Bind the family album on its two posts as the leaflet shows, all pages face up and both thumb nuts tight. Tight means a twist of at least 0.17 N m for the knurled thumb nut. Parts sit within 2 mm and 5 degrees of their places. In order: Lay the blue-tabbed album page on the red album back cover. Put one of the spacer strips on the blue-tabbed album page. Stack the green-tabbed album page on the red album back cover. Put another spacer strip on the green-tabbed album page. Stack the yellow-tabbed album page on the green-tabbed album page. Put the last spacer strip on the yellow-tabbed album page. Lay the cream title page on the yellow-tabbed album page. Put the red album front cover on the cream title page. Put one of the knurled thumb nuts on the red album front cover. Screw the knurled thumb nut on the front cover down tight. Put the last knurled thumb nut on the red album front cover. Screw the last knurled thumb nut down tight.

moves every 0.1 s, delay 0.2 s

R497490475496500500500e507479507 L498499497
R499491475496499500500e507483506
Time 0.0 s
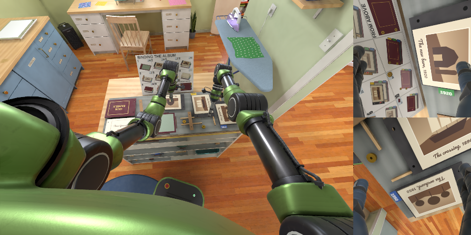C561 R558687375500600499528501596126t500425646i512574647m488574647e557598308 L496685407513588546475548416126t500575645i512426647m488426647e466636309

R499492479499497501500e507490503
R500496485503494501500e507512495 L498499497
R501501489506490502500e508521493
R503506491508486503500e508524492
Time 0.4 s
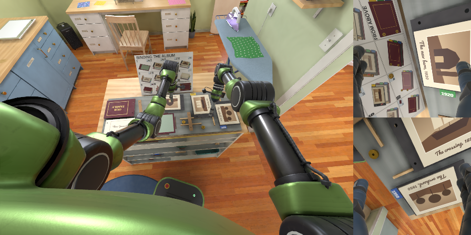C561 R558685374499600499525502597126t500425646i512574647m488574647e557587310 L496685406513588546475548416126t500575645i512426647m488426647e466636308

R506509496510481503500e509524491
R508511499512476504500e510525492
R510510504513471504500e510524491
R508534477505467505500e509559476
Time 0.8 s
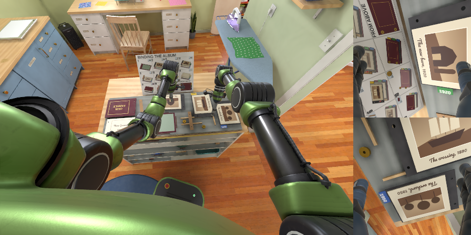C561 R560689378494599508505492600126t500425646i512574647m488574647e559590312 L496685407513588546475548416126t500575645i512426647m488426647e466636310

R507558447498464505500e507592456
R511537470508460502500e506593452
R518485516524458498500e507558464
R522462533527456496500e508520484
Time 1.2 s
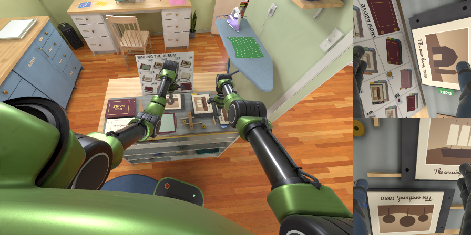C561 R564705371484598508465487593126t500425646i512574647m488574647e560616298 L496685406513588546475548416126t500575645i512426647m488426647e466636309

R523474518518455493500e508506494
R523493496507456490500
R525502485500458488500
R526501481497461487500
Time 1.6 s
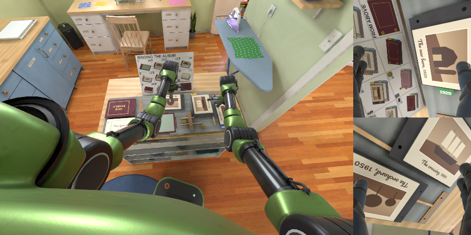C561 R572696379480596521423471557126t500425646i512574647m488574647e560629288 L496686407513588546475548416126t500575645i512426647m488426647e466636310

R527500479495464487500
R526498478494468487500
R524497479494473487500
R520496482494478488500
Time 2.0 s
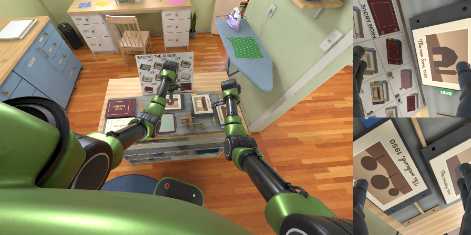C561 R580697374486598510404484523126t500425646i512574647m488574647e561633283 L496686407513588546475548416126t500575645i512426647m488426647e466636310

R516497485495484490500
R511497489496489493500
R506498493498493496500
R502499496499497498500
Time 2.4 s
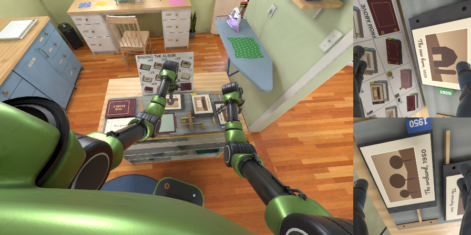C561 R589696368498600501400498497126t500425646i512574647m488574647e561638277 L496686407513588546475548416126t500575645i512426647m488426647e466636310

hold
R499500498
hold
hold
hold
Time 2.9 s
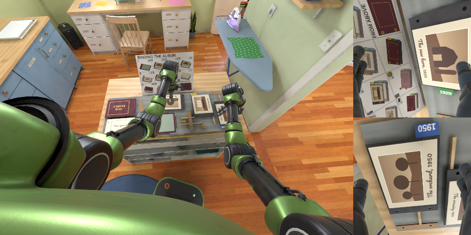C561 R590695367500600500400500494126t500425646i512574647m488574647e561639277 L496686407513588546475548416126t500575645i512426647m488426647e466636310

hold
R497499498
hold
R497500497
hold
R498500498
hold
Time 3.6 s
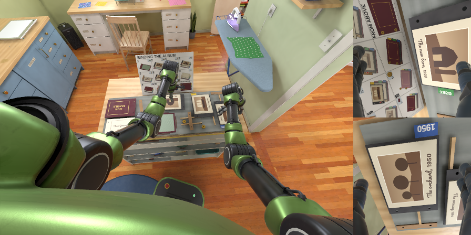C561 R589695367500600500400500494126t500425646i512574647m488574647e561639276 L496686407513588546475548416126t500575645i512426647m488426647e466636310

L498500499
L495500501500501500500
L491500504501502501500
L483498508501504502500
L475497512502507504500
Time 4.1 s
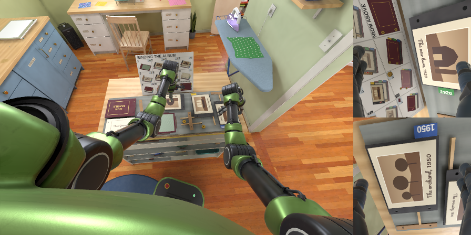C561 R589695367500600500400500494126t500425646i512574647m488574647e561639276 L495685407513588546474548416126t500575645i512426647m488426647e466635310

L464495517502510505500
L457494520503514506500
L448493523503518507500
L442495523502522508500
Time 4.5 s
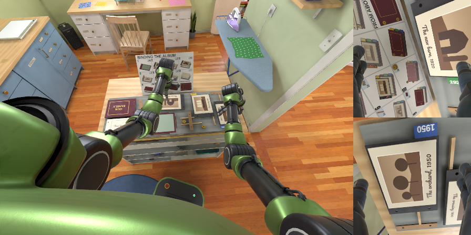C561 R589695367500600500400500494126t500425646i512574647m488574647e561639276 L485684413514588546463548421126t500575645i512426647m488426647e462633313

L438496521501526509500
L436498518501529510500
L438501513500532511500
L440503510499534511500
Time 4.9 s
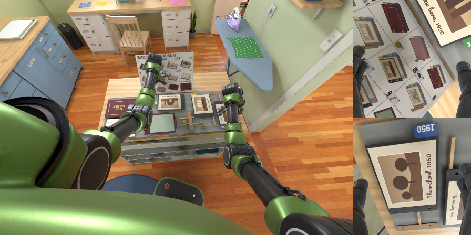C561 R589695367500600500400500494126t500425646i512574647m488574647e561639276 L465682421519588543437544436126t500575645i512426647m488426647e455630318

L442505505497536511500
L443508502496538512500
L444511498495540513500
L445513496494541514500
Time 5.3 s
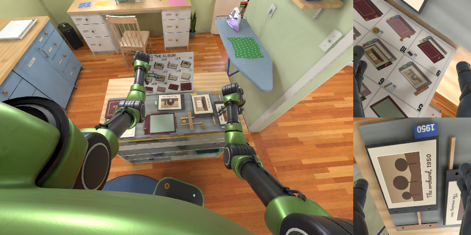C561 R589695367500600500400500494126t500425646i512574647m488574647e561639276 L447683424523591533414535464126t500575645i512426647m488426647e449627321

L446514495494543515500
L448516493494544515500
L452516493494542515500
L457515494495538515500
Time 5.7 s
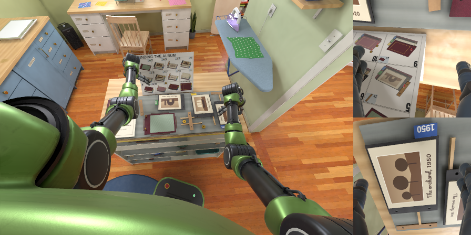C561 R590695367500600500400500494126t500425646i512574647m488574647e561639276 L429688423520597515402519509126t500575645i512426647m488426647e442624323

L464512496496532513500
L472510496497527512500
L479507497498520509500
L486505496499514506500
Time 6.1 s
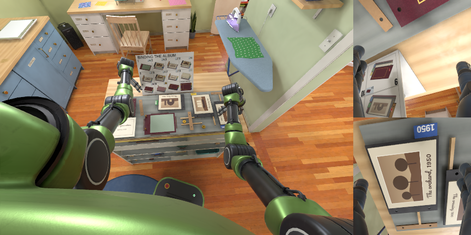C561 R590695367500600500400500494126t500425646i512574647m488574647e561639276 L414694422506600501415504553126t500575645i512426647m488426647e437622324

L491503496499507503500
hold
hold
hold
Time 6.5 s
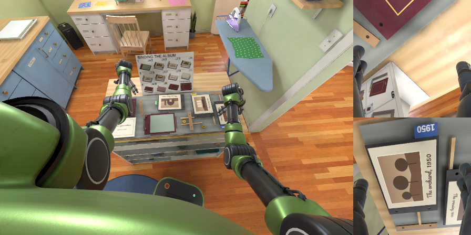C561 R590695367500600500400500494126t500425646i512574647m488574647e561639276 L410695422500600499423501563126t500575645i512426647m488426647e436622324

L499499496501500500500
hold
hold
L499499496500500500500
Rt500497498i500504498m500504498
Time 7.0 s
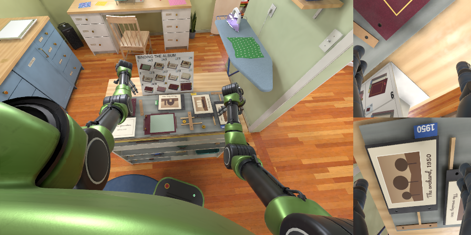C561 R590695367500600500400500494126t500425646i512574647m488574647e561639276 L410695422500600500423500564126t500575645i512426647m488426647e436622324

Rt500488494i500512494m500512494
Rt500479487i500522487m500522487
Rt500477484i500524485m500524485
Rt500483487i500518487m500518487 L499499495
hold
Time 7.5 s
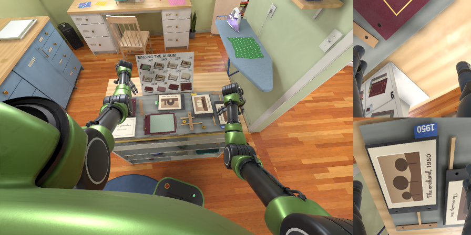C561 R590695367500600500400500494126t500410637i512589639m488589639e561639276 L410695422500600500423500564126t500575645i512426647m488426647e436622324

hold
hold
hold
hold
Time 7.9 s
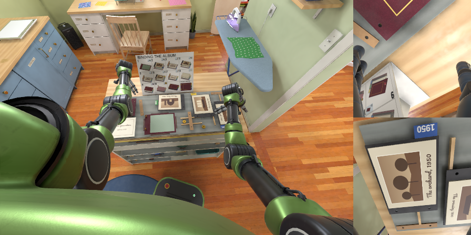C561 R590695367500600500400500494126t500397627i512603628m488603628e561639276 L410695422500600500423500564126t500575645i512426647m488426647e436622324

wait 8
B505497502
B515493506
B526488509
B530486510
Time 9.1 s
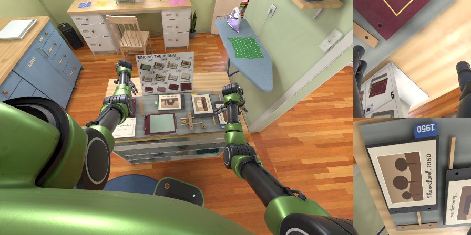C561 R590695367500600500400500494126t500397627i512603628m488603628e563639278 L410695422500600500423500564126t500575645i512426647m488426647e438622326

B528486508
B519490505
hold
hold
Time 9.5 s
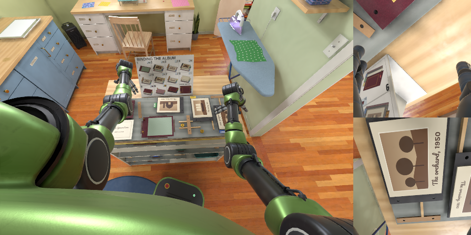C561 R589696367499600500400499494126t500397627i512603628m488603628e560638278 L409695422499600499423500564126t500575645i512426647m488426647e435621325

L496497492
hold
hold
hold
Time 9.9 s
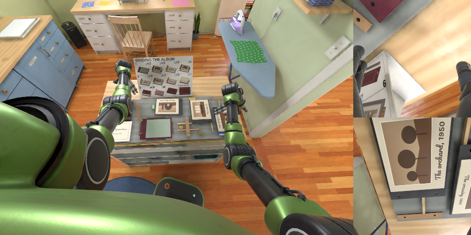C561 R589695366500600500400500494126t500397627i512603628m488603628e561639276 L409695422500600500423500564126t500575645i512426647m488426647e436622324

hold
hold
hold
hold
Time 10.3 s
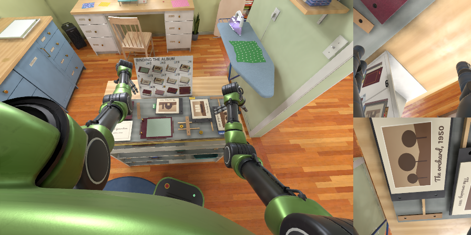C561 R589695368500600500400500494126t500397627i512603628m488603628e561638278 L410695423500600500423500564126t500575645i512426647m488426647e436620326

hold
hold
R499499498t500504503i500495503m500495503 L499499496t500496500i500504500m500504500
Rt500513509i500486509m500486509 Lt500488500i500512500m500512500
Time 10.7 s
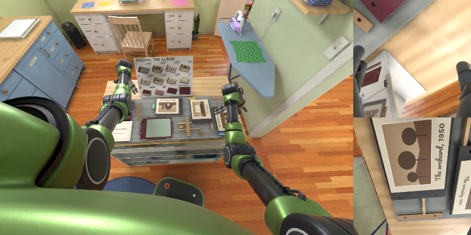C561 R589695368500600500400500494126t500397627i512603628m488603628e561638278 L410694423500600500423500564126t500575645i512426647m488426647e436621326

Lt500488500i500512500m500512500
Rt500506504i500495503m500495503 Lt500489500i500511500m500511500
Rt500506503i500494503m500494503 Lt500489500i500511500m500511500
Rt500503502i500496502m500496502 Lt500489500i500511500m500511500
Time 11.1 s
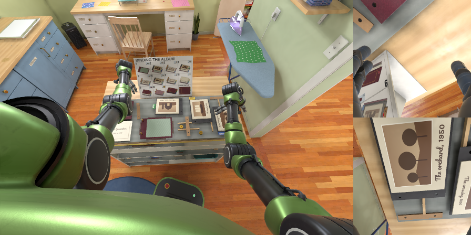C561 R589695368500600500400500494126t500408635i512591636m488591636e561638278 L409695423500600500423500564108t500564646i512438647m488438647e436621326

Rt500508505i500493504m500493504 Lt500489500i500511500m500511500
Rt500514507i500489506m500489506 Lt500489499i500511498m500511498
Rt500519508i500486507m500486507 Lt500489495i500511494m500511494
Rt500495498i500503499m500503499 Lt500489489i500512488m500512488
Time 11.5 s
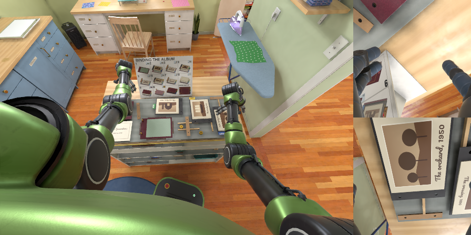C561 R589695368500600500400500494126t500413638i512586638m488586638e561638278 L409694423500600500423500564086t500552646i512449647m488449647e436621326

Lt500487485i500513486m500513486
Lt500489489i500511490m500511490
Lt500494496i500501499m500501499
Lt500496499i500502499m500502499
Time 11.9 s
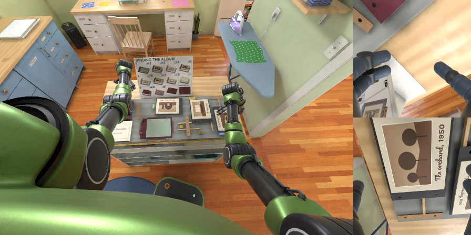C561 R589695368500600500400500494126t500417640i512583641m488583641e561638278 L409694423500600500423500564054t500537636i512466636m488466636e436621326

Lt500500499i500502499m500502499
Rt500500499 Lt500499498i500502497m500502497
Lt500497499i500502499m500502499
Lt500493497i500505498m500505498
Lt500487494i500509497m500509497
Lt500497499i500502499m500502499
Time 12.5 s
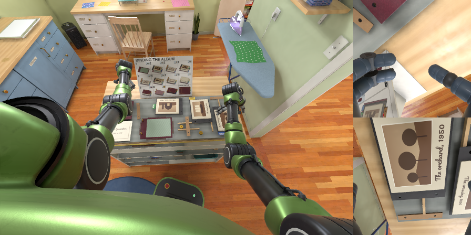C561 R589695368500600500400500494126t500413638i512586639m488586639e561638278 L409694423500600500423500564040t500529630i512472631m488472631e436621326

Lt500504502i500498501m500498501
hold
Li500498501m500498501
hold
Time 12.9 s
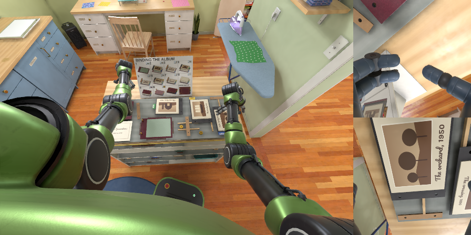C561 R589695368500600500400500494126t500412637i512586639m488586639e561638278 L409694423500600500423500564033t500525628i512475630m488475630e436621326

hold
R498503498
R498507498
R497518496
R497527495
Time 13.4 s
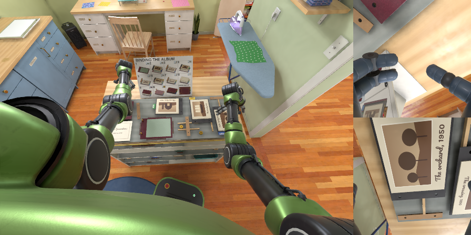C561 R589696367500600500400500494126t500412637i512586639m488586639e561638278 L409694423500600500423500564036t500527629i512474630m488474630e436621326

R497536494
R497538493
R497534494
R497527495
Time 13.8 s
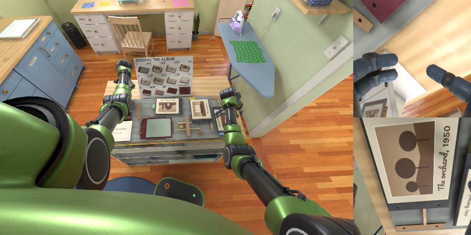C561 R589706366500600500400500494126t500412637i512586639m488586639e561638277 L409694423500600500423500564036t500527629i512474630m488474630e436621326

R498521497
R498517497
R499512497
R499507498
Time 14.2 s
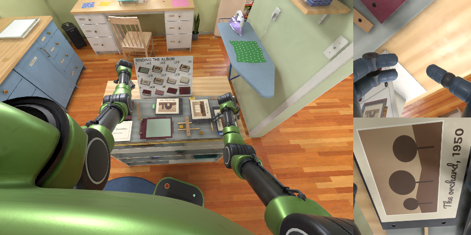C561 R588715365500600500400500494126t500412637i512586639m488586639e561638278 L409694423500600500423500564036t500527629i512474630m488474630e436621326

R499503498
hold
hold
hold
hold
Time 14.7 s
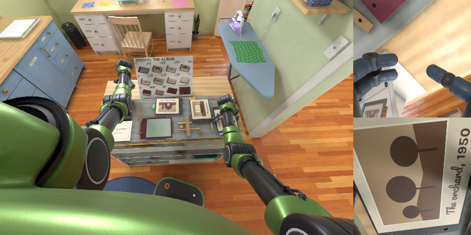C561 R588717366499600500400499494126t500412637i512587639m488587639e561637279 L409694423500600500423500564036t500527629i512474630m488474630e436621326

hold
L498500496
hold
L498501496
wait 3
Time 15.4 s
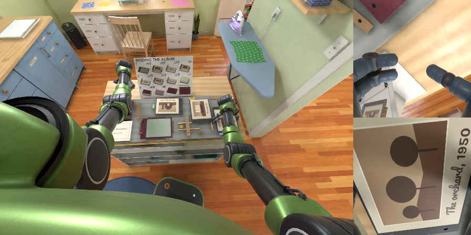C561 R588717366499600500400499494126t500412637i512587639m488587639e561637279 L409695423500600500423500564036t500527629i512474630m488474630e436621326

R499496498500500498500t500502502i500495503m500495503
R499493498500500497500t500510507i500487508m500487508
Rt500510507
Rt500501500i500499500m500499500
Rt500503501i500498500m500498500
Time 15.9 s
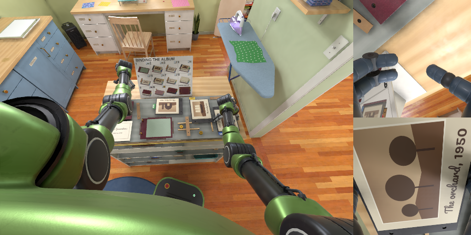C561 R589716366501600500400501494126t500415640i512583642m488583642e560638278 L409695423500600500423500564036t500527629i512474630m488474630e436621326

R498499498500500499500t500507503i500496501m500496501
R498498498m500495502
Rt500508504i500494503m500494503
hold
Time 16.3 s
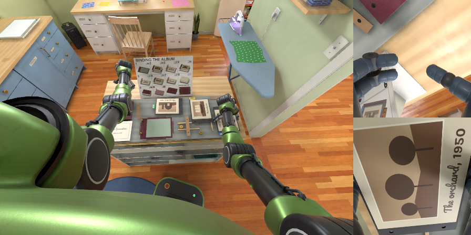C561 R588716365502600500400502494126t500416640i512583641m488583641e560638278 L409695422500600500423500564036t500527629i512474630m488474630e436621326

Ri500493503m500494503
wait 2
R499498498
R499497498
R499493498
R498489498
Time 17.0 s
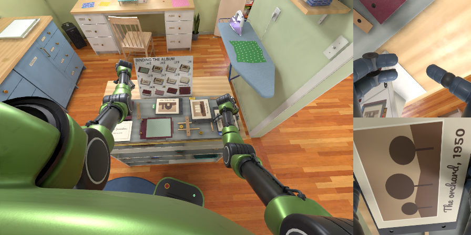C561 R588715366502600500400502494126t500417641i512582642m488582642e560638278 L409695422500600500423500564036t500527629i512474630m488474630e436621326

R496482498
R493478498500498501500t500505502i500495502m500495502
R485476497500495501500t500508504i500492504m500491504
R475478496500490502500t500502501i500497502m500497502
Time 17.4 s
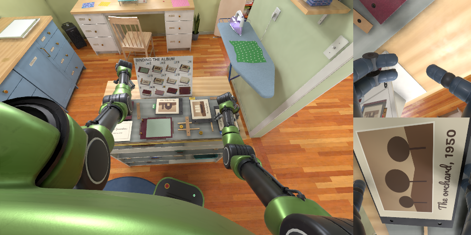C561 R588710365502600500400502494126t500423644i512576644m488577644e560639277 L409695422500600500423500564036t500527629i512474630m488474630e436621326

R469484495500488501500t500500501
R477492495m500501500
R488497497500495500500
hold
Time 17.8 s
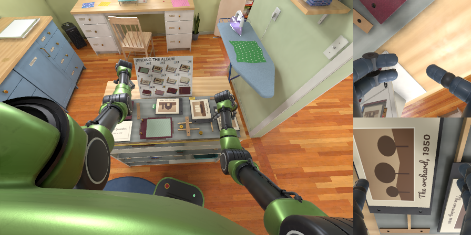C561 R580705365500600500401500483126t500426645i512573646m488574646e558641273 L409695422500600500423500564036t500527629i512474630m488474630e436621326

hold
hold
R506501499500503500500t500495497i500506497m500506497
R514503501500505500500t500486492i500514492m500514492
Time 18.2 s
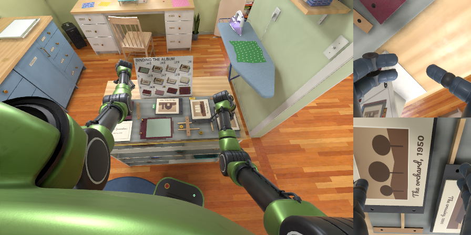C561 R579704364500600500402500481126t500425646i512573646m488574646e557642272 L409695423500600500423500564036t500527629i512474630m488474630e436621326

R523505503500508500500t500483489i500517489m500517489
R527506503500509500500
R521505502500508500500i500507495
R513503501
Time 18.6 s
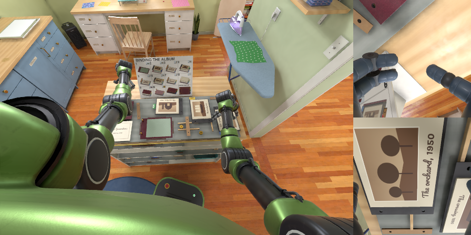C561 R586706366500600500401500488126t500410636i512588637m488589637e560640275 L409695423500600500423500564036t500527629i512474630m488474630e436621326

R504501500500502499500
R501499499500501499500
hold
hold
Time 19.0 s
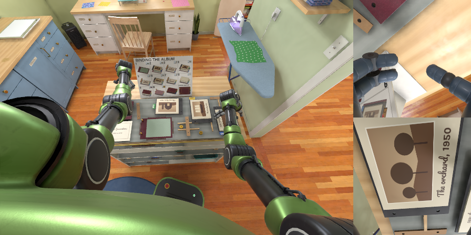C561 R589707366500600500400500493126t500407634i512591635m488591635e561639277 L409695422500600500423500564036t500527629i512474630m488474630e435621326

R499501498
R499504498
R498510498
R498515498
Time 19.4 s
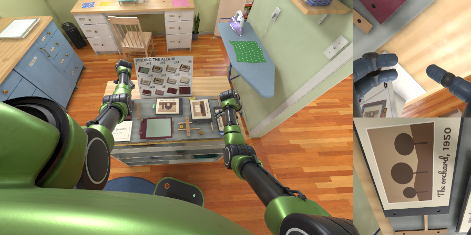C561 R590707366500600500400500493126t500407634i512591635m488591635e561639277 L409695422500600500423500564036t500527629i512474630m488474630e436621326

R498517498
R498516497
R499513497
R499508498
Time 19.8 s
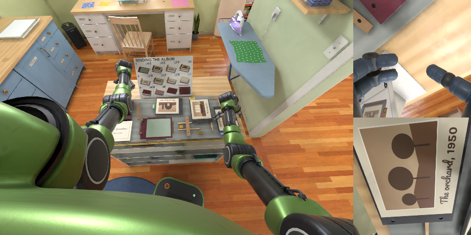C561 R589713366500600500400500493126t500407634i512591635m488591635e561638278 L409695422500600500423500564036t500527629i512474630m488474630e436621326

R499504498
hold
hold
hold
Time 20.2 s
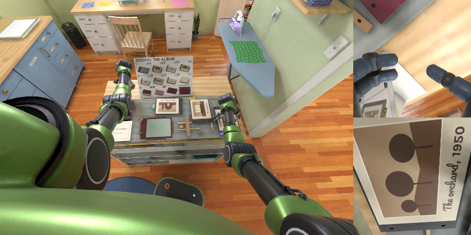C561 R590715366500600500400500493126t500407634i512591635m488591635e561637279 L409695422500600500423500564036t500527629i512474630m488474630e436621326

hold
Rt500510507i500492506m500492506
Rt500514509i500489508m500488508
Rt500513509i500489508m500488508
Rt500510506i500488507m500488507
Rt500501501i500499500m500500499
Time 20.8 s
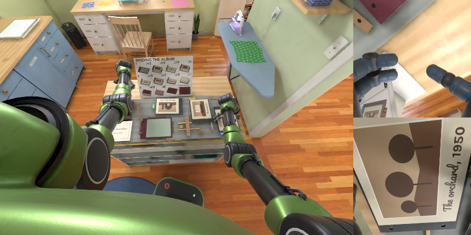C561 R590715366500600500400500493126t500417641i512584641m488584641e561637279 L409695422500600500423500564036t500527629i512474630m488474630e436621326

Rt500505501i500498500m500498500
Rt500507503i500497501m500497501
Rt500507503
Rt500508504i500493504m500493504
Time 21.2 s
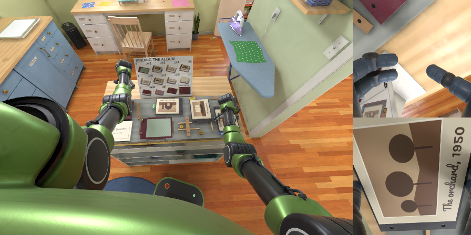C561 R590715366500600500400500493126t500418642i512583641m488583641e561637279 L409695423500600500423500564036t500527629i512474630m488474630e436621326

hold
R498499498i500493503
R498499498
R499496498
R499491498
R498485498
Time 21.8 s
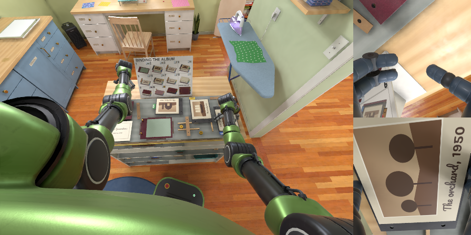C561 R589715366500600500400500493126t500418642i512582642m488582642e561637279 L409695423500600500423500564036t500527629i512474630m488474630e436621326

R496480498500499500500t500507503i500494503m500494503
R489477497500496500500t500508503i500493504m500493503
R479477496500492500500i500494503
R467481494500487500500t500498499i500498501m500498501
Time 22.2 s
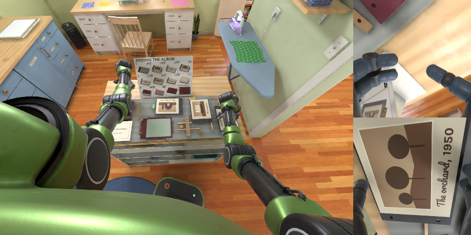C561 R588709366500600500400500492126t500427646i512575645m488575645e560639277 L409695422500600500423500564036t500527629i512474630m488474630e436621326

R471488496500488500500
R482495496m500501500
R493499498i500501500
Rt500499500
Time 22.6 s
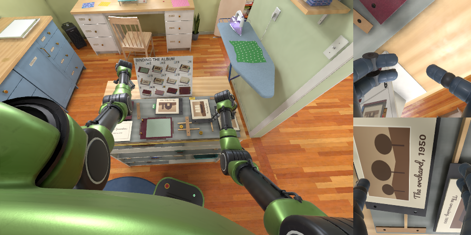C561 R580704365500600500402500479126t500426645i512573646m488573646e557642273 L409695423500600500423500564036t500527629i512474630m488474630e436621326

hold
R500499498t500495498i500505498m500505498
R504499499500502501500t500487492i500513492m500513492
R511500500499504503500t500483489i500517489m500517489
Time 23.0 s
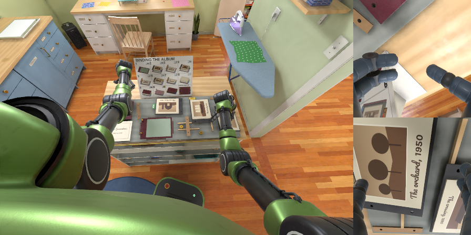C561 R580704365500600500402500479126t500425645i512574646m488574646e557642272 L409695423500600500423500564036t500527629i512474630m488474630e436621326

R521502502499507506500
R528503503499509508500
R528502503499510509500
R523501502499508507500
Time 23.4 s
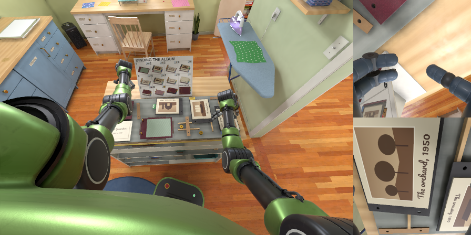C561 R585705365495600499401495484126t500409635i512590636m488590636e559641274 L409695423500600500423500564036t500527629i512474630m488474630e436621326

R513500500
R505501498500502502500
R499504498
R497509498
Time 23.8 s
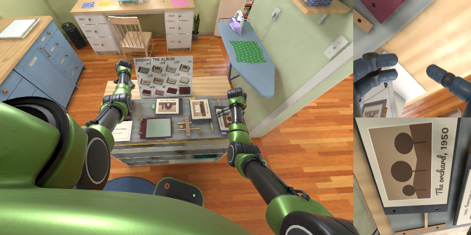C561 R592705366487599498401487493126t500407634i512592635m488591635e565637278 L409695422500600500423500564036t500527629i512474630m488474630e435621326

R496516498
R496520498
R495521497
R496517497
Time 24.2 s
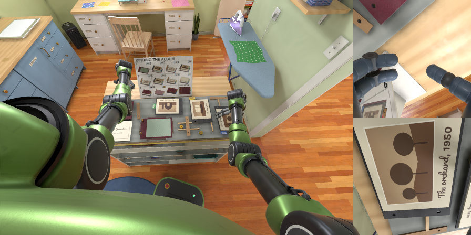C561 R591710367486599499401486493126t500407634i512592635m488591635e565636279 L409695422500600500423500564036t500527629i512474630m488474630e436621326

R496511497
R497506497
hold
hold
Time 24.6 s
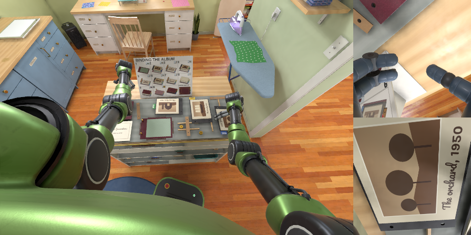C561 R590715366486599499401486493126t500407634i512592635m488591635e565636280 L409695422500600500423500564036t500527629i512474630m488474630e436621326

R499500498
hold
hold
hold
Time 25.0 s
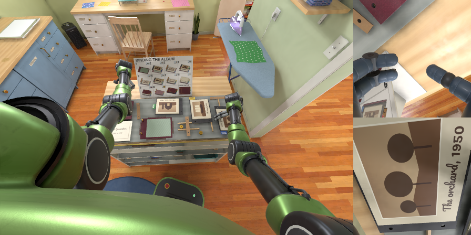C561 R590716366486599499401486493126t500407634i512592635m488591635e565636280 L409695422500600500423500564036t500527629i512474630m488474630e436621326

hold
Rt500502502i500498502m500498502
Rt500511507i500489507m500490507
Rt500513509i500487509m500488509
Rt500513508i500487508m500487508
Rt500505503i500496503m500495503
R498499497t500501500i500500499m500499499
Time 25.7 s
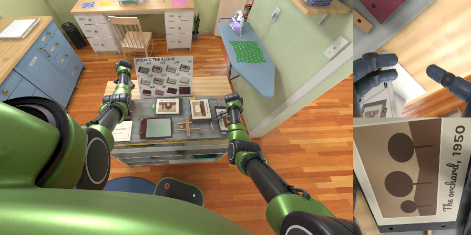C561 R591716367486599499401486493126t500417641i512583642m488583642e565636281 L409695422500600500423500564036t500527629i512474630m488474630e436621326

Rt500504501i500497500m500497500
Rt500506502i500496501m500496501
Rt500508504i500495503m500495503
hold
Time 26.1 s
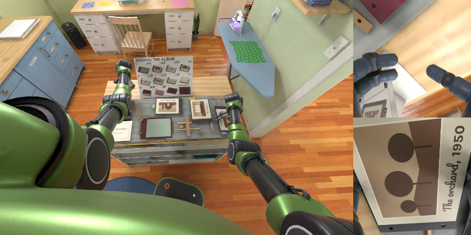C561 R590716366486599499401486493126t500417640i512582641m488582641e565636280 L409695422500600500423500564036t500527629i512474630m488474630e436621326

hold
Rt500506503i500495502
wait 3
R499497497500500499500
R499495497500500498500
R498492498500500497500
R498489499501500494500t500507503i500495502m500495502
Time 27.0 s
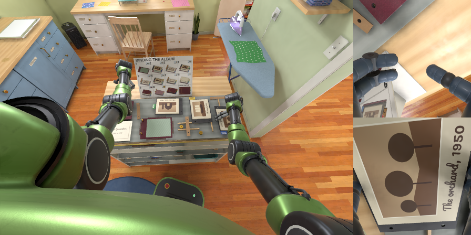C561 R590715366487599499401487493126t500417641i512582642m488582642e564636280 L409695422500600500423500564036t500527629i512474630m488474630e435621326

R497488499501500491500
R497490498501500490500i500497502m500496502
R497492498501500492500t500506503i500494504m500493504
R498495498500500495500t500506504i500493504m500493504
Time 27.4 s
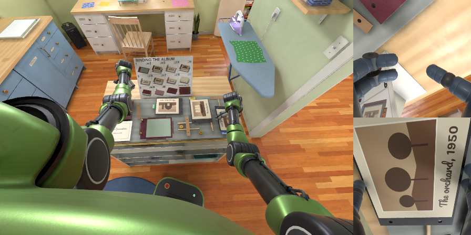C561 R591713366493600499401493493126t500423643i512578643m488578644e563637279 L409695422500600500423500564036t500527629i512474630m488474630e435621326

Rt500500501i500498502m500498502
R499499498
Ri500501500
Rt500497499i500502499m500502499
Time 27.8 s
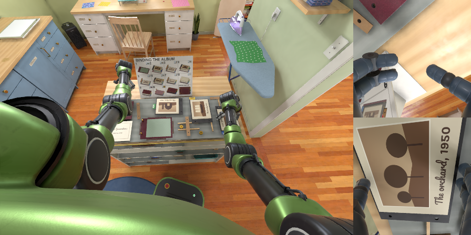C561 R590711366500600500400500493126t500428647i512573647m488573647e561638278 L409695422500600500423500564036t500527629i512474630m488474630e436621326

Rt500489494i500510494m500510494
Rt500482488i500518488m500518488
Rt500477485i500523485m500523485
hold
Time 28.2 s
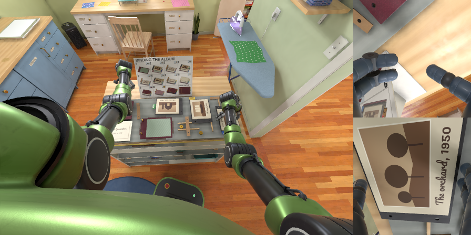C561 R590711366500600500400500493126t500419643i512579644m488579644e561638278 L409695422500600500423500564036t500527629i512474630m488474630e436621326

Rt500491493
hold
hold
hold
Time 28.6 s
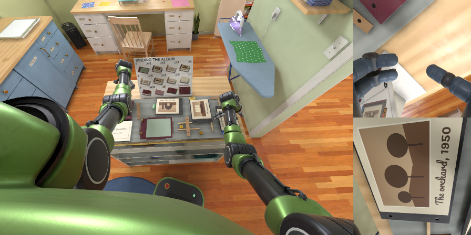C561 R590711366500600500400500493126t500400629i512599631m488599631e561638278 L409695422500600500423500564036t500527629i512474630m488474630e436621326

R501499498
R503499498500500501500
R506499498500500502500
R508499498500500502500
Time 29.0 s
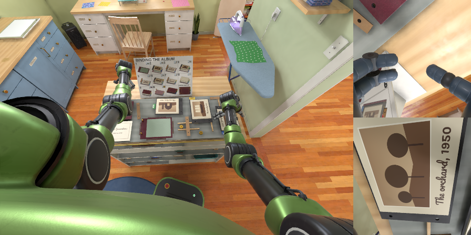C561 R591711366500600500400500493126t500400629i512599631m488599631e562638278 L409695422500600500423500564036t500527629i512474630m488474630e436621326

R510500498500500502500
R510500498500500502500
R508499499500500502500
R505499498
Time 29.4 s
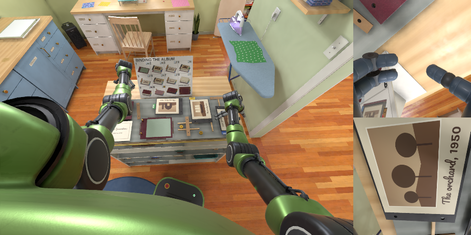C561 R594711366497600499400497493126t500400629i512599631m488599631e563637279 L409695422500600500423500564036t500527629i512474630m488474630e436621326

R502499498
hold
hold
R499499498
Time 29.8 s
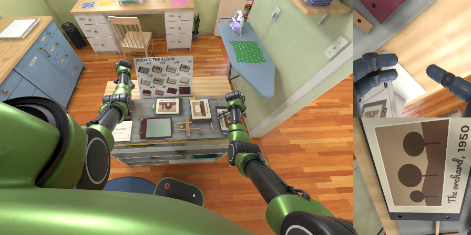C561 R596711367495600499400495493126t500400629i512599631m488599631e565636279 L409695422500600500423500564036t500527629i512474630m488474630e436621326

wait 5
Rt500506505
hold
Rt500506505
Rt500506505
Rt500506505
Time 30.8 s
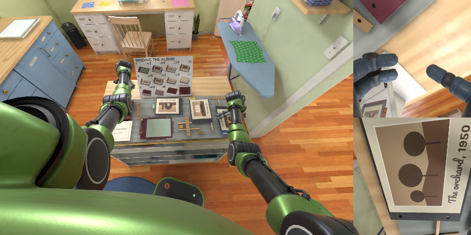C561 R596711367495600499400495493126t500405633i512599631m488599631e565636280 L409695422500600500423500564036t500527629i512474630m488474630e436621326

Rt500507505
Rt500508505
Rt500508505
Rt500508505
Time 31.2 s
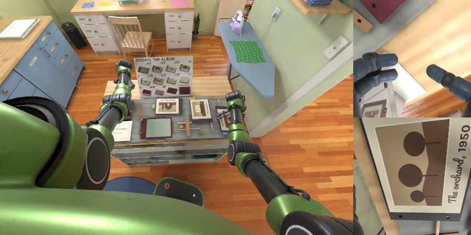C561 R596711367495600499400495493126t500412639i512599631m488599631e565636280 L409695422500600500423500564036t500527629i512474630m488474630e436621326

Rt500508504
hold
hold
R498501498t500502501
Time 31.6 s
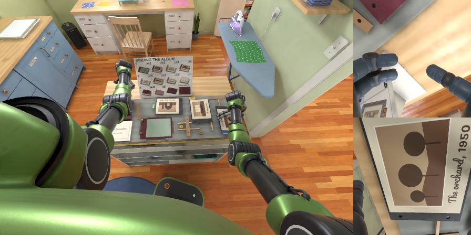C561 R596711367495600499400495493126t500421644i512599631m488599631e565636280 L409695422500600500423500564036t500527629i512474630m488474630e436621326

R498503498
R498506497
R497508497500500501500
R497510497
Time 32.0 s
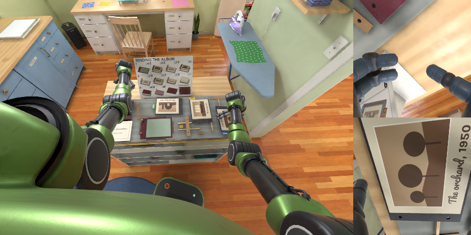C561 R596712367495600499400495493126t500425646i512599631m488599631e565636280 L409695422500600500423500564036t500527629i512474630m488474630e436621326

R497510498
R498508498
R498505498
R498503497
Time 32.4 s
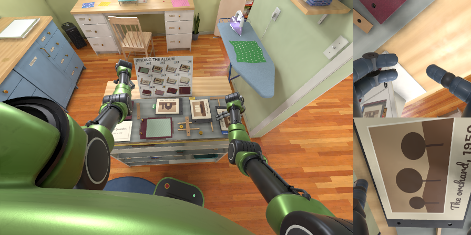C561 R596715367494600499400494493126t500425646i512599631m488599631e565635281 L409695422500600500423500564036t500527629i512474630m488474630e436621326

hold
hold
hold
Rt500498499
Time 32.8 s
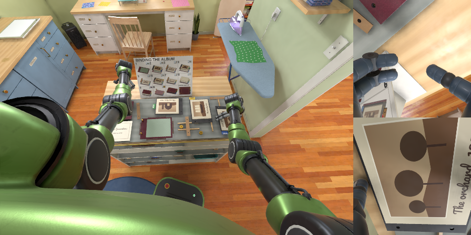C561 R596717367494600499400494493126t500425646i512599631m488599631e565635281 L409695422500600500423500564036t500527629i512474630m488474630e436621326

hold
Rt500498499
Rt500498499
Rt500498499
Rt500498499
Rt500498499
Rt500498499
Rt500498499
hold
Rt500499499
hold
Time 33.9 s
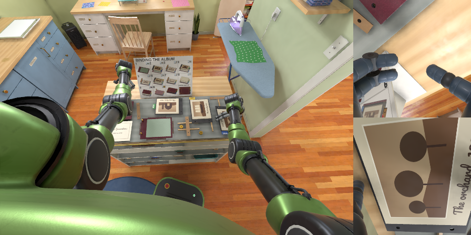C561 R596717367494600499400494493126t500419643i512599631m488599631e565635281 L409695422500600500423500564036t500527629i512474630m488474630e436621326

hold
Rt500503501
hold
Rt500503501
Rt500503501
Rt500503501
Rt500503501
Rt500503501
Rt500503501
Rt500503501
Rt500503500
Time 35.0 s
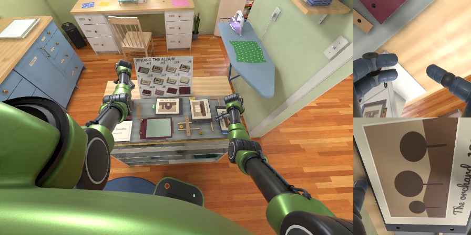C561 R596717367494600499400494493126t500427645i512599631m488599631e565635281 L409695422500600500423500564036t500527629i512474630m488474630e436621326

hold
Rt500503500
Rt500504501
R498498497t500505501
Rt500505501
hold
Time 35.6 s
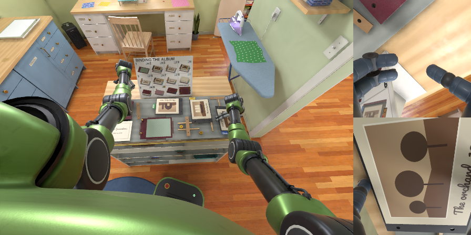C561 R596717367494600499400494493126t500432645i512599631m488599631e565635281 L409695422500600500423500564036t500527629i512474630m488474630e435621326

Rt500504500
hold
hold
hold
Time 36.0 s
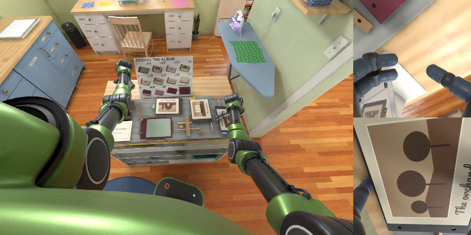C561 R595717367494600499400494493126t500435645i512600630m488600630e565635281 L409695422500600500423500564036t500527629i512474630m488474630e436621326

R499497497m500499501
R499496497
R498493497500500498500i500499501
R498491497501500497500
R497488498501500493500t500502500
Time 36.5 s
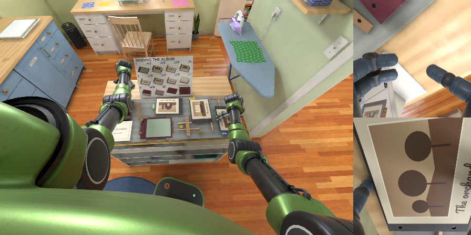C561 R596716367495600499400495493126t500435645i512600630m488600631e565635281 L409695422500600500423500564036t500527629i512474630m488474630e435621326

R498487498501500491500t500502500
R498488498501500490500t500502500
R498491498501500492500
Rt500501500
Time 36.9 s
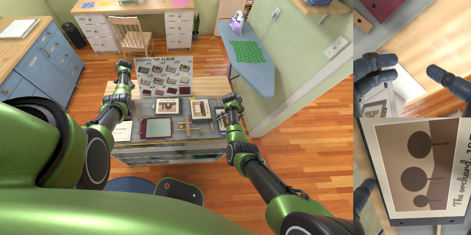C561 R596712367503600500400503493126t500438645i512599631m488599631e563637279 L409695422500600500423500564036t500527629i512474630m488474630e436621326

hold
hold
hold
hold
R498497498t500473492i500488507m500488507
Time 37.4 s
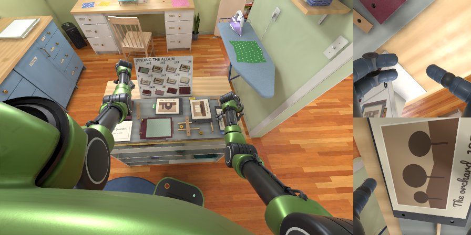C561 R596711367507600501400507494126t500438645i512599631m488599631e562638278 L409695422500600500423500564036t500527629i512474630m488474630e436621326

R498495498
R497494498500500501500
R497494498499500503500
R495496498499500506500i500499501
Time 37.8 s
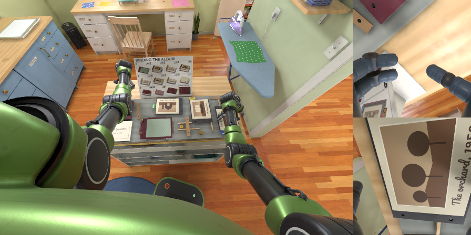C561 R595710367507600501400507494126t500414639i512589637m488589637e562638278 L409695422500600500423500564036t500527629i512474630m488474630e436621326

R494498498499501508500t500499499
R493500498499501509500
R493501498499501509500
R494501498500501508500
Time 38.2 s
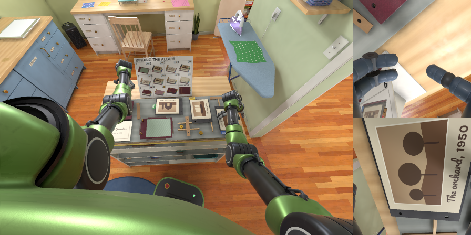C561 R594709367499600499400498494126t500411637i512588638m488588638e563637279 L409695422500600500423500564036t500527629i512474630m488474630e436621326

R495501497500500507500
R496500497
hold
hold
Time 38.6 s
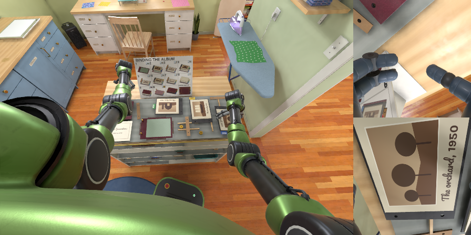C561 R592710366490599499401490495126t500411637i512588638m488588638e564637279 L409695422500600500423500564036t500527629i512474630m488474630e436621326

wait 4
R499501498
R498503498
R498506498
R498509498
R498511498
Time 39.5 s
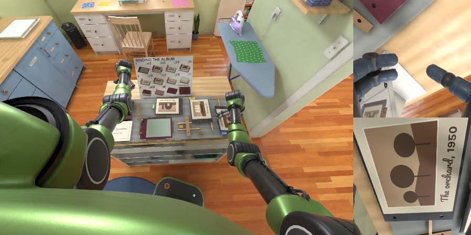C561 R592711366489599499401489495126t500411637i512588638m488588638e564637279 L409695422500600500423500564036t500527629i512474630m488474630e436621326

R498511497
R498508497
R498505497
hold
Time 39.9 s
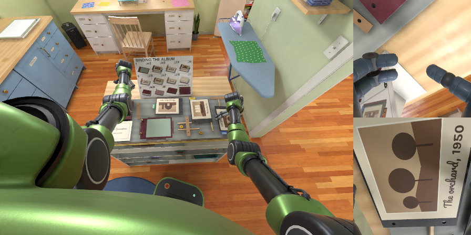C561 R592715366489599499401489495126t500411637i512588638m488588638e564636280 L409695422500600500423500564036t500527629i512474630m488474630e436621326

R499501498
hold
R499499498
hold
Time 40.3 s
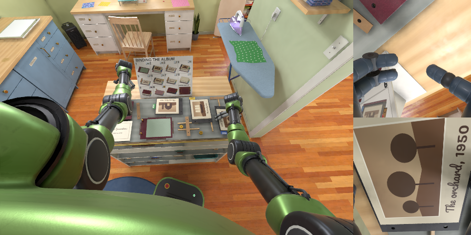C561 R592716366489599499401489494126t500411637i512588638m488588638e565635281 L409695422500600500423500564036t500527629i512474630m488474630e436621326

Rt500517508
Rt500518508
Rt500516507
Rt500515504
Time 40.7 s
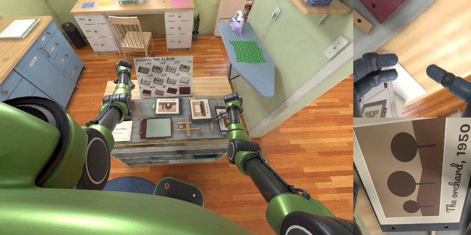C561 R592716367489599499401489495126t500422642i512588638m488588638e565635281 L409695422500600500423500564036t500527629i512474630m488474630e436621326

Rt500518505
Rt500521505
Rt500521505
Rt500521504
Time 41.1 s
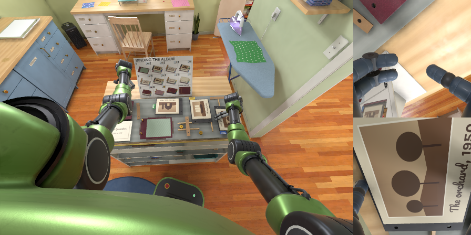C561 R592716367490599499401490495126t500428644i512591636m488591636e564635281 L409695422500600500423500564036t500527629i512474630m488474630e435621326

Rt500521504
Rt500521504
hold
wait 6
R497499497
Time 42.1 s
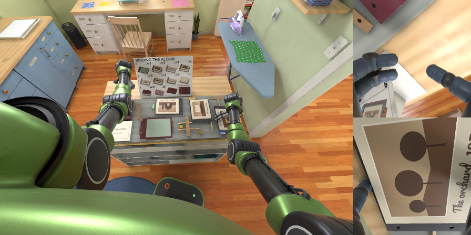C561 R592716367490600499401490495126t500432645i512595634m488594633e564635281 L409695422500600500423500564036t500527629i512474630m488474630e435621326

hold
R499498497
R499496497
R499493497500500499500
R499490498500500496500
R498488498501500492500
R498487499501500489500
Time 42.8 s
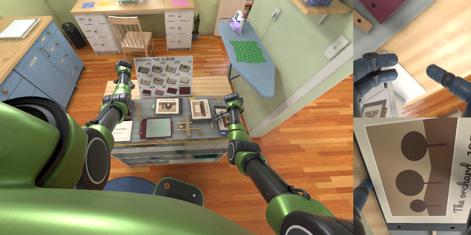C561 R592715366491600499401491495126t500434646i512596633m488595633e564636280 L409695422500600500423500564036t500527629i512474630m488474630e435621326

R498490498501500490500
R498492499500500492500
R499495498500500495500
hold
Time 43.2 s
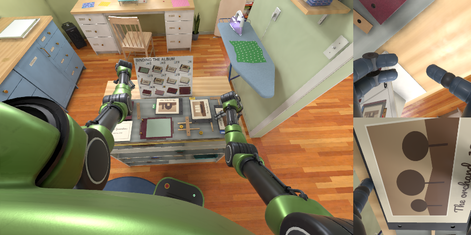C561 R593711367502600500400502495126t500435646i512596633m488596632e562637279 L409695422500600500423500564036t500527629i512474630m488474630e436621326

hold
hold
R498496498
R498493498
R493488498501498499500
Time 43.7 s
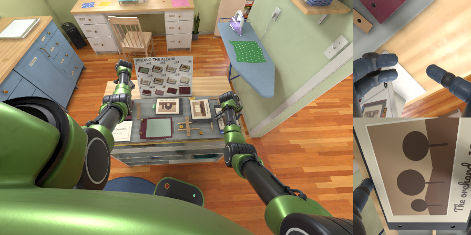C561 R593711367505600500400505495126t500435646i512596633m488596632e561637278 L409695422500600500423500564036t500527629i512474630m488474630e436621326

R487485498501495499500
R475484496501490499500
R464486495500486499500
R449490494500480499500
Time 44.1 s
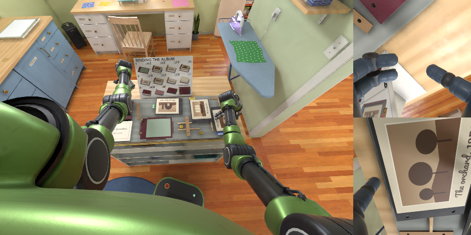C561 R590707366505600501401505491123t500449649i512589637m488589637e559640275 L409695422500600500423500564036t500527629i512474630m488474630e435621326

R439494493500476499500
R432498492500473500500
R430499491500472500500
R429499492500472500500
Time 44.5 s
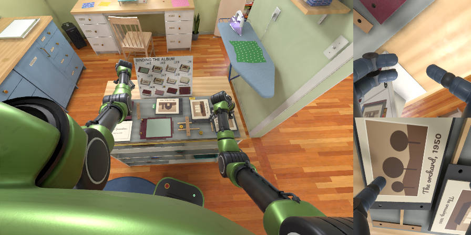C561 R576703365506600502404506472119t500452649i512588638m488588638e555644270 L409695422500600500423500564036t500527629i512474630m488474630e436621326

R429499491500472500500
R429499492500472500500
R429499492500471501500
R429499492500471501500
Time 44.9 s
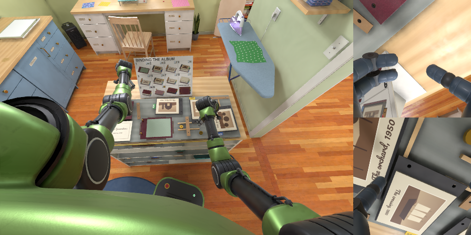C561 R550703362505600504421507439119t500452649i512588638m488588638e547648261 L409695423500600500423500564036t500527629i512474630m488474630e436621326

R429499492500471501500
R429499492500472500500
R429499492500472500500
R429499492500472501500
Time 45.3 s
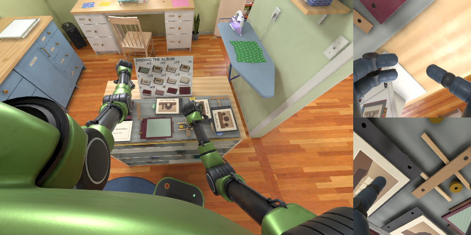C561 R526702359503600506447506415119t500452649i512588638m488588638e541648258 L409695423500600500423500564036t500527629i512474630m488474630e436621326

R429500492500472501500
R430501492500473501500
R433503492500475501500
R441505493500479501500
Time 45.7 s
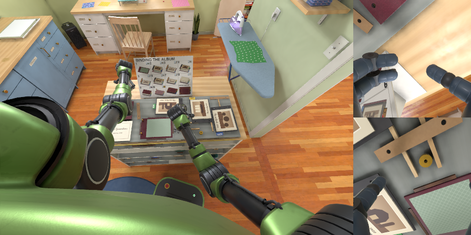C561 R501702356501600506478506403119t500452649i512588638m488588638e535647258 L410695423500600500423500564036t500527629i512474630m488474630e436621326

R451507494500483501500
R464508496500489501500
R476507497500494500500
R487505498
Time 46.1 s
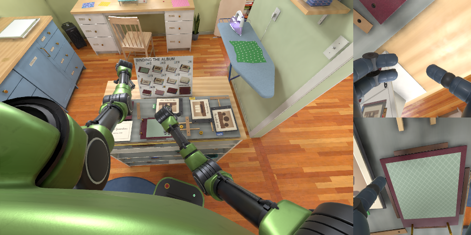C561 R482703354499600506502506400119t500452649i512588638m488588638e529644260 L410695423500600500423500564036t500527629i512474630m488474630e436621326

hold
R498502499
hold
hold
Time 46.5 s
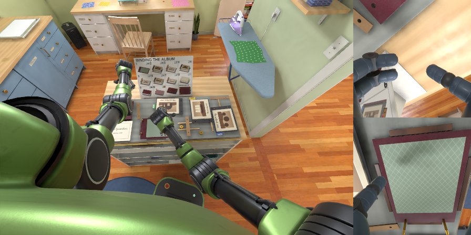C561 R478705354499600506506506400119t500452649i512588638m488588638e527643261 L410695423500600500423500564036t500527629i512474630m488474630e436621326

hold
hold
hold
R499502500
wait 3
Rt500485498i500495504m500495504
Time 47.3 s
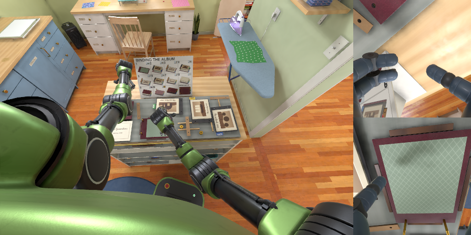C561 R478705354499600506506506400119t500452649i512588638m488588638e527643261 L410695423500600500423500564036t500527629i512474630m488474630e436621326

Rt500486499
Rt500488499m500495504
Rt500491499i500500501m500498502
Rt500491499i500501500m500500501
Rt500492499m500502500
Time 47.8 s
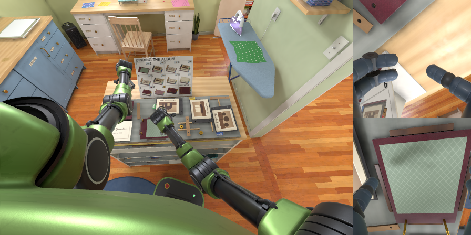C561 R478705354499600506506506400126t500438648i512584642m488583642e527643261 L410695423500600500423500564036t500527629i512474630m488474630e436621326

Rt500492498
Rt500492498
Rt500494498
hold
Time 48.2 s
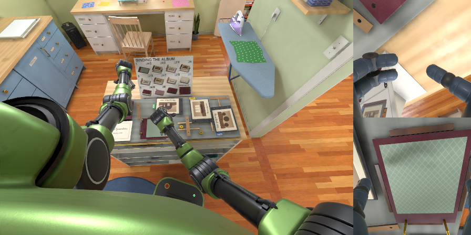C561 R478705354499600506506506400126t500429647i512585641m488585642e527643261 L410695423500600500423500564036t500527629i512474630m488474630e436621326

hold
R500498499t500507501i500488505m500485505
R504495499500501500500t500507501
R513493500500506500500m500489503
R525492502500511500500m500496501
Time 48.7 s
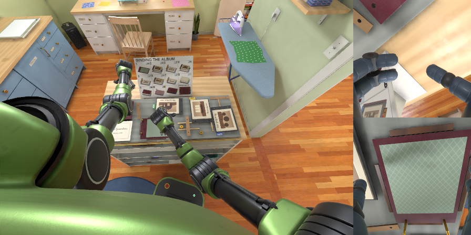C561 R478705354499600506506506400126t500427646i512579644m488577645e528643261 L410695423500600500423500564036t500527629i512474630m488474630e436621326

R542493504499518500500i500498501
R556494505499524500500t500504501i500495502m500496501
R571497506499531500500t500499500i500496500m500499500
R580499508499535499500t500502501i500498501m500498501
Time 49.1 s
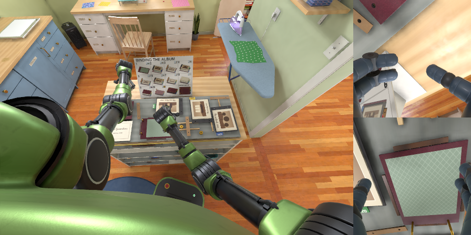C561 R489702355499600506491506401124t500430646i512573646m488570647e532646259 L410695423500600500423500564036t500527629i512474630m488474630e436621326

R585501508498537499500t500498499i500499499m500501499
R586502508498537500500
R586502508498537500500
R587502508499537500500m500501500
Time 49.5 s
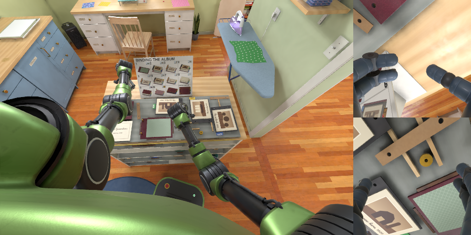C561 R516702358501600504452504412121t500431646i512569647m488569647e540647260 L410695423500600500423500564036t500527629i512474630m488474630e436621326

R587502508499537500500i500501500
R587502508499537500500
R585501508499537500500
R582501508499536500500
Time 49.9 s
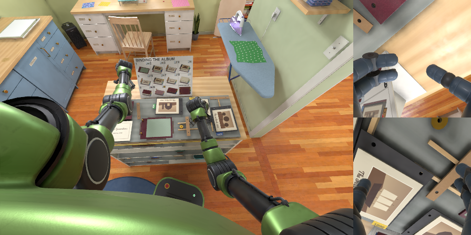C561 R546702362501600502419502441123t500430645i512569646m488570646e548646265 L409695423500600500423500564036t500527629i512474630m488474630e436621326

R573501506499532500500
R561501505499526500500
R544500503499519500500
R529499501500513499500
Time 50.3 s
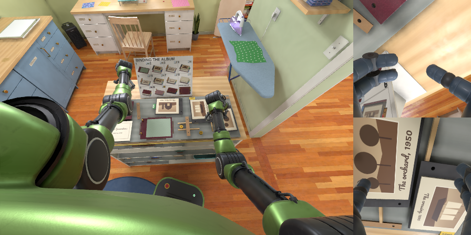C561 R574703365500600500402500479123t500430645i512570647m488570646e556641273 L409695423500600500423500564036t500527629i512474630m488474630e436621326

R514499500
hold
R500499499
R499499499500500500500
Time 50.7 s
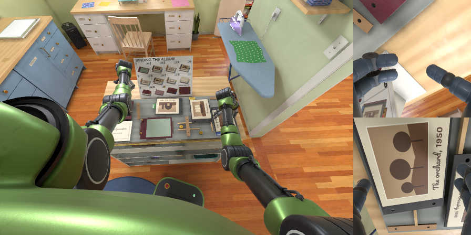C561 R584703366500600500400500494123t500430645i512570647m488570646e558639276 L409695422500600500423500564036t500527629i512474630m488474630e435621326

hold
hold
hold
hold
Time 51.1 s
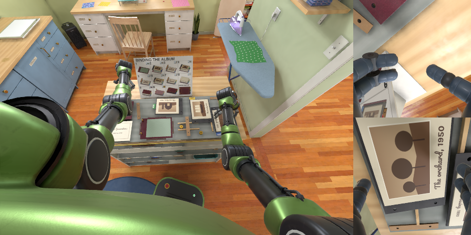C561 R584703366500600500400500494123t500430645i512570647m488570646e559639277 L409695422500600500423500564036t500527629i512474630m488474630e436621326

hold
R498499498
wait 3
R498504498
R498509497
R498515497
R498517497
R498516497
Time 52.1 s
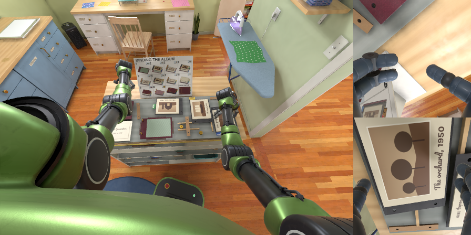C561 R584704366500600500400500494123t500430645i512570647m488570646e559639277 L409695422500600500423500564036t500527629i512474630m488474630e436621326

R498513497
R499509498
R501506498
R504503499
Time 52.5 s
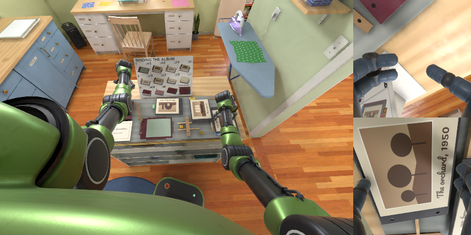C561 R584710366500600500400500494123t500430645i512570647m488570646e559639277 L409695422500600500423500564036t500527629i512474630m488474630e436621326

R507501498
R511500498i500499500m500499500
R513500498
R513500499
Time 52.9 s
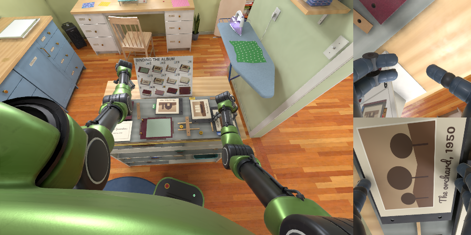C561 R585711366500600500400500494123t500430645i512570646m488570646e559639277 L409695423500600500423500564036t500527629i512474630m488474630e436621326

R512500499
R510500498
R507500498m500498501
Ri500498501
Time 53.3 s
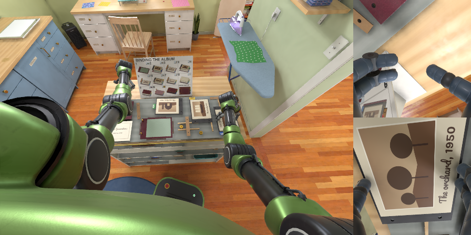C561 R590711366500600500400500494123t500430645i512570646m488570646e562638278 L409695423500600500423500564036t500527629i512474630m488474630e436621326

hold
hold
R499496498
R499493498
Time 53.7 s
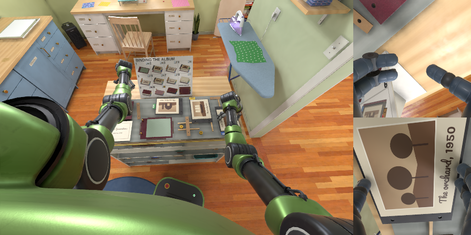C561 R592711366500600500400500494123t500430645i512570646m488570646e562638278 L409695423500600500423500564036t500527629i512474630m488474630e436621326

R499489499m500498501
R499488499i500499500m500499500
Ri500501500m500501500
R498496498
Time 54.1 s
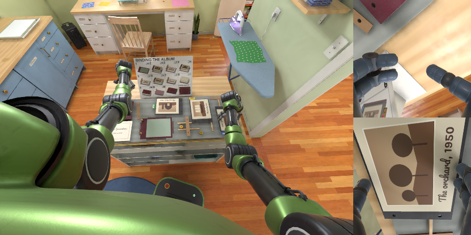C561 R592708366500600500400500494122t500430645i512568647m488568647e562638277 L409695422500600500423500564036t500527629i512474630m488474630e435621326

hold
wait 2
Rt500491498i500508498m500508498
R500499498t500483492i500516492m500517492
R501500498500500501500t500476487i500523487m500524487
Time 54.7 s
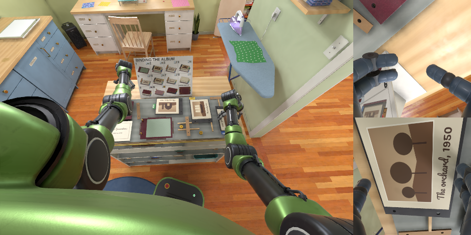C561 R592707366500600500400500494123t500430645i512570647m488570647e562638277 L409695422500600500423500564036t500527629i512474630m488474630e436621326

R502500498i500518488m500518488
R502501499500500502500t500490493
R503501499500500502500
R503501498500500502500i500502499
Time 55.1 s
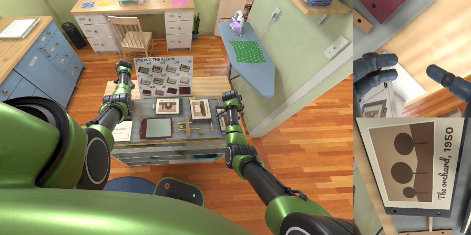C561 R593708366499600500400499494126t500406633i512592635m488593635e562638278 L409695422500600500423500564036t500527629i512474630m488474630e436621326

R503501498500500502500
R502501498500500502500
R502501499500500502500
R503500499500500502500
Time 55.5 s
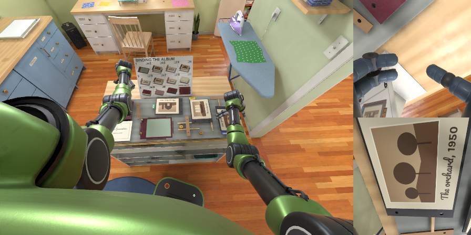C561 R594708366496600500400496494126t500404632i512595633m488594634e564638278 L409695422500600500423500564036t500527629i512474630m488474630e436621326

R503500498500500502500
R502500498
hold
hold
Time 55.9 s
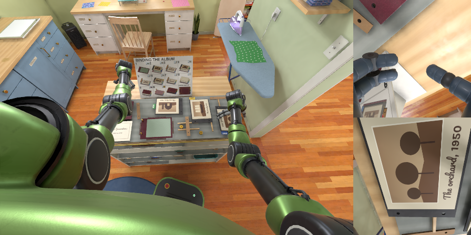C561 R595709366493600500400493494126t500404632i512595633m488594634e565637279 L409695422500600500423500564036t500527629i512474630m488474630e436621326

R499499498
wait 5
R498501498
R497504498
R497508497500500500500
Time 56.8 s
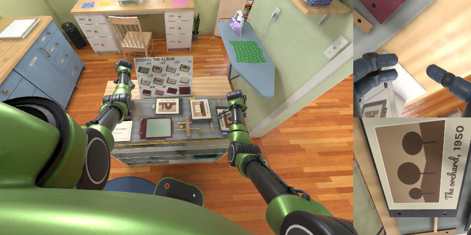C561 R596709366493600499400493494126t500404632i512595633m488594634e565637279 L409695422500600500423500564036t500527629i512474630m488474630e436621326

R497512497
R497514497
R496513497
R496510497500500500500
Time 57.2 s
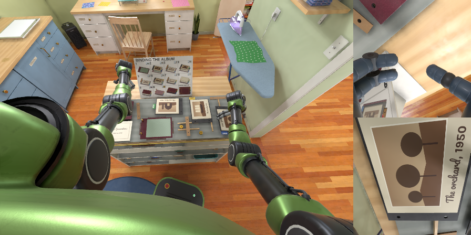C561 R595711366493600499400493494126t500404632i512595633m488594634e565637279 L409695422500600500423500564036t500527629i512474630m488474630e436621326

R497507498
R498503498
hold
hold
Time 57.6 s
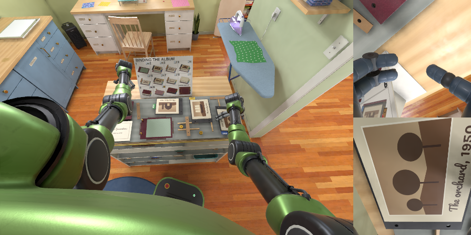C561 R594716366492600499400492494126t500404632i512595633m488594634e565636280 L409695422500600500423500564036t500527629i512474630m488474630e436621326

R499499497t500519510i500496504m500496504
hold
Rt500519510i500496504m500496504
Rt500517506i500493505m500495504
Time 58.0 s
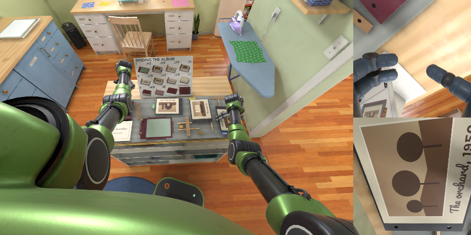C561 R595716366492600499400492494126t500417639i512593635m488592636e565636280 L409695422500600500423500564036t500527629i512474630m488474630e436621326

Rt500514504i500492505m500495504
Rt500513503i500492505
Rt500518504m500495504
Rt500521505m500494505
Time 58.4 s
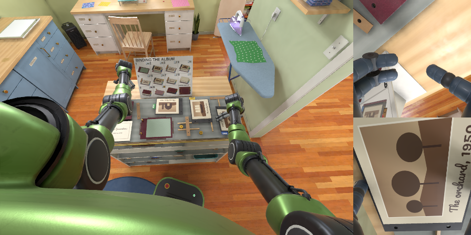C561 R595716366492600499400492494126t500427643i512591637m488592637e565636281 L409695422500600500423500564036t500527629i512474630m488474630e435621326

Ri500491506
Rt500521504
Rt500521504
hold
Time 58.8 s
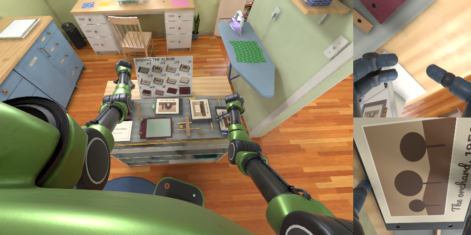C561 R595716366492600499400492494126t500432645i512594636m488595636e565636281 L409695423500600500423500564036t500527629i512474630m488474630e435621326

hold
Rt500503500i500494504m500495503
R497500497t500499500i500499500m500499500
Rt500498500
hold
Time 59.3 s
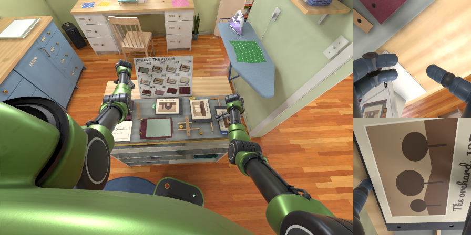C561 R595716366492600499400492494126t500432644i512595635m488595635e565636281 L409695423500600500423500564036t500527629i512474630m488474630e435621326

Ri500500501m500500501
hold
R498499498i500499501
R497499498
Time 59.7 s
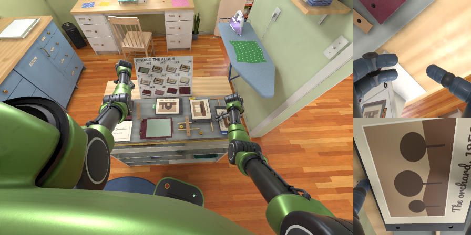C561 R594716366492600499400492494126t500430644i512597634m488596634e565636280 L409695422500600500423500564036t500527629i512474630m488474630e436621326

R496499498i500498501m500498502
R495499497t500502501
R495499497
R495499497t500503501
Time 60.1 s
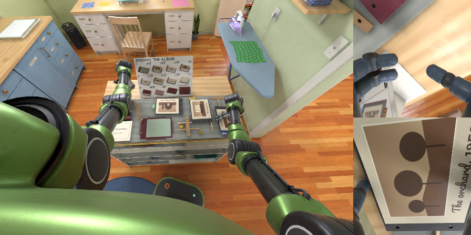C561 R594716366492600499400492494126t500429644i512596635m488596635e565636281 L409695422500600500423500564036t500527629i512474630m488474630e436621326

R495500497t500504501
R495500497t500505501
hold
R496500497t500505502
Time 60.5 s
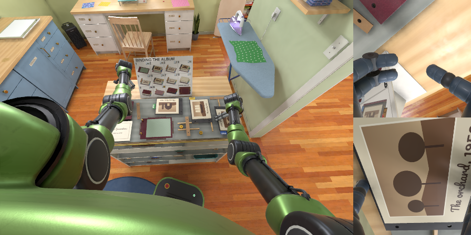C561 R593716366492600499400492494126t500429644i512595635m488595636e564636280 L409695423500600500423500564036t500527629i512474630m488474630e435621326

Rt500505502
Rt500506502
hold
hold
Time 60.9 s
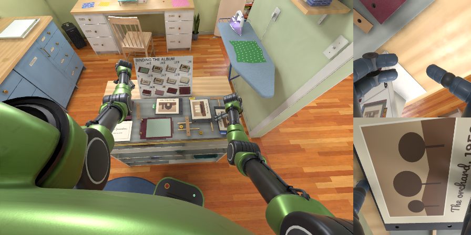C561 R592716366492600499400492494126t500429644i512595635m488595636e564636280 L409695423500600500423500564036t500527629i512474630m488474630e435621326

Rt500507502
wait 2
R499500498
R501500498i500499501
R505500498t500507502
R507499497t500507502
R507499497t500506502i500497502m500497502
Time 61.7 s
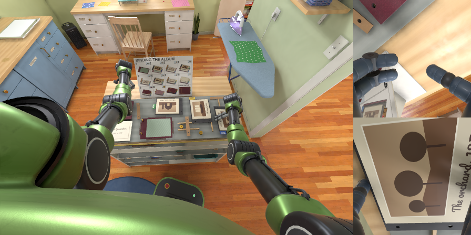C561 R593716366492600499400492494126t500431645i512597634m488597634e564636281 L409695423500600500423500564036t500527629i512474630m488474630e436621326

R506499497t500505502
Ri500496503
Rt500504502
Rm500497502
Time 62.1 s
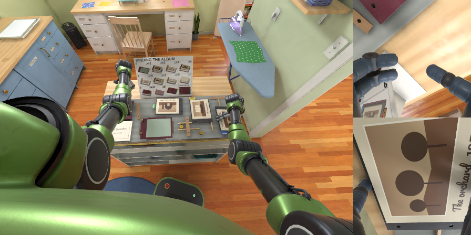C561 R596716366492600499400492494126t500432645i512596635m488596635e566635281 L409695423500600500423500564036t500527629i512474630m488474630e436621326

Rt500505501
Rt500505501i500497502
R499500498i500497502
Rt500501501
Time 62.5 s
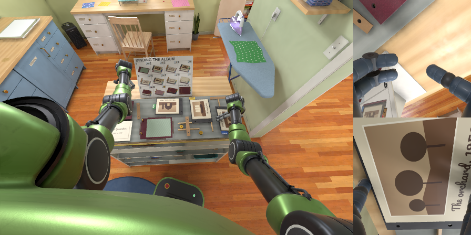C561 R596716366492600499400492494126t500431645i512595635m488595636e566635281 L409695423500600500423500564036t500527629i512474630m488474630e436621326

R498500497t500487496i500501498m500501497
R497500497t500476488i500504496m500506493
R495499497t500474485i500507494m500507491
R495498497t500486491m500507493
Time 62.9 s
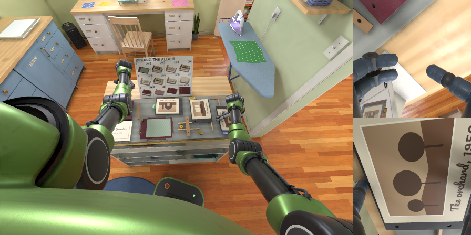C561 R595716366492600499400492494126t500419641i512595634m488595635e565635281 L409695423500600500423500564036t500527629i512474630m488474630e436621326

R495498497t500496497i500504497
Ri500502498m500506496
hold
R498499498i500501499
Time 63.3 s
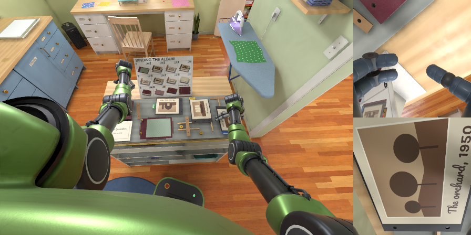C561 R594716366492600499400492494126t500405633i512601630m488598631e565636280 L409695422500600500423500564036t500527629i512474630m488474630e436621326

Ri500499501m500502499
Ri500496503m500499501
Ri500493504m500495503
Ri500493504m500493504
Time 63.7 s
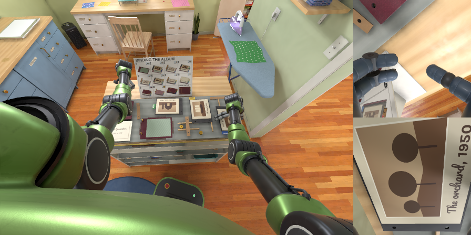C561 R594716366492600499400492494126t500405633i512600630m488602629e565635281 L409695422500600500423500564036t500527629i512474630m488474630e435621326

Rm500494503
Ri500498501
Rm500498501
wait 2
R499499497
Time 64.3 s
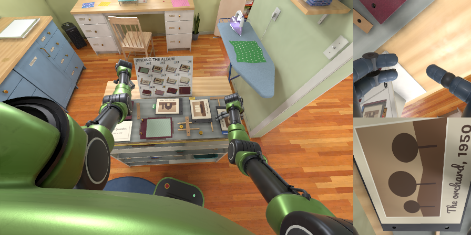C561 R594716366492600499400492494126t500405633i512593634m488593634e565635281 L409695422500600500423500564036t500527629i512474630m488474630e436621326

R500499497500500499500
R501500498500500498500
R502500498
R501500498500500498500
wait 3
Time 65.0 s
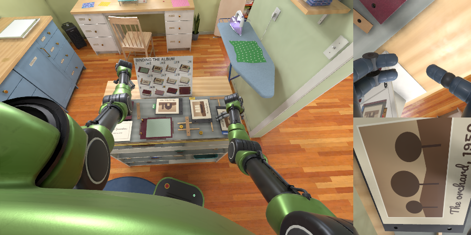C561 R595717367494600499400494494126t500405633i512593634m488593634e565635281 L409695422500600500423500564036t500527629i512474630m488474630e436621326

Rt500508505
hold
Rt500508505
Rt500508504
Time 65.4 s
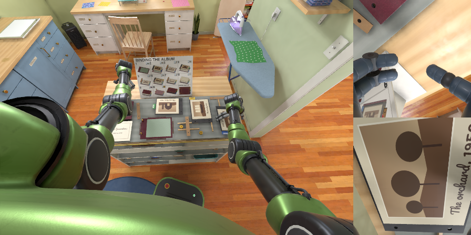C561 R595717367495600499400494494126t500411636i512593634m488593634e565635281 L409695422500600500423500564036t500527629i512474630m488474630e436621326

Rt500508504
Rt500508504
Rt500509504
Rt500509503
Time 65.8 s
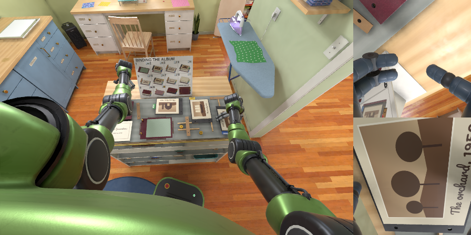C561 R595717367495600499400494494126t500420641i512593634m488593634e565635281 L409695422500600500423500564036t500527629i512474630m488474630e436621326

Rt500508503
Rt500508502
Rt500509503
hold
Ri500498501
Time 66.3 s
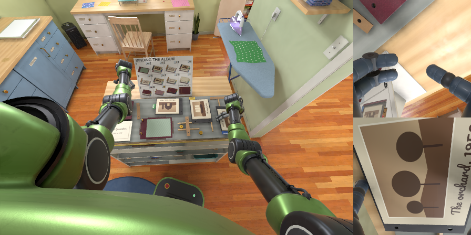C561 R595717367495600499400495494126t500428644i512594634m488594634e565635281 L409695422500600500423500564036t500527629i512474630m488474630e435621326

Rt500506502m500498502
hold
Rm500497502
hold
R499499497
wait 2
R499498497
R499496497
R499494497500500498500
R499491497501500496500
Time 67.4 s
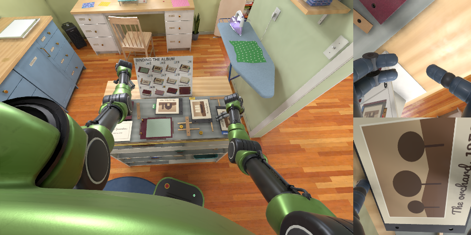C561 R596717367495600499400495494126t500429644i512594634m488594634e565635281 L409695423500600500423500564036t500527629i512474630m488474630e436621326

R498488498501500493500
R498488498501500491500
R497489499500500491500
R497492498500500492500
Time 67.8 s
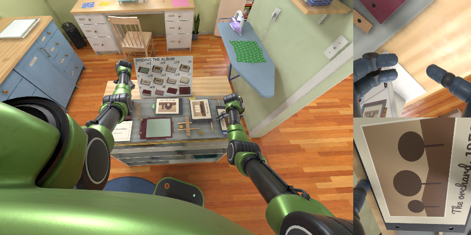C561 R596715366498600500400498494126t500430645i512594634m488594634e564636280 L409695422500600500423500564036t500527629i512474630m488474630e435621326

R498495498
hold
hold
hold
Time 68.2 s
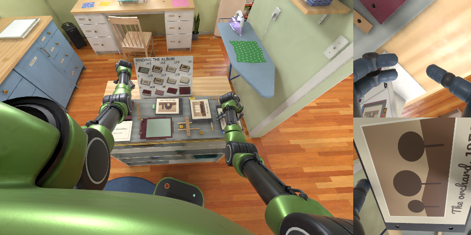C561 R596712367508600500400508495126t500430645i512594634m488594634e562637279 L409695422500600500423500564036t500527629i512474630m488474630e436621326

R499497498
R499496498
R499494498
R498492498
R498490498501500500500
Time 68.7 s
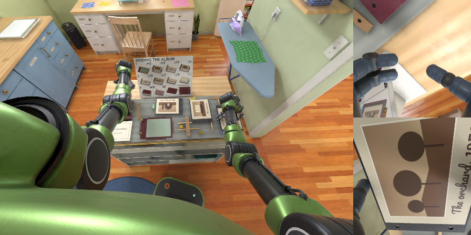C561 R596712367508600500400508495126t500430645i512594634m488594634e562637279 L409695422500600500423500564036t500527629i512474630m488474630e436621326

R499488498
R499489498
R499490498
R499492499
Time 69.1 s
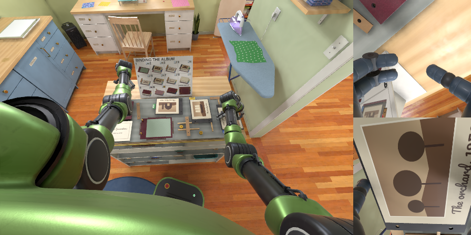C561 R596708367508600501400508495126t500430645i512594634m488594634e562638278 L409695422500600500423500564036t500527629i512474630m488474630e436621326

R498494499501500499500
hold
R498498498
R499499498500500500500
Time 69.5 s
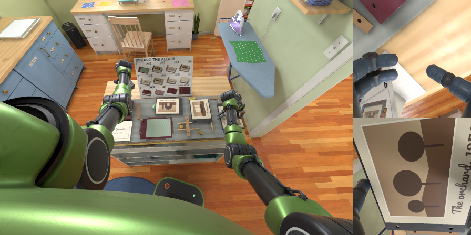C561 R596706367508600501400508495126t500430645i512594634m488594634e561638277 L409695422500600500423500564036t500527629i512474630m488474630e436621326

hold
hold
R497498498
R495497498500499500500
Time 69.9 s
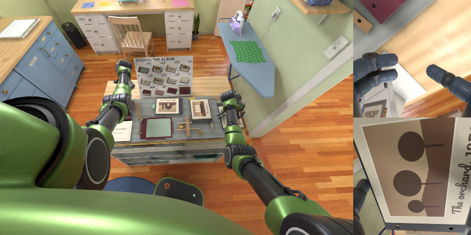C561 R596706367508600501400508495126t500430645i512594634m488594634e562638277 L409695422500600500423500564036t500527629i512474630m488474630e436621326

R490497497500497500500
R484497497500494500500
R475497496500490500500
R467496496500487500500
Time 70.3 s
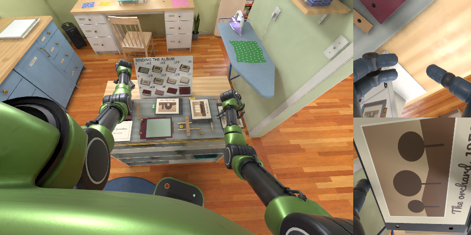C561 R594705366508600501401508493126t500430645i512594634m488594634e561639276 L409695422500600500423500564036t500527629i512474630m488474630e435621326

R458496494500484500500
R451496494500481500500
R444497493501478500500
R439498493501476500500
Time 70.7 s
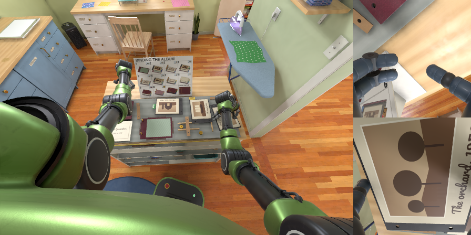C561 R585704366508600502402508480126t500430645i512594634m488594634e557642272 L409695422500600500423500564036t500527629i512474630m488474630e436621326

R437499492500476500500
R436499492500475500500
R436499492500475500500
R436499492500475500500
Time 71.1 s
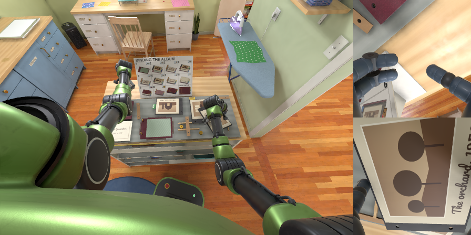C561 R563704363507600505413508451126t500430645i512594634m488594634e550647263 L409695423500600500423500564036t500527629i512474630m488474630e436621326

R436499492500475500500
R436498492500475501500
R436499492500475501500
R436499492500475501500
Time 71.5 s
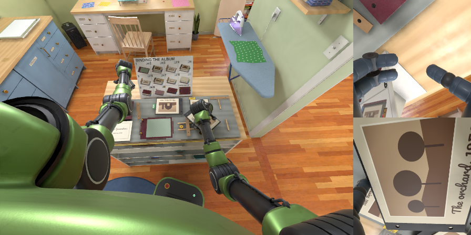C561 R541703360506600507432509428126t500430645i512594634m488594634e545649258 L409695423500600500423500564036t500527629i512474630m488474630e436621326

R436499492500475500500
R436499492500475500500
R436499493500476500500
R437499493500476501500
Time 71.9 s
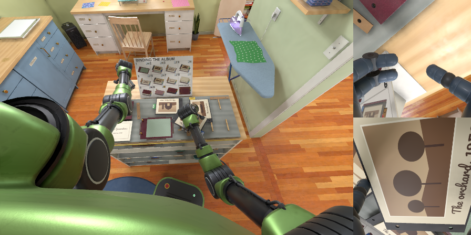C561 R522703358503600508453508412126t500430645i512594634m488594634e542649256 L409695423500600500423500564036t500527629i512474630m488474630e436621326

R438500493500477501500
R440502493500478501500
R446504494500481501500
R453505494500484500500
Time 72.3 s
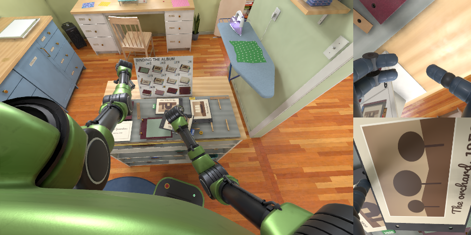C561 R498703355501600508483508402126t500430645i512594634m488594634e535647257 L410695423500600500423500564036t500527629i512474630m488474630e436621326

R461505495500487500500
R468505496500490501500
R478505497500494501500
R485505498
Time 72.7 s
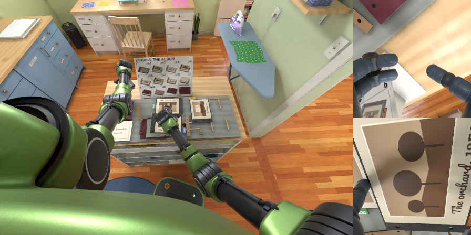C561 R483704353499600508502508400126t500430645i512594634m488594634e530645258 L410695423500600500423500564036t500527629i512474630m488474630e436621326

R492504499500499500500
R496502499500499500500
hold
hold
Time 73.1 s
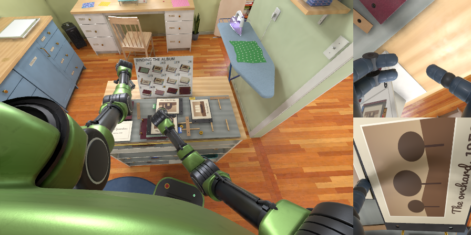C561 R478706353498600508506508401126t500430645i512594634m488594634e528644259 L410695423500600500423500564036t500527629i512474630m488474630e436621326

hold
hold
R499501499
hold
R499502499
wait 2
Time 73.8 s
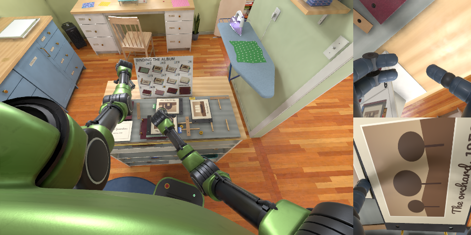C561 R478706353498600508507508401126t500430645i512594634m488594634e528644259 L410695423500600500423500564036t500527629i512474630m488474630e436621326

hold
R496500499
R492500499
R485500499
R479501498500500499500
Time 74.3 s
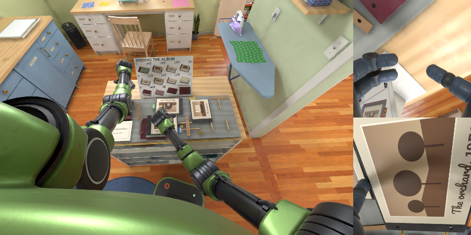C561 R478706353498600508507508401126t500430645i512594634m488594634e528644259 L410695423500600500423500564036t500527629i512474630m488474630e436621326

R474501498
R474501497500501499500
R477500498
R483501498
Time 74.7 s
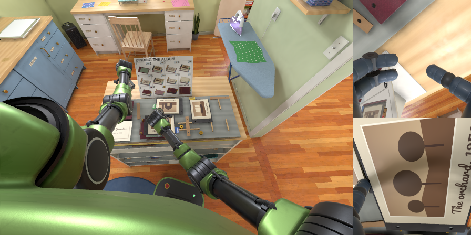C561 R471706352499600508506508401126t500430645i512594634m488594634e523641262 L410695423500600500423500564036t500527629i512474630m488474630e436621326

R490502499
R494503499
R497504499
R498505499
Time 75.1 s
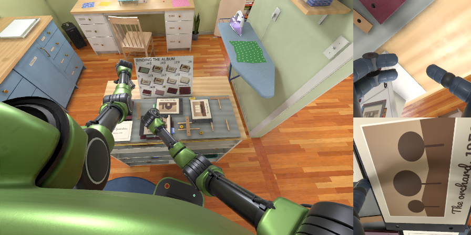C561 R466706352499600508506508401126t500430645i512594634m488594634e521639263 L410695423500600500423500564036t500527629i512474630m488474630e436621326

R499505499
R499504499
hold
hold
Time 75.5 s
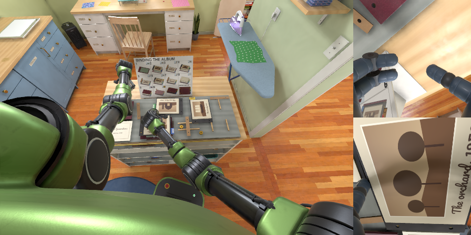C561 R466708352499600508506508401126t500430645i512594634m488594634e520639263 L410695423500600500423500564036t500527629i512474630m488474630e436621326

hold
R498503499
R498505499
R498508499
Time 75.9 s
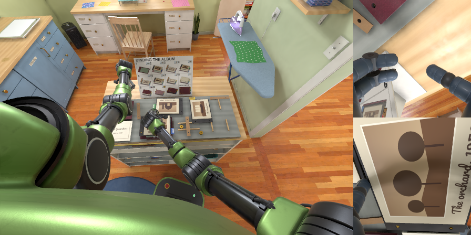C561 R466708352499600508506508401126t500430645i512594634m488594634e520639263 L410695423500600500423500564036t500527629i512474630m488474630e436621326

R499511499
R499513499
R499514499
R499511499
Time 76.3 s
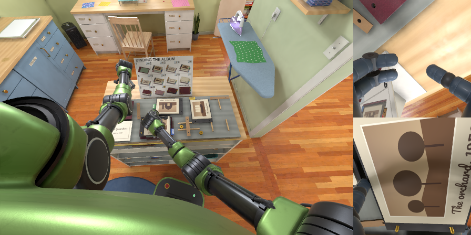C561 R466711352499600508506508401126t500430645i512594634m488594634e520639264 L410695423500600500423500564036t500527629i512474630m488474630e436621326

R499508499
R499505499
hold
hold
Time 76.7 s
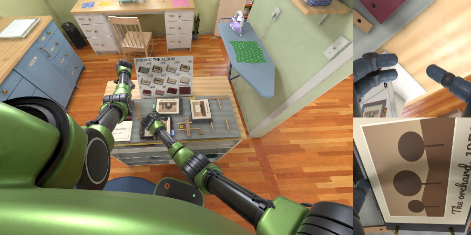C561 R466714352499600508506508401126t500430645i512594634m488594634e519638264 L410695423500600500423500564036t500527629i512474630m488474630e436621326

hold
Rt500503501i500499501m500499501
Rt500501500i500500501m500500501
R498497499t500498500i500502499m500502499
R498492499t500497500i500503498m500503498
R499485499t500486495i500508495m500507495
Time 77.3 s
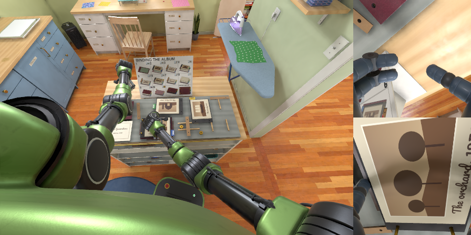C561 R466714352499600508506508401126t500430645i512595634m488595634e519638264 L410695423500600500423500564036t500527629i512474630m488474630e436621326

R499478499t500477488
R499474499t500481489i500504497
R499473499
R499478499i500497502m500499501
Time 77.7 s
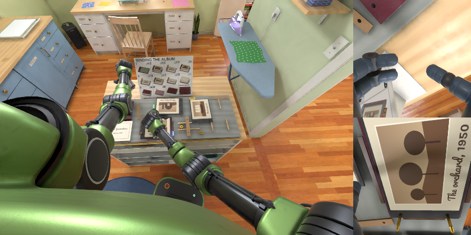C561 R466707352499600509506509401126t500409636i512602629m488601629e520639263 L410695423500600500423500564036t500527629i512474630m488474630e436621326

R499484499i500495503m500496502
Ri500493505m500494504
R499497499i500493504m500493504
hold
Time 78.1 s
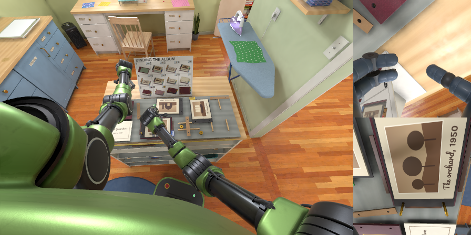C561 R466701352499600509506509401126t500406633i512599631m488599631e521640262 L410695423500600500423500564036t500527629i512474630m488474630e436621326

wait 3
Rt500503502i500498502m500497502
Rt500509506i500492506m500491506
Rt500515510i500485510m500485510
Rt500516510i500484510m500484510
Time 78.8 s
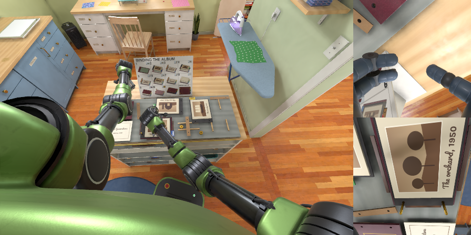C561 R466701352499600508506508401126t500407634i512592635m488592635e521640262 L410695423500600500423500564036t500527629i512474630m488474630e436621326

Rt500511507i500488507m500488507
Rm500493504
hold
hold
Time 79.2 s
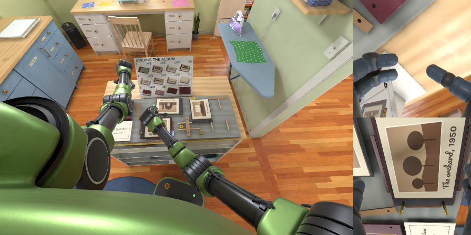C561 R466701352499600508506508401126t500423644i512576646m488576645e521640262 L410695423500600500423500564036t500527629i512474630m488474630e436621326

R504501499500502499500t500505500i500495500m500494500
R512500499500505500500t500513500i500488500m500487500
R525500499500510500500t500512500i500488500m500488500
R538500500499516500500t500512500i500489500m500488500
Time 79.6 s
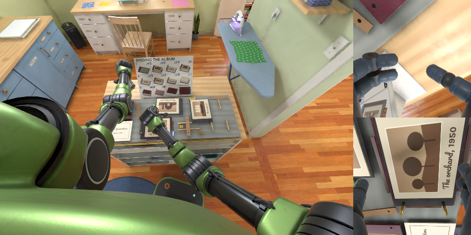C561 R467701352499600508505508400126t500428646i512571647m488570647e521640262 L410695423500600500423500564036t500527629i512474630m488474630e436621326

R553499500499522500500t500512500i500489500m500488500
R565499500499527499500t500512500i500488500m500488500
R574499500499530499500t500512500i500489500m500488500
R579498500499532500500t500512496i500489497m500488495
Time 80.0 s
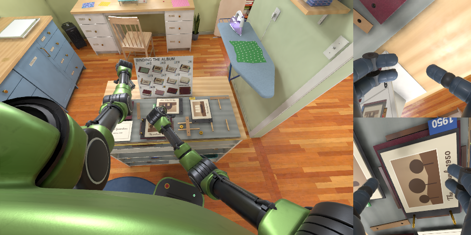C561 R484700353501600508481507402090t500446646i512554647m488552647e529644259 L410695423500600500423500564036t500527629i512474630m488474630e436621326

R581498500499533500500t500512492i500488493m500488491
R582498500498534500500t500513485i500487487m500487485
R582498500498534500500t500512487i500488486m500489488
R582498501498534500500t500511492i500489491m500490493
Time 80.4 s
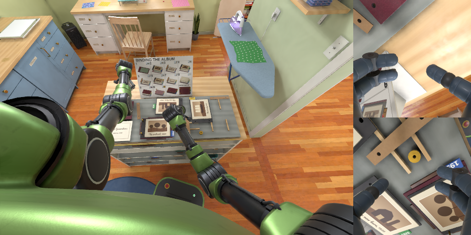C561 R508699353502600506449506414062t500460640i512540642m488538640e536648257 L410695423500600500423500564036t500527629i512474630m488474630e436621326

R583498501499534499500t500501500i500501500m500500499
R583498500499534499500t500506497i500496498m500495498
R583497500499534500500t500503498i500498498m500498499
R582497500499533500500t500506497i500494497m500496499
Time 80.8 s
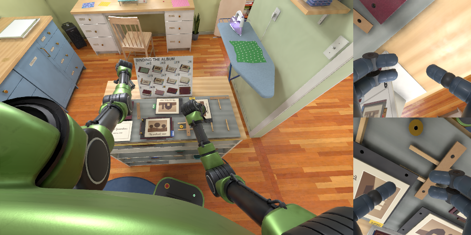C561 R541698354503600503416504445043t500470631i512531633m488529631e545649258 L409695423500600500423500564036t500527629i512474630m488474630e436621326

R582497500499533500500t500500501i500498500m500499501
R582497500499533500500t500502500i500498500m500499500
R583497500500534500500t500498501i500500501m500501501
R582497499500534500500
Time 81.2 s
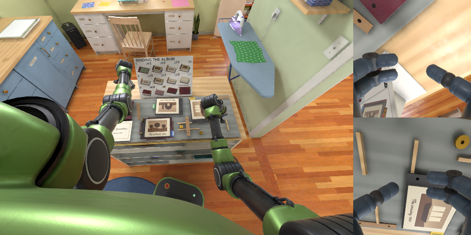C561 R570697355502600501402502482035t500474629i512526630m488526630e553647263 L409695423500600500423500564036t500527629i512474630m488474630e436621326

R582497499500534500500
R582496499500533500500
R580496499500532500500
R576496499500531500500
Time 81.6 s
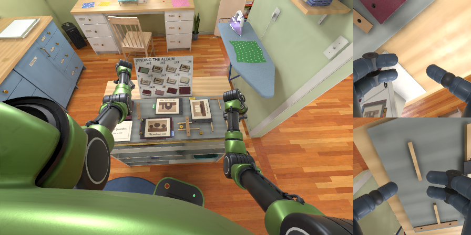C561 R595697356501600500402501518037t500473629i512526631m488526631e561644269 L409695423500600500423500564036t500527629i512474630m488474630e436621326

R566496498500527500500
R554496497500522500500
R538497497500516500500
R524497497500511500500
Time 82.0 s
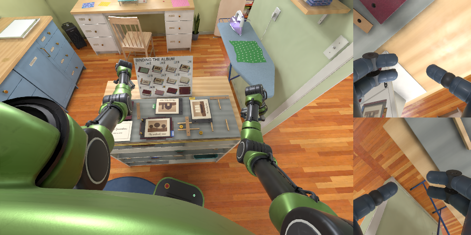C561 R623696356500600499416500554037t500472629i512526631m488526631e576632282 L409695422500600500423500564036t500527629i512474630m488474630e435621326

R512497497
hold
hold
R498498498501500499500
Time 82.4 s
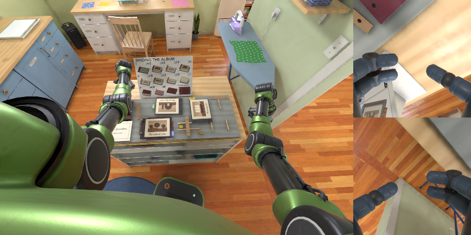C561 R630696356499600499421500562037t500472629i512526631m488526631e581628285 L409695422500600500423500564036t500527629i512474630m488474630e435621326

hold
hold
R498497498 Lt500501501i500499501m500499501
Lt500510506i500490506m500490506
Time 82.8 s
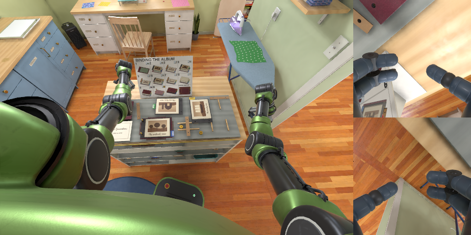C561 R630696356499600499421500562037t500472629i512526631m488526631e581628285 L409695422500600500423500564036t500527629i512474630m488474630e435621326

Lt500534512i500465512m500465512
Lt500558505i500440505m500440505
Lt500563491i500438492m500438492
Li500460487m500460487
Li500480489m500480489
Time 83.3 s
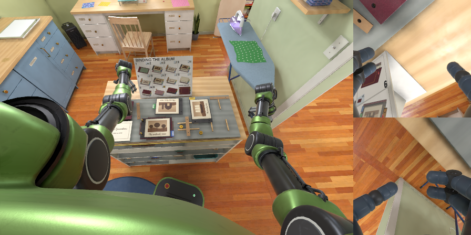C561 R629696356499600499421500562037t500472629i512526631m488526631e581628285 L409695422500600500423500564126t500582638i512418640m488418640e435621326

Lt500507495
hold
B500500501
B503499509
B508498524
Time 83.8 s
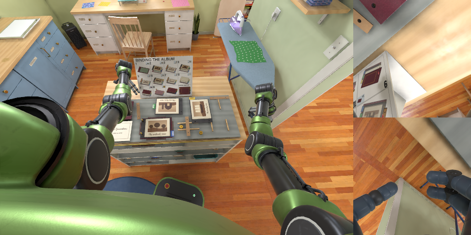C561 R629696356499600499421500562037t500472629i512526631m488526631e581628285 L409695422500600500423500564126t500603627i512398629m488398629e435621326

B514498542
B519497555
B522497564
B523496567
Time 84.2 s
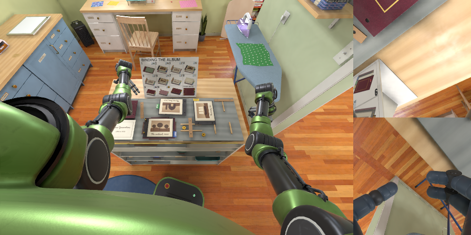C561 R629695357499600500421499562037t500472629i512526631m488526631e579628289 L409694423500600500423500564126t500603627i512398629m488398629e433620327

B523497565
B520497558
B515498546
B509499530
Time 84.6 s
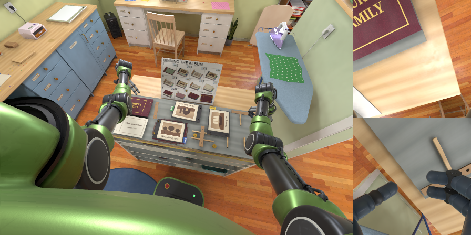C561 R629696356499600499421500562037t500472629i512526631m488526631e580628286 L409695422500600499423500564126t500603627i512398629m488398629e434621324

R500493499502500499500 B503501512
R501491500
R502489502503500498500
R501488503504500498500 L499498494
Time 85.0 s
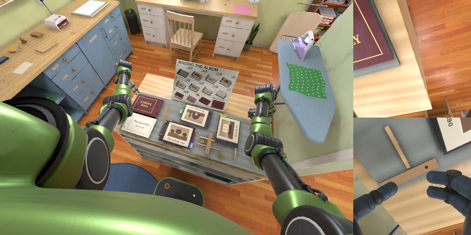C561 R629697354499600498421501562037t500472629i512526631m488526631e581628283 L409695421500600500423500564126t500603627i512398629m488398629e436621323

R500488505
hold
R499498502
R498503497499500500500
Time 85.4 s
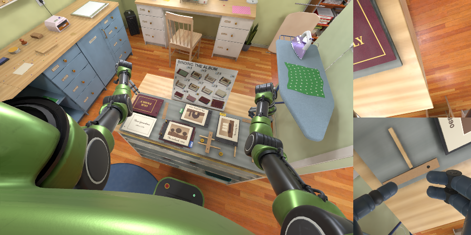C561 R630694357500600501422500562037t500472629i512526631m488526631e581628286 L409694423500600500423500564126t500603627i512398629m488398629e435621327

R498502494499500500500
R497501493
hold
hold
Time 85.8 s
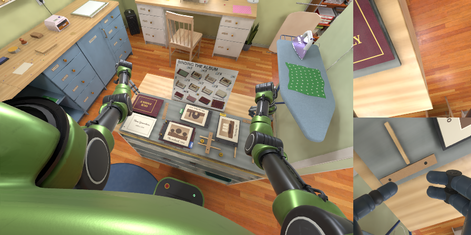C561 R630695356500600500422500562037t500472629i512526631m488526631e580628284 L409695422500600500423500564126t500603627i512398629m488398629e435621325

R498496500
R499498499502502499500 Lt500494504i500506504m500506504
R501500500505506498500
R502501498509514497500 Li500506503m500506503
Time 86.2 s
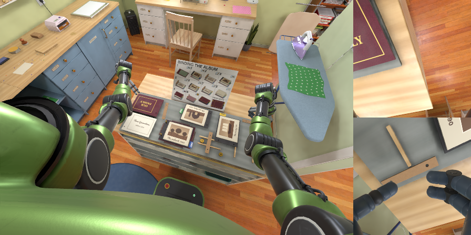C561 R630695357500600500422500562037t500472629i512526631m488526631e581628285 L409695422500600500423500564126t500603627i512398629m488398629e435621326

R503501496513524496500 Lt500498502i500502501m500502501
R503501492517535497500 Lt500494504i500504503m500504503
R505501489521545498500 Lt500497502i500502501m500502501
R508498487525553501500 Lt500497502i500504503m500504503
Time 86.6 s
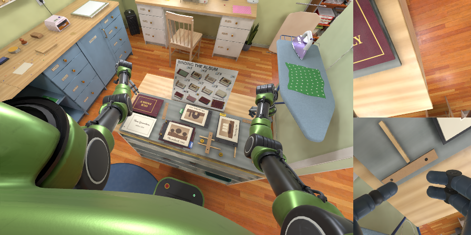C561 R631696357504599511435494576037t500472629i512526631m488526631e580632281 L409695422500600500423500564126t500597631i512405633m488405633e435621325

R512491487530557504500 Lt500500499i500501500m500501500
R512485482532558506500
R509483474533558509500 Li500499499m500499499
R506486466530557513500 Lt500501500
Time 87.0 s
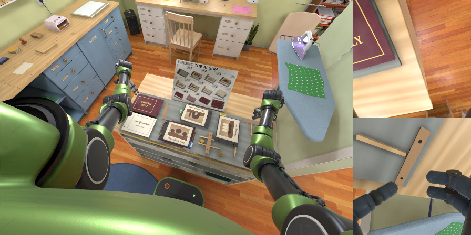C561 R635694354517592535490466594037t500472629i512526631m488526631e581640269 L409695422500600500423500564126t500593633i512408635m488408635e435621325

R504493462525556518500
R505501466517555524500
R506510474508555530500
R504516481502556533500
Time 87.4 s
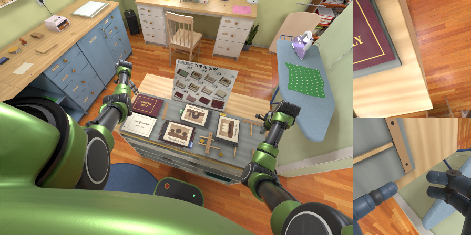C561 R638690344532582548554443561037t500472629i512526631m488526631e578648254 L409695423500600500423500564126t500594633i512407634m488407634e435621326

R497518483500557535500
R491517490499558533500
R492512502500559530500
R496507514501560526500
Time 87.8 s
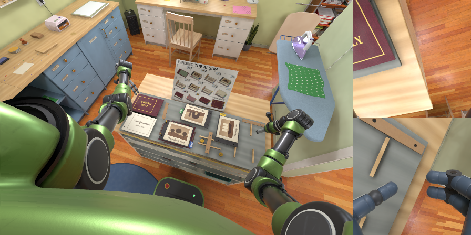C561 R639695337527591533593467515037t500472629i512526631m488526631e582647254 L409695423500600500423500564126t500594633i512407634m488407634e435621326

R499503522502561523500
R501502527502562520500
R503501530501562517500
R505501532500562514500
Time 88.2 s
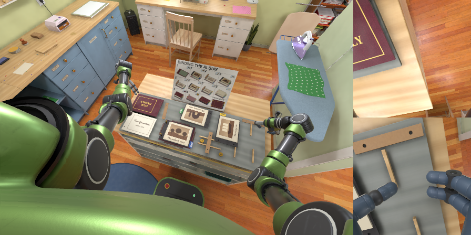C561 R638698341511598517580501440037t500472629i512526631m488526631e585646255 L409695423500600500423500564126t500594633i512407634m488407634e435621326

R506500533500560511500
R506500531500555507500
R505500526499547505500
R503499519498536503500
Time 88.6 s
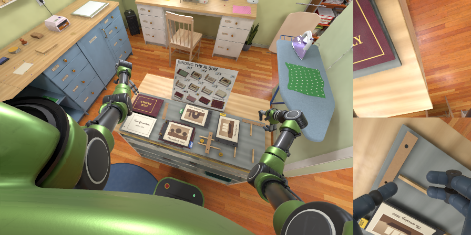C561 R640699352503599510518509402037t500472629i512526631m488526631e584644260 L409695423500600500423500564126t500594633i512407634m488407634e435621326

R501499512497526502500
R499499506497516501500
R498499501498508501500
R498499499
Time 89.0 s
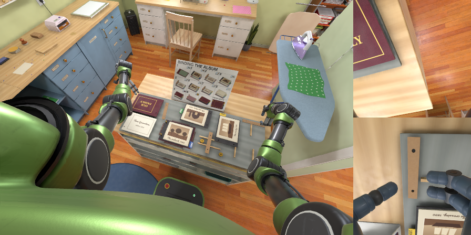C561 R642699359501600506475506403037t500472629i512526631m488526631e584641265 L409695422500600500423500564126t500594633i512407634m488407634e435621326

hold
hold
hold
hold
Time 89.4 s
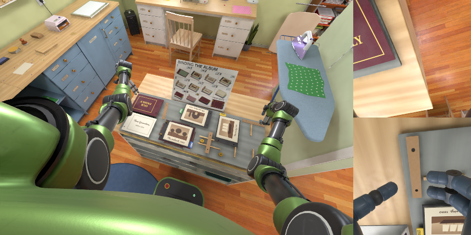C561 R642699359501600504471504404037t500472629i512526631m488526631e584641265 L409695422500600500423500564126t500594633i512407634m488407634e435621326

R498499499
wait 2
R498504499
R497510498
R495520498
R494527498
R494530498
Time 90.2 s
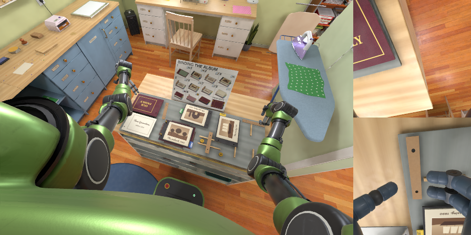C561 R641702359501600504471504404037t500472629i512526631m488526631e584641265 L409695422500600500423500564126t500594633i512407634m488407634e435621326

R495528498
R496524498
R497519498
R497516498
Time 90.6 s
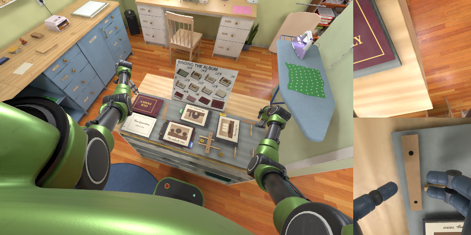C561 R640712359501600504471504404037t500472629i512526631m488526631e585641266 L409695422500600500423500564126t500594633i512407634m488407634e435621326

R497513498
R497510498
R497506498
hold
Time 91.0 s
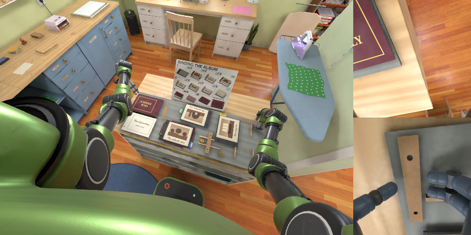C561 R640718359501600504471504404037t500472629i512526631m488526631e585640267 L409695422500600500423500564126t500594633i512407634m488407634e435621326

R497500498
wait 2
Rt500505500i500495500m500495500
hold
Rt500505500i500495500m500495500
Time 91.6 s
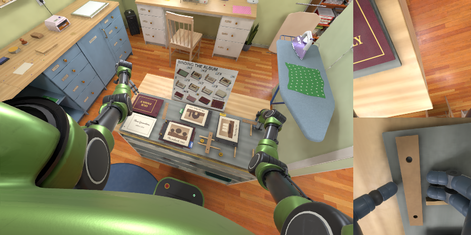C561 R640719359501600504471504404035t500473629i512526631m488526631e586639267 L409695422500600500423500564126t500594633i512407634m488407634e435621326

Rt500505500i500495500m500495500
Rt500505500i500495500m500495500
Rt500505500i500495500m500495500
Rt500505500i500495500m500495500
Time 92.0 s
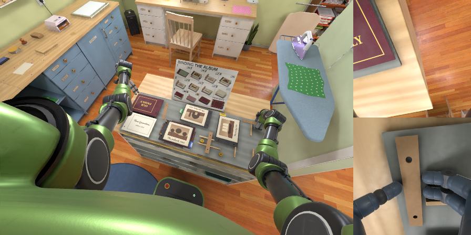C561 R640719359501600504471504404022t500480629i512519631m488520631e586639267 L409695423500600500423500564126t500594633i512407634m488407634e435621326

Rt500505500i500495500m500495500
Rt500501499i500499499m500499499
Rt500502498i500498498m500498498
Rt500502498
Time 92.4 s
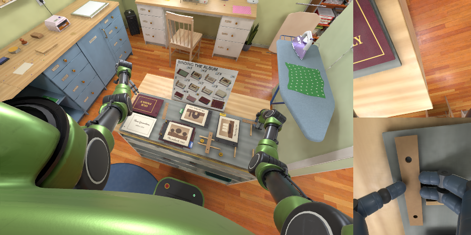C561 R640719359501600504471504404015t500484629i512516631m488516631e586639267 L409695423500600500423500564126t500594633i512407634m488407634e435621326

Rt500503499i500497499m500497499
hold
R497498498t500503499
R497495498t500504499i500496499m500496499
R497491497t500504498
R497484496
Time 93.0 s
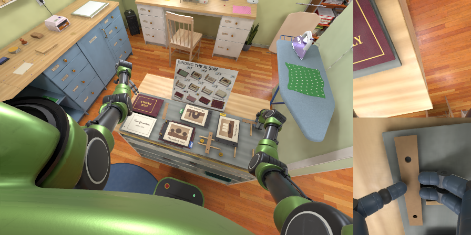C561 R640718359501600504471504404014t500485629i512516630m488516630e585640267 L409695423500600500423500564126t500594633i512407634m488407634e435621326

R496477494t500506497i500495498m500495498
R494471492
R490468492500498500500
R482471491500496500500
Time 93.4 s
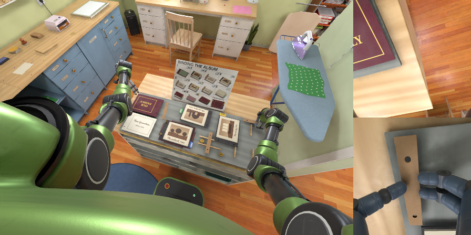C561 R640712357501600504471505404014t500484629i512515630m488516630e583642264 L409695422500600500423500564126t500594633i512407634m488407634e435621326

R470476493500492500500
R456484493499488500500
R443490495499484500500
R434495495500481500500
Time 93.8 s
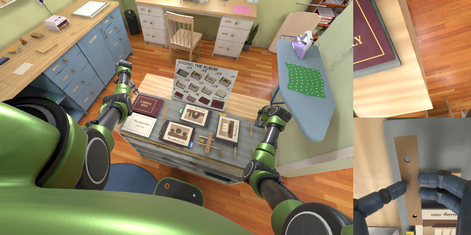C561 R631703355501600505479505402014t500484629i512515630m488516630e578646259 L409695422500600500423500564126t500594633i512407634m488407634e435621326

R428499495500479500500
R426500495500479501500
R426500496500479501500
R426500496500479501500t500507496
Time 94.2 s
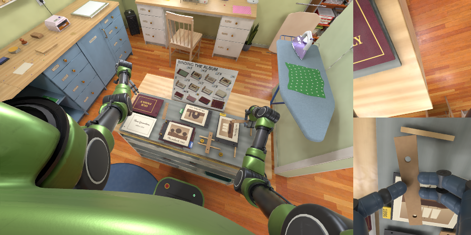C561 R608702353500600505502505400014t500484629i512515630m488516630e569651252 L409695423500600500423500564126t500594633i512407634m488407634e435621326

R426501496500478500500
R426501496500478500500
R426500496500478501500
R425500496500479501500
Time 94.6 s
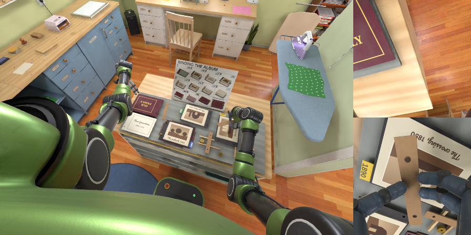C561 R583702352500600505528505404014t500484629i512515630m488516630e563653247 L409695423500600500423500564126t500594633i512407634m488407634e435621326

R426500496500479501500
R425501495499479501500
R426501496500479500500
R426500496500479500500
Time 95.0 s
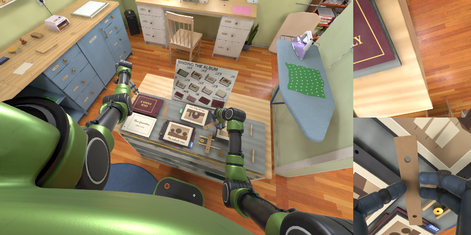C561 R558702350498600504551504414014t500484629i512515630m488516630e558654245 L409695423500600500423500564126t500594633i512407634m488407634e436621326

R426500496500478501500
R426500496500478501500
R426501496500478501500
R426501496500479500500
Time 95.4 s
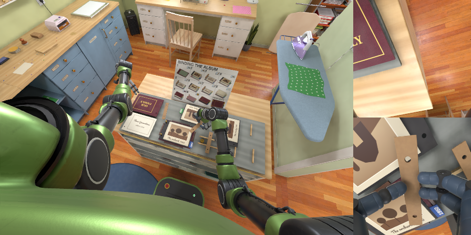C561 R533702349497600503571504430014t500484629i512515630m488516630e553653247 L409695423500600500423500564126t500594633i512407634m488407634e436621326

R426500496500479501500
R426501495500479501500
R428502496500480501500
R433504497500482500500
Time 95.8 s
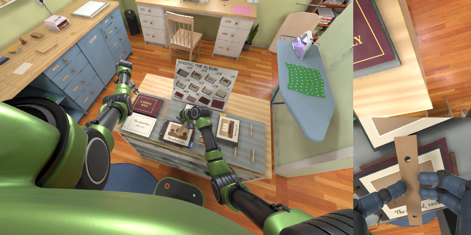C561 R508702347496600502587504450014t500484629i512515630m488516630e547651252 L409695423500600500423500564126t500594633i512407634m488407634e436621326

R443506498500485500500
R456508498500488500500
R471508498500492501500
R483507499
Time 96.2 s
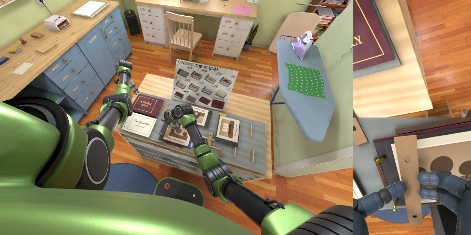C561 R488704346496600501595504468014t500484629i512515630m488516630e539648259 L410695422500600500423500564126t500594633i512407634m488407634e436621326

hold
hold
hold
hold
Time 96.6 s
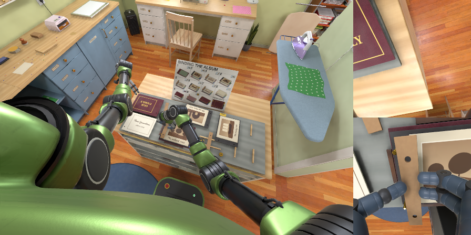C561 R484705346495600501596505471014t500484629i512515630m488516630e538646260 L410695422500600500423500564126t500594633i512407634m488407634e436621326

hold
R499501499
hold
R499502499
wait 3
R496500501
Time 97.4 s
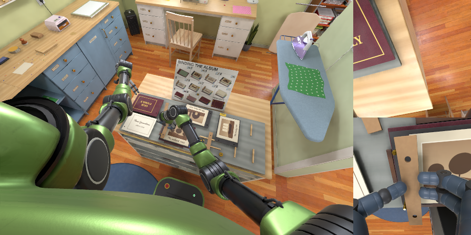C561 R484706346495600501596505471014t500484629i512515630m488516630e538647260 L410695422500600500423500564126t500594633i512407634m488407634e436621326

R493501503
R489501505
R488502506
R490502505
R494502503
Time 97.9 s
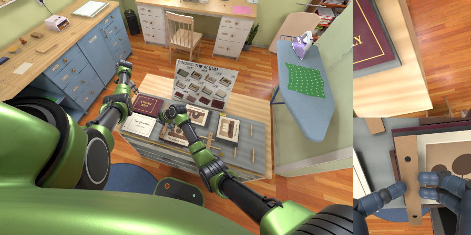C561 R482706348495600501596505471014t500484629i512515630m488516630e536645263 L410695423500600500423500564126t500594633i512407634m488407634e436621326

R497504500
R498505500
R498506499
hold
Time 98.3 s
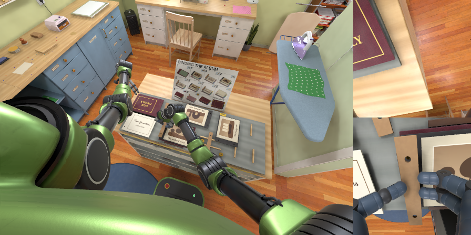C561 R480707349495600501596505471014t500484629i512515630m488516630e535644264 L410695422500600500423500564126t500594633i512407634m488407634e436621326

R499503499
hold
R499501499
hold
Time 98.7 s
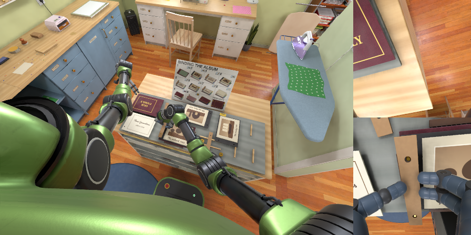C561 R480708349495600501596505471014t500484629i512515630m488516630e535644264 L410695422500600500423500564126t500594633i512407634m488407634e436621326

hold
R499502499
R499505499
R499509499
R499511499
R499513499
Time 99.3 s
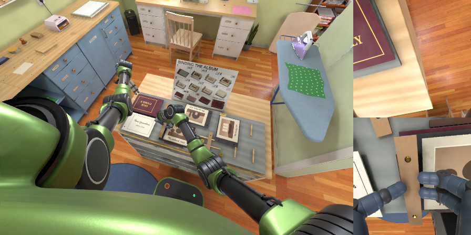C561 R480709349495600501596505471014t500484629i512515630m488516630e535644264 L410695422500600500423500564126t500594633i512407634m488407634e436621326

R499513499
R499512498
R499508498
R499505498
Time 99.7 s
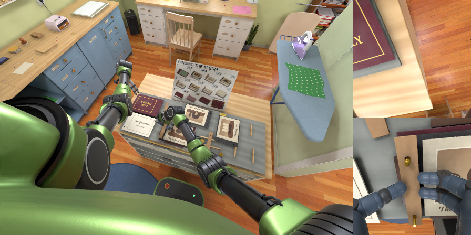C561 R480713349495600501596505471014t500484629i512515630m488516630e535644265 L410695422500600500423500564126t500594633i512407634m488407634e436621326

hold
hold
hold
Rt500506497i500496499m500497499
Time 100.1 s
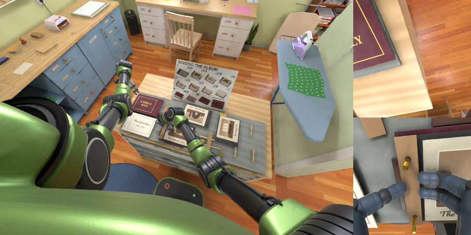C561 R480715349495600501596505471014t500484629i512515630m488516630e535644265 L410695422500600500423500564126t500594633i512407634m488407634e436621326

Rt500502499i500499500m500499500
Rt500499500i500501500m500501500
Rt500497500i500502500m500502500
Rt500496500i500504500m500504500
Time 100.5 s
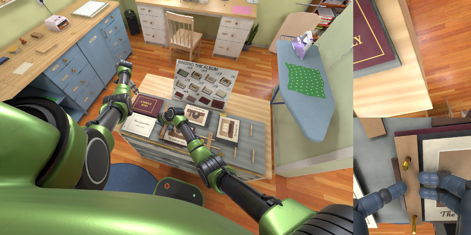C561 R480715349495600501596505471014t500484629i512516631m488516631e535644265 L410695422500600500423500564126t500594633i512407634m488407634e436621326

Rt500490500i500510500m500510500
hold
Rt500493501
hold
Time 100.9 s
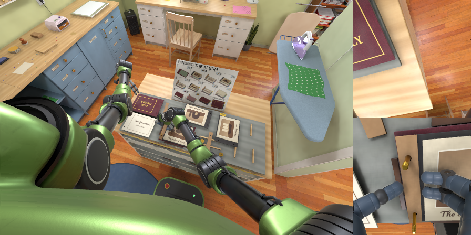C561 R480715349495600501596505471027t500478629i512522631m488522631e535644265 L410695422500600500423500564126t500594633i512407634m488407634e436621326

hold
R498500499t500499500
R498498499
R499495499
R499489499
R499484499
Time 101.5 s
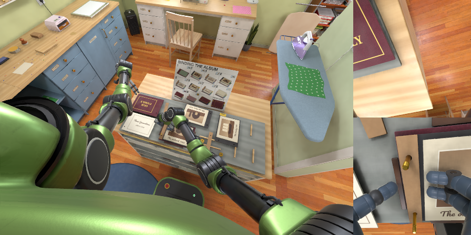C561 R480715349495600501596505471037t500473630i512526631m488526631e535644265 L410695422500600500423500564126t500594633i512407634m488407634e436621326

R499479499
R499477499
R499477499
R498479499
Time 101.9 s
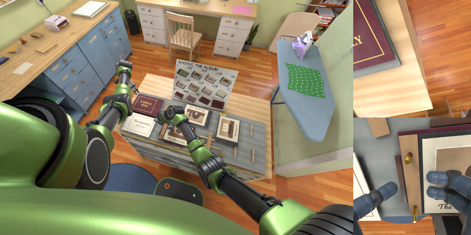C561 R480709349495600501596505471037t500473630i512526631m488526631e535644264 L410695422500600500423500564126t500594633i512407634m488407634e436621326

R498484499
R498489499
R499494499
hold
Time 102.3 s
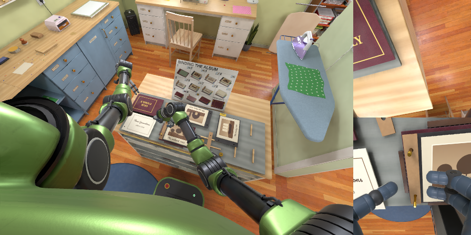C561 R480702349495600502596505471037t500473630i512526631m488526631e535644264 L410695422500600500423500564126t500594633i512407634m488407634e436621326

hold
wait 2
Rt500490506i500510506m500510506
Rt500466512i500535512m500534512
Rt500441505i500560505m500560505
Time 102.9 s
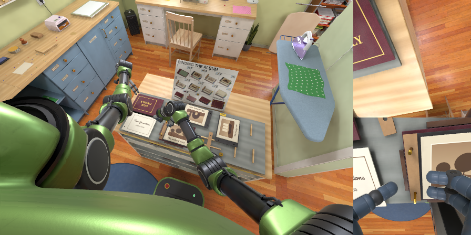C561 R480701349495600501596505471037t500472630i512526631m488526631e535644264 L410695422500600500423500564126t500594633i512407634m488407634e436621326

Rt500437491i500562492m500562492
Ri500540487m500541487
Rt500480488i500520489m500520489
Ri500508494m500508494
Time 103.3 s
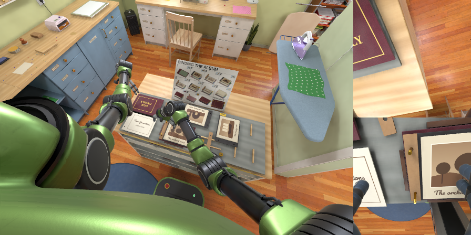C561 R480701349495600501596505471126t500409635i512590637m488589637e535644264 L410695422500600500423500564126t500594633i512407634m488407634e436621326

Rm500504497
R499501499t500504503i500495503m500495503
R501501500500495500500t500513509i500487509m500487509
R503501501500489499500t500513509i500487508
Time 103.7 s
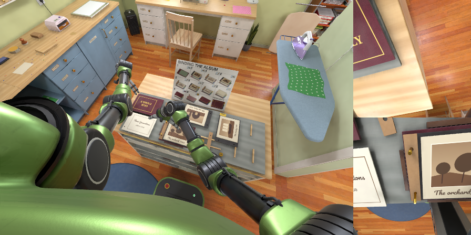C561 R480701349495600501596505471126t500399628i512599631m488599630e535644264 L410695422500600500423500564126t500594633i512407634m488407634e436621326

R508500503500478499500t500511508i500489507m500489507
R512500505500468499500t500511507i500490506m500491505
R517500509502455500500t500512508i500488508m500485508
R520499513503445500500t500512507i500489507
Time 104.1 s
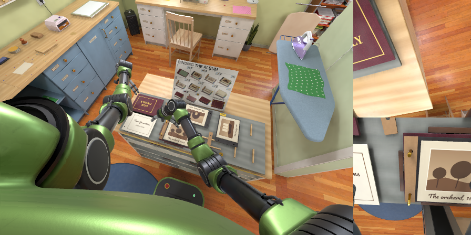C561 R483701350496600501600504493126t500414639i512585640m488585640e535642268 L410695423500600500423500564126t500594633i512407634m488407634e436621326

R522499515505437499500t500512504i500488504m500489504
R523498516506434499500t500505502i500493502m500493502
R524497514506432498500t500505501i500495501
R524496513507433497500t500503501m500497501
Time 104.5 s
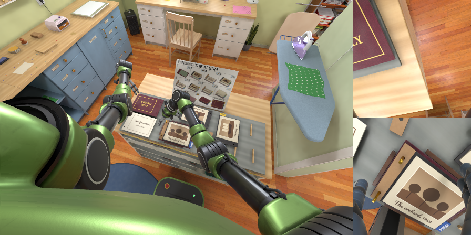C561 R491701356496600504581501559126t500427645i512571647m488571646e534632281 L409695422500600500423500564126t500594633i512407634m488407634e436621326

R524496513509433495500t500507502i500495502m500494502
R523497514511433494500t500501500i500499500m500498500
R524497514511432492500t500504501i500496501m500496501
R525497512510432491500t500498499i500502499m500503499
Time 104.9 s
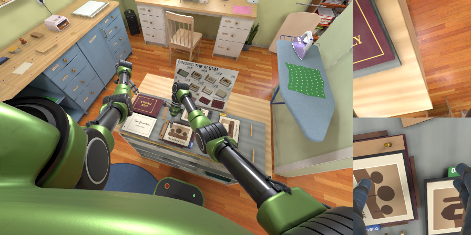C561 R499700362494599511514490598118t500432647i512568648m488567648e530619292 L410695422500600500423500564126t500594633i512407634m488407634e436621325

R528497506506433489500t500498499i500502499
R530498500501433488500
R530499499499433487500
R529499502498432488500 L499499496
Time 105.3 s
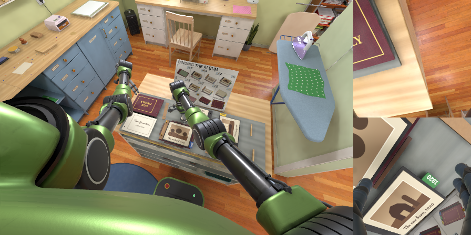C561 R508700366493599514438485577122t500430646i512569647m488569647e529619292 L410695422500600500423500564126t500594633i512407634m488407634e436621325

R529499505499432489500
R529499506499432490500
R530500506499432492500
R529499507498432493500
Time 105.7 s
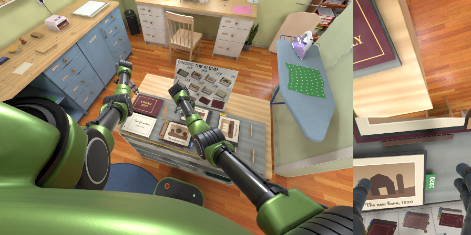C561 R518700368496600506400495509122t500430646i512569647m488569647e531628284 L410695422500600500423500564126t500594633i512407634m488407634e436621325

R528499508498432495500
R526499510498435496500
R523499510499443497500
R519499509501452499500
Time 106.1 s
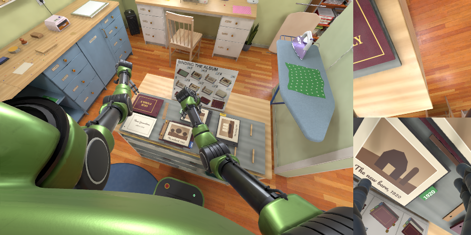C561 R528699371499600500424499435122t500430646i512569647m488569647e539638275 L410695422500600500423500564126t500594633i512407634m488407634e436621326

R513499506501465500500
R508499503501476500500
R504499502501487500500
hold
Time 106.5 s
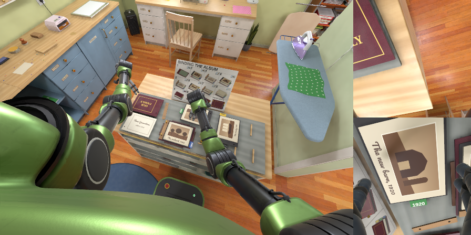C561 R534699374500600499463499407122t500430646i512569647m488569647e544642271 L409695422500600500423500564126t500594633i512407634m488407634e436621326

hold
hold
hold
R498506498
R497513498
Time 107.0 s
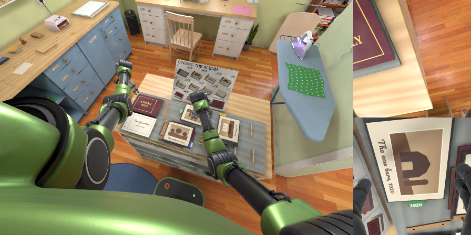C561 R535699374500600500467500405122t500430646i512569647m488569647e545642271 L409695422500600500423500564126t500594633i512407634m488407634e436621326

R497523498
R496529499
R497527499
R498522499
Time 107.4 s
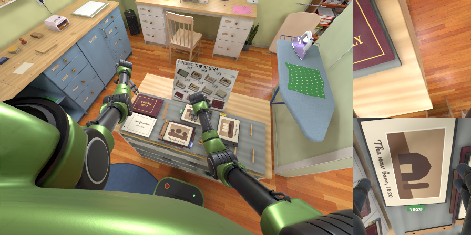C561 R534704374500600500467500405122t500430646i512569647m488569647e545642271 L409695422500600500423500564126t500594633i512407634m488407634e436621326

R499514499
R501508498
R504503498
R507502498
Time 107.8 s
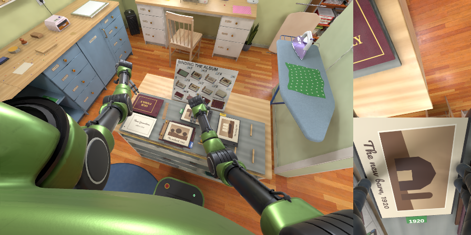C561 R534711374500600500467500405123t500430646i512570647m488570646e544641272 L409695422500600500423500564126t500594633i512407634m488407634e436621326

R510502498i500499500
R511502498m500499500
R510502498
R507501498m500498501
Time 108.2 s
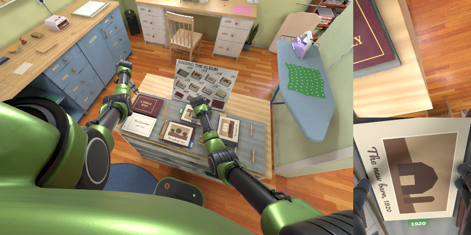C561 R537711375499600500467499406124t500430646i512570646m488570646e546642272 L410695422500600500423500564126t500594633i512407634m488407634e436621326

R504501498i500498501
hold
hold
Ri500497501
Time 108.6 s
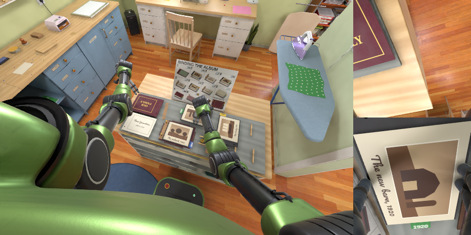C561 R539711374499600500467499406124t500430646i512570646m488570646e547642272 L409695422500600500423500564126t500594633i512407634m488407634e436621326

Rm500497501
hold
R499499498
R499497498
R499494498
R499492499
R498492499i500501500m500501500
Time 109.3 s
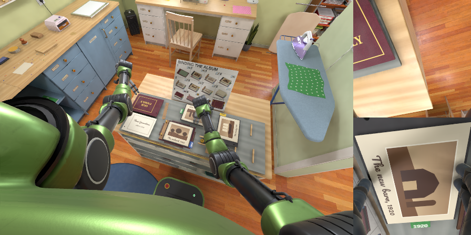C561 R539710374499600500467500406121t500430646i512568647m488568647e547642271 L409695422500600500423500564126t500594633i512407634m488407634e436621326

R498493499m500501499
R498496499m500501499
hold
Rm500501500
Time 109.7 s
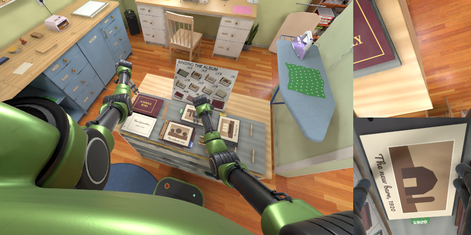C561 R539708374499600500467500405122t500430646i512569647m488568647e547643271 L409695422500600500423500564126t500594633i512407634m488407634e436621326

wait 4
R498499498
hold
hold
hold
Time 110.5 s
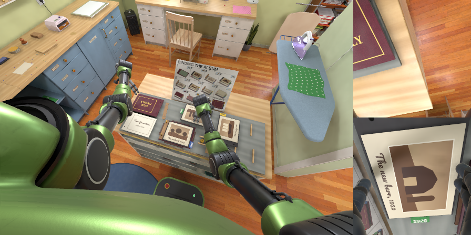C561 R539708374499600500467500405123t500430646i512569647m488569647e547643271 L409695422500600500423500564126t500594633i512407634m488407634e436621326

R499497499500501500500 L499500495502495500500
R500494498500502500500 L499500492504489500500
R503489495502506500500 L500501485506478500500
R506487490504512500500 L502501478506468500500
R512486484505522501500 L503501471506455499500
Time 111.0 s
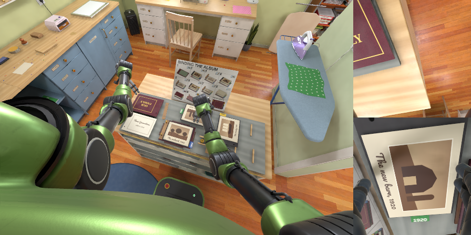C561 R539707374499600500466500406123t500430646i512569647m488569647e547643270 L409695422500600502420499560126t500594633i512407634m488407634e436622324

R518486479505532502500 L503501467507446497500
R526489473505544504500 L503501465508439496500
R532493468505554505500 L503502464510435494500
R536497463506560507500 L502502466513434492500
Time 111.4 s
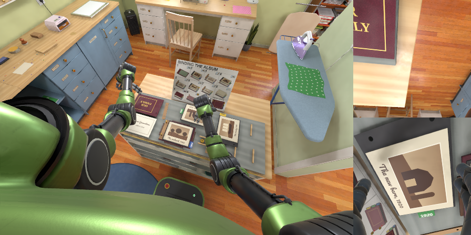C561 R544701369498600506441504419123t500430646i512569647m488569647e548647263 L411695413498599510400498507126t500594633i512407634m488407634e440631318

R538498461507563508500 L501502468516434489500
R539499462508564510500 L499498470519435487500
R539498463509565511500 L498493472522436484500
R540498465511564513500 L497486471528437481500
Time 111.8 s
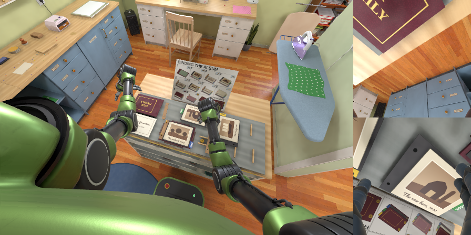C561 R557700357496599516403500477123t500430646i512569647m488569647e551650256 L412695402494597526424512436126t500594633i512407634m488407634e440637310

R540496468513563515500 L497482469532439478500
R540491478517562517500 L499483462531441475500
R539486490520561519500 L503488457525443472500
R537482501523560520500 L507497458516444468500
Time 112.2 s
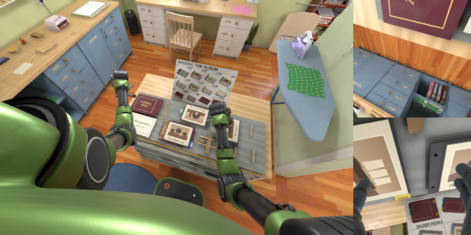C561 R572699347498594533415481549123t500430646i512569647m488569647e556653248 L412690393485585550492550414126t500594633i512407634m488407634e439648292

R533482510523557522500 L510505465507446465500
R526488517517548520500 L510511478499454467500
R520494522510538518500 L508514489493462472500
R516497526505531516500 L506516496490468476500
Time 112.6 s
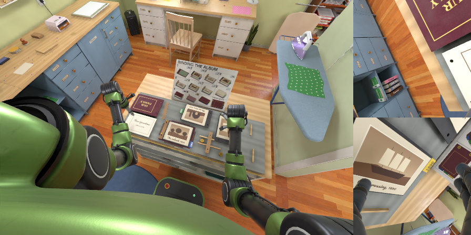C561 R584693349507583556473448581123t500430646i512569647m488569647e560653247 L415688381479581554562554443126t500594633i512407634m488407634e440653279

R516499528503530516500 L506515498490468477500
R520504534498537521500 L508515500490460475500
R524509538492546526500 L511514501489449473500
R523514528486554530500 L512510503490441473500
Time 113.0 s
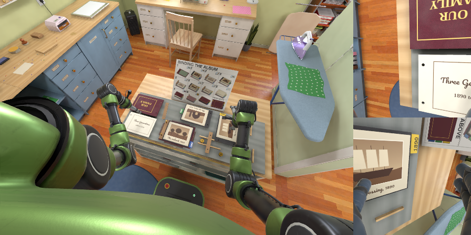C561 R591692358513581557517442580123t500430646i512569647m488569647e565649257 L418693378486592538592526471126t500594633i512407634m488407634e438652281

R518515513482558531500 L513506506491437475500
R513511502482559528500 L512503509492435479500
R509503499483558524500 L512502510494434482500
R506498498484552518500 L511501511496435486500
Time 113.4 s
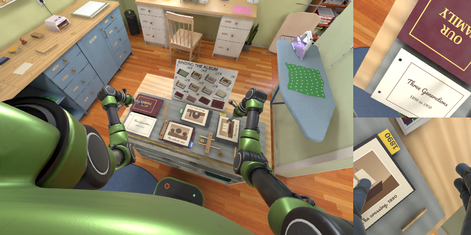C561 R599697367512594533578471556123t500430646i512569647m488569647e575638275 L422697379495598520592497538126t500594633i512407634m488407634e439652280

R503497497485544514500 L510501510498437490500
R500498495487532510500 L509501510498444493500
R498498493489521507500 L507501508498453496500
R497499493493511504500 L505501506497466497500
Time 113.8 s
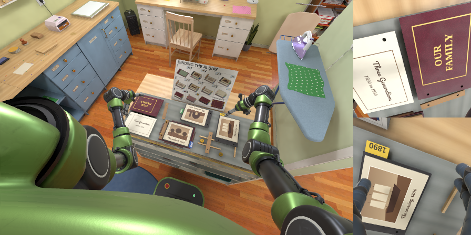C561 R601697367504600509600496503123t500430646i512569647m488569647e580632281 L427697383500599511538489592126t500594633i512407634m488407634e443654276

L502501504496477498500
L500501503497488499500
hold
hold
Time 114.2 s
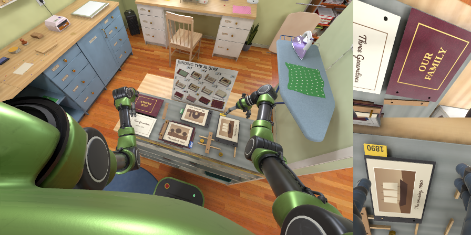C561 R601697365499600500599501489123t500430646i512569647m488569647e581631281 L429697385500600507499493600126t500594633i512407634m488407634e444653278

hold
R498499498 L498500499500500500500
R498495498e510478514 L498496499e502494508
R498487498e510471514 L498489499e502486507
R498478498e510463514 L498480499e502478508
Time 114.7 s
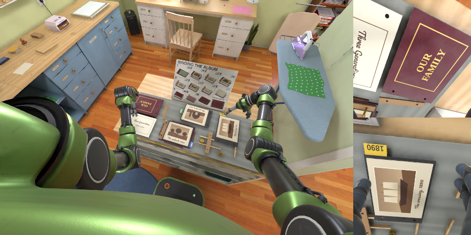C561 R601697365499600500599501490123t500430646i512569647m488569647e581631281 L429697386500600507497493600126t500594633i512407634m488407634e444653278

R497470497e509459513 L498472498e502473508
R497466497e509457513 L498468498e502471508
R497467498e510456513 L498469499e502470508
R498471498e510456514 L498473499e502471509
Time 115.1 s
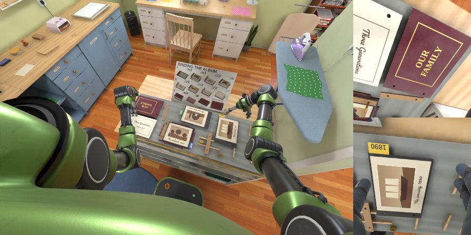C561 R601696365500600500599501490123t500430646i512569647m488569647e581630281 L429696386500600507497493600126t500594633i512407634m488407634e444652278

R498473498e510456515 L498475500e502471509
R498474498e510456514 L498476500e502471508
R498477498e511455515 L498479499e502471508
R498484498e511460515 L498486499e503477507
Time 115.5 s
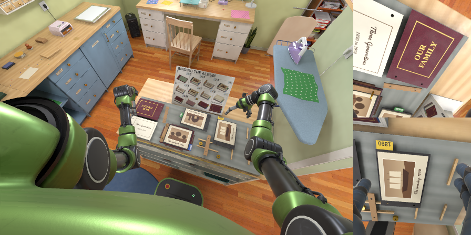C561 R601695365499600500599501490123t500430646i512569647m488569647e581630281 L428695386500600507497493600126t500594633i512407634m488407634e444652278

hold
hold
hold
hold
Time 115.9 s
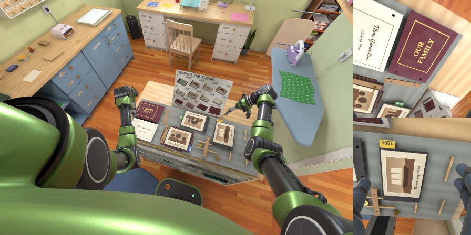C561 R601697365499600500599501490123t500430646i512569647m488569647e581631281 L428697386500600507497493600126t500594633i512407634m488407634e444653278

hold
hold
R497499497 B500497497
B500488489
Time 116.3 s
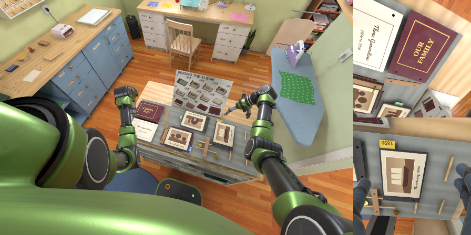C561 R601697365499600500599501490123t500430646i512569647m488569647e581631281 L428697386500600507497493600126t500594633i512407634m488407634e444653278

B499476477
B499463466
B499453458
B499444452
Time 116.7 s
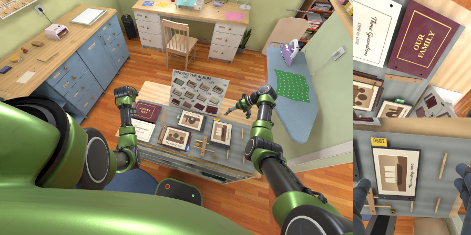C561 R603697363500600500599500490123t500430646i512569647m488569647e588631276 L431698384500600506497494600126t500594633i512407634m488407634e451653275

L502498495 B498439446
B496439443
R496492501 B495442444
R494490504 B494449448
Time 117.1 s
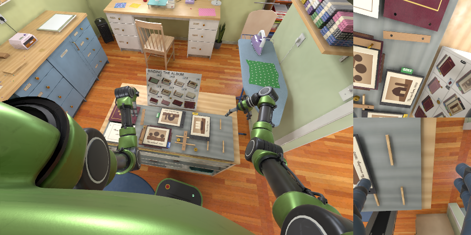C561 R601699362499600499599501490123t500430646i512569647m488569647e585632276 L430697384499600507497493600126t500594633i512407634m488407634e449653275

R492490505502500498500 B496456456
B497466466
R496499502 B498478477
R502506501498501500500
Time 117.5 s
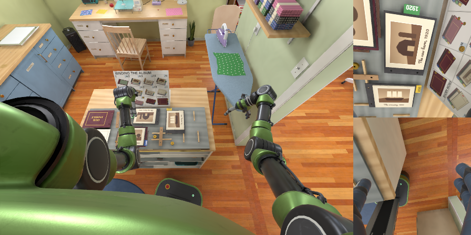C561 R600696367500600501599500490123t500430646i512569647m488569647e583630283 L428697387500600507497493600126t500594633i512407634m488407634e446653281

hold
R503506502
R500502501500500500500
hold
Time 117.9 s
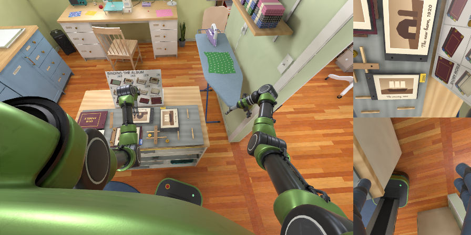C560 R605696369500600500599500489123t500430646i512569647m488569647e588627289 L433697390500600507497493600126t500594633i512407634m488407634e450653285

R499498495
hold
hold
hold
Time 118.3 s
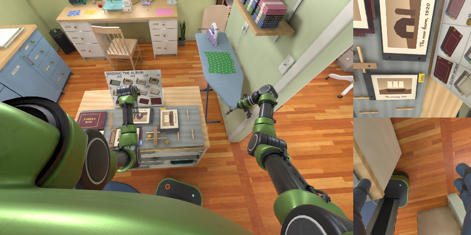C561 R606697368500600500599500489123t500430646i512569647m488569647e589627287 L434697388500600507497493600126t500594633i512407634m488407634e450653282

hold
R500500499
hold
hold
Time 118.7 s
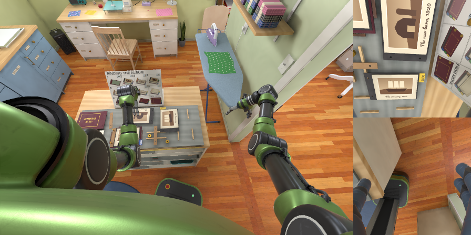C561 R606697368500600500599500489123t500430646i512569647m488569647e589627287 L434697389500600506497494600126t500594633i512407634m488407634e450653282

R500498498t500492498i500508498m500508498 L499505501508500501500
Rt500484493i500516493m500516493 L498514505514500502500
Rt500478488i500522488m500522488 L496529505
Ri500517489 L495539503504499501500
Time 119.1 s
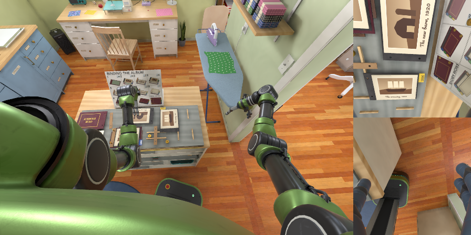C561 R606697368500600500599500489126t500425645i512573646m488574646e589627288 L433698389499599511497489599126t500594633i512407634m488407634e450653280

Rm500510493 L494547500496499500500
L494548498492499499500
L495539496491500498500
L497528495493500498500
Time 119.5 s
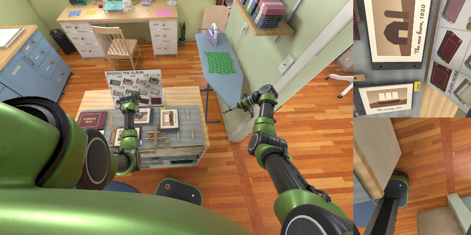C560 R606697368500600500599500489126t500407634i512592635m488592635e589627288 L432712391498599515497485599126t500594633i512407634m488407634e450653281

L499514496496500499500
hold
L500500498
hold
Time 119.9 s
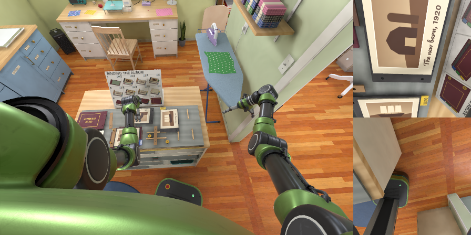C561 R606697368500600500599500489126t500406633i512593634m488593634e589627287 L431722389500600507496493600126t500594633i512407634m488407634e449652284

hold
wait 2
L500498499
R500498498 L501497498
hold
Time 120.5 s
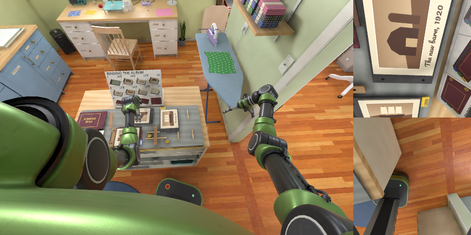C561 R606697368500600500599500489126t500406633i512593634m488593634e589627287 L431722389500600507496493600126t500594633i512407634m488407634e449652284

hold
hold
hold
L499505499
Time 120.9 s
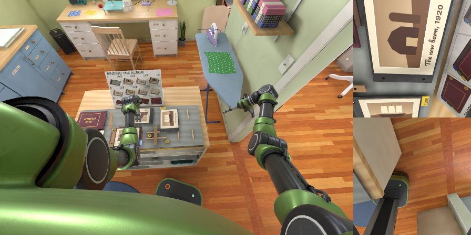C561 R606697368500600500599500489126t500406633i512593634m488593634e589627287 L431721389500600507496493600126t500594633i512407634m488407634e449652284

L497511499
L495522499
L493529499
L494532499500499500500
L495530498
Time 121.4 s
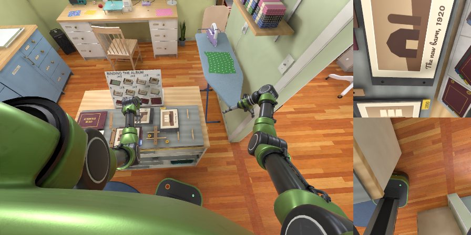C561 R606697368500600500599500489126t500406633i512593634m488593634e589627287 L430725389500600507496493600126t500594633i512407634m488407634e449652285

L497524499
L499518498
L500512498
L500508499
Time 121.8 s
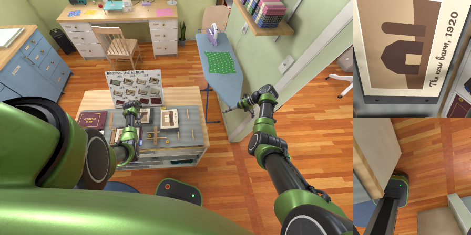C561 R606697368500600500599500489126t500406633i512593634m488593634e589627287 L428735389500600506495494600126t500594633i512407634m488407634e447650289

hold
hold
hold
L501500499
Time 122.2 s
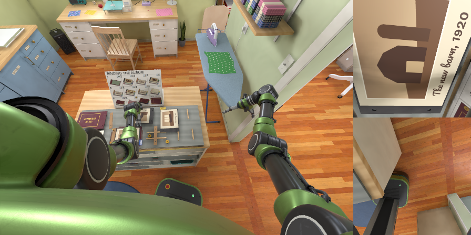C561 R606697368500600500599500489126t500406633i512593634m488593634e589627287 L428739389500600506495494600126t500594633i512407634m488407634e447650290

L501501499
hold
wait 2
Lt500492505
hold
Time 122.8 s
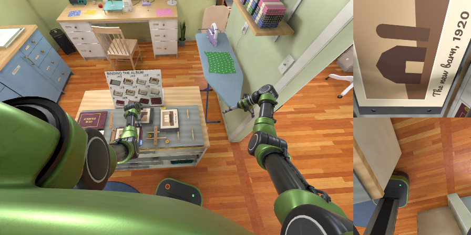C561 R606697368500600500599500489126t500406633i512593634m488593634e589627288 L429740389500600506496494600126t500594633i512407634m488406634e447650291

Lt500492505
Lt500492504
Lt500492504
Lt500492504
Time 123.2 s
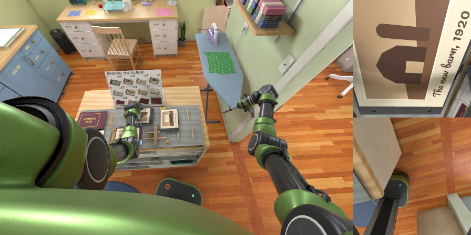C561 R606697368500600500599500489126t500406633i512593634m488593634e589627287 L429740389500600506496494600126t500585639i512407634m488406634e447650291

Lt500491503
hold
hold
Lt500491503
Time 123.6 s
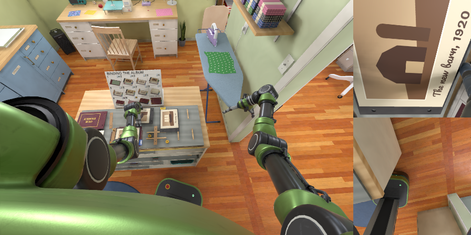C561 R606697368500600500599500489126t500406633i512593634m488593634e589627287 L429740389500600506496494600126t500574643i512406634m488406634e447650291

hold
L500500498
Lt500494502i500502501m500502501
hold
L500500498
hold
L500499498
hold
L500498499
L500496499
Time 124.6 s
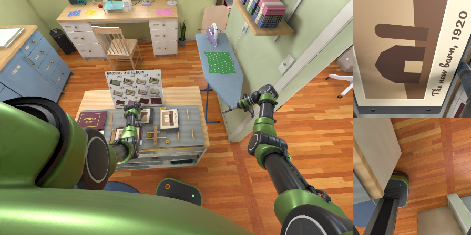C561 R606697368500600500599500489126t500406633i512593634m488593634e589627287 L429739389500600506495494600126t500573643i512406634m488406634e447650290

L500493499
L500489499
L500484499
L500480499
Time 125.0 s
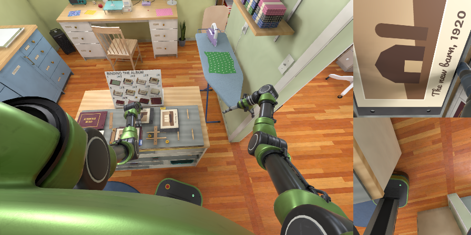C561 R606697368500600500599500489126t500406633i512593634m488593634e589627287 L429738389500600506495494600126t500572644i512407634m488406634e447650289

L500478498
L500478497
L500479494
L500481491
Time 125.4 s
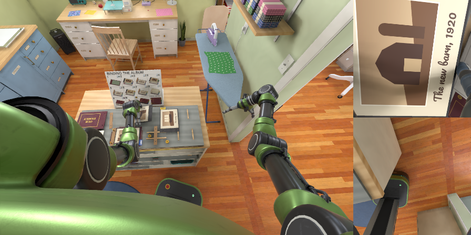C561 R606697368500600500599500489126t500406633i512593634m488593634e589627287 L429731389500600507495493600126t500572644i512407634m488406634e448651286

L501485486
L501489485
L501492487
L500495491
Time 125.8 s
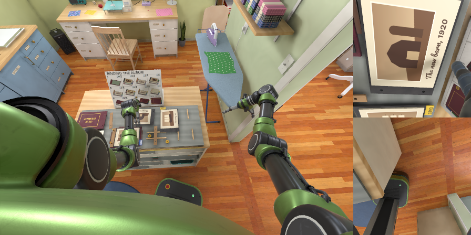C561 R606697368500600500599500489126t500406633i512593634m488593634e589627287 L429726385500600507495493600126t500567645i512408634m488408634e449653281

L500497494
hold
hold
hold
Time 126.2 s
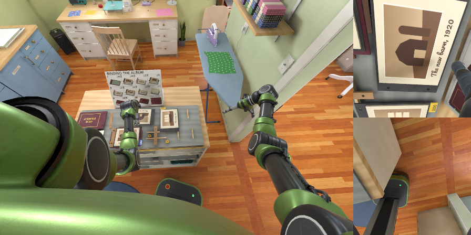C561 R606697368500600500599500489126t500406633i512593634m488593634e589627288 L429725383500600506495494600126t500567645i512408634m488408634e450654279

Lt500513497i500509507m500510507
Lt500525489i500501501m500501501
Lt500524488i500498498m500497498
L500500500i500495496
L500502501
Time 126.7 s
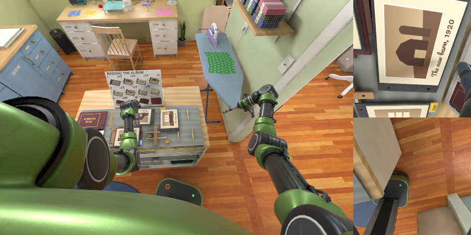C561 R606697368500600500599500489126t500406633i512593634m488593634e589627288 L429725383500600506495494600126t500584639i512411637m488412637e450654279

L500506502500501500500m500499499
L501512505
L501517507500502500500
L501520508
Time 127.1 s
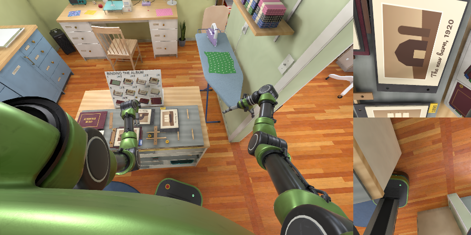C561 R606697368500600500599500489126t500406633i512593634m488593634e589627288 L429726384500600506496494600126t500594633i512407634m488407634e449653280

L500519507
L501518504500501500500
L500515502
R500499498 L500512500
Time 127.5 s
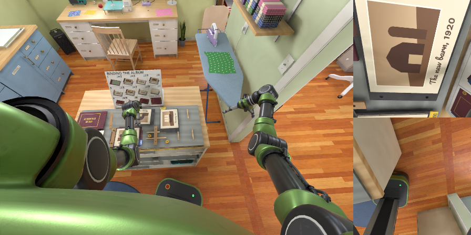C561 R606697368500600500599500489126t500406633i512593634m488593634e589627287 L429733386500600506497494600126t500594633i512407634m488408634e448652285

L500509500
L500505503
L500502505
L500500506
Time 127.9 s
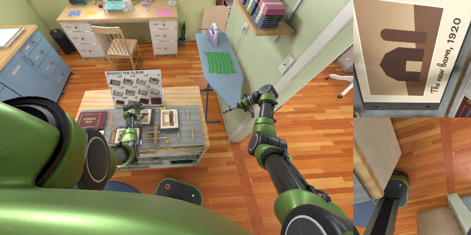C561 R606697368500600500599500489126t500406633i512593634m488593634e589627287 L429737387500600506498494600126t500594633i512407634m488408634e448651287

L500499507
hold
L500499502
L500501499
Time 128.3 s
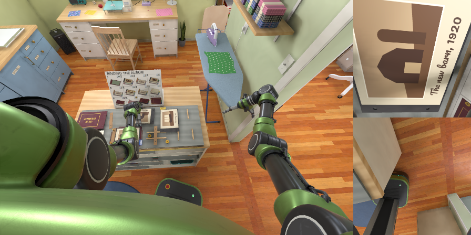C561 R606697368500600500599500489126t500406633i512593634m488593634e589627287 L429738390500600506498494600126t500594633i512407634m488407634e447650291

L500503498
L500503498m500499500
L500503498
hold
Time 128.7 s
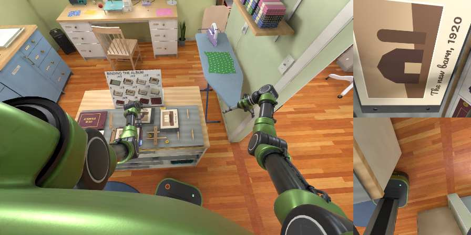C561 R606697368500600500599500489126t500406633i512593634m488593634e589627287 L429738390500600506498494600126t500594633i512407634m488407634e447650291

hold
hold
Lt500492505
hold
Lt500492505
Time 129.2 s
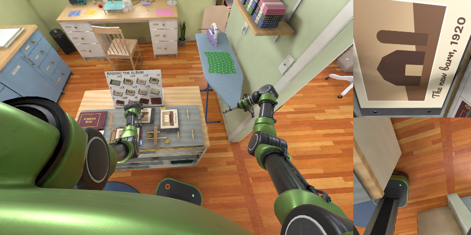C561 R606697368500600500599500489126t500406633i512593634m488593634e589627287 L429739390500600506498494600126t500594633i512407634m488406634e447649291

Lt500492504
Lt500492504
Lt500492504
Lt500491504
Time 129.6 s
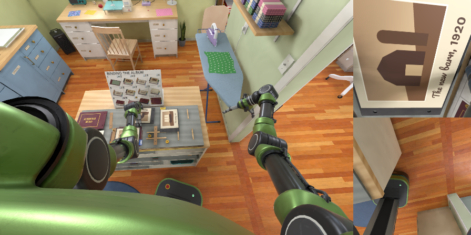C561 R606697368500600500599500489126t500406633i512593634m488593634e589627287 L429739390500600506498494600126t500583639i512407634m488406634e447649291

Lt500491503
Lt500492503
Lt500491503
Lt500491503m500501500
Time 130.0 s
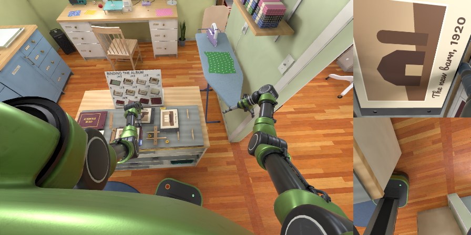C561 R606697368500600500599500489126t500406633i512593634m488593634e589627287 L429739390500600506498494600126t500574643i512407634m488406634e447649291

hold
Li500502501m500502501
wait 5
L500498498
L500497498
L500494499
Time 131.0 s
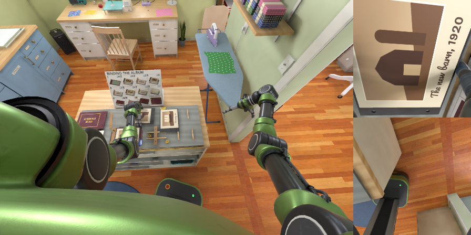C561 R606697368500600500599500489126t500406633i512593634m488593634e589627287 L429739390500600506498494600126t500571644i512406634m488406633e447650291

L500491499
L500488500
L500488499
L500489500
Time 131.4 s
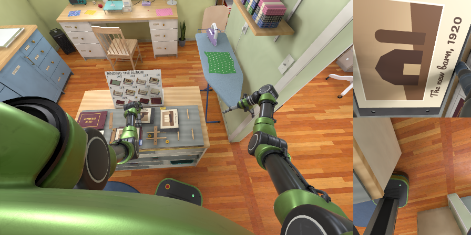C561 R606697368500600500599500489126t500406633i512593634m488593634e589627287 L429737389500600506498494600126t500571645i512406634m488406633e447650290

L500492499
hold
hold
hold
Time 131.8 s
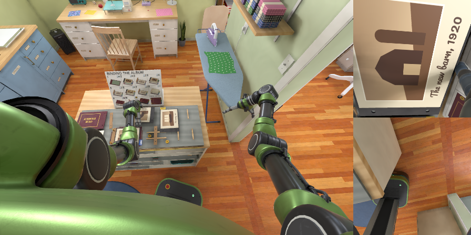C561 R606697368500600500599500489126t500406633i512593634m488593634e589627287 L429734390500600506498494600126t500571645i512406634m488406633e448650289

L500495498
L501492497
L503488494500501500500
L505486490500503500500
L510483487500508500500
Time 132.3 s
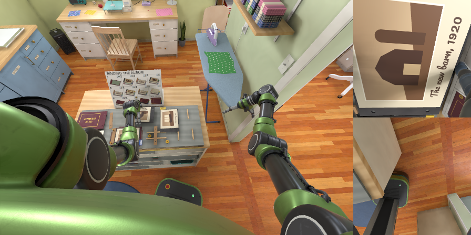C561 R606697368500600500599500489126t500406633i512593634m488593634e589627287 L429733389500600506498494600126t500571645i512406634m488406633e448651287

L516482486500514500500
L523483484500520500500
L529484484500526500500
L535487485500533500500
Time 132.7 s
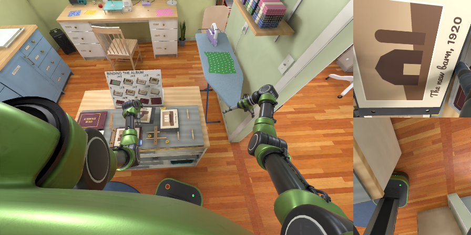C561 R606697368500600500599500489126t500406633i512593634m488593634e589627287 L433727386500600506509494599126t500571645i512406634m488406633e450653281

L540490487500538499500
L544493489500542499500
L547495490500545499500
L548496491500546499500
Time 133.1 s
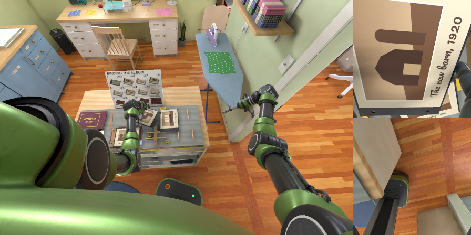C560 R606697368500600500599500489126t500406633i512593634m488593634e589627288 L445723381502600506546494588126t500571645i512406634m488406633e451654278

L548496492500546499500
L548496492499546499500
L548496491499546499500
L548495491499546499500
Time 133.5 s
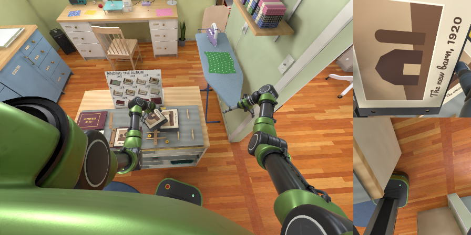C561 R606697368500600500599500489126t500406633i512593634m488593634e589627287 L462722378505600504585494552126t500571645i512406634m488406633e453653283

L548495491500546499500
L549495491499546500500
L549495492499546500500
L548495492499546500500
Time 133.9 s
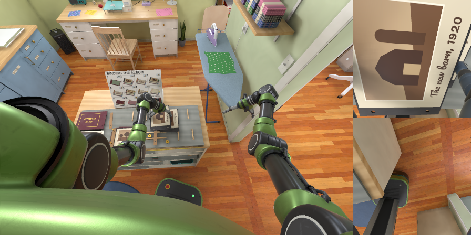C561 R606697368500600500599500489126t500406633i512593634m488593634e589627287 L479721376506600501600494499126t500571645i512406634m488406633e456650291

L546495492499544499500
L542496492499541499500
L537496492500536500500
L531496493500530500500
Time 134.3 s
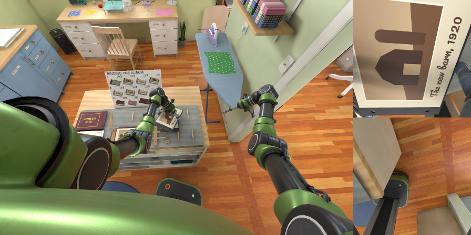C561 R606697368500600500599500489126t500406633i512593634m488593634e589627287 L493720374505600497588494453126t500571645i512406634m488406633e462646300

L525496494500523500500
L518497496499517500500
L511498497500511500500
L506498498500506500500
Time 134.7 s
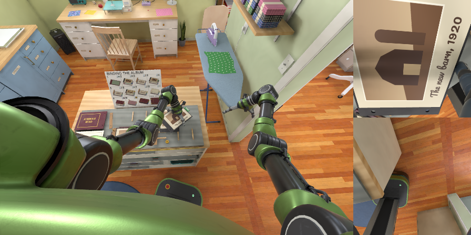C561 R606697368500600500599500489126t500406633i512593634m488593634e588627287 L506719371504600495562494421126t500571645i512406634m488406633e470639308

hold
hold
L499499498
hold
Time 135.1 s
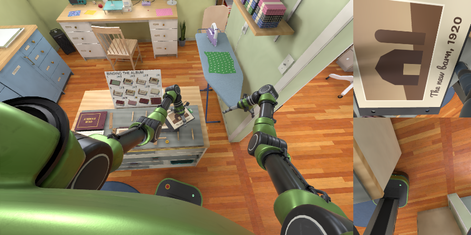C561 R606697368500600500599500489126t500406633i512593634m488593634e588627287 L508719371503600495555494417126t500571645i512406634m488406633e472638310

hold
B498503498
B495508496
B490515492
B486521489
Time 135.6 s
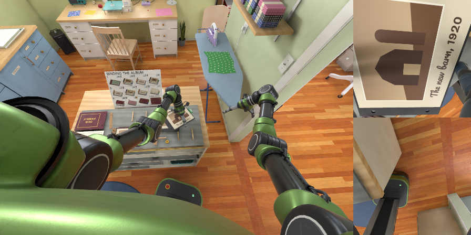C561 R605697368500600500599500489126t500406633i512593634m488593634e588627287 L507719371503600495555494417126t500571645i512406634m488406633e471638309

B482528485
B478534482
B475539479
R487490492 B472543478
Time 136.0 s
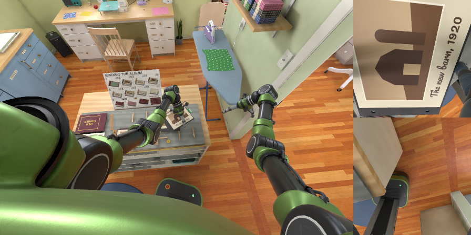C561 R599699364499600499599501489126t500406633i512593634m488593634e577631279 L501720367502600494555494417126t500571645i512406634m488406633e460640301

R493487498 L493496495 B470547476
B468550473
L502500501 B468553470
B466556469
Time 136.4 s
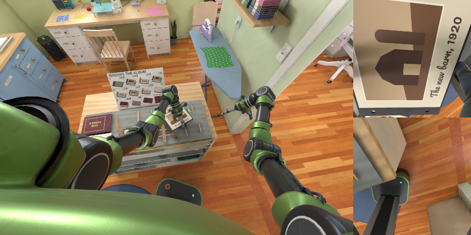C561 R600697364500600499599500489126t500406633i512593634m488593634e581632282 L503719369504600495555494417126t500571645i512406634m488406633e465641304

B464559468
B462561467
L495498496500500499500 B462563466
R500492496 B460565465
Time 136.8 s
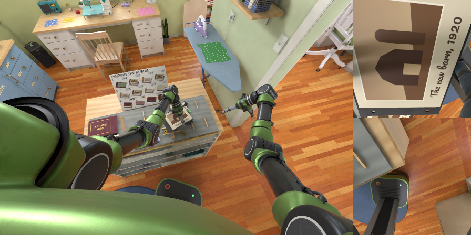C561 R600698362499600498599501489126t500406633i512593634m488593634e580632277 L503720366503600494556494417126t500571645i512406634m488406633e464642299

R509474503508500497500 L503492491 B460563467
R515463513512500496500 B460561467
R516458524514500495500 L511474518510500497500 B462559468
R514463530513500495500 L511474530511500497500 B462557471
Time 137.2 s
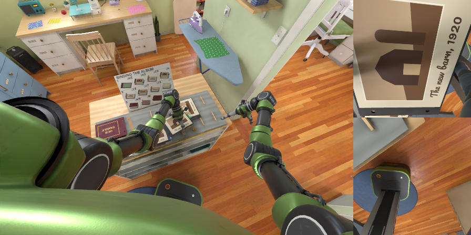C561 R602702354497600493599502489126t500406633i512593634m488593634e584635272 L504724357502599488555489417126t500571645i512406634m488406633e467644294

L503484527507500497500 B461555473
R493491514503500497500 L492502510500500499500 B464552474
R489503504499500499500 L489511498496500500500 B467550474
R496518495496500501500 L497512495 B470547475
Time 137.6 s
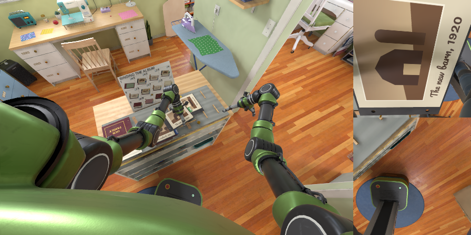C561 R603692369502600505599499489126t500406633i512593634m488593634e582632284 L504717372504600498555496417126t500571645i512406634m488406633e466642307

R506523493495500503500 B476541477
L512507500 B482533480
R508513498 L509504501 B486527483
R503505499 B488522487
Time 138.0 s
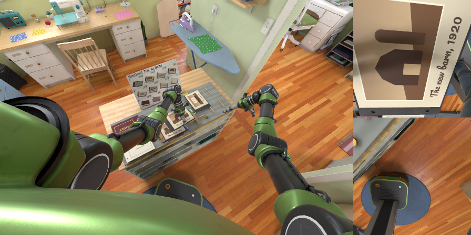C560 R608696369501600501599499489126t500406633i512593634m488593634e594629290 L510720372504600495555493417126t500571645i512406634m488406633e477639312

B491517491
L495500497 B494511495
B497505498
hold
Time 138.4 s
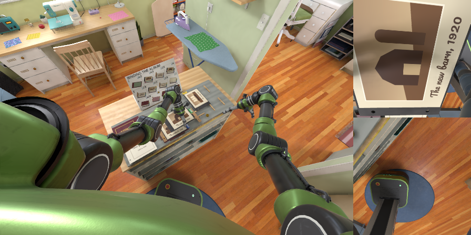C561 R606698368500600500599500489126t500406633i512593634m488593634e589629287 L508720371504600495555494417126t500571645i512406634m488406633e472639310

hold
hold
hold
hold
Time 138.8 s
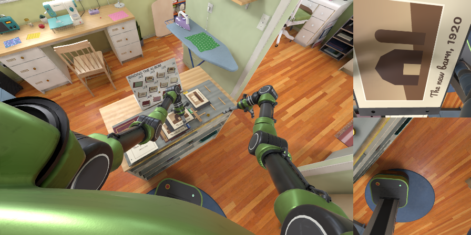C561 R606698368500600500599500489126t500406633i512593634m488593634e588628287 L508721371503600494555493417126t500571645i512406634m488406633e471639310

hold
hold
hold
hold
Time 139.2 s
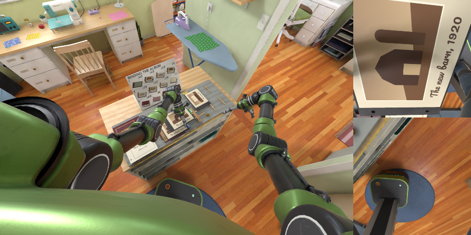C561 R606698368500600500599500489126t500406633i512593634m488593634e589629287 L508720371504600495555493417126t500571645i512406634m488406633e472639310

hold
hold
hold
L499503498
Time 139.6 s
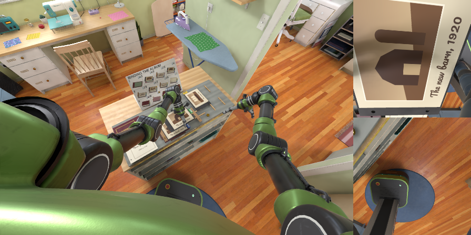C561 R606698368500600500599500489126t500406633i512593634m488593634e588628287 L508721371503600494555493417126t500571645i512406634m488406633e471639310

L499506497
L499509496
L500511496
L500513495500501500500
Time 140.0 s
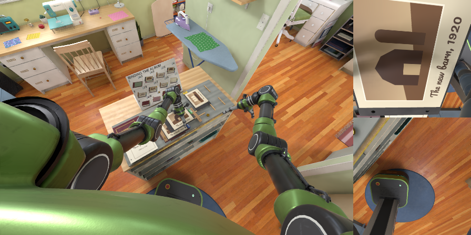C561 R606698368500600500599500489126t500406633i512593634m488593634e589628287 L508722371503600494555493417126t500571645i512406634m488406633e472639310

L500513495
L500513494
L500512495
L499511495
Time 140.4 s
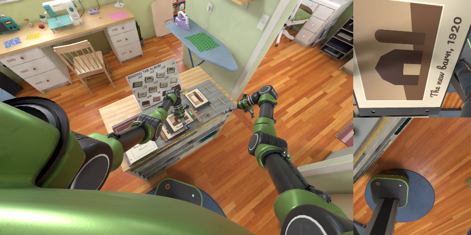C561 R606698368500600500599500489126t500406633i512593634m488593634e589628287 L508727369503600494554493416126t500571645i512406634m488406633e472638311

L499509496
L499506497
hold
hold
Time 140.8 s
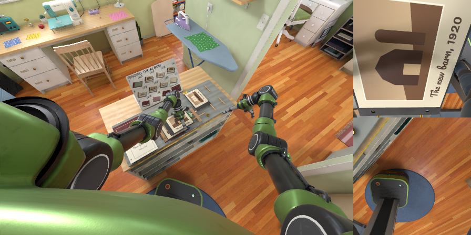C561 R606698368500600500599500489126t500406633i512593634m488593634e589628287 L508730368503600494554493416126t500571645i512406634m488406633e473638312

hold
hold
hold
L500501499
L500502499
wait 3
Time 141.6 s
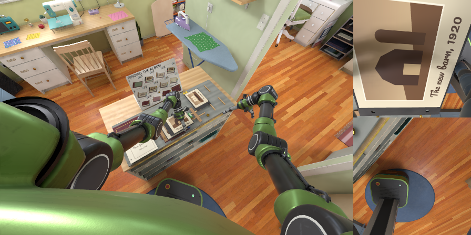C561 R606698368500600500599500489126t500406633i512593634m488593634e589628287 L508730368503600494554493416126t500571645i512406634m488406633e473637312

L496500498
L493500495500501500500
L487501492
L483501489
L479501487
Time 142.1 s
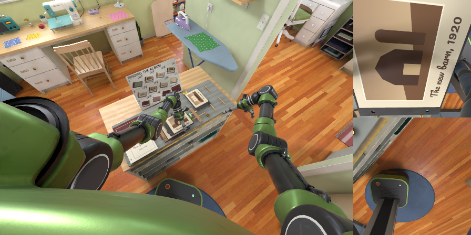C561 R606698368500600500599500489126t500406633i512593634m488593634e589628287 L507730367503600494554493416126t500571645i512406634m488406633e471639310

L477501486501501500500
L480501487
L485501489
L491502493
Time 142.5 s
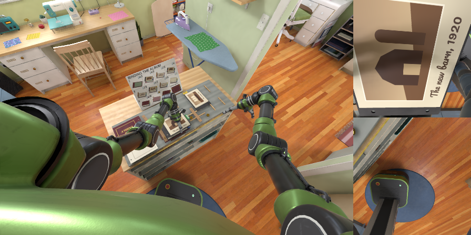C561 R606698368500600500599500489126t500406633i512593634m488593634e589628287 L500731363504600495553494415126t500571645i512406634m488406633e467645302

L495503497
L498505499
L500505500
L500505499
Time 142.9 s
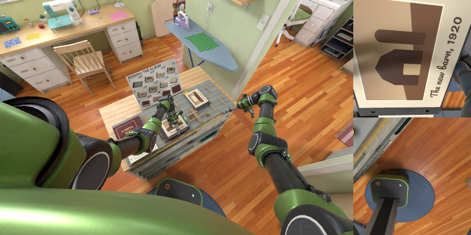C561 R606698368500600500599500489126t500406633i512593634m488593634e589628288 L497731361503600495553494415126t500571645i512406634m488406633e466647300

L500504499
hold
hold
hold
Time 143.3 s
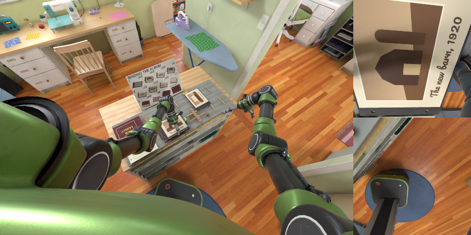C561 R606698368500600500599500489126t500406633i512593634m488593634e589628287 L497733361503600495553494415126t500571645i512406634m488406633e466646301

L500502499
L500504499
L500508499
L500510499
L499512499
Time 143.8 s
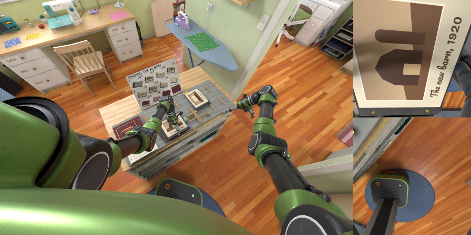C561 R606698368500600500599500489126t500406633i512593634m488593634e589628287 L497734361503600495553494415126t500571645i512406634m488406633e466646301

L500512500
L500510499
L500508499
hold
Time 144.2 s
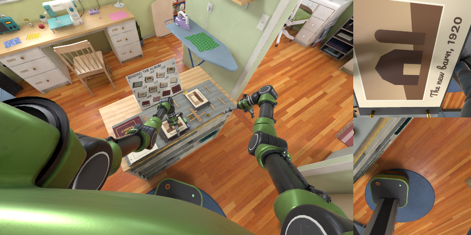C561 R606698368500600500599500489126t500406633i512593634m488593634e589628287 L497737361503600495553494415126t500571645i512406634m488406633e467644303

hold
hold
L499501500500500499500t500495502m500501501
Lt500498500i500501500
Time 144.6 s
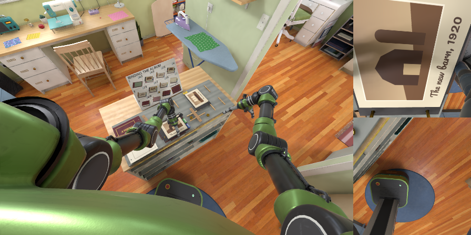C561 R606698368500600500599500489126t500406633i512593634m488593634e589628287 L497739361503600495553494415126t500571645i512406634m488406633e467644305

Lt500501500i500499500m500499500
L499500501t500502500i500497499m500498499
L499497501t500503500i500495497m500496497
L499495500t500504500i500495496m500495496
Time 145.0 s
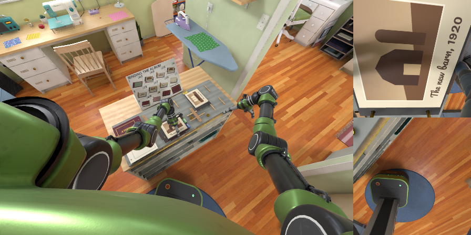C561 R606698368500600500599500489126t500406633i512593634m488593634e589628287 L497739361504600495553493415126t500572644i512405633m488405633e467643305

L499490499t500517491i500494496m500494496
L499485499t500520488
L500479500t500515490i500497498
L500477499i500502501m500501500
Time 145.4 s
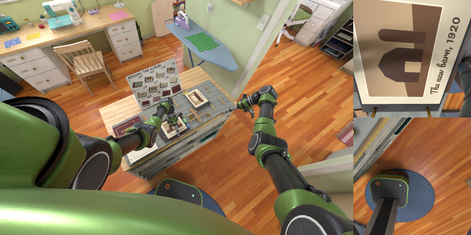C561 R606698368500600500599500489126t500406633i512593634m488593634e589628287 L497737361504600495553493415126t500579643i512401631m488401631e466644304

L500477499i500505503m500504502
L499480498i500506504m500506504
L499485499i500506504m500505503
L500490500
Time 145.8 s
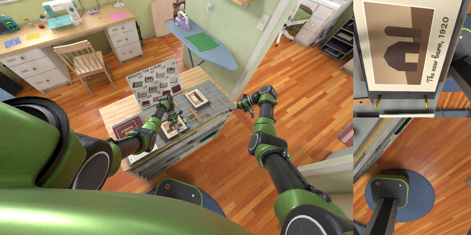C561 R606698368500600500599500489126t500406633i512593634m488593634e589628288 L497729361504600495553493415126t500594633i512402631m488403632e465647299

L500495499
hold
Li500501500
hold
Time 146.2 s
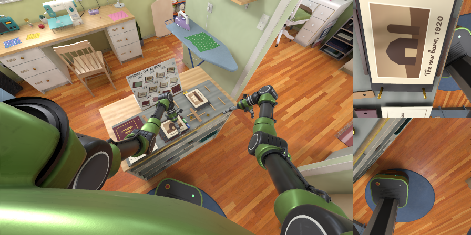C561 R606698368500600500599500489126t500406633i512593634m488593634e589628288 L497725361504600495553493415126t500594633i512406634m488406634e465648298

hold
Lm500501500
Lt500497502i500503502m500503502
Lt500491507i500509507m500509507
Lt500485510i500515510m500515510
Lt500484510i500516510m500516510
Lt500489507m500512507
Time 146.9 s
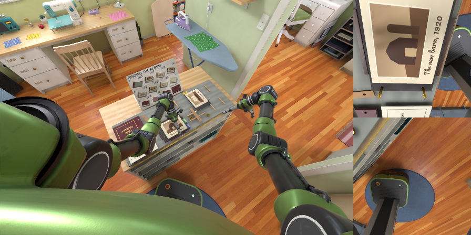C561 R606698368500600500599500489126t500406633i512593634m488593634e589628287 L497725361504600495553493415126t500586639i512414640m488414640e465648298

hold
hold
hold
R502495497 L504498498500499500500t500495500i500505500m500505500
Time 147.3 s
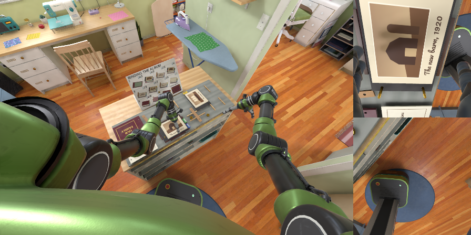C561 R606698368500600500599500489126t500406633i512593634m488593634e589628288 L497725361504600495553493415126t500575645i512426646m488426646e465648298

R505489495500500501500 L510495495500497500500t500488500i500513500m500512500
R511479491500500502500 L522489491500494500500t500488500i500512500m500512500
R516471488501500503500 L533484487500490500500t500489500i500512500m500511500
R519466486501501504500 L545478483501487501500t500489500i500512500m500511500
R518465485500501504500 L555474479501484501500t500489500i500512500m500511500
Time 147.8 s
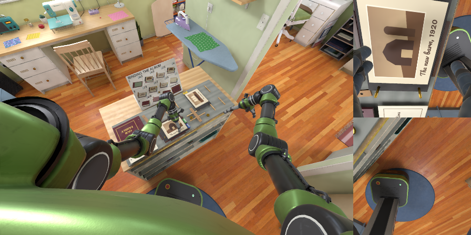C561 R608693366498600500599502489126t500406633i512593634m488593634e590630285 L501723360504600495556493418108t500563646i512438647m488438647e467649295

R515471487 L564469477500482500500t500489500i500512500m500511500
R510479491500500502500 L568467475500480499500t500489499i500512496m500511498
R506489495 L569466475500480499500t500489494i500512491m500512493
L569466474500480499500t500489489i500513485m500512488
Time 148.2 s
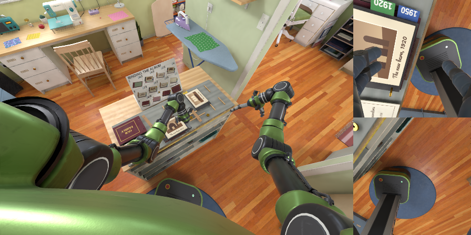C560 R614682362495600501599506489126t500406633i512593634m488593634e593630283 L521713354503600496571495430082t500550646i512452646m488451647e470651289

L569466474500480500500t500488485i500511488m500513486
L570466474500479500500t500489489i500510493m500511491
L570466474500479499500t500490494i500503498m500504495
L570465474500479499500t500496498i500504499m500502498
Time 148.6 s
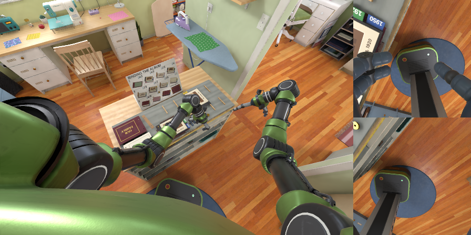C561 R615680361494600501599506489126t500406633i512593634m488593634e594630283 L542703346504600497584495446053t500537636i512468633m488466635e475651286

L567467474500480499500i500501499m500501499
L564468476500482499500t500498498i500503499m500503499
L555472479500484499500t500498500i500501500m500503500
L546477482500487499500t500497499i500502500m500501500
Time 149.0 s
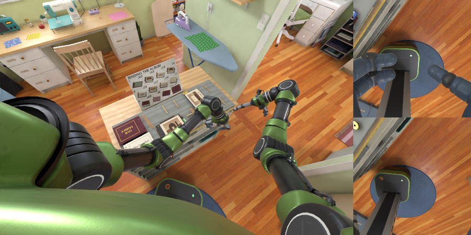C560 R615680361494600501599506489126t500406633i512593634m488593634e593630283 L569689337504600498596496472040t500529630i512473630m488471630e488647285

L532483487500490500500t500494498i500504499m500503499
L521489491500493500500t500500501i500500501m500501500
L510494495t500502501i500499500
Lm500499501
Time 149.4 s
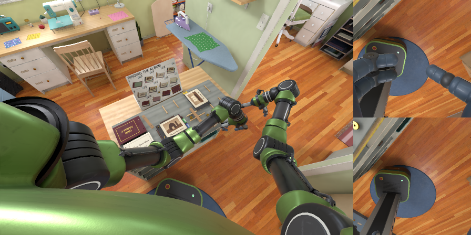C560 R615680362494600501599506489126t500406633i512593634m488593634e593630283 L585682332504600499599496487032t500524628i512476630m488474630e496643285

Li500499500
hold
hold
hold
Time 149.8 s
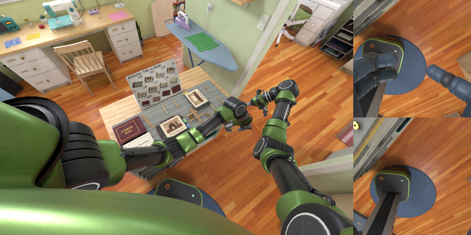C560 R615680362494600501599506489126t500406633i512593634m488593634e593630283 L587681331504600499599496489036t500527629i512474630m488474631e497643285

hold
R498501499
R497501500
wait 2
L498501499
R499500499
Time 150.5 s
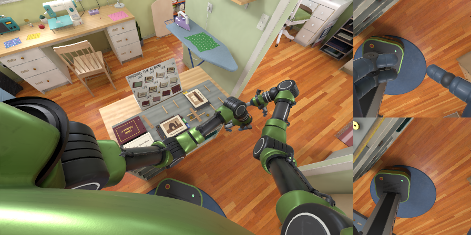C560 R615680362494600501599506489126t500406633i512593634m488593634e593630283 L587681331504600499599496489036t500527629i512474630m488474631e497643285

B500500501
B502497506
B506492517
B510486530
B514481543
B518477553
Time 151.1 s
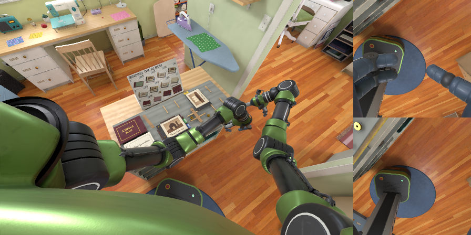C560 R615680362494600501599506489126t500406633i512593634m488593634e595630286 L587680332504600499599496489036t500527629i512474630m488474631e498643286

B522473562
B525470569
L498500500 B526468575
B527467577
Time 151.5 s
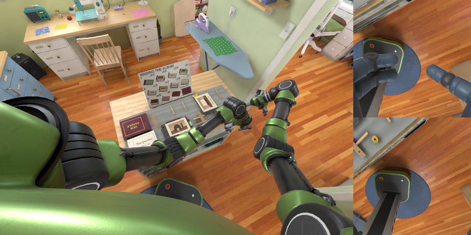C560 R615681362494600501599506489126t500406633i512593634m488593634e594630287 L587681332504600499599496489036t500527629i512474630m488474631e497643287

B528467578
B527468577
L492496497501500499500 B526469573
B524471567
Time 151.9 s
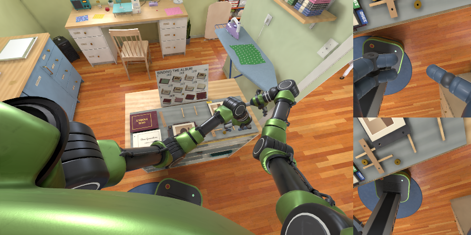C561 R613681361493600501599507488126t500406633i512593634m488593634e589630281 L584681330503600499599496489036t500527629i512474630m488474631e492643283

L485494493 B521475559
B517480550
R496484501 L495497496 B513484538
B509489526
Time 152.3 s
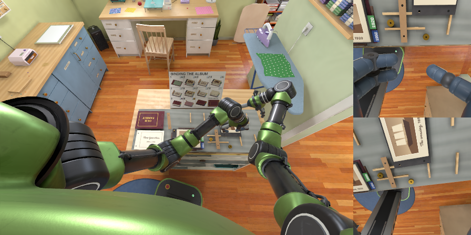C561 R604684354491600497599508489126t500406633i512593634m488593634e579635275 L576681326504600499599496489036t500527629i512474630m488474631e480646276

R507486507 B505494514
R507492506
R503501502
R499503499
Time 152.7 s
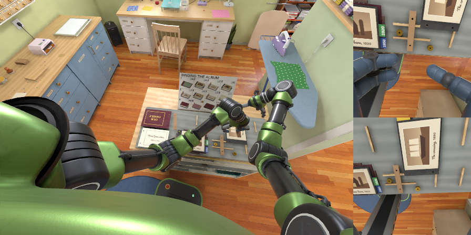C561 R609679359494600501599506489126t500406633i512593634m488593634e585633278 L581680328504600500599496489036t500527629i512474630m488474631e488645280

hold
R496500497500500500500
hold
hold
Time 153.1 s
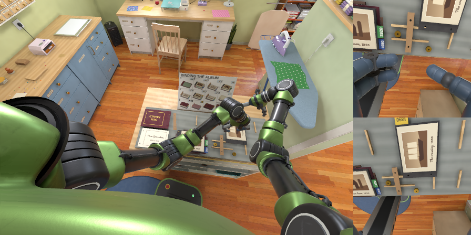C561 R609680358494600501599507489126t500406633i512593634m488593634e584633277 L580680328504600499599496489036t500527629i512474630m488474631e487645279

hold
hold
L499500499
R499502499 L498502499
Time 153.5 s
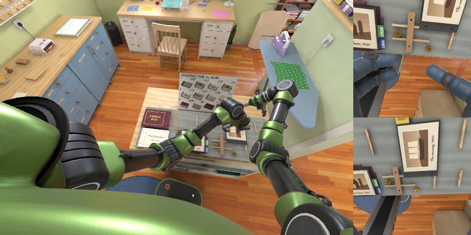C561 R609680359493600501599507489126t500406633i512593634m488593634e585633278 L581680328504600500599496489036t500527629i512474630m488474631e488645280

R498506498e511491511 L498506499e514496509
R497513498e511499511 L497513499e514504509
R497521498e511507511 L497521498e514511509
R497527499e511510512 L498528499e514515509
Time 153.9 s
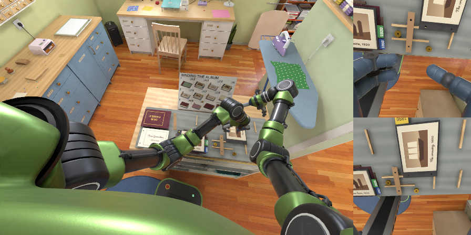C561 R609680359493600501599507489126t500406633i512593634m488593634e585634278 L581680328504600500599496489036t500527629i512474630m488474631e487646280

R498531499e511511512 L498532499e514516509
R498530499e511511511 L499531499e514516509
R498527498e511511511 L499528499e514516509
R498525498e511511511 L499526499e514516509
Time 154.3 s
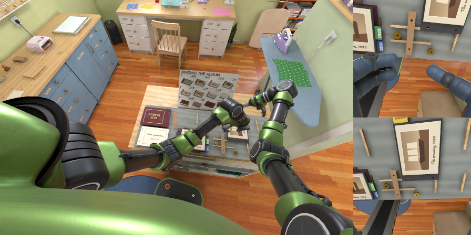C561 R609681359493600501599507489126t500406633i512593634m488593634e585634278 L581681328504600499599496489036t500527629i512474630m488474631e488646280

R498525498e511511511 L498526499e514516509
R498524498e511511511 L498525499e514516509
R498524499e511511511 L498525499e514516509
R498526499e511512511 L498526499e513516509
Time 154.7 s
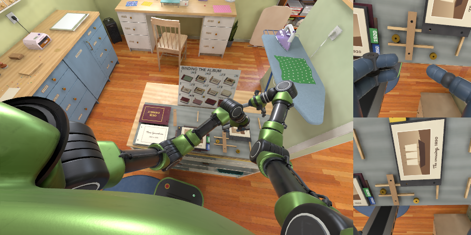C561 R609682359493600501599507489126t500406633i512593634m488593634e585633278 L581682328504600500599496489036t500527629i512474630m488474631e488645280

R498526499e511512511 L498526499e513517509
R498526498e510512511 L498527499e513517509
R498525498e510512511 L498526499e513516509
R498525498e510512511 L498526499e513516508
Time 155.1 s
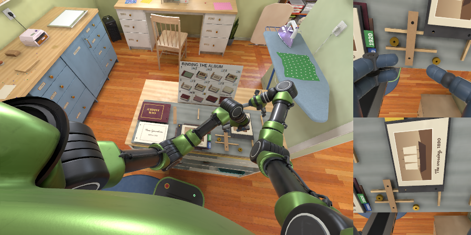C561 R610682359493600501599507489126t500406633i512593634m488593634e586634278 L581682328504600500599496489036t500527629i512474630m488474631e488646280

R498525499e510512511 L499525499e513516509
R498521499e510512511 L499522499e514516509
R498515499e510508511 L499515499e514512509
L498508499
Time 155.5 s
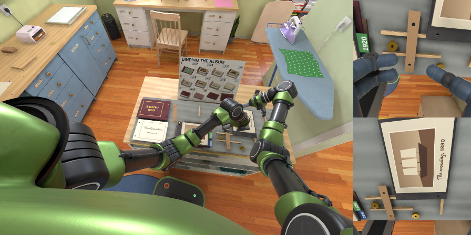C561 R610682359493600501599507489126t500406633i512593634m488593634e586632278 L581682329504600500599496489036t500527629i512474630m488474631e488645280

hold
hold
hold
hold
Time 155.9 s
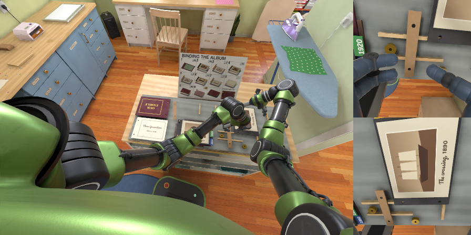C561 R610679359493600501599507489126t500406633i512593634m488593634e586632279 L581680329504600500599496489036t500527629i512474630m488474631e488645281

hold
L499506498t500499500
L499512497t500497499i500502499m500502499
L500523494t500497500i500503500m500503500
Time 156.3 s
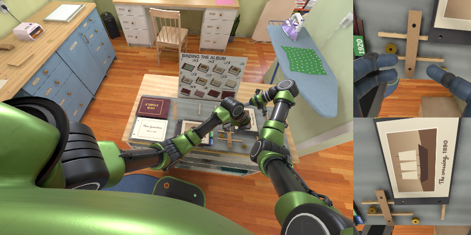C561 R610680359493600501599507489126t500406633i512593634m488593634e586632279 L581680329504600500599496489036t500527629i512474630m488474631e488645281

L500532493t500498499m500502499
L500536493t500499501m500502501
L500534494t500497500i500502500m500502500
L499527496t500500501i500500501m500501501
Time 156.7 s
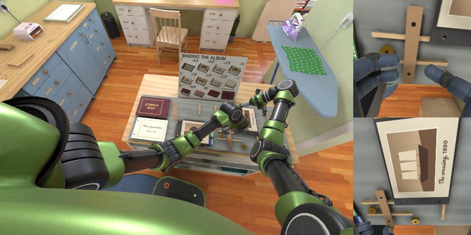C561 R610680359493600501599507489126t500406633i512593634m488593634e586632279 L582690327504600499599496489031t500524629i512477630m488476630e487646279

L498521498
L498514499i500499500
L498509499
L498505499
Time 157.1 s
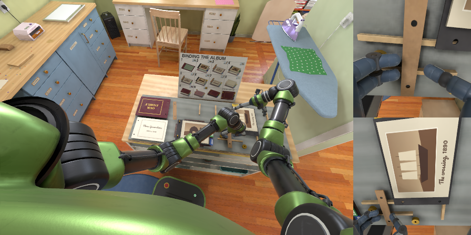C561 R610680359493600501599507489126t500406633i512593634m488593634e586632279 L582698326504600499599496489030t500524630i512477631m488477631e487646278

hold
hold
hold
Lt500496500i500504500m500505500
L499500499t500495500i500505500
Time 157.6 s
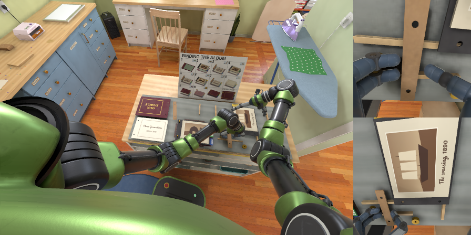C561 R610680359493600501599507489126t500406633i512593634m488593634e586632279 L582699326504600500599496489030t500524630i512477631m488477631e487646278

Lt500495500i500505500m500506500
Lt500495500i500505500m500506500
Lt500495500i500505500m500506500
Lt500495500i500505500m500506500
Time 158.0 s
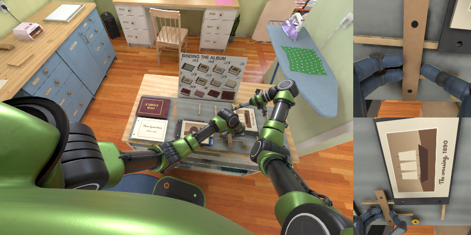C561 R610680359493600501599507489126t500406633i512593634m488593634e586632279 L582699326504600500599496489019t500519630i512482631m488483631e487646278

Lt500499499i500500499m500501499
Lt500498498i500501499m500502498
Lt500496497i500502498m500503497
Lt500495498i500504499m500504498
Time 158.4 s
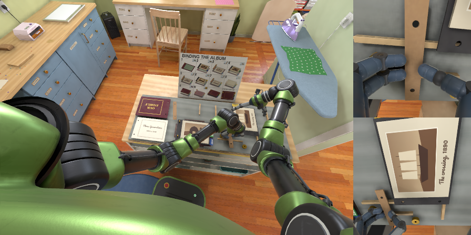C561 R610680359493600501599507489126t500406633i512593634m488593634e586632279 L582699326504600500599496489015t500516629i512484630m488485631e487646279

Lt500495498m500505498
L498500499t500494497i500504498
L498498499i500505498
L498494499t500493496m500506497
L497489499
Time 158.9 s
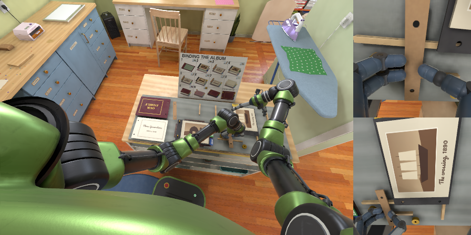C561 R610680359493600501599507489126t500406633i512593634m488593634e586632279 L582699326504600500599496489014t500516629i512484630m488485631e487646278

L491484500
L483482502
L469483504
L457486506
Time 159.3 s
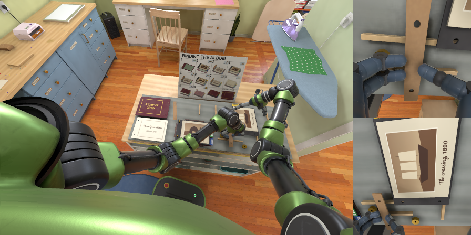C561 R610680359493600501599507489126t500406633i512593634m488593634e586632279 L580694326504600500599496489014t500516629i512484630m488485631e485647278

L443491509
L434495511
L429498511
L427499511
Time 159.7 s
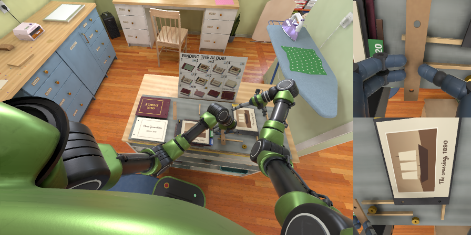C561 R610680359493600501599507489126t500406633i512593634m488593634e586632279 L563690329505600500599495489014t500516629i512484630m488485631e474652275

L426500511
L426500512
L426500512
L428500512
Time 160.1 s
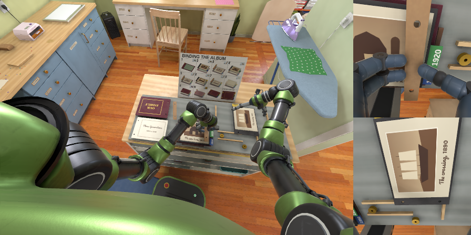C561 R610680359493600501599507489126t500406633i512593634m488593634e586632279 L541689332505600500599495489014t500516629i512484630m488485631e464655270

L435501510
L444501509
L458501507
L471501504
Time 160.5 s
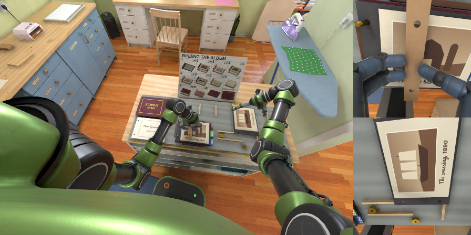C561 R610680359493600501599507489126t500406633i512593634m488593634e586632279 L518689336505600500599495489014t500516629i512484630m488485631e455657263

L484501502
hold
hold
hold
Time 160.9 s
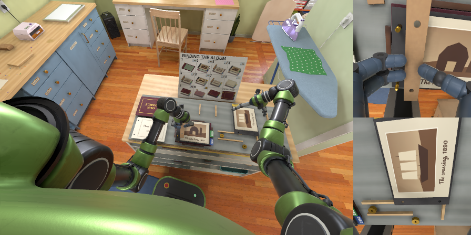C561 R610680359493600501599507489126t500406633i512593634m488593634e586632279 L509689338505600500599495489014t500516629i512484630m488485631e453657261

L496501499t500494497i500505497
L492501498500501500500
L487502496500502500500
L484502495500502500500
L485502495500502500500
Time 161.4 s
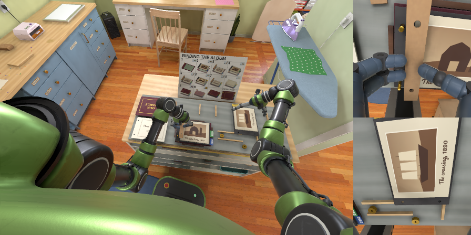C561 R610680359493600501599507489126t500406633i512593634m488593634e586632279 L507689337504600500599496488014t500516629i512485630m488485631e452657260

L488502496500502500500
L492503498
L496504499
L498505499
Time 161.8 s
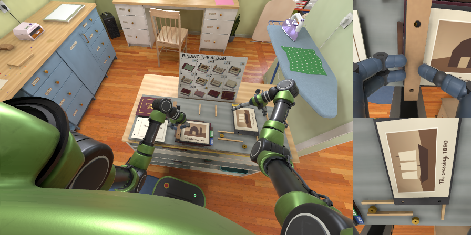C561 R610680359493600501599507489126t500406633i512593634m488593634e586632279 L503689336504600500599496485014t500516629i512485630m488485631e451657258

L498506499
L498506499
hold
hold
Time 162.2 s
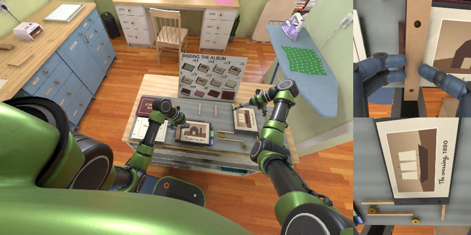C561 R610680359493600501599507489126t500406633i512593634m488593634e586632279 L503691336504600499599496485014t500516629i512485630m488485631e451657258

hold
L498503499
L498504499
L498507499
L498509500
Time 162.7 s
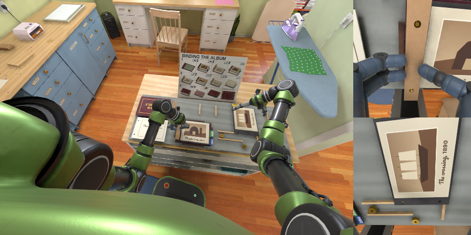C561 R610680359493600501599507489126t500406633i512593634m488593634e586632279 L503691336504600499599496485014t500516629i512485630m488485631e451657258

L498511499
L499511499
L499509499
L499507500
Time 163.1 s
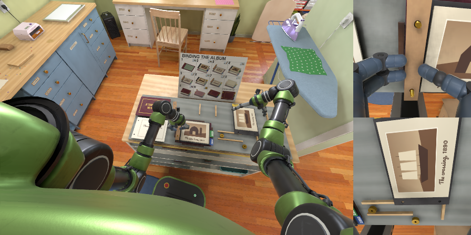C561 R610680359493600501599507489126t500406633i512593634m488593634e586632279 L503695336504600499599496485014t500516629i512485630m488485631e451657257

hold
hold
L498501499
hold
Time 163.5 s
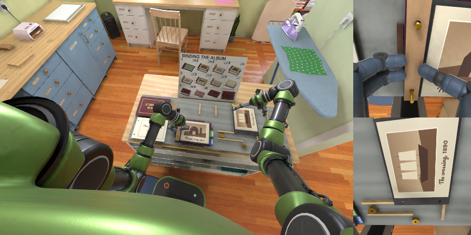C561 R610680359493600501599507489126t500406633i512593634m488593634e586632279 L503696336504600499599496485014t500516629i512485630m488485631e451657257

hold
Lt500496498i500503498m500503499
Lt500501500i500501500m500501500
Lt500502500i500498500m500498500
Lt500503500i500497500m500497500
Lt500505500i500494500m500493500
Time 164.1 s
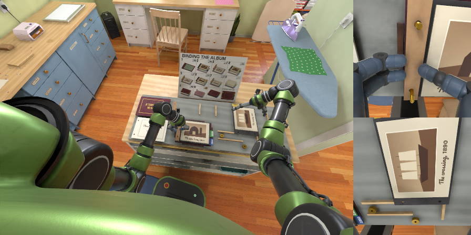C561 R610680359493600501599507489126t500406633i512593634m488593634e586632279 L503696336504600499599496485014t500517629i512485630m488486631e451657257

Lt500509500i500491500m500489500
Lm500491500
hold
Li500497501
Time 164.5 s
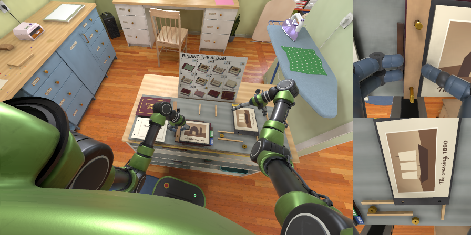C561 R610680359493600501599507489126t500406633i512593634m488593634e586632279 L503696336504600499599496485029t500524629i512478630m488477631e451657257

Lt500501500
R501500502502500499500 L498499499
R505501507505500497500 L498496499
R507503508507500496500 L499491500
R504504501507500496500 L500485500
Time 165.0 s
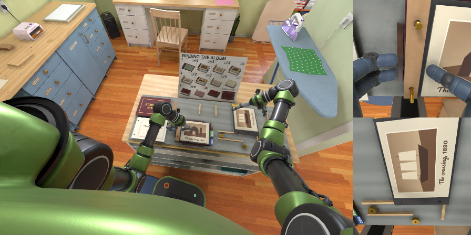C561 R610680359494600501599507489126t500406633i512593634m488593634e586632279 L503696336504600499599496485036t500527629i512474631m488474631e451657257

R500504493505500497500 L505479503500499500500
R497503489503500498500 L512476507500498500500
R497502490 L522476514500497500500
L534478522500496501500
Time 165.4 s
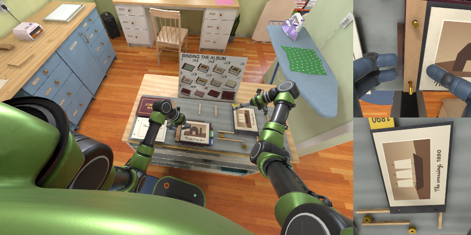C561 R613681360498600509599503489126t500406633i512593634m488593634e585635276 L504690336504600499599496486036t500527629i512474631m488474631e452657260

R498501496 L547483530500494501500
L558489536500493501500
L564492538500492501500
L566494539501492501500
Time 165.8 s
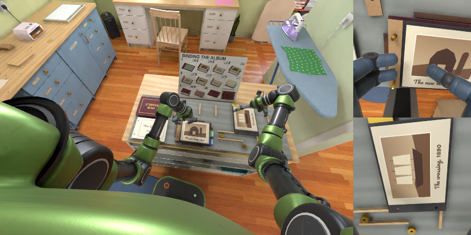C561 R612682359498600510599503489126t500406633i512593634m488593634e585636275 L517683345503600499600497491036t500527629i512474631m488474631e460655273

L561494536501492501500
L552495531501493501500
L539496523501495500500
L526498516501496500500
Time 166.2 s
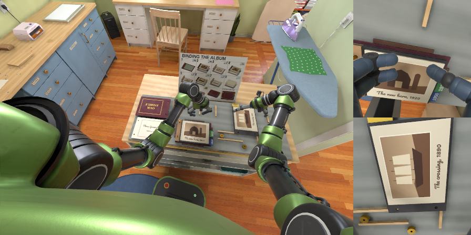C561 R612682358498600510599503489126t500406633i512593634m488593634e585636274 L539681358500600499600500501036t500527629i512474631m488474631e473648288

L514499509
L506500504
R498500499
hold
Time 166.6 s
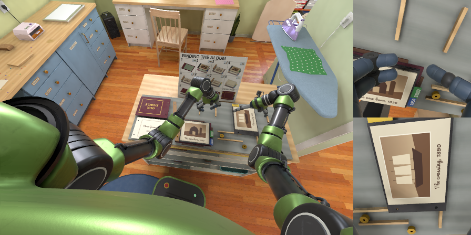C561 R612682358498600510599503489126t500406633i512593634m488593634e584636274 L548680364499600500600501505036t500527629i512474631m488474631e478644293

hold
hold
R497505498499501500500
R496511498498500501500
R494521496495500503500
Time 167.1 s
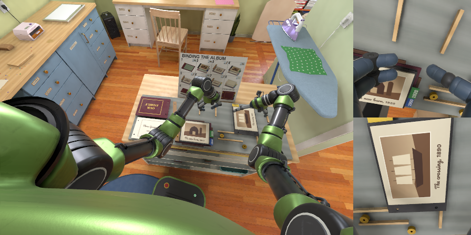C561 R612682358498600510599503489126t500406633i512593634m488593634e585636274 L549680364500600500600500505036t500527629i512474631m488474631e478644293

R493529496494500504500
R492532495494500503500
R493529496495500502500
R495523497
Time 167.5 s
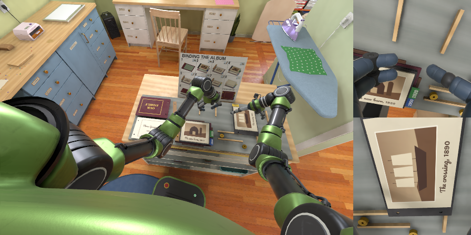C561 R610691357495600503599506489126t500406633i512593634m488593634e585635276 L549680364500600500600500505036t500527629i512474631m488474631e478644293

R497517497
R497513497
R498508498
R498504498
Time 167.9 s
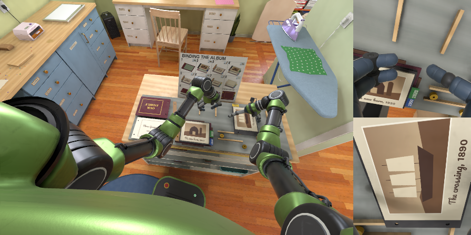C561 R610698357494600500599506489126t500406633i512593634m488593634e586634277 L549680364500600500600500505036t500527629i512474631m488474631e478644293

hold
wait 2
Rt500508505
hold
Rt500508505
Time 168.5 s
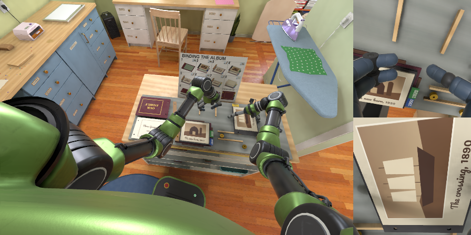C561 R610699357494600500599506489126t500406633i512593634m488593634e586634277 L549680364500600500600500505036t500527629i512474631m488474631e478644293

Rt500508504
Rt500508504
Rt500508504
Rt500509504
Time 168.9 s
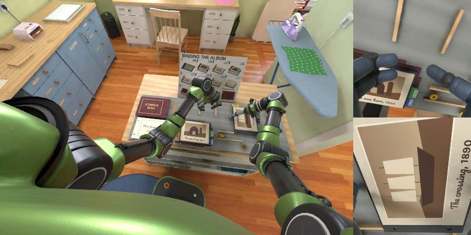C561 R610699357494600500599506489126t500417640i512593634m488593634e586634277 L549680364500600500600500505036t500527629i512474631m488474631e478644293

Rt500509503
hold
Rt500508502
Rt500509502
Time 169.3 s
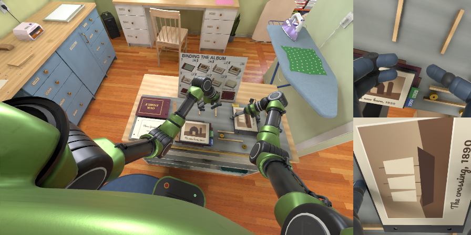C561 R610699357494600500599506489126t500426644i512593634m488593634e586634277 L549680364500600500600500505036t500527629i512474631m488474631e478644293

Rt500509503
Rt500509503
Rt500514504
Rt500514503
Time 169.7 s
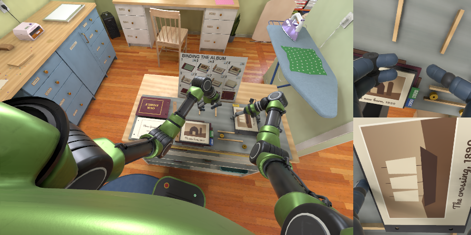C561 R610699357494600501599506489126t500430645i512595633m488595633e586634277 L549680364500600500600500505036t500527629i512474631m488474631e478644293

Ri500498501m500498501
Rt500512503i500497502m500497502
Ri500496502m500496502
R498498498
R498495498
R498491498
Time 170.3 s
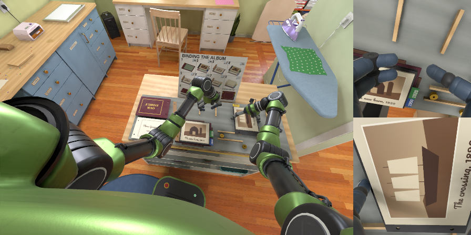C561 R610699357494600501599506489126t500431645i512595633m488595633e586634277 L549680364500600500600500505036t500527629i512474631m488474631e478644293

R497486498
R497482498
R497479499
R497479499
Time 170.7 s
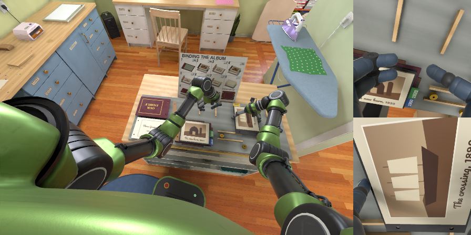C561 R610696357494600500599506489126t500431645i512595633m488595633e585634277 L549680364500600500600500505036t500527629i512474631m488474631e478644293

R497481499
R496485499
R497490499
R497494499
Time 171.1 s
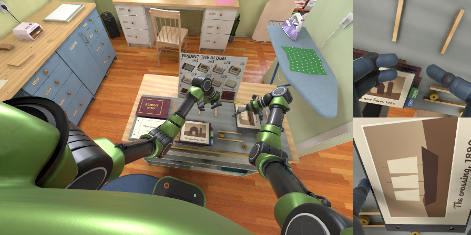C561 R609689357494600501599506489126t500431645i512595633m488595633e585634276 L549680364500600500600500505036t500527629i512474631m488474631e478644293

hold
hold
hold
R499499497500502500500
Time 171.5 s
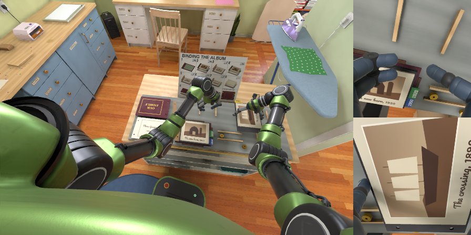C561 R609688357494600501599506489126t500431645i512595633m488595633e585634277 L549680364500600500600500505036t500527629i512474631m488474631e478644293

R500499496500505500500
R501498493500509500500
R502497490500514500500
R503496486501519500500
R505496483500524500500
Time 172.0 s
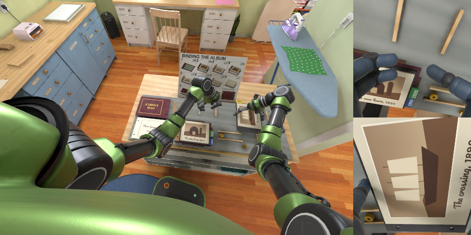C561 R610687355494600501598506479126t500431645i512595633m488595633e585636274 L549680364500600500600500505036t500527629i512474631m488474631e478644293

R507495480500530500500
R509494478500534500500
R509493476500538500500
R510493474500540500500
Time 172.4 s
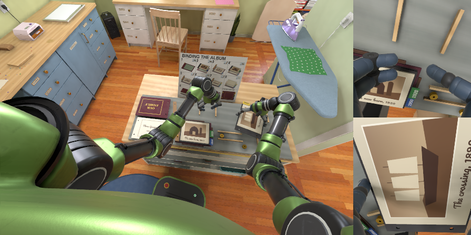C561 R613685350494600503586507449126t500431645i512595633m488595633e582643264 L549680364500600500600500505036t500527629i512474631m488474631e478644293

R510493473500541499500
R510493473500542499500
R509493474500541499500
R509493475500539500500
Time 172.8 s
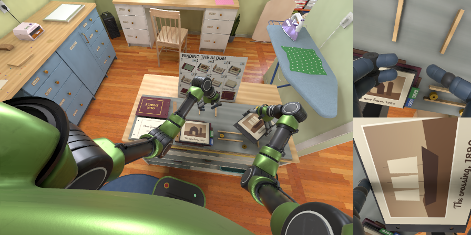C561 R617683341496600505551506414126t500431645i512595633m488595633e577650253 L549680365500600500600500505036t500527629i512474631m488474631e478644293

R508494478500534500500
R507495481500530499500
R505496484500524499500
R504496487500520499500
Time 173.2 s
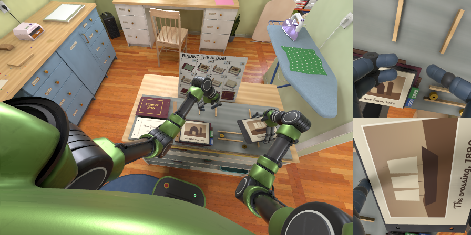C561 R621681334498600506515506401126t500431645i512595633m488595633e573653246 L549680365500600500600500505036t500527629i512474631m488474631e478644293

R502498490500514500500
R501498493500510499500
hold
hold
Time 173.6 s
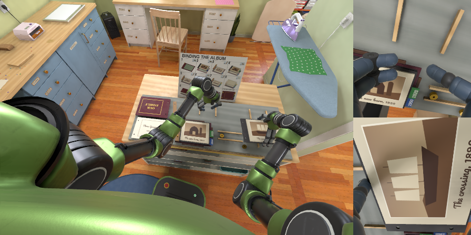C561 R623680330500600507491506401126t500431645i512595633m488595633e569655241 L549680365500600500600500505036t500527629i512474631m488474631e478644293

hold
hold
B499503500
B498510500
R497499499500500500500 B496521500
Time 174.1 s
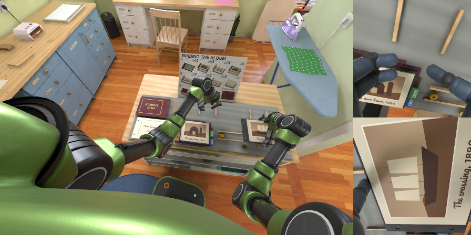C561 R623680330501600506489506401126t500431645i512595633m488595633e569655241 L549680365500600500600500505036t500527629i512474631m488474631e478644293

B494533498
B492544497
R493497499 B491553497
B489560498
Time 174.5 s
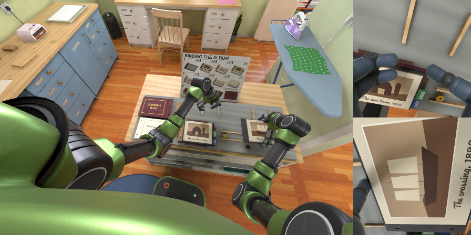C561 R620681329500600506489506401126t500431645i512595633m488595633e562655240 L546680364499600500600501505036t500527629i512474631m488474631e471644292

B487564498
B485566499
B485565500
B483564499
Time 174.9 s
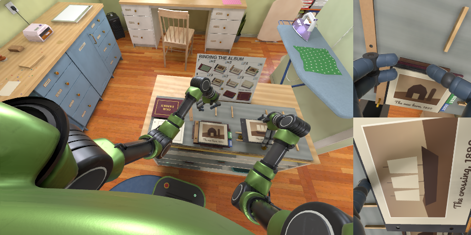C561 R621679329501600506489507401126t500431645i512595633m488595633e568655240 L547680364500600500600500505036t500527629i512474631m488474631e477644293

B483561499
B486555500
B490547500
B493538500
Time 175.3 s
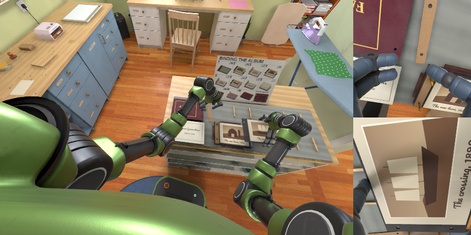C560 R629680333501600506489507401126t500431645i512595633m488595633e575655246 L555680367500600500600500505036t500527629i512474631m488474631e485643299

B495528500
B497518500
hold
hold
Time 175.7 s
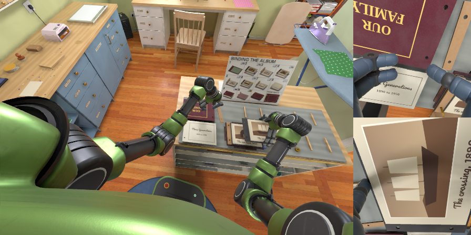C561 R628680332501600506489506401126t500431645i512595633m488595633e577654245 L555680367500600500600500505036t500527629i512474631m488474631e486643298

hold
hold
hold
hold
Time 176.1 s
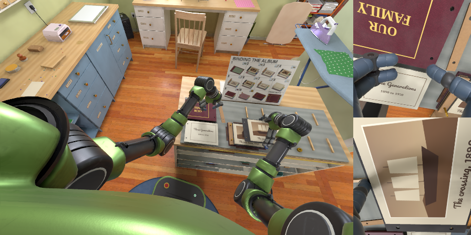C560 R627681333501600506489506401126t500431645i512595633m488595633e575655246 L553681367500600500600500505036t500527629i512474631m488474631e485643298

R496502499
R497506499
R497510499
R496511500
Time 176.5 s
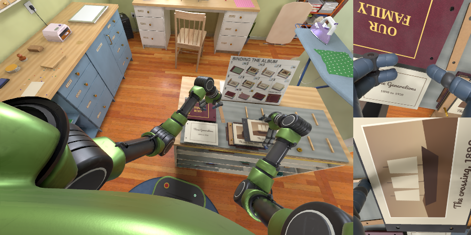C560 R628681332501600506489506401126t500431645i512595633m488595633e576655245 L554680367500600500600500505036t500527629i512474631m488474631e486643298

R494512500
R493512499
R493513499
R494512499
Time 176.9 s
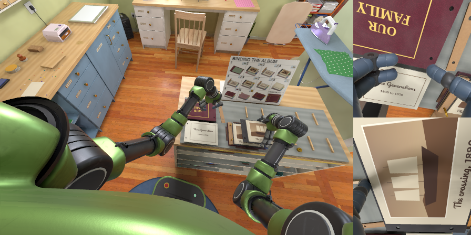C560 R626684333501600506489506401126t500431645i512595633m488595633e574655244 L554681367500600500600500505036t500527629i512474631m488474631e485643298

R495511499500499500500
R496509500
hold
hold
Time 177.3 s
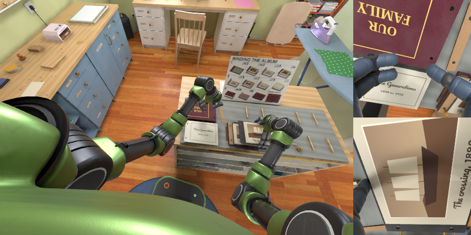C560 R625688332501600506489506401126t500431645i512595633m488595633e573656243 L554680367500600500600500505036t500527629i512474631m488474631e485643298

hold
hold
R496500499
R492500500
R486500502
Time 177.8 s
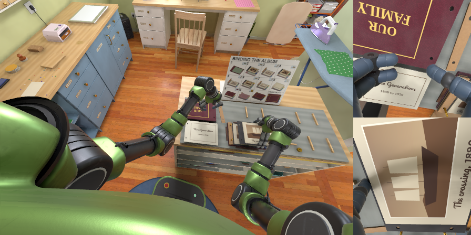C560 R624690333501600506490506401126t500431645i512595633m488595633e573656243 L554680367500600500600500505036t500527629i512474631m488474631e485643298

R481500503
R477500504
R476500504
R479500504
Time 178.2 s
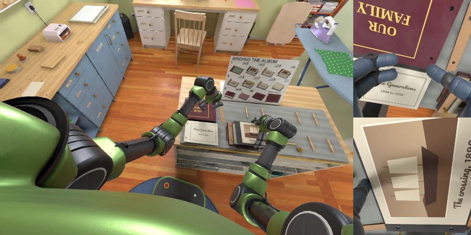C560 R619690333501600506490506401126t500431645i512595633m488595633e571656242 L554680367500600500600500505036t500527629i512474631m488474631e485643298

R484500502
R491501501
R496502500
R498504500
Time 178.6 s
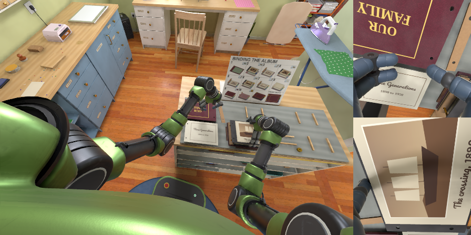C560 R613690335501600506490506401126t500431645i512595633m488595633e569657240 L554680367500600500600500505036t500527629i512474631m488474631e485643298

R499505500
R499505499
R499504499501500500500
hold
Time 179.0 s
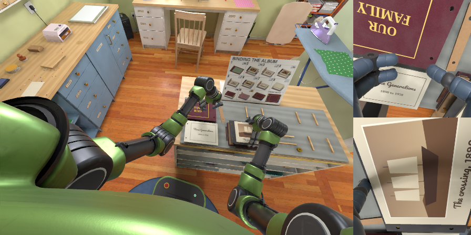C560 R612691335501600506490506401126t500431645i512595633m488595633e569657240 L554680367500600500600500505036t500527629i512474631m488474631e485643298

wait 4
R500500500
hold
hold
hold
R499501499
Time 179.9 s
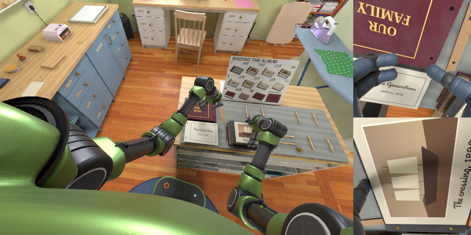C560 R613692335500600507490507401126t500431645i512595633m488595633e569657240 L554680367500600500600500505036t500527629i512474631m488474631e485643298

R499503499
R499506499
R499508499
R499509499
R499509499
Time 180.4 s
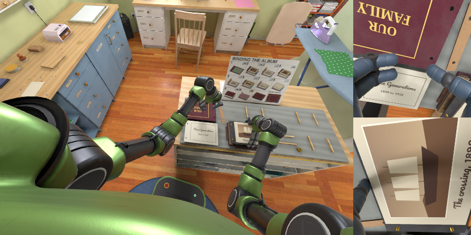C560 R613694335500600507490507401126t500431645i512595633m488595633e569657239 L554680367500600500600500505036t500527629i512474631m488474631e485643298

R499508499
R499506499
hold
hold
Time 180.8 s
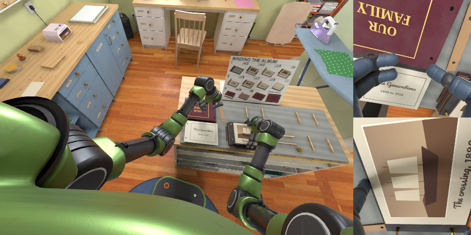C560 R613696335500600507490507401126t500431645i512595633m488595633e568657239 L554680367500600500600500505036t500527629i512474631m488474631e485643298

hold
R499501500t500509502i500497501m500497501
Rt500503501i500499501m500499501
R499500499t500499500i500501499m500501499
R499499498t500498500i500503498m500503498 L498500500
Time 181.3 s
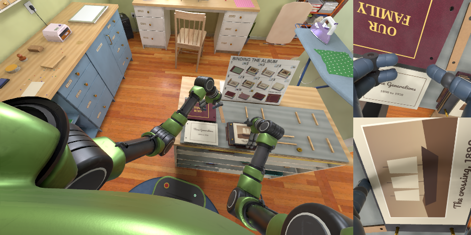C560 R613697335500600507490507401126t500430645i512595633m488595633e568657239 L554680367500600500600500505036t500527629i512474631m488474631e485643298

R499496497t500497500i500504497m500504497 L493500501
R499493498t500497501i500507496m500507496 L485500502
R498487499500499500500t500482492i500507496m500507496 L471501505500500499500
R495481501500497500500t500479488i500504497 L457501507
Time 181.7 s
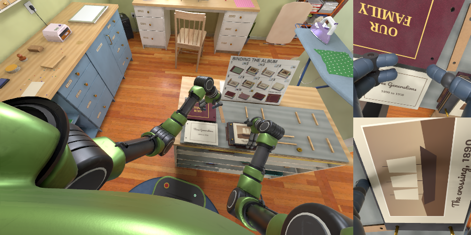C560 R613696334500600507490507401126t500427645i512598631m488598631e568657239 L552680368500600500600500505036t500527629i512474631m488474631e484643298

R487476505499490500500m500501499 L440501511
R477475511499481500500i500499501m500499501 L427501514500501499500
R464477518499469500500i500497502m500496502 L418501516
R452482524499459500500i500495503m500494503 L414501517500501498500
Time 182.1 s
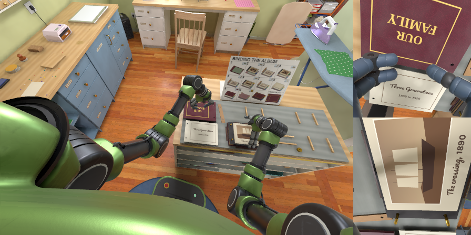C560 R609688336500600506500506400126t500406634i512602629m488602629e569656241 L534680371501600500600499505036t500527629i512474631m488474631e476647296

R439488530498448499500i500493504m500493504 L414501516
R430492535498440499500i500494503m500495503 L417501516
R425494538498435499500 L427501514500501500500
R423495538498434500500m500498501 L439501511
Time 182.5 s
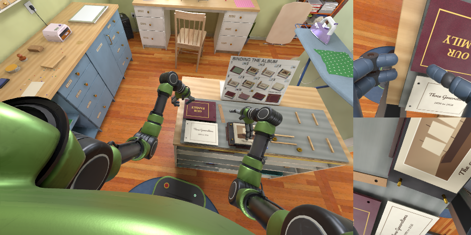C560 R590683345499600503553504416126t500406633i512595633m488595633e571654251 L505681377504600500600496504036t500527629i512474631m488474631e465649295

R424496537499435499500 L456501508500500500500
R427496536499438499500 L470500505500500500500
R436496531500445500500 L484500502
R446496526499454500500
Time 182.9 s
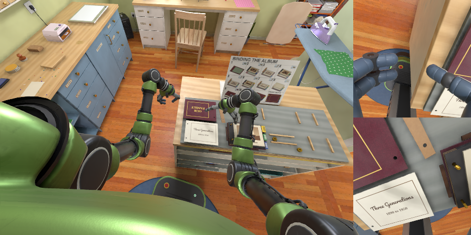C561 R565682357500600501597500477126t500406633i512593634m488593634e568646270 L488681380504600500600496504036t500527629i512474631m488474631e459649295

R461497518500467500500
R474498511500478500500
R487500505500488500500
hold
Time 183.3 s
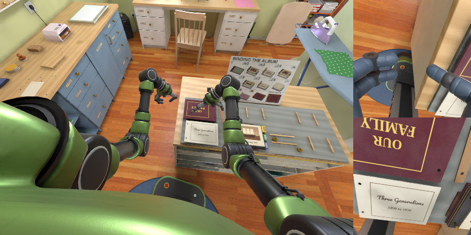C561 R549681365500600500597500523126t500406633i512593634m488593634e563638283 L486681380504600500600496504036t500527629i512474631m488474631e459649295

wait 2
R500500499
hold
R501500499 L501500499
L503500499
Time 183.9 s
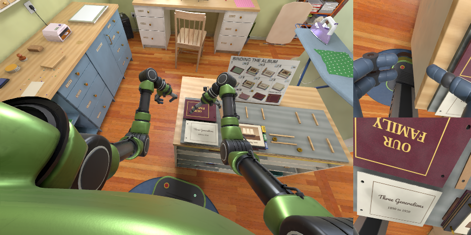C561 R547681366500600500596500527126t500406633i512593634m488593634e562637284 L486681380504600500600496504036t500527629i512474631m488474631e459649295

hold
hold
hold
hold
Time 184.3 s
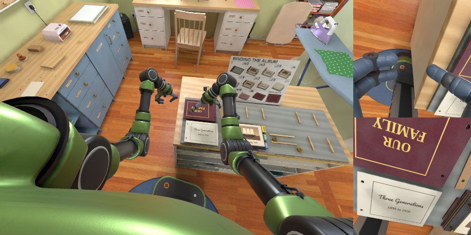C561 R548680366500600500596500527126t500406633i512593634m488593634e562637284 L486681380504600500600496504036t500527629i512474631m488474631e459649296

B500498500
B501492500
B503483500
L502500498500500500500 B506473501
B508464501
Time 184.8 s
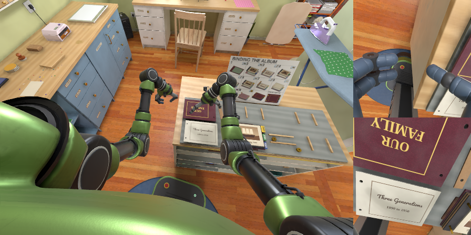C561 R549680366501600500596499527126t500406633i512593634m488593634e564637284 L487681380505600500600495504036t500527629i512474631m488474631e461649295

L504500499 B509455501
B510448501
B511442502
B512437502
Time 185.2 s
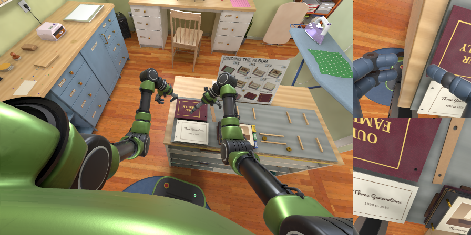C561 R549681365500600500596500527126t500406633i512593634m488593634e561637284 L487681380504600500600496504036t500527629i512474631m488474631e457649296

B513434502
B513432502
B513431502
B513432501
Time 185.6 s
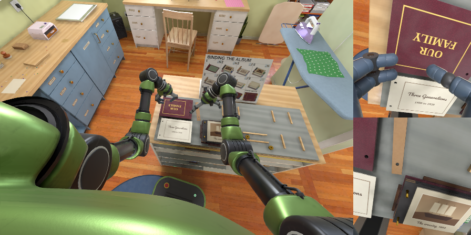C561 R546681365500600500596500527126t500406633i512593634m488593634e559637282 L485681379504600500600496504036t500527629i512474631m488474631e455649294

R488494493501500499500 B513436502
B512441502
B510446502
B509453501
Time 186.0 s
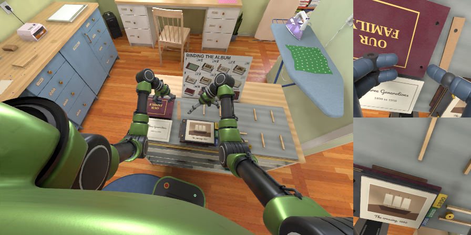C561 R540680362500600500596500527126t500406633i512593634m488593634e553638279 L479680376504600500600496504036t500527629i512474631m488474631e449650290

B508461500
B507470500
B505479501
R497500499 B502489501
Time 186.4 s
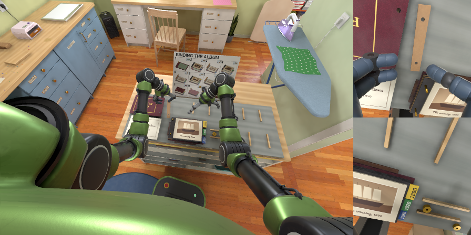C561 R542680363500600500596500527126t500406633i512593634m488593634e555638280 L481680377504600500600496504036t500527629i512474631m488474631e451649292

hold
hold
hold
hold
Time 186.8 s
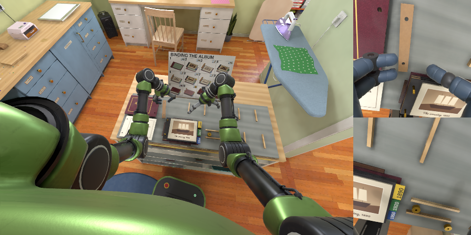C561 R542680362500600500596500527126t500406633i512593634m488593634e555637279 L481680377504600500600496504036t500527629i512474631m488474631e451649291

hold
hold
hold
hold
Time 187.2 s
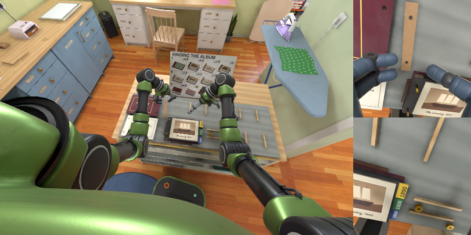C561 R543680363500600500596500527126t500406633i512593634m488593634e556638280 L482680377504600500600496504036t500527629i512474631m488474631e452649291

R498500498 L498501499t500501500
L500504499500500500500t500509504i500491504m500491504
L501508500500500501500t500511507i500489507m500489507
L504514501500501502500
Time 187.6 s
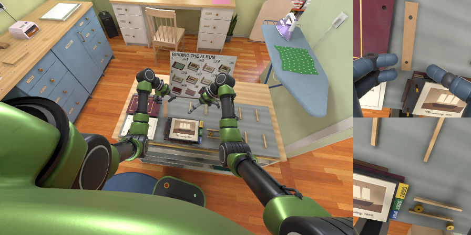C561 R543680363500600500596500527126t500406633i512593634m488593634e556638280 L482680377504600500600496504040t500529630i512472632m488472632e452649291

R499500499 L505519501500501503500
L505520501
L504518501500500502500
L502512500
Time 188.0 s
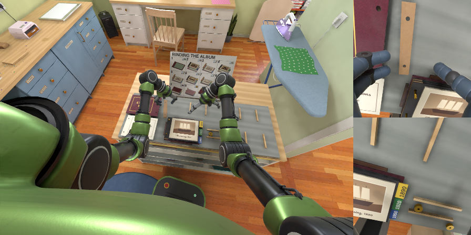C561 R543680363500600500596500527126t500406633i512593634m488593634e556638280 L483684378502600500600498503058t500538636i512463638m488463638e453649291

L501507500
hold
hold
hold
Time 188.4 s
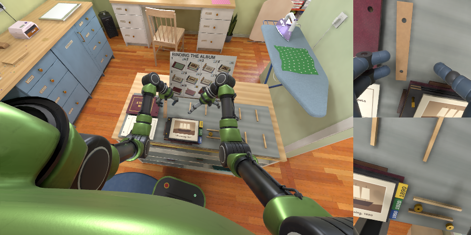C561 R543680363500600500596500527126t500406633i512593634m488593634e556638280 L484688378500600500600500503058t500538636i512463638m488463638e454649291

hold
hold
L497501499
L495501499
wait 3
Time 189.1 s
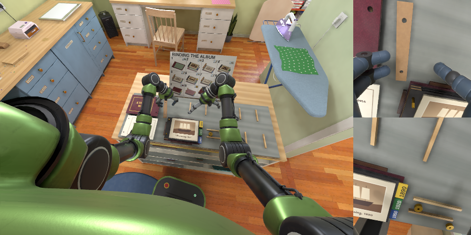C561 R543680363500600500596500527126t500406633i512593634m488593634e556638280 L484689378500600500600500503058t500538636i512463638m488463638e453649291

hold
L499505499
L499511499
L499519499
L499524499
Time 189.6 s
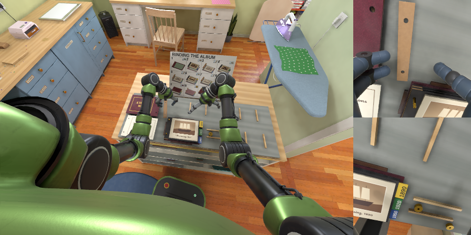C561 R543680363500600500596500527126t500406633i512593634m488593634e556638280 L484689378500600500600500503058t500538636i512463638m488463638e453650291

L498524499
L498521499
L499515499500501500500
L501509499500502500500
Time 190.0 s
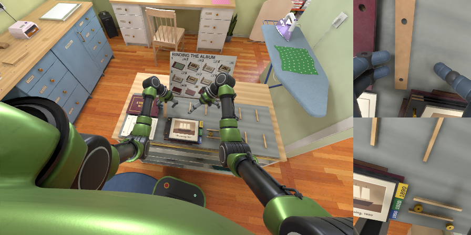C561 R543680363500600500596500527126t500406633i512593634m488593634e556638280 L484696378500600500600500503058t500538636i512463638m488463638e453650290

L504505499500505500500
L507503499500508500500
L509502499500511500500
L511502498500512499500
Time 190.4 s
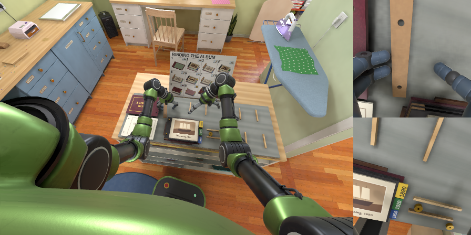C561 R543680363500600500596500527126t500406633i512593634m488593634e556638280 L485700378500600500600500500059t500538636i512462638m488463638e454650291

L509501498500510499500
L506499498500507499500
L500494499500504500500m500502500
L495488500
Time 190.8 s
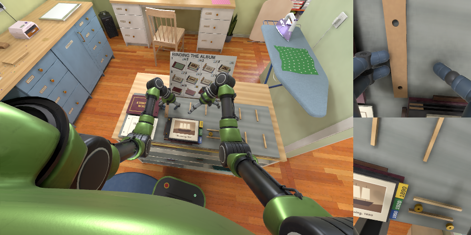C561 R543680363500600500596500527126t500406633i512593634m488593634e556638280 L488699378500600500599500487059t500538636i512462638m488462638e455649293

L490481501m500501500
L488477501
L489479500
L492485500
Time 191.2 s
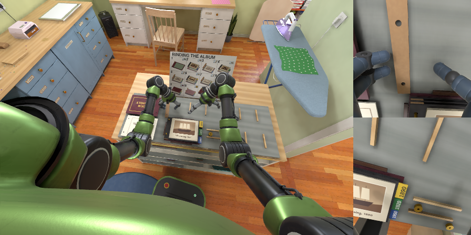C561 R543680363500600500596500527126t500406633i512593634m488593634e556638280 L487695378500600500599500485058t500538636i512463638m488463638e455648293

L495492499
hold
L498500499
hold
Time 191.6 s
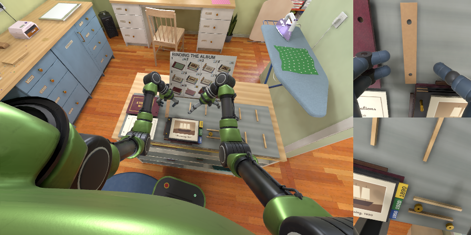C561 R543680363500600500596500527126t500406633i512593634m488593634e556638280 L485690378500600500599500485058t500538636i512463638m488463638e454648294

hold
Lt500492493i500508493m500508493
Lt500488493i500512493m500511493
Lt500489494i500511494m500510494
Lt500502500i500497500m500497500
Lt500496498i500503498m500504498
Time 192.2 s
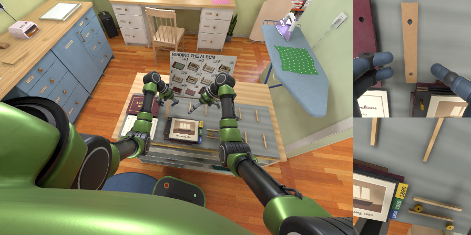C561 R543680363500600500596500527126t500406633i512593634m488593634e556638280 L485690378500600500599500485041t500529631i512472632m488472632e454648294

Lt500498499i500502499m500502499
Lt500494498i500506498m500505498
Lt500494497i500506498m500505498
Lt500493497i500506498m500505498
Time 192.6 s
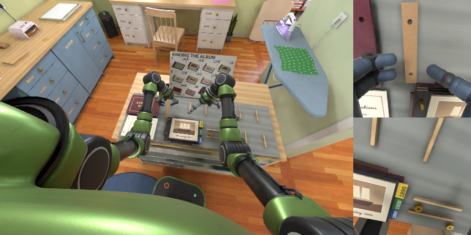C561 R543680363500600500596500527126t500406633i512593634m488593634e556638280 L485690378500600500599500485034t500526629i512474630m488474630e454648294

Lt500500501i500500501m500500501
Lt500503503m500499502
hold
hold
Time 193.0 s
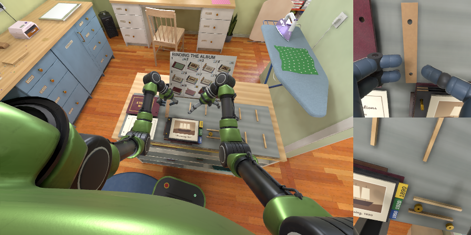C561 R543680363500600500596500527126t500406633i512593634m488593634e556638280 L485690378500600500599500485026t500521628i512479630m488478630e454648294

hold
L498502499500499499500
L497505498500497498500
L496510497500494497500
L495515496500491496500
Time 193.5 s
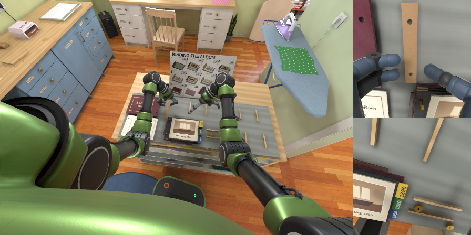C561 R543680363500600500596500527126t500406633i512593634m488593634e556638280 L485690378500600500599500486030t500524630i512477631m488477631e454648294

L495518496500492497500
L496519497500495498500
L498519498
L499517499
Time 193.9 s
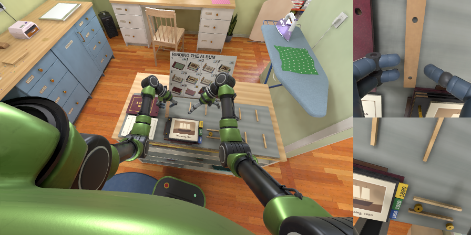C561 R543680363500600500596500527126t500406633i512593634m488593634e556638280 L484696377504600500600496494030t500524630i512477631m488477631e453650290

L499515499
L499511499
L499507500
hold
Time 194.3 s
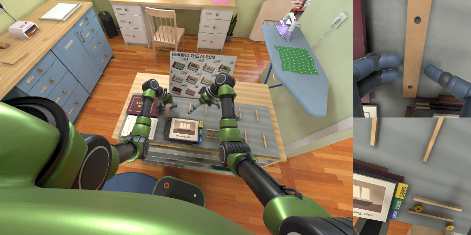C561 R543680363500600500596500527126t500406633i512593634m488593634e556638280 L484700377504600500600496495030t500524630i512477631m488477631e453650290

hold
hold
Lt500496500i500504500m500504500
Lt500495500i500505500m500505500
Lt500495500i500505500m500505500
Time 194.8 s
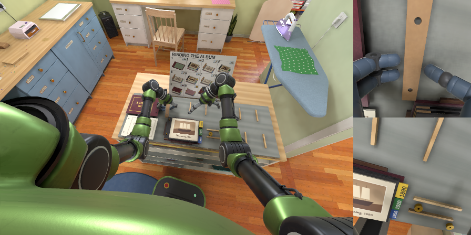C561 R543680363500600500596500527126t500406633i512593634m488593634e556638280 L484701377504600500600496495030t500524630i512477631m488477631e453650290

Lt500495500i500505500m500505500
Lt500495500i500505500m500505500
Lt500495500i500505500m500505500
Lt500499500i500501500m500501500
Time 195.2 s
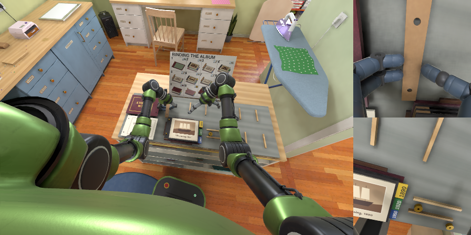C561 R543680363500600500596500527126t500406633i512593634m488593634e556638280 L484701377504600500600496495019t500519630i512483631m488483631e453650290

Lt500497498i500502499m500502499
Li500502498m500502498
L498502499t500495497i500503498m500503498
hold
L498501499t500497499
L498499499i500503499m500503499
L498495499
L499489499t500495498i500504499m500504499
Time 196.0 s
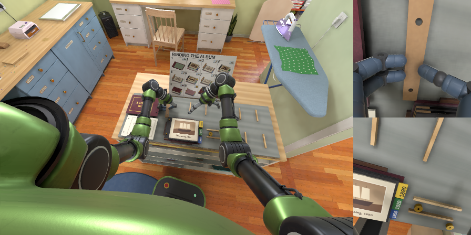C561 R543680363500600500596500527126t500406633i512593634m488593634e556638280 L484701377504600500600496495014t500516629i512485630m488485630e453650290

L499481498
L499475496t500494497i500504498m500504498
L498472489
L496473480t500493496i500505497m500505497
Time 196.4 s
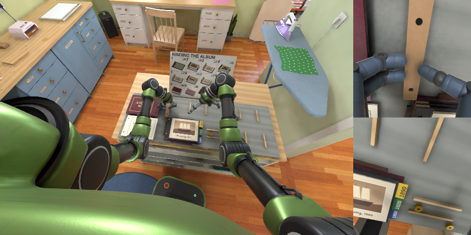C561 R543680363500600500596500527126t500406633i512593634m488593634e556638280 L484697377504600500600496495014t500516629i512485631m488485631e453650290

L494478466499502500500
L491485453499503500500
L490492442499504500500
L490497436500504500500
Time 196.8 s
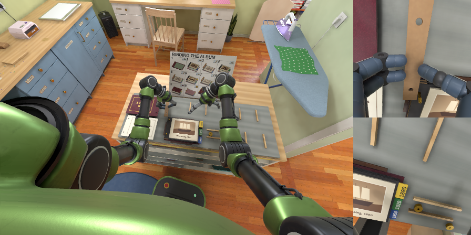C561 R543680363500600500596500527126t500406633i512593634m488593634e556638280 L483688369504600500600496494014t500516629i512485630m488485630e452653282

L493502441500504500500
L495505451
L498508467499502500500
L499508480
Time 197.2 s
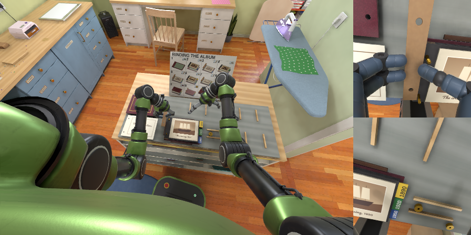C561 R543680363500600500596500527126t500406633i512593634m488593634e556638280 L481686349504600501599496489014t500516629i512485630m488485630e451657265

L500507491
hold
hold
hold
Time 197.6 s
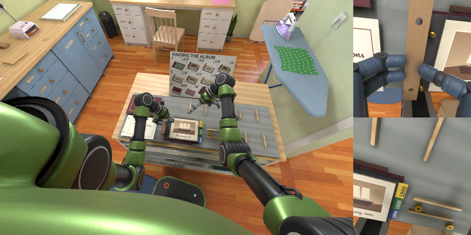C561 R543680363500600500596500527126t500406633i512593634m488593634e556637280 L481688343504600500599496488014t500516629i512485630m488485630e450657260

hold
L500501497
L503501495
L507502492
L509502490500501499500
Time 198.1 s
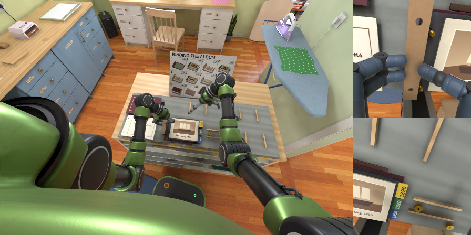C561 R543680363500600500596500527126t500406633i512593634m488593634e556638280 L482689342504600500599496488014t500516629i512485630m488485630e450657259

L509502490
L507502491
L503503494
L500504497
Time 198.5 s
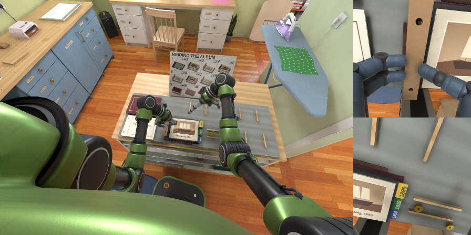C561 R543680363500600500596500527126t500406633i512593634m488593634e556638280 L485689339504600499599496487014t500516629i512485630m488485630e450657257

L499505499
L499506500
L498505500
L498504499
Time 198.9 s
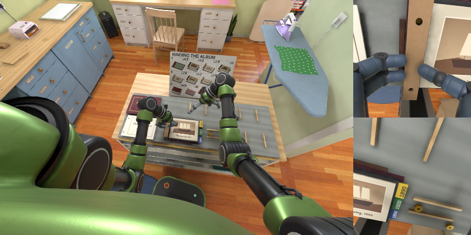C561 R543680363500600500596500527126t500406633i512593634m488593634e556637280 L486690338504600499599496487014t500516629i512485630m488485630e450657256

L498503499
hold
hold
hold
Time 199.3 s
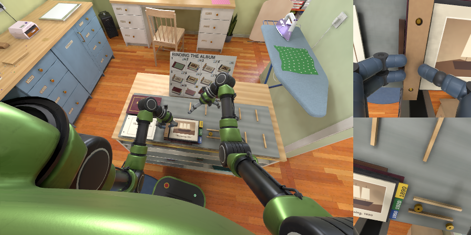C561 R543680363500600500596500527126t500406633i512593634m488593634e556637280 L486691338505600499599495487014t500516629i512485630m488485630e450657256

L498502500
L498504500
L498507500
L498509499
L498508499
L498506499
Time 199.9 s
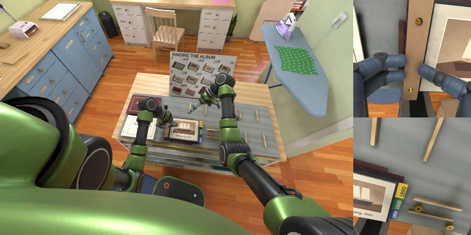C561 R543680363500600500596500527126t500406633i512593634m488593634e556637280 L486692338504600499599495487014t500516629i512485630m488485630e450657256

L498504500
hold
hold
L498501499
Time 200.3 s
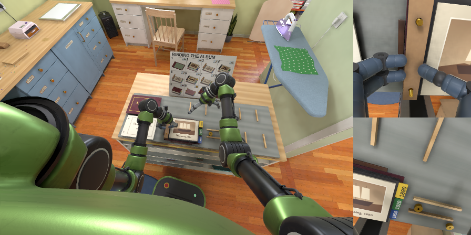C561 R543680363500600500596500527126t500406633i512593634m488593634e556637280 L486694338505600499599495487014t500516629i512485630m488485630e450657255

hold
Lt500494497i500504499m500503499
Lt500498499i500501500m500501500
Lt500501500i500499500m500499500
Lt500503500i500498500m500498500
Lt500504500i500496500m500496500
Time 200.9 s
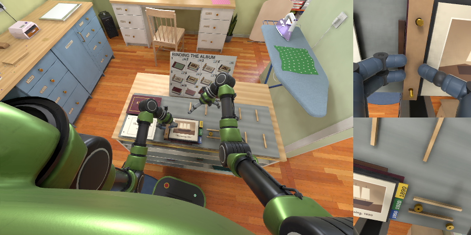C561 R543680363500600500596500527126t500406633i512593634m488593634e556637280 L486694338505600499599495487014t500516629i512485631m488485631e450657255

Lt500510500i500490500m500490500
hold
hold
Li500497500m500497500
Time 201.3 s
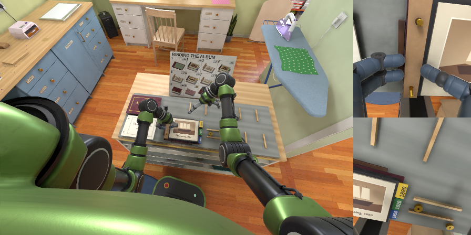C561 R543680363500600500596500527126t500406633i512593634m488593634e556637280 L486694338505600499599495487027t500523629i512479631m488479631e450657255

hold
R498500500501499500500
R495500507506496500500 L498498499
R490500515512490499500 L498494500
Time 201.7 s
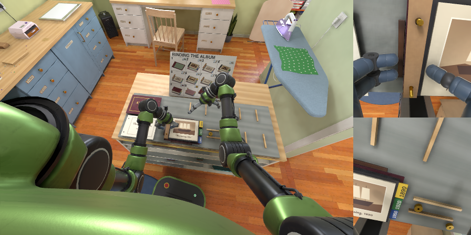C561 R543680363500600500596500527126t500406633i512593634m488593634e556637280 L486694338505600499599495487035t500527629i512474631m488474631e450657255

R482501520517481498500 L496487501500499500500
R473501522521472497500 L491481503
R461497523524460495500 L481477507500497500500
R450492523528452492500 L469477513500495500500
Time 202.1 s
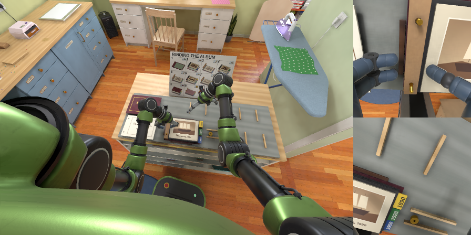C561 R538680370499598517589493544126t500406633i512593634m488593634e553637280 L485690339504600500599496488035t500527629i512474631m488474631e450657256

R442484516531446487500 L454480522502491501500
R438480507534444484500 L441484530504489501500
R436482498530443481500 L430488536505487502500
R436487493524444479500 L423491538505486502500
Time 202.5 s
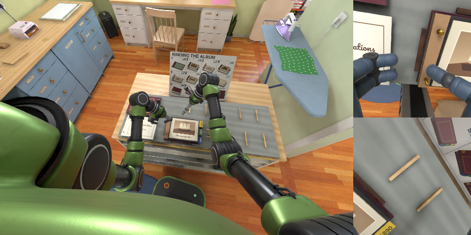C561 R520675376491587549547461579126t500406633i512593634m488593634e545638278 L472683345504600502600496496036t500527629i512474631m488474631e449657261

R436494490516446476500 L419493539505485503500
R436499488512447474500 L418493538505484503500
R436503487508447471500 L418493535504484503500
R437508485504446469500 L419493533502484502500
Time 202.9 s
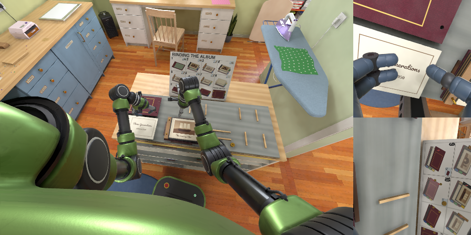C561 R501672375477578558488438578126t500406633i512593634m488593634e538639275 L449680357502600507599497511036t500527629i512474631m488474631e447656269

R441514480496445467500 L421493532499485501500
R446521473490444464500 L421493532497485500500
R452521468488443465500 L421493534496485499500
R456518465490441467500 L420493535495485499500
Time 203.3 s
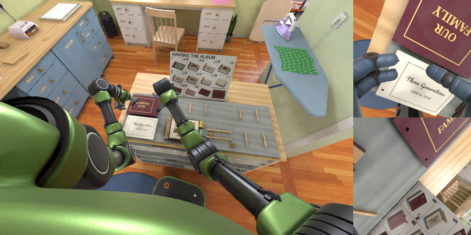C561 R478676367475588540419458540126t500406633i512593634m488593634e521631278 L418677369499600508595498532036t500527629i512474631m488474631e435651284

R458511467493440472500 L420493536495485499500
R459506468495439476500 L421493536495484499500
R459502472496439480500 L422493536497485499500
R459502475497438483500 L425493535499485500500
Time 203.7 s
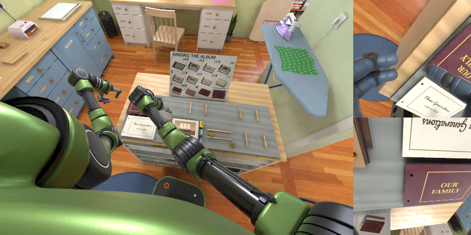C561 R464681355488598518403493475126t500406633i512593634m488593634e509625274 L392674381501600501587499548036t500527629i512474631m488474631e419639299

R460502479499439486500 L433494531500487501500
R461502482500442490500 L444495526500489502500
R465501485500450493500 L459497518500492502500
R470502488499458494500 L473498512501495501500
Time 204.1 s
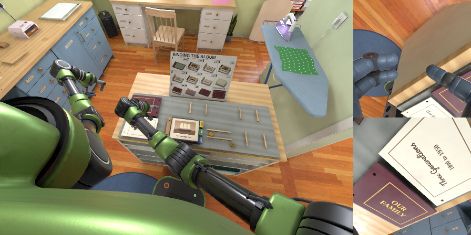C561 R451681347497599510445506417126t500406633i512593634m488593634e505627268 L368672392501600499578500562036t500527629i512474631m488474631e404621311

R479501491499470495500 L485500506
R486501493498479496500
R493501496
R496501498499495499500 L499502500
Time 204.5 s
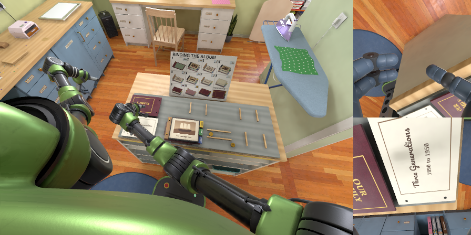C561 R443681343500600507484507402126t500406633i512593634m488593634e504629265 L361671395500600500576500565036t500527629i512474631m488474631e399613315

hold
hold
hold
hold
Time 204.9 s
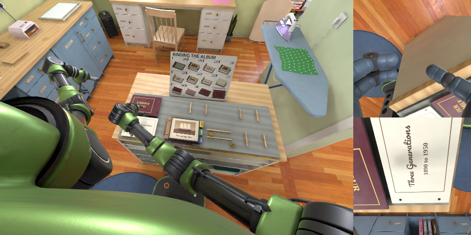C561 R443681343501600507488507401126t500406633i512593634m488593634e504629265 L361671395500600500576500565036t500527629i512474631m488474631e399613315

hold
R498502500
R497503500 L499502500
hold
R497502499
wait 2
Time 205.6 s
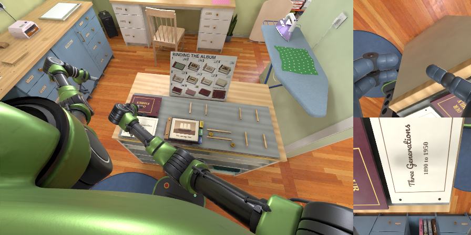C561 R442682343501600507488507401126t500406633i512593634m488593634e504628265 L361671395500600500576500565036t500527629i512474631m488474631e399613315

hold
R497505498499500500500
R495511496498500500500
R492520493497501500500
R490527491496501500500
R490530490496501501500
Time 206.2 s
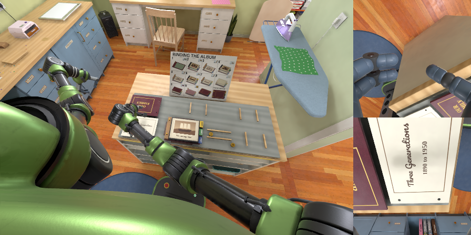C561 R441683342500600505488505401126t500406633i512593634m488593634e503627265 L361671395500600500576500565036t500527629i512474631m488474631e399613315

R491529491496500501500
R493525494
R496520497
R498515499
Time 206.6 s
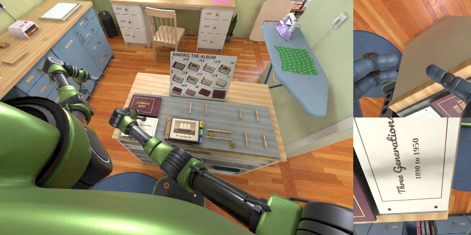C561 R439692339500600501487501401126t500406633i512593634m488593634e501625266 L361671395500600500576500565036t500527629i512474631m488474631e400613315

R498511500
R498508503
R499506505
R500504509
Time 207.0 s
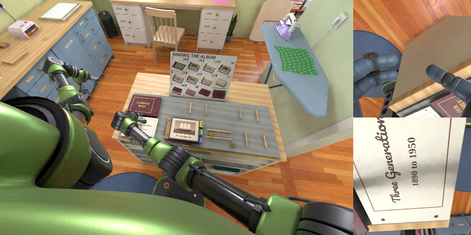C561 R438698339500600500487500401126t500406633i512593634m488593634e499623267 L361671395500600500576500565036t500527629i512474631m488474631e399613315

R501504511
R500502512
R500503510
R501502507501500500500
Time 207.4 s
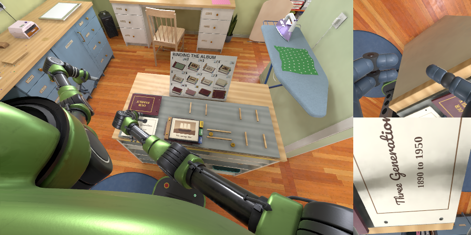C561 R439698342500600500487500401126t500406633i512593634m488593634e498619270 L361671395500600500576500565036t500527629i512474631m488474631e399613315

R503503503502500499500
R505503500503500499500
R506504498504500499500
R505503498
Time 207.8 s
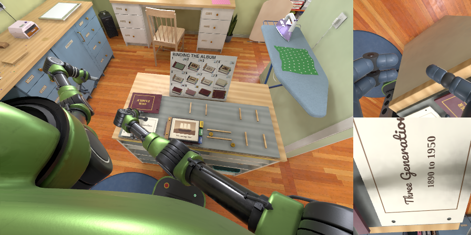C561 R440699344500600502487502401126t500406633i512593634m488593634e499620270 L361671395500600500576500565036t500527629i512474631m488474631e400613315

R503502498503500499500
hold
R499501499
hold
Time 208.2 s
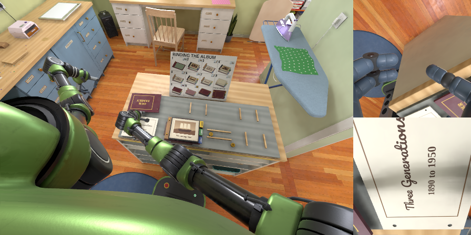C561 R442699344501600506487506401126t500406633i512593634m488593634e501625267 L361671395500600500576500565036t500527629i512474631m488474631e399613315

R499502499500500500500
hold
hold
Rt500508505
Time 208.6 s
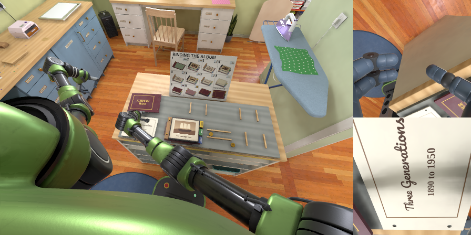C561 R442699343501600506488507401126t500406633i512593634m488593634e502625267 L361671395500600500576500565036t500527629i512474631m488474631e400613315

hold
Rt500508505
Rt500508505
Rt500508504
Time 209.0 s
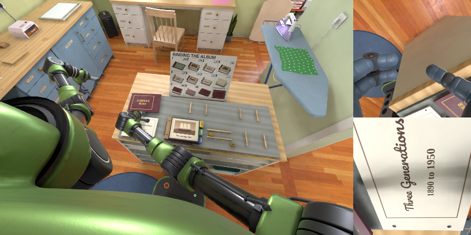C561 R442699343501600506488506401126t500412637i512593634m488593634e502625267 L361671395500600500576500565036t500527629i512474631m488474631e399613315

Rt500508504
Rt500509504
Rt500509504
Rt500507503
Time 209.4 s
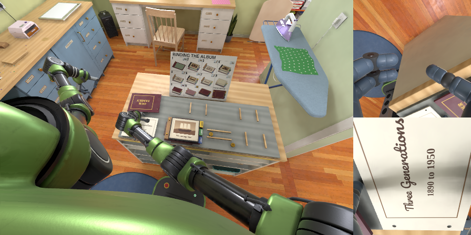C561 R442699343501600506488506401126t500421642i512593634m488593634e502625267 L361671395500600500576500565036t500527629i512474631m488474631e399613315

Rt500508503
Rt500508503
hold
Ri500499501m500499501
Rm500498501
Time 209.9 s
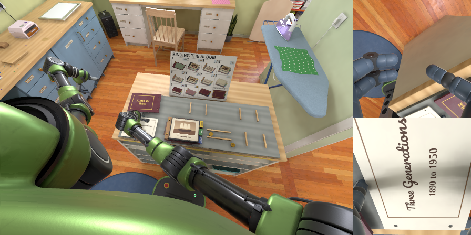C561 R442699344501600507487507401126t500428645i512594634m488594633e502625267 L361671395500600500576500565036t500527629i512474631m488474631e399613315

hold
Ri500497502m500497502
R498502500
R498501500
R498499500
R499497500
R499493500
R499488500
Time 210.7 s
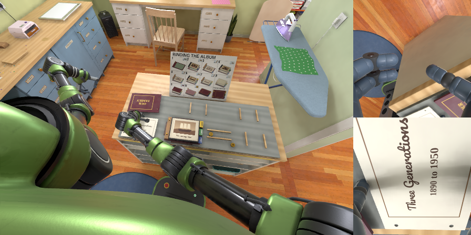C561 R442699343501600507488507401126t500429645i512594633m488594633e502625267 L361671395500600500576500565036t500527629i512474631m488474631e399613315

R498484500
R498481500
R498481501
R499483501
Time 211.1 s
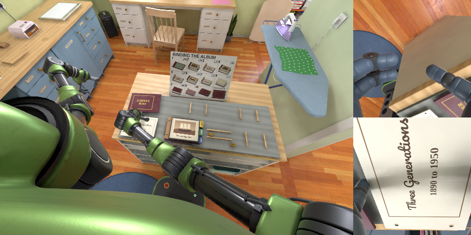C561 R442694344501600507488507401126t500429645i512594633m488594633e503627266 L361671395500600500576500565036t500527629i512474631m488474631e399613315

R499488502
R499492501
R499496501
hold
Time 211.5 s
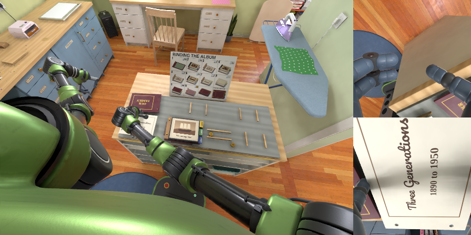C561 R442688344501600507488507401126t500429645i512594633m488594633e503627266 L361671395500600500576500565036t500527629i512474631m488474631e399613315

hold
hold
R502501499
R506501499
R514501498
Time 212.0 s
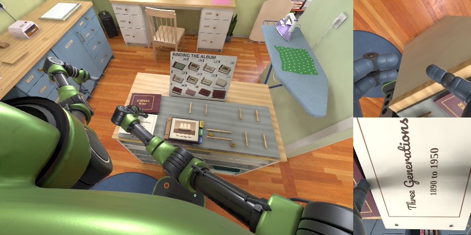C561 R442687344501600506488506401126t500429645i512594633m488594633e503627266 L361671395500600500576500565036t500527629i512474631m488474631e399613315

R520501497
R529500496
R537500496
R546500495
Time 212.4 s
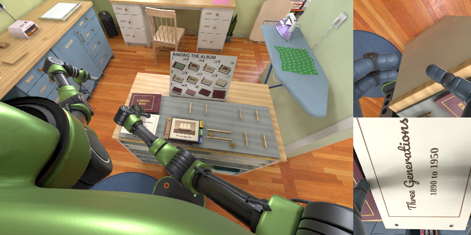C561 R448687344501600507488507401126t500429645i512594633m488594633e509633264 L361671395500600500576500565036t500527629i512474631m488474631e400613315

R553500495
R559500494
R561500493
R563499493
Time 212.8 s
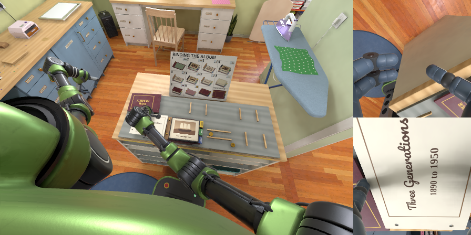C561 R464687343500600507488507401126t500429645i512594633m488594633e521643258 L361671395500600500576500565036t500527629i512474631m488474631e399613315

R563499493
R563499494
R562500493
R560502493
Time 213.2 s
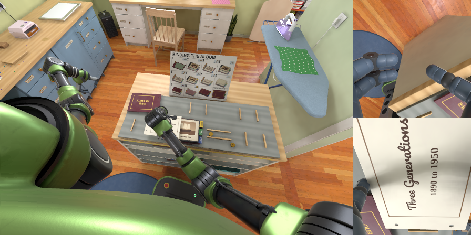C561 R486686341500600507488507401126t500429645i512594633m488594633e535650251 L361671395500600500576500565036t500527629i512474631m488474631e399613315

R558503493
R552504494
R545505495
R536505495
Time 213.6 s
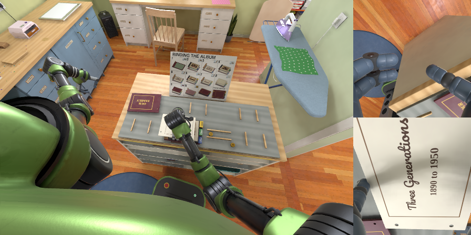C561 R507687339500600507488507401126t500429645i512594633m488594633e545654243 L361671395500600500576500565036t500527629i512474631m488474631e399613315

R528505496
R519505497
R513505498
R506504498
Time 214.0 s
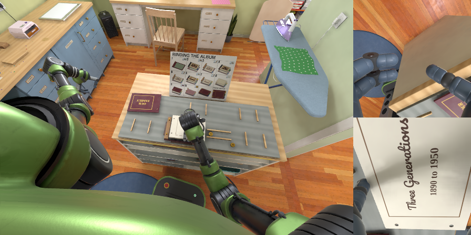C561 R520688338500600507488507401126t500429645i512594633m488594633e549656239 L361671395500600500576500565036t500527629i512474631m488474631e399613315

hold
hold
hold
hold
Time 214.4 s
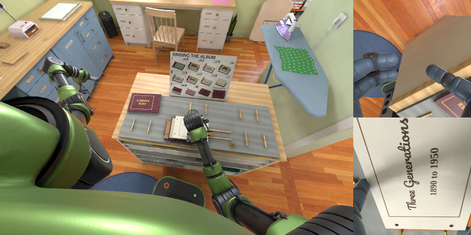C561 R523689338501600506488507401126t500429645i512594633m488594633e550656238 L361671395500600500576500565036t500527629i512474631m488474631e399613315

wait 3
R495500500
R491500501
R484500501
R479500502
R475500503
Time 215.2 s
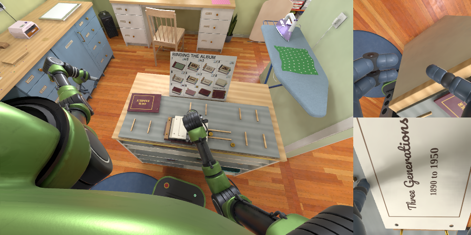C561 R521689338501600507488507401126t500429645i512594633m488594633e549656239 L361671395500600500576500565036t500527629i512474631m488474631e399613315

R474500503
R477500503
R482501501
R488501500501499500500
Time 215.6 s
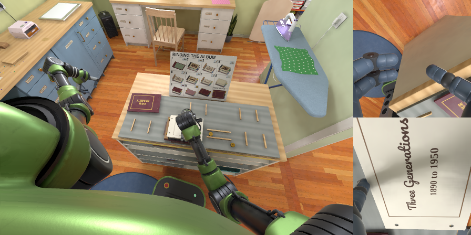C561 R513689340501600507488507401126t500429645i512594633m488594633e546655242 L361671395500600500576500565036t500527629i512474631m488474631e399613315

R494502500
R497504499
R499506499
R499506499
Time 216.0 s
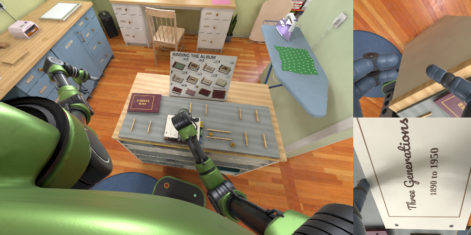C561 R510689340501600507488507401126t500429645i512594633m488594633e545654242 L361671395500600500576500565036t500527629i512474631m488474631e399613315

R498505500
hold
hold
hold
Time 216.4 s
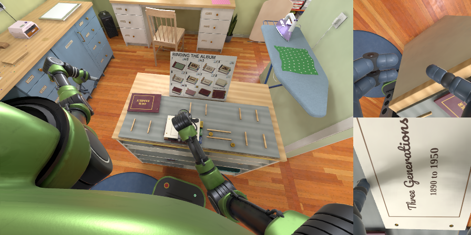C561 R510691340501600507488507401126t500429645i512594633m488594633e545655242 L361671395500600500576500565036t500527629i512474631m488474631e399613315

R499502499
R499503499
R499506499
R499508499
R499508499
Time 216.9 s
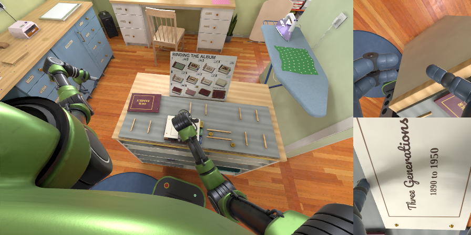C561 R510692340501600507488507401126t500429645i512594633m488594633e545655242 L361671395500600500576500565036t500527629i512474631m488474631e399613315

R499506499
hold
R498502499
hold
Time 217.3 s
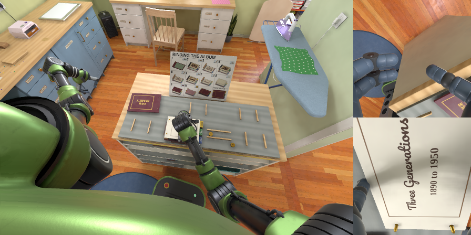C561 R510694340501600507488507401126t500429645i512594633m488594633e546655242 L361671395500600500576500565036t500527629i512474631m488474631e399613315

hold
hold
Lt500504503i500497502m500497502
Lt500522511i500479510m500479510
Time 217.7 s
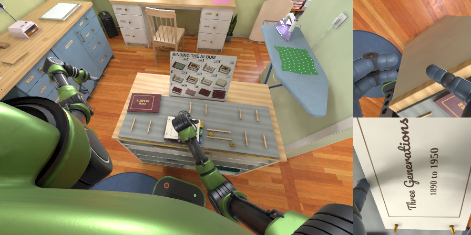C561 R510694340501600507488507401126t500429645i512594633m488594633e546655242 L361671395500600500576500565036t500527629i512474631m488474631e399613315

Lt500548510i500451510m500451510
Lt500562499i500434498m500434498
Lt500552489i500445487m500445487
Li500469486m500469486
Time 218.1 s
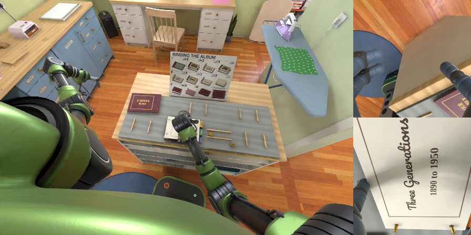C561 R510694340501600507488507401126t500429645i512594633m488594633e546655242 L361671395500600500576500565101t500560641i512441643m488441643e399613315

Lt500514491
hold
hold
Rt500502501i500499501m500499501
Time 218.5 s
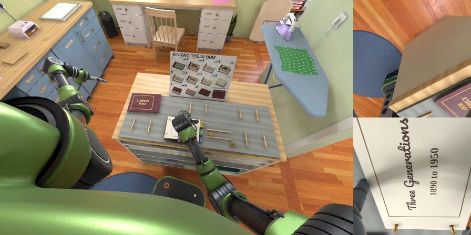C561 R510694340501600507488507401126t500429645i512594633m488594633e546655242 L361671395500600500576500565126t500602627i512398629m488398629e399613315

Rt500499500i500500501m500500501
R499501498t500499500i500502499m500502499
R498500497t500497500i500503498m500503498 L500502499
R498497497t500496500i500505497m500505497 L505502499500498500500
R499493498t500489495i500506496m500506496 L513503499500496500500
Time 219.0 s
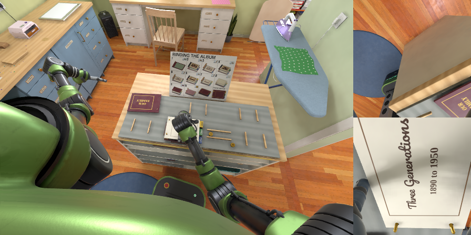C561 R510694340501600507488507401126t500428645i512596633m488596633e546655242 L361671395500600500576500565126t500603627i512398629m488398629e399613315

R502488499500501500500t500480488 L526504498501493499500
R507483499499503500500 L541506497501490498500
R518479499499506500500i500499500m500499500 L557508496502485498500
R531478499499510500500i500496502m500496502 L571509496502482498500
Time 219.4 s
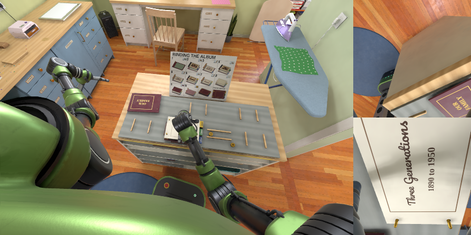C561 R511690339501600507487507401126t500409636i512602629m488602629e546655242 L369672395501600501571499571126t500603627i512398629m488398629e405622311

R548482498499515500500i500494504m500494504 L580510495503480498500
R562488497499520500500t500500499i500494503m500494503 L584510494503479497500
R574493496498523500500 L585510494503478497500
R580496496498525500500 L585510494504478498500
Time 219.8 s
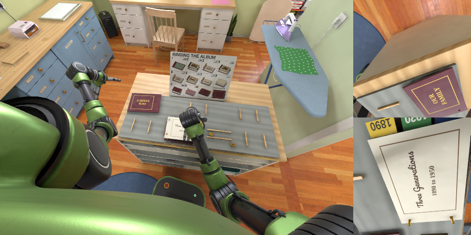C561 R526683339501600506472506404126t500406633i512596633m488596633e548655241 L395675394502600504553496585126t500603627i512398629m488398629e423639301

R584497496498526499500 L583510495504478498500
R585497496499527499500 L580510495504479498500
R585498496499527500500 L571509496503482498500
R585498496499527500500 L559508496503485499500
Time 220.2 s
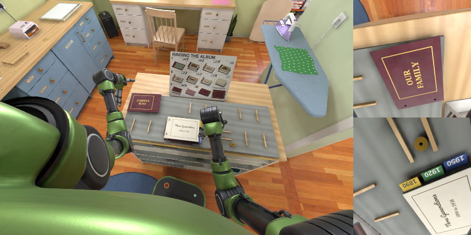C561 R554682339502600503444504417126t500406633i512592634m488592634e553656240 L424678393502600509529491595126t500603627i512398629m488398629e438649290

R585497496498526500500 L542506497502489499500
R586497496498526500500 L528504498501493499500
R584497497499526500500 L514503499
R581497496499525500500 L505502499500499500500
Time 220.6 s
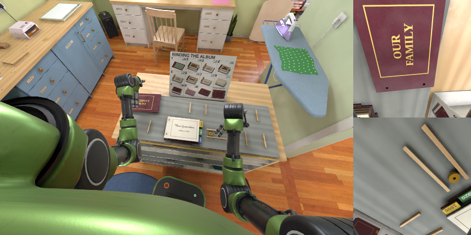C561 R584681338501600501421501438126t500406633i512592634m488592634e558655244 L441680393501599512514488598126t500603627i512398629m488398629e445652285

R572497497500522500500
R560497497500519500500
R543498497500514499500
R528499498499509499500
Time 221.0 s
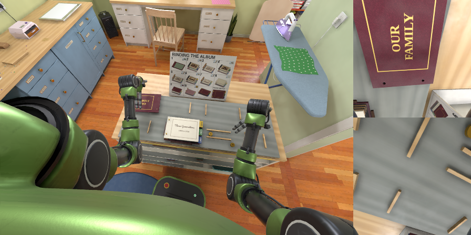C561 R610680338499600500407500462126t500406633i512592634m488592634e565652251 L443680393501599512513488598126t500603627i512398629m488398629e446652284

R514499499500505499500
R505500499
hold
hold
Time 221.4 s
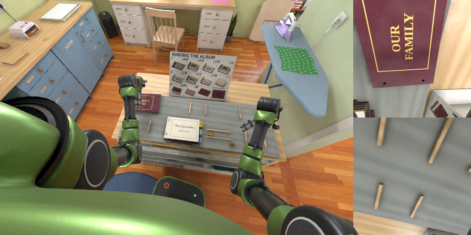C561 R618680337500600500405500470126t500406633i512592634m488592634e568651254 L443680393501599512513488598126t500603627i512398629m488398629e446652284

hold
Rt500501501i500500501m500500501
Rt500505504i500495504m500495504
Rt500512509i500488509m500488509
Rt500516511i500484511m500484511
Rt500514509i500486509m500486509
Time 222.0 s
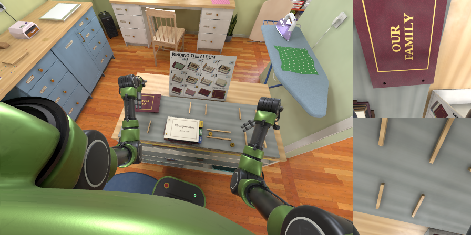C561 R618680337500600500404500470126t500411637i512588638m488588638e568651254 L443680393501599512513488598126t500603627i512398629m488398629e446652284

hold
Ri500495502m500495502
hold
hold
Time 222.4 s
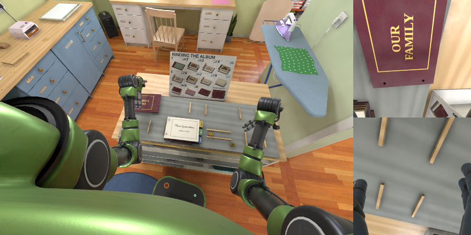C561 R618680337500600500405500470126t500425646i512574647m488574647e568651254 L443680393501599512513488598126t500603627i512398629m488398629e446652284

R498499499 L498499500
R498494499e507490510 L498495500e503492508
R498487500e507482510 L498488499e503485507
R499480500e507474510 L498481499e504477507
R499474499e507470510 L498475499e504472507
R498468499e508468511 L498469499e503470509
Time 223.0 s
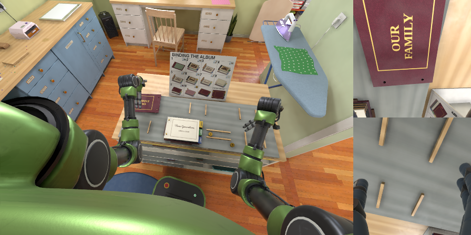C561 R618679337500600500405500470126t500425646i512574647m488574647e568650254 L443679393501599512513488598126t500603627i512398629m488398629e446651284

R498468499e508468511 L498470499e504470509
R498471499e507469510 L499472499e504471508
R498474499e507469510 L499475500e504471508
R498475499e507469510 L499475500e504471508
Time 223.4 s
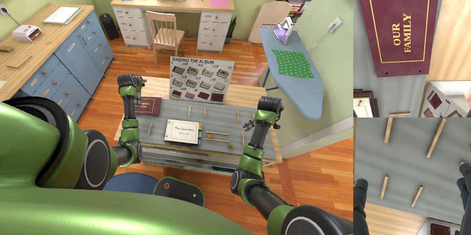C561 R618678337500600500405500470126t500425646i512574647m488574647e568650254 L443678393501599512513488598126t500603627i512398629m488398629e446651285

R498474499e508469510 L498475499e504471508
R499474499e508469510 L498475499e504471508
R499474499e508469510 L498475499e504471508
R498475499e508469510 L498476499e504471508
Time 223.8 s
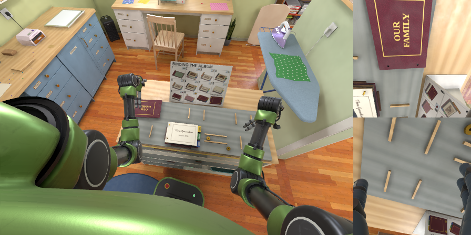C561 R618678337500600500405500470126t500425646i512574647m488574647e567650254 L443678392501599512513488598126t500603627i512398629m488398629e445651284

R498475499e507469510 L498475499e504471508
R498474499e508469510 L498475499e504471508
R498474499e508469510 L498475499e504471508
R498475499e508469510 L498476499e504471508
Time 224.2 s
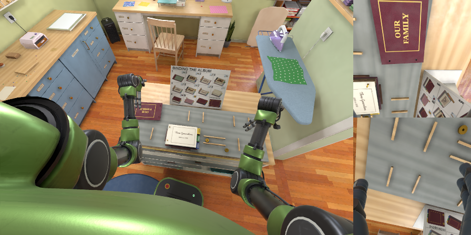C561 R618678337500600500405500470126t500425646i512574647m488574647e567650254 L443678392501599512513488598126t500603627i512398629m488398629e445651284

R498479499e507469509 L498480499e504471507
R498484499e507473509 L498485499e504476507
hold
hold
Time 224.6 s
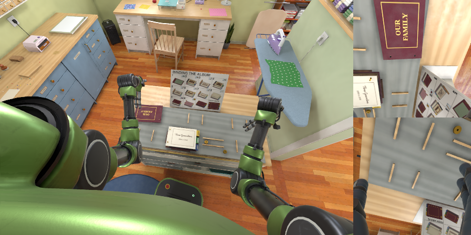C561 R617679337500600500405500470126t500425646i512574647m488574647e567650253 L442679392501599512513488598126t500603627i512398629m488398629e445651284

hold
hold
hold
Rt500508500i500492500m500492500 L498505499
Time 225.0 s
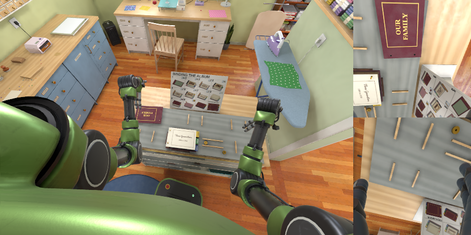C561 R617680337500600500405500470126t500425646i512574647m488574647e567651253 L442680392501599512513488598126t500603627i512398629m488398629e445652284

Rt500512500i500488500m500488500 L498512499
Ri500489500m500489500 L498524499
Rt500510499i500489499m500490499 L498534499
Rt500510500i500489500m500489500 L498548499
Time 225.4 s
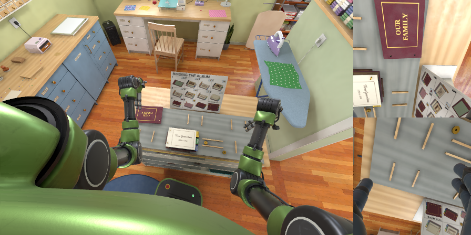C561 R617680337500600500405500470110t500435646i512563647m488562647e567651253 L442683392501599512513488598126t500603627i512398629m488398629e445652283

Rt500511500i500489500m500489500 L498558499
Rt500511500i500488500m500488500 L498565499
Rt500511499i500488496m500488496 L498566499
Rt500511495i500488492m500489492 L498560499
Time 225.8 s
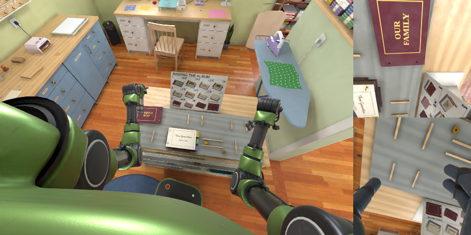C561 R617680337500600500405500470085t500448646i512549647m488550647e567651253 L442701392501599511513489599126t500603627i512398629m488398629e446653281

Rt500512489i500487485m500487485 L498549498
Rt500513485i500489487m500488487 L498535498
Rt500511488i500496493m500491492 L498524499
Rt500503493i500497497m500497497 L498513499
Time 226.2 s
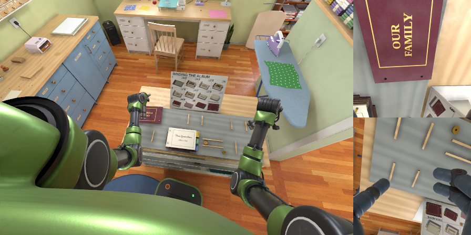C561 R617680337500600500405500470051t500464636i512532633m488532633e567651253 L442719392501599511513489599126t500603627i512398629m488398629e446653281

Rt500503498i500497499m500498499
Rt500501499m500498499
Rt500504499i500496499m500496499
Rt500501500i500499500m500499500
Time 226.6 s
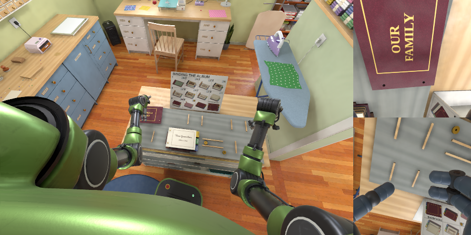C561 R617680337500600500405500470041t500470629i512528630m488528630e567651253 L442722392501599512513488598126t500603627i512398629m488398629e445653282

Rt500504499i500497500m500498500
Rt500500501i500501501m500502501
hold
hold
Ri500501500
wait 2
L497506499500499500500
L497512499500497500500
L497522499500495499500
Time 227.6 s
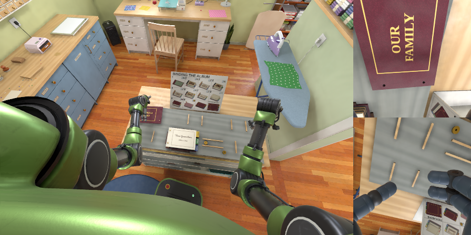C561 R617680337500600500405500470040t500471630i512528631m488528631e567651253 L442722392501599512513488598126t500603627i512398629m488398629e445653282

L498530499500494499500
L498533498500495500500
L498531498500496500500
L498525499
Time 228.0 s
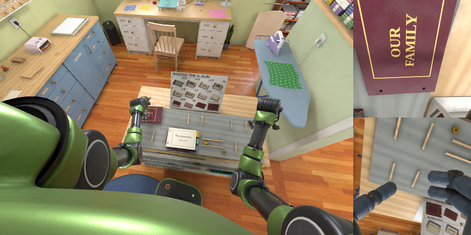C561 R617680337500600500405500470040t500471630i512528631m488528631e567651253 L442730392501599512507488599126t500603627i512398629m488398629e445652284

L498519499
L498514498
L497509498
L497505499
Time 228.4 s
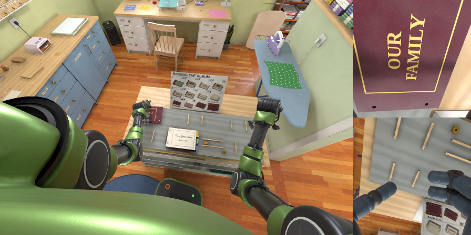C561 R617680337500600500405500470040t500471630i512528631m488528631e567651253 L442738392501599511504489599126t500603627i512398629m488398629e445651287

hold
hold
hold
Lt500493506
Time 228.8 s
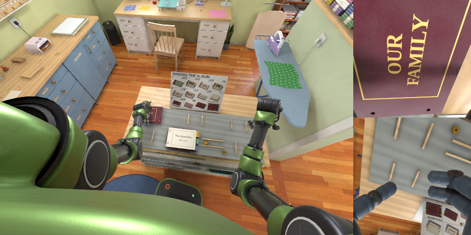C561 R617680337500600500405500470040t500471630i512528631m488528631e567651253 L442740392501599512505488599126t500603627i512398629m488398629e445651288

hold
Lt500493506
Lt500492506
Lt500492506
Lt500492505
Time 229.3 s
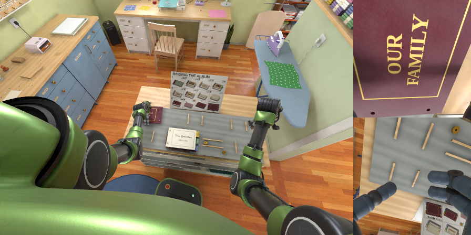C561 R617680337500600500405500470040t500471630i512528631m488528631e567651253 L442740392501599512505488599126t500595634i512398629m488398629e445651288

Lt500492505
Lt500493504
Lt500494503
Lt500496502
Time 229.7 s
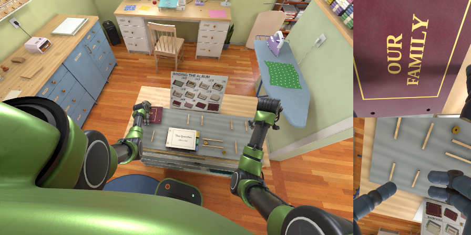C561 R617680337500600500405500470040t500471630i512528631m488528631e567651253 L442740392501599512505488599126t500585640i512398629m488398629e445651288

Lt500496502
Lt500496502
Lt500497501
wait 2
Lt500499500
hold
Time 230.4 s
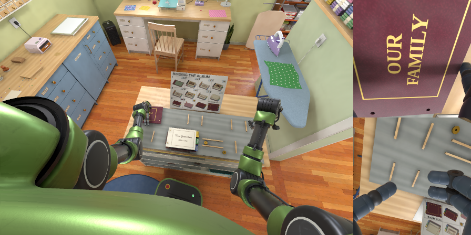C561 R617680337500600500405500470040t500471630i512528631m488528631e567651253 L442740392501599512505488599126t500579643i512398629m488398629e445651288

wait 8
L498500497498499500500t500518488i500509505m500509505
L498500495497499500500t500521486
L498499495496499500500t500516489i500507504m500508504
L498499495496500500500t500503497i500502501m500504502
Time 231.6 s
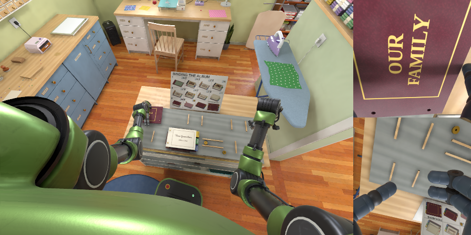C561 R617680337500600500405500470040t500471630i512528631m488528631e567651253 L442739391500600510504490599126t500592635i512405633m488405633e445651288

Lt500498501m500501500
Lt500499501m500499500
hold
hold
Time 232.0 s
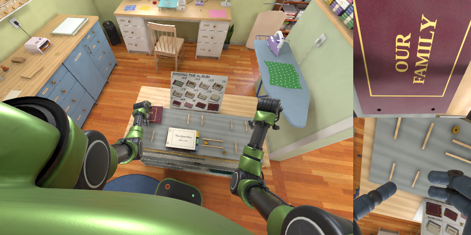C561 R617680337500600500405500470040t500471630i512528631m488528631e567651253 L442739390500600507504493600126t500595633i512407634m488407634e445651288

Lt500492505
hold
Lt500492505
Lt500492504
Lt500492504
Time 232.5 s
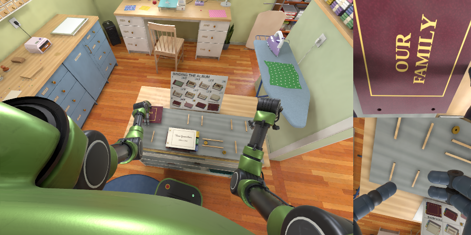C561 R617680337500600500405500470040t500471630i512528631m488528631e567651253 L442739390500600507504493600126t500587637i512407634m488407634e445651288

Lt500492504
Lt500492504
L498502498t500491504
L498502498499500500500
Lt500493503m500502501
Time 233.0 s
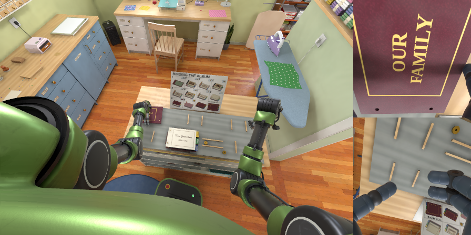C561 R617680337500600500405500470040t500471630i512528631m488528631e567651253 L442739390500600507504493600126t500581640i512407634m488406634e445651288

Li500501501
hold
Li500502501
Lt500495502i500502501m500502501
Lt500498500i500501500m500501500
Lt500501500i500499499m500499499
L498503498498500500500t500502500i500496498m500497498
L498503498t500502501i500494497m500494497
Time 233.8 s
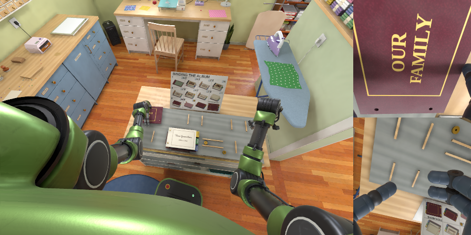C561 R617680337500600500405500470040t500471630i512528631m488528631e567651253 L442739390500600507504493600126t500582639i512407634m488407634e445651288

L498504498497500500500t500503500i500493496m500493496
L498503498497499500500t500512492i500495497m500493496
Lt500514488m500496497
L498501499t500510491m500499499
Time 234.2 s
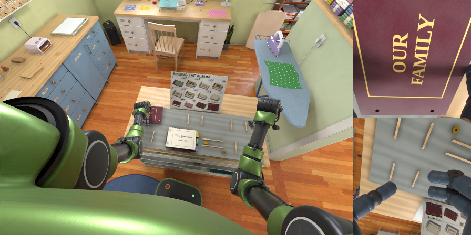C561 R617680337500600500405500470040t500471630i512528631m488528631e567651253 L442740390500600504504496600126t500587639i512400630m488401631e445650289

L498501499499500500500t500502498i500502501m500503502
Lt500500501i500505503m500505503
Li500507504m500506504
Lt500499501i500506504m500506504
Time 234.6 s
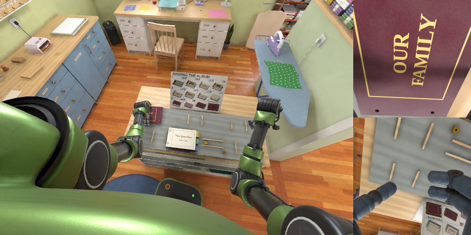C561 R617680337500600500405500470040t500471630i512528631m488528631e567651253 L442740390500600502503498600126t500596632i512401631m488401631e445650290

Li500504502m500504502
Lt500499500
Lt500492505
hold
Lt500492505
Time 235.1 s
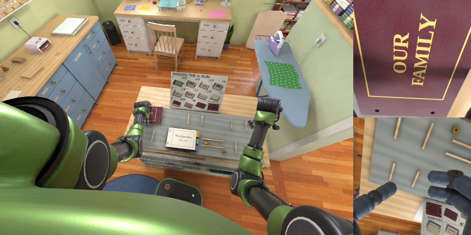C561 R617680337500600500405500470040t500471630i512528631m488528631e567651253 L442740390500600502503498600126t500594633i512407634m488407634e445650290

Lt500492505
Lt500492504
Lt500492504
Lt500492504
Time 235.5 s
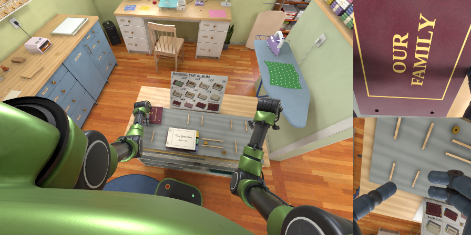C561 R617680337500600500405500470040t500471630i512528631m488528631e567651253 L442740390500600502503498600126t500584639i512407634m488407634e445650290

Lt500492504
Lt500492504
hold
Li500501501
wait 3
L497502498500500500500
L497502498501500500500
hold
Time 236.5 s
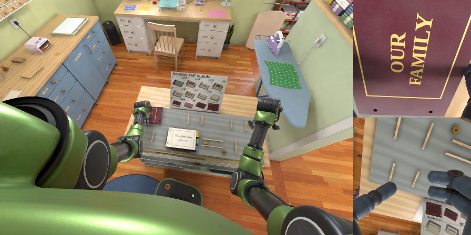C561 R617680337500600500405500470040t500471630i512528631m488528631e567651253 L442740390500600503503497600126t500583640i512405633m488406633e445650290

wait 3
L498501499
L498500498
L498498498
L498497499
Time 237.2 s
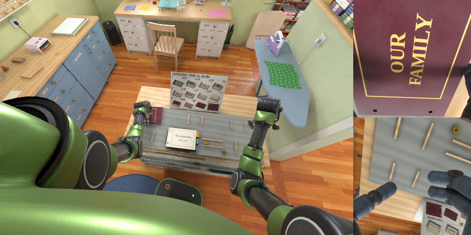C561 R617680337500600500405500470040t500471630i512528631m488528631e567651253 L442740390500600504503496600126t500582640i512405633m488406633e445650289

L498495500
L498494500
L498495499
Lt500495502
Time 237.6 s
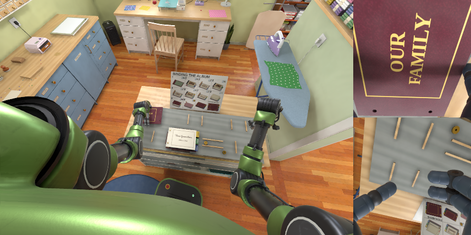C561 R617680337500600500405500470040t500471630i512528631m488528631e567651253 L442738390499600504503496600126t500581641i512405633m488406633e446651288

L498499499t500495502m500502501
Lt500495502
Lt500495502
Lt500494502
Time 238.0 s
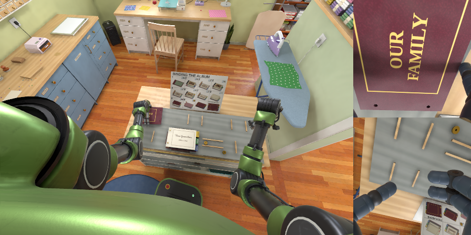C561 R617680337500600500405500470040t500471630i512528631m488528631e567651253 L442737390499600504503496600126t500577643i512406634m488407634e446651288

hold
R498500500t500496500i500504500m500504500 Lt500496502
R496501503503504498500t500491507i500509507m500509507 L498499498t500499500i500501500m500501500
R493502508508510497500 L498495498t500502500i500499500m500499500
R486503512512521496500 L501489498501501499500t500504499i500497498m500497498
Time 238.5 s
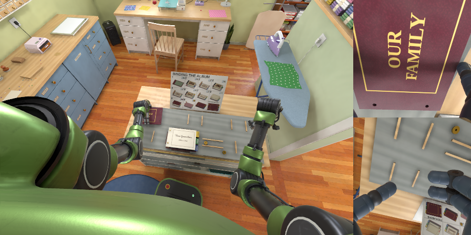C561 R617680337500600500404500471044t500469630i512530631m488530631e567651253 L442737390500600503503497600126t500575644i512406634m488407634e446651288

R478505515516531497500 L506483500502502499500t500505499i500495497m500495497
R469507517520543501500 L515475504506504500500t500515491i500493496m500491495
R462508520523552505500 L525469508510506501500t500517489i500494496m500492495
R458503525526559511500 L538463510512509501500t500513491m500497498
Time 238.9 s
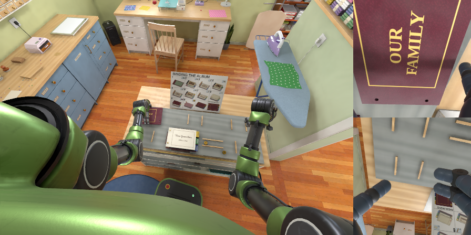C561 R613681342505599514400506497058t500462637i512537638m488537637e563652252 L444733390500600505504495600126t500580642i512403632m488404633e446652285

R458496529528559515500 L547461508512511500500t500505496i500501501m500504502
R464490527527551517500 L545465505509511499500i500504503m500506504
R471488523525540517500 L538473500507509499500i500506504m500507504
R475487520524531517500 L532478499506508499500i500508504
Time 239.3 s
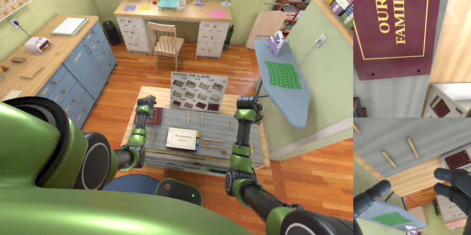C561 R599681351511591539421484559058t500462637i512537638m488537638e561651256 L458720394500598518515482597126t500594633i512399629m488401631e450654278

R476488520523529518500 L530481497505507499500
R471495526517535525500 L532479496501507500500
R465502532510542534500 L532478493496507500500
R460508530505546541500 L526482489485506502500
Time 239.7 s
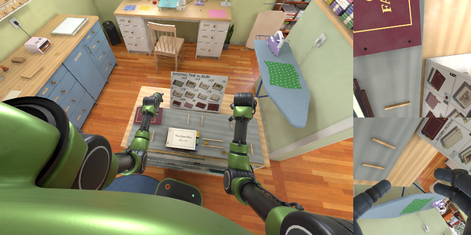C561 R591677359512580559456451575058t500462637i512537638m488537638e560651257 L470712394502597525524475594126t500594633i512407634m488407634e452655275

R457510522502547544500 L517487487477505503500i500499500
R455514510499548545500 L508493489479503503500
R455516501495547545500 L501496492
R460518493491541539500
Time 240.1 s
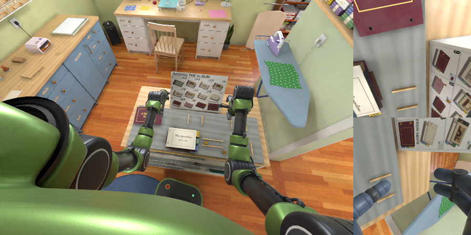C561 R577679368507581558526442577058t500462637i512537638m488537638e561647265 L479706390501600508531492595126t500594633i512407634m488407634e454652282

R466518489488534531500
R471518488486529526500
R472520489485529524500
R467524489481536527500
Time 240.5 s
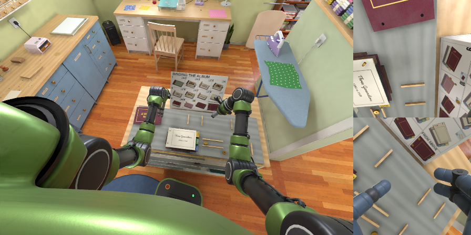C561 R564685366496588548578473556058t500462637i512537638m488537638e562647263 L479705388500600501532499595126t500594633i512407634m488407634e454652283

R461527488476544529500
R460523488475546526500
R464515488476542521500
R473507488478532513500
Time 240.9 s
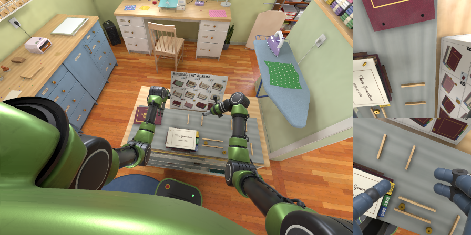C561 R552694362485594529598511517058t500462637i512537638m488537638e560649261 L479705389500600501532499595126t500594633i512407634m488407634e454652284

R481504487480522508500
R489502490486512504500
hold
hold
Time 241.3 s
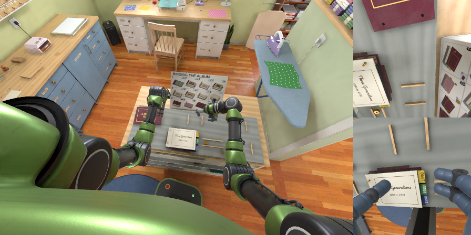C561 R544696359478597512595524479058t500462637i512537638m488537638e559649260 L479705389500600501532499595126t500594633i512407634m488407634e454652284

R498500499499500500500
hold
hold
B500501501
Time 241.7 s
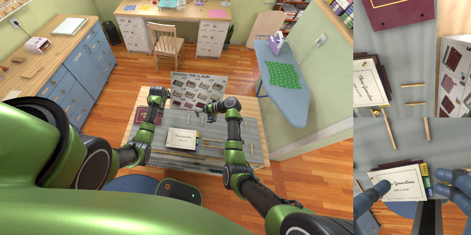C561 R543697357477597507593524472058t500462637i512537638m488537638e559649260 L479705389500600501532499595126t500594633i512407634m488407634e454652284

B501505512
R498501499 B504514529
B506521544
B508525548
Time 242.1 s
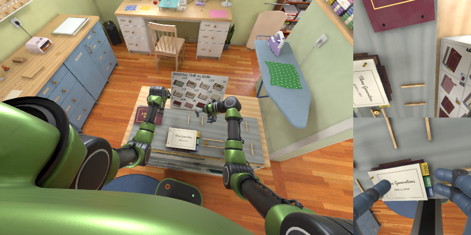C561 R542697358476597507593525473058t500462637i512537638m488537638e556649263 L478705389500600501532499595126t500594633i512407634m488407634e450652285

B509523540
B507516526
hold
hold
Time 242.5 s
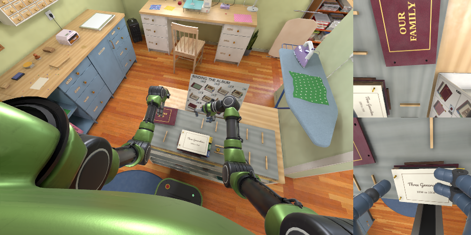C561 R543697359477597506593524473058t500462637i512537638m488537638e559649263 L479706390501600501532499595126t500594633i512407634m488407634e454652286

hold
hold
hold
hold
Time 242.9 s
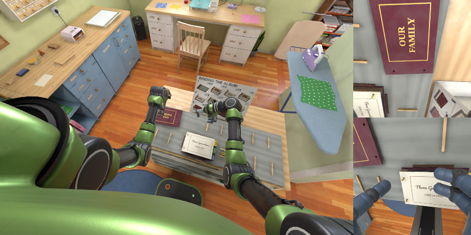C561 R544697357476597507593525473058t500462637i512537638m488537638e559649261 L480704389500600501532499595126t500594633i512407634m488407634e454652285

hold
hold
hold
hold
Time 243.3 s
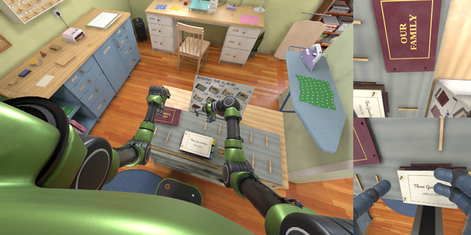C561 R542697359477597507593524473058t500462637i512537638m488537638e557649264 L478705391500600501532499595126t500594633i512407634m488407634e453652287

hold
hold
R499500498
R498504499e506499508 L498504500e506500509
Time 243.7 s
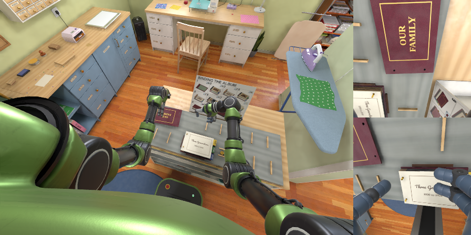C561 R543697358477597507593524473058t500462637i512537638m488537638e559649262 L479705390500600501532499595126t500594633i512407634m488407634e454652285

R497510500e506506508 L497511500e506507509
R497520500e506515508 L497520500e506515509
R498528500e506520508 L498528499e506521508
R499532499e506522508 L499533499e506523508
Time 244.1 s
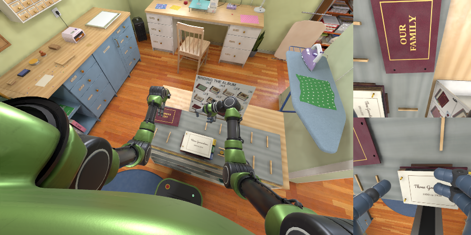C561 R543697358477597507593524473058t500462637i512537638m488537638e558650263 L479705390500600501532499595126t500594633i512407634m488407634e454653286

R499531499e506522508 L499532499e506523508
R499528499e506522507 L498529499e506523508
R498527499e506522508 L498526500e506523509
R498526499e506522507 L498526499e506523508
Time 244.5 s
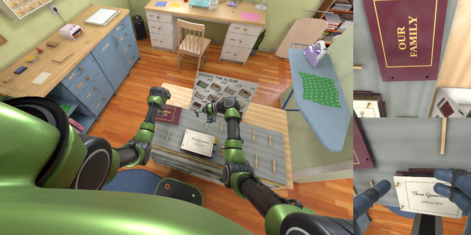C561 R543699358477597507593524473058t500462637i512537638m488537638e559650262 L479707390500600501532499595126t500594633i512407634m488407634e454653286

R498523499e506522507 L498523500e506523508
R499516499e506519507 L498517499e506519508
hold
hold
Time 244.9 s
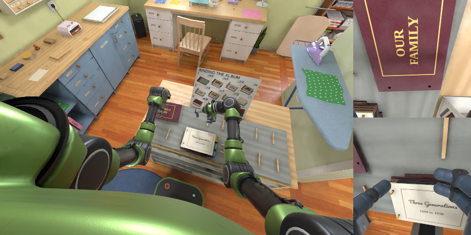C561 R543698359477597507593524473058t500462637i512537638m488537638e559649263 L479706390500600501532499595126t500594633i512407634m488407634e454652286

hold
hold
hold
hold
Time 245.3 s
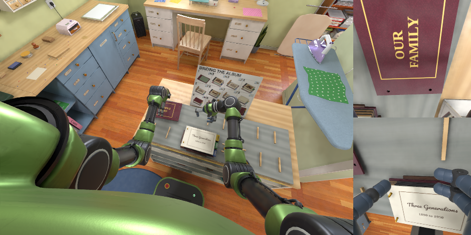C561 R543697358477597507593524473058t500462637i512537638m488537638e559649263 L479705390500600501532499595126t500594633i512407634m488407634e454652286

L499506498
R498500499 L500513496
L500522494
L500527493
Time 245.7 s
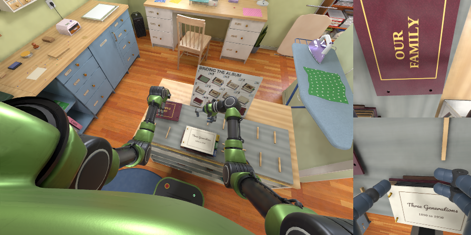C561 R543697358477597507593524473058t500462637i512537638m488537638e559649263 L479706390500600501532499595126t500594633i512407634m488407634e454652286

L500527494500499500500
L500523496
L499517498
L498512499
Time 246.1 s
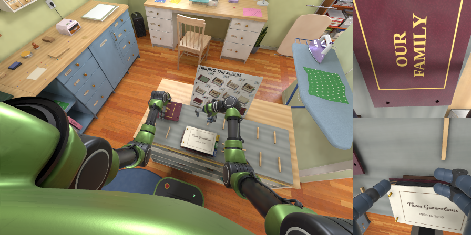C561 R543697358477597507593524473058t500462637i512537638m488537638e559649263 L480715388500600501531499595126t500594633i512407634m488407634e454652285

hold
L498503499
hold
hold
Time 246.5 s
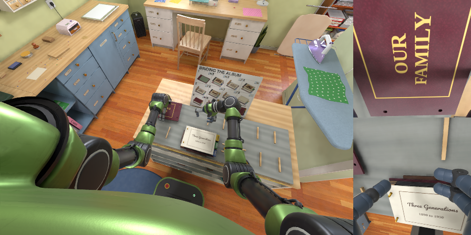C561 R543697358477597507593524473058t500462637i512537638m488537638e559649263 L480718388500600501531499595126t500594633i512407634m488407634e454652285

Lt500492505
hold
Lt500492505
Lt500492504
Lt500492504
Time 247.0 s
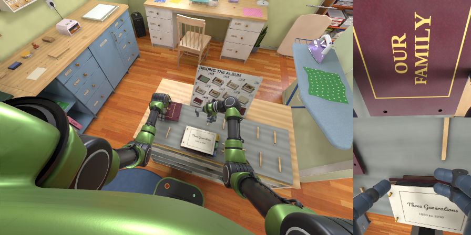C561 R543697358477597507593524473058t500462637i512537638m488537638e559649263 L480718388500600501531499595126t500588637i512407634m488407634e454652285

Lt500492504
Lt500492504
Lt500492504
Li500502501
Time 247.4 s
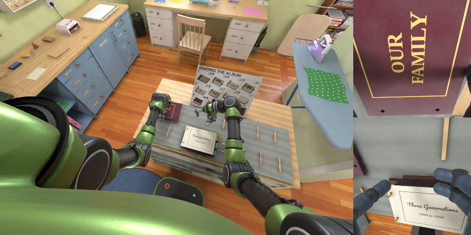C561 R543697358477597507593524473058t500462637i512537638m488537638e559649263 L480718388500600501531499595126t500583639i512405633m488406634e454652285

Lt500493503i500503502
Li500504502m500501501
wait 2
L499502499500503500500
L499502500500507500500
L500502500500513500500
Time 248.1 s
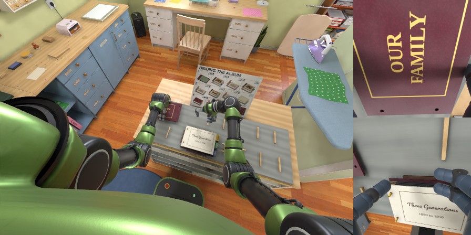C561 R543697359477597507593524473058t500462637i512537638m488537638e559649263 L480717388500600502531498595126t500582639i512405633m488406634e454652285

L500502501499519500500
L501503502499525500500
L501503503499529500500
L502502503500529499500
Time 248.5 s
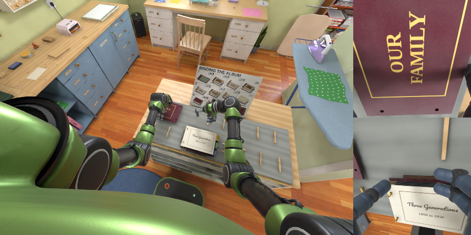C561 R543697359477597507593524473058t500462637i512537638m488537638e559649263 L481718388500600501549499587126t500582639i512405633m488406634e454652286

L502502502500527499500
L501502501500520500500
L500502501499514500500
L499503500499508500500
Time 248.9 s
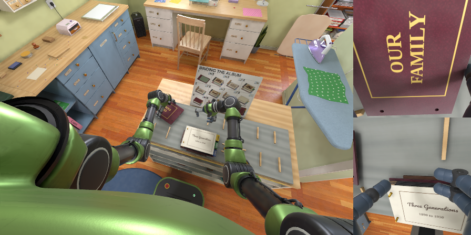C561 R543697359477597507593524473058t500462637i512537638m488537638e559649263 L482718389501600502573498568126t500582639i512405633m488406634e453650290

hold
hold
hold
L500502499500501500500
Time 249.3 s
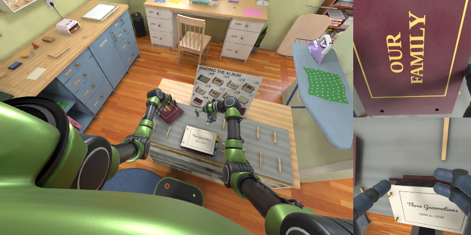C561 R543697359477597507593524473058t500462637i512537638m488537638e559649263 L482718389501600501577499563126t500582639i512405633m488406634e453650292

L502502499500502500500
L507503499500504500500
L511503499500505500500
L515503499500508500500
L517503499499510500500
L516503498499515500500
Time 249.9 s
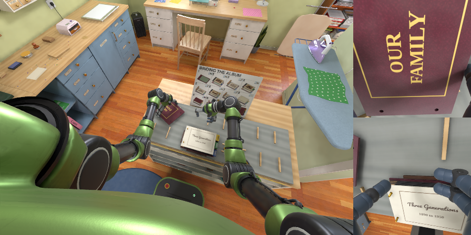C561 R543697359477597507593524473058t500462637i512537638m488537638e559649263 L485718389501600501580498560126t500582640i512405633m488406634e454650292

L515502497499521500500
L511502496500527500500
L508503496500533500500
L505503495500537500500
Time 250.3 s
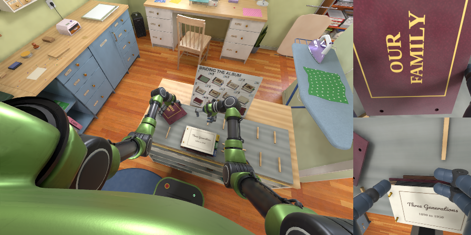C561 R543697359477597507593524473058t500462637i512537638m488537638e559649263 L490718389501600501590499544126t500582639i512405633m488406634e456648296

L502502495499539500500
L500502495499541500500
L499502496499541500500
L499502496499542500500
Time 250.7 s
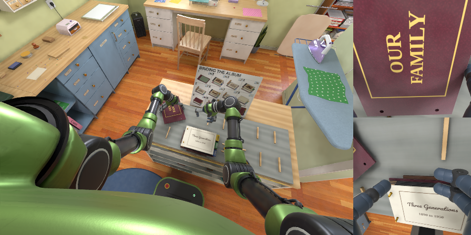C561 R543697359477597507593524473058t500462637i512537638m488537638e559649263 L492718388501600501600499509126t500582639i512405633m488406634e456645301

L498502495499542500500
L497502494500542500500
L496501493500541500500
L496501492499541501500
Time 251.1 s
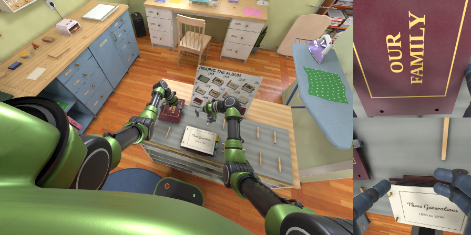C561 R543697358477597507593524473058t500462637i512537638m488537638e559649263 L492718387501600500590499456126t500582639i512405633m488406634e458637313

L496501491499540501500
L495500490499540501500
L494500488499539500500
L493499486499538500500
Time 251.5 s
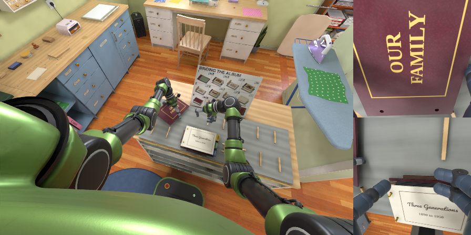C561 R543697358477597507593524473058t500462637i512537638m488537638e559649263 L491718386501600499560499420126t500582639i512405633m488406634e462628322

L492499485499537500500
L492500485499536500500
L493500485500535500500
L493500486500534500500
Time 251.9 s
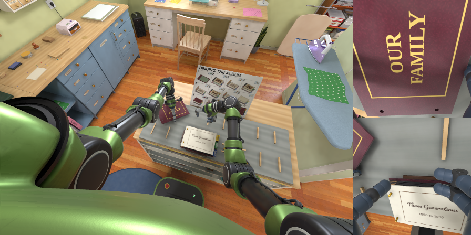C561 R543697358477597507593524473058t500462637i512537638m488537638e559649263 L490718384501600498520498402126t500582639i512405633m488406634e465624325

L493500486500533500500
L493500488500529501500
L494500490500525501500
L495500492500519501500
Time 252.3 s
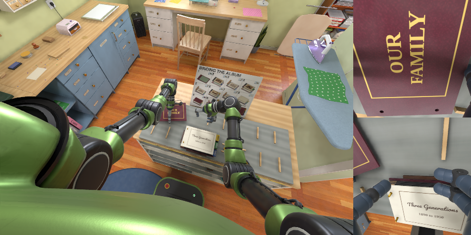C561 R543697358477597507593524473058t500462637i512537638m488537638e559649263 L488718381500600498481498402126t500582639i512405633m488406634e467628321

L496500494500513500500
L496501495500508500500
hold
hold
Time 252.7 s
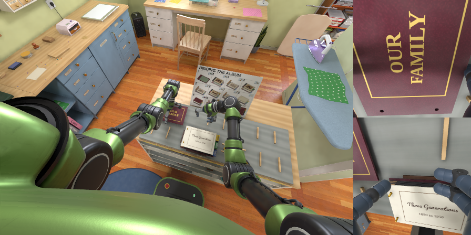C561 R543697358477597507593524473058t500462637i512537638m488537638e559649263 L488718380499600498462498408126t500582639i512405633m488406634e468630318

hold
Lt500495503i500503502
Lt500498501i500501501m500500501
Lt500501499i500499499m500499499
Lt500502499i500498499m500498499
Lt500504498i500496498m500496498
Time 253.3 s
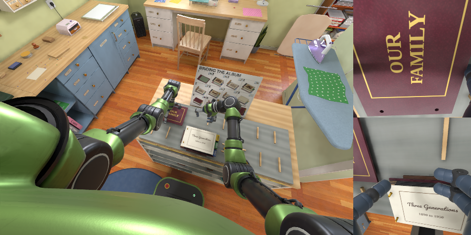C561 R543697358477597507593524473058t500462637i512537638m488537638e559649263 L487718379499600498460498408126t500583639i512404632m488405633e468630318

L498499496t500504498i500496497m500496497
Lm500499499
Lt500507496i500501500m500501500
Lt500508495i500501501
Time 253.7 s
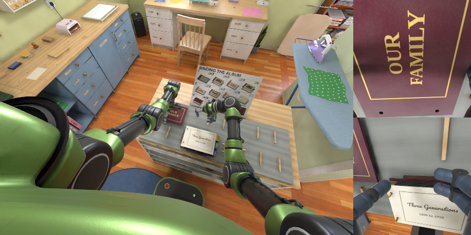C561 R543697358477597507593524473058t500462637i512537638m488537638e559649262 L488718379499600498459498409126t500588637i512401631m488401631e468630318

Lt500507495
hold
Lt500502499
hold
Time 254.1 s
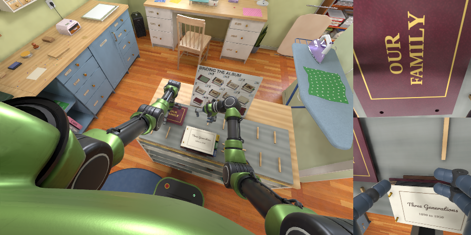C561 R543697358477597507593524473058t500462637i512537638m488537638e559649262 L488718379499600498459498409126t500596631i512401631m488403632e468630318

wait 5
L498497497
L498493499
L499489501
L500486506500498500500t500501499
L500484511500495500500t500502499
L497482517501486499500
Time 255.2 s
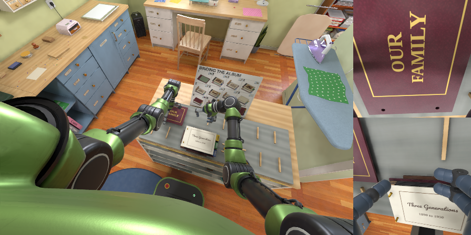C561 R543697358477597507593524473058t500462637i512537638m488537638e559649262 L488716380499600498459498409126t500596631i512401631m488403632e468629319

L493481520502478499500t500501499
L487481517501467498500t500501499
L479483510498458498500
L474486504495450497500
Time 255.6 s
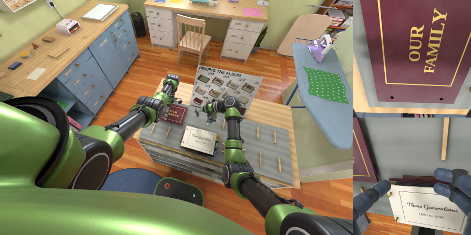C561 R543697358477597507593524473058t500462637i512537638m488537638e559649262 L487711388500600499476499403126t500598630i512402631m488403632e467619328

L471487503494447496500
L470489501493446495500
L470491497492446494500
L470494493490446493500
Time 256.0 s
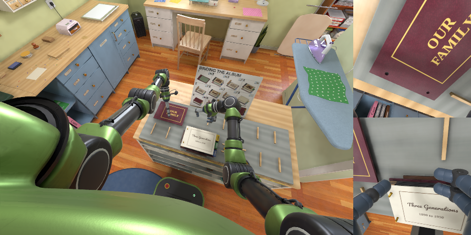C561 R543697358477597507593524473058t500462637i512537638m488537638e559649262 L481707391503600496526495404126t500599630i512402631m488403632e459618330

L471495490490446492500
L475495489492452493500
L481496488495462494500
L488497490497476496500
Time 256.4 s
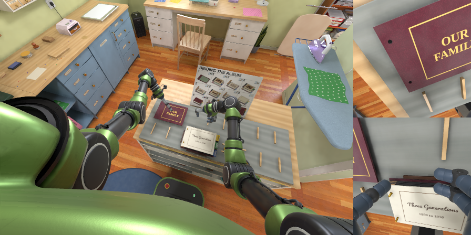C561 R543697358477597507593524473058t500462637i512537638m488537638e559649262 L470704390517598491583481447126t500599630i512402631m488403632e445633317

L493499493499488498500
hold
L498501499500499500500
hold
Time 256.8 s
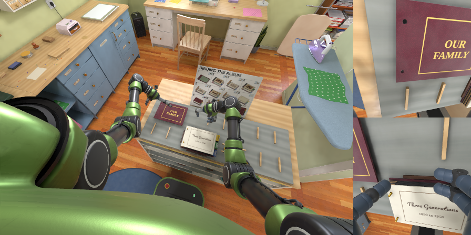C561 R543697358477597507593524473058t500462637i512537638m488537638e559649263 L467703387523597493593476472126t500599630i512402631m488403632e443640310

hold
Lt500499501i500502501m500500501
Lt500493505i500507505m500506505
Lt500485511i500515510m500515510
Lt500480514i500520513m500521513
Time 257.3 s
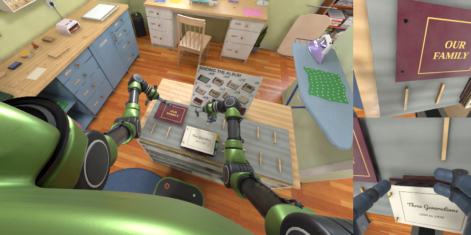C561 R543697358477597507593524473058t500462637i512537638m488537638e559649262 L467703387523597493593476473126t500598630i512403632m488402632e443639310

L499501499t500483511i500518511m500518511
Lt500489506m500511506
hold
hold
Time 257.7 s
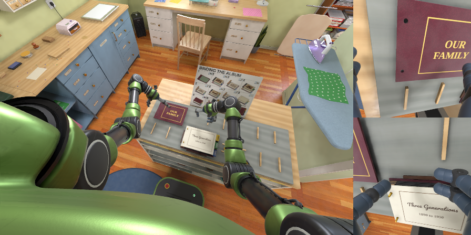C561 R543697358477597507593524473058t500462637i512537638m488537638e559649262 L467703387523597493593476473126t500580643i512420644m488421644e443639310

Li500501500
Lt500492500i500509500m500509500
Lt500488500i500512500m500512500
Lt500489500i500511500m500511500
Lt500489499i500510499m500511499
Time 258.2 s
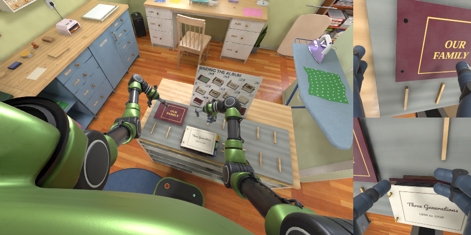C561 R543697358477597507593524473058t500462637i512537638m488537638e559649262 L467703387523597493593476473126t500573646i512428647m488428647e443640310

Lt500489500i500510500m500511500
Lt500489500i500511500m500511500
Lt500488500i500512500m500512500
Lt500489497i500511498m500512496
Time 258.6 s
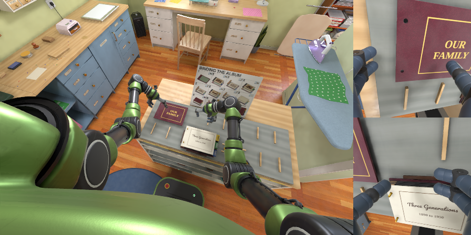C561 R543697358477597507593524473058t500462637i512537638m488537638e559649262 L467703387523597493593476473094t500556646i512445647m488445647e443640310

Lt500489493i500511493m500512492
Lt500493497i500504500m500504500
Lt500486498i500510499m500509499
Lt500497497i500502498m500501499
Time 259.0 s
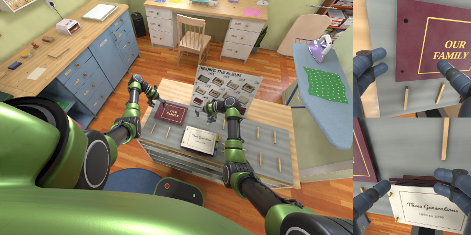C561 R543697358477597507593524473058t500462637i512537638m488537638e559649262 L467703387523597493593476473067t500543643i512458644m488459643e443640310

Lt500491497i500509497m500509496
Lt500485495i500513496m500512496
Lt500503500i500497500m500497500
Lt500499498i500500499m500500499
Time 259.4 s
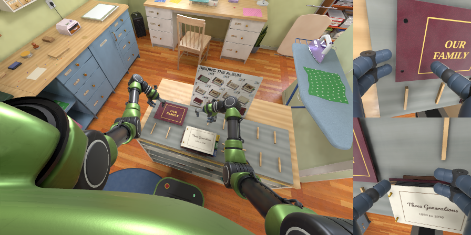C561 R543697358477597507593524473058t500462637i512537638m488537638e559649262 L467703387523597493593476473049t500532639i512466642m488467640e443639310

Lt500512499i500492497m500492498
R498501500 Lt500502499i500498499m500499499
R495501501 Lt500495497i500504498m500504498
R490501503 Lt500504499i500497498m500497499
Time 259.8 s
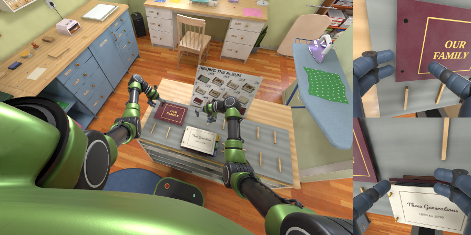C561 R543697358477597507593524473058t500462637i512537638m488537638e559649262 L467703387523597493593476473050t500533637i512466639m488466639e443639310

R484502506 Lt500506500i500497498
R478503509
R471505512
R466505515
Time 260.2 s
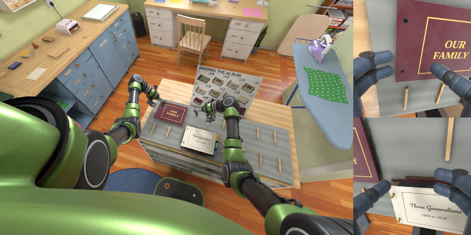C561 R541697360477597507593524473058t500462637i512537638m488537638e558648263 L467703387523597493593476473053t500535636i512465638m488465638e443639310

R462505517
R460505518
R460506518
R461507517
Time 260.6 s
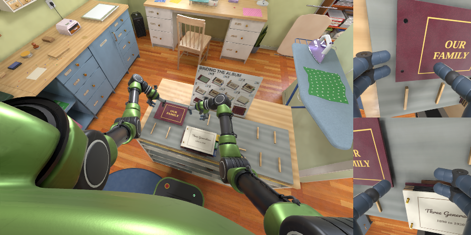C561 R529699365477597506593524473058t500462637i512537638m488537638e554645270 L467703387523597493593476473058t500538636i512463638m488463638e443640310

R464508515 L499501499
R469510513 L499503499
R475513510 L499506499
R482516507 L499508499
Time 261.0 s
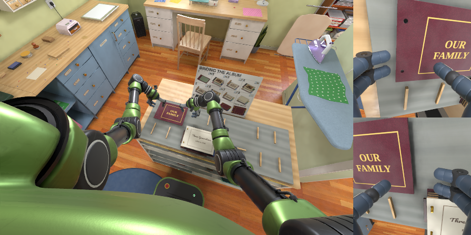C561 R516701371477597506593524473058t500462637i512537638m488537638e549641277 L467703387523597493593476473058t500538636i512463638m488463638e443640309

R488517504 L499511499
R494517501 L499513498
R497514499 L499513498
R499511498 L498512498
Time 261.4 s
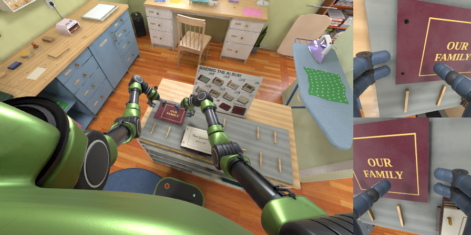C561 R511706374477597506593524473058t500462637i512537638m488537638e547638280 L467705387523597493593476473058t500538636i512463638m488463638e443639310

R499507498 L498510499
L498507499
L499504499
L499502499
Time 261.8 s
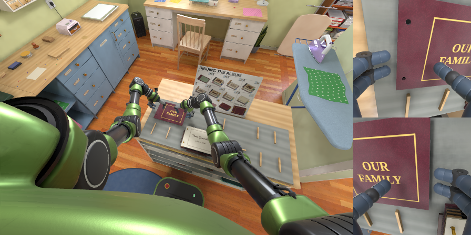C561 R510710374477597507593524473058t500462637i512537638m488537638e547637281 L467710387523597493593476473058t500538636i512463638m488463638e443638311

hold
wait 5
L499500499
hold
hold
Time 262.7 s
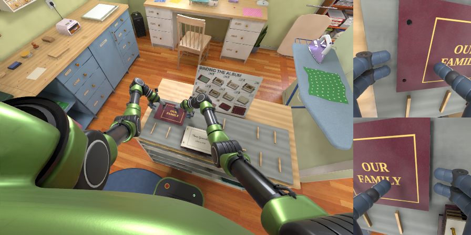C561 R510710374477597507593524473058t500462637i512537638m488537638e547637281 L467710387523597493593476473058t500538636i512463638m488463638e443638311

L499501499
hold
R499501498
R499502498 L500503499
R499505498 L500505499500501500500
R498508498500501500500 L501509498
R498510498 L501510498
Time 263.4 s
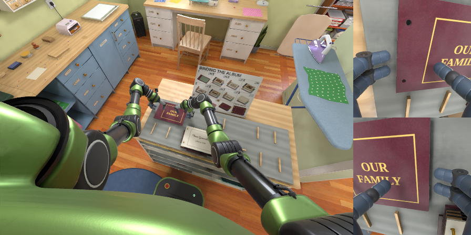C561 R510711374477597507593524473058t500462637i512537638m488537638e547637282 L467711387523597493593476473058t500538636i512463638m488463638e443638311

R497510498 L501512498
R497509498 L501510499
R497507498 L502508498
R496504498 L502505497
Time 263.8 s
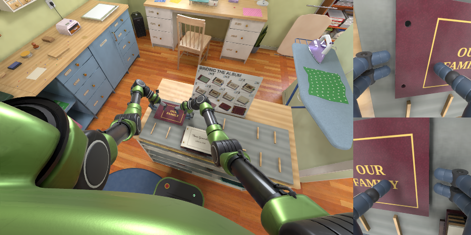C561 R510714374476597507593524472058t500462637i512537638m488537638e547636283 L468715387523597493593476472058t500538636i512463638m488463638e443637313

R495502499 L503502497
R495500499 L503501498
R495500500 L503500498
R495500499 L502501498
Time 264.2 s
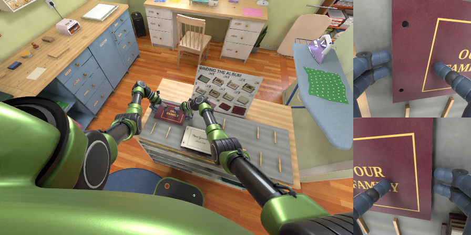C561 R509716374477597507593524472058t500462637i512537638m488537638e546635284 L470716386523597493593476472058t500538636i512463638m488463638e444637313

hold
R496499499 L501501498
hold
Lm500502500
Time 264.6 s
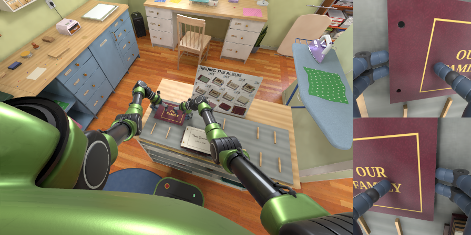C561 R508716374477597507593524472059t500462637i512538638m488538638e546634284 L470716386523597493593476472059t500538636i512462637m488462638e444637312

Li500502500
Lm500503500
Ri500497499m500497500 Li500503500
Lm500504500
Ri500496499 L500500498
R497498498m500496500 Li500504500
R497497498 L501498498m500504500
R497495498i500496500 L501496498m500505500
R497492499i500495500 L501493498i500505500
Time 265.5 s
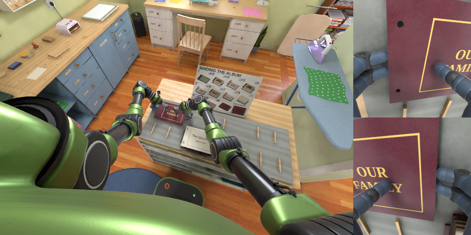C561 R508716374477597507593524472060t500462637i512539637m488539638e546634284 L471715386522597493593476472060t500538636i512461638m488461638e444638312

R497492499m500495499 L500493498m500506499
R497493499m500494499 L500494498500501499500
R497495498i500494499 L500496498i500506499m500507499
Ri500493499m500494499
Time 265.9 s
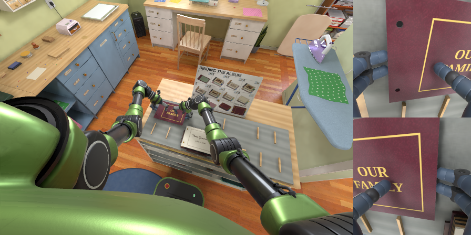C561 R508714374477597507593524472060t500462637i512539638m488539638e546635283 L471713386522597493593477472060t500538636i512461638m488461638e444639311

Li500507499m500507499
Ri500493499m500493499
Ri500493499 Li500507499m500508498
Rm500493499
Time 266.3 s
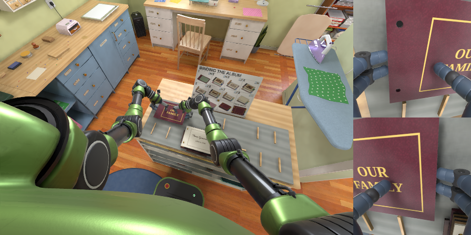C561 R508713374477597507593524472060t500462637i512539638m488539638e546636283 L471713386523597493593476471060t500538636i512461638m488461638e444639311

Ri500492499 L501499498i500507499
R497497499m500492499 L501498498i500507499
R497494498 L501495497
R497490497i500492499 L501492497i500507499
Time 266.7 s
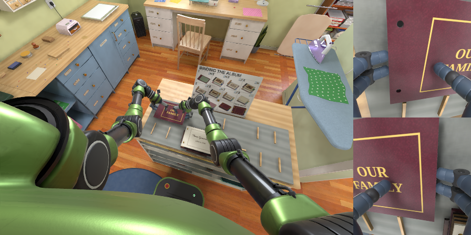C561 R508713374477597507593524472059t500462637i512539638m488538638e546636283 L470712386523597493593476471059t500538636i512462638m488462637e444639311

R497487496i500492499 L502488495
R499483495 L504485493m500508499
R502483491 L507484490i500507498
R507484486m500492499 L512485485i500508498
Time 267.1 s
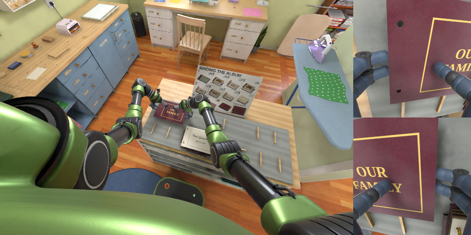C561 R508709374477597507593524472059t500462637i512538638m488538638e546638280 L471709385523597493593476471059t500538636i512462638m488462637e445640308

R513487479i500492498 L518488478
R519490472m500492498 L525492471i500507499
R525494466 L531495464
R529496462i500492499 L534498460500500499500
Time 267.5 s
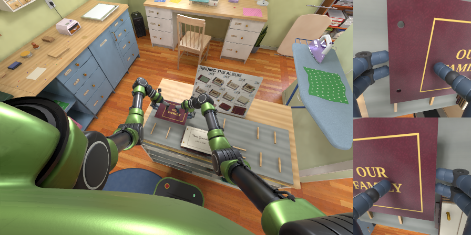C561 R514704368477597507593524472058t500462637i512537637m488537638e549644272 L476704379522597493593476472058t500538636i512463637m488463637e447645301

R531498460 L537499457
R532499459 L537500457
R532499458 L538500457
R532499458 L538500457
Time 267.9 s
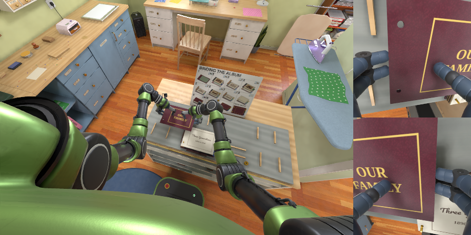C561 R524703357477597507593524472058t500462637i512537637m488537637e552649262 L486703368522597493593477472058t500538636i512463637m488463637e450650291

R532499458m500493499 L538500456
R532500459500499500500 L537500456
R532500460 L537500457499499499500
R531500461 L537500459
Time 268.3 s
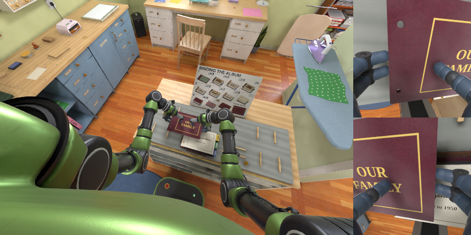C561 R538703341477597507593524472058t500462637i512537638m488537637e556655245 L500703353522597493593477472059t500538636i512463637m488463637e452655275

R530501464 L536501462
R530502467m500492500 L535502465
R528503471 L534503470
R527503474 L532503473m500508499
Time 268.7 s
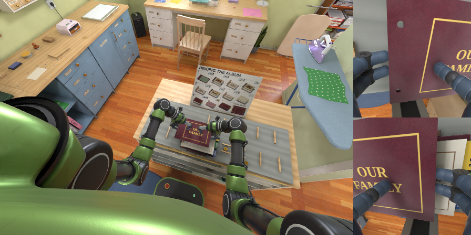C561 R550703329476597507593525472059t500462637i512538638m488538637e557657235 L512703340522597493593477473059t500538636i512462637m488462637e452657266

R523504478 L529503478
R519504483 L525504481
R514503487 L519503486
R509502491 L514502490i500508499
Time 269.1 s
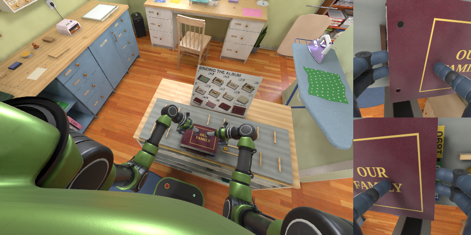C561 R560704322477597507593525472059t500462637i512538638m488538638e557657230 L522704333522597493593477473059t500538636i512462637m488462638e452657262

R503501494i500491498m500491498 L509501493i500508500m500509499
hold
hold
R496500500 L501500499i500509499
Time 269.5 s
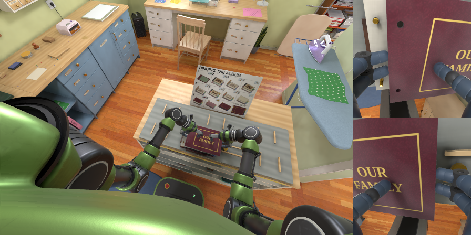C561 R563705319477597507593524472058t500462637i512537638m488538638e556657229 L526705330522597493593476473059t500538636i512462638m488462638e452657262

R496500500
Lm500510499
R495500500 L500500499i500510498
R493501501 L498500500
R489501502 L495501501m500510498
R485501503 L491501503m500510498
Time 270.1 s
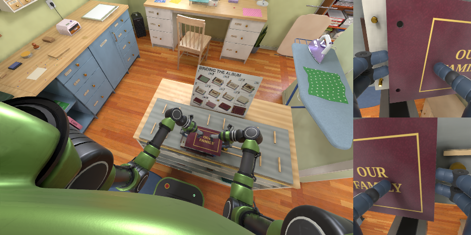C561 R563705319477597507593524472058t500462637i512537637m488537638e557657229 L526705330523597493593476473059t500538636i512462638m488462638e452657262

R482501504 L488502503
R481502504 L486502503
R483502504 L488502503
R486502503i500491499 L492502502m500510498
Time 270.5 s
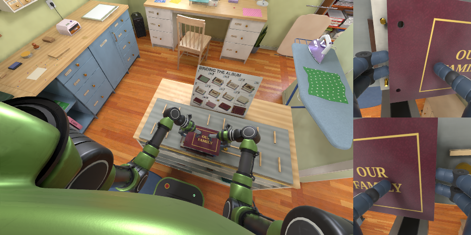C561 R560705320477597507593524472058t500462637i512537637m488537638e556657229 L522705331523597493593476473059t500538636i512462638m488462638e451657261

R490502502 L496502501500501500500
R493503501 L499503500
R495504500i500491499 L501504499
R495505500 L501505499m500510498
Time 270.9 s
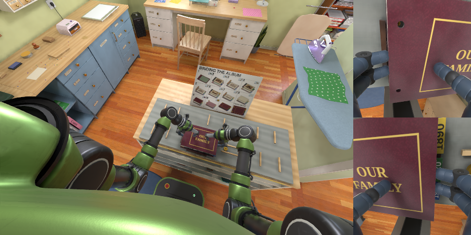C561 R557706321477597507593524472058t500462637i512538638m488537638e556657229 L519706332523597493593476472058t500538636i512463638m488463638e451657261

R495505500 L501505499
R495504500 L501504499
R496503500 L501503499i500509498
hold
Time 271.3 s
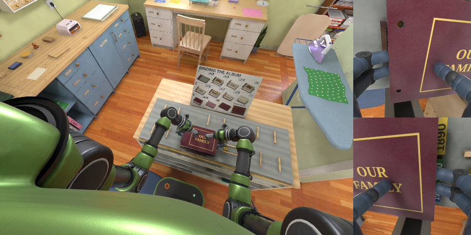C561 R557707321477597507593524472059t500462637i512538638m488538638e556657229 L519707333522597493593477472058t500538636i512463638m488463638e451657261

Rm500491498
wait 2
Lm500509498
R495501500i500490498 L501501498
R495503500 L500503499
R495504500 L500505499
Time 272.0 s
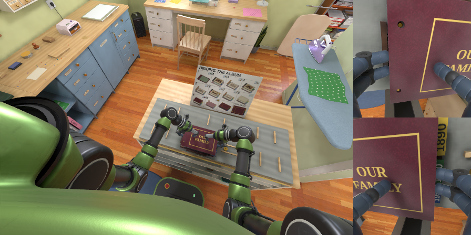C561 R557708321477597507593524472058t500462637i512538638m488537637e556657229 L519708333522597493593477472058t500538636i512463637m488463637e451657261

R496505500 L500506499
R496506500 L500506499i500508499
R496506500 L501505499
Rm500492499 L501504499
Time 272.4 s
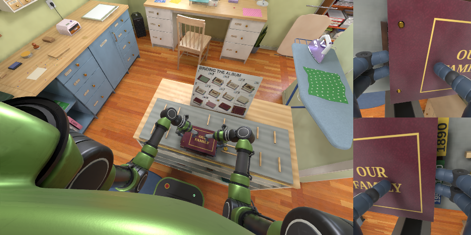C561 R557709321477597507593524472058t500462637i512537637m488537637e556657229 L519709333522597493593477472058t500538636i512463637m488463637e451657261

R496502500
Ri500491499
Lm500508499
hold
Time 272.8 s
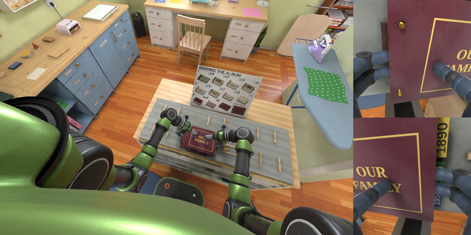C561 R557710321477597507593524472058t500462637i512537637m488537637e556657229 L519711333522597493593477472058t500538636i512463637m488463637e451657261

Rm500492500 Li500507499
hold
R497500499 L500500499m500508499
R499500499i500492499 L498500499
R501500498 L496500500
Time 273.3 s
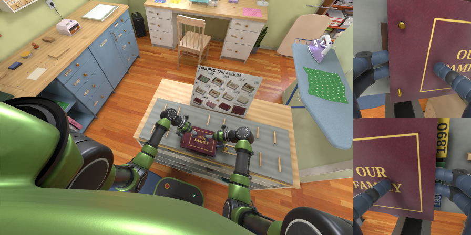C561 R557711321477597507593524472058t500462637i512537638m488537638e556657229 L519711333522597493593477472058t500538636i512463637m488463637e451657261

R502499498m500494499 L495499500m500507499
R503496498 L494497501
R503493498i500496499m500497499 L493494501i500503500m500504499
R503492498i500498499m500499499 L494493501i500501500m500502499
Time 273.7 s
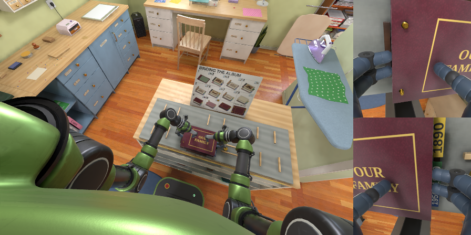C561 R558710321476597507593525472053t500462637i512532637m488533638e556657229 L517710333523597493593476472054t500538636i512467637m488467637e451657261

R502494498i500502500m500502500 L495494501i500498501m500498500
Ri500506501m500505501 L497496500i500495501m500495501
R499499499i500506501m500505501 Lm500494501
L498500500i500496500
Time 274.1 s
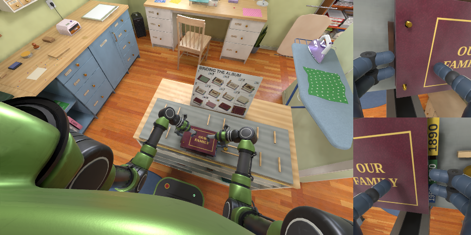C561 R559708320476597507593525472054t500462637i512533637m488533637e556657229 L516708333523597493593476472054t500538636i512467638m488467637e451657261

Rm500502500
hold
Ri500501500m500501500
hold
R498500500
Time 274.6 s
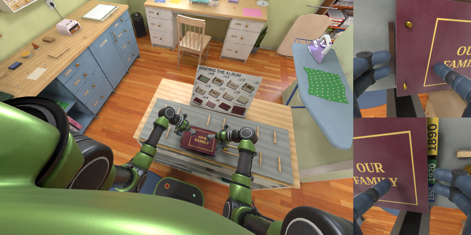C561 R559708320476597507593525472058t500462637i512537637m488537638e556657229 L516708333523597493593476472058t500538636i512463638m488463637e451657261

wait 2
R498499500 L498499499
R498493500e504491509 L498493499e505491508
R498484500e504482509 L498484499e505482508
R498475500e504475509 L498475500e505475509
R498469499e504473509 L498469500e505473509
R498469499e504473509 L498469499e505473509
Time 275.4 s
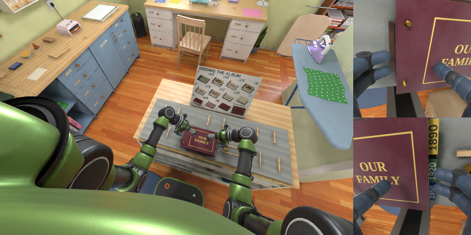C561 R559707320476597507593525472058t500462637i512537637m488537638e556656229 L516707333523597493593476472058t500538636i512463638m488463637e451656261

R498471499e504473509 L499472499e505473509
R498475499e505473510 L499475499e505473509
R499476499e505473510 L499476500e505473510
R499477500e505473510 L498477500e505473510
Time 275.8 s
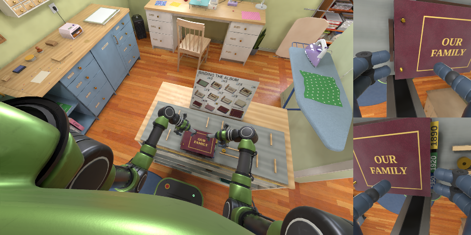C561 R559706320477597507593525472058t500462637i512537637m488537638e556657229 L516706333523597493593476472058t500538636i512463638m488463637e451657261

R498482500e505474510 L498482500e505474509
hold
R498497499
hold
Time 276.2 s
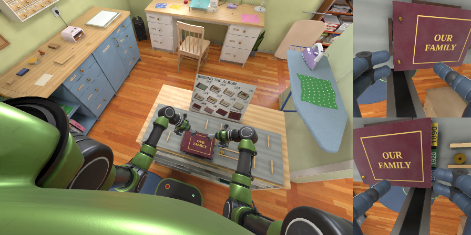C561 R559707320476597507593525472058t500462637i512537637m488537638e556657229 L516707333523597493593476472058t500538636i512463638m488463637e450657261

hold
hold
hold
B495499500
B485496500
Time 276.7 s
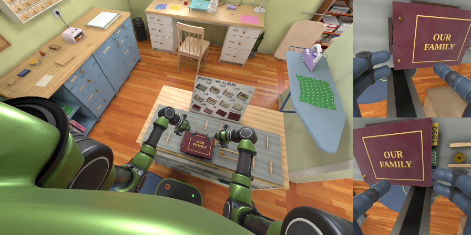C561 R559708320476597507593525472058t500462637i512537637m488537638e556657229 L516708333523597493593476472058t500538636i512463638m488463637e450657261

B475492501
B474491501
B484494501
hold
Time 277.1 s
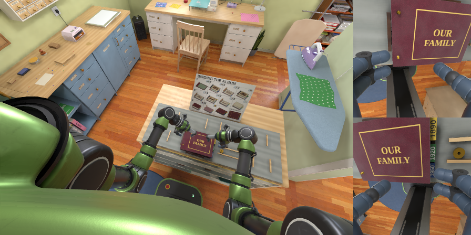C561 R559708318477597507593524472058t500462637i512537637m488537638e556657223 L516708331523597492593476472058t500538636i512463638m488463637e451657255

hold
hold
hold
hold
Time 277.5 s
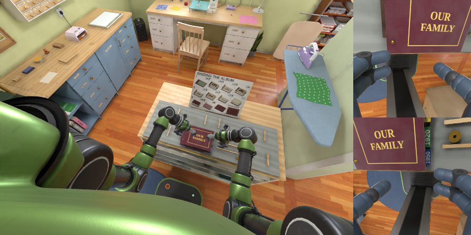C560 R559708322476597507593525472058t500462637i512537637m488537638e556657232 L516708335523597493593476472058t500538636i512463638m488463637e450657264

hold
hold
hold
hold
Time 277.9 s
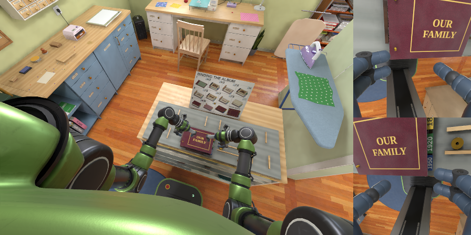C561 R559707319477597507593524472058t500462637i512537637m488537638e556657227 L516707332523597493593476472058t500538636i512463638m488463637e451657259

hold
hold
hold
R498500494506495497500t500505493i500495493m500495493 L492501499
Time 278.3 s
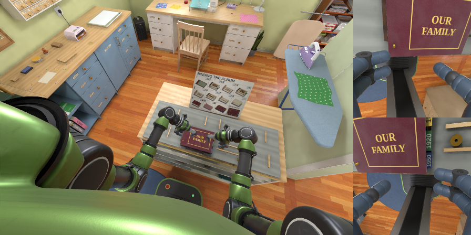C561 R559708320476597507593525472058t500462637i512537637m488537638e556657229 L516708333523597493593476472058t500538636i512463638m488463637e450657261

R501501491511489494500 L486502500501500501500
R505503488516479490500t500504494i500496494m500496494 L475505503501499503500
R510504487518470486500t500504498i500496498m500496498 L463508507501498504500
R515502485519459480500t500501500i500499500m500500499 L448512511502497506500
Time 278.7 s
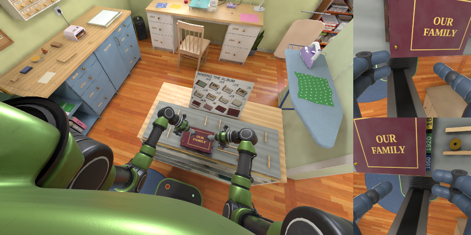C561 R559708319478597511595524478049t500466632i512533632m488532633e555657226 L515708333523597493593476472058t500538636i512463638m488463637e450657260

R518499483519452474500t500504498i500497499m500497499 L439515513502497507500
R517495484517454473500t500502499i500499500m500499500 L441514512502498507500
R513493486514461475500t500505498i500497499m500496499 L448512510502498506500
R512492488513468477500t500501500i500499500m500499500 L455510508502498506500
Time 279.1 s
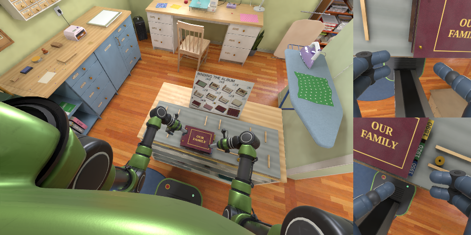C561 R566708314493595530595498531043t500470629i512529630m488530630e553657220 L497712337516599496595483475058t500538636i512463638m488463637e449657258

R512493489512470477500t500504499i500497499m500497499 L457510508501498506500
R517495490510464472500t500499502i500500501m500500501 L450512510501498507500
R523499491506456467500 L441514513502498507500
R527506493499449465500t500498501 L440514512502498507500
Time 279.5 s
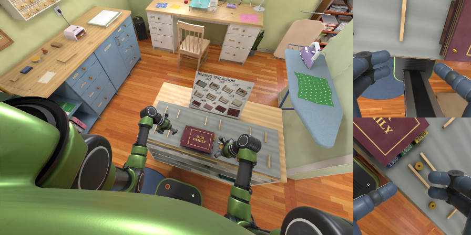C561 R572705311504590544570466563037t500473628i512527630m488527630e551657213 L481715340510599497597490477058t500538636i512463638m488463637e449657259

R528513493490446466500 L447512511502498506500
R528522494480444469500 L461509508501498505500
R529529495473442473500 L473507505501499504500
R529530495471441477500 L485504502
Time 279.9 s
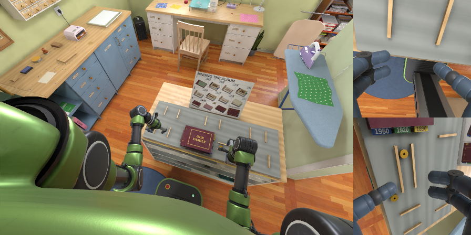C561 R582707309510587548506451587040t500471629i512528631m488528631e552657214 L462719344503600500598497479058t500538636i512463638m488463637e448657261

R530526495473439480500
R529519492477437484500 L497501500
R529514489480436487500
R528510488483436490500
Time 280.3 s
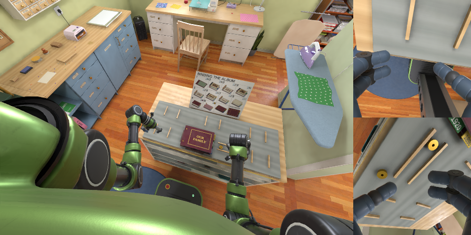C561 R592717306509596526435486575040t500471629i512528631m488528631e554657219 L457720345500600500598500480058t500538636i512463638m488463637e448657261

R526509488486438493500
R523508490488445497500
R520507492489455500500
R515505495491467502500
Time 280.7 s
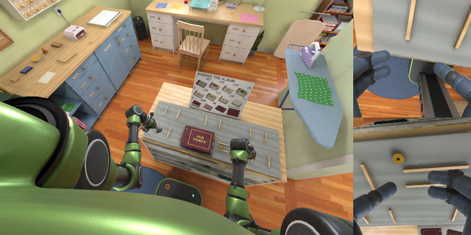C561 R602721303505599510401503510040t500471629i512528631m488528631e552657215 L457720345500600500598500480058t500538636i512463638m488463637e448657262

R509503497494478502500
R504502498497488501500
hold
hold
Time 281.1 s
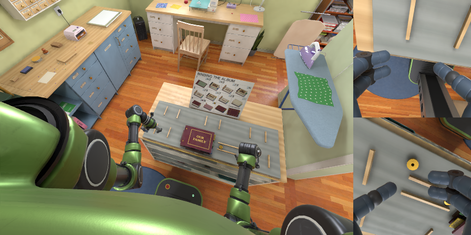C561 R607722301500600501404500472040t500471629i512528631m488528631e551657216 L457720345500600500598500480058t500538636i512463638m488463637e448657262

R498500499500500500500
R498500500
hold
hold
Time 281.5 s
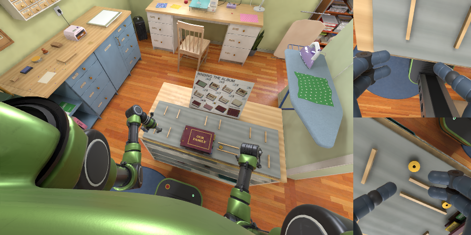C561 R608722301500600500405500469040t500471629i512528631m488528631e551657216 L457720345500600500598500480058t500538636i512463638m488463637e448657262

hold
R497505499
R496511499
R496521500
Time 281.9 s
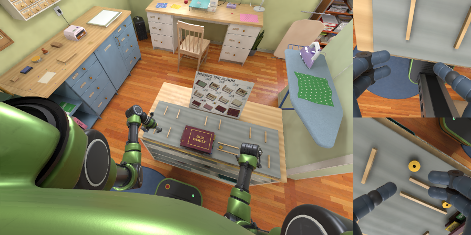C561 R608723301500600500405500470040t500471629i512528631m488528631e551657216 L457720345500600500598500480058t500538636i512463638m488463637e448657262

R496529501
R496532501
R496530501
R496525500
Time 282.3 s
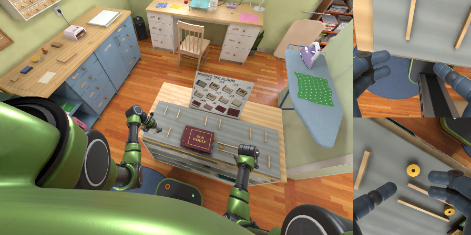C561 R607731301500600500405500470040t500471629i512528631m488528631e552657217 L457720345500600500598500480058t500538636i512463638m488463637e448657262

R497521499
R497517499 L498501499
R498515500
R498512500
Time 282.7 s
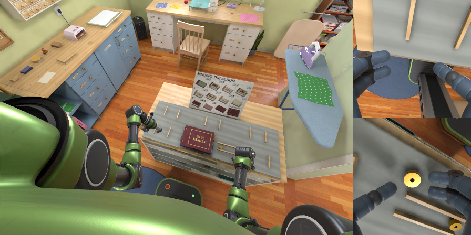C561 R607739301500600500405500470040t500471629i512528631m488528631e552657219 L457720345500600500598500480058t500538636i512463638m488463637e448657262

R498509499
hold
hold
R498501499
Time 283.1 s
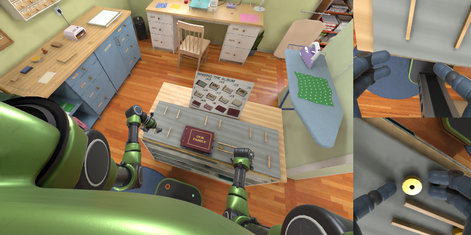C561 R607742301500600500405500470040t500472629i512528631m488528631e553657220 L457720345500600500598500480058t500538636i512463638m488463637e448657262

hold
Rt500499501
Rt500503501i500496500m500496500
Rt500504501i500495500m500495500
R498501498t500505500i500495500m500495500
Rt500505500i500495500m500495500
Rt500505500i500495500m500495500
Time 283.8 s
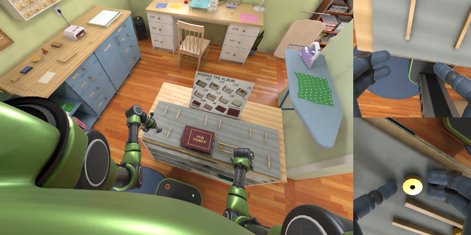C561 R607742301500600500405501469034t500473630i512525631m488524631e553657220 L457720345500600500598500480058t500538636i512463638m488463637e448657262

Rt500505500i500495500m500495500
Rt500505500i500495500m500495500
Rt500505500i500495500m500495500
Rt500505500i500495500m500495500
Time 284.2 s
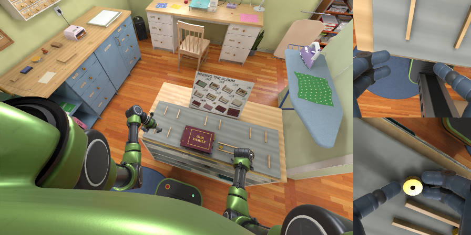C561 R607742301500600500405500470024t500478630i512519631m488519631e553657220 L457720345500600500598500480058t500538636i512463638m488463637e448657262

Rt500503500i500495500m500495500
Rt500502499i500499499m500499499
Rt500505497i500497498m500497498
Rt500509495i500495497m500495497
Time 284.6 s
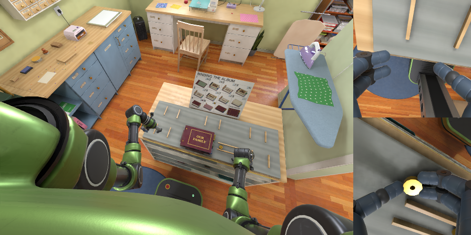C561 R607742301500600500405500470017t500481630i512515631m488515631e553657220 L457720345500600500598500480058t500538636i512463638m488463637e448657262

Rt500509495i500495497m500495497
R498499500i500494497m500494497
R498495500t500507497
R498490500
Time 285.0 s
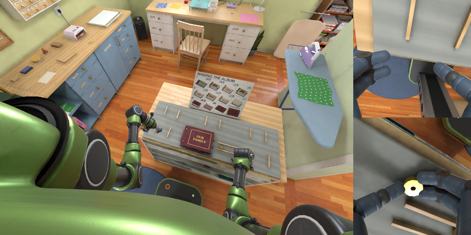C561 R607742301500600500405500470015t500483628i512515630m488515630e553657220 L457720345500600500598500480058t500538636i512463638m488463637e448657262

R498484500
R497478500500499500500
R491475501500497500500
R483475504500494500500
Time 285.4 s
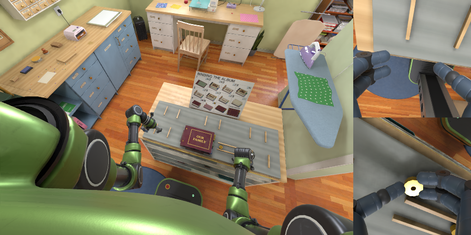C561 R607738301500600500405500470014t500483628i512514630m488515630e552657218 L457720345500600500598500480058t500538636i512463638m488463637e448657262

R471479508500489500500
R460485512500484500500
R448491515499478500500
R440496518500475500500
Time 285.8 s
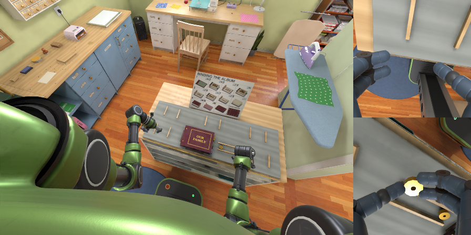C561 R602731302500600500407500464014t500483628i512514630m488515630e551657216 L457720345500600500598500480058t500538636i512463638m488463637e448657262

R435499520500473501500
R433500520500472501500
R432500521500472501500
R432500521500471501500
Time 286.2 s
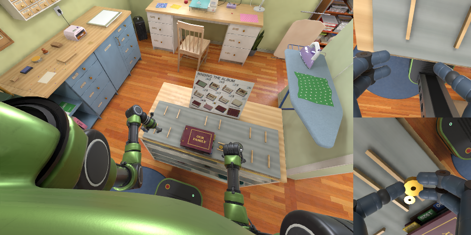C561 R581728309501600500423500436014t500483628i512514630m488515630e554657212 L457720345500600500598500480058t500538636i512463638m488463637e448657262

R432501520500471501500
R432501520500471501500
R432501520500472501500
R432500521500472501500
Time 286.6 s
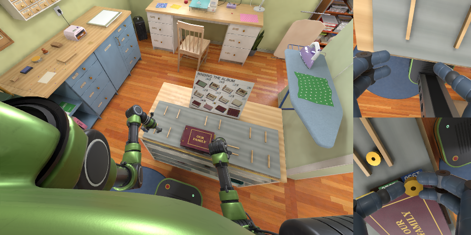C561 R558728315501600500449500414014t500483628i512514630m488515630e556657216 L457720345500600500598500480058t500538636i512463638m488463637e448657262

R432500521500472501500
R432500521500472501500
R433500520500472501500
R435500520500473501500
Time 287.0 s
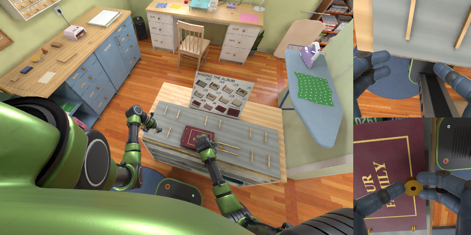C561 R536728322501600500480500402014t500483628i512514630m488515630e554657224 L457720345500600500598500480058t500538636i512463638m488463637e448657262

R442500518500476501500
R450500515500479501500
R463501511500485501500
R474501507500490501500m500493496
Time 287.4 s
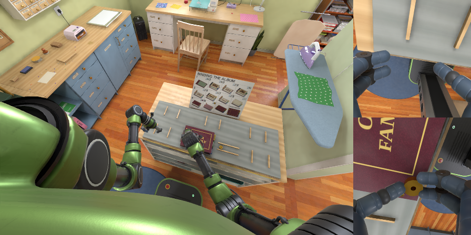C561 R515728328501600500511500401014t500483628i512514630m488515630e549657234 L458720345500600500598500480058t500538636i512463638m488463637e448657261

R486501503500495501500
hold
hold
hold
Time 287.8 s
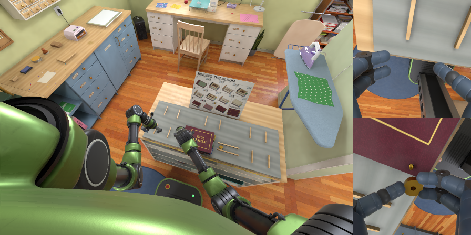C561 R507728331500600500523500403014t500483628i512514630m488514630e547656237 L458720345500600500598500480058t500538636i512463638m488463637e448657261

hold
hold
hold
R499501499
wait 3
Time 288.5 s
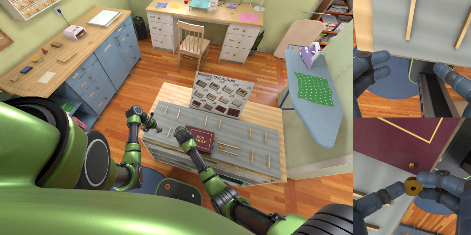C561 R507728331500600500523500403014t500483628i512514630m488514630e547656237 L458720345500600500598500480058t500538636i512463638m488463637e448657261

R500502500
R502503500
R506505501
R509506502
R509507502
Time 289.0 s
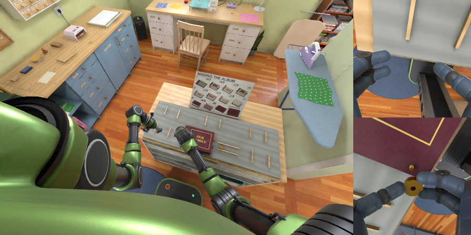C561 R508729331499600500523500403014t500483628i512514630m488514630e548656237 L458720345500600500598500480058t500538636i512463638m488463637e448657261

R507506501
R503505500
R501504499
R499505499
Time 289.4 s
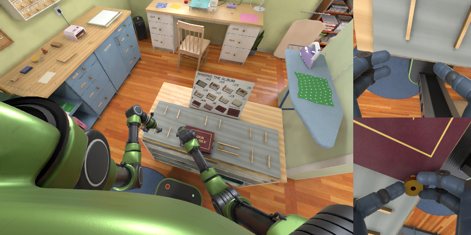C561 R511730332499600500523500403014t500483628i512514630m488514630e548656237 L458720345500600500598500480058t500538636i512463638m488463637e448657261

R498506499
hold
R498504500
hold
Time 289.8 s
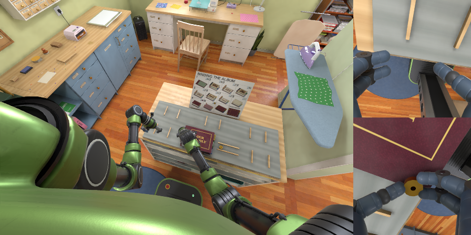C561 R511732332500600500523500403014t500483628i512514630m488514630e548656238 L458720345500600500598500480058t500538636i512463638m488463637e448657261

hold
hold
R498501499500503499500t500507497i500494497
R498501499500509499500i500493497m500493497
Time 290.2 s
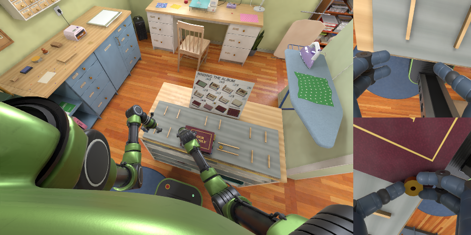C561 R511732332500600500523500403014t500483629i512514630m488514630e548656238 L458720345500600500598500480058t500538636i512463638m488463637e448657261

R499501499500519500500
R499501499500529500500
R499501500500543500500
R499501500500554499500
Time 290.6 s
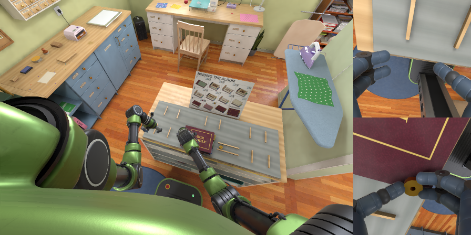C561 R511732332500600500504500400014t500483629i512513630m488514630e547656239 L458720345500600500598500480058t500538636i512463638m488463637e448657262

R499501500500562499500
R499501500500565499500
R499501500501565499500
R500501500500565499500
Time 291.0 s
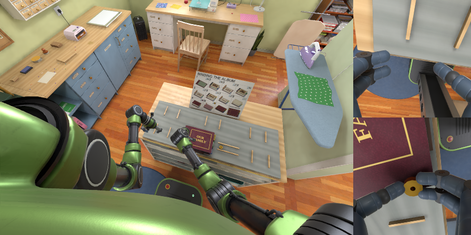C561 R512733332500600499440499420014t500483629i512513630m488514630e541654246 L458720345500600500598500480058t500538636i512463638m488463637e448657262

R500501500500565499500
R500501500500565500500
R500501499500565500500
R499501499499565500500
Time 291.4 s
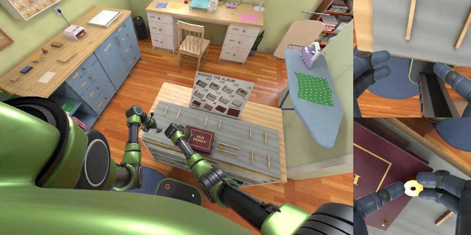C561 R512733332500600501401500484014t500483629i512514630m488514630e534648258 L458720345500600500598500480058t500538636i512463638m488463637e448657262

R500501499499565500500
R499501499499565500500
R499501499499565501500
R499501499499566501500
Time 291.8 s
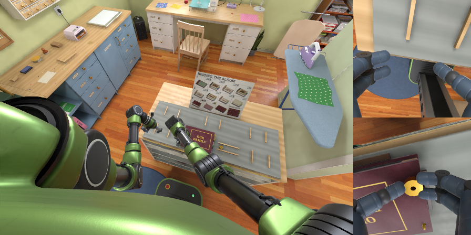C561 R512733331501600501418500557014t500483629i512514630m488514630e530641270 L458720344500600500598500480058t500538636i512463638m488463637e448657261

R499501499499566501500
R499501499500566501500
R499501499500566501500
R499501499500566502500
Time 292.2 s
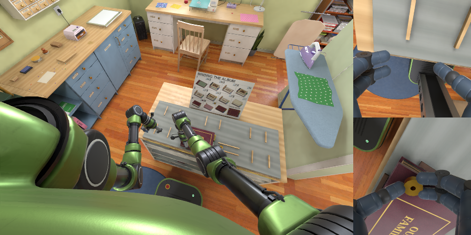C561 R512733331501600500482500598014t500483629i512514630m488514630e534639275 L458720344500600500598500480058t500538636i512463638m488463637e448657261

R499501499500566502500
R499501499501565502500
R498501499501565501500
R498501499501566501500
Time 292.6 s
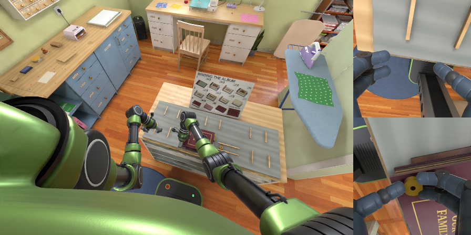C561 R512733331501600500556499583014t500483629i512514630m488514630e541645268 L458720344500600500598500480058t500538636i512463638m488463637e448657261

R498501499501566501500
R498502499501566501500
R498501500502566501500
R498501500502566501500
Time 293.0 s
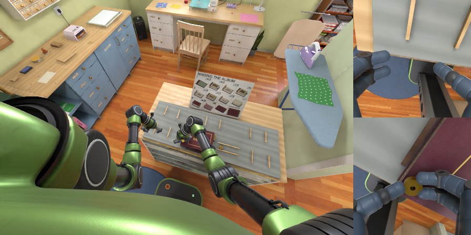C561 R511733331502600499598499521014t500483629i512514630m488514630e546652254 L458720344500600500598500480058t500538636i512463638m488463637e448657261

R499501500502566501500
R499501500502564501500
R498502500502555501500
R498502500503542500500t500509496i500495497
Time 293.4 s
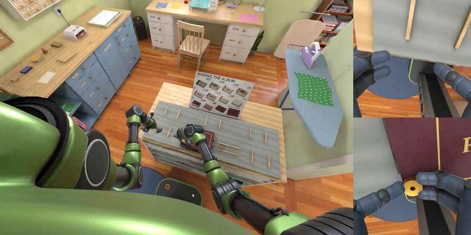C561 R511733332501600498584498446014t500482629i512513630m488514630e548655243 L458720345500600500598500480058t500538636i512463638m488463637e448657261

R498502500502526500500
hold
hold
hold
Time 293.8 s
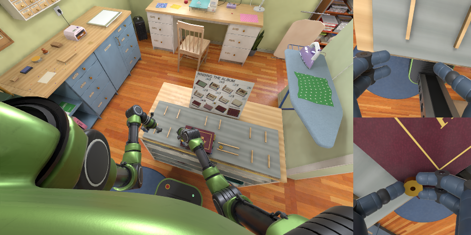C561 R511733332500600499558499418014t500483629i512514630m488514630e549656239 L458720345500600500598500480058t500538636i512463638m488463637e448657262

R498501499501500500500
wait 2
Rt500506497i500495498m500494497
Rt500502499i500498499m500498499
Rt500499500i500501500m500501500
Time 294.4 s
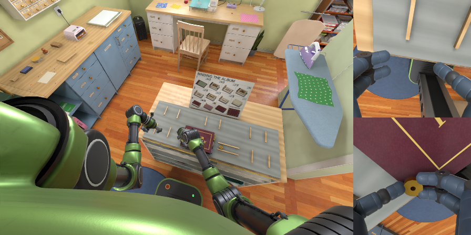C561 R511733332500600500557500418014t500483629i512514630m488514630e549656238 L458720345500600500598500480058t500538636i512463638m488463637e448657261

Rt500498500i500502500m500502500
Rt500497500i500503500m500503500
Rt500496500i500504500m500504500
Rt500494500i500508500m500508500
Rt500496500i500508500m500506500
Ri500505500
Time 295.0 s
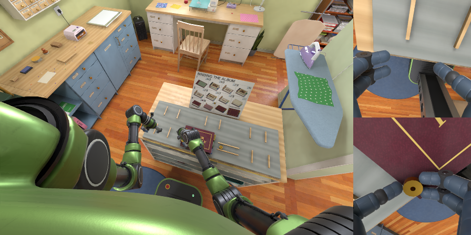C561 R511733332500600500557500418025t500477629i512519630m488519630e549656238 L458720345500600500598500480058t500538636i512463638m488463637e448657261

hold
Ri500500501
R499499500500499500500
R499497500500497500500
R498495500500492500500
R498496499500484500500m500500501
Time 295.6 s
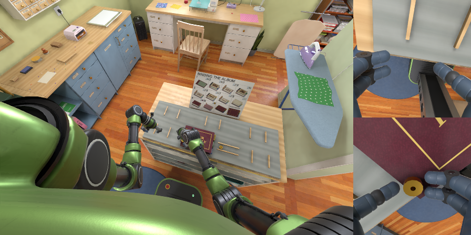C561 R511733332500600500558500418031t500475629i512524631m488523630e549656238 L458720345500600500598500480058t500538636i512463638m488463637e448657261

R498497498500471499500
R498498499500458499500
R497498499500445500500
R497499500500435500500
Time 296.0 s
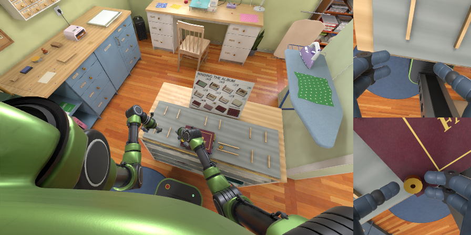C561 R511731332500600500575500434031t500475629i512524631m488524631e549656240 L458720345500600500598500480058t500538636i512463638m488463637e448657262

R497499499500429501500
R498500499499427501500
R498500498499427500500
R499500498499427500500
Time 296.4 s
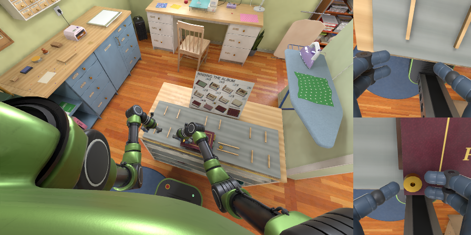C561 R511731331501600501600499504031t500475629i512524631m488523631e547653252 L458720345500600500598500480058t500538636i512463638m488463637e448657261

R499500498499427499500
R500500498498427499500
R500499498498427499500
R501499498499427499500
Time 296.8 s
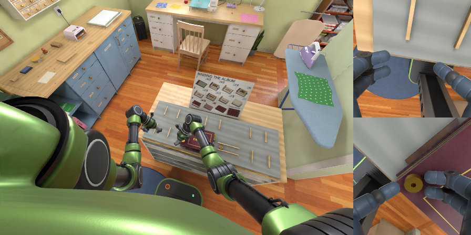C561 R511731331500600502562499579031t500475629i512524631m488523631e541646266 L458720344500600500598500480058t500538636i512463638m488463637e448657261

R501499498499426498500
R501500499500426498500
R501500499500426498500
R501501500500427498500
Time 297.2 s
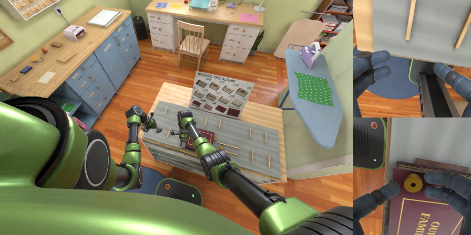C561 R512731331498600501480499598031t500475629i512524631m488523631e534641272 L458720344500600500598500480058t500538636i512463638m488463637e448657261

R501501500500427498500
R500500501501427498500
R500500501501426498500
R499500501502426498500
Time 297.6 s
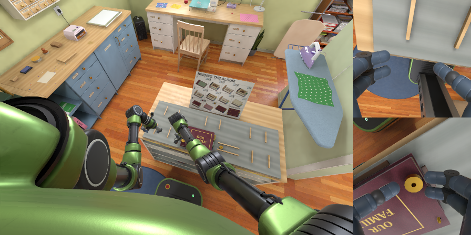C561 R512731331498600499412498548031t500475629i512524631m488523631e532644266 L458720344500600500598500480058t500538636i512463638m488463637e448657261

R499501501502426498500
R499501501502426499500
R499501501502426499500
R498500501502427500500
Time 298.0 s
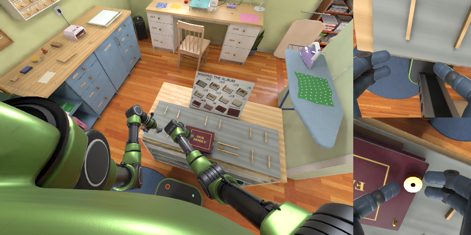C561 R512731331499600498404498474031t500475629i512524631m488523631e535649256 L458720344500600500598500480058t500538636i512463638m488463637e448657261

R498501502503430500500
R498502502503433501500
R498504501503442501500
R498505501503452501500
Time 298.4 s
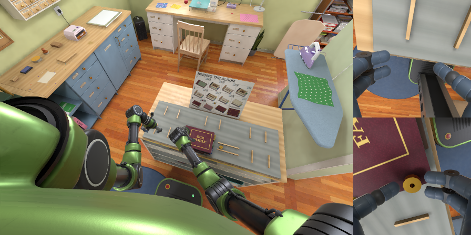C561 R512731332500600498467498406031t500475629i512524631m488523631e545655241 L458720345500600500598500480058t500538636i512463638m488463637e448657262

R498504501503468501500
R498503500502483500500
R498501500
R498501499
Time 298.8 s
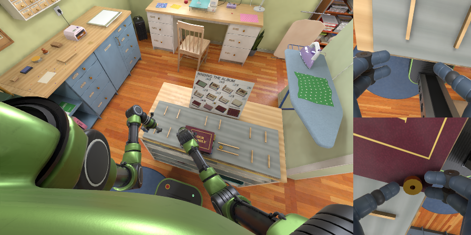C561 R511732332500600499516499401031t500475629i512524631m488523631e547656238 L458720345500600500598500480058t500538636i512463638m488463637e448657262

hold
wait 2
R498502499t500505500i500495500m500495500
R498502498
R498502498499502500500t500505500i500495500m500495500
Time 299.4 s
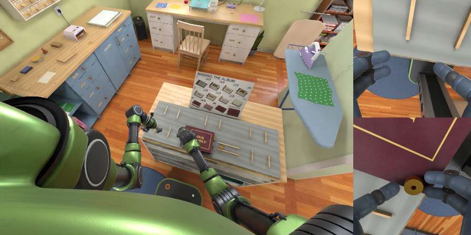C561 R511732332500600500522500402031t500475629i512524631m488523631e548656238 L458720345500600500598500480058t500538636i512463638m488463637e448657261

R498502499500503500500t500505500i500495500m500495500
R498501499500504500500t500505500i500495500m500495500
R498501499500506500500t500499500i500495500m500494500
R499501499499515500500i500495500m500500499
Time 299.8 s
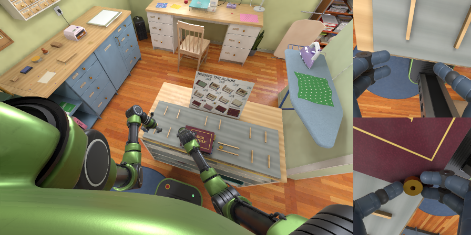C561 R511733332500600500520500402019t500482629i512517631m488517631e548656238 L458720345500600500598500480058t500538636i512463638m488463637e448657261

R499501499499525500500t500503498i500499499m500498498
R499501500500540499500t500509496i500498498m500496497
R499500500500551499500t500510496i500498498m500494498
R499500500500560499500i500497498m500495498
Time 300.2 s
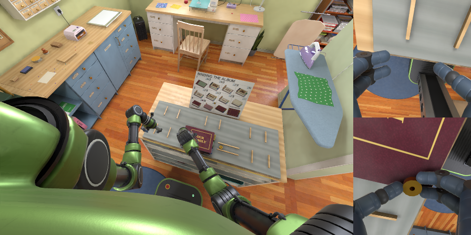C561 R512733332499600499500499400017t500481629i512514631m488516631e546656240 L458720345500600500598500480058t500538636i512463638m488463637e448657262

R499500499501564499500t500508496i500496498m500494498
R499500499501565499500t500509495i500495497m500493496
R500500499501565499500
R499500499500565499500i500494497m500492497
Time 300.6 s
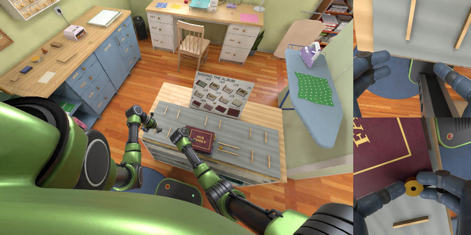C561 R512733331499600500435499424014t500484629i512514630m488516631e540653247 L458720344500600500598500480058t500538636i512463638m488463637e448657261

R499500499500565499500
R499500498499565499500
R499500498499565500500
R499500498499565500500
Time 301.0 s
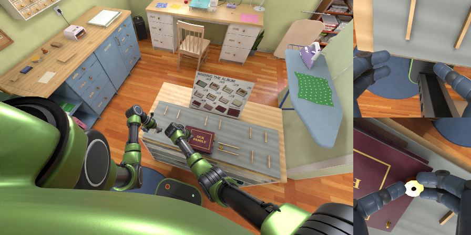C561 R512733331500600501400500491014t500484629i512514630m488515630e533647260 L458720344500600500598500480058t500538636i512463638m488463637e448657261

R499500498499565500500
R499500498499565500500
R499500498499565500500
R499500499500565500500
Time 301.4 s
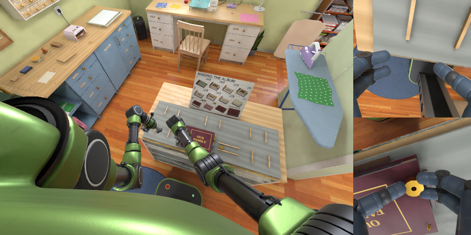C561 R512733331499600501417499556014t500484628i512514630m488516631e531642269 L458720344500600500598500480058t500538636i512463638m488463637e448657261

R499500499500565500500
R498500499500565500500
R498500499500565501500
R498500500500566501500
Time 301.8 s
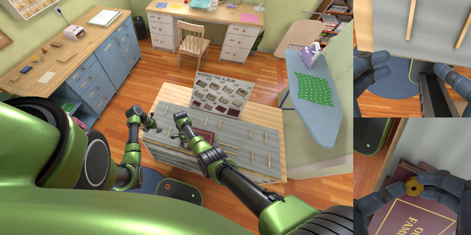C561 R512733330501600500489500599013t500484628i512514630m488515631e536641273 L458720344500600500598500480058t500538636i512463638m488463637e448657261

R498500500500566501500
R498500500501566501500
R498500500501565501500
R498500500501565501500
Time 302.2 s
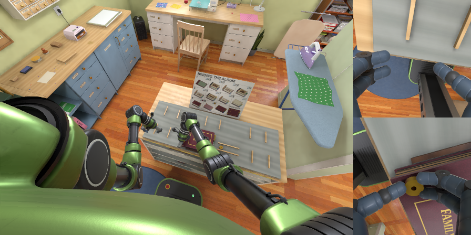C561 R511733330501600500554500584013t500484628i512514630m488515631e541645267 L458720344500600500598500480058t500538636i512463638m488463637e448657261

R498501500501566500500
R499501500501566500500
R499500500502566500500
R499500500502566500500
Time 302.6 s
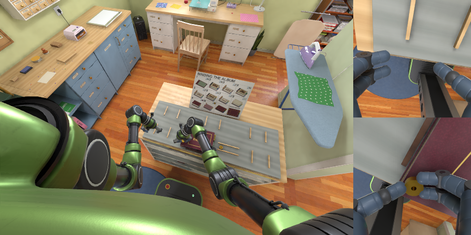C561 R511733331501600498599499513013t500484628i512514630m488515631e547653251 L458720344500600500598500480058t500538636i512463638m488463637e448657261

R499500500502564500500
R499501500503555500500
R499501500503544500500
R499501500503527500500
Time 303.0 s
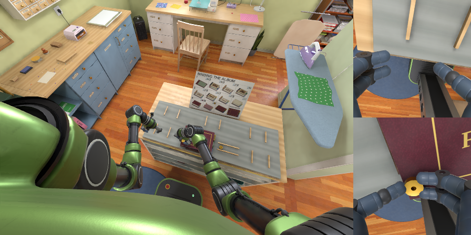C561 R511733331500600498580498440013t500484629i512514630m488515631e549656241 L458720344500600500598500480058t500538636i512463638m488463637e448657261

hold
R498500499502504499500
hold
hold
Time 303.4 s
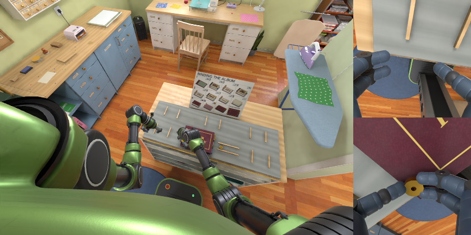C561 R511733332499600499558500418013t500484629i512514630m488515631e549656238 L458720345500600500598500480058t500538636i512463638m488463637e448657262

hold
Rt500507497i500495498m500494497
Rt500503499i500498499m500498499
Rt500499500i500501500m500501500
Rt500498500i500502500m500502500
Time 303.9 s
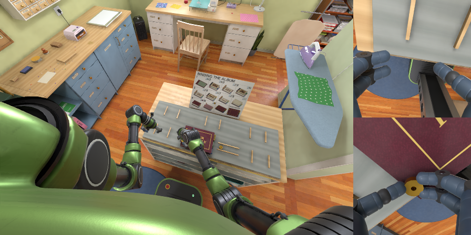C561 R511733332500600500557500418016t500483629i512515630m488516631e549656238 L457720345500600500598500480058t500538636i512463638m488463637e448657261

Rt500497500i500503500m500503500
Rt500496500i500504500m500504500
Rt500493500i500508500m500507500
Rt500495500m500505500
Ri500504500
hold
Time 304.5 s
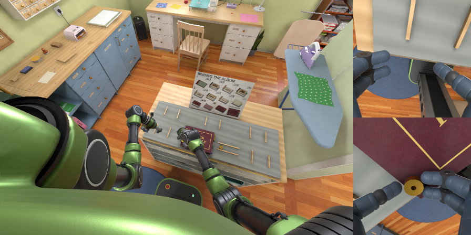C561 R511733332500600501557501418029t500476629i512522630m488523631e549656238 L458720345500600500598500480058t500538636i512463638m488463637e448657261

hold
R499500499
R499498499499498500500
R498497499499492500500
R498496500500485500500
R498497499500472500500
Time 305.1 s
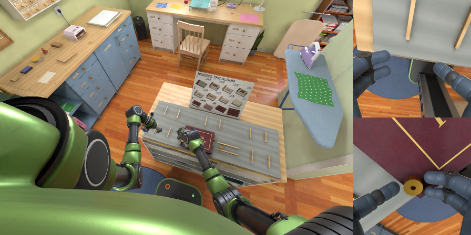C561 R511732332500600500560500420031t500475629i512523630m488523631e549656238 L458720345500600500598500480058t500538636i512463638m488463637e448657262

R498498499500460500500
R497499499500446500500
R497499500500436500500
R497499500500429500500
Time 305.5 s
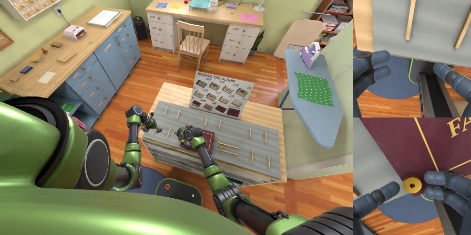C561 R511731331500600500583500444031t500475629i512523630m488523631e549656240 L458720345500600500598500480058t500538636i512463638m488463637e448657262

R498499499500427500500
R498500498499427501500
R499500498499427500500
R500500498499427500500
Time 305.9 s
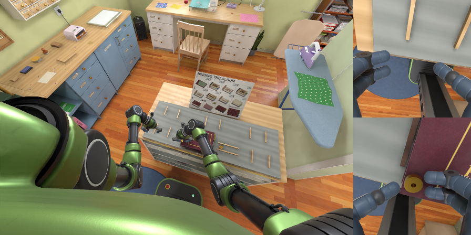C561 R511731331500600501594499533031t500475629i512523630m488523631e546652255 L458720345500600500598500480058t500538636i512463638m488463637e448657261

R500500498499427499500
R500499498498427499500
R500499498499427498500
R501499499499426498500
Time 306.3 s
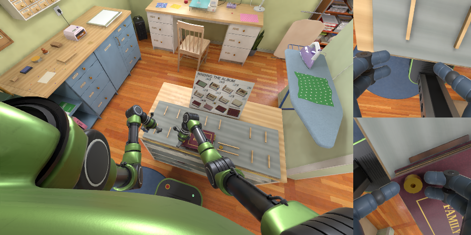C561 R511731331499600502546499589031t500475629i512523630m488523631e542647265 L458720344500600500598500480058t500538636i512463638m488463637e448657261

R501500499499426498500
R501500499499426498500
R501500500500427498500
R501500501501427498500
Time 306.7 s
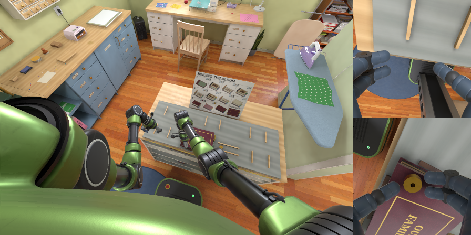C561 R512731331498600500451499587031t500475629i512523630m488523631e533641272 L458720344500600500598500480058t500538636i512463638m488463637e448657261

R500501501501427498500
R500501501501426498500
R499501501502426498500
R499500501502426498500
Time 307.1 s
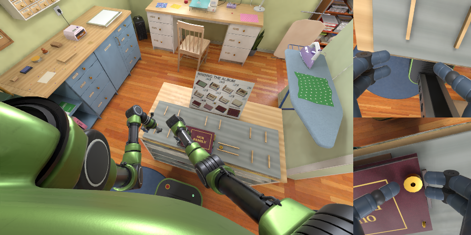C561 R512731331498600499402498519031t500475629i512523630m488523631e532645263 L458720344500600500598500480058t500538636i512463638m488463637e448657261

R499500501502426499500
R499500501502426499500
R498500501502427500500
R498501501502429500500
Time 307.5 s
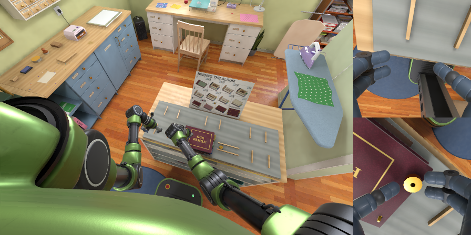C561 R512731331499600498422498437031t500475629i512523630m488523631e539652249 L458720345500600500598500480058t500538636i512463638m488463637e448657261

R498502502503433500500
R498504502503441501500
R498505501503451501500
R498504501503466501500
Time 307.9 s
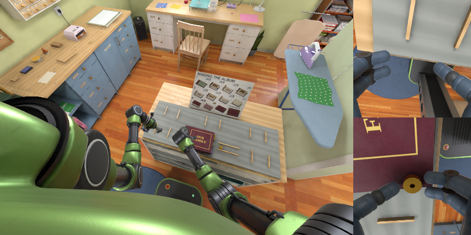C561 R511732331500600498491498400031t500475629i512523630m488523631e546656240 L458720345500600500598500480058t500538636i512463638m488463637e448657262

R498503500502481500500
R498501500
hold
hold
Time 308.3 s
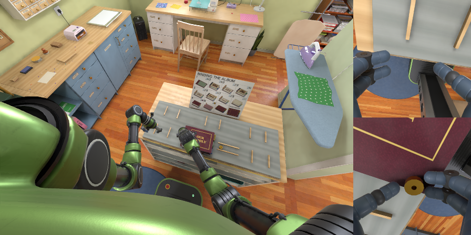C561 R511733332500600500522500402031t500475629i512523630m488523631e548656238 L458720345500600500598500480058t500538636i512463638m488463637e448657262

Rt500501500m500499500
R498502499500501500500t500505500i500495500m500495500
R498502498
R498502498500502500500t500505500m500495500
R499501498500502500500t500505500i500495500m500495500
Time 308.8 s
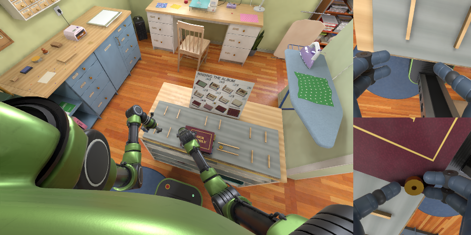C561 R511733332500600500522500402024t500479629i512520630m488520631e548656238 L458720345500600500598500480058t500538636i512463638m488463637e448657261

R499501499500504500500t500505500i500495500m500495500
R498501499500506500500t500499500m500495500
R498501499499515500500t500501499i500501500m500499499
R498501499499526500500t500505498i500498499m500497498
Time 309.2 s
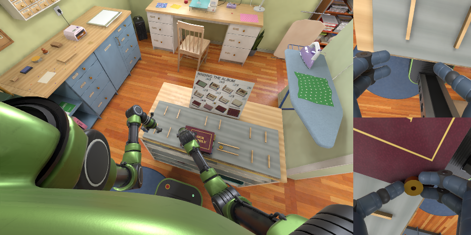C561 R512733332500600500517500402018t500482630i512516631m488517632e548656238 L458720345500600500598500480058t500538636i512463638m488463637e448657261

R499501500500540500500t500509495i500496497m500494496
R499501500500551499500t500511494i500493497m500492496
R500500499500559499500
R500500499500564499500
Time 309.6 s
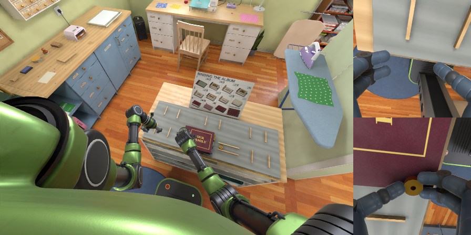C561 R512733332499600499485499401015t500483629i512515630m488516630e546656239 L458720345500600500598500480058t500538636i512463638m488463637e448657261

R500500499501565499500
R500500499501565499500
R500500498500565499500
R499500498499565499500
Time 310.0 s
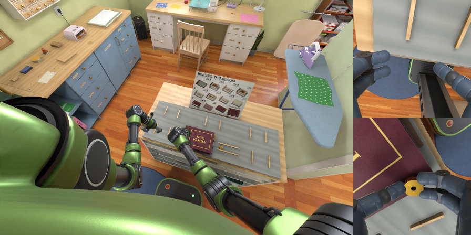C561 R512733331499600500416499445014t500484628i512514630m488515630e538652250 L458720344500600500598500480058t500538636i512463638m488463637e448657261

R499500498499565499500
R499500498499565499500
R499499498500565500500
R499499498500565500500
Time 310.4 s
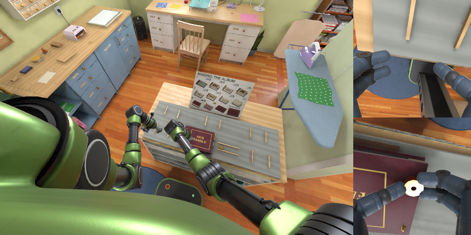C561 R512733331499600500402499520014t500484628i512514630m488515630e532645263 L458720344500600500598500480058t500538636i512463638m488463637e448657261

R499500498500565500500
R498500498499565500500
R498500498499565500500
R498500499499565500500
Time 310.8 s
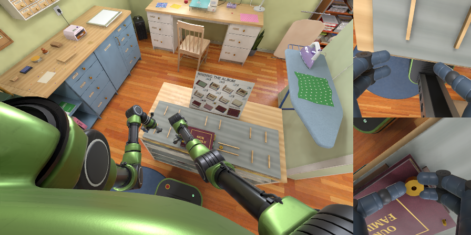C561 R512733330500600501444499583014t500484628i512515630m488516630e532640272 L458720344500600500598500480058t500538636i512463638m488463637e448657261

R498500499500565500500
R498500499500565500500
R498500499500565501500
R498500499500566501500
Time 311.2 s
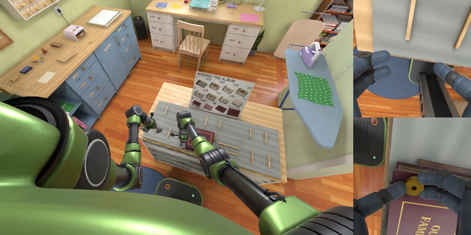C561 R512733330501600500518500598014t500484628i512515630m488515630e537642272 L458720344500600500598500480058t500538636i512463638m488463637e448657261

R498500500501566501500
R498500500501566500500
R498500500501565500500t500507496i500493496
R498500500501565500500
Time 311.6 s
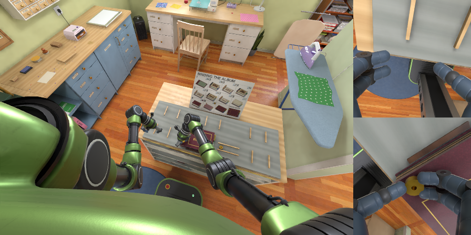C561 R511733330501600499582500557014t500484628i512515630m488515630e544649261 L458720344500600500598500480058t500538636i512463638m488463637e448657261

R499500500502565500500
R499500500502566500500
R499499500502566500500
R499499500502565500500
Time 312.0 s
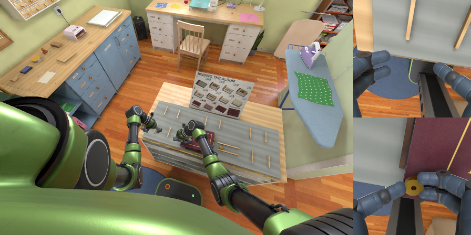C561 R511733331501600498599499484014t500484628i512515629m488515630e548654247 L458720344500600500598500480058t500538636i512463638m488463637e448657261

R499500500503556500500
R499500500503544500500
R499500500503527500500
hold
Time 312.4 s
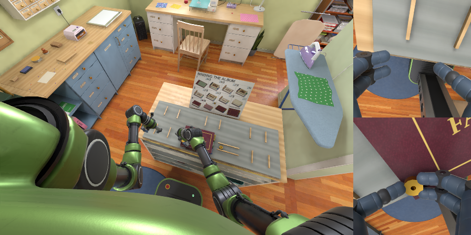C561 R511733331499600498566499425014t500484628i512514629m488514630e549656239 L458720344500600500598500480058t500538636i512463638m488463637e448657261

hold
hold
hold
Rt500507497i500496498m500496498
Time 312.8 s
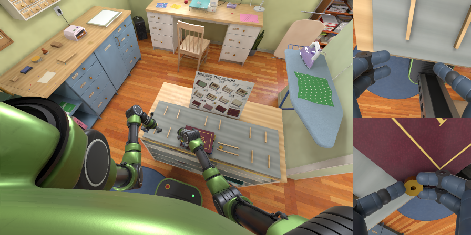C561 R511733331499600499557500418014t500484628i512514629m488514630e549656238 L458720345500600500598500480058t500538636i512463638m488463637e448657261

Rt500503499i500498499m500498499
Rt500499500i500501500m500501500
Rt500498500i500502500m500502500
R498500499500500499500t500497500i500503500m500503500
Rt500496500i500504500m500504500
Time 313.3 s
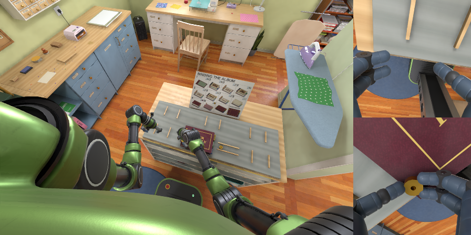C561 R511733332499600500557501418017t500482629i512516629m488516630e549656238 L458720345500600500598500480058t500538636i512463638m488463637e448657261

Rt500494500i500507500m500507500
Rt500496500i500506501
hold
Rt500499500
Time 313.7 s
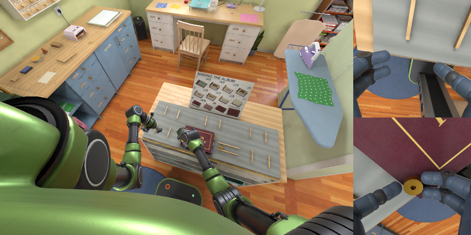C561 R511733331500600500557500418028t500476629i512522630m488522630e549656238 L458720345500600500598500480058t500538636i512463638m488463637e448657261

hold
R499499499500499500500
R499498499500498500500
R499497499500492500500
R498497499500485500500
R498497499500472499500
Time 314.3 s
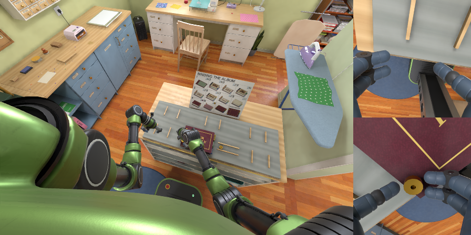C561 R511732331500600500558500419031t500475629i512523630m488524630e549656238 L458720345500600500598500480058t500538636i512463638m488463637e448657261

R497497499500460499500
R497498499500446500500
R497499499499436500500
R498500499500430501500
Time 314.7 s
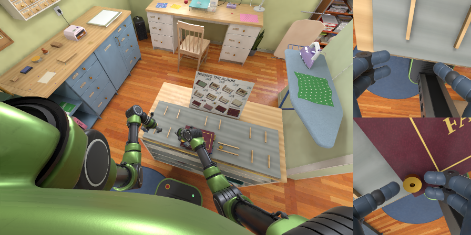C561 R511731331501600500578500438031t500475629i512523630m488524630e549656240 L458720345500600500598500480058t500538636i512463638m488463637e448657262

R498500499500427501500
R499500499499427501500
R499499498499426500500
R499499498499427499500
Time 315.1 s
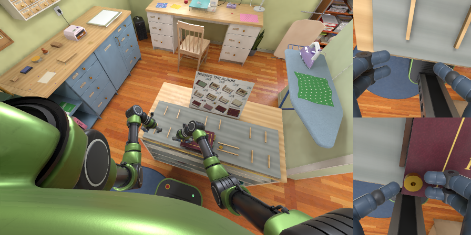C561 R511731331500600501597499523031t500475629i512523630m488524630e546652254 L458720345500600500598500480058t500538636i512463638m488463637e448657261

R499500498499427499500
R500500498499427499500
R501500498498427498500
R501499498499427498500
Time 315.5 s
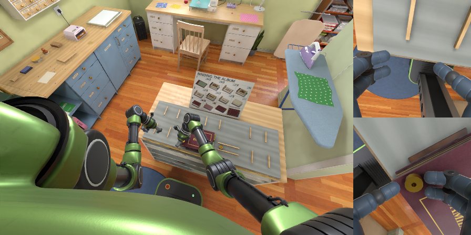C561 R511731331499600502555499584031t500475629i512523630m488524630e542647265 L458720344500600500598500480058t500538636i512463638m488463637e448657261

R501499499499427498500
R501500499500426498500
R500500500500426498500
R500501500500426498500
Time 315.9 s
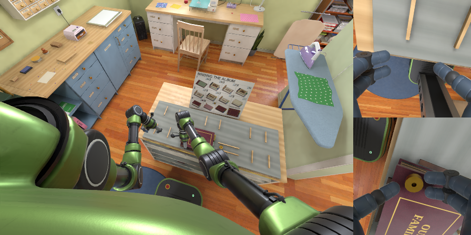C561 R512731330498600501462499592031t500475629i512523630m488524630e533641272 L458720344500600500598500480058t500538636i512463638m488463637e448657261

R500500501501427498500
R500501501501427498500
R500500502502427498500
R500500502502426499500
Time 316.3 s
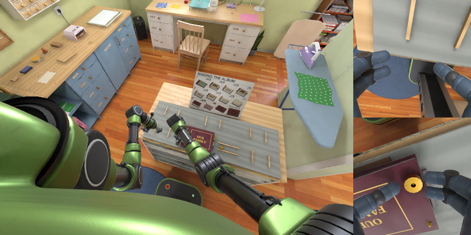C561 R512731331498600499408498540031t500475629i512523630m488524630e532644266 L458720344500600500598500480058t500538636i512463638m488463637e448657261

R499500502502426499500
R499501501502426499500
R498501501502427499500
R498501501502429500500
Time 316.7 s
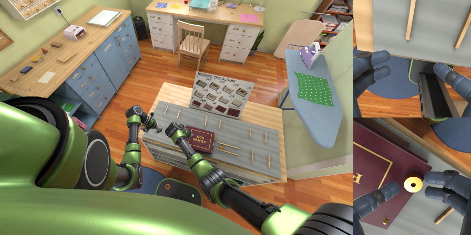C561 R512731331499600498416498446031t500475629i512523630m488524630e539652249 L458720345500600500598500480058t500538636i512463638m488463637e448657261

R497502501502432501500
R497503501503440501500
R498505501503451501500
R498504501503466501500
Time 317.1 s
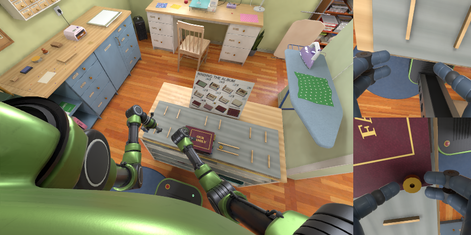C561 R512732331500600497483497401031t500475629i512523630m488524630e546656240 L458720345500600500598500480058t500538636i512463638m488463637e448657262

hold
hold
hold
hold
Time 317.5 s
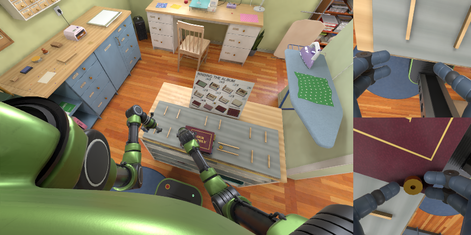C561 R511732332500600500521500402031t500475629i512523630m488524630e548656238 L458720345500600500598500480058t500538636i512463638m488463637e448657262

Ri500499500
R498502499t500505500i500495500m500495500
R498503499
R498503499500501500500i500495500
R498502499500503500500t500505500i500495500m500495500
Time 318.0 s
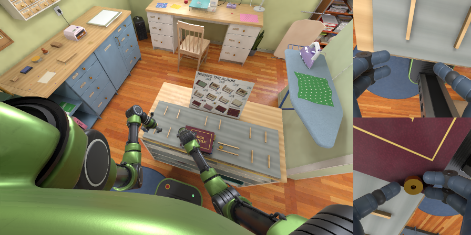C561 R511733332500600500521500402024t500479629i512520630m488521630e548656238 L458720345500600500598500480058t500538636i512463638m488463637e448657262

R498501499500504499500t500505500i500495500m500495500
R498501499500507499500t500500501i500495500
R499501498500515500500t500501500i500499500m500501500
R499501499500525500500t500504497i500497498m500498498
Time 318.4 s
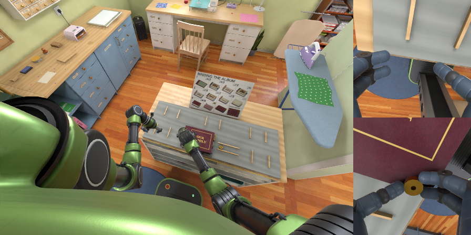C561 R511733332500600500517500401018t500482630i512516631m488517631e548656238 L458720345500600500598500480058t500538636i512463638m488463637e448657261

R499501499499540500500t500509495i500495497m500495497
R499501500499551500500t500511494i500494497m500493497
R499500500500560499500
R499499500501563499500m500493497
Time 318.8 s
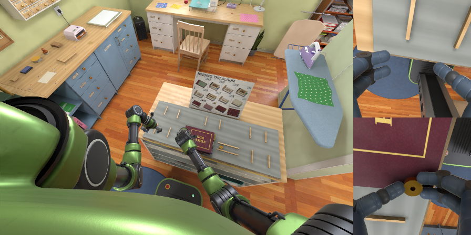C561 R512733331499600499477499403015t500483629i512514630m488516630e545655241 L458720345500600500598500480058t500538636i512463638m488463637e448657261

R499499499501565499500i500495498
R499500499500565499500
R499500499500565499500
R499499499499565499500
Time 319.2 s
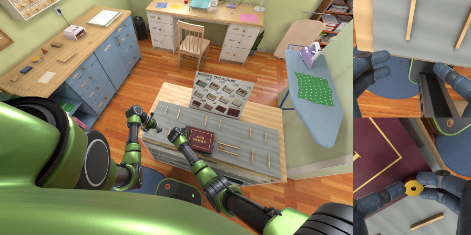C561 R512733331499600500416499446014t500484628i512514630m488516630e538652250 L458720344500600500598500480058t500538636i512463638m488463637e448657261

R499499498499565499500
R499499498499565499500
R499499498500565499500
R499500498500565500500
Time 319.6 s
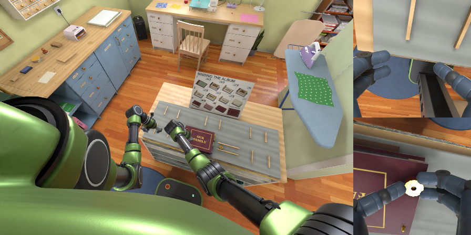C561 R512733331499600500401499510014t500484628i512514630m488516630e533647260 L458720344500600500598500480058t500538636i512463638m488463637e448657261

R499500498500565500500
R499499498499565500500
R499499499499565500500
R499500499499565500500
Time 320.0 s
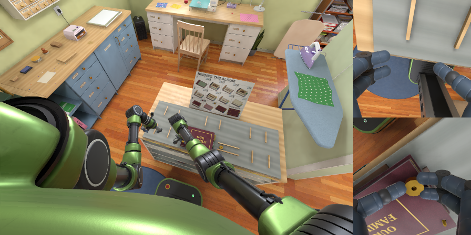C561 R512733330500600501436499577014t500484628i512514630m488516630e531641271 L458720344500600500598500480058t500538636i512463638m488463637e448657261

R499500499500565500500
R498500499500566500500
R498500499501566501500
R499500499501566501500
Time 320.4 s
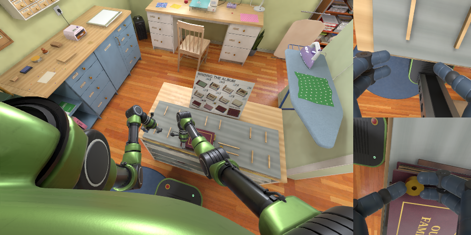C561 R512733330501600500518500598014t500485628i512515630m488516630e537642272 L458720344500600500598500480058t500538636i512463638m488463637e448657261

R499500499501565501500
R499500499501565501500
R499500499501565500500
R499500499501566500500
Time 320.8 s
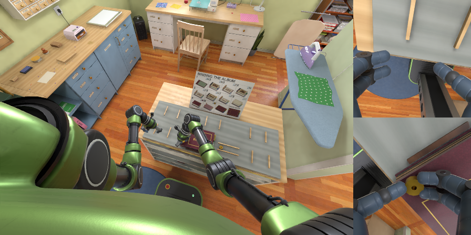C561 R511733330501600500582500557014t500484628i512515630m488516630e544649261 L458720344500600500598500480058t500538636i512463638m488463637e448657261

R499500500501566500500
R499500499502566500500
R499500499502566500500
R499500499502564500500t500507496i500494496
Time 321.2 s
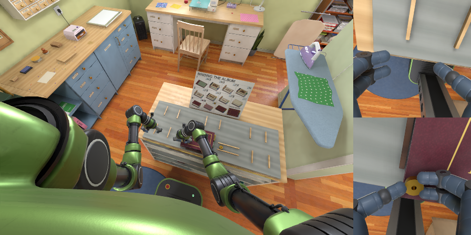C561 R511733331501600498600499493014t500484628i512515630m488516630e547653251 L458720344500600500598500480058t500538636i512463638m488463637e448657261

R499500499502555500500
R499500499503544500500
R499500499503527500500
hold
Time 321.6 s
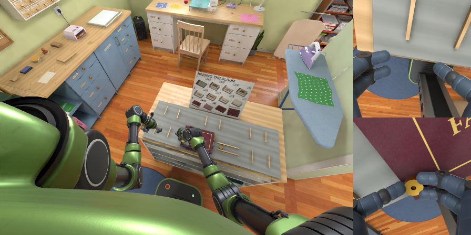C561 R511733331500600498566499425014t500484629i512514630m488515630e549656239 L458720344500600500598500480058t500538636i512463638m488463637e448657261

hold
R498500499501501499500
hold
hold
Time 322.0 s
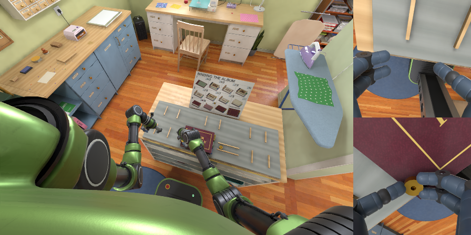C561 R511733331499600499557500418014t500484629i512514629m488515630e549656238 L458720344500600500598500480058t500538636i512463638m488463637e448657261

Rt500507497i500496498m500495498
Rt500503499i500498499m500498499
Rt500499500i500501500m500501500
Rt500498500i500502500m500502500
Rt500497500i500503500m500503500
R499500499t500496500i500504500m500504500
Rt500493500i500507500m500506500
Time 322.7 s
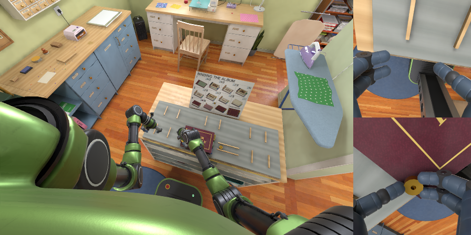C561 R511733331499600499557500418018t500482629i512516630m488517630e549656238 L457720345500600500598500480058t500538636i512463638m488463637e448657261

Rt500495500
hold
hold
Rm500501501
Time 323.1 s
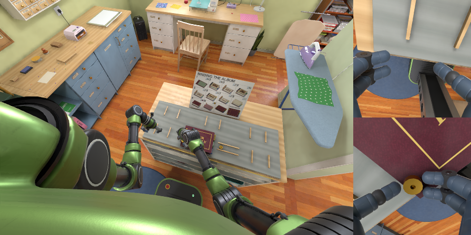C561 R511733331500600500557500418030t500476629i512523630m488522630e549656238 L458720345500600500598500480058t500538636i512463638m488463637e448657262

R498499499500499500500
R498498499500498500500
R498497499500492500500
R499497499500485499500
R498497499500472499500i500500501
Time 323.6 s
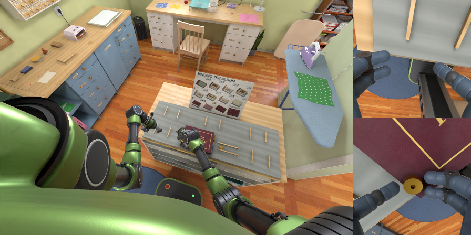C561 R511733331499600500558500418031t500475629i512524630m488524631e549656238 L458720345500600500598500480058t500538636i512463638m488463637e448657261

R498498499500460499500
R497498499500446500500
R497499499500436500500
R497499499500429501500
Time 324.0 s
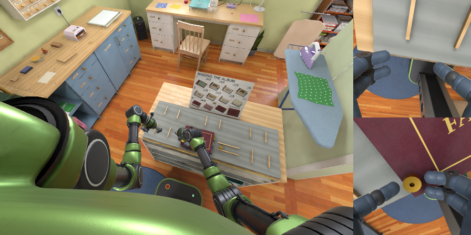C561 R511732331501600500583499444031t500475629i512524631m488524631e549656241 L458720345500600500598500480058t500538636i512463638m488463637e448657262

R498500499499427501500
R499500499499427501500
R499500499499427500500
R500499498499427500500
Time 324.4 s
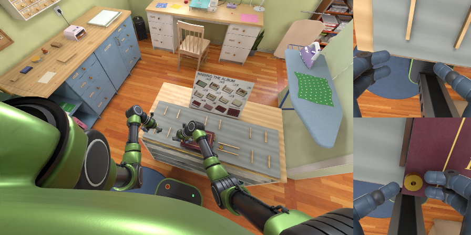C561 R511731331501600501597499523031t500475629i512524631m488524631e546652255 L458720345500600500598500480058t500538636i512463638m488463637e448657261

R500499498499427499500
R501499498499427499500
R500500498499427498500
R501500499499427498500
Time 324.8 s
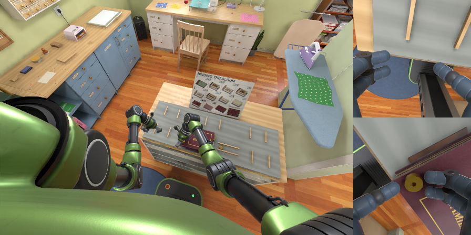C561 R511731330499600502546499589031t500475629i512524631m488524631e540645268 L458720344500600500598500480058t500538636i512463638m488463637e448657261

R501500499499426498500
R501500500499426498500
R500500500500426498500
R500500500501427498500
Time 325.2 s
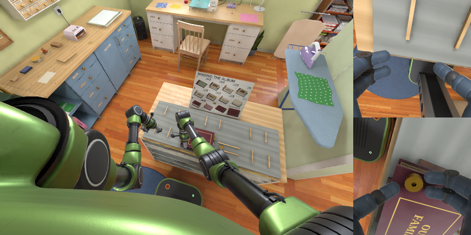C561 R512731330498600500461499592031t500475629i512524631m488524631e533641272 L458720344500600500598500480058t500538636i512463638m488463637e448657261

R500500500501427498500
R500500501501427498500
R500501502502426498500
R499501502502426498500
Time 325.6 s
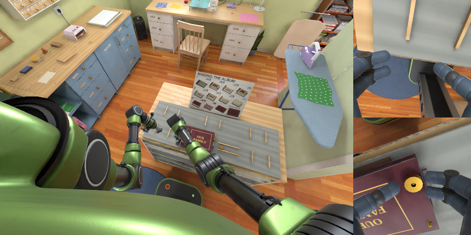C561 R512731331498600499405498530031t500475629i512524631m488524631e532646263 L458720344500600500598500480058t500538636i512463638m488463637e448657261

R499501501502426499500
R498500501502426499500
R498500501502427500500
R498501501502429500500
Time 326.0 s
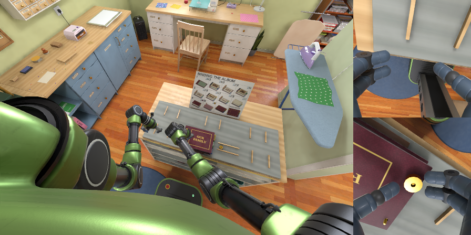C561 R512731331499600498416498446031t500475629i512524631m488524631e539652249 L458720345500600500598500480058t500538636i512463638m488463637e448657261

R498502501502433500500
R498503501503440501500
R497504501503450501500
R498504501503466501500
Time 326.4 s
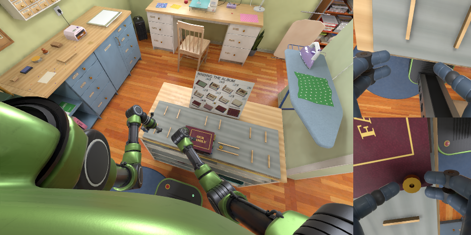C561 R512732331501600497483497402031t500475629i512524631m488524631e546656240 L458720345500600500598500480058t500538636i512463638m488463637e448657262

R498503501502482501500
hold
hold
hold
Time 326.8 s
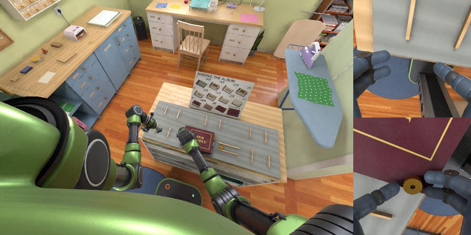C561 R511733332500600500521500402031t500475629i512524631m488524631e548656238 L458720345500600500598500480058t500538636i512463638m488463637e448657262

Ri500499500m500499500
R498502499t500504501i500495500m500495500
R498502499500501499500i500495500
R498502499500502499500t500505501i500495500m500495500
R498502499500503500500t500505500i500494500m500495500
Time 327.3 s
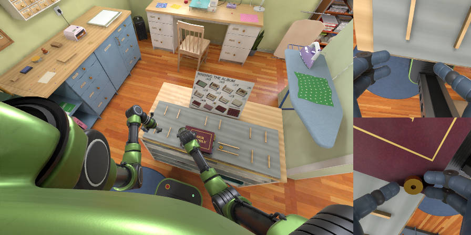C561 R511733332500600500522500402027t500477629i512521631m488521631e548656238 L458720345500600500598500480058t500538636i512463638m488463637e448657261

R498501499500504500500t500506500i500495500m500495500
R499501499500506500500t500506500i500494500m500495500
R499501498500515500500t500502499i500498499m500498499
R499502499499525500500t500507495i500494496m500495496
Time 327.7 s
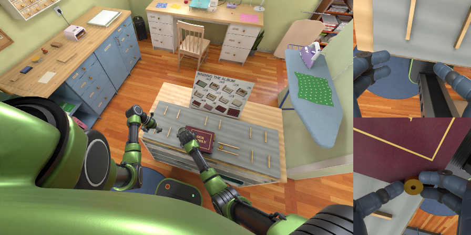C561 R511733332500600500518500402018t500482630i512517632m488516631e548656238 L458720345500600500598500480058t500538636i512463638m488463637e448657261

R499502499499538500500t500511492i500491495m500491495
R499501500500547499500t500513491i500491495m500491495
R499500499500553499500
R499500499501555499500t500512493
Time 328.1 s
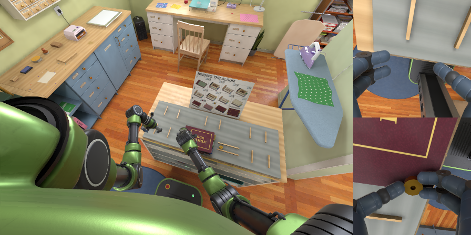C561 R512733331499600499486499401015t500483629i512515630m488515630e545655240 L458720345500600500598500480058t500538636i512463638m488463637e448657261

R499500499501555499500
R499500499500555499500
R499500499500555499500
R499500499500555500500
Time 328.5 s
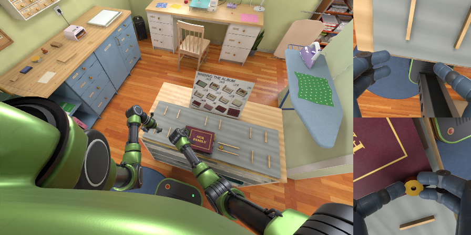C561 R512733331500600500429500430015t500483628i512515630m488515630e539653248 L458720344500600500598500480058t500538636i512463638m488463637e448657261

R499500499500555499500
R499500499500555499500
R499500499499555499500
R499500499499554500500
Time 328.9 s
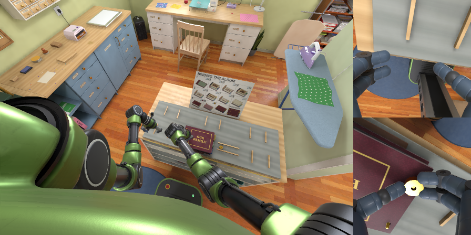C561 R512733331499600500402499480015t500483628i512515630m488515630e534649257 L458720344500600500598500480058t500538636i512463638m488463637e448657261

R499500499500554500500
R499500499500554500500
R499500499500555500500
R499500499499555500500
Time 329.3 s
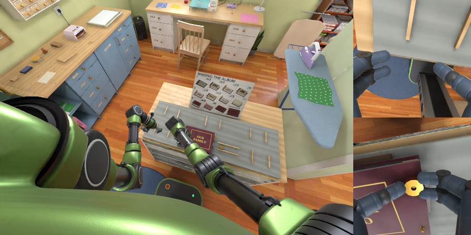C561 R512733331500600501414499550015t500484628i512515630m488515630e531642269 L458720344500600500598500480058t500538636i512463638m488463637e448657261

R499500499499555500500
R499500499499555500500
R499500499500555500500
R499500499500555500500
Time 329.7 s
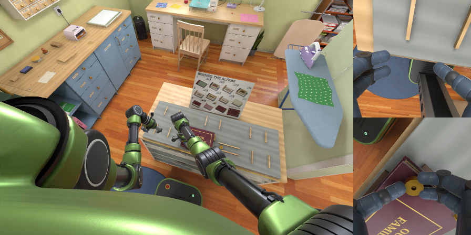C561 R512733330500600500462500593015t500484628i512515630m488515630e533639275 L458720344500600500598500480058t500538636i512463638m488463637e448657261

R499500499501555501500
R499500499501554501500
R499500499501546501500
R499501499500536500500
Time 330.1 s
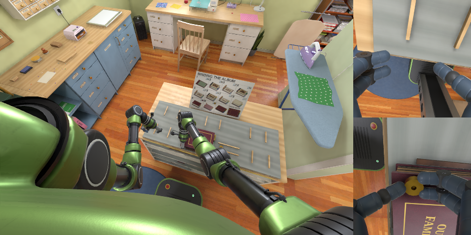C561 R512733330501600500518500598015t500484628i512515630m488516630e537642272 L458720344500600500598500480058t500538636i512463638m488463637e448657261

R499501499500522500500
hold
R499501499501504501500
Rt500510494i500491495m500490495
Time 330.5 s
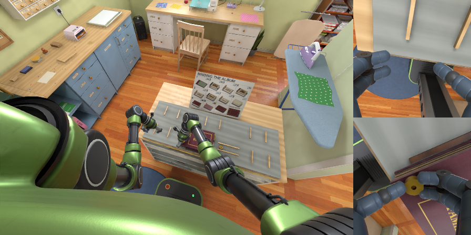C561 R511733330501600499561500579014t500484628i512515630m488516630e542646266 L458720344500600500598500480058t500538636i512463638m488463637e448657261

hold
R500501499501501500500t500512493i500489494m500489494
R500500499501508500500t500516489i500486492m500485492
R499500499501516500500t500517489i500485492
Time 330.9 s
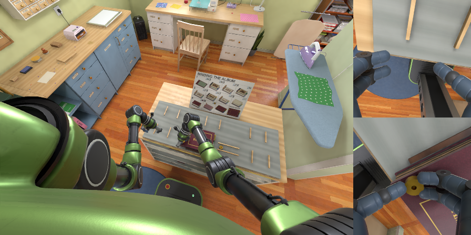C561 R511733330500600499563501578014t500484628i512515630m488515630e542646266 L458720344500600500598500480058t500538636i512463638m488463637e448657261

R499500500501526500500
R499500499501532500500
R499500499501536500500
R499500499501536500500i500487493
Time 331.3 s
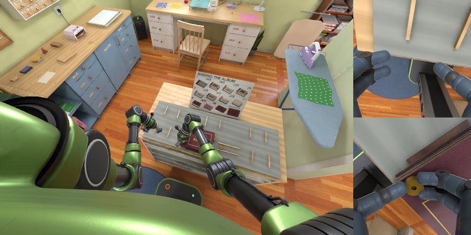C561 R511733330500600499577501563012t500485628i512513629m488515629e544649261 L458720344500600500598500480058t500538636i512463638m488463637e448657261

R499501499501531500500
R500501499501524500500
R500501498501515500500
hold
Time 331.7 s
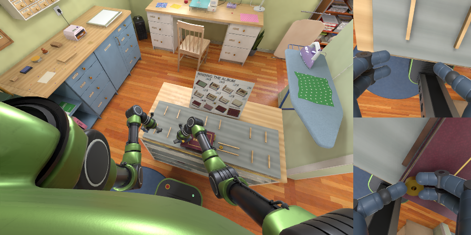C561 R511733331500600499596501529012t500485628i512513629m488515629e546651255 L458720344500600500598500480058t500538636i512463638m488463637e448657261

hold
hold
R499500498501509499500
R499500499501518499500
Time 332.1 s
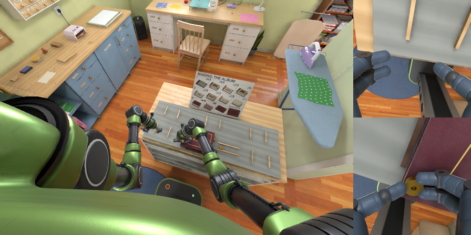C561 R511733331499600499598501520012t500485628i512513629m488514629e547652254 L458720344500600500598500480058t500538636i512463638m488463637e448657261

R499500499501527499500
R499500499501532500500
R499501499502536500500
R499500499502536500500
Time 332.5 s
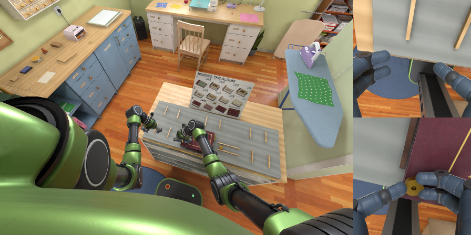C561 R511733331500600499600500499012t500485628i512513629m488515629e547653249 L458720344500600500598500480058t500538636i512463638m488463637e448657261

R499500498502532499500
R499500498501525499500
R499501498501515500500
hold
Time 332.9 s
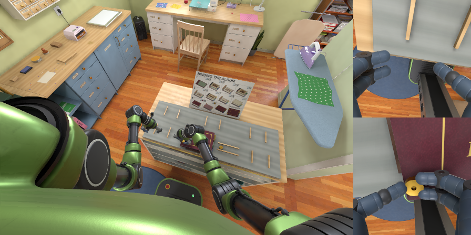C561 R511733331500600499592500461012t500485628i512513629m488515630e548655243 L458720344500600500598500480058t500538636i512463638m488463637e448657261

hold
hold
R499500498501509499500
R499500498501518499500
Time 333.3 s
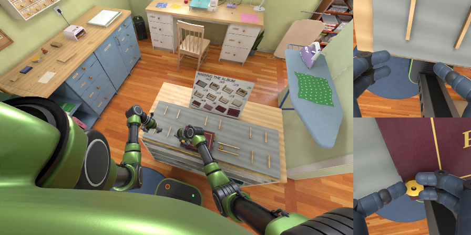C561 R511733331499600499588500453012t500485628i512513629m488515630e549655242 L458720344500600500598500480058t500538636i512463638m488463637e448657261

R499500498501527499500
R499500498501531499500
R498500498501529499500
R498500498501524499500
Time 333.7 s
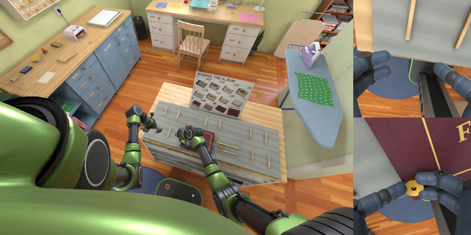C561 R511733331500600499576500436012t500485628i512512629m488515630e549656240 L458720344500600500598500480058t500538636i512463638m488463637e448657261

R498500498502515500500
hold
Rt500516490m500485491
R498500498501502499500
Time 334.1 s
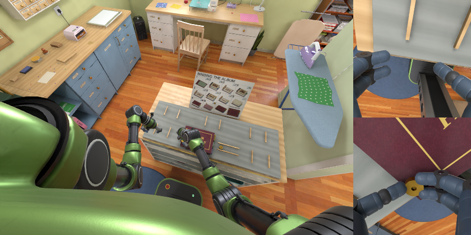C561 R511733331500600499559499419012t500485628i512512629m488515630e549656238 L457720344500600500598500480058t500538636i512463638m488463637e448657261

hold
hold
hold
Rt500513493i500492496m500488494
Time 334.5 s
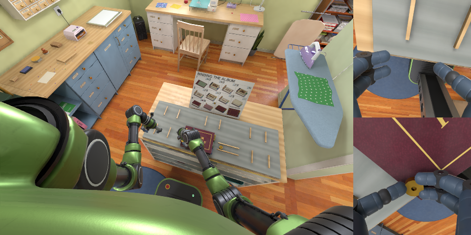C561 R511733331499600499557500418012t500485628i512512629m488515630e549656238 L457720344500600500598500480058t500538636i512463638m488463637e448657261

Rt500504498i500497499m500495498
Rt500499500i500501500m500501500
Rt500498500i500502500m500502500
Rt500498500i500503500m500503500
Rt500497500i500504500m500504500
Rt500493500i500509500m500506500
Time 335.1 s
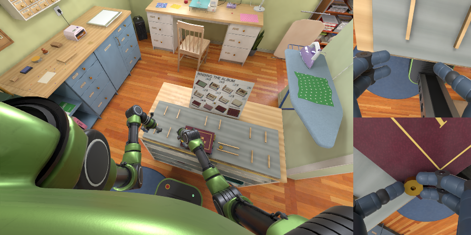C561 R511733331499600499557500418017t500482629i512514630m488517630e549656238 L457720344500600500598500480058t500538636i512463638m488463637e448657261

Rt500492500i500510500
Rt500493500
Rt500499500i500502500
Rt500502501
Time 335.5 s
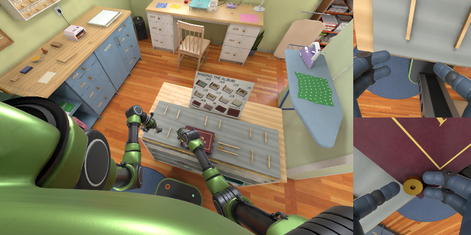C561 R511733331500600500556500417033t500474629i512524630m488523630e549656238 L458720345500600500598500480058t500538636i512463638m488463637e448657262

R498500499500499500500
R498498499500497500500
R498497499500491500500
R498496499500484499500
R498497499500472499500m500500501
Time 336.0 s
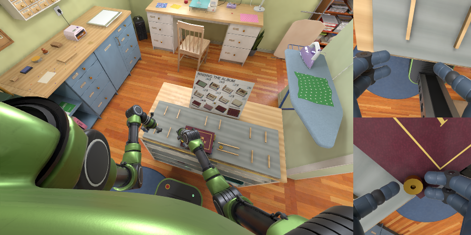C561 R511733331500600500560500420031t500475630i512524630m488523630e549656238 L458720345500600500598500480058t500538636i512463638m488463637e448657261

R498498499500461500500i500500501
R498499499500449500500
R498499499500441500500
R498499499500436500500
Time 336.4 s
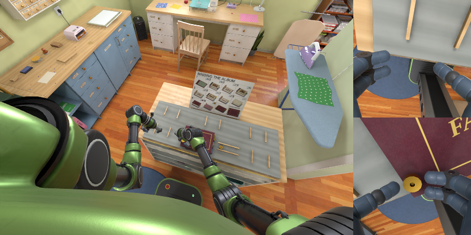C561 R511732331501600500587500450031t500475630i512524631m488523631e549656241 L458720345500600500598500480058t500538636i512463638m488463637e448657262

R498499499499434501500
R498500499499433501500
R499500499499433500500
R499500499499433500500
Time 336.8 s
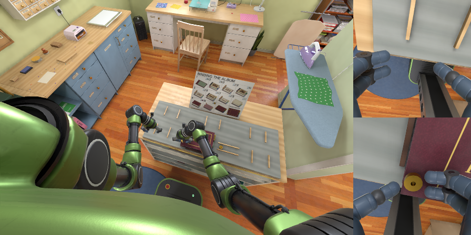C561 R511732331500600501597500525031t500475630i512524631m488523631e546652253 L458720345500600500598500480058t500538636i512463638m488463637e448657261

R500500499499433499500
R500501498499433499500
R501502498499435499500
R500504499499444499500
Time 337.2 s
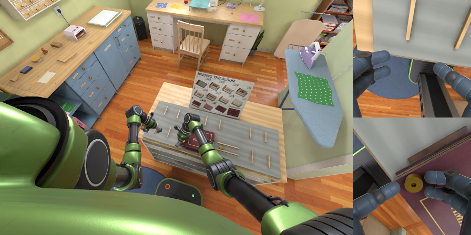C561 R511732331499600501550499587031t500475630i512524631m488523631e541646267 L458720344500600500598500480058t500538636i512463638m488463637e448657261

R500504500499456499500
R499503499499473499500
R500502499
hold
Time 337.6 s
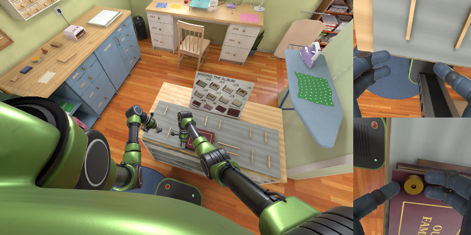C561 R512733331499600500495500600031t500475630i512524631m488523631e536640274 L458720344500600500598500480058t500538636i512463638m488463637e448657261

hold
hold
R498500500t500505500i500495500m500495500
R497501500501501499500
R497501500501502499500t500505500i500495500m500494500
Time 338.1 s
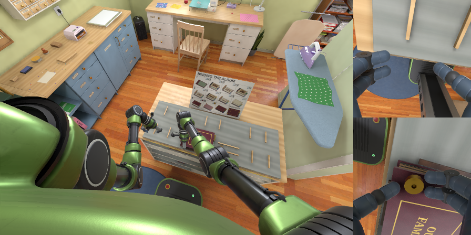C561 R512733330499600499492501600031t500475630i512524631m488523631e535640274 L458720344500600500598500480058t500538636i512463638m488463637e448657261

R498501500500503500500t500505500i500495500m500494500
R499500500500504500500t500505500i500495500m500495500
R499500500500506500500t500505500i500495500m500499500
R499501499500515500500t500500499i500494499
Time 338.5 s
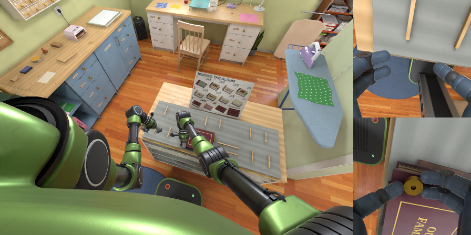C561 R512733331500600500494500600018t500482630i512518631m488517631e535640275 L458720344500600500598500480058t500538636i512463638m488463637e448657261

R498501499500525500500t500505497i500497498m500496498
R498501499500537500500t500512492i500492495m500489494
R498500499500545500500t500518488i500488493m500485492
R498500499501550500500t500516489i500489494m500486493
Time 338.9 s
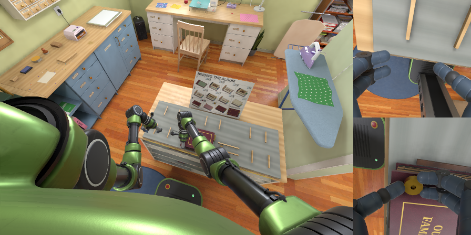C561 R511733331500600500514500599015t500483630i512514631m488516631e537642273 L458720344500600500598500480058t500538636i512463638m488463637e448657261

R499500499500551500500t500517489m500484492
R501500498500545500500t500517488i500491494m500481490
R501500497500535500500t500517489m500480489
R502501497500522501500i500493495
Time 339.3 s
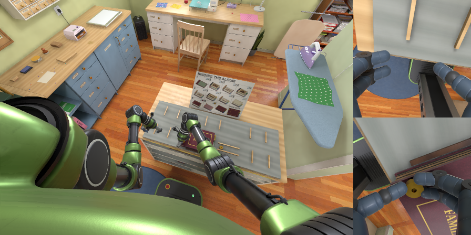C561 R511733331500600500566500576011t500485628i512510629m488518631e543647264 L458720344500600500598500480058t500538636i512463638m488463637e448657261

Ri500494496m500478488
R502501496
hold
hold
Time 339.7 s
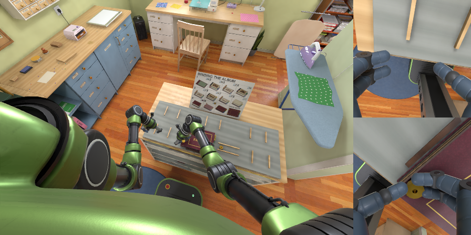C561 R511733331500600500582500557010t500486627i512508628m488519631e544649261 L458720344500600500598500480058t500538636i512463638m488463637e449657260

hold
Rt500509496i500498499m500488495
Rt500501500i500500501m500499500
Rt500499500i500502500m500501500
Rt500498499i500503499m500502500
Rt500497499i500504499m500503499
Rt500493500i500513500m500506499
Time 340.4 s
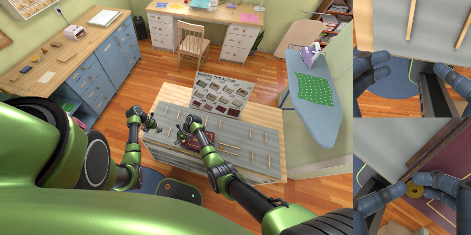C561 R511733331499600500583500556014t500483628i512509629m488521632e545649261 L458720344500600500598500480058t500538636i512463638m488463637e449657260

Rt500491501i500517501m500506499
Rt500495502i500518502m500503500
Rt500498501i500512501m500499500
Ri500502501
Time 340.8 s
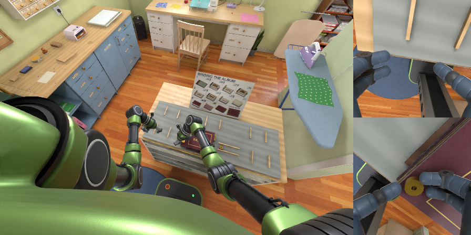C561 R511733331499600500583501557032t500475629i512523630m488526631e544649261 L458720344500600500598500480058t500538636i512463638m488463637e448657261

R497500500500499499500i500497501m500498500
R497499500500498499500
R498497500500494499500
R499496500500489500500
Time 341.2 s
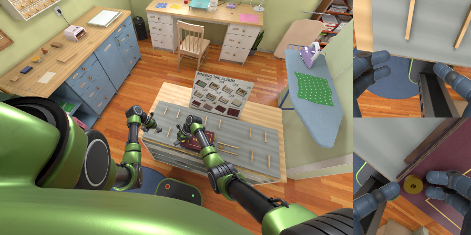C561 R511733331500600500582500557032t500475629i512525631m488524631e544649261 L457720345500600500598500480058t500538636i512463638m488463637e448657262

R499496499500479500500
R499497498500467500500
R500498498500454500500
R500499499500444500500
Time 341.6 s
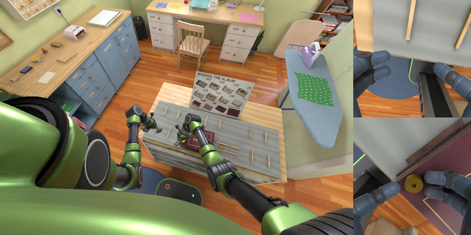C561 R511732331500600500567500574031t500475629i512524631m488524631e543647264 L458720344500600500598500480058t500538636i512463638m488463637e448657261

R499500499500438499500
R499500499500435499500
R499500499499434499500
R500500499499434499500
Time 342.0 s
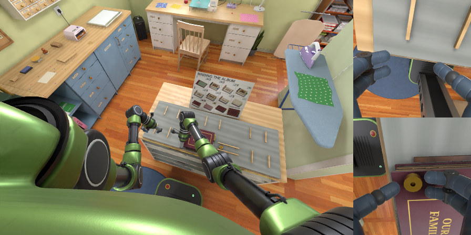C561 R511731331499600501504499600031t500475629i512524631m488524631e537642271 L458720344500600500598500480058t500538636i512463638m488463637e448657261

R499499500499433499500
R499500500500433499500
R499501500500433499500
R499503500500434499500
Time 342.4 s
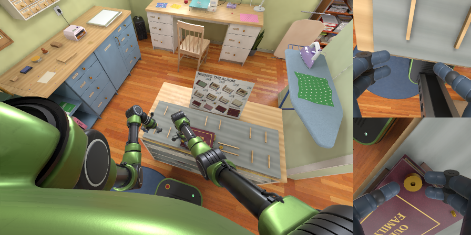C561 R512731331499600500431499573031t500475629i512524631m488524631e531641271 L458720344500600500598500480058t500538636i512463638m488463637e448657261

R499504500500439499500
R498505500501450499500
R498505499501465499500
hold
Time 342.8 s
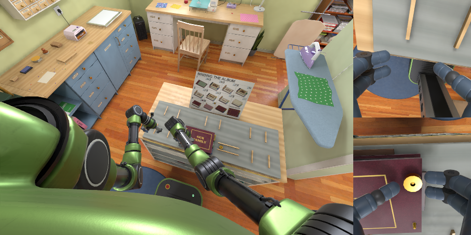C561 R512732331500600499400500508031t500475629i512524631m488524631e532646262 L458720344500600500598500480058t500538636i512463638m488463637e448657261

hold
hold
hold
R498502500t500504500i500496500m500496500
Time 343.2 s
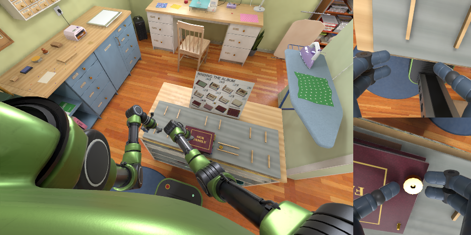C561 R512733331500600500400500492031t500475629i512524631m488524631e533647260 L458720345500600500598500480058t500538636i512463638m488463637e448657261

R498503499t500505500i500495500m500495500
R498503499500501500500t500505500i500495500m500495500
R498502499500502500500t500505500i500495500m500495500
R499501500500504500500t500505500i500495500m500495500
R499501500500507500500t500499500i500495500m500495500
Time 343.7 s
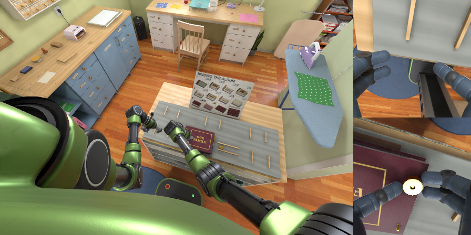C561 R512733331500600500400500493022t500480629i512519631m488519631e532647260 L458720345500600500598500480058t500538636i512463638m488463637e448657261

R499501499500515500500t500499500i500495500m500495500
R499501499500525500500t500504498i500497499m500497499
R499501499500536500500t500513493i500493496m500493496
R499501499500545500500t500520487i500489492m500488492
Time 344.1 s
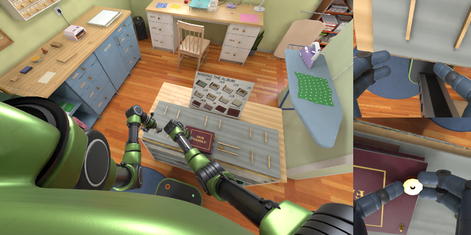C561 R512733331500600500400500505017t500481630i512514631m488515631e532646262 L458720345500600500598500480058t500538636i512463638m488463637e448657261

R499500499500550500500t500520486i500487492m500486491
R499500499500551500500t500519487m500484491
R499500500499545500500t500516490m500481490
R499499501499535500500i500491495m500480489
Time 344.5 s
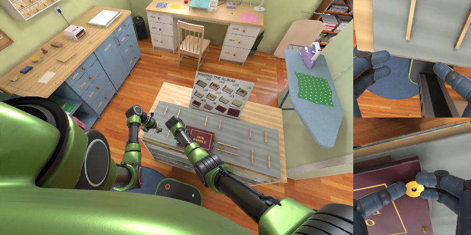C561 R512734330500600501416499554011t500486627i512511629m488518631e530641270 L458720344500600500598500480058t500538636i512463638m488463637e448657261

R500500501499521500500
hold
hold
hold
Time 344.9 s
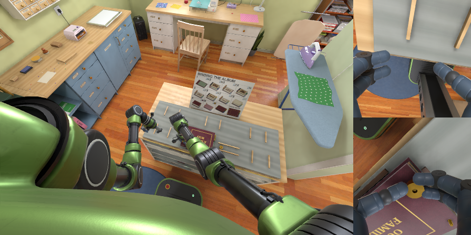C561 R512734330500600500440500580011t500486627i512510629m488518631e531639273 L458720344500600500598500480058t500538636i512463638m488463637e449657261

hold
R501500501500501500500t500508496i500496498m500489495
Rt500501500i500499500m500499500
Rt500499500i500502500m500501500
Rt500498500i500503500m500502500
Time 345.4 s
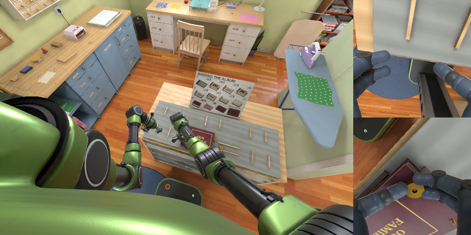C561 R512734330500600500443500582011t500486627i512510629m488519631e531639274 L458720344500600500598500480058t500538636i512463638m488463637e449657261

Rt500497499i500504499m500503499
Rt500492500i500511499m500506499
Rt500492501i500513500
Rt500495502i500512501m500502500
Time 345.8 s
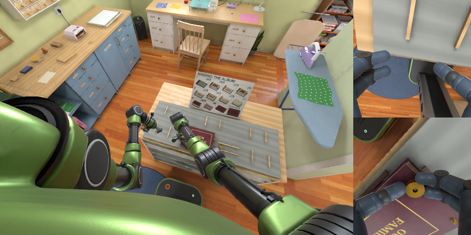C561 R512733331500600500443500582021t500481627i512516630m488523631e531639274 L458720345500600500598500480058t500538636i512463638m488463637e448657261

Rt500498502i500505501m500499500
Rt500499501i500500501m500498500
hold
hold
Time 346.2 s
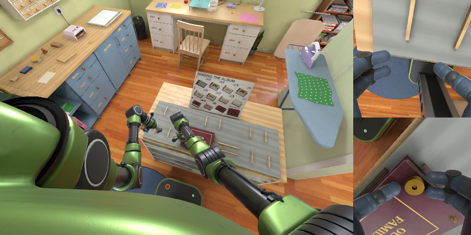C561 R512733331500600500443500582032t500476629i512526630m488525631e531639274 L458720344500600500598500480058t500538636i512463638m488463637e448657261

Rt500499501
hold
Rt500499501
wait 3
Rt500495500i500502500m500502500
hold
Rt500495500
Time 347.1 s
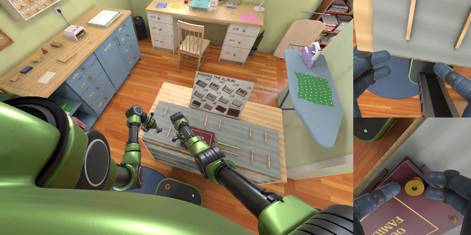C561 R512733331500600500443500582032t500475629i512524631m488524630e531639274 L458720344500600500598500480058t500538636i512463638m488463637e448657261

hold
R499499499t500498501
R499496499
R500492498t500500501
R504487498500499500500t500502500
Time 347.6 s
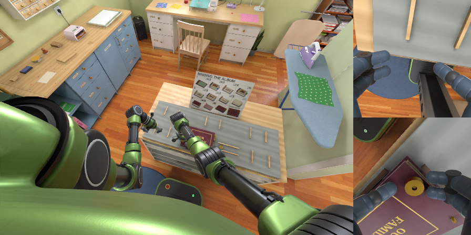C561 R512733331500600500443500582038t500471629i512526631m488526631e531639274 L458720344500600500598500480058t500538636i512463638m488463637e448657261

R507484508504498501500
R509483527511496504500
R520484533515494505500
R539488518516491504500
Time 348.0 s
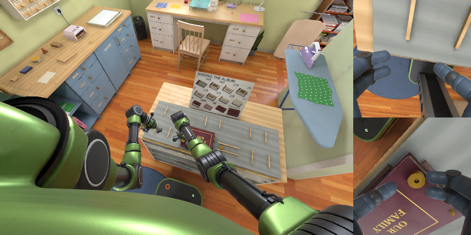C561 R514728332499600502442497581037t500472630i512526631m488526631e534643270 L458720344500600500598500480058t500538636i512463638m488463637e448657261

R561491494512489500500
R576495473508488497500
R584496463502488495500
R586497458497488493500
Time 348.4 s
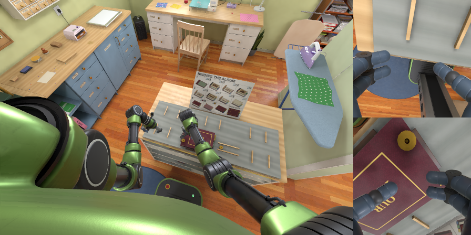C561 R528724337493598518434482573037t500472630i512526631m488526631e545651255 L458720344500600500598500480058t500538636i512463638m488463637e448657261

R585498457493488493500
R583498457492488493500
R582498458493488494500
R581498459494487495500
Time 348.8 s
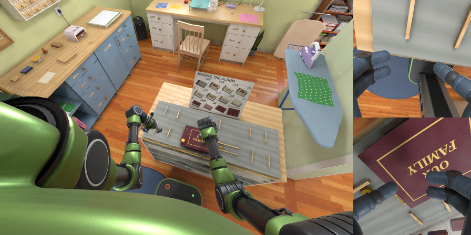C561 R558723325496599515423488563037t500472630i512526631m488526631e553656240 L457720345500600500598500480058t500538636i512463638m488463637e448657262

R578498460494487495500
R574498461494488496500
R566498465494489497500
R556499470494491499500
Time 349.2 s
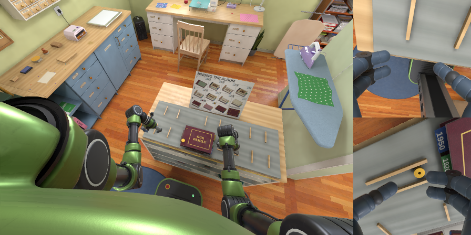C561 R586722312499600507414496551037t500472630i512526631m488526631e556657229 L457720345500600500598500480058t500538636i512463638m488463637e448657262

R542499477495492499500
R528500483
R516500488498497499500
hold
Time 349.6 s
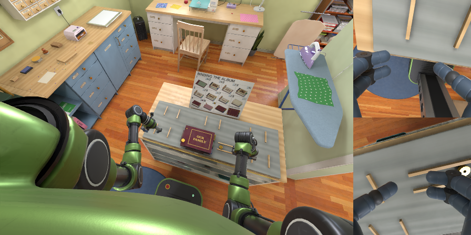C561 R605721302499600501409499542037t500472630i512526631m488526631e556657227 L457720345500600500598500480058t500538636i512463638m488463637e448657262

hold
hold
hold
hold
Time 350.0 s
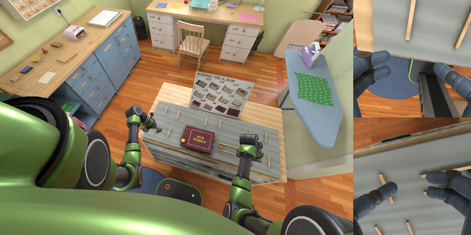C561 R609721300500600500408500540037t500472630i512526631m488526631e556657226 L457720345500600500598500480058t500538636i512463638m488463637e448657262

hold
R498500500
R498499500
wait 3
B500501501
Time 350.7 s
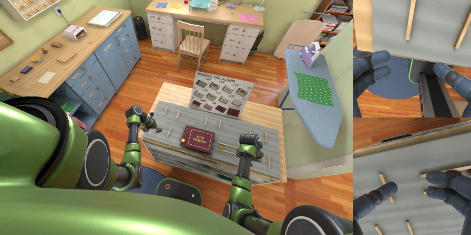C561 R608721300500600500408500540037t500472630i512526631m488526631e556657227 L457720345500600500598500480058t500538636i512463638m488463637e448657262

B501507511
B503518528
B505528544
B506533549
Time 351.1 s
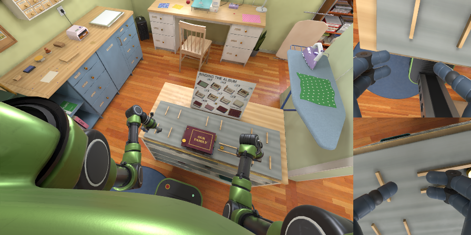C561 R607721301500600500408500540037t500472630i512526631m488526631e555658226 L456720345500600500598501480058t500538636i512463638m488463637e447657263

B508532542
R497500498 B507523529
hold
L507498496500500501500
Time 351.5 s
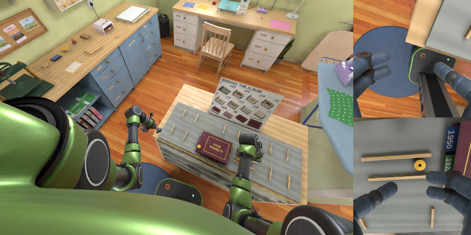C561 R609720299501600499408501540037t500472630i512526631m488526631e559657222 L458721343501600500598499480058t500538636i512463638m488463637e452657259

hold
hold
hold
hold
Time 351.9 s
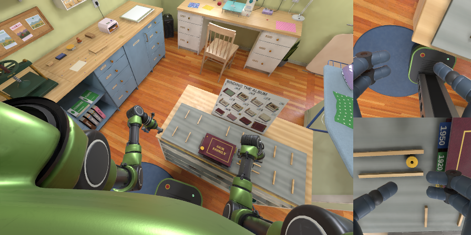C561 R609722299499600500408499540037t500472630i512526631m488526631e554658226 L458720343499600500598501480058t500538636i512463638m488463637e447657260

hold
hold
hold
hold
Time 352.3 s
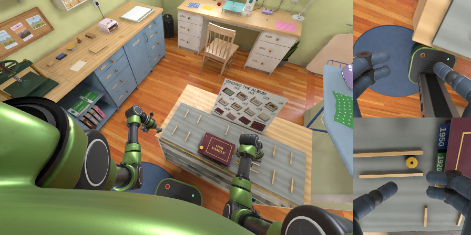C561 R610720299500600500408501540037t500472630i512526631m488526631e557657225 L458721344500600500598500480058t500538636i512463638m488463637e450657260

hold
hold
R498505498500504500500t500502500i500498500m500498500 L498501499
R497513498500508500500t500503499m500499500
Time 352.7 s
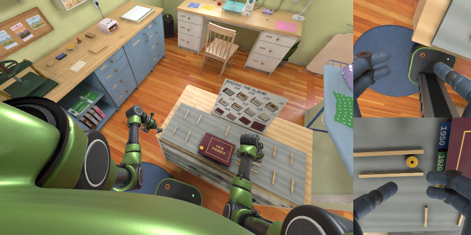C561 R609721299500600500408500540037t500472630i512526631m488526631e556657225 L458720344500600500598500480058t500538636i512463638m488463637e448657260

R498526497500514500500t500507496i500495498m500495498
R499536496500517500500t500502499i500499500m500499500
R500538496500516500500t500506498i500496499m500495499
R500534496500511500500t500500501i500499500m500499500
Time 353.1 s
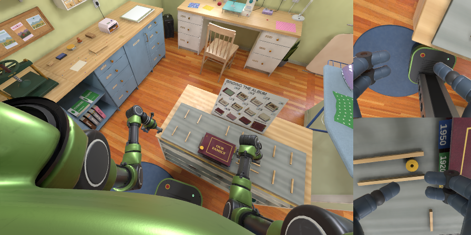C561 R610728298500600500415500552028t500477627i512522630m488523630e558657228 L459720344500600500598500480058t500538636i512463638m488463637e449657260

R499525497500506500500t500499502i500500501m500500501
R498516498t500497502
R497508499
Ri500501500
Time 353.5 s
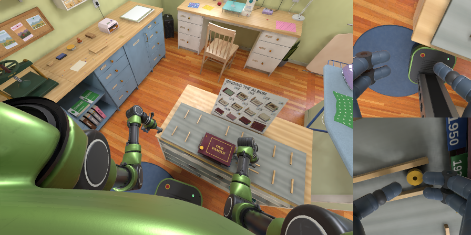C561 R610738298499600500420500560027t500477629i512522630m488522630e559657230 L458720343500600500598500480058t500538636i512463638m488463637e448657260

hold
hold
R499502500
R499504500
R498507500
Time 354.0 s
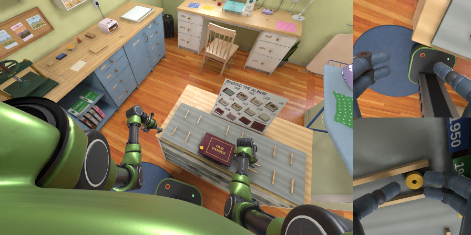C561 R610739298499600500420500561029t500476629i512523631m488522631e559657231 L458720343500600500598500480058t500538636i512463638m488463637e449657260

R497508500
R497508500
R498506500
hold
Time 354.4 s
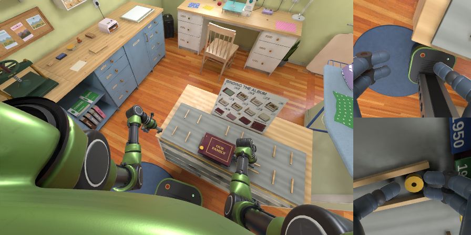C561 R609741298499600500420500561029t500476629i512523631m488522631e560657232 L458720343500600500598500480058t500538636i512463638m488463637e449657260

hold
hold
R498501499t500505500i500495500m500495500
hold
Ri500495500m500495500
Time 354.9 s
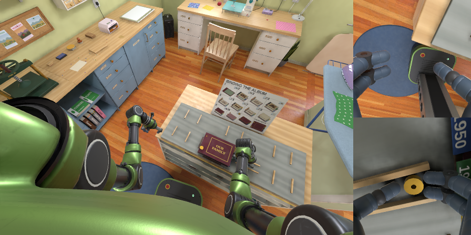C561 R609742298499600500420500561029t500477629i512522630m488522631e560657233 L458720344500600500598500480058t500538636i512463638m488463637e449657260

Rt500505500i500495500m500495500
Ri500495500m500495500
Rt500505500i500495500m500495500
Rt500501499i500499499m500499499
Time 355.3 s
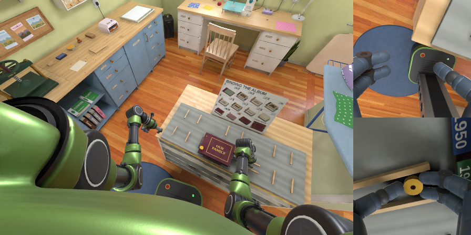C561 R609742298500600500420500561018t500482629i512517631m488516631e560657233 L458720344500600500598500480058t500538636i512463638m488463637e449657260

Rt500504497i500498498m500498498
Rt500507496i500495497m500495497
Rt500508496m500494497
R498499499
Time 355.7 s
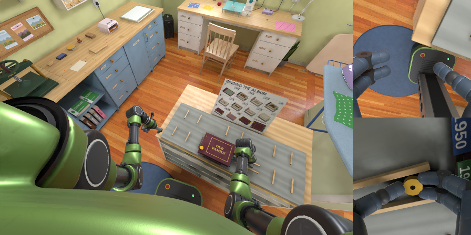C561 R609742298500600500420500561015t500483628i512515630m488514630e560657232 L458720344500600500598500480058t500538636i512463638m488463637e449657260

R498497499i500494498
R498494499
R498489499i500494497
R498483500
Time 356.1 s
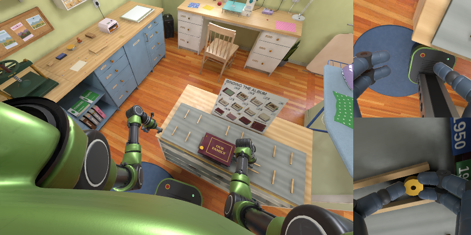C561 R609741298499600500420500561014t500484628i512515630m488514630e559657232 L458720343500600500598500480058t500538636i512463638m488463637e449657260

R497477500500499499500
R492475504500494499500
R485475508500487500500
R476480516500478500500
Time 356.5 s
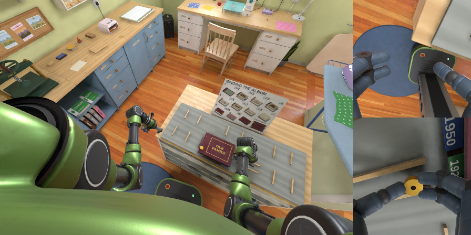C561 R608735298500600500419500559014t500483628i512515630m488514630e558657230 L458720343500600500598500480058t500538636i512463638m488463637e449657260

R468485522500469500500
R459492528500461500500
R454496532500455500500
R451499534500452500500
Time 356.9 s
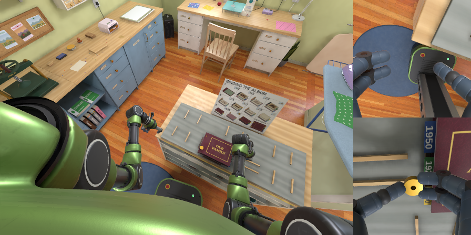C561 R599729305500600500405500530014t500483628i512515630m488514630e556657227 L458720343500600500598500480058t500538636i512463638m488463637e449657260

R450500535501451501500
R449500535501450501500
R449500535501450501500
R449500536501450501500
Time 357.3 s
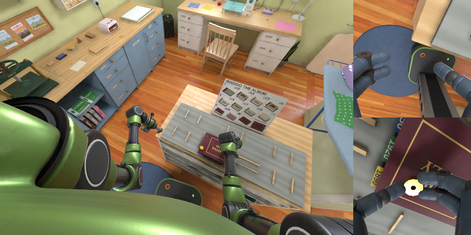C561 R585728316500600499402500480014t500483628i512515630m488514630e556657226 L459720343500600500598500480058t500538636i512463638m488463637e449657260

R450500536501451501500
R450499536501451501500
R451499535501452500500
R456499531501457500500
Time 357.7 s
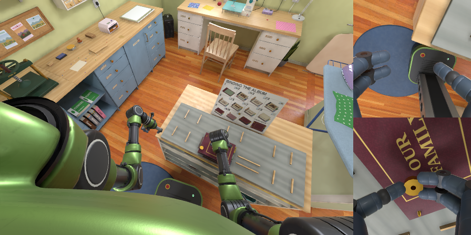C561 R568728328500600499430499428014t500484628i512515630m488514630e555657228 L459720343500600500598500480058t500538636i512463638m488463637e449657260

R462500527501463501500
R472500519501473501500
R481500513501481501500
R489500506
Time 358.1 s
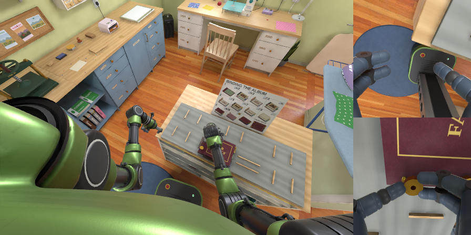C561 R552728339501600500477500403014t500483628i512515630m488514630e554657235 L459720343500600500598500480058t500538636i512463638m488463637e449657259

hold
R497500500500499501500
hold
hold
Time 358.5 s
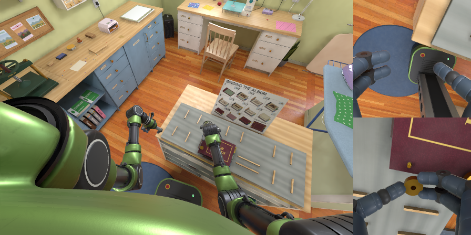C561 R550728341500600500485500401014t500484628i512515630m488514630e554656237 L459720343500600500598500480058t500538636i512463638m488463637e449657259

hold
R500501499
R502503499
R506505499
R510506500
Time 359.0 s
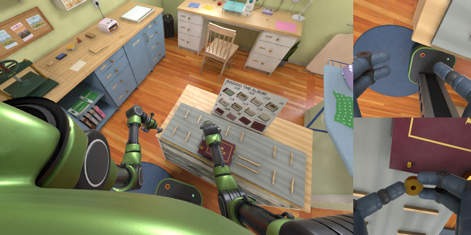C561 R550728341499600500485500401014t500483628i512515630m488514630e554656237 L459720343500600500598500480058t500538636i512463638m488463637e449657259

R510506500
R508505500
R504504499
R501504499
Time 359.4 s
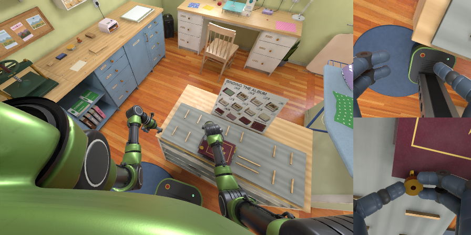C561 R554730341499600500485500401014t500483628i512515630m488514630e554656237 L459720343500600500598500480058t500538636i512463638m488463637e449657259

R499504499
R498505499
R498505499
hold
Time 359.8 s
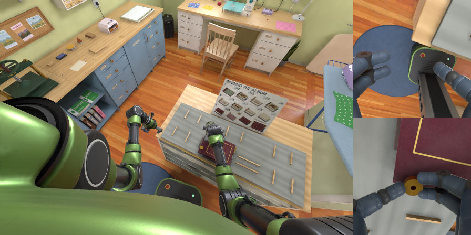C561 R555731341499600500485500401014t500484628i512515630m488514630e554656237 L459720343500600500598500480058t500538636i512463638m488463637e449657259

R498503499
hold
hold
hold
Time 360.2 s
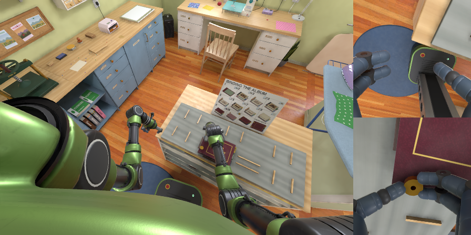C561 R555732341499600500485500401014t500484628i512515630m488514630e554656238 L459720343500600500598500480058t500538636i512463638m488463637e449657260

R498501499500503499500t500507497i500493497m500493497
R498502499500509499500
R498502499500519500500
R499501500500529500500
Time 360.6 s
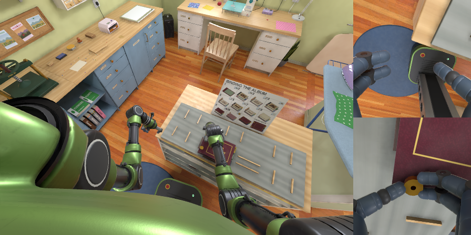C561 R555732341500600500483500401014t500483628i512515630m488514630e554656238 L459720343500600500598500480058t500538636i512463638m488463637e449657260

R499501499500543500500
R499500500500554500500
R500500499500562499500
R500500499500565499500
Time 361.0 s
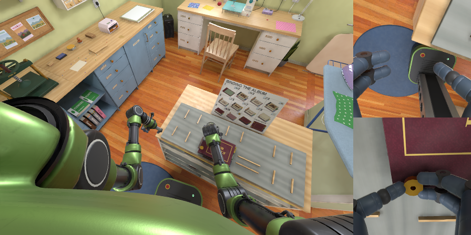C561 R555733341499600500448499415014t500483628i512514630m488514630e553655242 L459720343500600500598500480058t500538636i512463638m488463637e449657260

R500500499500565499500
R500500499500565499500
R500500498499565499500
R499500498499565500500
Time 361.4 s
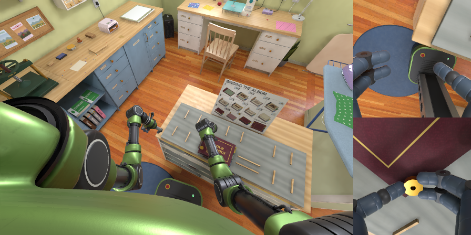C561 R555733341499600501403499474014t500483628i512514630m488514630e550652254 L459720343500600500598500480058t500538636i512463638m488463637e449657259

R499500498499565500500
R499500497499565500500
R499500497499566500500
R498499496499566501500
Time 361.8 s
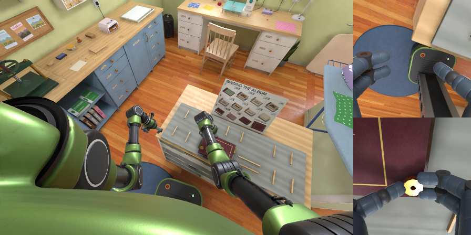C561 R555733340500600501413500549014t500483628i512514630m488514630e549645268 L459720343500600500598500480058t500538636i512463638m488463637e449657259

R498499496499566501500
R498499496499565501500
R497499496500565501500
R497499496500565501500
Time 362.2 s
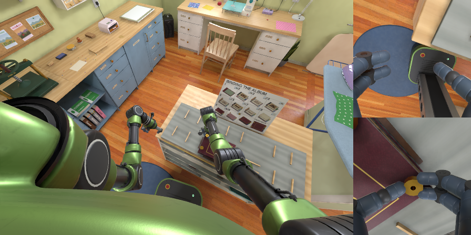C561 R555733340501600500472500596014t500483628i512514630m488514630e553640276 L459720343500600500598500480058t500538636i512463638m488463637e449657259

R497500497500566501500
R497500498500566501500
R496501498501566501500
R496501499502566501500
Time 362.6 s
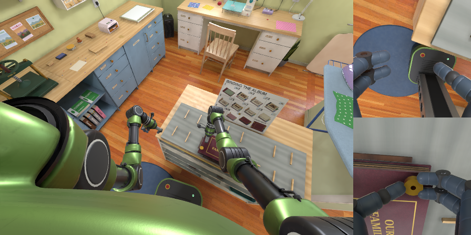C561 R555733340501600500547500588014t500484628i512515630m488514630e557643273 L459720343500600500598500480058t500538636i512463638m488463637e449657259

R497501499502566501500
R497501499501566501500
R497501500501566501500
R497501500502565501500
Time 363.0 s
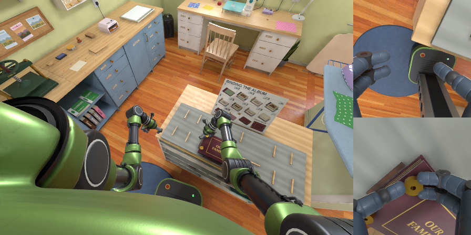C561 R554733340501600499595499530014t500483629i512515630m488514630e559649260 L458720343500600500598500480058t500538636i512463638m488463637e449657259

R497501500502565501500
R498501500502566500500
R498501500502566500500
R498501501502564500500
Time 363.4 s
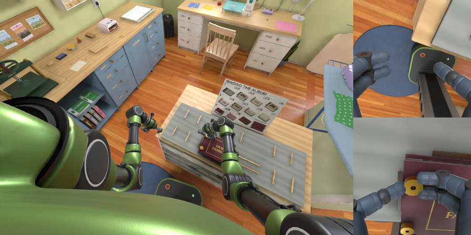C561 R554733340500600498589499455014t500483628i512515630m488514630e558654247 L458720343500600500598500480058t500538636i512463638m488463637e449657259

R498501500502555500500
R498501500502542500500
R498501500502526500500
hold
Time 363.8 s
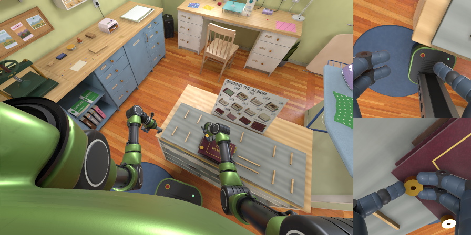C561 R555733341500600498538499407014t500483629i512514630m488514630e556656239 L459720343500600500598500480058t500538636i512463638m488463637e449657260

hold
hold
R498501500501500499500
hold
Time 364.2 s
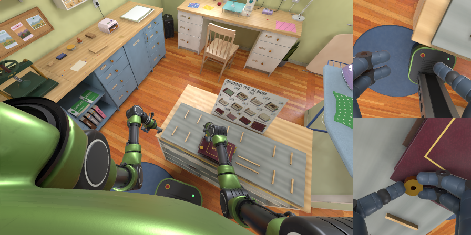C561 R554733341499600499522500403014t500483629i512514630m488514630e555656238 L459720343500600500598500480058t500538636i512463638m488463637e449657260

hold
Rt500506497i500495498m500495498
Rt500502499i500498499m500498499
Rt500499500i500501500m500501500
Rt500498500i500502500m500502500
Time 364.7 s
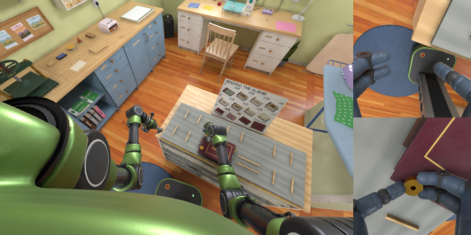C561 R555733341500600500522500402016t500482629i512516630m488515630e555656238 L459720344500600500598500480058t500538636i512463638m488463637e449657260

Rt500497500i500503500m500503500
Rt500496500i500504500m500504500
Rt500494500i500507500m500508500
Ri500507500
Ri500504500
Rt500499501i500501501
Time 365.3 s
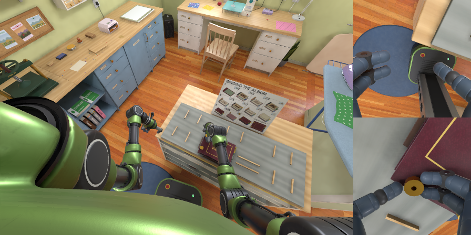C561 R554733341500600500522500403027t500477629i512521630m488521630e555656238 L459720343500600500598500480058t500538636i512463638m488463637e449657259

hold
R498498499500499500500
R499496499500497500500
R499495499500492500500
R498495499500484500500
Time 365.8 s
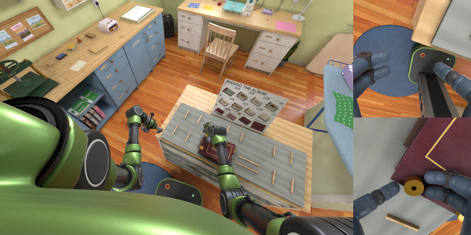C561 R554733341500600500523500403032t500475630i512524631m488524630e555656238 L459720343500600500598500480058t500538636i512463638m488463637e449657259

R497496498500471500500
R497497499500458499500
R498499499500445500500
R497499500500435500500
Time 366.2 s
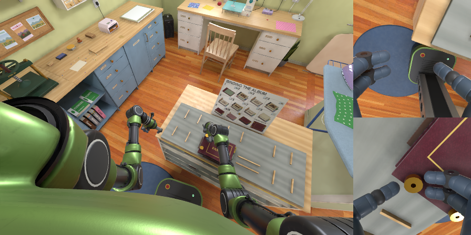C561 R554731341500600500544500410031t500475630i512524631m488524630e556656239 L459720343500600500598500480058t500538636i512463638m488463637e449657260

R498499499500429501500
R498499499500427501500
R498499499500427501500
R498499498499427500500
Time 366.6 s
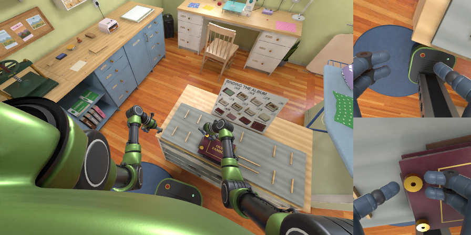C561 R554731340501600500594499466031t500475630i512524631m488524630e558653251 L459720343500600500598500480058t500538636i512463638m488463637e449657260

R498499497499426500500
R498499496498426500500
R499498496498427500500
R500498496498427499500
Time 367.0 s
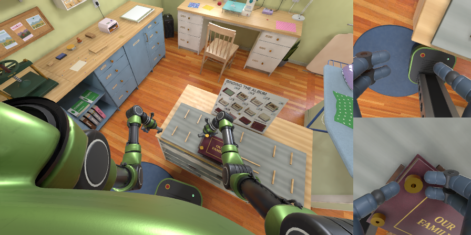C561 R554731340500600502592499540031t500475630i512524631m488524630e559648262 L458720343500600500598500480058t500538636i512463638m488463637e449657259

R500498496499427498500
R500499497500427498500
R500499497500427498500
R501499498499426498500
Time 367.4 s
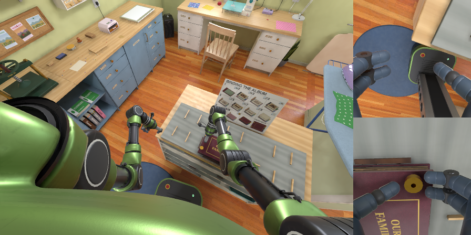C561 R554731340499600501518499598031t500475630i512524631m488524630e554642274 L459720343500600500598500480058t500538636i512463638m488463637e449657259

R501499499499426498500
R501500500500426498500
R500500500500426498500
R500500500501426498500
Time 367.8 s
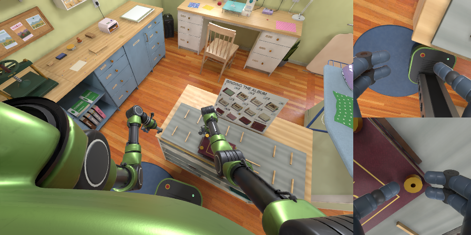C561 R555731340498600500436498577031t500475630i512524631m488524630e550645269 L459720343500600500598500480058t500538636i512463638m488463637e449657259

R500499500501427498500
R500500500502427498500
R499500500502427498500
R499500500502427499500
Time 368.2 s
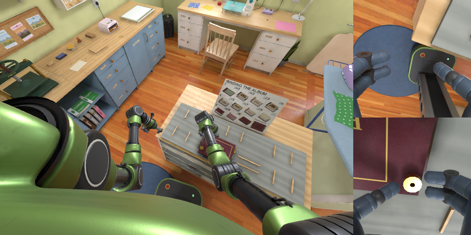C561 R555731340498600499400498501031t500475630i512524631m488524630e550651255 L459720343500600500598500480058t500538636i512463638m488463637e449657259

R498501501502429499500
R498502501502433500500
R498503501503441500500
R499504501503452500500
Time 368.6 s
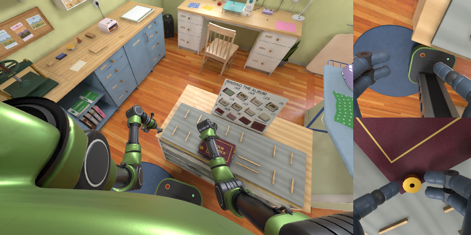C561 R555731340499600498434498425031t500475630i512524631m488524630e553655242 L459720343500600500598500480058t500538636i512463638m488463637e449657260

R499503501503467500500
hold
hold
R498501499
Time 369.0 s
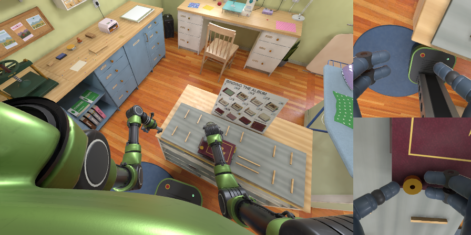C561 R555732341500600499482499402031t500475630i512524631m488524630e554656238 L459720343500600500598500480058t500538636i512463638m488463637e449657260

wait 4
R498501498
hold
hold
hold
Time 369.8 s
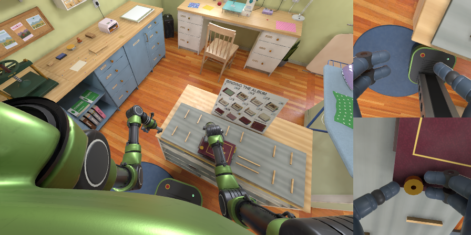C561 R555732341500600500484500401031t500475630i512524631m488524630e554656238 L459720343500600500598500480058t500538636i512463638m488463637e449657259

Rt500505500i500495500m500495501
R498501499500501500500
R498501499500502500500t500505500i500495500m500495500
R498500499500503499500t500505500i500495500m500494500
R498500499500503499500t500503500i500495500m500494500
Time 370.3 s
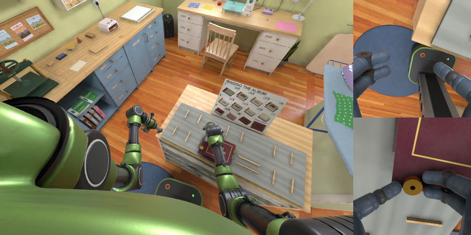C561 R555733341499600500483500401024t500479630i512520631m488520631e554656237 L459720343500600500598500480058t500538636i512463638m488463637e449657259

R498500499500506500500t500500499i500495500m500495500
R498501498500515500500t500501499i500499499m500499499
R498501499500526500500t500506497i500498498m500497498
R498500499500541500500t500510495i500496497m500495497
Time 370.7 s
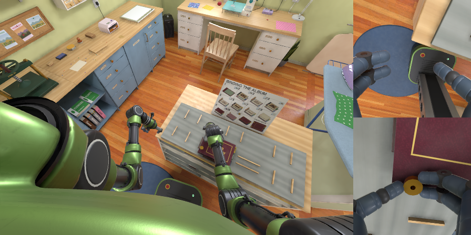C561 R555732341500600500478500402018t500480630i512515631m488516632e554656238 L459720343500600500598500480058t500538636i512463638m488463637e449657259

R499500499499553500500t500512494i500494497m500493496
R500500499500561499500
R500499498500565499500
R499499498500565498500
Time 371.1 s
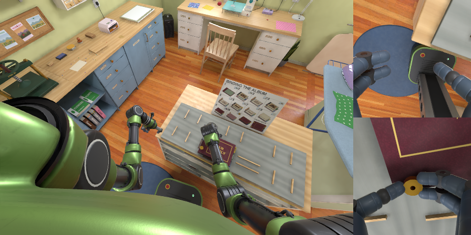C561 R555733340499600500434499425014t500483629i512514630m488515630e552655244 L459720343500600500598500480058t500538636i512463638m488463637e449657259

R499499498500565499500
R499499498499565499500
R499499498499565500500
R499499497499565499500
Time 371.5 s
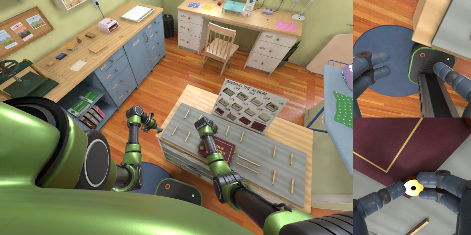C561 R555733340499600501400499492014t500484629i512514630m488515630e549651257 L459720343500600500598500480058t500538636i512463638m488463637e449657259

R498499497499565499500
R498499497499565499500
R498498497499565500500
R498498496499565500500
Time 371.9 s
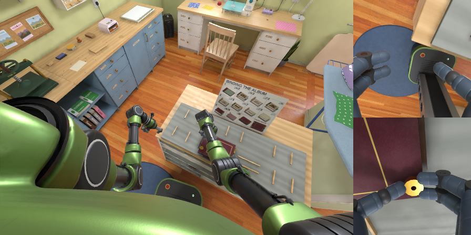C561 R555733340500600501424499564014t500484629i512514630m488515630e549644270 L459720343500600500598500480058t500538636i512463638m488463637e449657259

R497498496500565500500
R497498497500565500500
R497498497500565500500
R497499498500565500500
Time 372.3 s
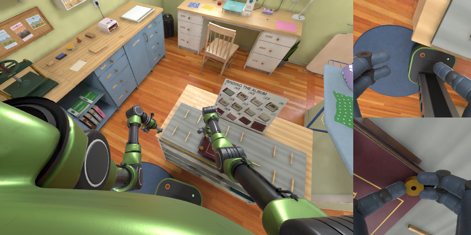C561 R555733339500600501491500600014t500484629i512515630m488515630e554641275 L459720343500600500598500480058t500538636i512463638m488463637e449657259

R497499498500565500500
R498499499500565501500
R498499499500565501500
R498500500500565501500
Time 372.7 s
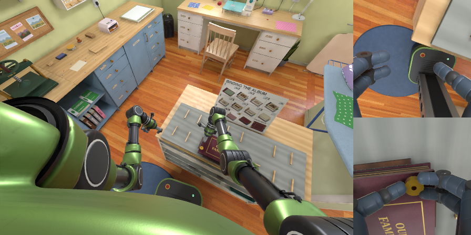C561 R554733339501600500563499578014t500484629i512515630m488515630e558645269 L458720343500600500598500480058t500538636i512463638m488463637e449657259

R498500500500565500500
R499500500501566500500t500508496i500493497m500493497
R499500500501566500500
R499500500501565500500
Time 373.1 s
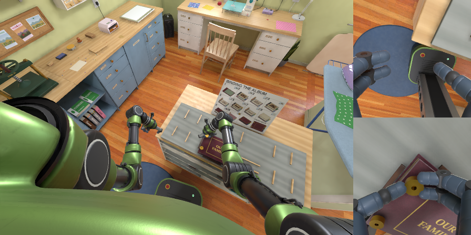C561 R554733340500600499599500511014t500484629i512515630m488515630e559651256 L458720343500600500598500480058t500538636i512463638m488463637e449657259

R499500500501565500500
R499500500501565499500
R499500500501564499500
R499500500502554499500
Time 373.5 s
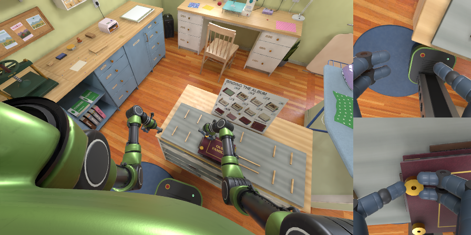C561 R554733340499600499578500438014t500484629i512515630m488515630e557655243 L459720343500600500598500480058t500538636i512463638m488463637e449657259

R499500499502542499500
R499500499502525499500
hold
hold
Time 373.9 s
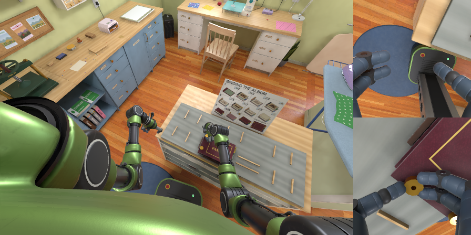C561 R554733341499600500528500404014t500484629i512515630m488515630e556656238 L459720343500600500598500480058t500538636i512463638m488463637e449657259

hold
R499500499500500499500
hold
hold
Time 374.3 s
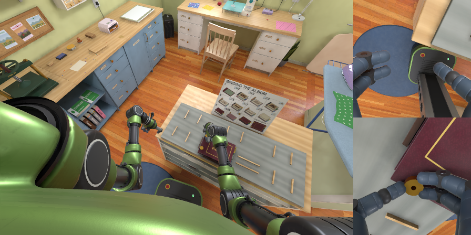C561 R554733341499600500522500403014t500484629i512515630m488515630e555656237 L459720343500600500598500480058t500538636i512463638m488463637e449657259

Rt500506497i500495498m500495498
Rt500502499i500498499m500498499
Rt500499500i500501500m500501500
Rt500498500i500502500m500502500
Rt500497500i500503500m500503500
Rt500496500i500504500m500504500
Rt500494500i500507500m500507500
Rm500507500
Rm500504500
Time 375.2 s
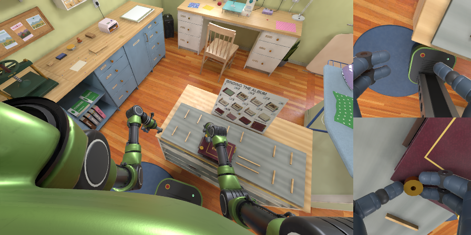C561 R555733341500600500522500403021t500480629i512518630m488518630e555656237 L459720343500600500598500480058t500538636i512463638m488463637e449657260

hold
hold
R498499499500499500500
R498498499500497500500
R498496499500492500500
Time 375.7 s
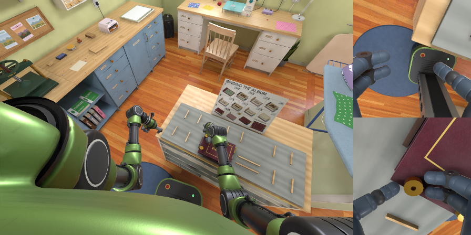C561 R555733341500600500522500403031t500475630i512523630m488524630e555656237 L459720343500600500598500480058t500538636i512463638m488463637e449657259

R498496499500484499500
R498497499500471499500
R497498499499458500500
R497498499499445500500
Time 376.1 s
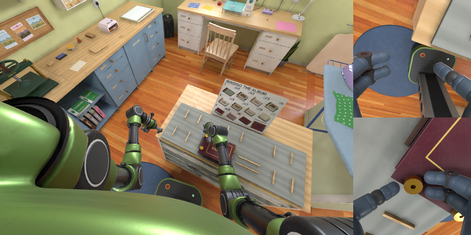C561 R555732341500600500531500405031t500475630i512523630m488524630e556656237 L459720343500600500598500480058t500538636i512463638m488463637e449657259

R497498500500435500500
R498499499500429501500
R497499499500427501500
R498499498500427501500
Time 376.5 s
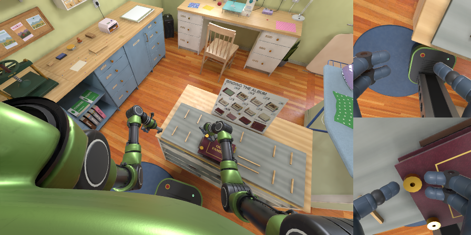C561 R554731340501600499578499438031t500475630i512523630m488524630e557655244 L459720343500600500598500480058t500538636i512463638m488463637e449657260

R498499497499427501500
R499499497499427500500
R498499497498427500500
R499499496498427500500
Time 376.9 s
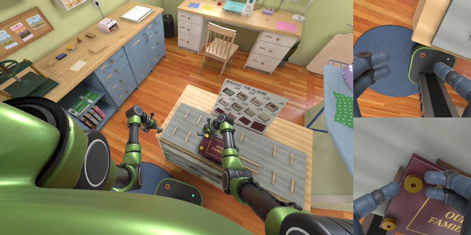C561 R554731340500600501595499530031t500475630i512523630m488524630e559649262 L458720343500600500598500480058t500538636i512463638m488463637e449657259

R499498496498427499500
R500498496499426499500
R500498497500426498500
R500499497500426498500
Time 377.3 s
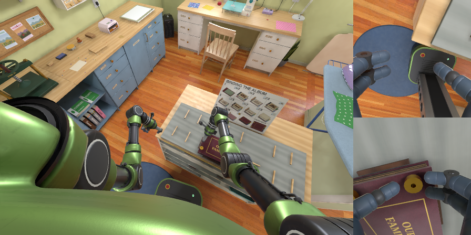C561 R554731340499600501539499592031t500475630i512523630m488524630e556642273 L459720343500600500598500480058t500538636i512463638m488463637e449657259

R501499498499427498500
R501500499499427498500
R501500500500427498500
R500500500500426498500
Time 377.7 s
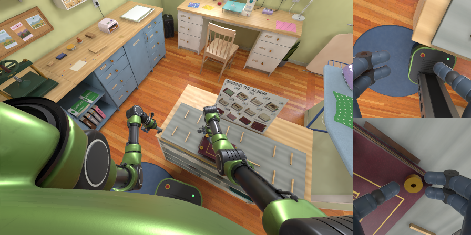C561 R555731340498600501455498589031t500475630i512523630m488524630e551643272 L459720343500600500598500480058t500538636i512463638m488463637e449657259

R500499499501426498500
R500499500501426498500
R500500500502426498500
R500500501502426498500
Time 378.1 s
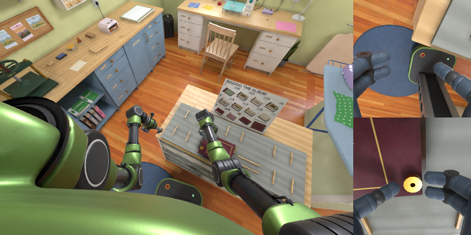C561 R555731340498600499403498523031t500475630i512523630m488524630e549650259 L459720343500600500598500480058t500538636i512463638m488463637e449657259

R499500500502427499500
R498501501502430499500
R498502501502433500500
R498503501503442500500
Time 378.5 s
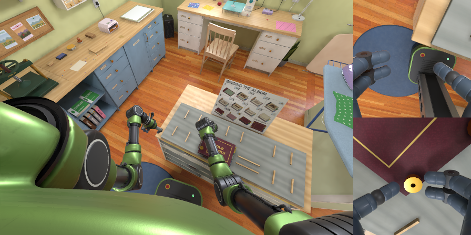C561 R555731340499600498420498440031t500475630i512523630m488524630e552655244 L459720343500600500598500480058t500538636i512463638m488463637e449657259

R499504501503452500500
R499503500503468500500
R499502500502483500500
hold
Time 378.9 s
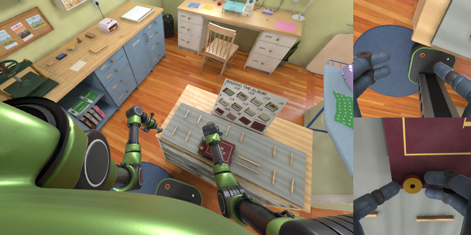C561 R555732340500600499474499403031t500475630i512523630m488524630e554656238 L459720343500600500598500480058t500538636i512463638m488463637e449657260

hold
hold
R497501498t500502500i500499500m500499500
R497502498t500505500i500496500m500495500
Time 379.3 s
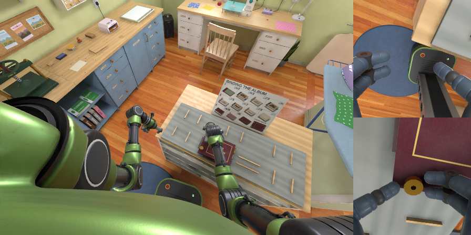C561 R555732341500600500484500401031t500475630i512523630m488524630e554656237 L459720343500600500598500480058t500538636i512463638m488463637e449657260

R497502498500502500500t500505500
R498501499500503500500t500505500i500496500m500495500
R498501499500504500500t500505500i500496500m500495500
R498501499500506500500t500499500i500496501m500495501
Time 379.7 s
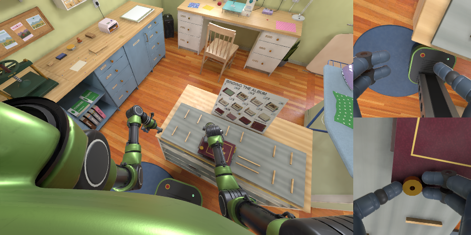C561 R555733340500600500482500402023t500480630i512520630m488519630e554656237 L459720343500600500598500480058t500538636i512463638m488463637e449657260

R498501498500514499500i500496500m500495500
R499500498500525499500i500495500m500498500
R499500499500541500500i500495500m500501500
R499500500500554500500i500495500
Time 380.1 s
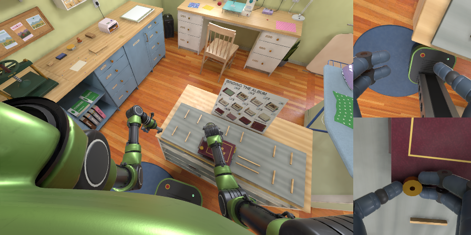C561 R555733340500600500468500405019t500479630i512515630m488515631e554656238 L459720343500600500598500480058t500538636i512463638m488463637e449657259

R499500500500562500500t500501500i500495500
R499500500500565499500i500500499m500499500
R499500500500565499500t500504498i500498499m500496498
R499499500499565499500t500508496i500496497m500493497
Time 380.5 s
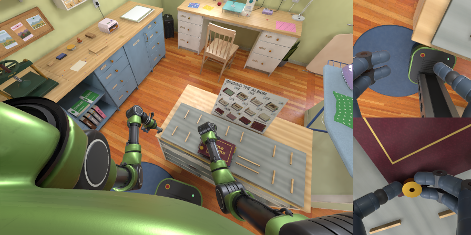C561 R555733340499600500415499447017t500479630i512511631m488517631e551654246 L459720343500600500598500480058t500538636i512463638m488463637e449657260

R499499500499565499500t500509495i500494497m500491496
R499499499499565500500
R499499499499566500500t500508496i500494497m500490496
R499498498499566500500
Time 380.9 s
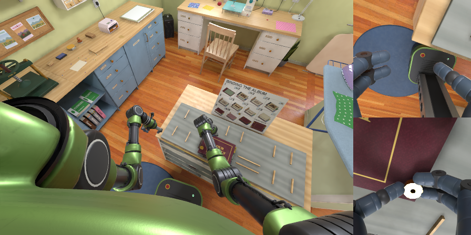C561 R555733340500600501402499521013t500483628i512509629m488516631e549649260 L459720343500600500598500480058t500538636i512463638m488463637e449657259

R499498498499566500500
R499498497499565500500t500507497
R499497496499565501500
R499497496499566501500
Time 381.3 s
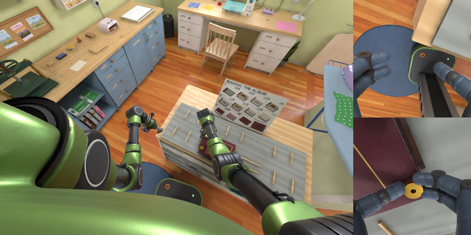C561 R555733339501600501445499584013t500483628i512509629m488516631e550643272 L459720343500600500598500480058t500538636i512463638m488463637e449657259

R499498496499566501500
R499498496499566501500i500494497m500488494
R499499496500566501500
R499499496500566502500
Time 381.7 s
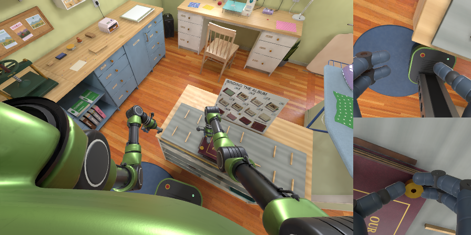C561 R554733339501600500519499598013t500483628i512510630m488516631e555641275 L459720343500600500598500480058t500538636i512463638m488463637e449657258

R499500496501566502500
R499500496501566502500
R499500496501566501500
R499500496501566501500
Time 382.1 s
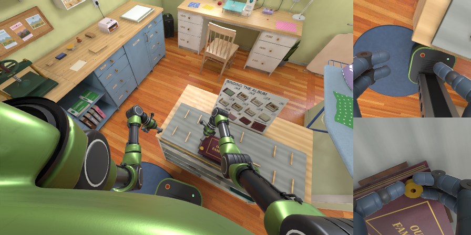C561 R554733340501600500582499557013t500483628i512509630m488516631e559646266 L459720343500600500598500480058t500538636i512463638m488463637e449657258

R498500496501566501500
R498500496501566501500
R497500496501566501500
R497500496502566501500
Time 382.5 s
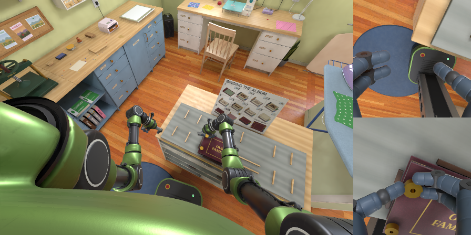C561 R554733340501600499598499482012t500483628i512509630m488516631e558652252 L458720343500600500598500480058t500538636i512463638m488463637e449657258

R497499497502565500500
R496499497502563500500
R496500498502554500500
R496500498502543500500
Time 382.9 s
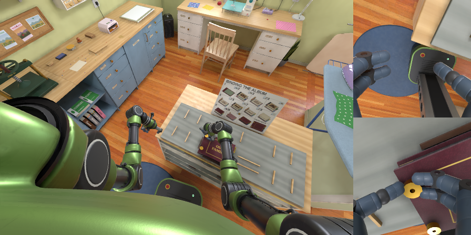C561 R554733340500600498558498419012t500482629i512508630m488515631e556656241 L458720343500600500598500480058t500538636i512463638m488463637e448657259

R496500498502527500500
hold
R496499499
hold
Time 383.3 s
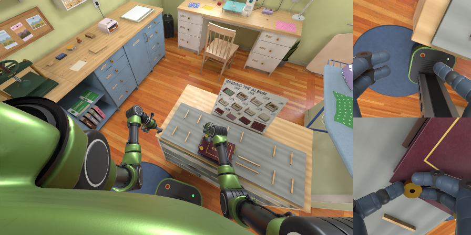C561 R554733340499600499523500403012t500482629i512508629m488515631e555656237 L458720343500600500598500480058t500538636i512463638m488463637e448657259

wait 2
Ri500496498m500491495
Rt500503498i500498499m500496498
Rt500499500i500501500m500500501
Rt500498500i500502500m500502500
Rt500497500i500503500m500503500
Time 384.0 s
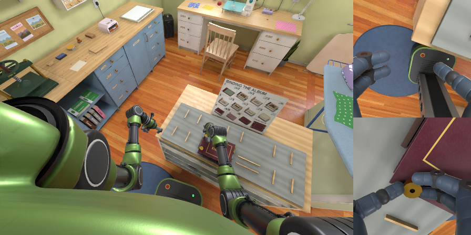C561 R554733340500600500522500402014t500481629i512509630m488516631e555656237 L458720343500600500598500480058t500538636i512463638m488463637e448657259

Rt500497500i500504499m500504499
Rt500493500i500513500m500507499
Ri500515499
Rt500498500i500514500
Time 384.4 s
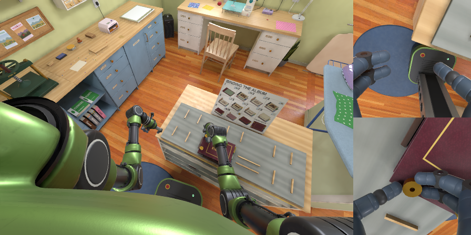C561 R554733340500600500522500402024t500477629i512515630m488520631e555656237 L458720343500600500598500480058t500538636i512463638m488463637e449657259

Rt500501500i500505500m500501500
Ri500499501
hold
R498498499500498500500
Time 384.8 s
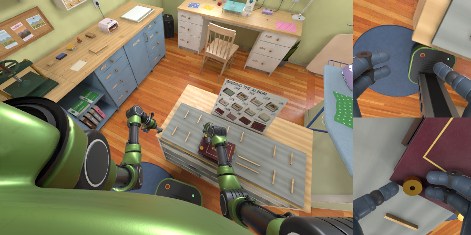C561 R554733340500600500522500402033t500475629i512526630m488524631e555656237 L459720343500600500598500480058t500538636i512463638m488463637e449657260

R498496499500493500500
R497495499500487500500
R497497498500475499500
R497498499500462499500
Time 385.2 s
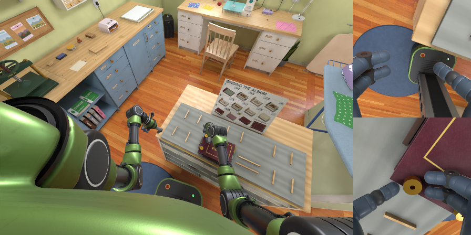C561 R554732340500600500529500404032t500475629i512524631m488524631e556656237 L459720343500600500598500480058t500538636i512463638m488463637e449657260

R498499499500448500500
R498498499500438501500
R498498500500431501500
R498499499500427501500
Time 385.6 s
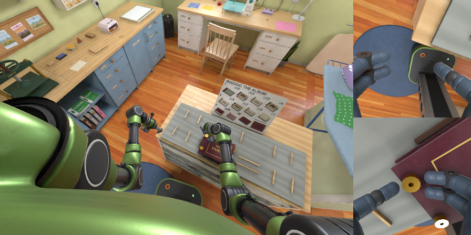C561 R554731340501600499574499433032t500475629i512524631m488524631e557655242 L459720343500600500598500480058t500538636i512463638m488463637e449657260

R498499499500426501500
R498499498499426501500
R499499497499427500500
R499499496499427500500
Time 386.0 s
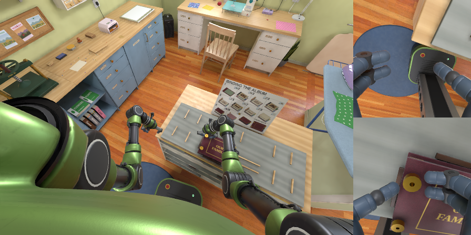C561 R554731340500600501600500502032t500475629i512524631m488524631e559652253 L459720343500600500598500480058t500538636i512463638m488463637e449657259

R499499496499427500500
R500498496498427499500
R500498497499427498500
R500498497500427498500
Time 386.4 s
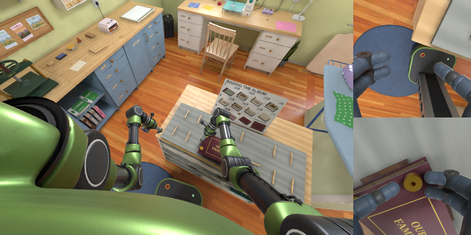C561 R554731339499600502554499584032t500475629i512524631m488524631e557644270 L459720343500600500598500480058t500538636i512463638m488463637e449657259

R500499498500427498500
R500499498499426498500
R501499499499426498500
R501500499499426498500
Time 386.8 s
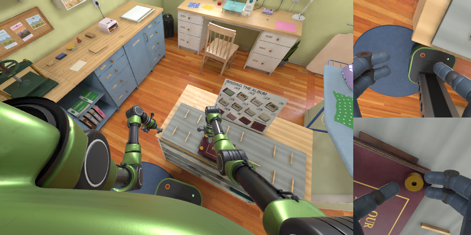C561 R555731339498600502471498596032t500475629i512524631m488524631e552643273 L459720343500600500598500480058t500538636i512463638m488463637e449657259

R500500500500427498500
R500500500501427498500
R500500501501426498500
R499500500501426498500
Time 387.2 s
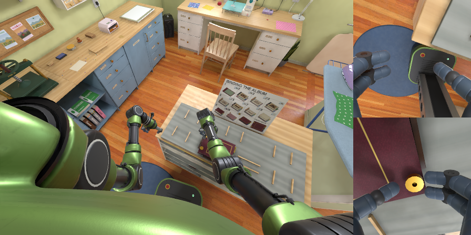C561 R555731340498600500408498539032t500475629i512524631m488524631e549648263 L459720343500600500598500480058t500538636i512463638m488463637e449657259

R499500501502426498500
R498500501502427499500
R498500501502429499500
R498501501502432499500
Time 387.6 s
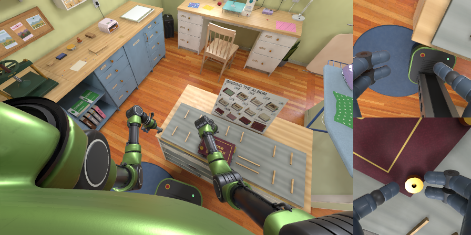C561 R555731340499600498411498455032t500475629i512524631m488524631e551654249 L459720343500600500598500480058t500538636i512463638m488463637e449657259

R498502501503438500500
R498504500503448500500
R498504500503462500500
R498503500502479500500
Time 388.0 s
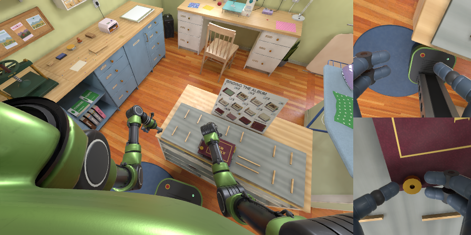C561 R554732340500600498466498406032t500475629i512524631m488524631e554656239 L459720343500600500598500480058t500538636i512463638m488463637e449657260

hold
hold
hold
hold
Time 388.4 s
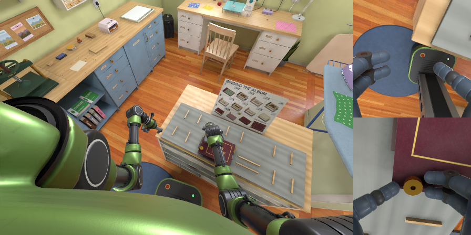C561 R554733340500600500484500401032t500475629i512524631m488524631e554656237 L459720343500600500598500480058t500538636i512463638m488463637e449657259

R498501499t500504500i500495500m500495500
R497501498500501500500
R496501498500502500500t500504500i500495500m500495500
R497501498500502500500t500504501i500495500m500495500
R497501499500504500500t500504500i500495500m500495500
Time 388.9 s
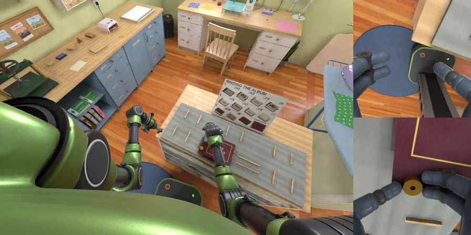C561 R554733340500600500483500401024t500478629i512520631m488520631e554656237 L459720343500600500598500480058t500538636i512463638m488463637e449657260

R498501499500506500500t500502500i500495500m500495500
R498501499500515500500t500499500i500495500m500495500
R498501499500525500500t500501500i500499500m500499500
R499500499500541500500t500505498i500498499m500498499
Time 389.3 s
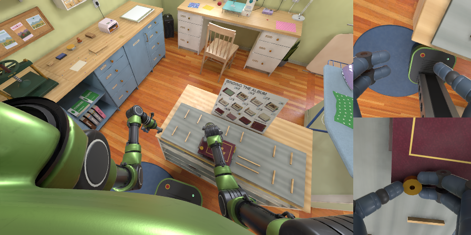C561 R554733340500600500475500403017t500480630i512514631m488514631e554656237 L459720343500600500598500480058t500538636i512463638m488463637e449657259

R499500500500553499500t500510495i500497497m500496497
R499500500500562499500t500511493i500495496m500494496
R499500499500565499500t500510494i500495497
R500499498500565499500t500510495i500494498m500494497
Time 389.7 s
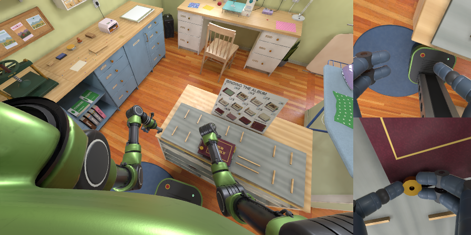C561 R554733340499600500427499431014t500482629i512513630m488514630e552655243 L459720343500600500598500480058t500538636i512463638m488463637e449657259

R499498498500565499500t500509496
R499499498499565499500m500493497
R499499498499565499500
R499498497499565499500
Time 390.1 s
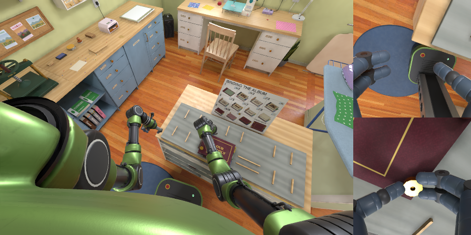C561 R554733340499600501400499502014t500483629i512513630m488514630e549651257 L459720343500600500598500480058t500538636i512463638m488463637e449657259

R499498497499565499500
R499498496499565500500
R499498496499565500500
R498498495500565500500
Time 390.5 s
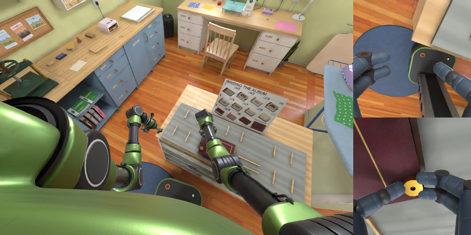C561 R554733339500600500430500572014t500483629i512513630m488514630e549644270 L459720343500600500598500480058t500538636i512463638m488463637e449657259

R498498495499565500500
R498498495499565500500
R497498496499565500500
R497498496500565500500
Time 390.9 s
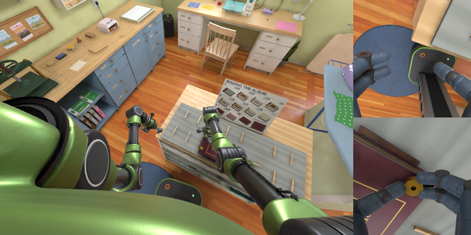C561 R554733339500600500500500600014t500484629i512514631m488515631e553640275 L459720343500600500598500480058t500538636i512463638m488463637e449657258

R497499497501565500500
R497499497501566500500
R497500498501566500500t500507496i500492496m500491496
R497499498501566500500
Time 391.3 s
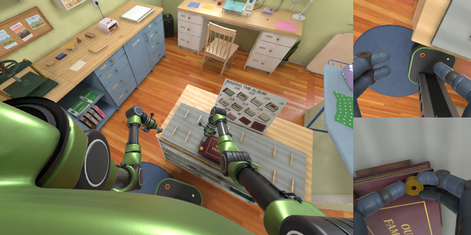C561 R553733339501600500570500571014t500484629i512514631m488515631e558645269 L458720343500600500598500480058t500538636i512463638m488463637e449657258

R497500498501565500500
R497499498501565500500
R497500498501566500500
R498499498502566500500
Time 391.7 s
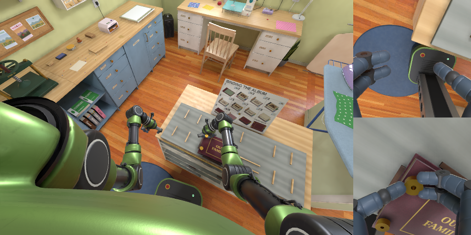C561 R553733339501600499600499502013t500484629i512514631m488514631e559651256 L458720343500600500598500480058t500538636i512463638m488463637e448657259

R498499499502566500500
R498499499502564499500
R498499499502562499500
R497500499502554499500
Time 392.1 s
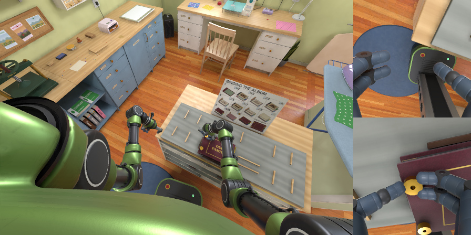C561 R553733340500600498578499438013t500483629i512514630m488513630e557654245 L458720343500600500598500480058t500538636i512463638m488463637e448657259

R497500499503543499500
R497500499503527499500
hold
hold
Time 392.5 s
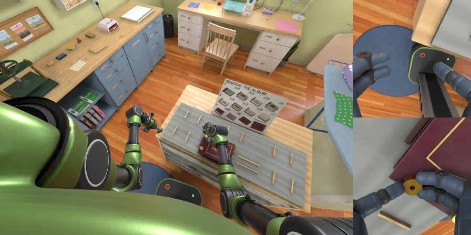C561 R554733340499600499526499403013t500483629i512513630m488513630e555656237 L458720343500600500598500480058t500538636i512463638m488463637e448657259

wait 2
Rt500507497i500495498m500495497
Rt500503499i500498499m500498499
Rt500499500i500501500m500501500
Rt500498500i500502500m500502500
Rt500497500i500503500m500503500
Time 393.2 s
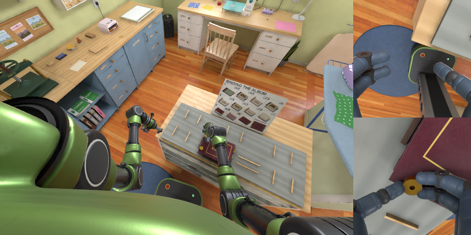C561 R553733340499600500522500402014t500482629i512514630m488513630e555656237 L458720343500600500598500480058t500538636i512463638m488463637e448657259

Rt500496500i500504500m500504500
Rt500493500i500508500m500509500
Rt500493500i500509500
Ri500505500
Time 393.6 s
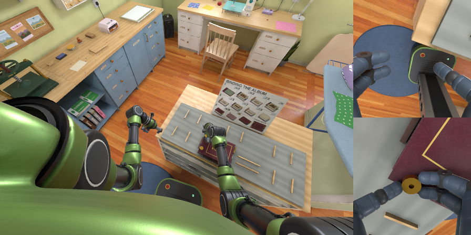C561 R553733340499600500522500402022t500478629i512518631m488517631e555656237 L458720343500600500598500480058t500538636i512463638m488463637e449657260

Rt500501500
hold
R499498499500499499500i500499500
R498497499499498499500
R498496499500492500500
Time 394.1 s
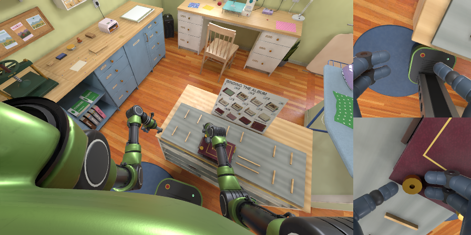C561 R554733340500600501522501402032t500475629i512524631m488524631e555656237 L459720343500600500598500480058t500538636i512463638m488463637e449657259

R498496499500485500500
R498497499500472500500
R498497499500460500500
R497498499500446500500
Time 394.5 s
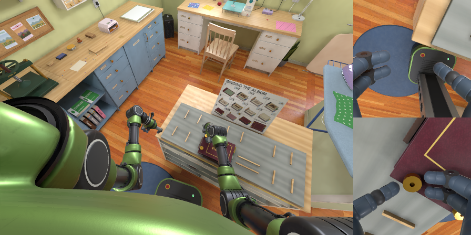C561 R554732340500600500533500406031t500475629i512523631m488524631e556656237 L459720343500600500598500480058t500538636i512463638m488463637e449657260

R498499499500436500500
R498499500500429500500
R498499499500427501500
R498499498499427501500
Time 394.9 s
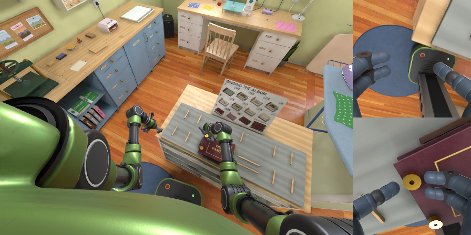C561 R553731340501600500583499444031t500475629i512523631m488524631e557655246 L459720343500600500598500480058t500538636i512463638m488463637e449657260

R498499497499427501500
R499499497499427500500
R499499497499427500500
R500499497499427499500
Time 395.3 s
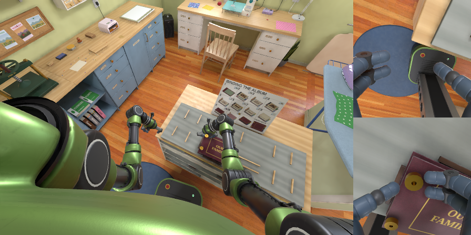C561 R553731339500600501599499517031t500475629i512523631m488524631e559651257 L459720343500600500598500480058t500538636i512463638m488463637e449657259

R500498497498426499500
R500498497499426498500
R500498497500426498500
R500499497500427498500
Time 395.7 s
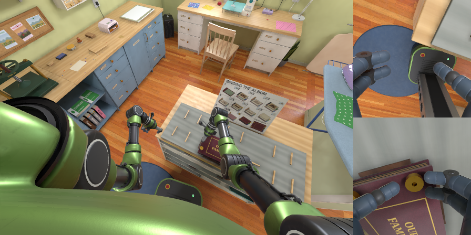C561 R554731339499600502541499591031t500475629i512523631m488524631e556643273 L459720343500600500598500480058t500538636i512463638m488463637e449657259

R500500498499427498500
R501500499499427498500
R501500500499426498500
R500499500500426498500
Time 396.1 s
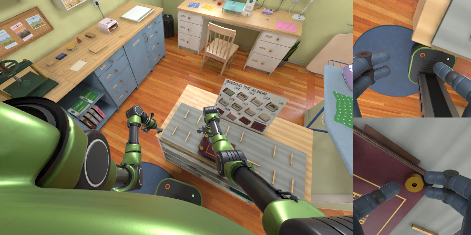C561 R554731339498600502467498594031t500475629i512523631m488524631e552643272 L459720343500600500598500480058t500538636i512463638m488463637e449657259

R500500500501426498500
R499500500501427498500
R499500500502427498500
R499499501502426498500
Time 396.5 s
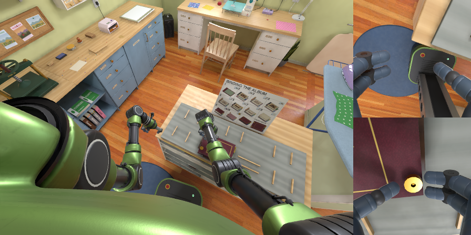C561 R554731339498600499403498525031t500475629i512523631m488524631e549650259 L459720343500600500598500480058t500538636i512463638m488463637e449657259

R498500501502426499500
R498500501502429499500
R498502500502433499500
R498503500503441500500
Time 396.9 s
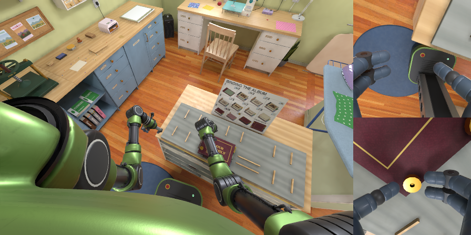C561 R554731340499600498419498442031t500475629i512523631m488524631e552655245 L459720343500600500598500480058t500538636i512463638m488463637e449657259

R498504500503451500500
R498504501503466500500
R498502501502481500500
hold
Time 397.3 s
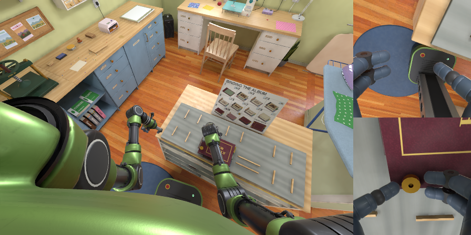C561 R554732340500600498468498405031t500475629i512523631m488524631e554656238 L459720343500600500598500480058t500538636i512463638m488463637e449657260

R498501499
hold
Rt500501500i500499500m500499500
Rt500505500i500495500m500495500
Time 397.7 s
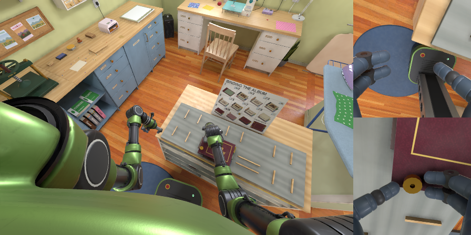C561 R554733340500600500484500401031t500475629i512523631m488524631e554656237 L459720343500600500598500480058t500538636i512463638m488463637e449657259

R498501499500501500500
R498502499500502500500t500505500i500495500m500495500
Rt500505500i500495500m500495500
R498501499500503500500t500499500i500495500m500495500
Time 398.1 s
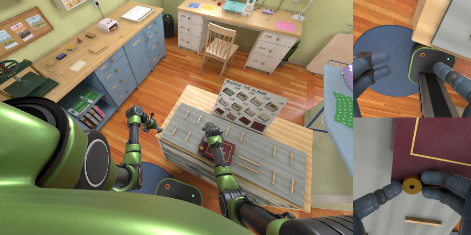C561 R554733340500600500483500401022t500480629i512519631m488519631e554656237 L459720343500600500598500480058t500538636i512463638m488463637e449657260

R498501498500505500500i500495500m500495500
R498501498500512500500t500501500i500499500m500500499
R499500499500521500500t500507497i500498498m500498498
R499500500500533499500t500512494i500495497m500495497
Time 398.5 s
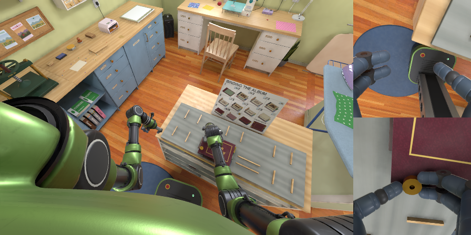C561 R554733340499600500477500403019t500479630i512515631m488515631e554656237 L459720343500600500598500480058t500538636i512463638m488463637e449657260

R499500499499544499500t500514492i500492496m500492496
R499500499500551499500t500511494i500494497m500493497
R499499498500554499500t500511494i500493497m500493497
R499499498500555499500
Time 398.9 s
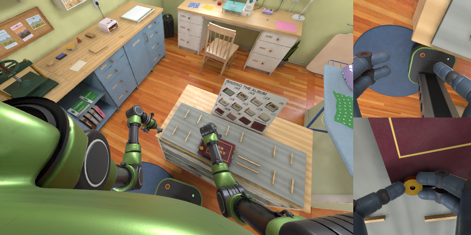C561 R554733340499600500436499423014t500483628i512514630m488514629e552655242 L459720343500600500598500480058t500538636i512463638m488463637e449657259

R499499498500555499500
R499499498500555499500
R499500498500555499500
R499499498500555500500
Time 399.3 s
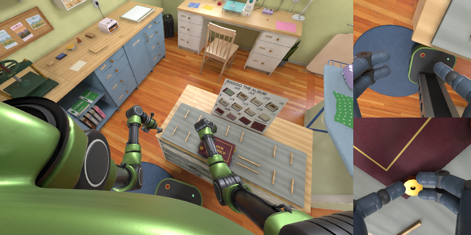C561 R554733340500600500402500478014t500483628i512514630m488514629e550652252 L459720343500600500598500480058t500538636i512463638m488463637e449657259

R499499497499555500500
R499499497499554500500
R499499497499554499500
R499499496499555499500
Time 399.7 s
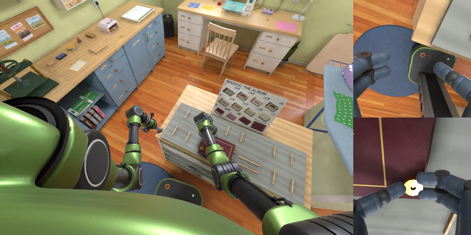C561 R554733340499600501406499535013t500484628i512514630m488514630e549649261 L459720343500600500598500480058t500538636i512463638m488463637e449657259

R499499496499555500500
R499499496500555500500
R498498495500554500500
R498498495500554500500
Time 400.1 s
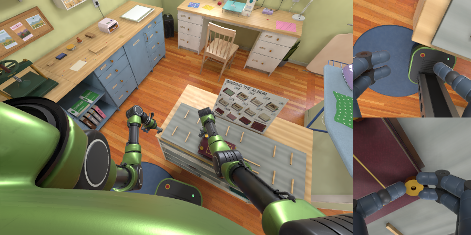C561 R554733339500600500454500589013t500484628i512514630m488515630e551642274 L459720343500600500598500480058t500538636i512463638m488463637e449657259

R498499496499555500500
R498499496499555500500
R498499496500555500500t500508495i500491495m500491495
R498500497501555500500
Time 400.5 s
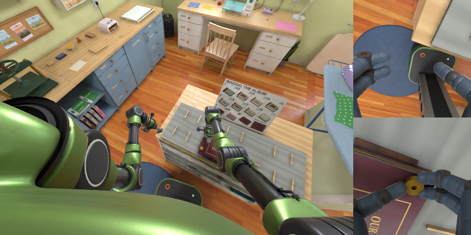C561 R554733339500600500517500599013t500485628i512515630m488515630e555641275 L459720343500600500598500480058t500538636i512463638m488463637e449657258

R498500497501555500500
R498500497501549500500
R498500497501541501500
R498500497501527501500
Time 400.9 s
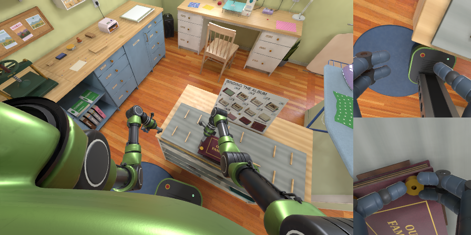C561 R554733339501600500572500569013t500485628i512515630m488515630e558645269 L459720343500600500598500480058t500538636i512463638m488463637e449657258

R498500497501515500500
hold
hold
hold
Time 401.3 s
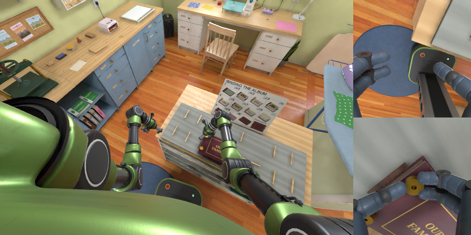C561 R553733339500600499587500549013t500485628i512515630m488515629e559647265 L458720343500600500598500480058t500538636i512463638m488463637e449657259

R499500497500501500500
R499500497500508500500t500513492i500487493m500488494
R499500497501516500500t500515490i500486492m500486493
R498500497501526499500t500516490i500485492m500485493
R498500497501532499500
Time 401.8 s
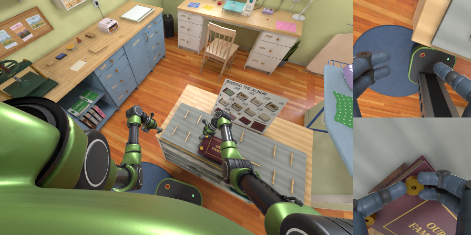C561 R553733339499600499590501544013t500485628i512515630m488514629e559648263 L458720343500600500598500480058t500538636i512463638m488463637e449657258

R498500497501535499500i500485492
R498500497501535500500
R498500497501531500500
R499500497501524500500
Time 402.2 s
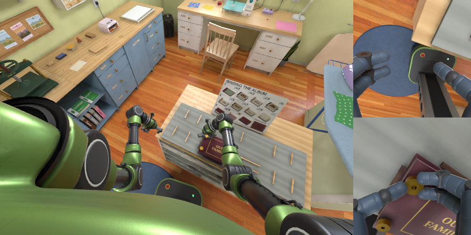C561 R553733339500600499600500509012t500485628i512514630m488514629e559651256 L458720343500600500598500480058t500538636i512463638m488463637e449657259

R499500497501515499500
hold
hold
hold
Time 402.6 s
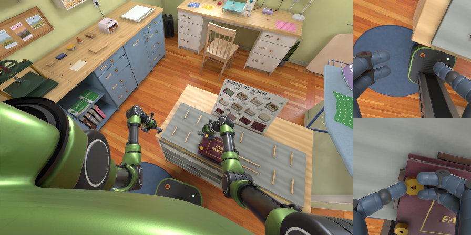C561 R553733339499600499599501483012t500485628i512514629m488513629e559652252 L458720343500600500598500480058t500538636i512463638m488463637e449657259

R498500497501508499500
R498500497501517499500
R498500497501527499500
R498500497501533499500
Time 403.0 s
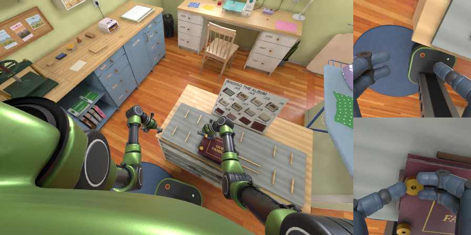C561 R553733339500600499598500480012t500485628i512514629m488513630e559653251 L458720343500600500598500480058t500538636i512463638m488463637e449657259

R498500497501536499500
R498500497501536499500
R498500497501531499500
R498500497502524499500
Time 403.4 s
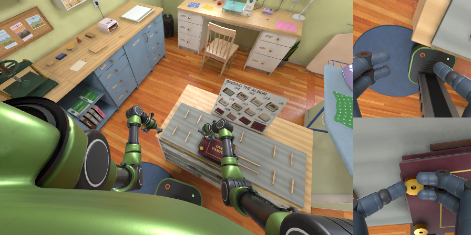C561 R553733340500600499582500443012t500485628i512514629m488513630e557655244 L458720343500600500598500480058t500538636i512463638m488463637e449657259

R498500497502515499500
hold
hold
hold
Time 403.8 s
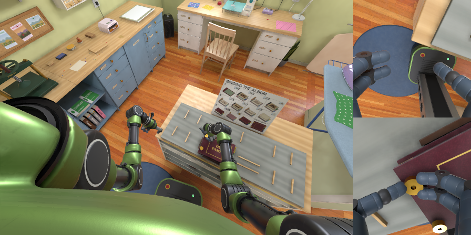C561 R553733340499600499565500424012t500485628i512514629m488513630e556656241 L458720343500600500598500480058t500538636i512463638m488463637e448657259

hold
R498500497500509499500
R498500497500517499500
R498500497501527499500
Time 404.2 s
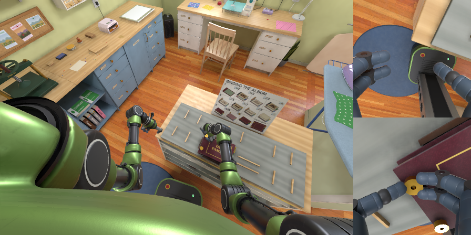C561 R553733340499600499563500422012t500485628i512514629m488513630e556656240 L458720343500600500598500480058t500538636i512463638m488463637e448657259

R498500497501531499500
R498500498501530499500
R498500498501524499500
R497500497501515499500
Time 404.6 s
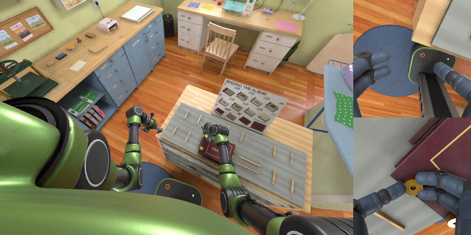C561 R554733340499600499535499406012t500484628i512513629m488514630e555656238 L458720343500600500598500480058t500538636i512463638m488463637e448657259

hold
hold
R497500498501502499500
hold
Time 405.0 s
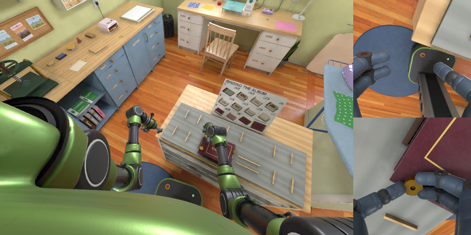C561 R554733340499600499523500403012t500484628i512512629m488514630e555656237 L458720343500600500598500480058t500538636i512463638m488463637e448657259

Ri500488493m500486492
Rt500513493i500491495m500489494
Rt500505498i500497499m500496499
Rt500499500i500501500m500501500
Rt500498500i500502500m500502500
Rt500497500i500503500m500503500
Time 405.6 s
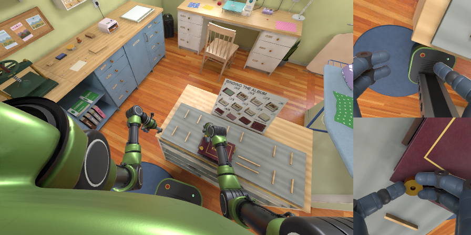C561 R554733340499600499523500403013t500483629i512513630m488514630e555656237 L458720343500600500598500480058t500538636i512463638m488463637e448657259

Rt500497499i500503499m500504500
Rt500493500i500509500m500508500
Rt500493500i500509500
Rt500493501i500507501
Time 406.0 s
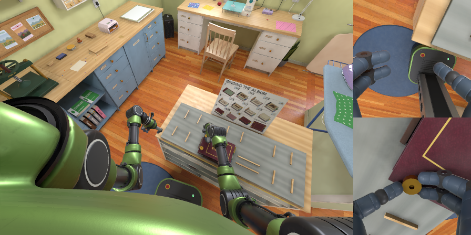C561 R553733340499600500522500402021t500479628i512517630m488517630e555656237 L458720343500600500598500480058t500538636i512463638m488463637e449657260

Rt500495501i500502501m500502501
R499500499
R498499499500499499500t500499501
R498497499500497499500t500503500
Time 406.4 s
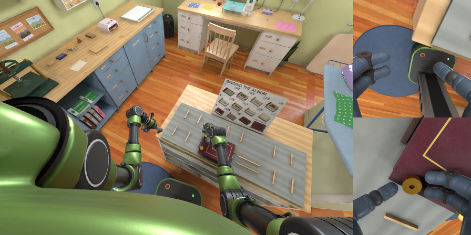C561 R554733340499600500522500402035t500472629i512524631m488523630e555656237 L459720343500600500598500480058t500538636i512463638m488463637e449657260

R498496499500491500500t500504500
R498496499500484500500
R498497499500473500500t500502500
R498497499500461500500
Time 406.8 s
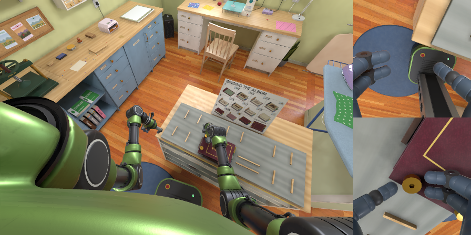C561 R554733340500600500528500404033t500474630i512524631m488523631e556656237 L459720343500600500598500480058t500538636i512463638m488463637e449657260

R498498499500449500500
R498499499500440500500
R497499499500436500500
R497499499500434501500
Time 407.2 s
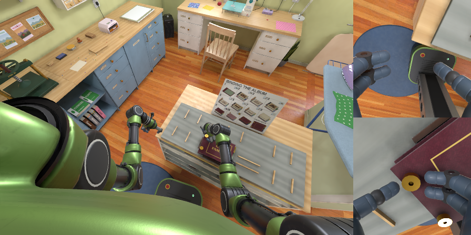C561 R554732340500600499562499422031t500475629i512524631m488523631e556656240 L459720343500600500598500480058t500538636i512463638m488463637e449657260

R498499498500433501500
R499500498500433501500
R499500498499433500500
R500500497499433500500
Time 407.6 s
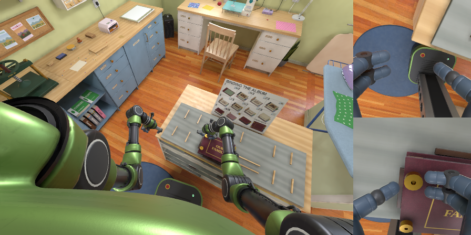C561 R553732339500600501600500497031t500475629i512524631m488523631e559651255 L459720343500600500598500480058t500538636i512463638m488463637e449657259

R500500497499433499500
R500501497499435499500
R499502497498444499500
R499503497498456499500
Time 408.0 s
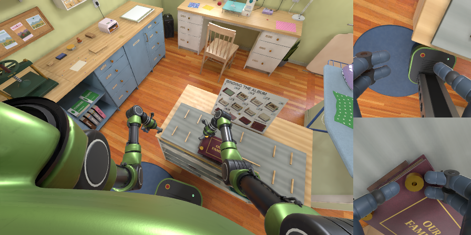C561 R554732339499600501572499570031t500475629i512524631m488523631e558645269 L458720343500600500598500480058t500538636i512463638m488463637e449657259

R499502497499474499500
hold
R499499498500496499500
hold
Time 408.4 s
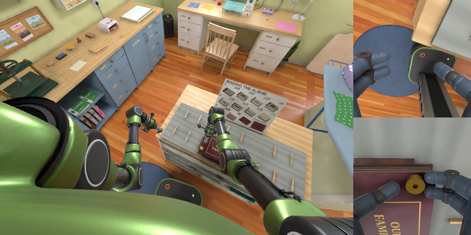C561 R554733339499600500531500595031t500475629i512524631m488523631e556642274 L459720343500600500598500480058t500538636i512463638m488463637e449657259

hold
R499500499500501500500t500504500i500496500m500495500
Rt500505500i500495500
R499500499500502500500t500505500i500495500m500495500
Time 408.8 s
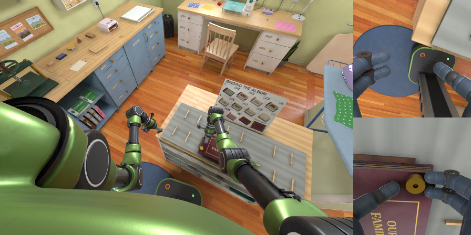C561 R554733339500600500529500596031t500475629i512524631m488523631e556641275 L459720343500600500598500480058t500538636i512463638m488463637e449657259

R498499498500503500500t500505500i500495500m500495500
R498499498500504500500t500505500i500495500m500495500
R498499497500506500500t500505500i500495500m500495500
R498499497500515500500t500501500i500499500m500499500
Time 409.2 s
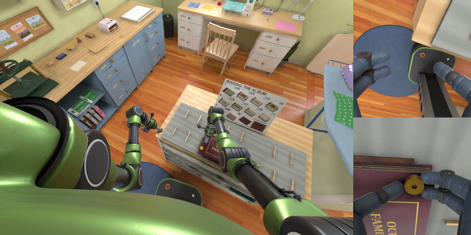C561 R554733339500600500532501595019t500482629i512518631m488517631e556641275 L459720343500600500598500480058t500538636i512463638m488463637e449657259

R498500497500525499500t500507496i500494497m500494497
R498500498500537499500t500514490i500489493m500488493
R498500498501545500500t500518486i500485491m500484490
R498499498501551500500
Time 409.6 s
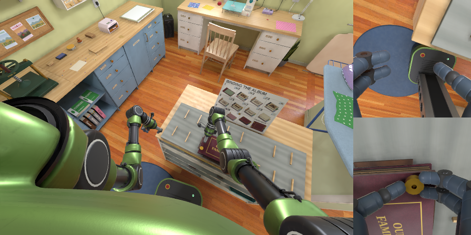C561 R554733339500600499550501587014t500485629i512516631m488516631e557643273 L459720343500600500598500480058t500538636i512463638m488463637e449657259

R499499498501551500500t500516489i500487493
R499499497500545500500i500489494m500482490
R499500496500535501500i500491495m500481490
R499500495500522501500
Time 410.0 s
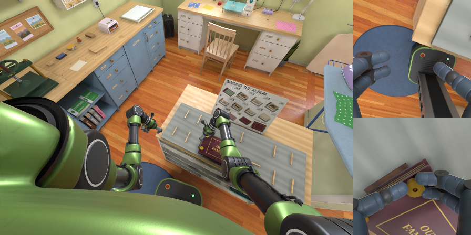C561 R554733340501600500589499546012t500486627i512512629m488518631e559648263 L459720343500600500598500480058t500538636i512463638m488463637e449657259

R499500495
hold
hold
hold
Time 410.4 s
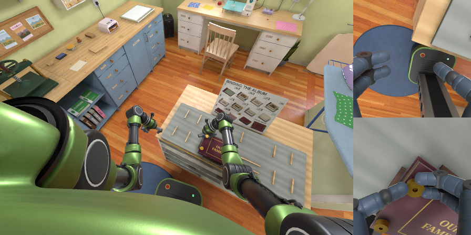C561 R553733340500600500597500523011t500486627i512512629m488518631e559649260 L459720343500600500598500480058t500538636i512463638m488463637e449657258

Rt500507496i500496497m500489495
Rt500501500i500499500m500499500
Rt500499500i500501500m500501500
Rt500498500i500502500m500502500
Rt500497499i500503499m500503499
Rt500493500i500509499m500505499
Rt500491501i500509499
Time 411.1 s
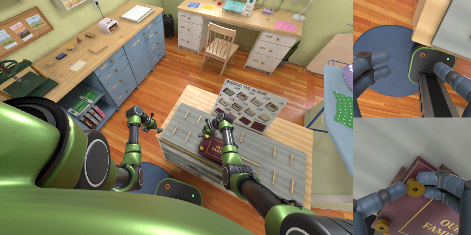C561 R554733340500600500597500522018t500483627i512516631m488521631e559649260 L459720343500600500598500480058t500538636i512463638m488463637e449657258

Rt500494502i500508500m500501500
Ri500504501
Ri500500501
hold
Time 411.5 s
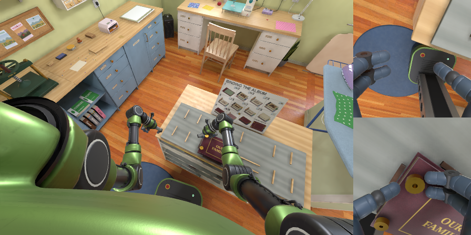C561 R554733339500600500597500522032t500476629i512525630m488524631e559650260 L459720343500600500598500480058t500538636i512463638m488463637e449657260

hold
hold
hold
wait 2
R499499499
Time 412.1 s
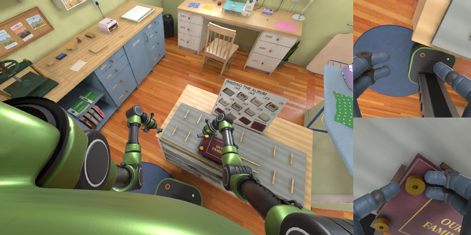C561 R554733339500600500597500522031t500475629i512524631m488524631e559650260 L459720343500600500598500480058t500538636i512463638m488463637e449657259

hold
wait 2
R500500499t500504501i500496500m500496500
R501500500i500495500m500495500
R501500500500501500500t500505500i500495500m500495500
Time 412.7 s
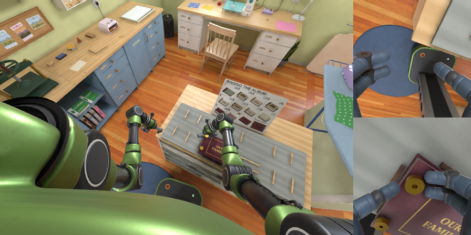C561 R554733339500600500597500522031t500476629i512524631m488523631e559650260 L459720343500600500598500480058t500538636i512463638m488463637e449657259

Rt500505500i500495500m500495500
Rt500505500i500495500m500495500
R499500499500501499500t500500499i500495500m500495500
R499500499500502499500t500499499i500495500m500498500
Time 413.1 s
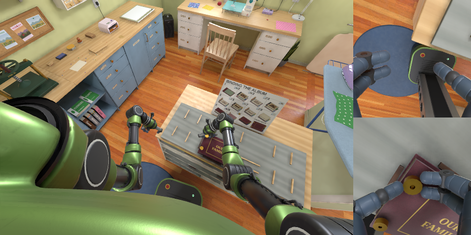C561 R554733340499600500598501521019t500481630i512517631m488517631e560650260 L459720343500600500598500480058t500538636i512463638m488463637e449657259

R499500499500503500500t500505498i500498499m500498499
R498500499500506500500t500512494i500495496m500494496
R498500498500509500500t500517490i500491494m500489494
R498500499500513500500
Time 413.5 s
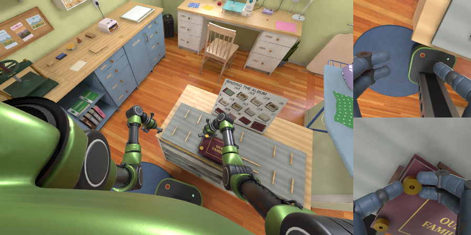C561 R554733340500600500598500518016t500482629i512514630m488515631e559650259 L459720343500600500598500480058t500538636i512463638m488463637e449657259

R499499499501515500500t500515491i500489495m500489495
R499499499501515500500
R499499499500513500500i500490495
R499499499500509500500
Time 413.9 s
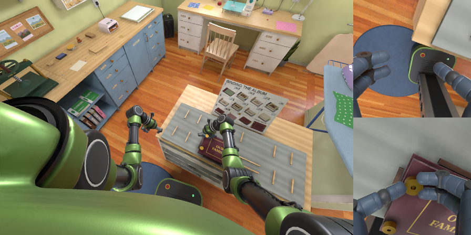C561 R554733340500600500600500502013t500484628i512514630m488514630e559651256 L459720343500600500598500480058t500538636i512463638m488463637e449657259

hold
hold
hold
R499499498500501500500t500516490i500489494m500488493
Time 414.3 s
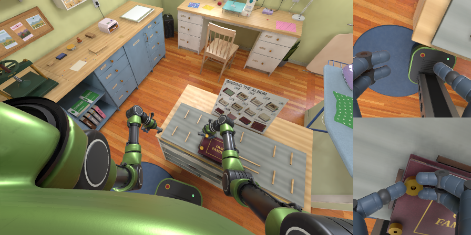C561 R554733340500600500600500495013t500484628i512513630m488514630e559652254 L459720343500600500598500480058t500538636i512463638m488463637e449657259

R499499498500502500500t500517489i500488493m500487492
R499499498500508500500
R499499498500515500500
R499499498500522500500
R499499498500525500500
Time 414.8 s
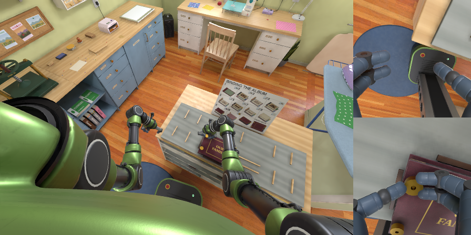C561 R554733340500600500599500487012t500484628i512513630m488514630e559652253 L459720343500600500598500480058t500538636i512463638m488463637e449657259

R499499498500523500500
R499499497500519500500
R499500497500512500500m500484491
R499500496
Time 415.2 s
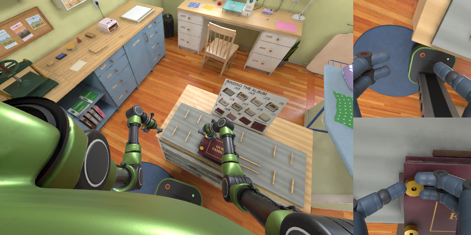C561 R554733340500600499593500463012t500484628i512511629m488516630e558654249 L459720343500600500598500480058t500538636i512463638m488463637e449657259

hold
R498500495501501500500
hold
hold
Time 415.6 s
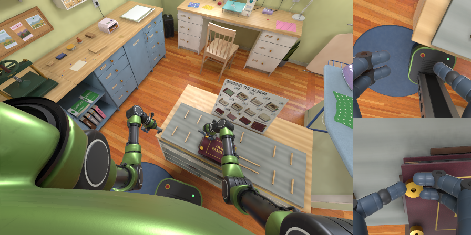C561 R554733340500600500591500458011t500484628i512510629m488516630e558654248 L459720343500600500598500480058t500538636i512463638m488463637e449657259

Rt500513493i500494496m500487494
Rt500505498i500498499m500495499
Rt500499500i500501500m500500501
Rt500498500i500502500m500502500
Rt500497499i500504499m500503499
Rt500497499i500505499m500504499
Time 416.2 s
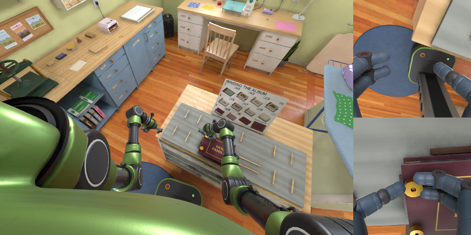C561 R554733340500600500591500458015t500482629i512510630m488517631e558654247 L459720343500600500598500480058t500538636i512463638m488463637e449657259

Rt500493500i500513500m500506500
Rt500493501i500514500m500504501
hold
R498500500t500499501i500503501
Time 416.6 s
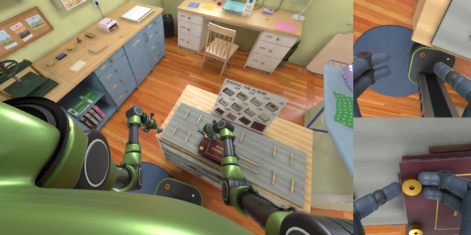C561 R554733340500600500590500457029t500476629i512521630m488523630e558654247 L458720343500600500598500480058t500538636i512463638m488463637e449657259

Rt500501501i500499501
L498501500
Rt500501500
Ri500499500
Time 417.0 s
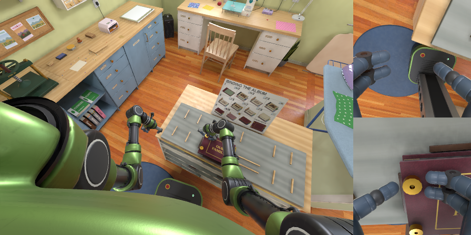C561 R554733340500600500590500457032t500475630i512525631m488523631e558654247 L459720343500600500598500480058t500538636i512463638m488463637e449657259

hold
hold
hold
Rt500504500i500496500m500496500
Rt500505500i500495500m500495500
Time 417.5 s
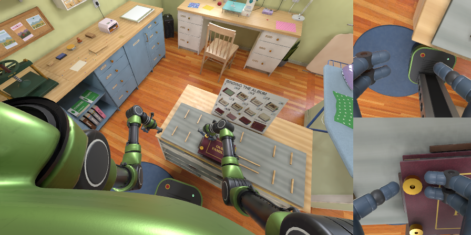C561 R554733340500600500590500457031t500475629i512524631m488523631e558654247 L458720343500600500598500480058t500538636i512463638m488463637e449657259

R499500500t500505500i500495500m500495500
Rt500505500i500495500m500495500
Rt500505500i500495500m500495500
Rt500499500i500495500m500495500
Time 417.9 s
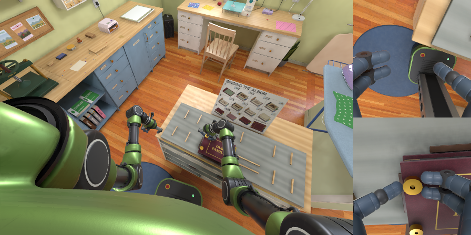C561 R554733340500600500591500457021t500480630i512518631m488518631e558654247 L458720343500600500598500480058t500538636i512463638m488463637e449657259

Rt500499500i500495500m500499500
Rt500505497i500498498m500497498
R498501499t500512494i500495497m500493496
Rt500518489i500491494m500489494
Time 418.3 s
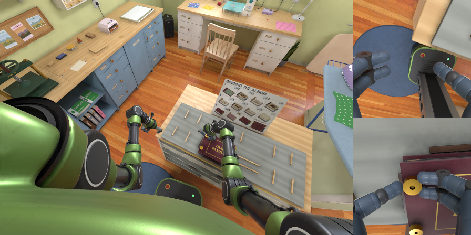C561 R554733340500600500591500457018t500480630i512515631m488516631e558654248 L458720343500600500598500480058t500538636i512463638m488463637e449657260

Rt500517489i500489494m500488494
Rt500516490
Rt500515491
hold
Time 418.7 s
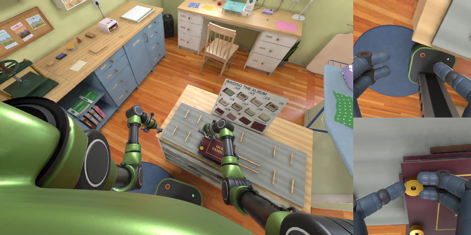C561 R554733340500600500590500457015t500483628i512515630m488515630e558654247 L459720343500600500598500480058t500538636i512463638m488463637e449657259

Rm500488494
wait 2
R499499499500502500500
R499499499500504500500
R499500499500506500500
R499500499500508500500
R499499499500509500500
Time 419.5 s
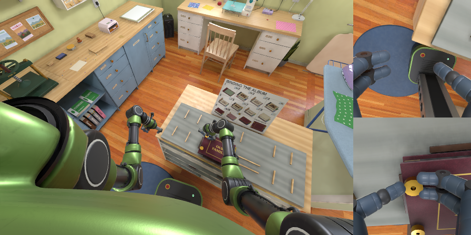C561 R554733340500600500589500454014t500483628i512514630m488515630e558654247 L459720343500600500598500480058t500538636i512463638m488463637e449657259

R499499499500509500500t500513493i500491496
R498500499500507500500t500510495i500494497m500491496
R498500499501506500500
R498500499501505500500
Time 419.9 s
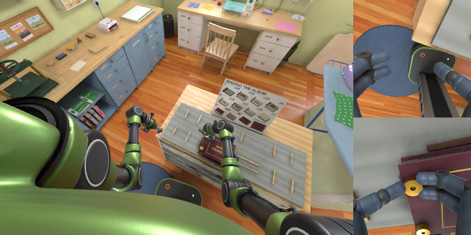C561 R554733340500600500584500445014t500483628i512513630m488515630e558654246 L458720343500600500598500480058t500538636i512463638m488463637e449657259

R498500499500505500500t500511495m500490495
Rt500512493i500493496m500489494
R499500499500503499500t500514492i500492495m500488493
Rt500514491i500491495m500487493
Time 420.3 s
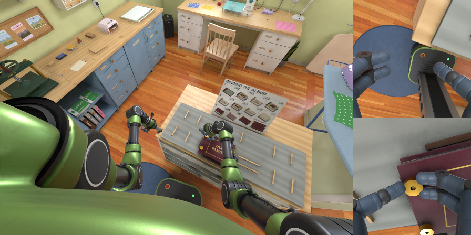C561 R554733340499600500580500441014t500484628i512513629m488515630e557655245 L458720343500600500598500480058t500538636i512463638m488463637e449657259

R499499498500502500500t500514492
R499499498500502500500
hold
hold
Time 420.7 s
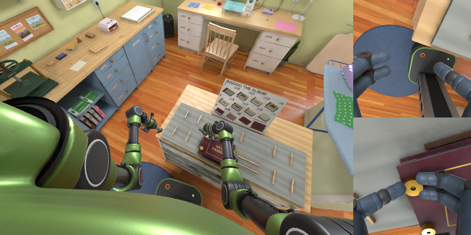C561 R554733340500600500579500439013t500484628i512513629m488515630e557655244 L458720343500600500598500480058t500538636i512463638m488463637e449657259

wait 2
R498499499500501500500t500507496i500495498m500493497
Rt500501500i500499500m500499500
Rt500498500i500501500m500501500
Rt500497500i500503500m500502500
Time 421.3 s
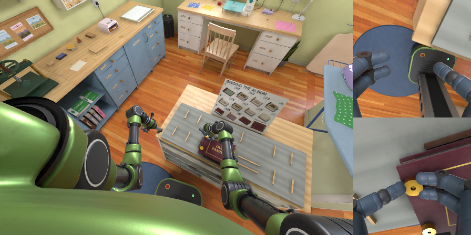C561 R554733340500600500578500438014t500483628i512513630m488515630e557655244 L458720343500600500598500480058t500538636i512463638m488463637e449657259

Rt500497499i500504499m500503499
Rt500494500i500508500m500506500
Ri500508501m500506500
R499501499t500497501i500505501
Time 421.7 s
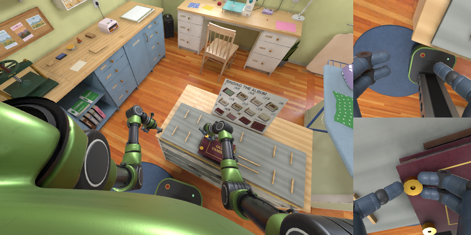C561 R554733340500600500578500438020t500480629i512516630m488518630e557655244 L458720343500600500598500480058t500538636i512463638m488463637e449657260

Rm500502500
hold
hold
hold
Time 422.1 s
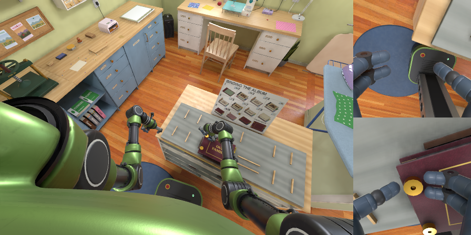C561 R554733340500600500578500438030t500476629i512523630m488523631e557655244 L458720343500600500598500480058t500538636i512463638m488463637e449657259

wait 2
R498497499t500498500i500502500m500502500
R498495498
R498491498500499500500i500502500
R497488495500497500500
R494488489500491500500
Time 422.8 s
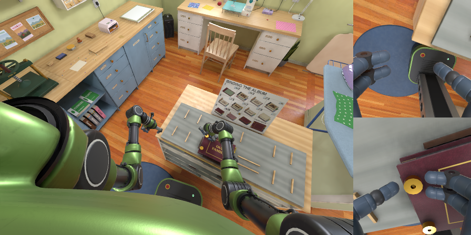C561 R554732340500600500578500438034t500474629i512525630m488525631e557655243 L458720343500600500598500480058t500538636i512463638m488463637e449657259

R489491480500484500500
R484495471500476500500
R481498465500470500500
R479500462500467500500
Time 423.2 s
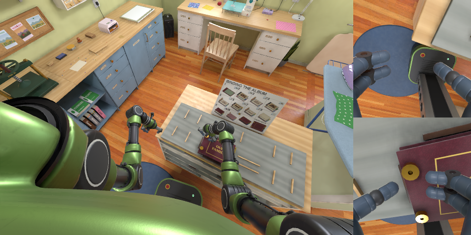C561 R552728335500600500587500451034t500474629i512525631m488525631e557656239 L458720343500600500598500480058t500538636i512463638m488463637e449657259

R479500462500467500500
R481500466500470500500
R484501471499475500500
R489503481499484500500
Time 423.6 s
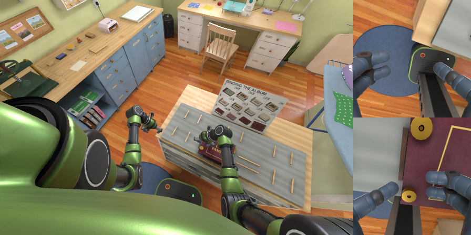C561 R546728322500600501599500488034t500474629i512525631m488525631e556657232 L458720343500600500598500480058t500538636i512463638m488463637e449657260

R493506489499491500500
R497510496
R498513498
R499512499
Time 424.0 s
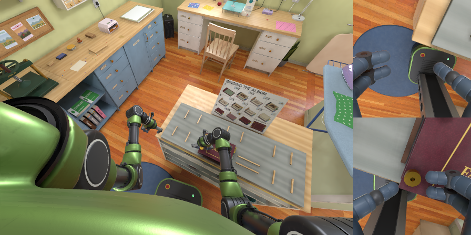C561 R543730317500600500600500503034t500474629i512525631m488525631e556657231 L459720344500600500598500480058t500538636i512463638m488463637e449657260

R499509499
hold
hold
R498501499
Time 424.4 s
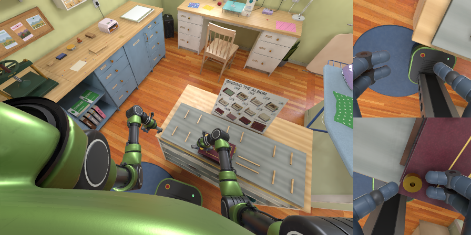C561 R543733317500600500600500503034t500474629i512525631m488525631e556657232 L458720343500600500598500480058t500538636i512463638m488463637e449657260

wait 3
R499501500t500504500i500496500m500496500
R499501501t500505500i500495500m500495500
Rt500505500i500495500m500495500
Rt500505500i500495500m500495500
Rt500505500i500495500m500495500
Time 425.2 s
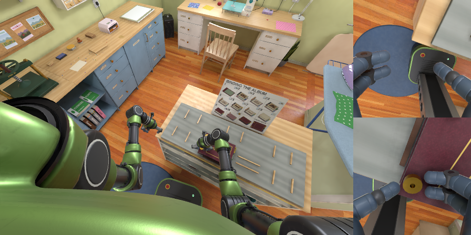C561 R543733317500600500600500503027t500478629i512522630m488522631e556657232 L458720343500600500598500480058t500538636i512463638m488463637e449657260

Rt500505500i500495500m500495500
R498501499t500499500i500495500m500495500
Ri500499500m500495500
Rt500501500m500500499
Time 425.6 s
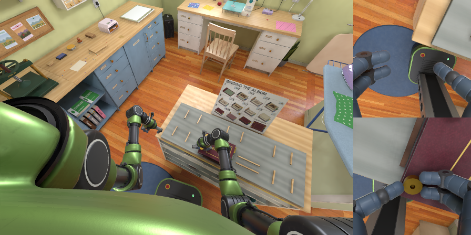C561 R543733317500600500600500503019t500481630i512517631m488517631e556657232 L459720343500600500598500480058t500538636i512463638m488463637e449657260

Rt500509496i500495498m500497498
R498501499500502500500t500515492i500491495m500493495
R498500500500504500500i500491495m500492496
R499500500500507500500t500511494
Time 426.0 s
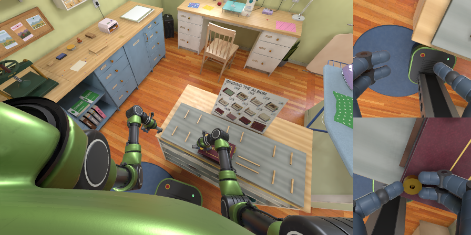C561 R543733317500600500600500503016t500482629i512516631m488515630e556657232 L458720343500600500598500480058t500538636i512463638m488463637e449657260

R499500500500508500500t500512493i500490495m500491496
R499500500500509500500t500514492i500489495m500490496
R499500500500509500500t500515491i500488494m500489495
R499500500500508499500
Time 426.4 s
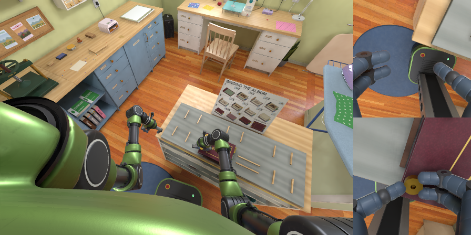C561 R543733317500600500600500495015t500483629i512516630m488514630e556657231 L459720343500600500598500480058t500538636i512463638m488463637e449657260

R499500500500507499500
R499500500501506500500
R499499500501505500500
hold
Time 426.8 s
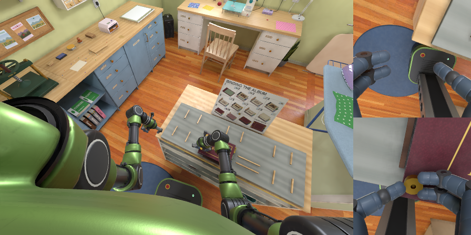C561 R543733317500600499599500486014t500483629i512515630m488513630e556657229 L459720344500600500598500480058t500538636i512463638m488463637e449657260

R499500500500503500500
hold
R499500500500502500500
R499500500500502500500
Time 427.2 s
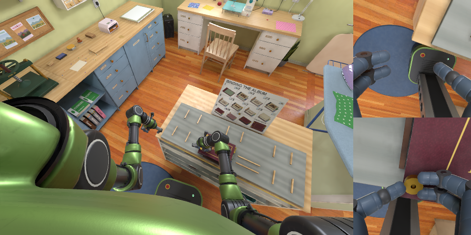C561 R543733317500600500598500483014t500484629i512515630m488513630e556657228 L459720343500600500598500480058t500538636i512463638m488463637e449657260

hold
R500500500500502500500
hold
hold
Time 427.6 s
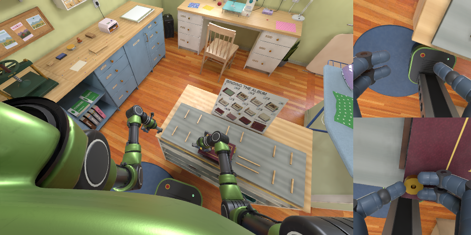C561 R543733318500600500598500481014t500484629i512515630m488513630e556657228 L459720344500600500598500480058t500538636i512463638m488463637e449657260

Rt500511494i500491496m500493497
Rt500504498i500497499m500497499
Rt500499500i500501500m500501500
R499500500t500498500i500502500m500502500
Rt500498500i500503500m500503500
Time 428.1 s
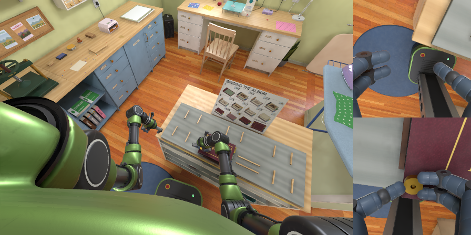C561 R543733318500600500598500480016t500482629i512516630m488514630e556657228 L459720344500600500598500480058t500538636i512463638m488463637e449657260

Rt500497500i500504500m500504500
Rt500494500i500506500m500509500
Rt500494500m500510500
Rt500497500m500506500
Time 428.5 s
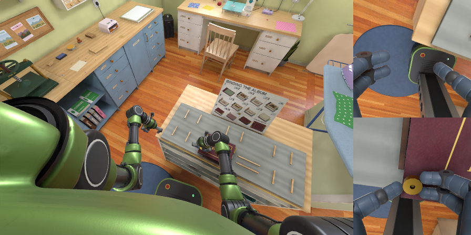C561 R543733318500600500598500480024t500478629i512520630m488518630e556657228 L458720344500600500598500480058t500538636i512463638m488463637e449657260

Rm500502500
Rt500501500
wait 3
Rt500491501i500509501m500508501
Rt500488505i500512505m500511505
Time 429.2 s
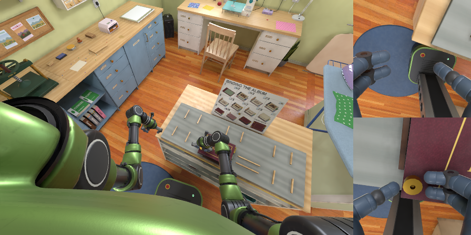C561 R543733318500600500598500480031t500475629i512523630m488524630e556657228 L458720343500600500598500480058t500538636i512463638m488463637e449657260

Rt500490504
hold
Ri500506502m500505502
Ri500506502m500505502
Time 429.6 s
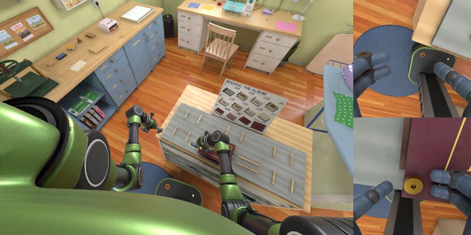C561 R543733318500600500598500480051t500464634i512532634m488532634e556657228 L459720344500600500598500480058t500538636i512463638m488463637e449657260

R500501498i500506502m500505502
R500498498i500506502m500506502
R500493496i500506502
R502486493
R505477486i500499500m500499500
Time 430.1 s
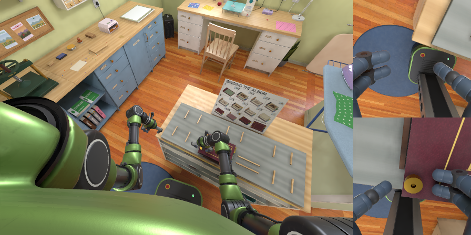C561 R543732318500600500598500480055t500464634i512536635m488536635e556657227 L459720344500600500598500480058t500538636i512463638m488463637e449657260

R511471476i500497499m500498499
R516468465m500497499
R522467456i500498499
R524469452
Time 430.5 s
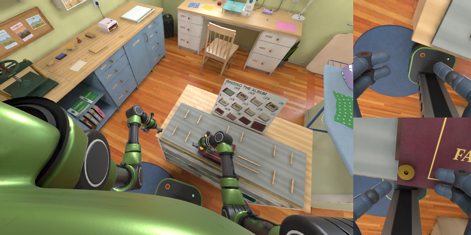C561 R546724312500600500598501480056t500464634i512537636m488537635e555657219 L458720343500600500598500480058t500538636i512463638m488463637e449657259

R523474454
R518481462
R513487473
R507493483
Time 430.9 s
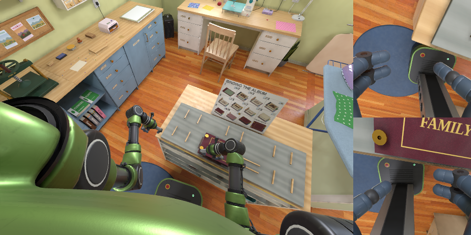C561 R554714299499600501598501480055t500464634i512536635m488535635e553656208 L458720344500600500598500480058t500538636i512463638m488463637e449657260

hold
hold
hold
R498500499
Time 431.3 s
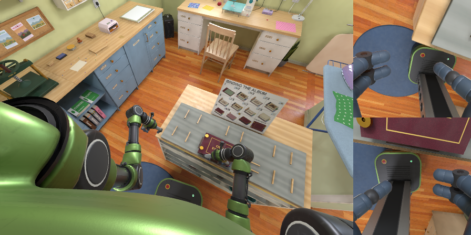C561 R558711292499600500598501480055t500464634i512536635m488535635e550655203 L458720344500600500598500480058t500538636i512463638m488463637e449657260

hold
hold
hold
hold
hold
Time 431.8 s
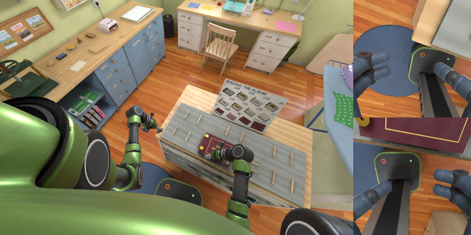C561 R558711292500600500598500480055t500464634i512536635m488535635e550655203 L458720344500600500598500480058t500538636i512463638m488463637e449657260

hold
hold
hold
hold
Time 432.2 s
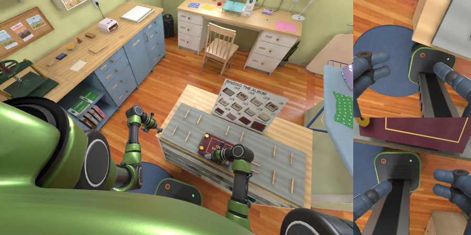C561 R558711292500600500598500480055t500464634i512536635m488535635e550655203 L458720344500600500598500480058t500538636i512463638m488463637e449657260

hold
hold
hold
hold
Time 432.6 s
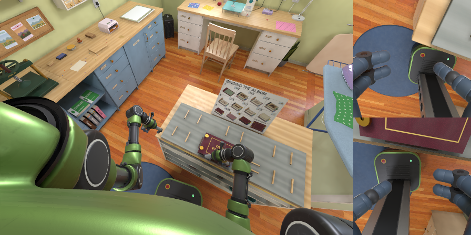C561 R558711292500600500598500480055t500464634i512536635m488535635e550655203 L458720344500600500598500480058t500538636i512463638m488463637e449657260

done
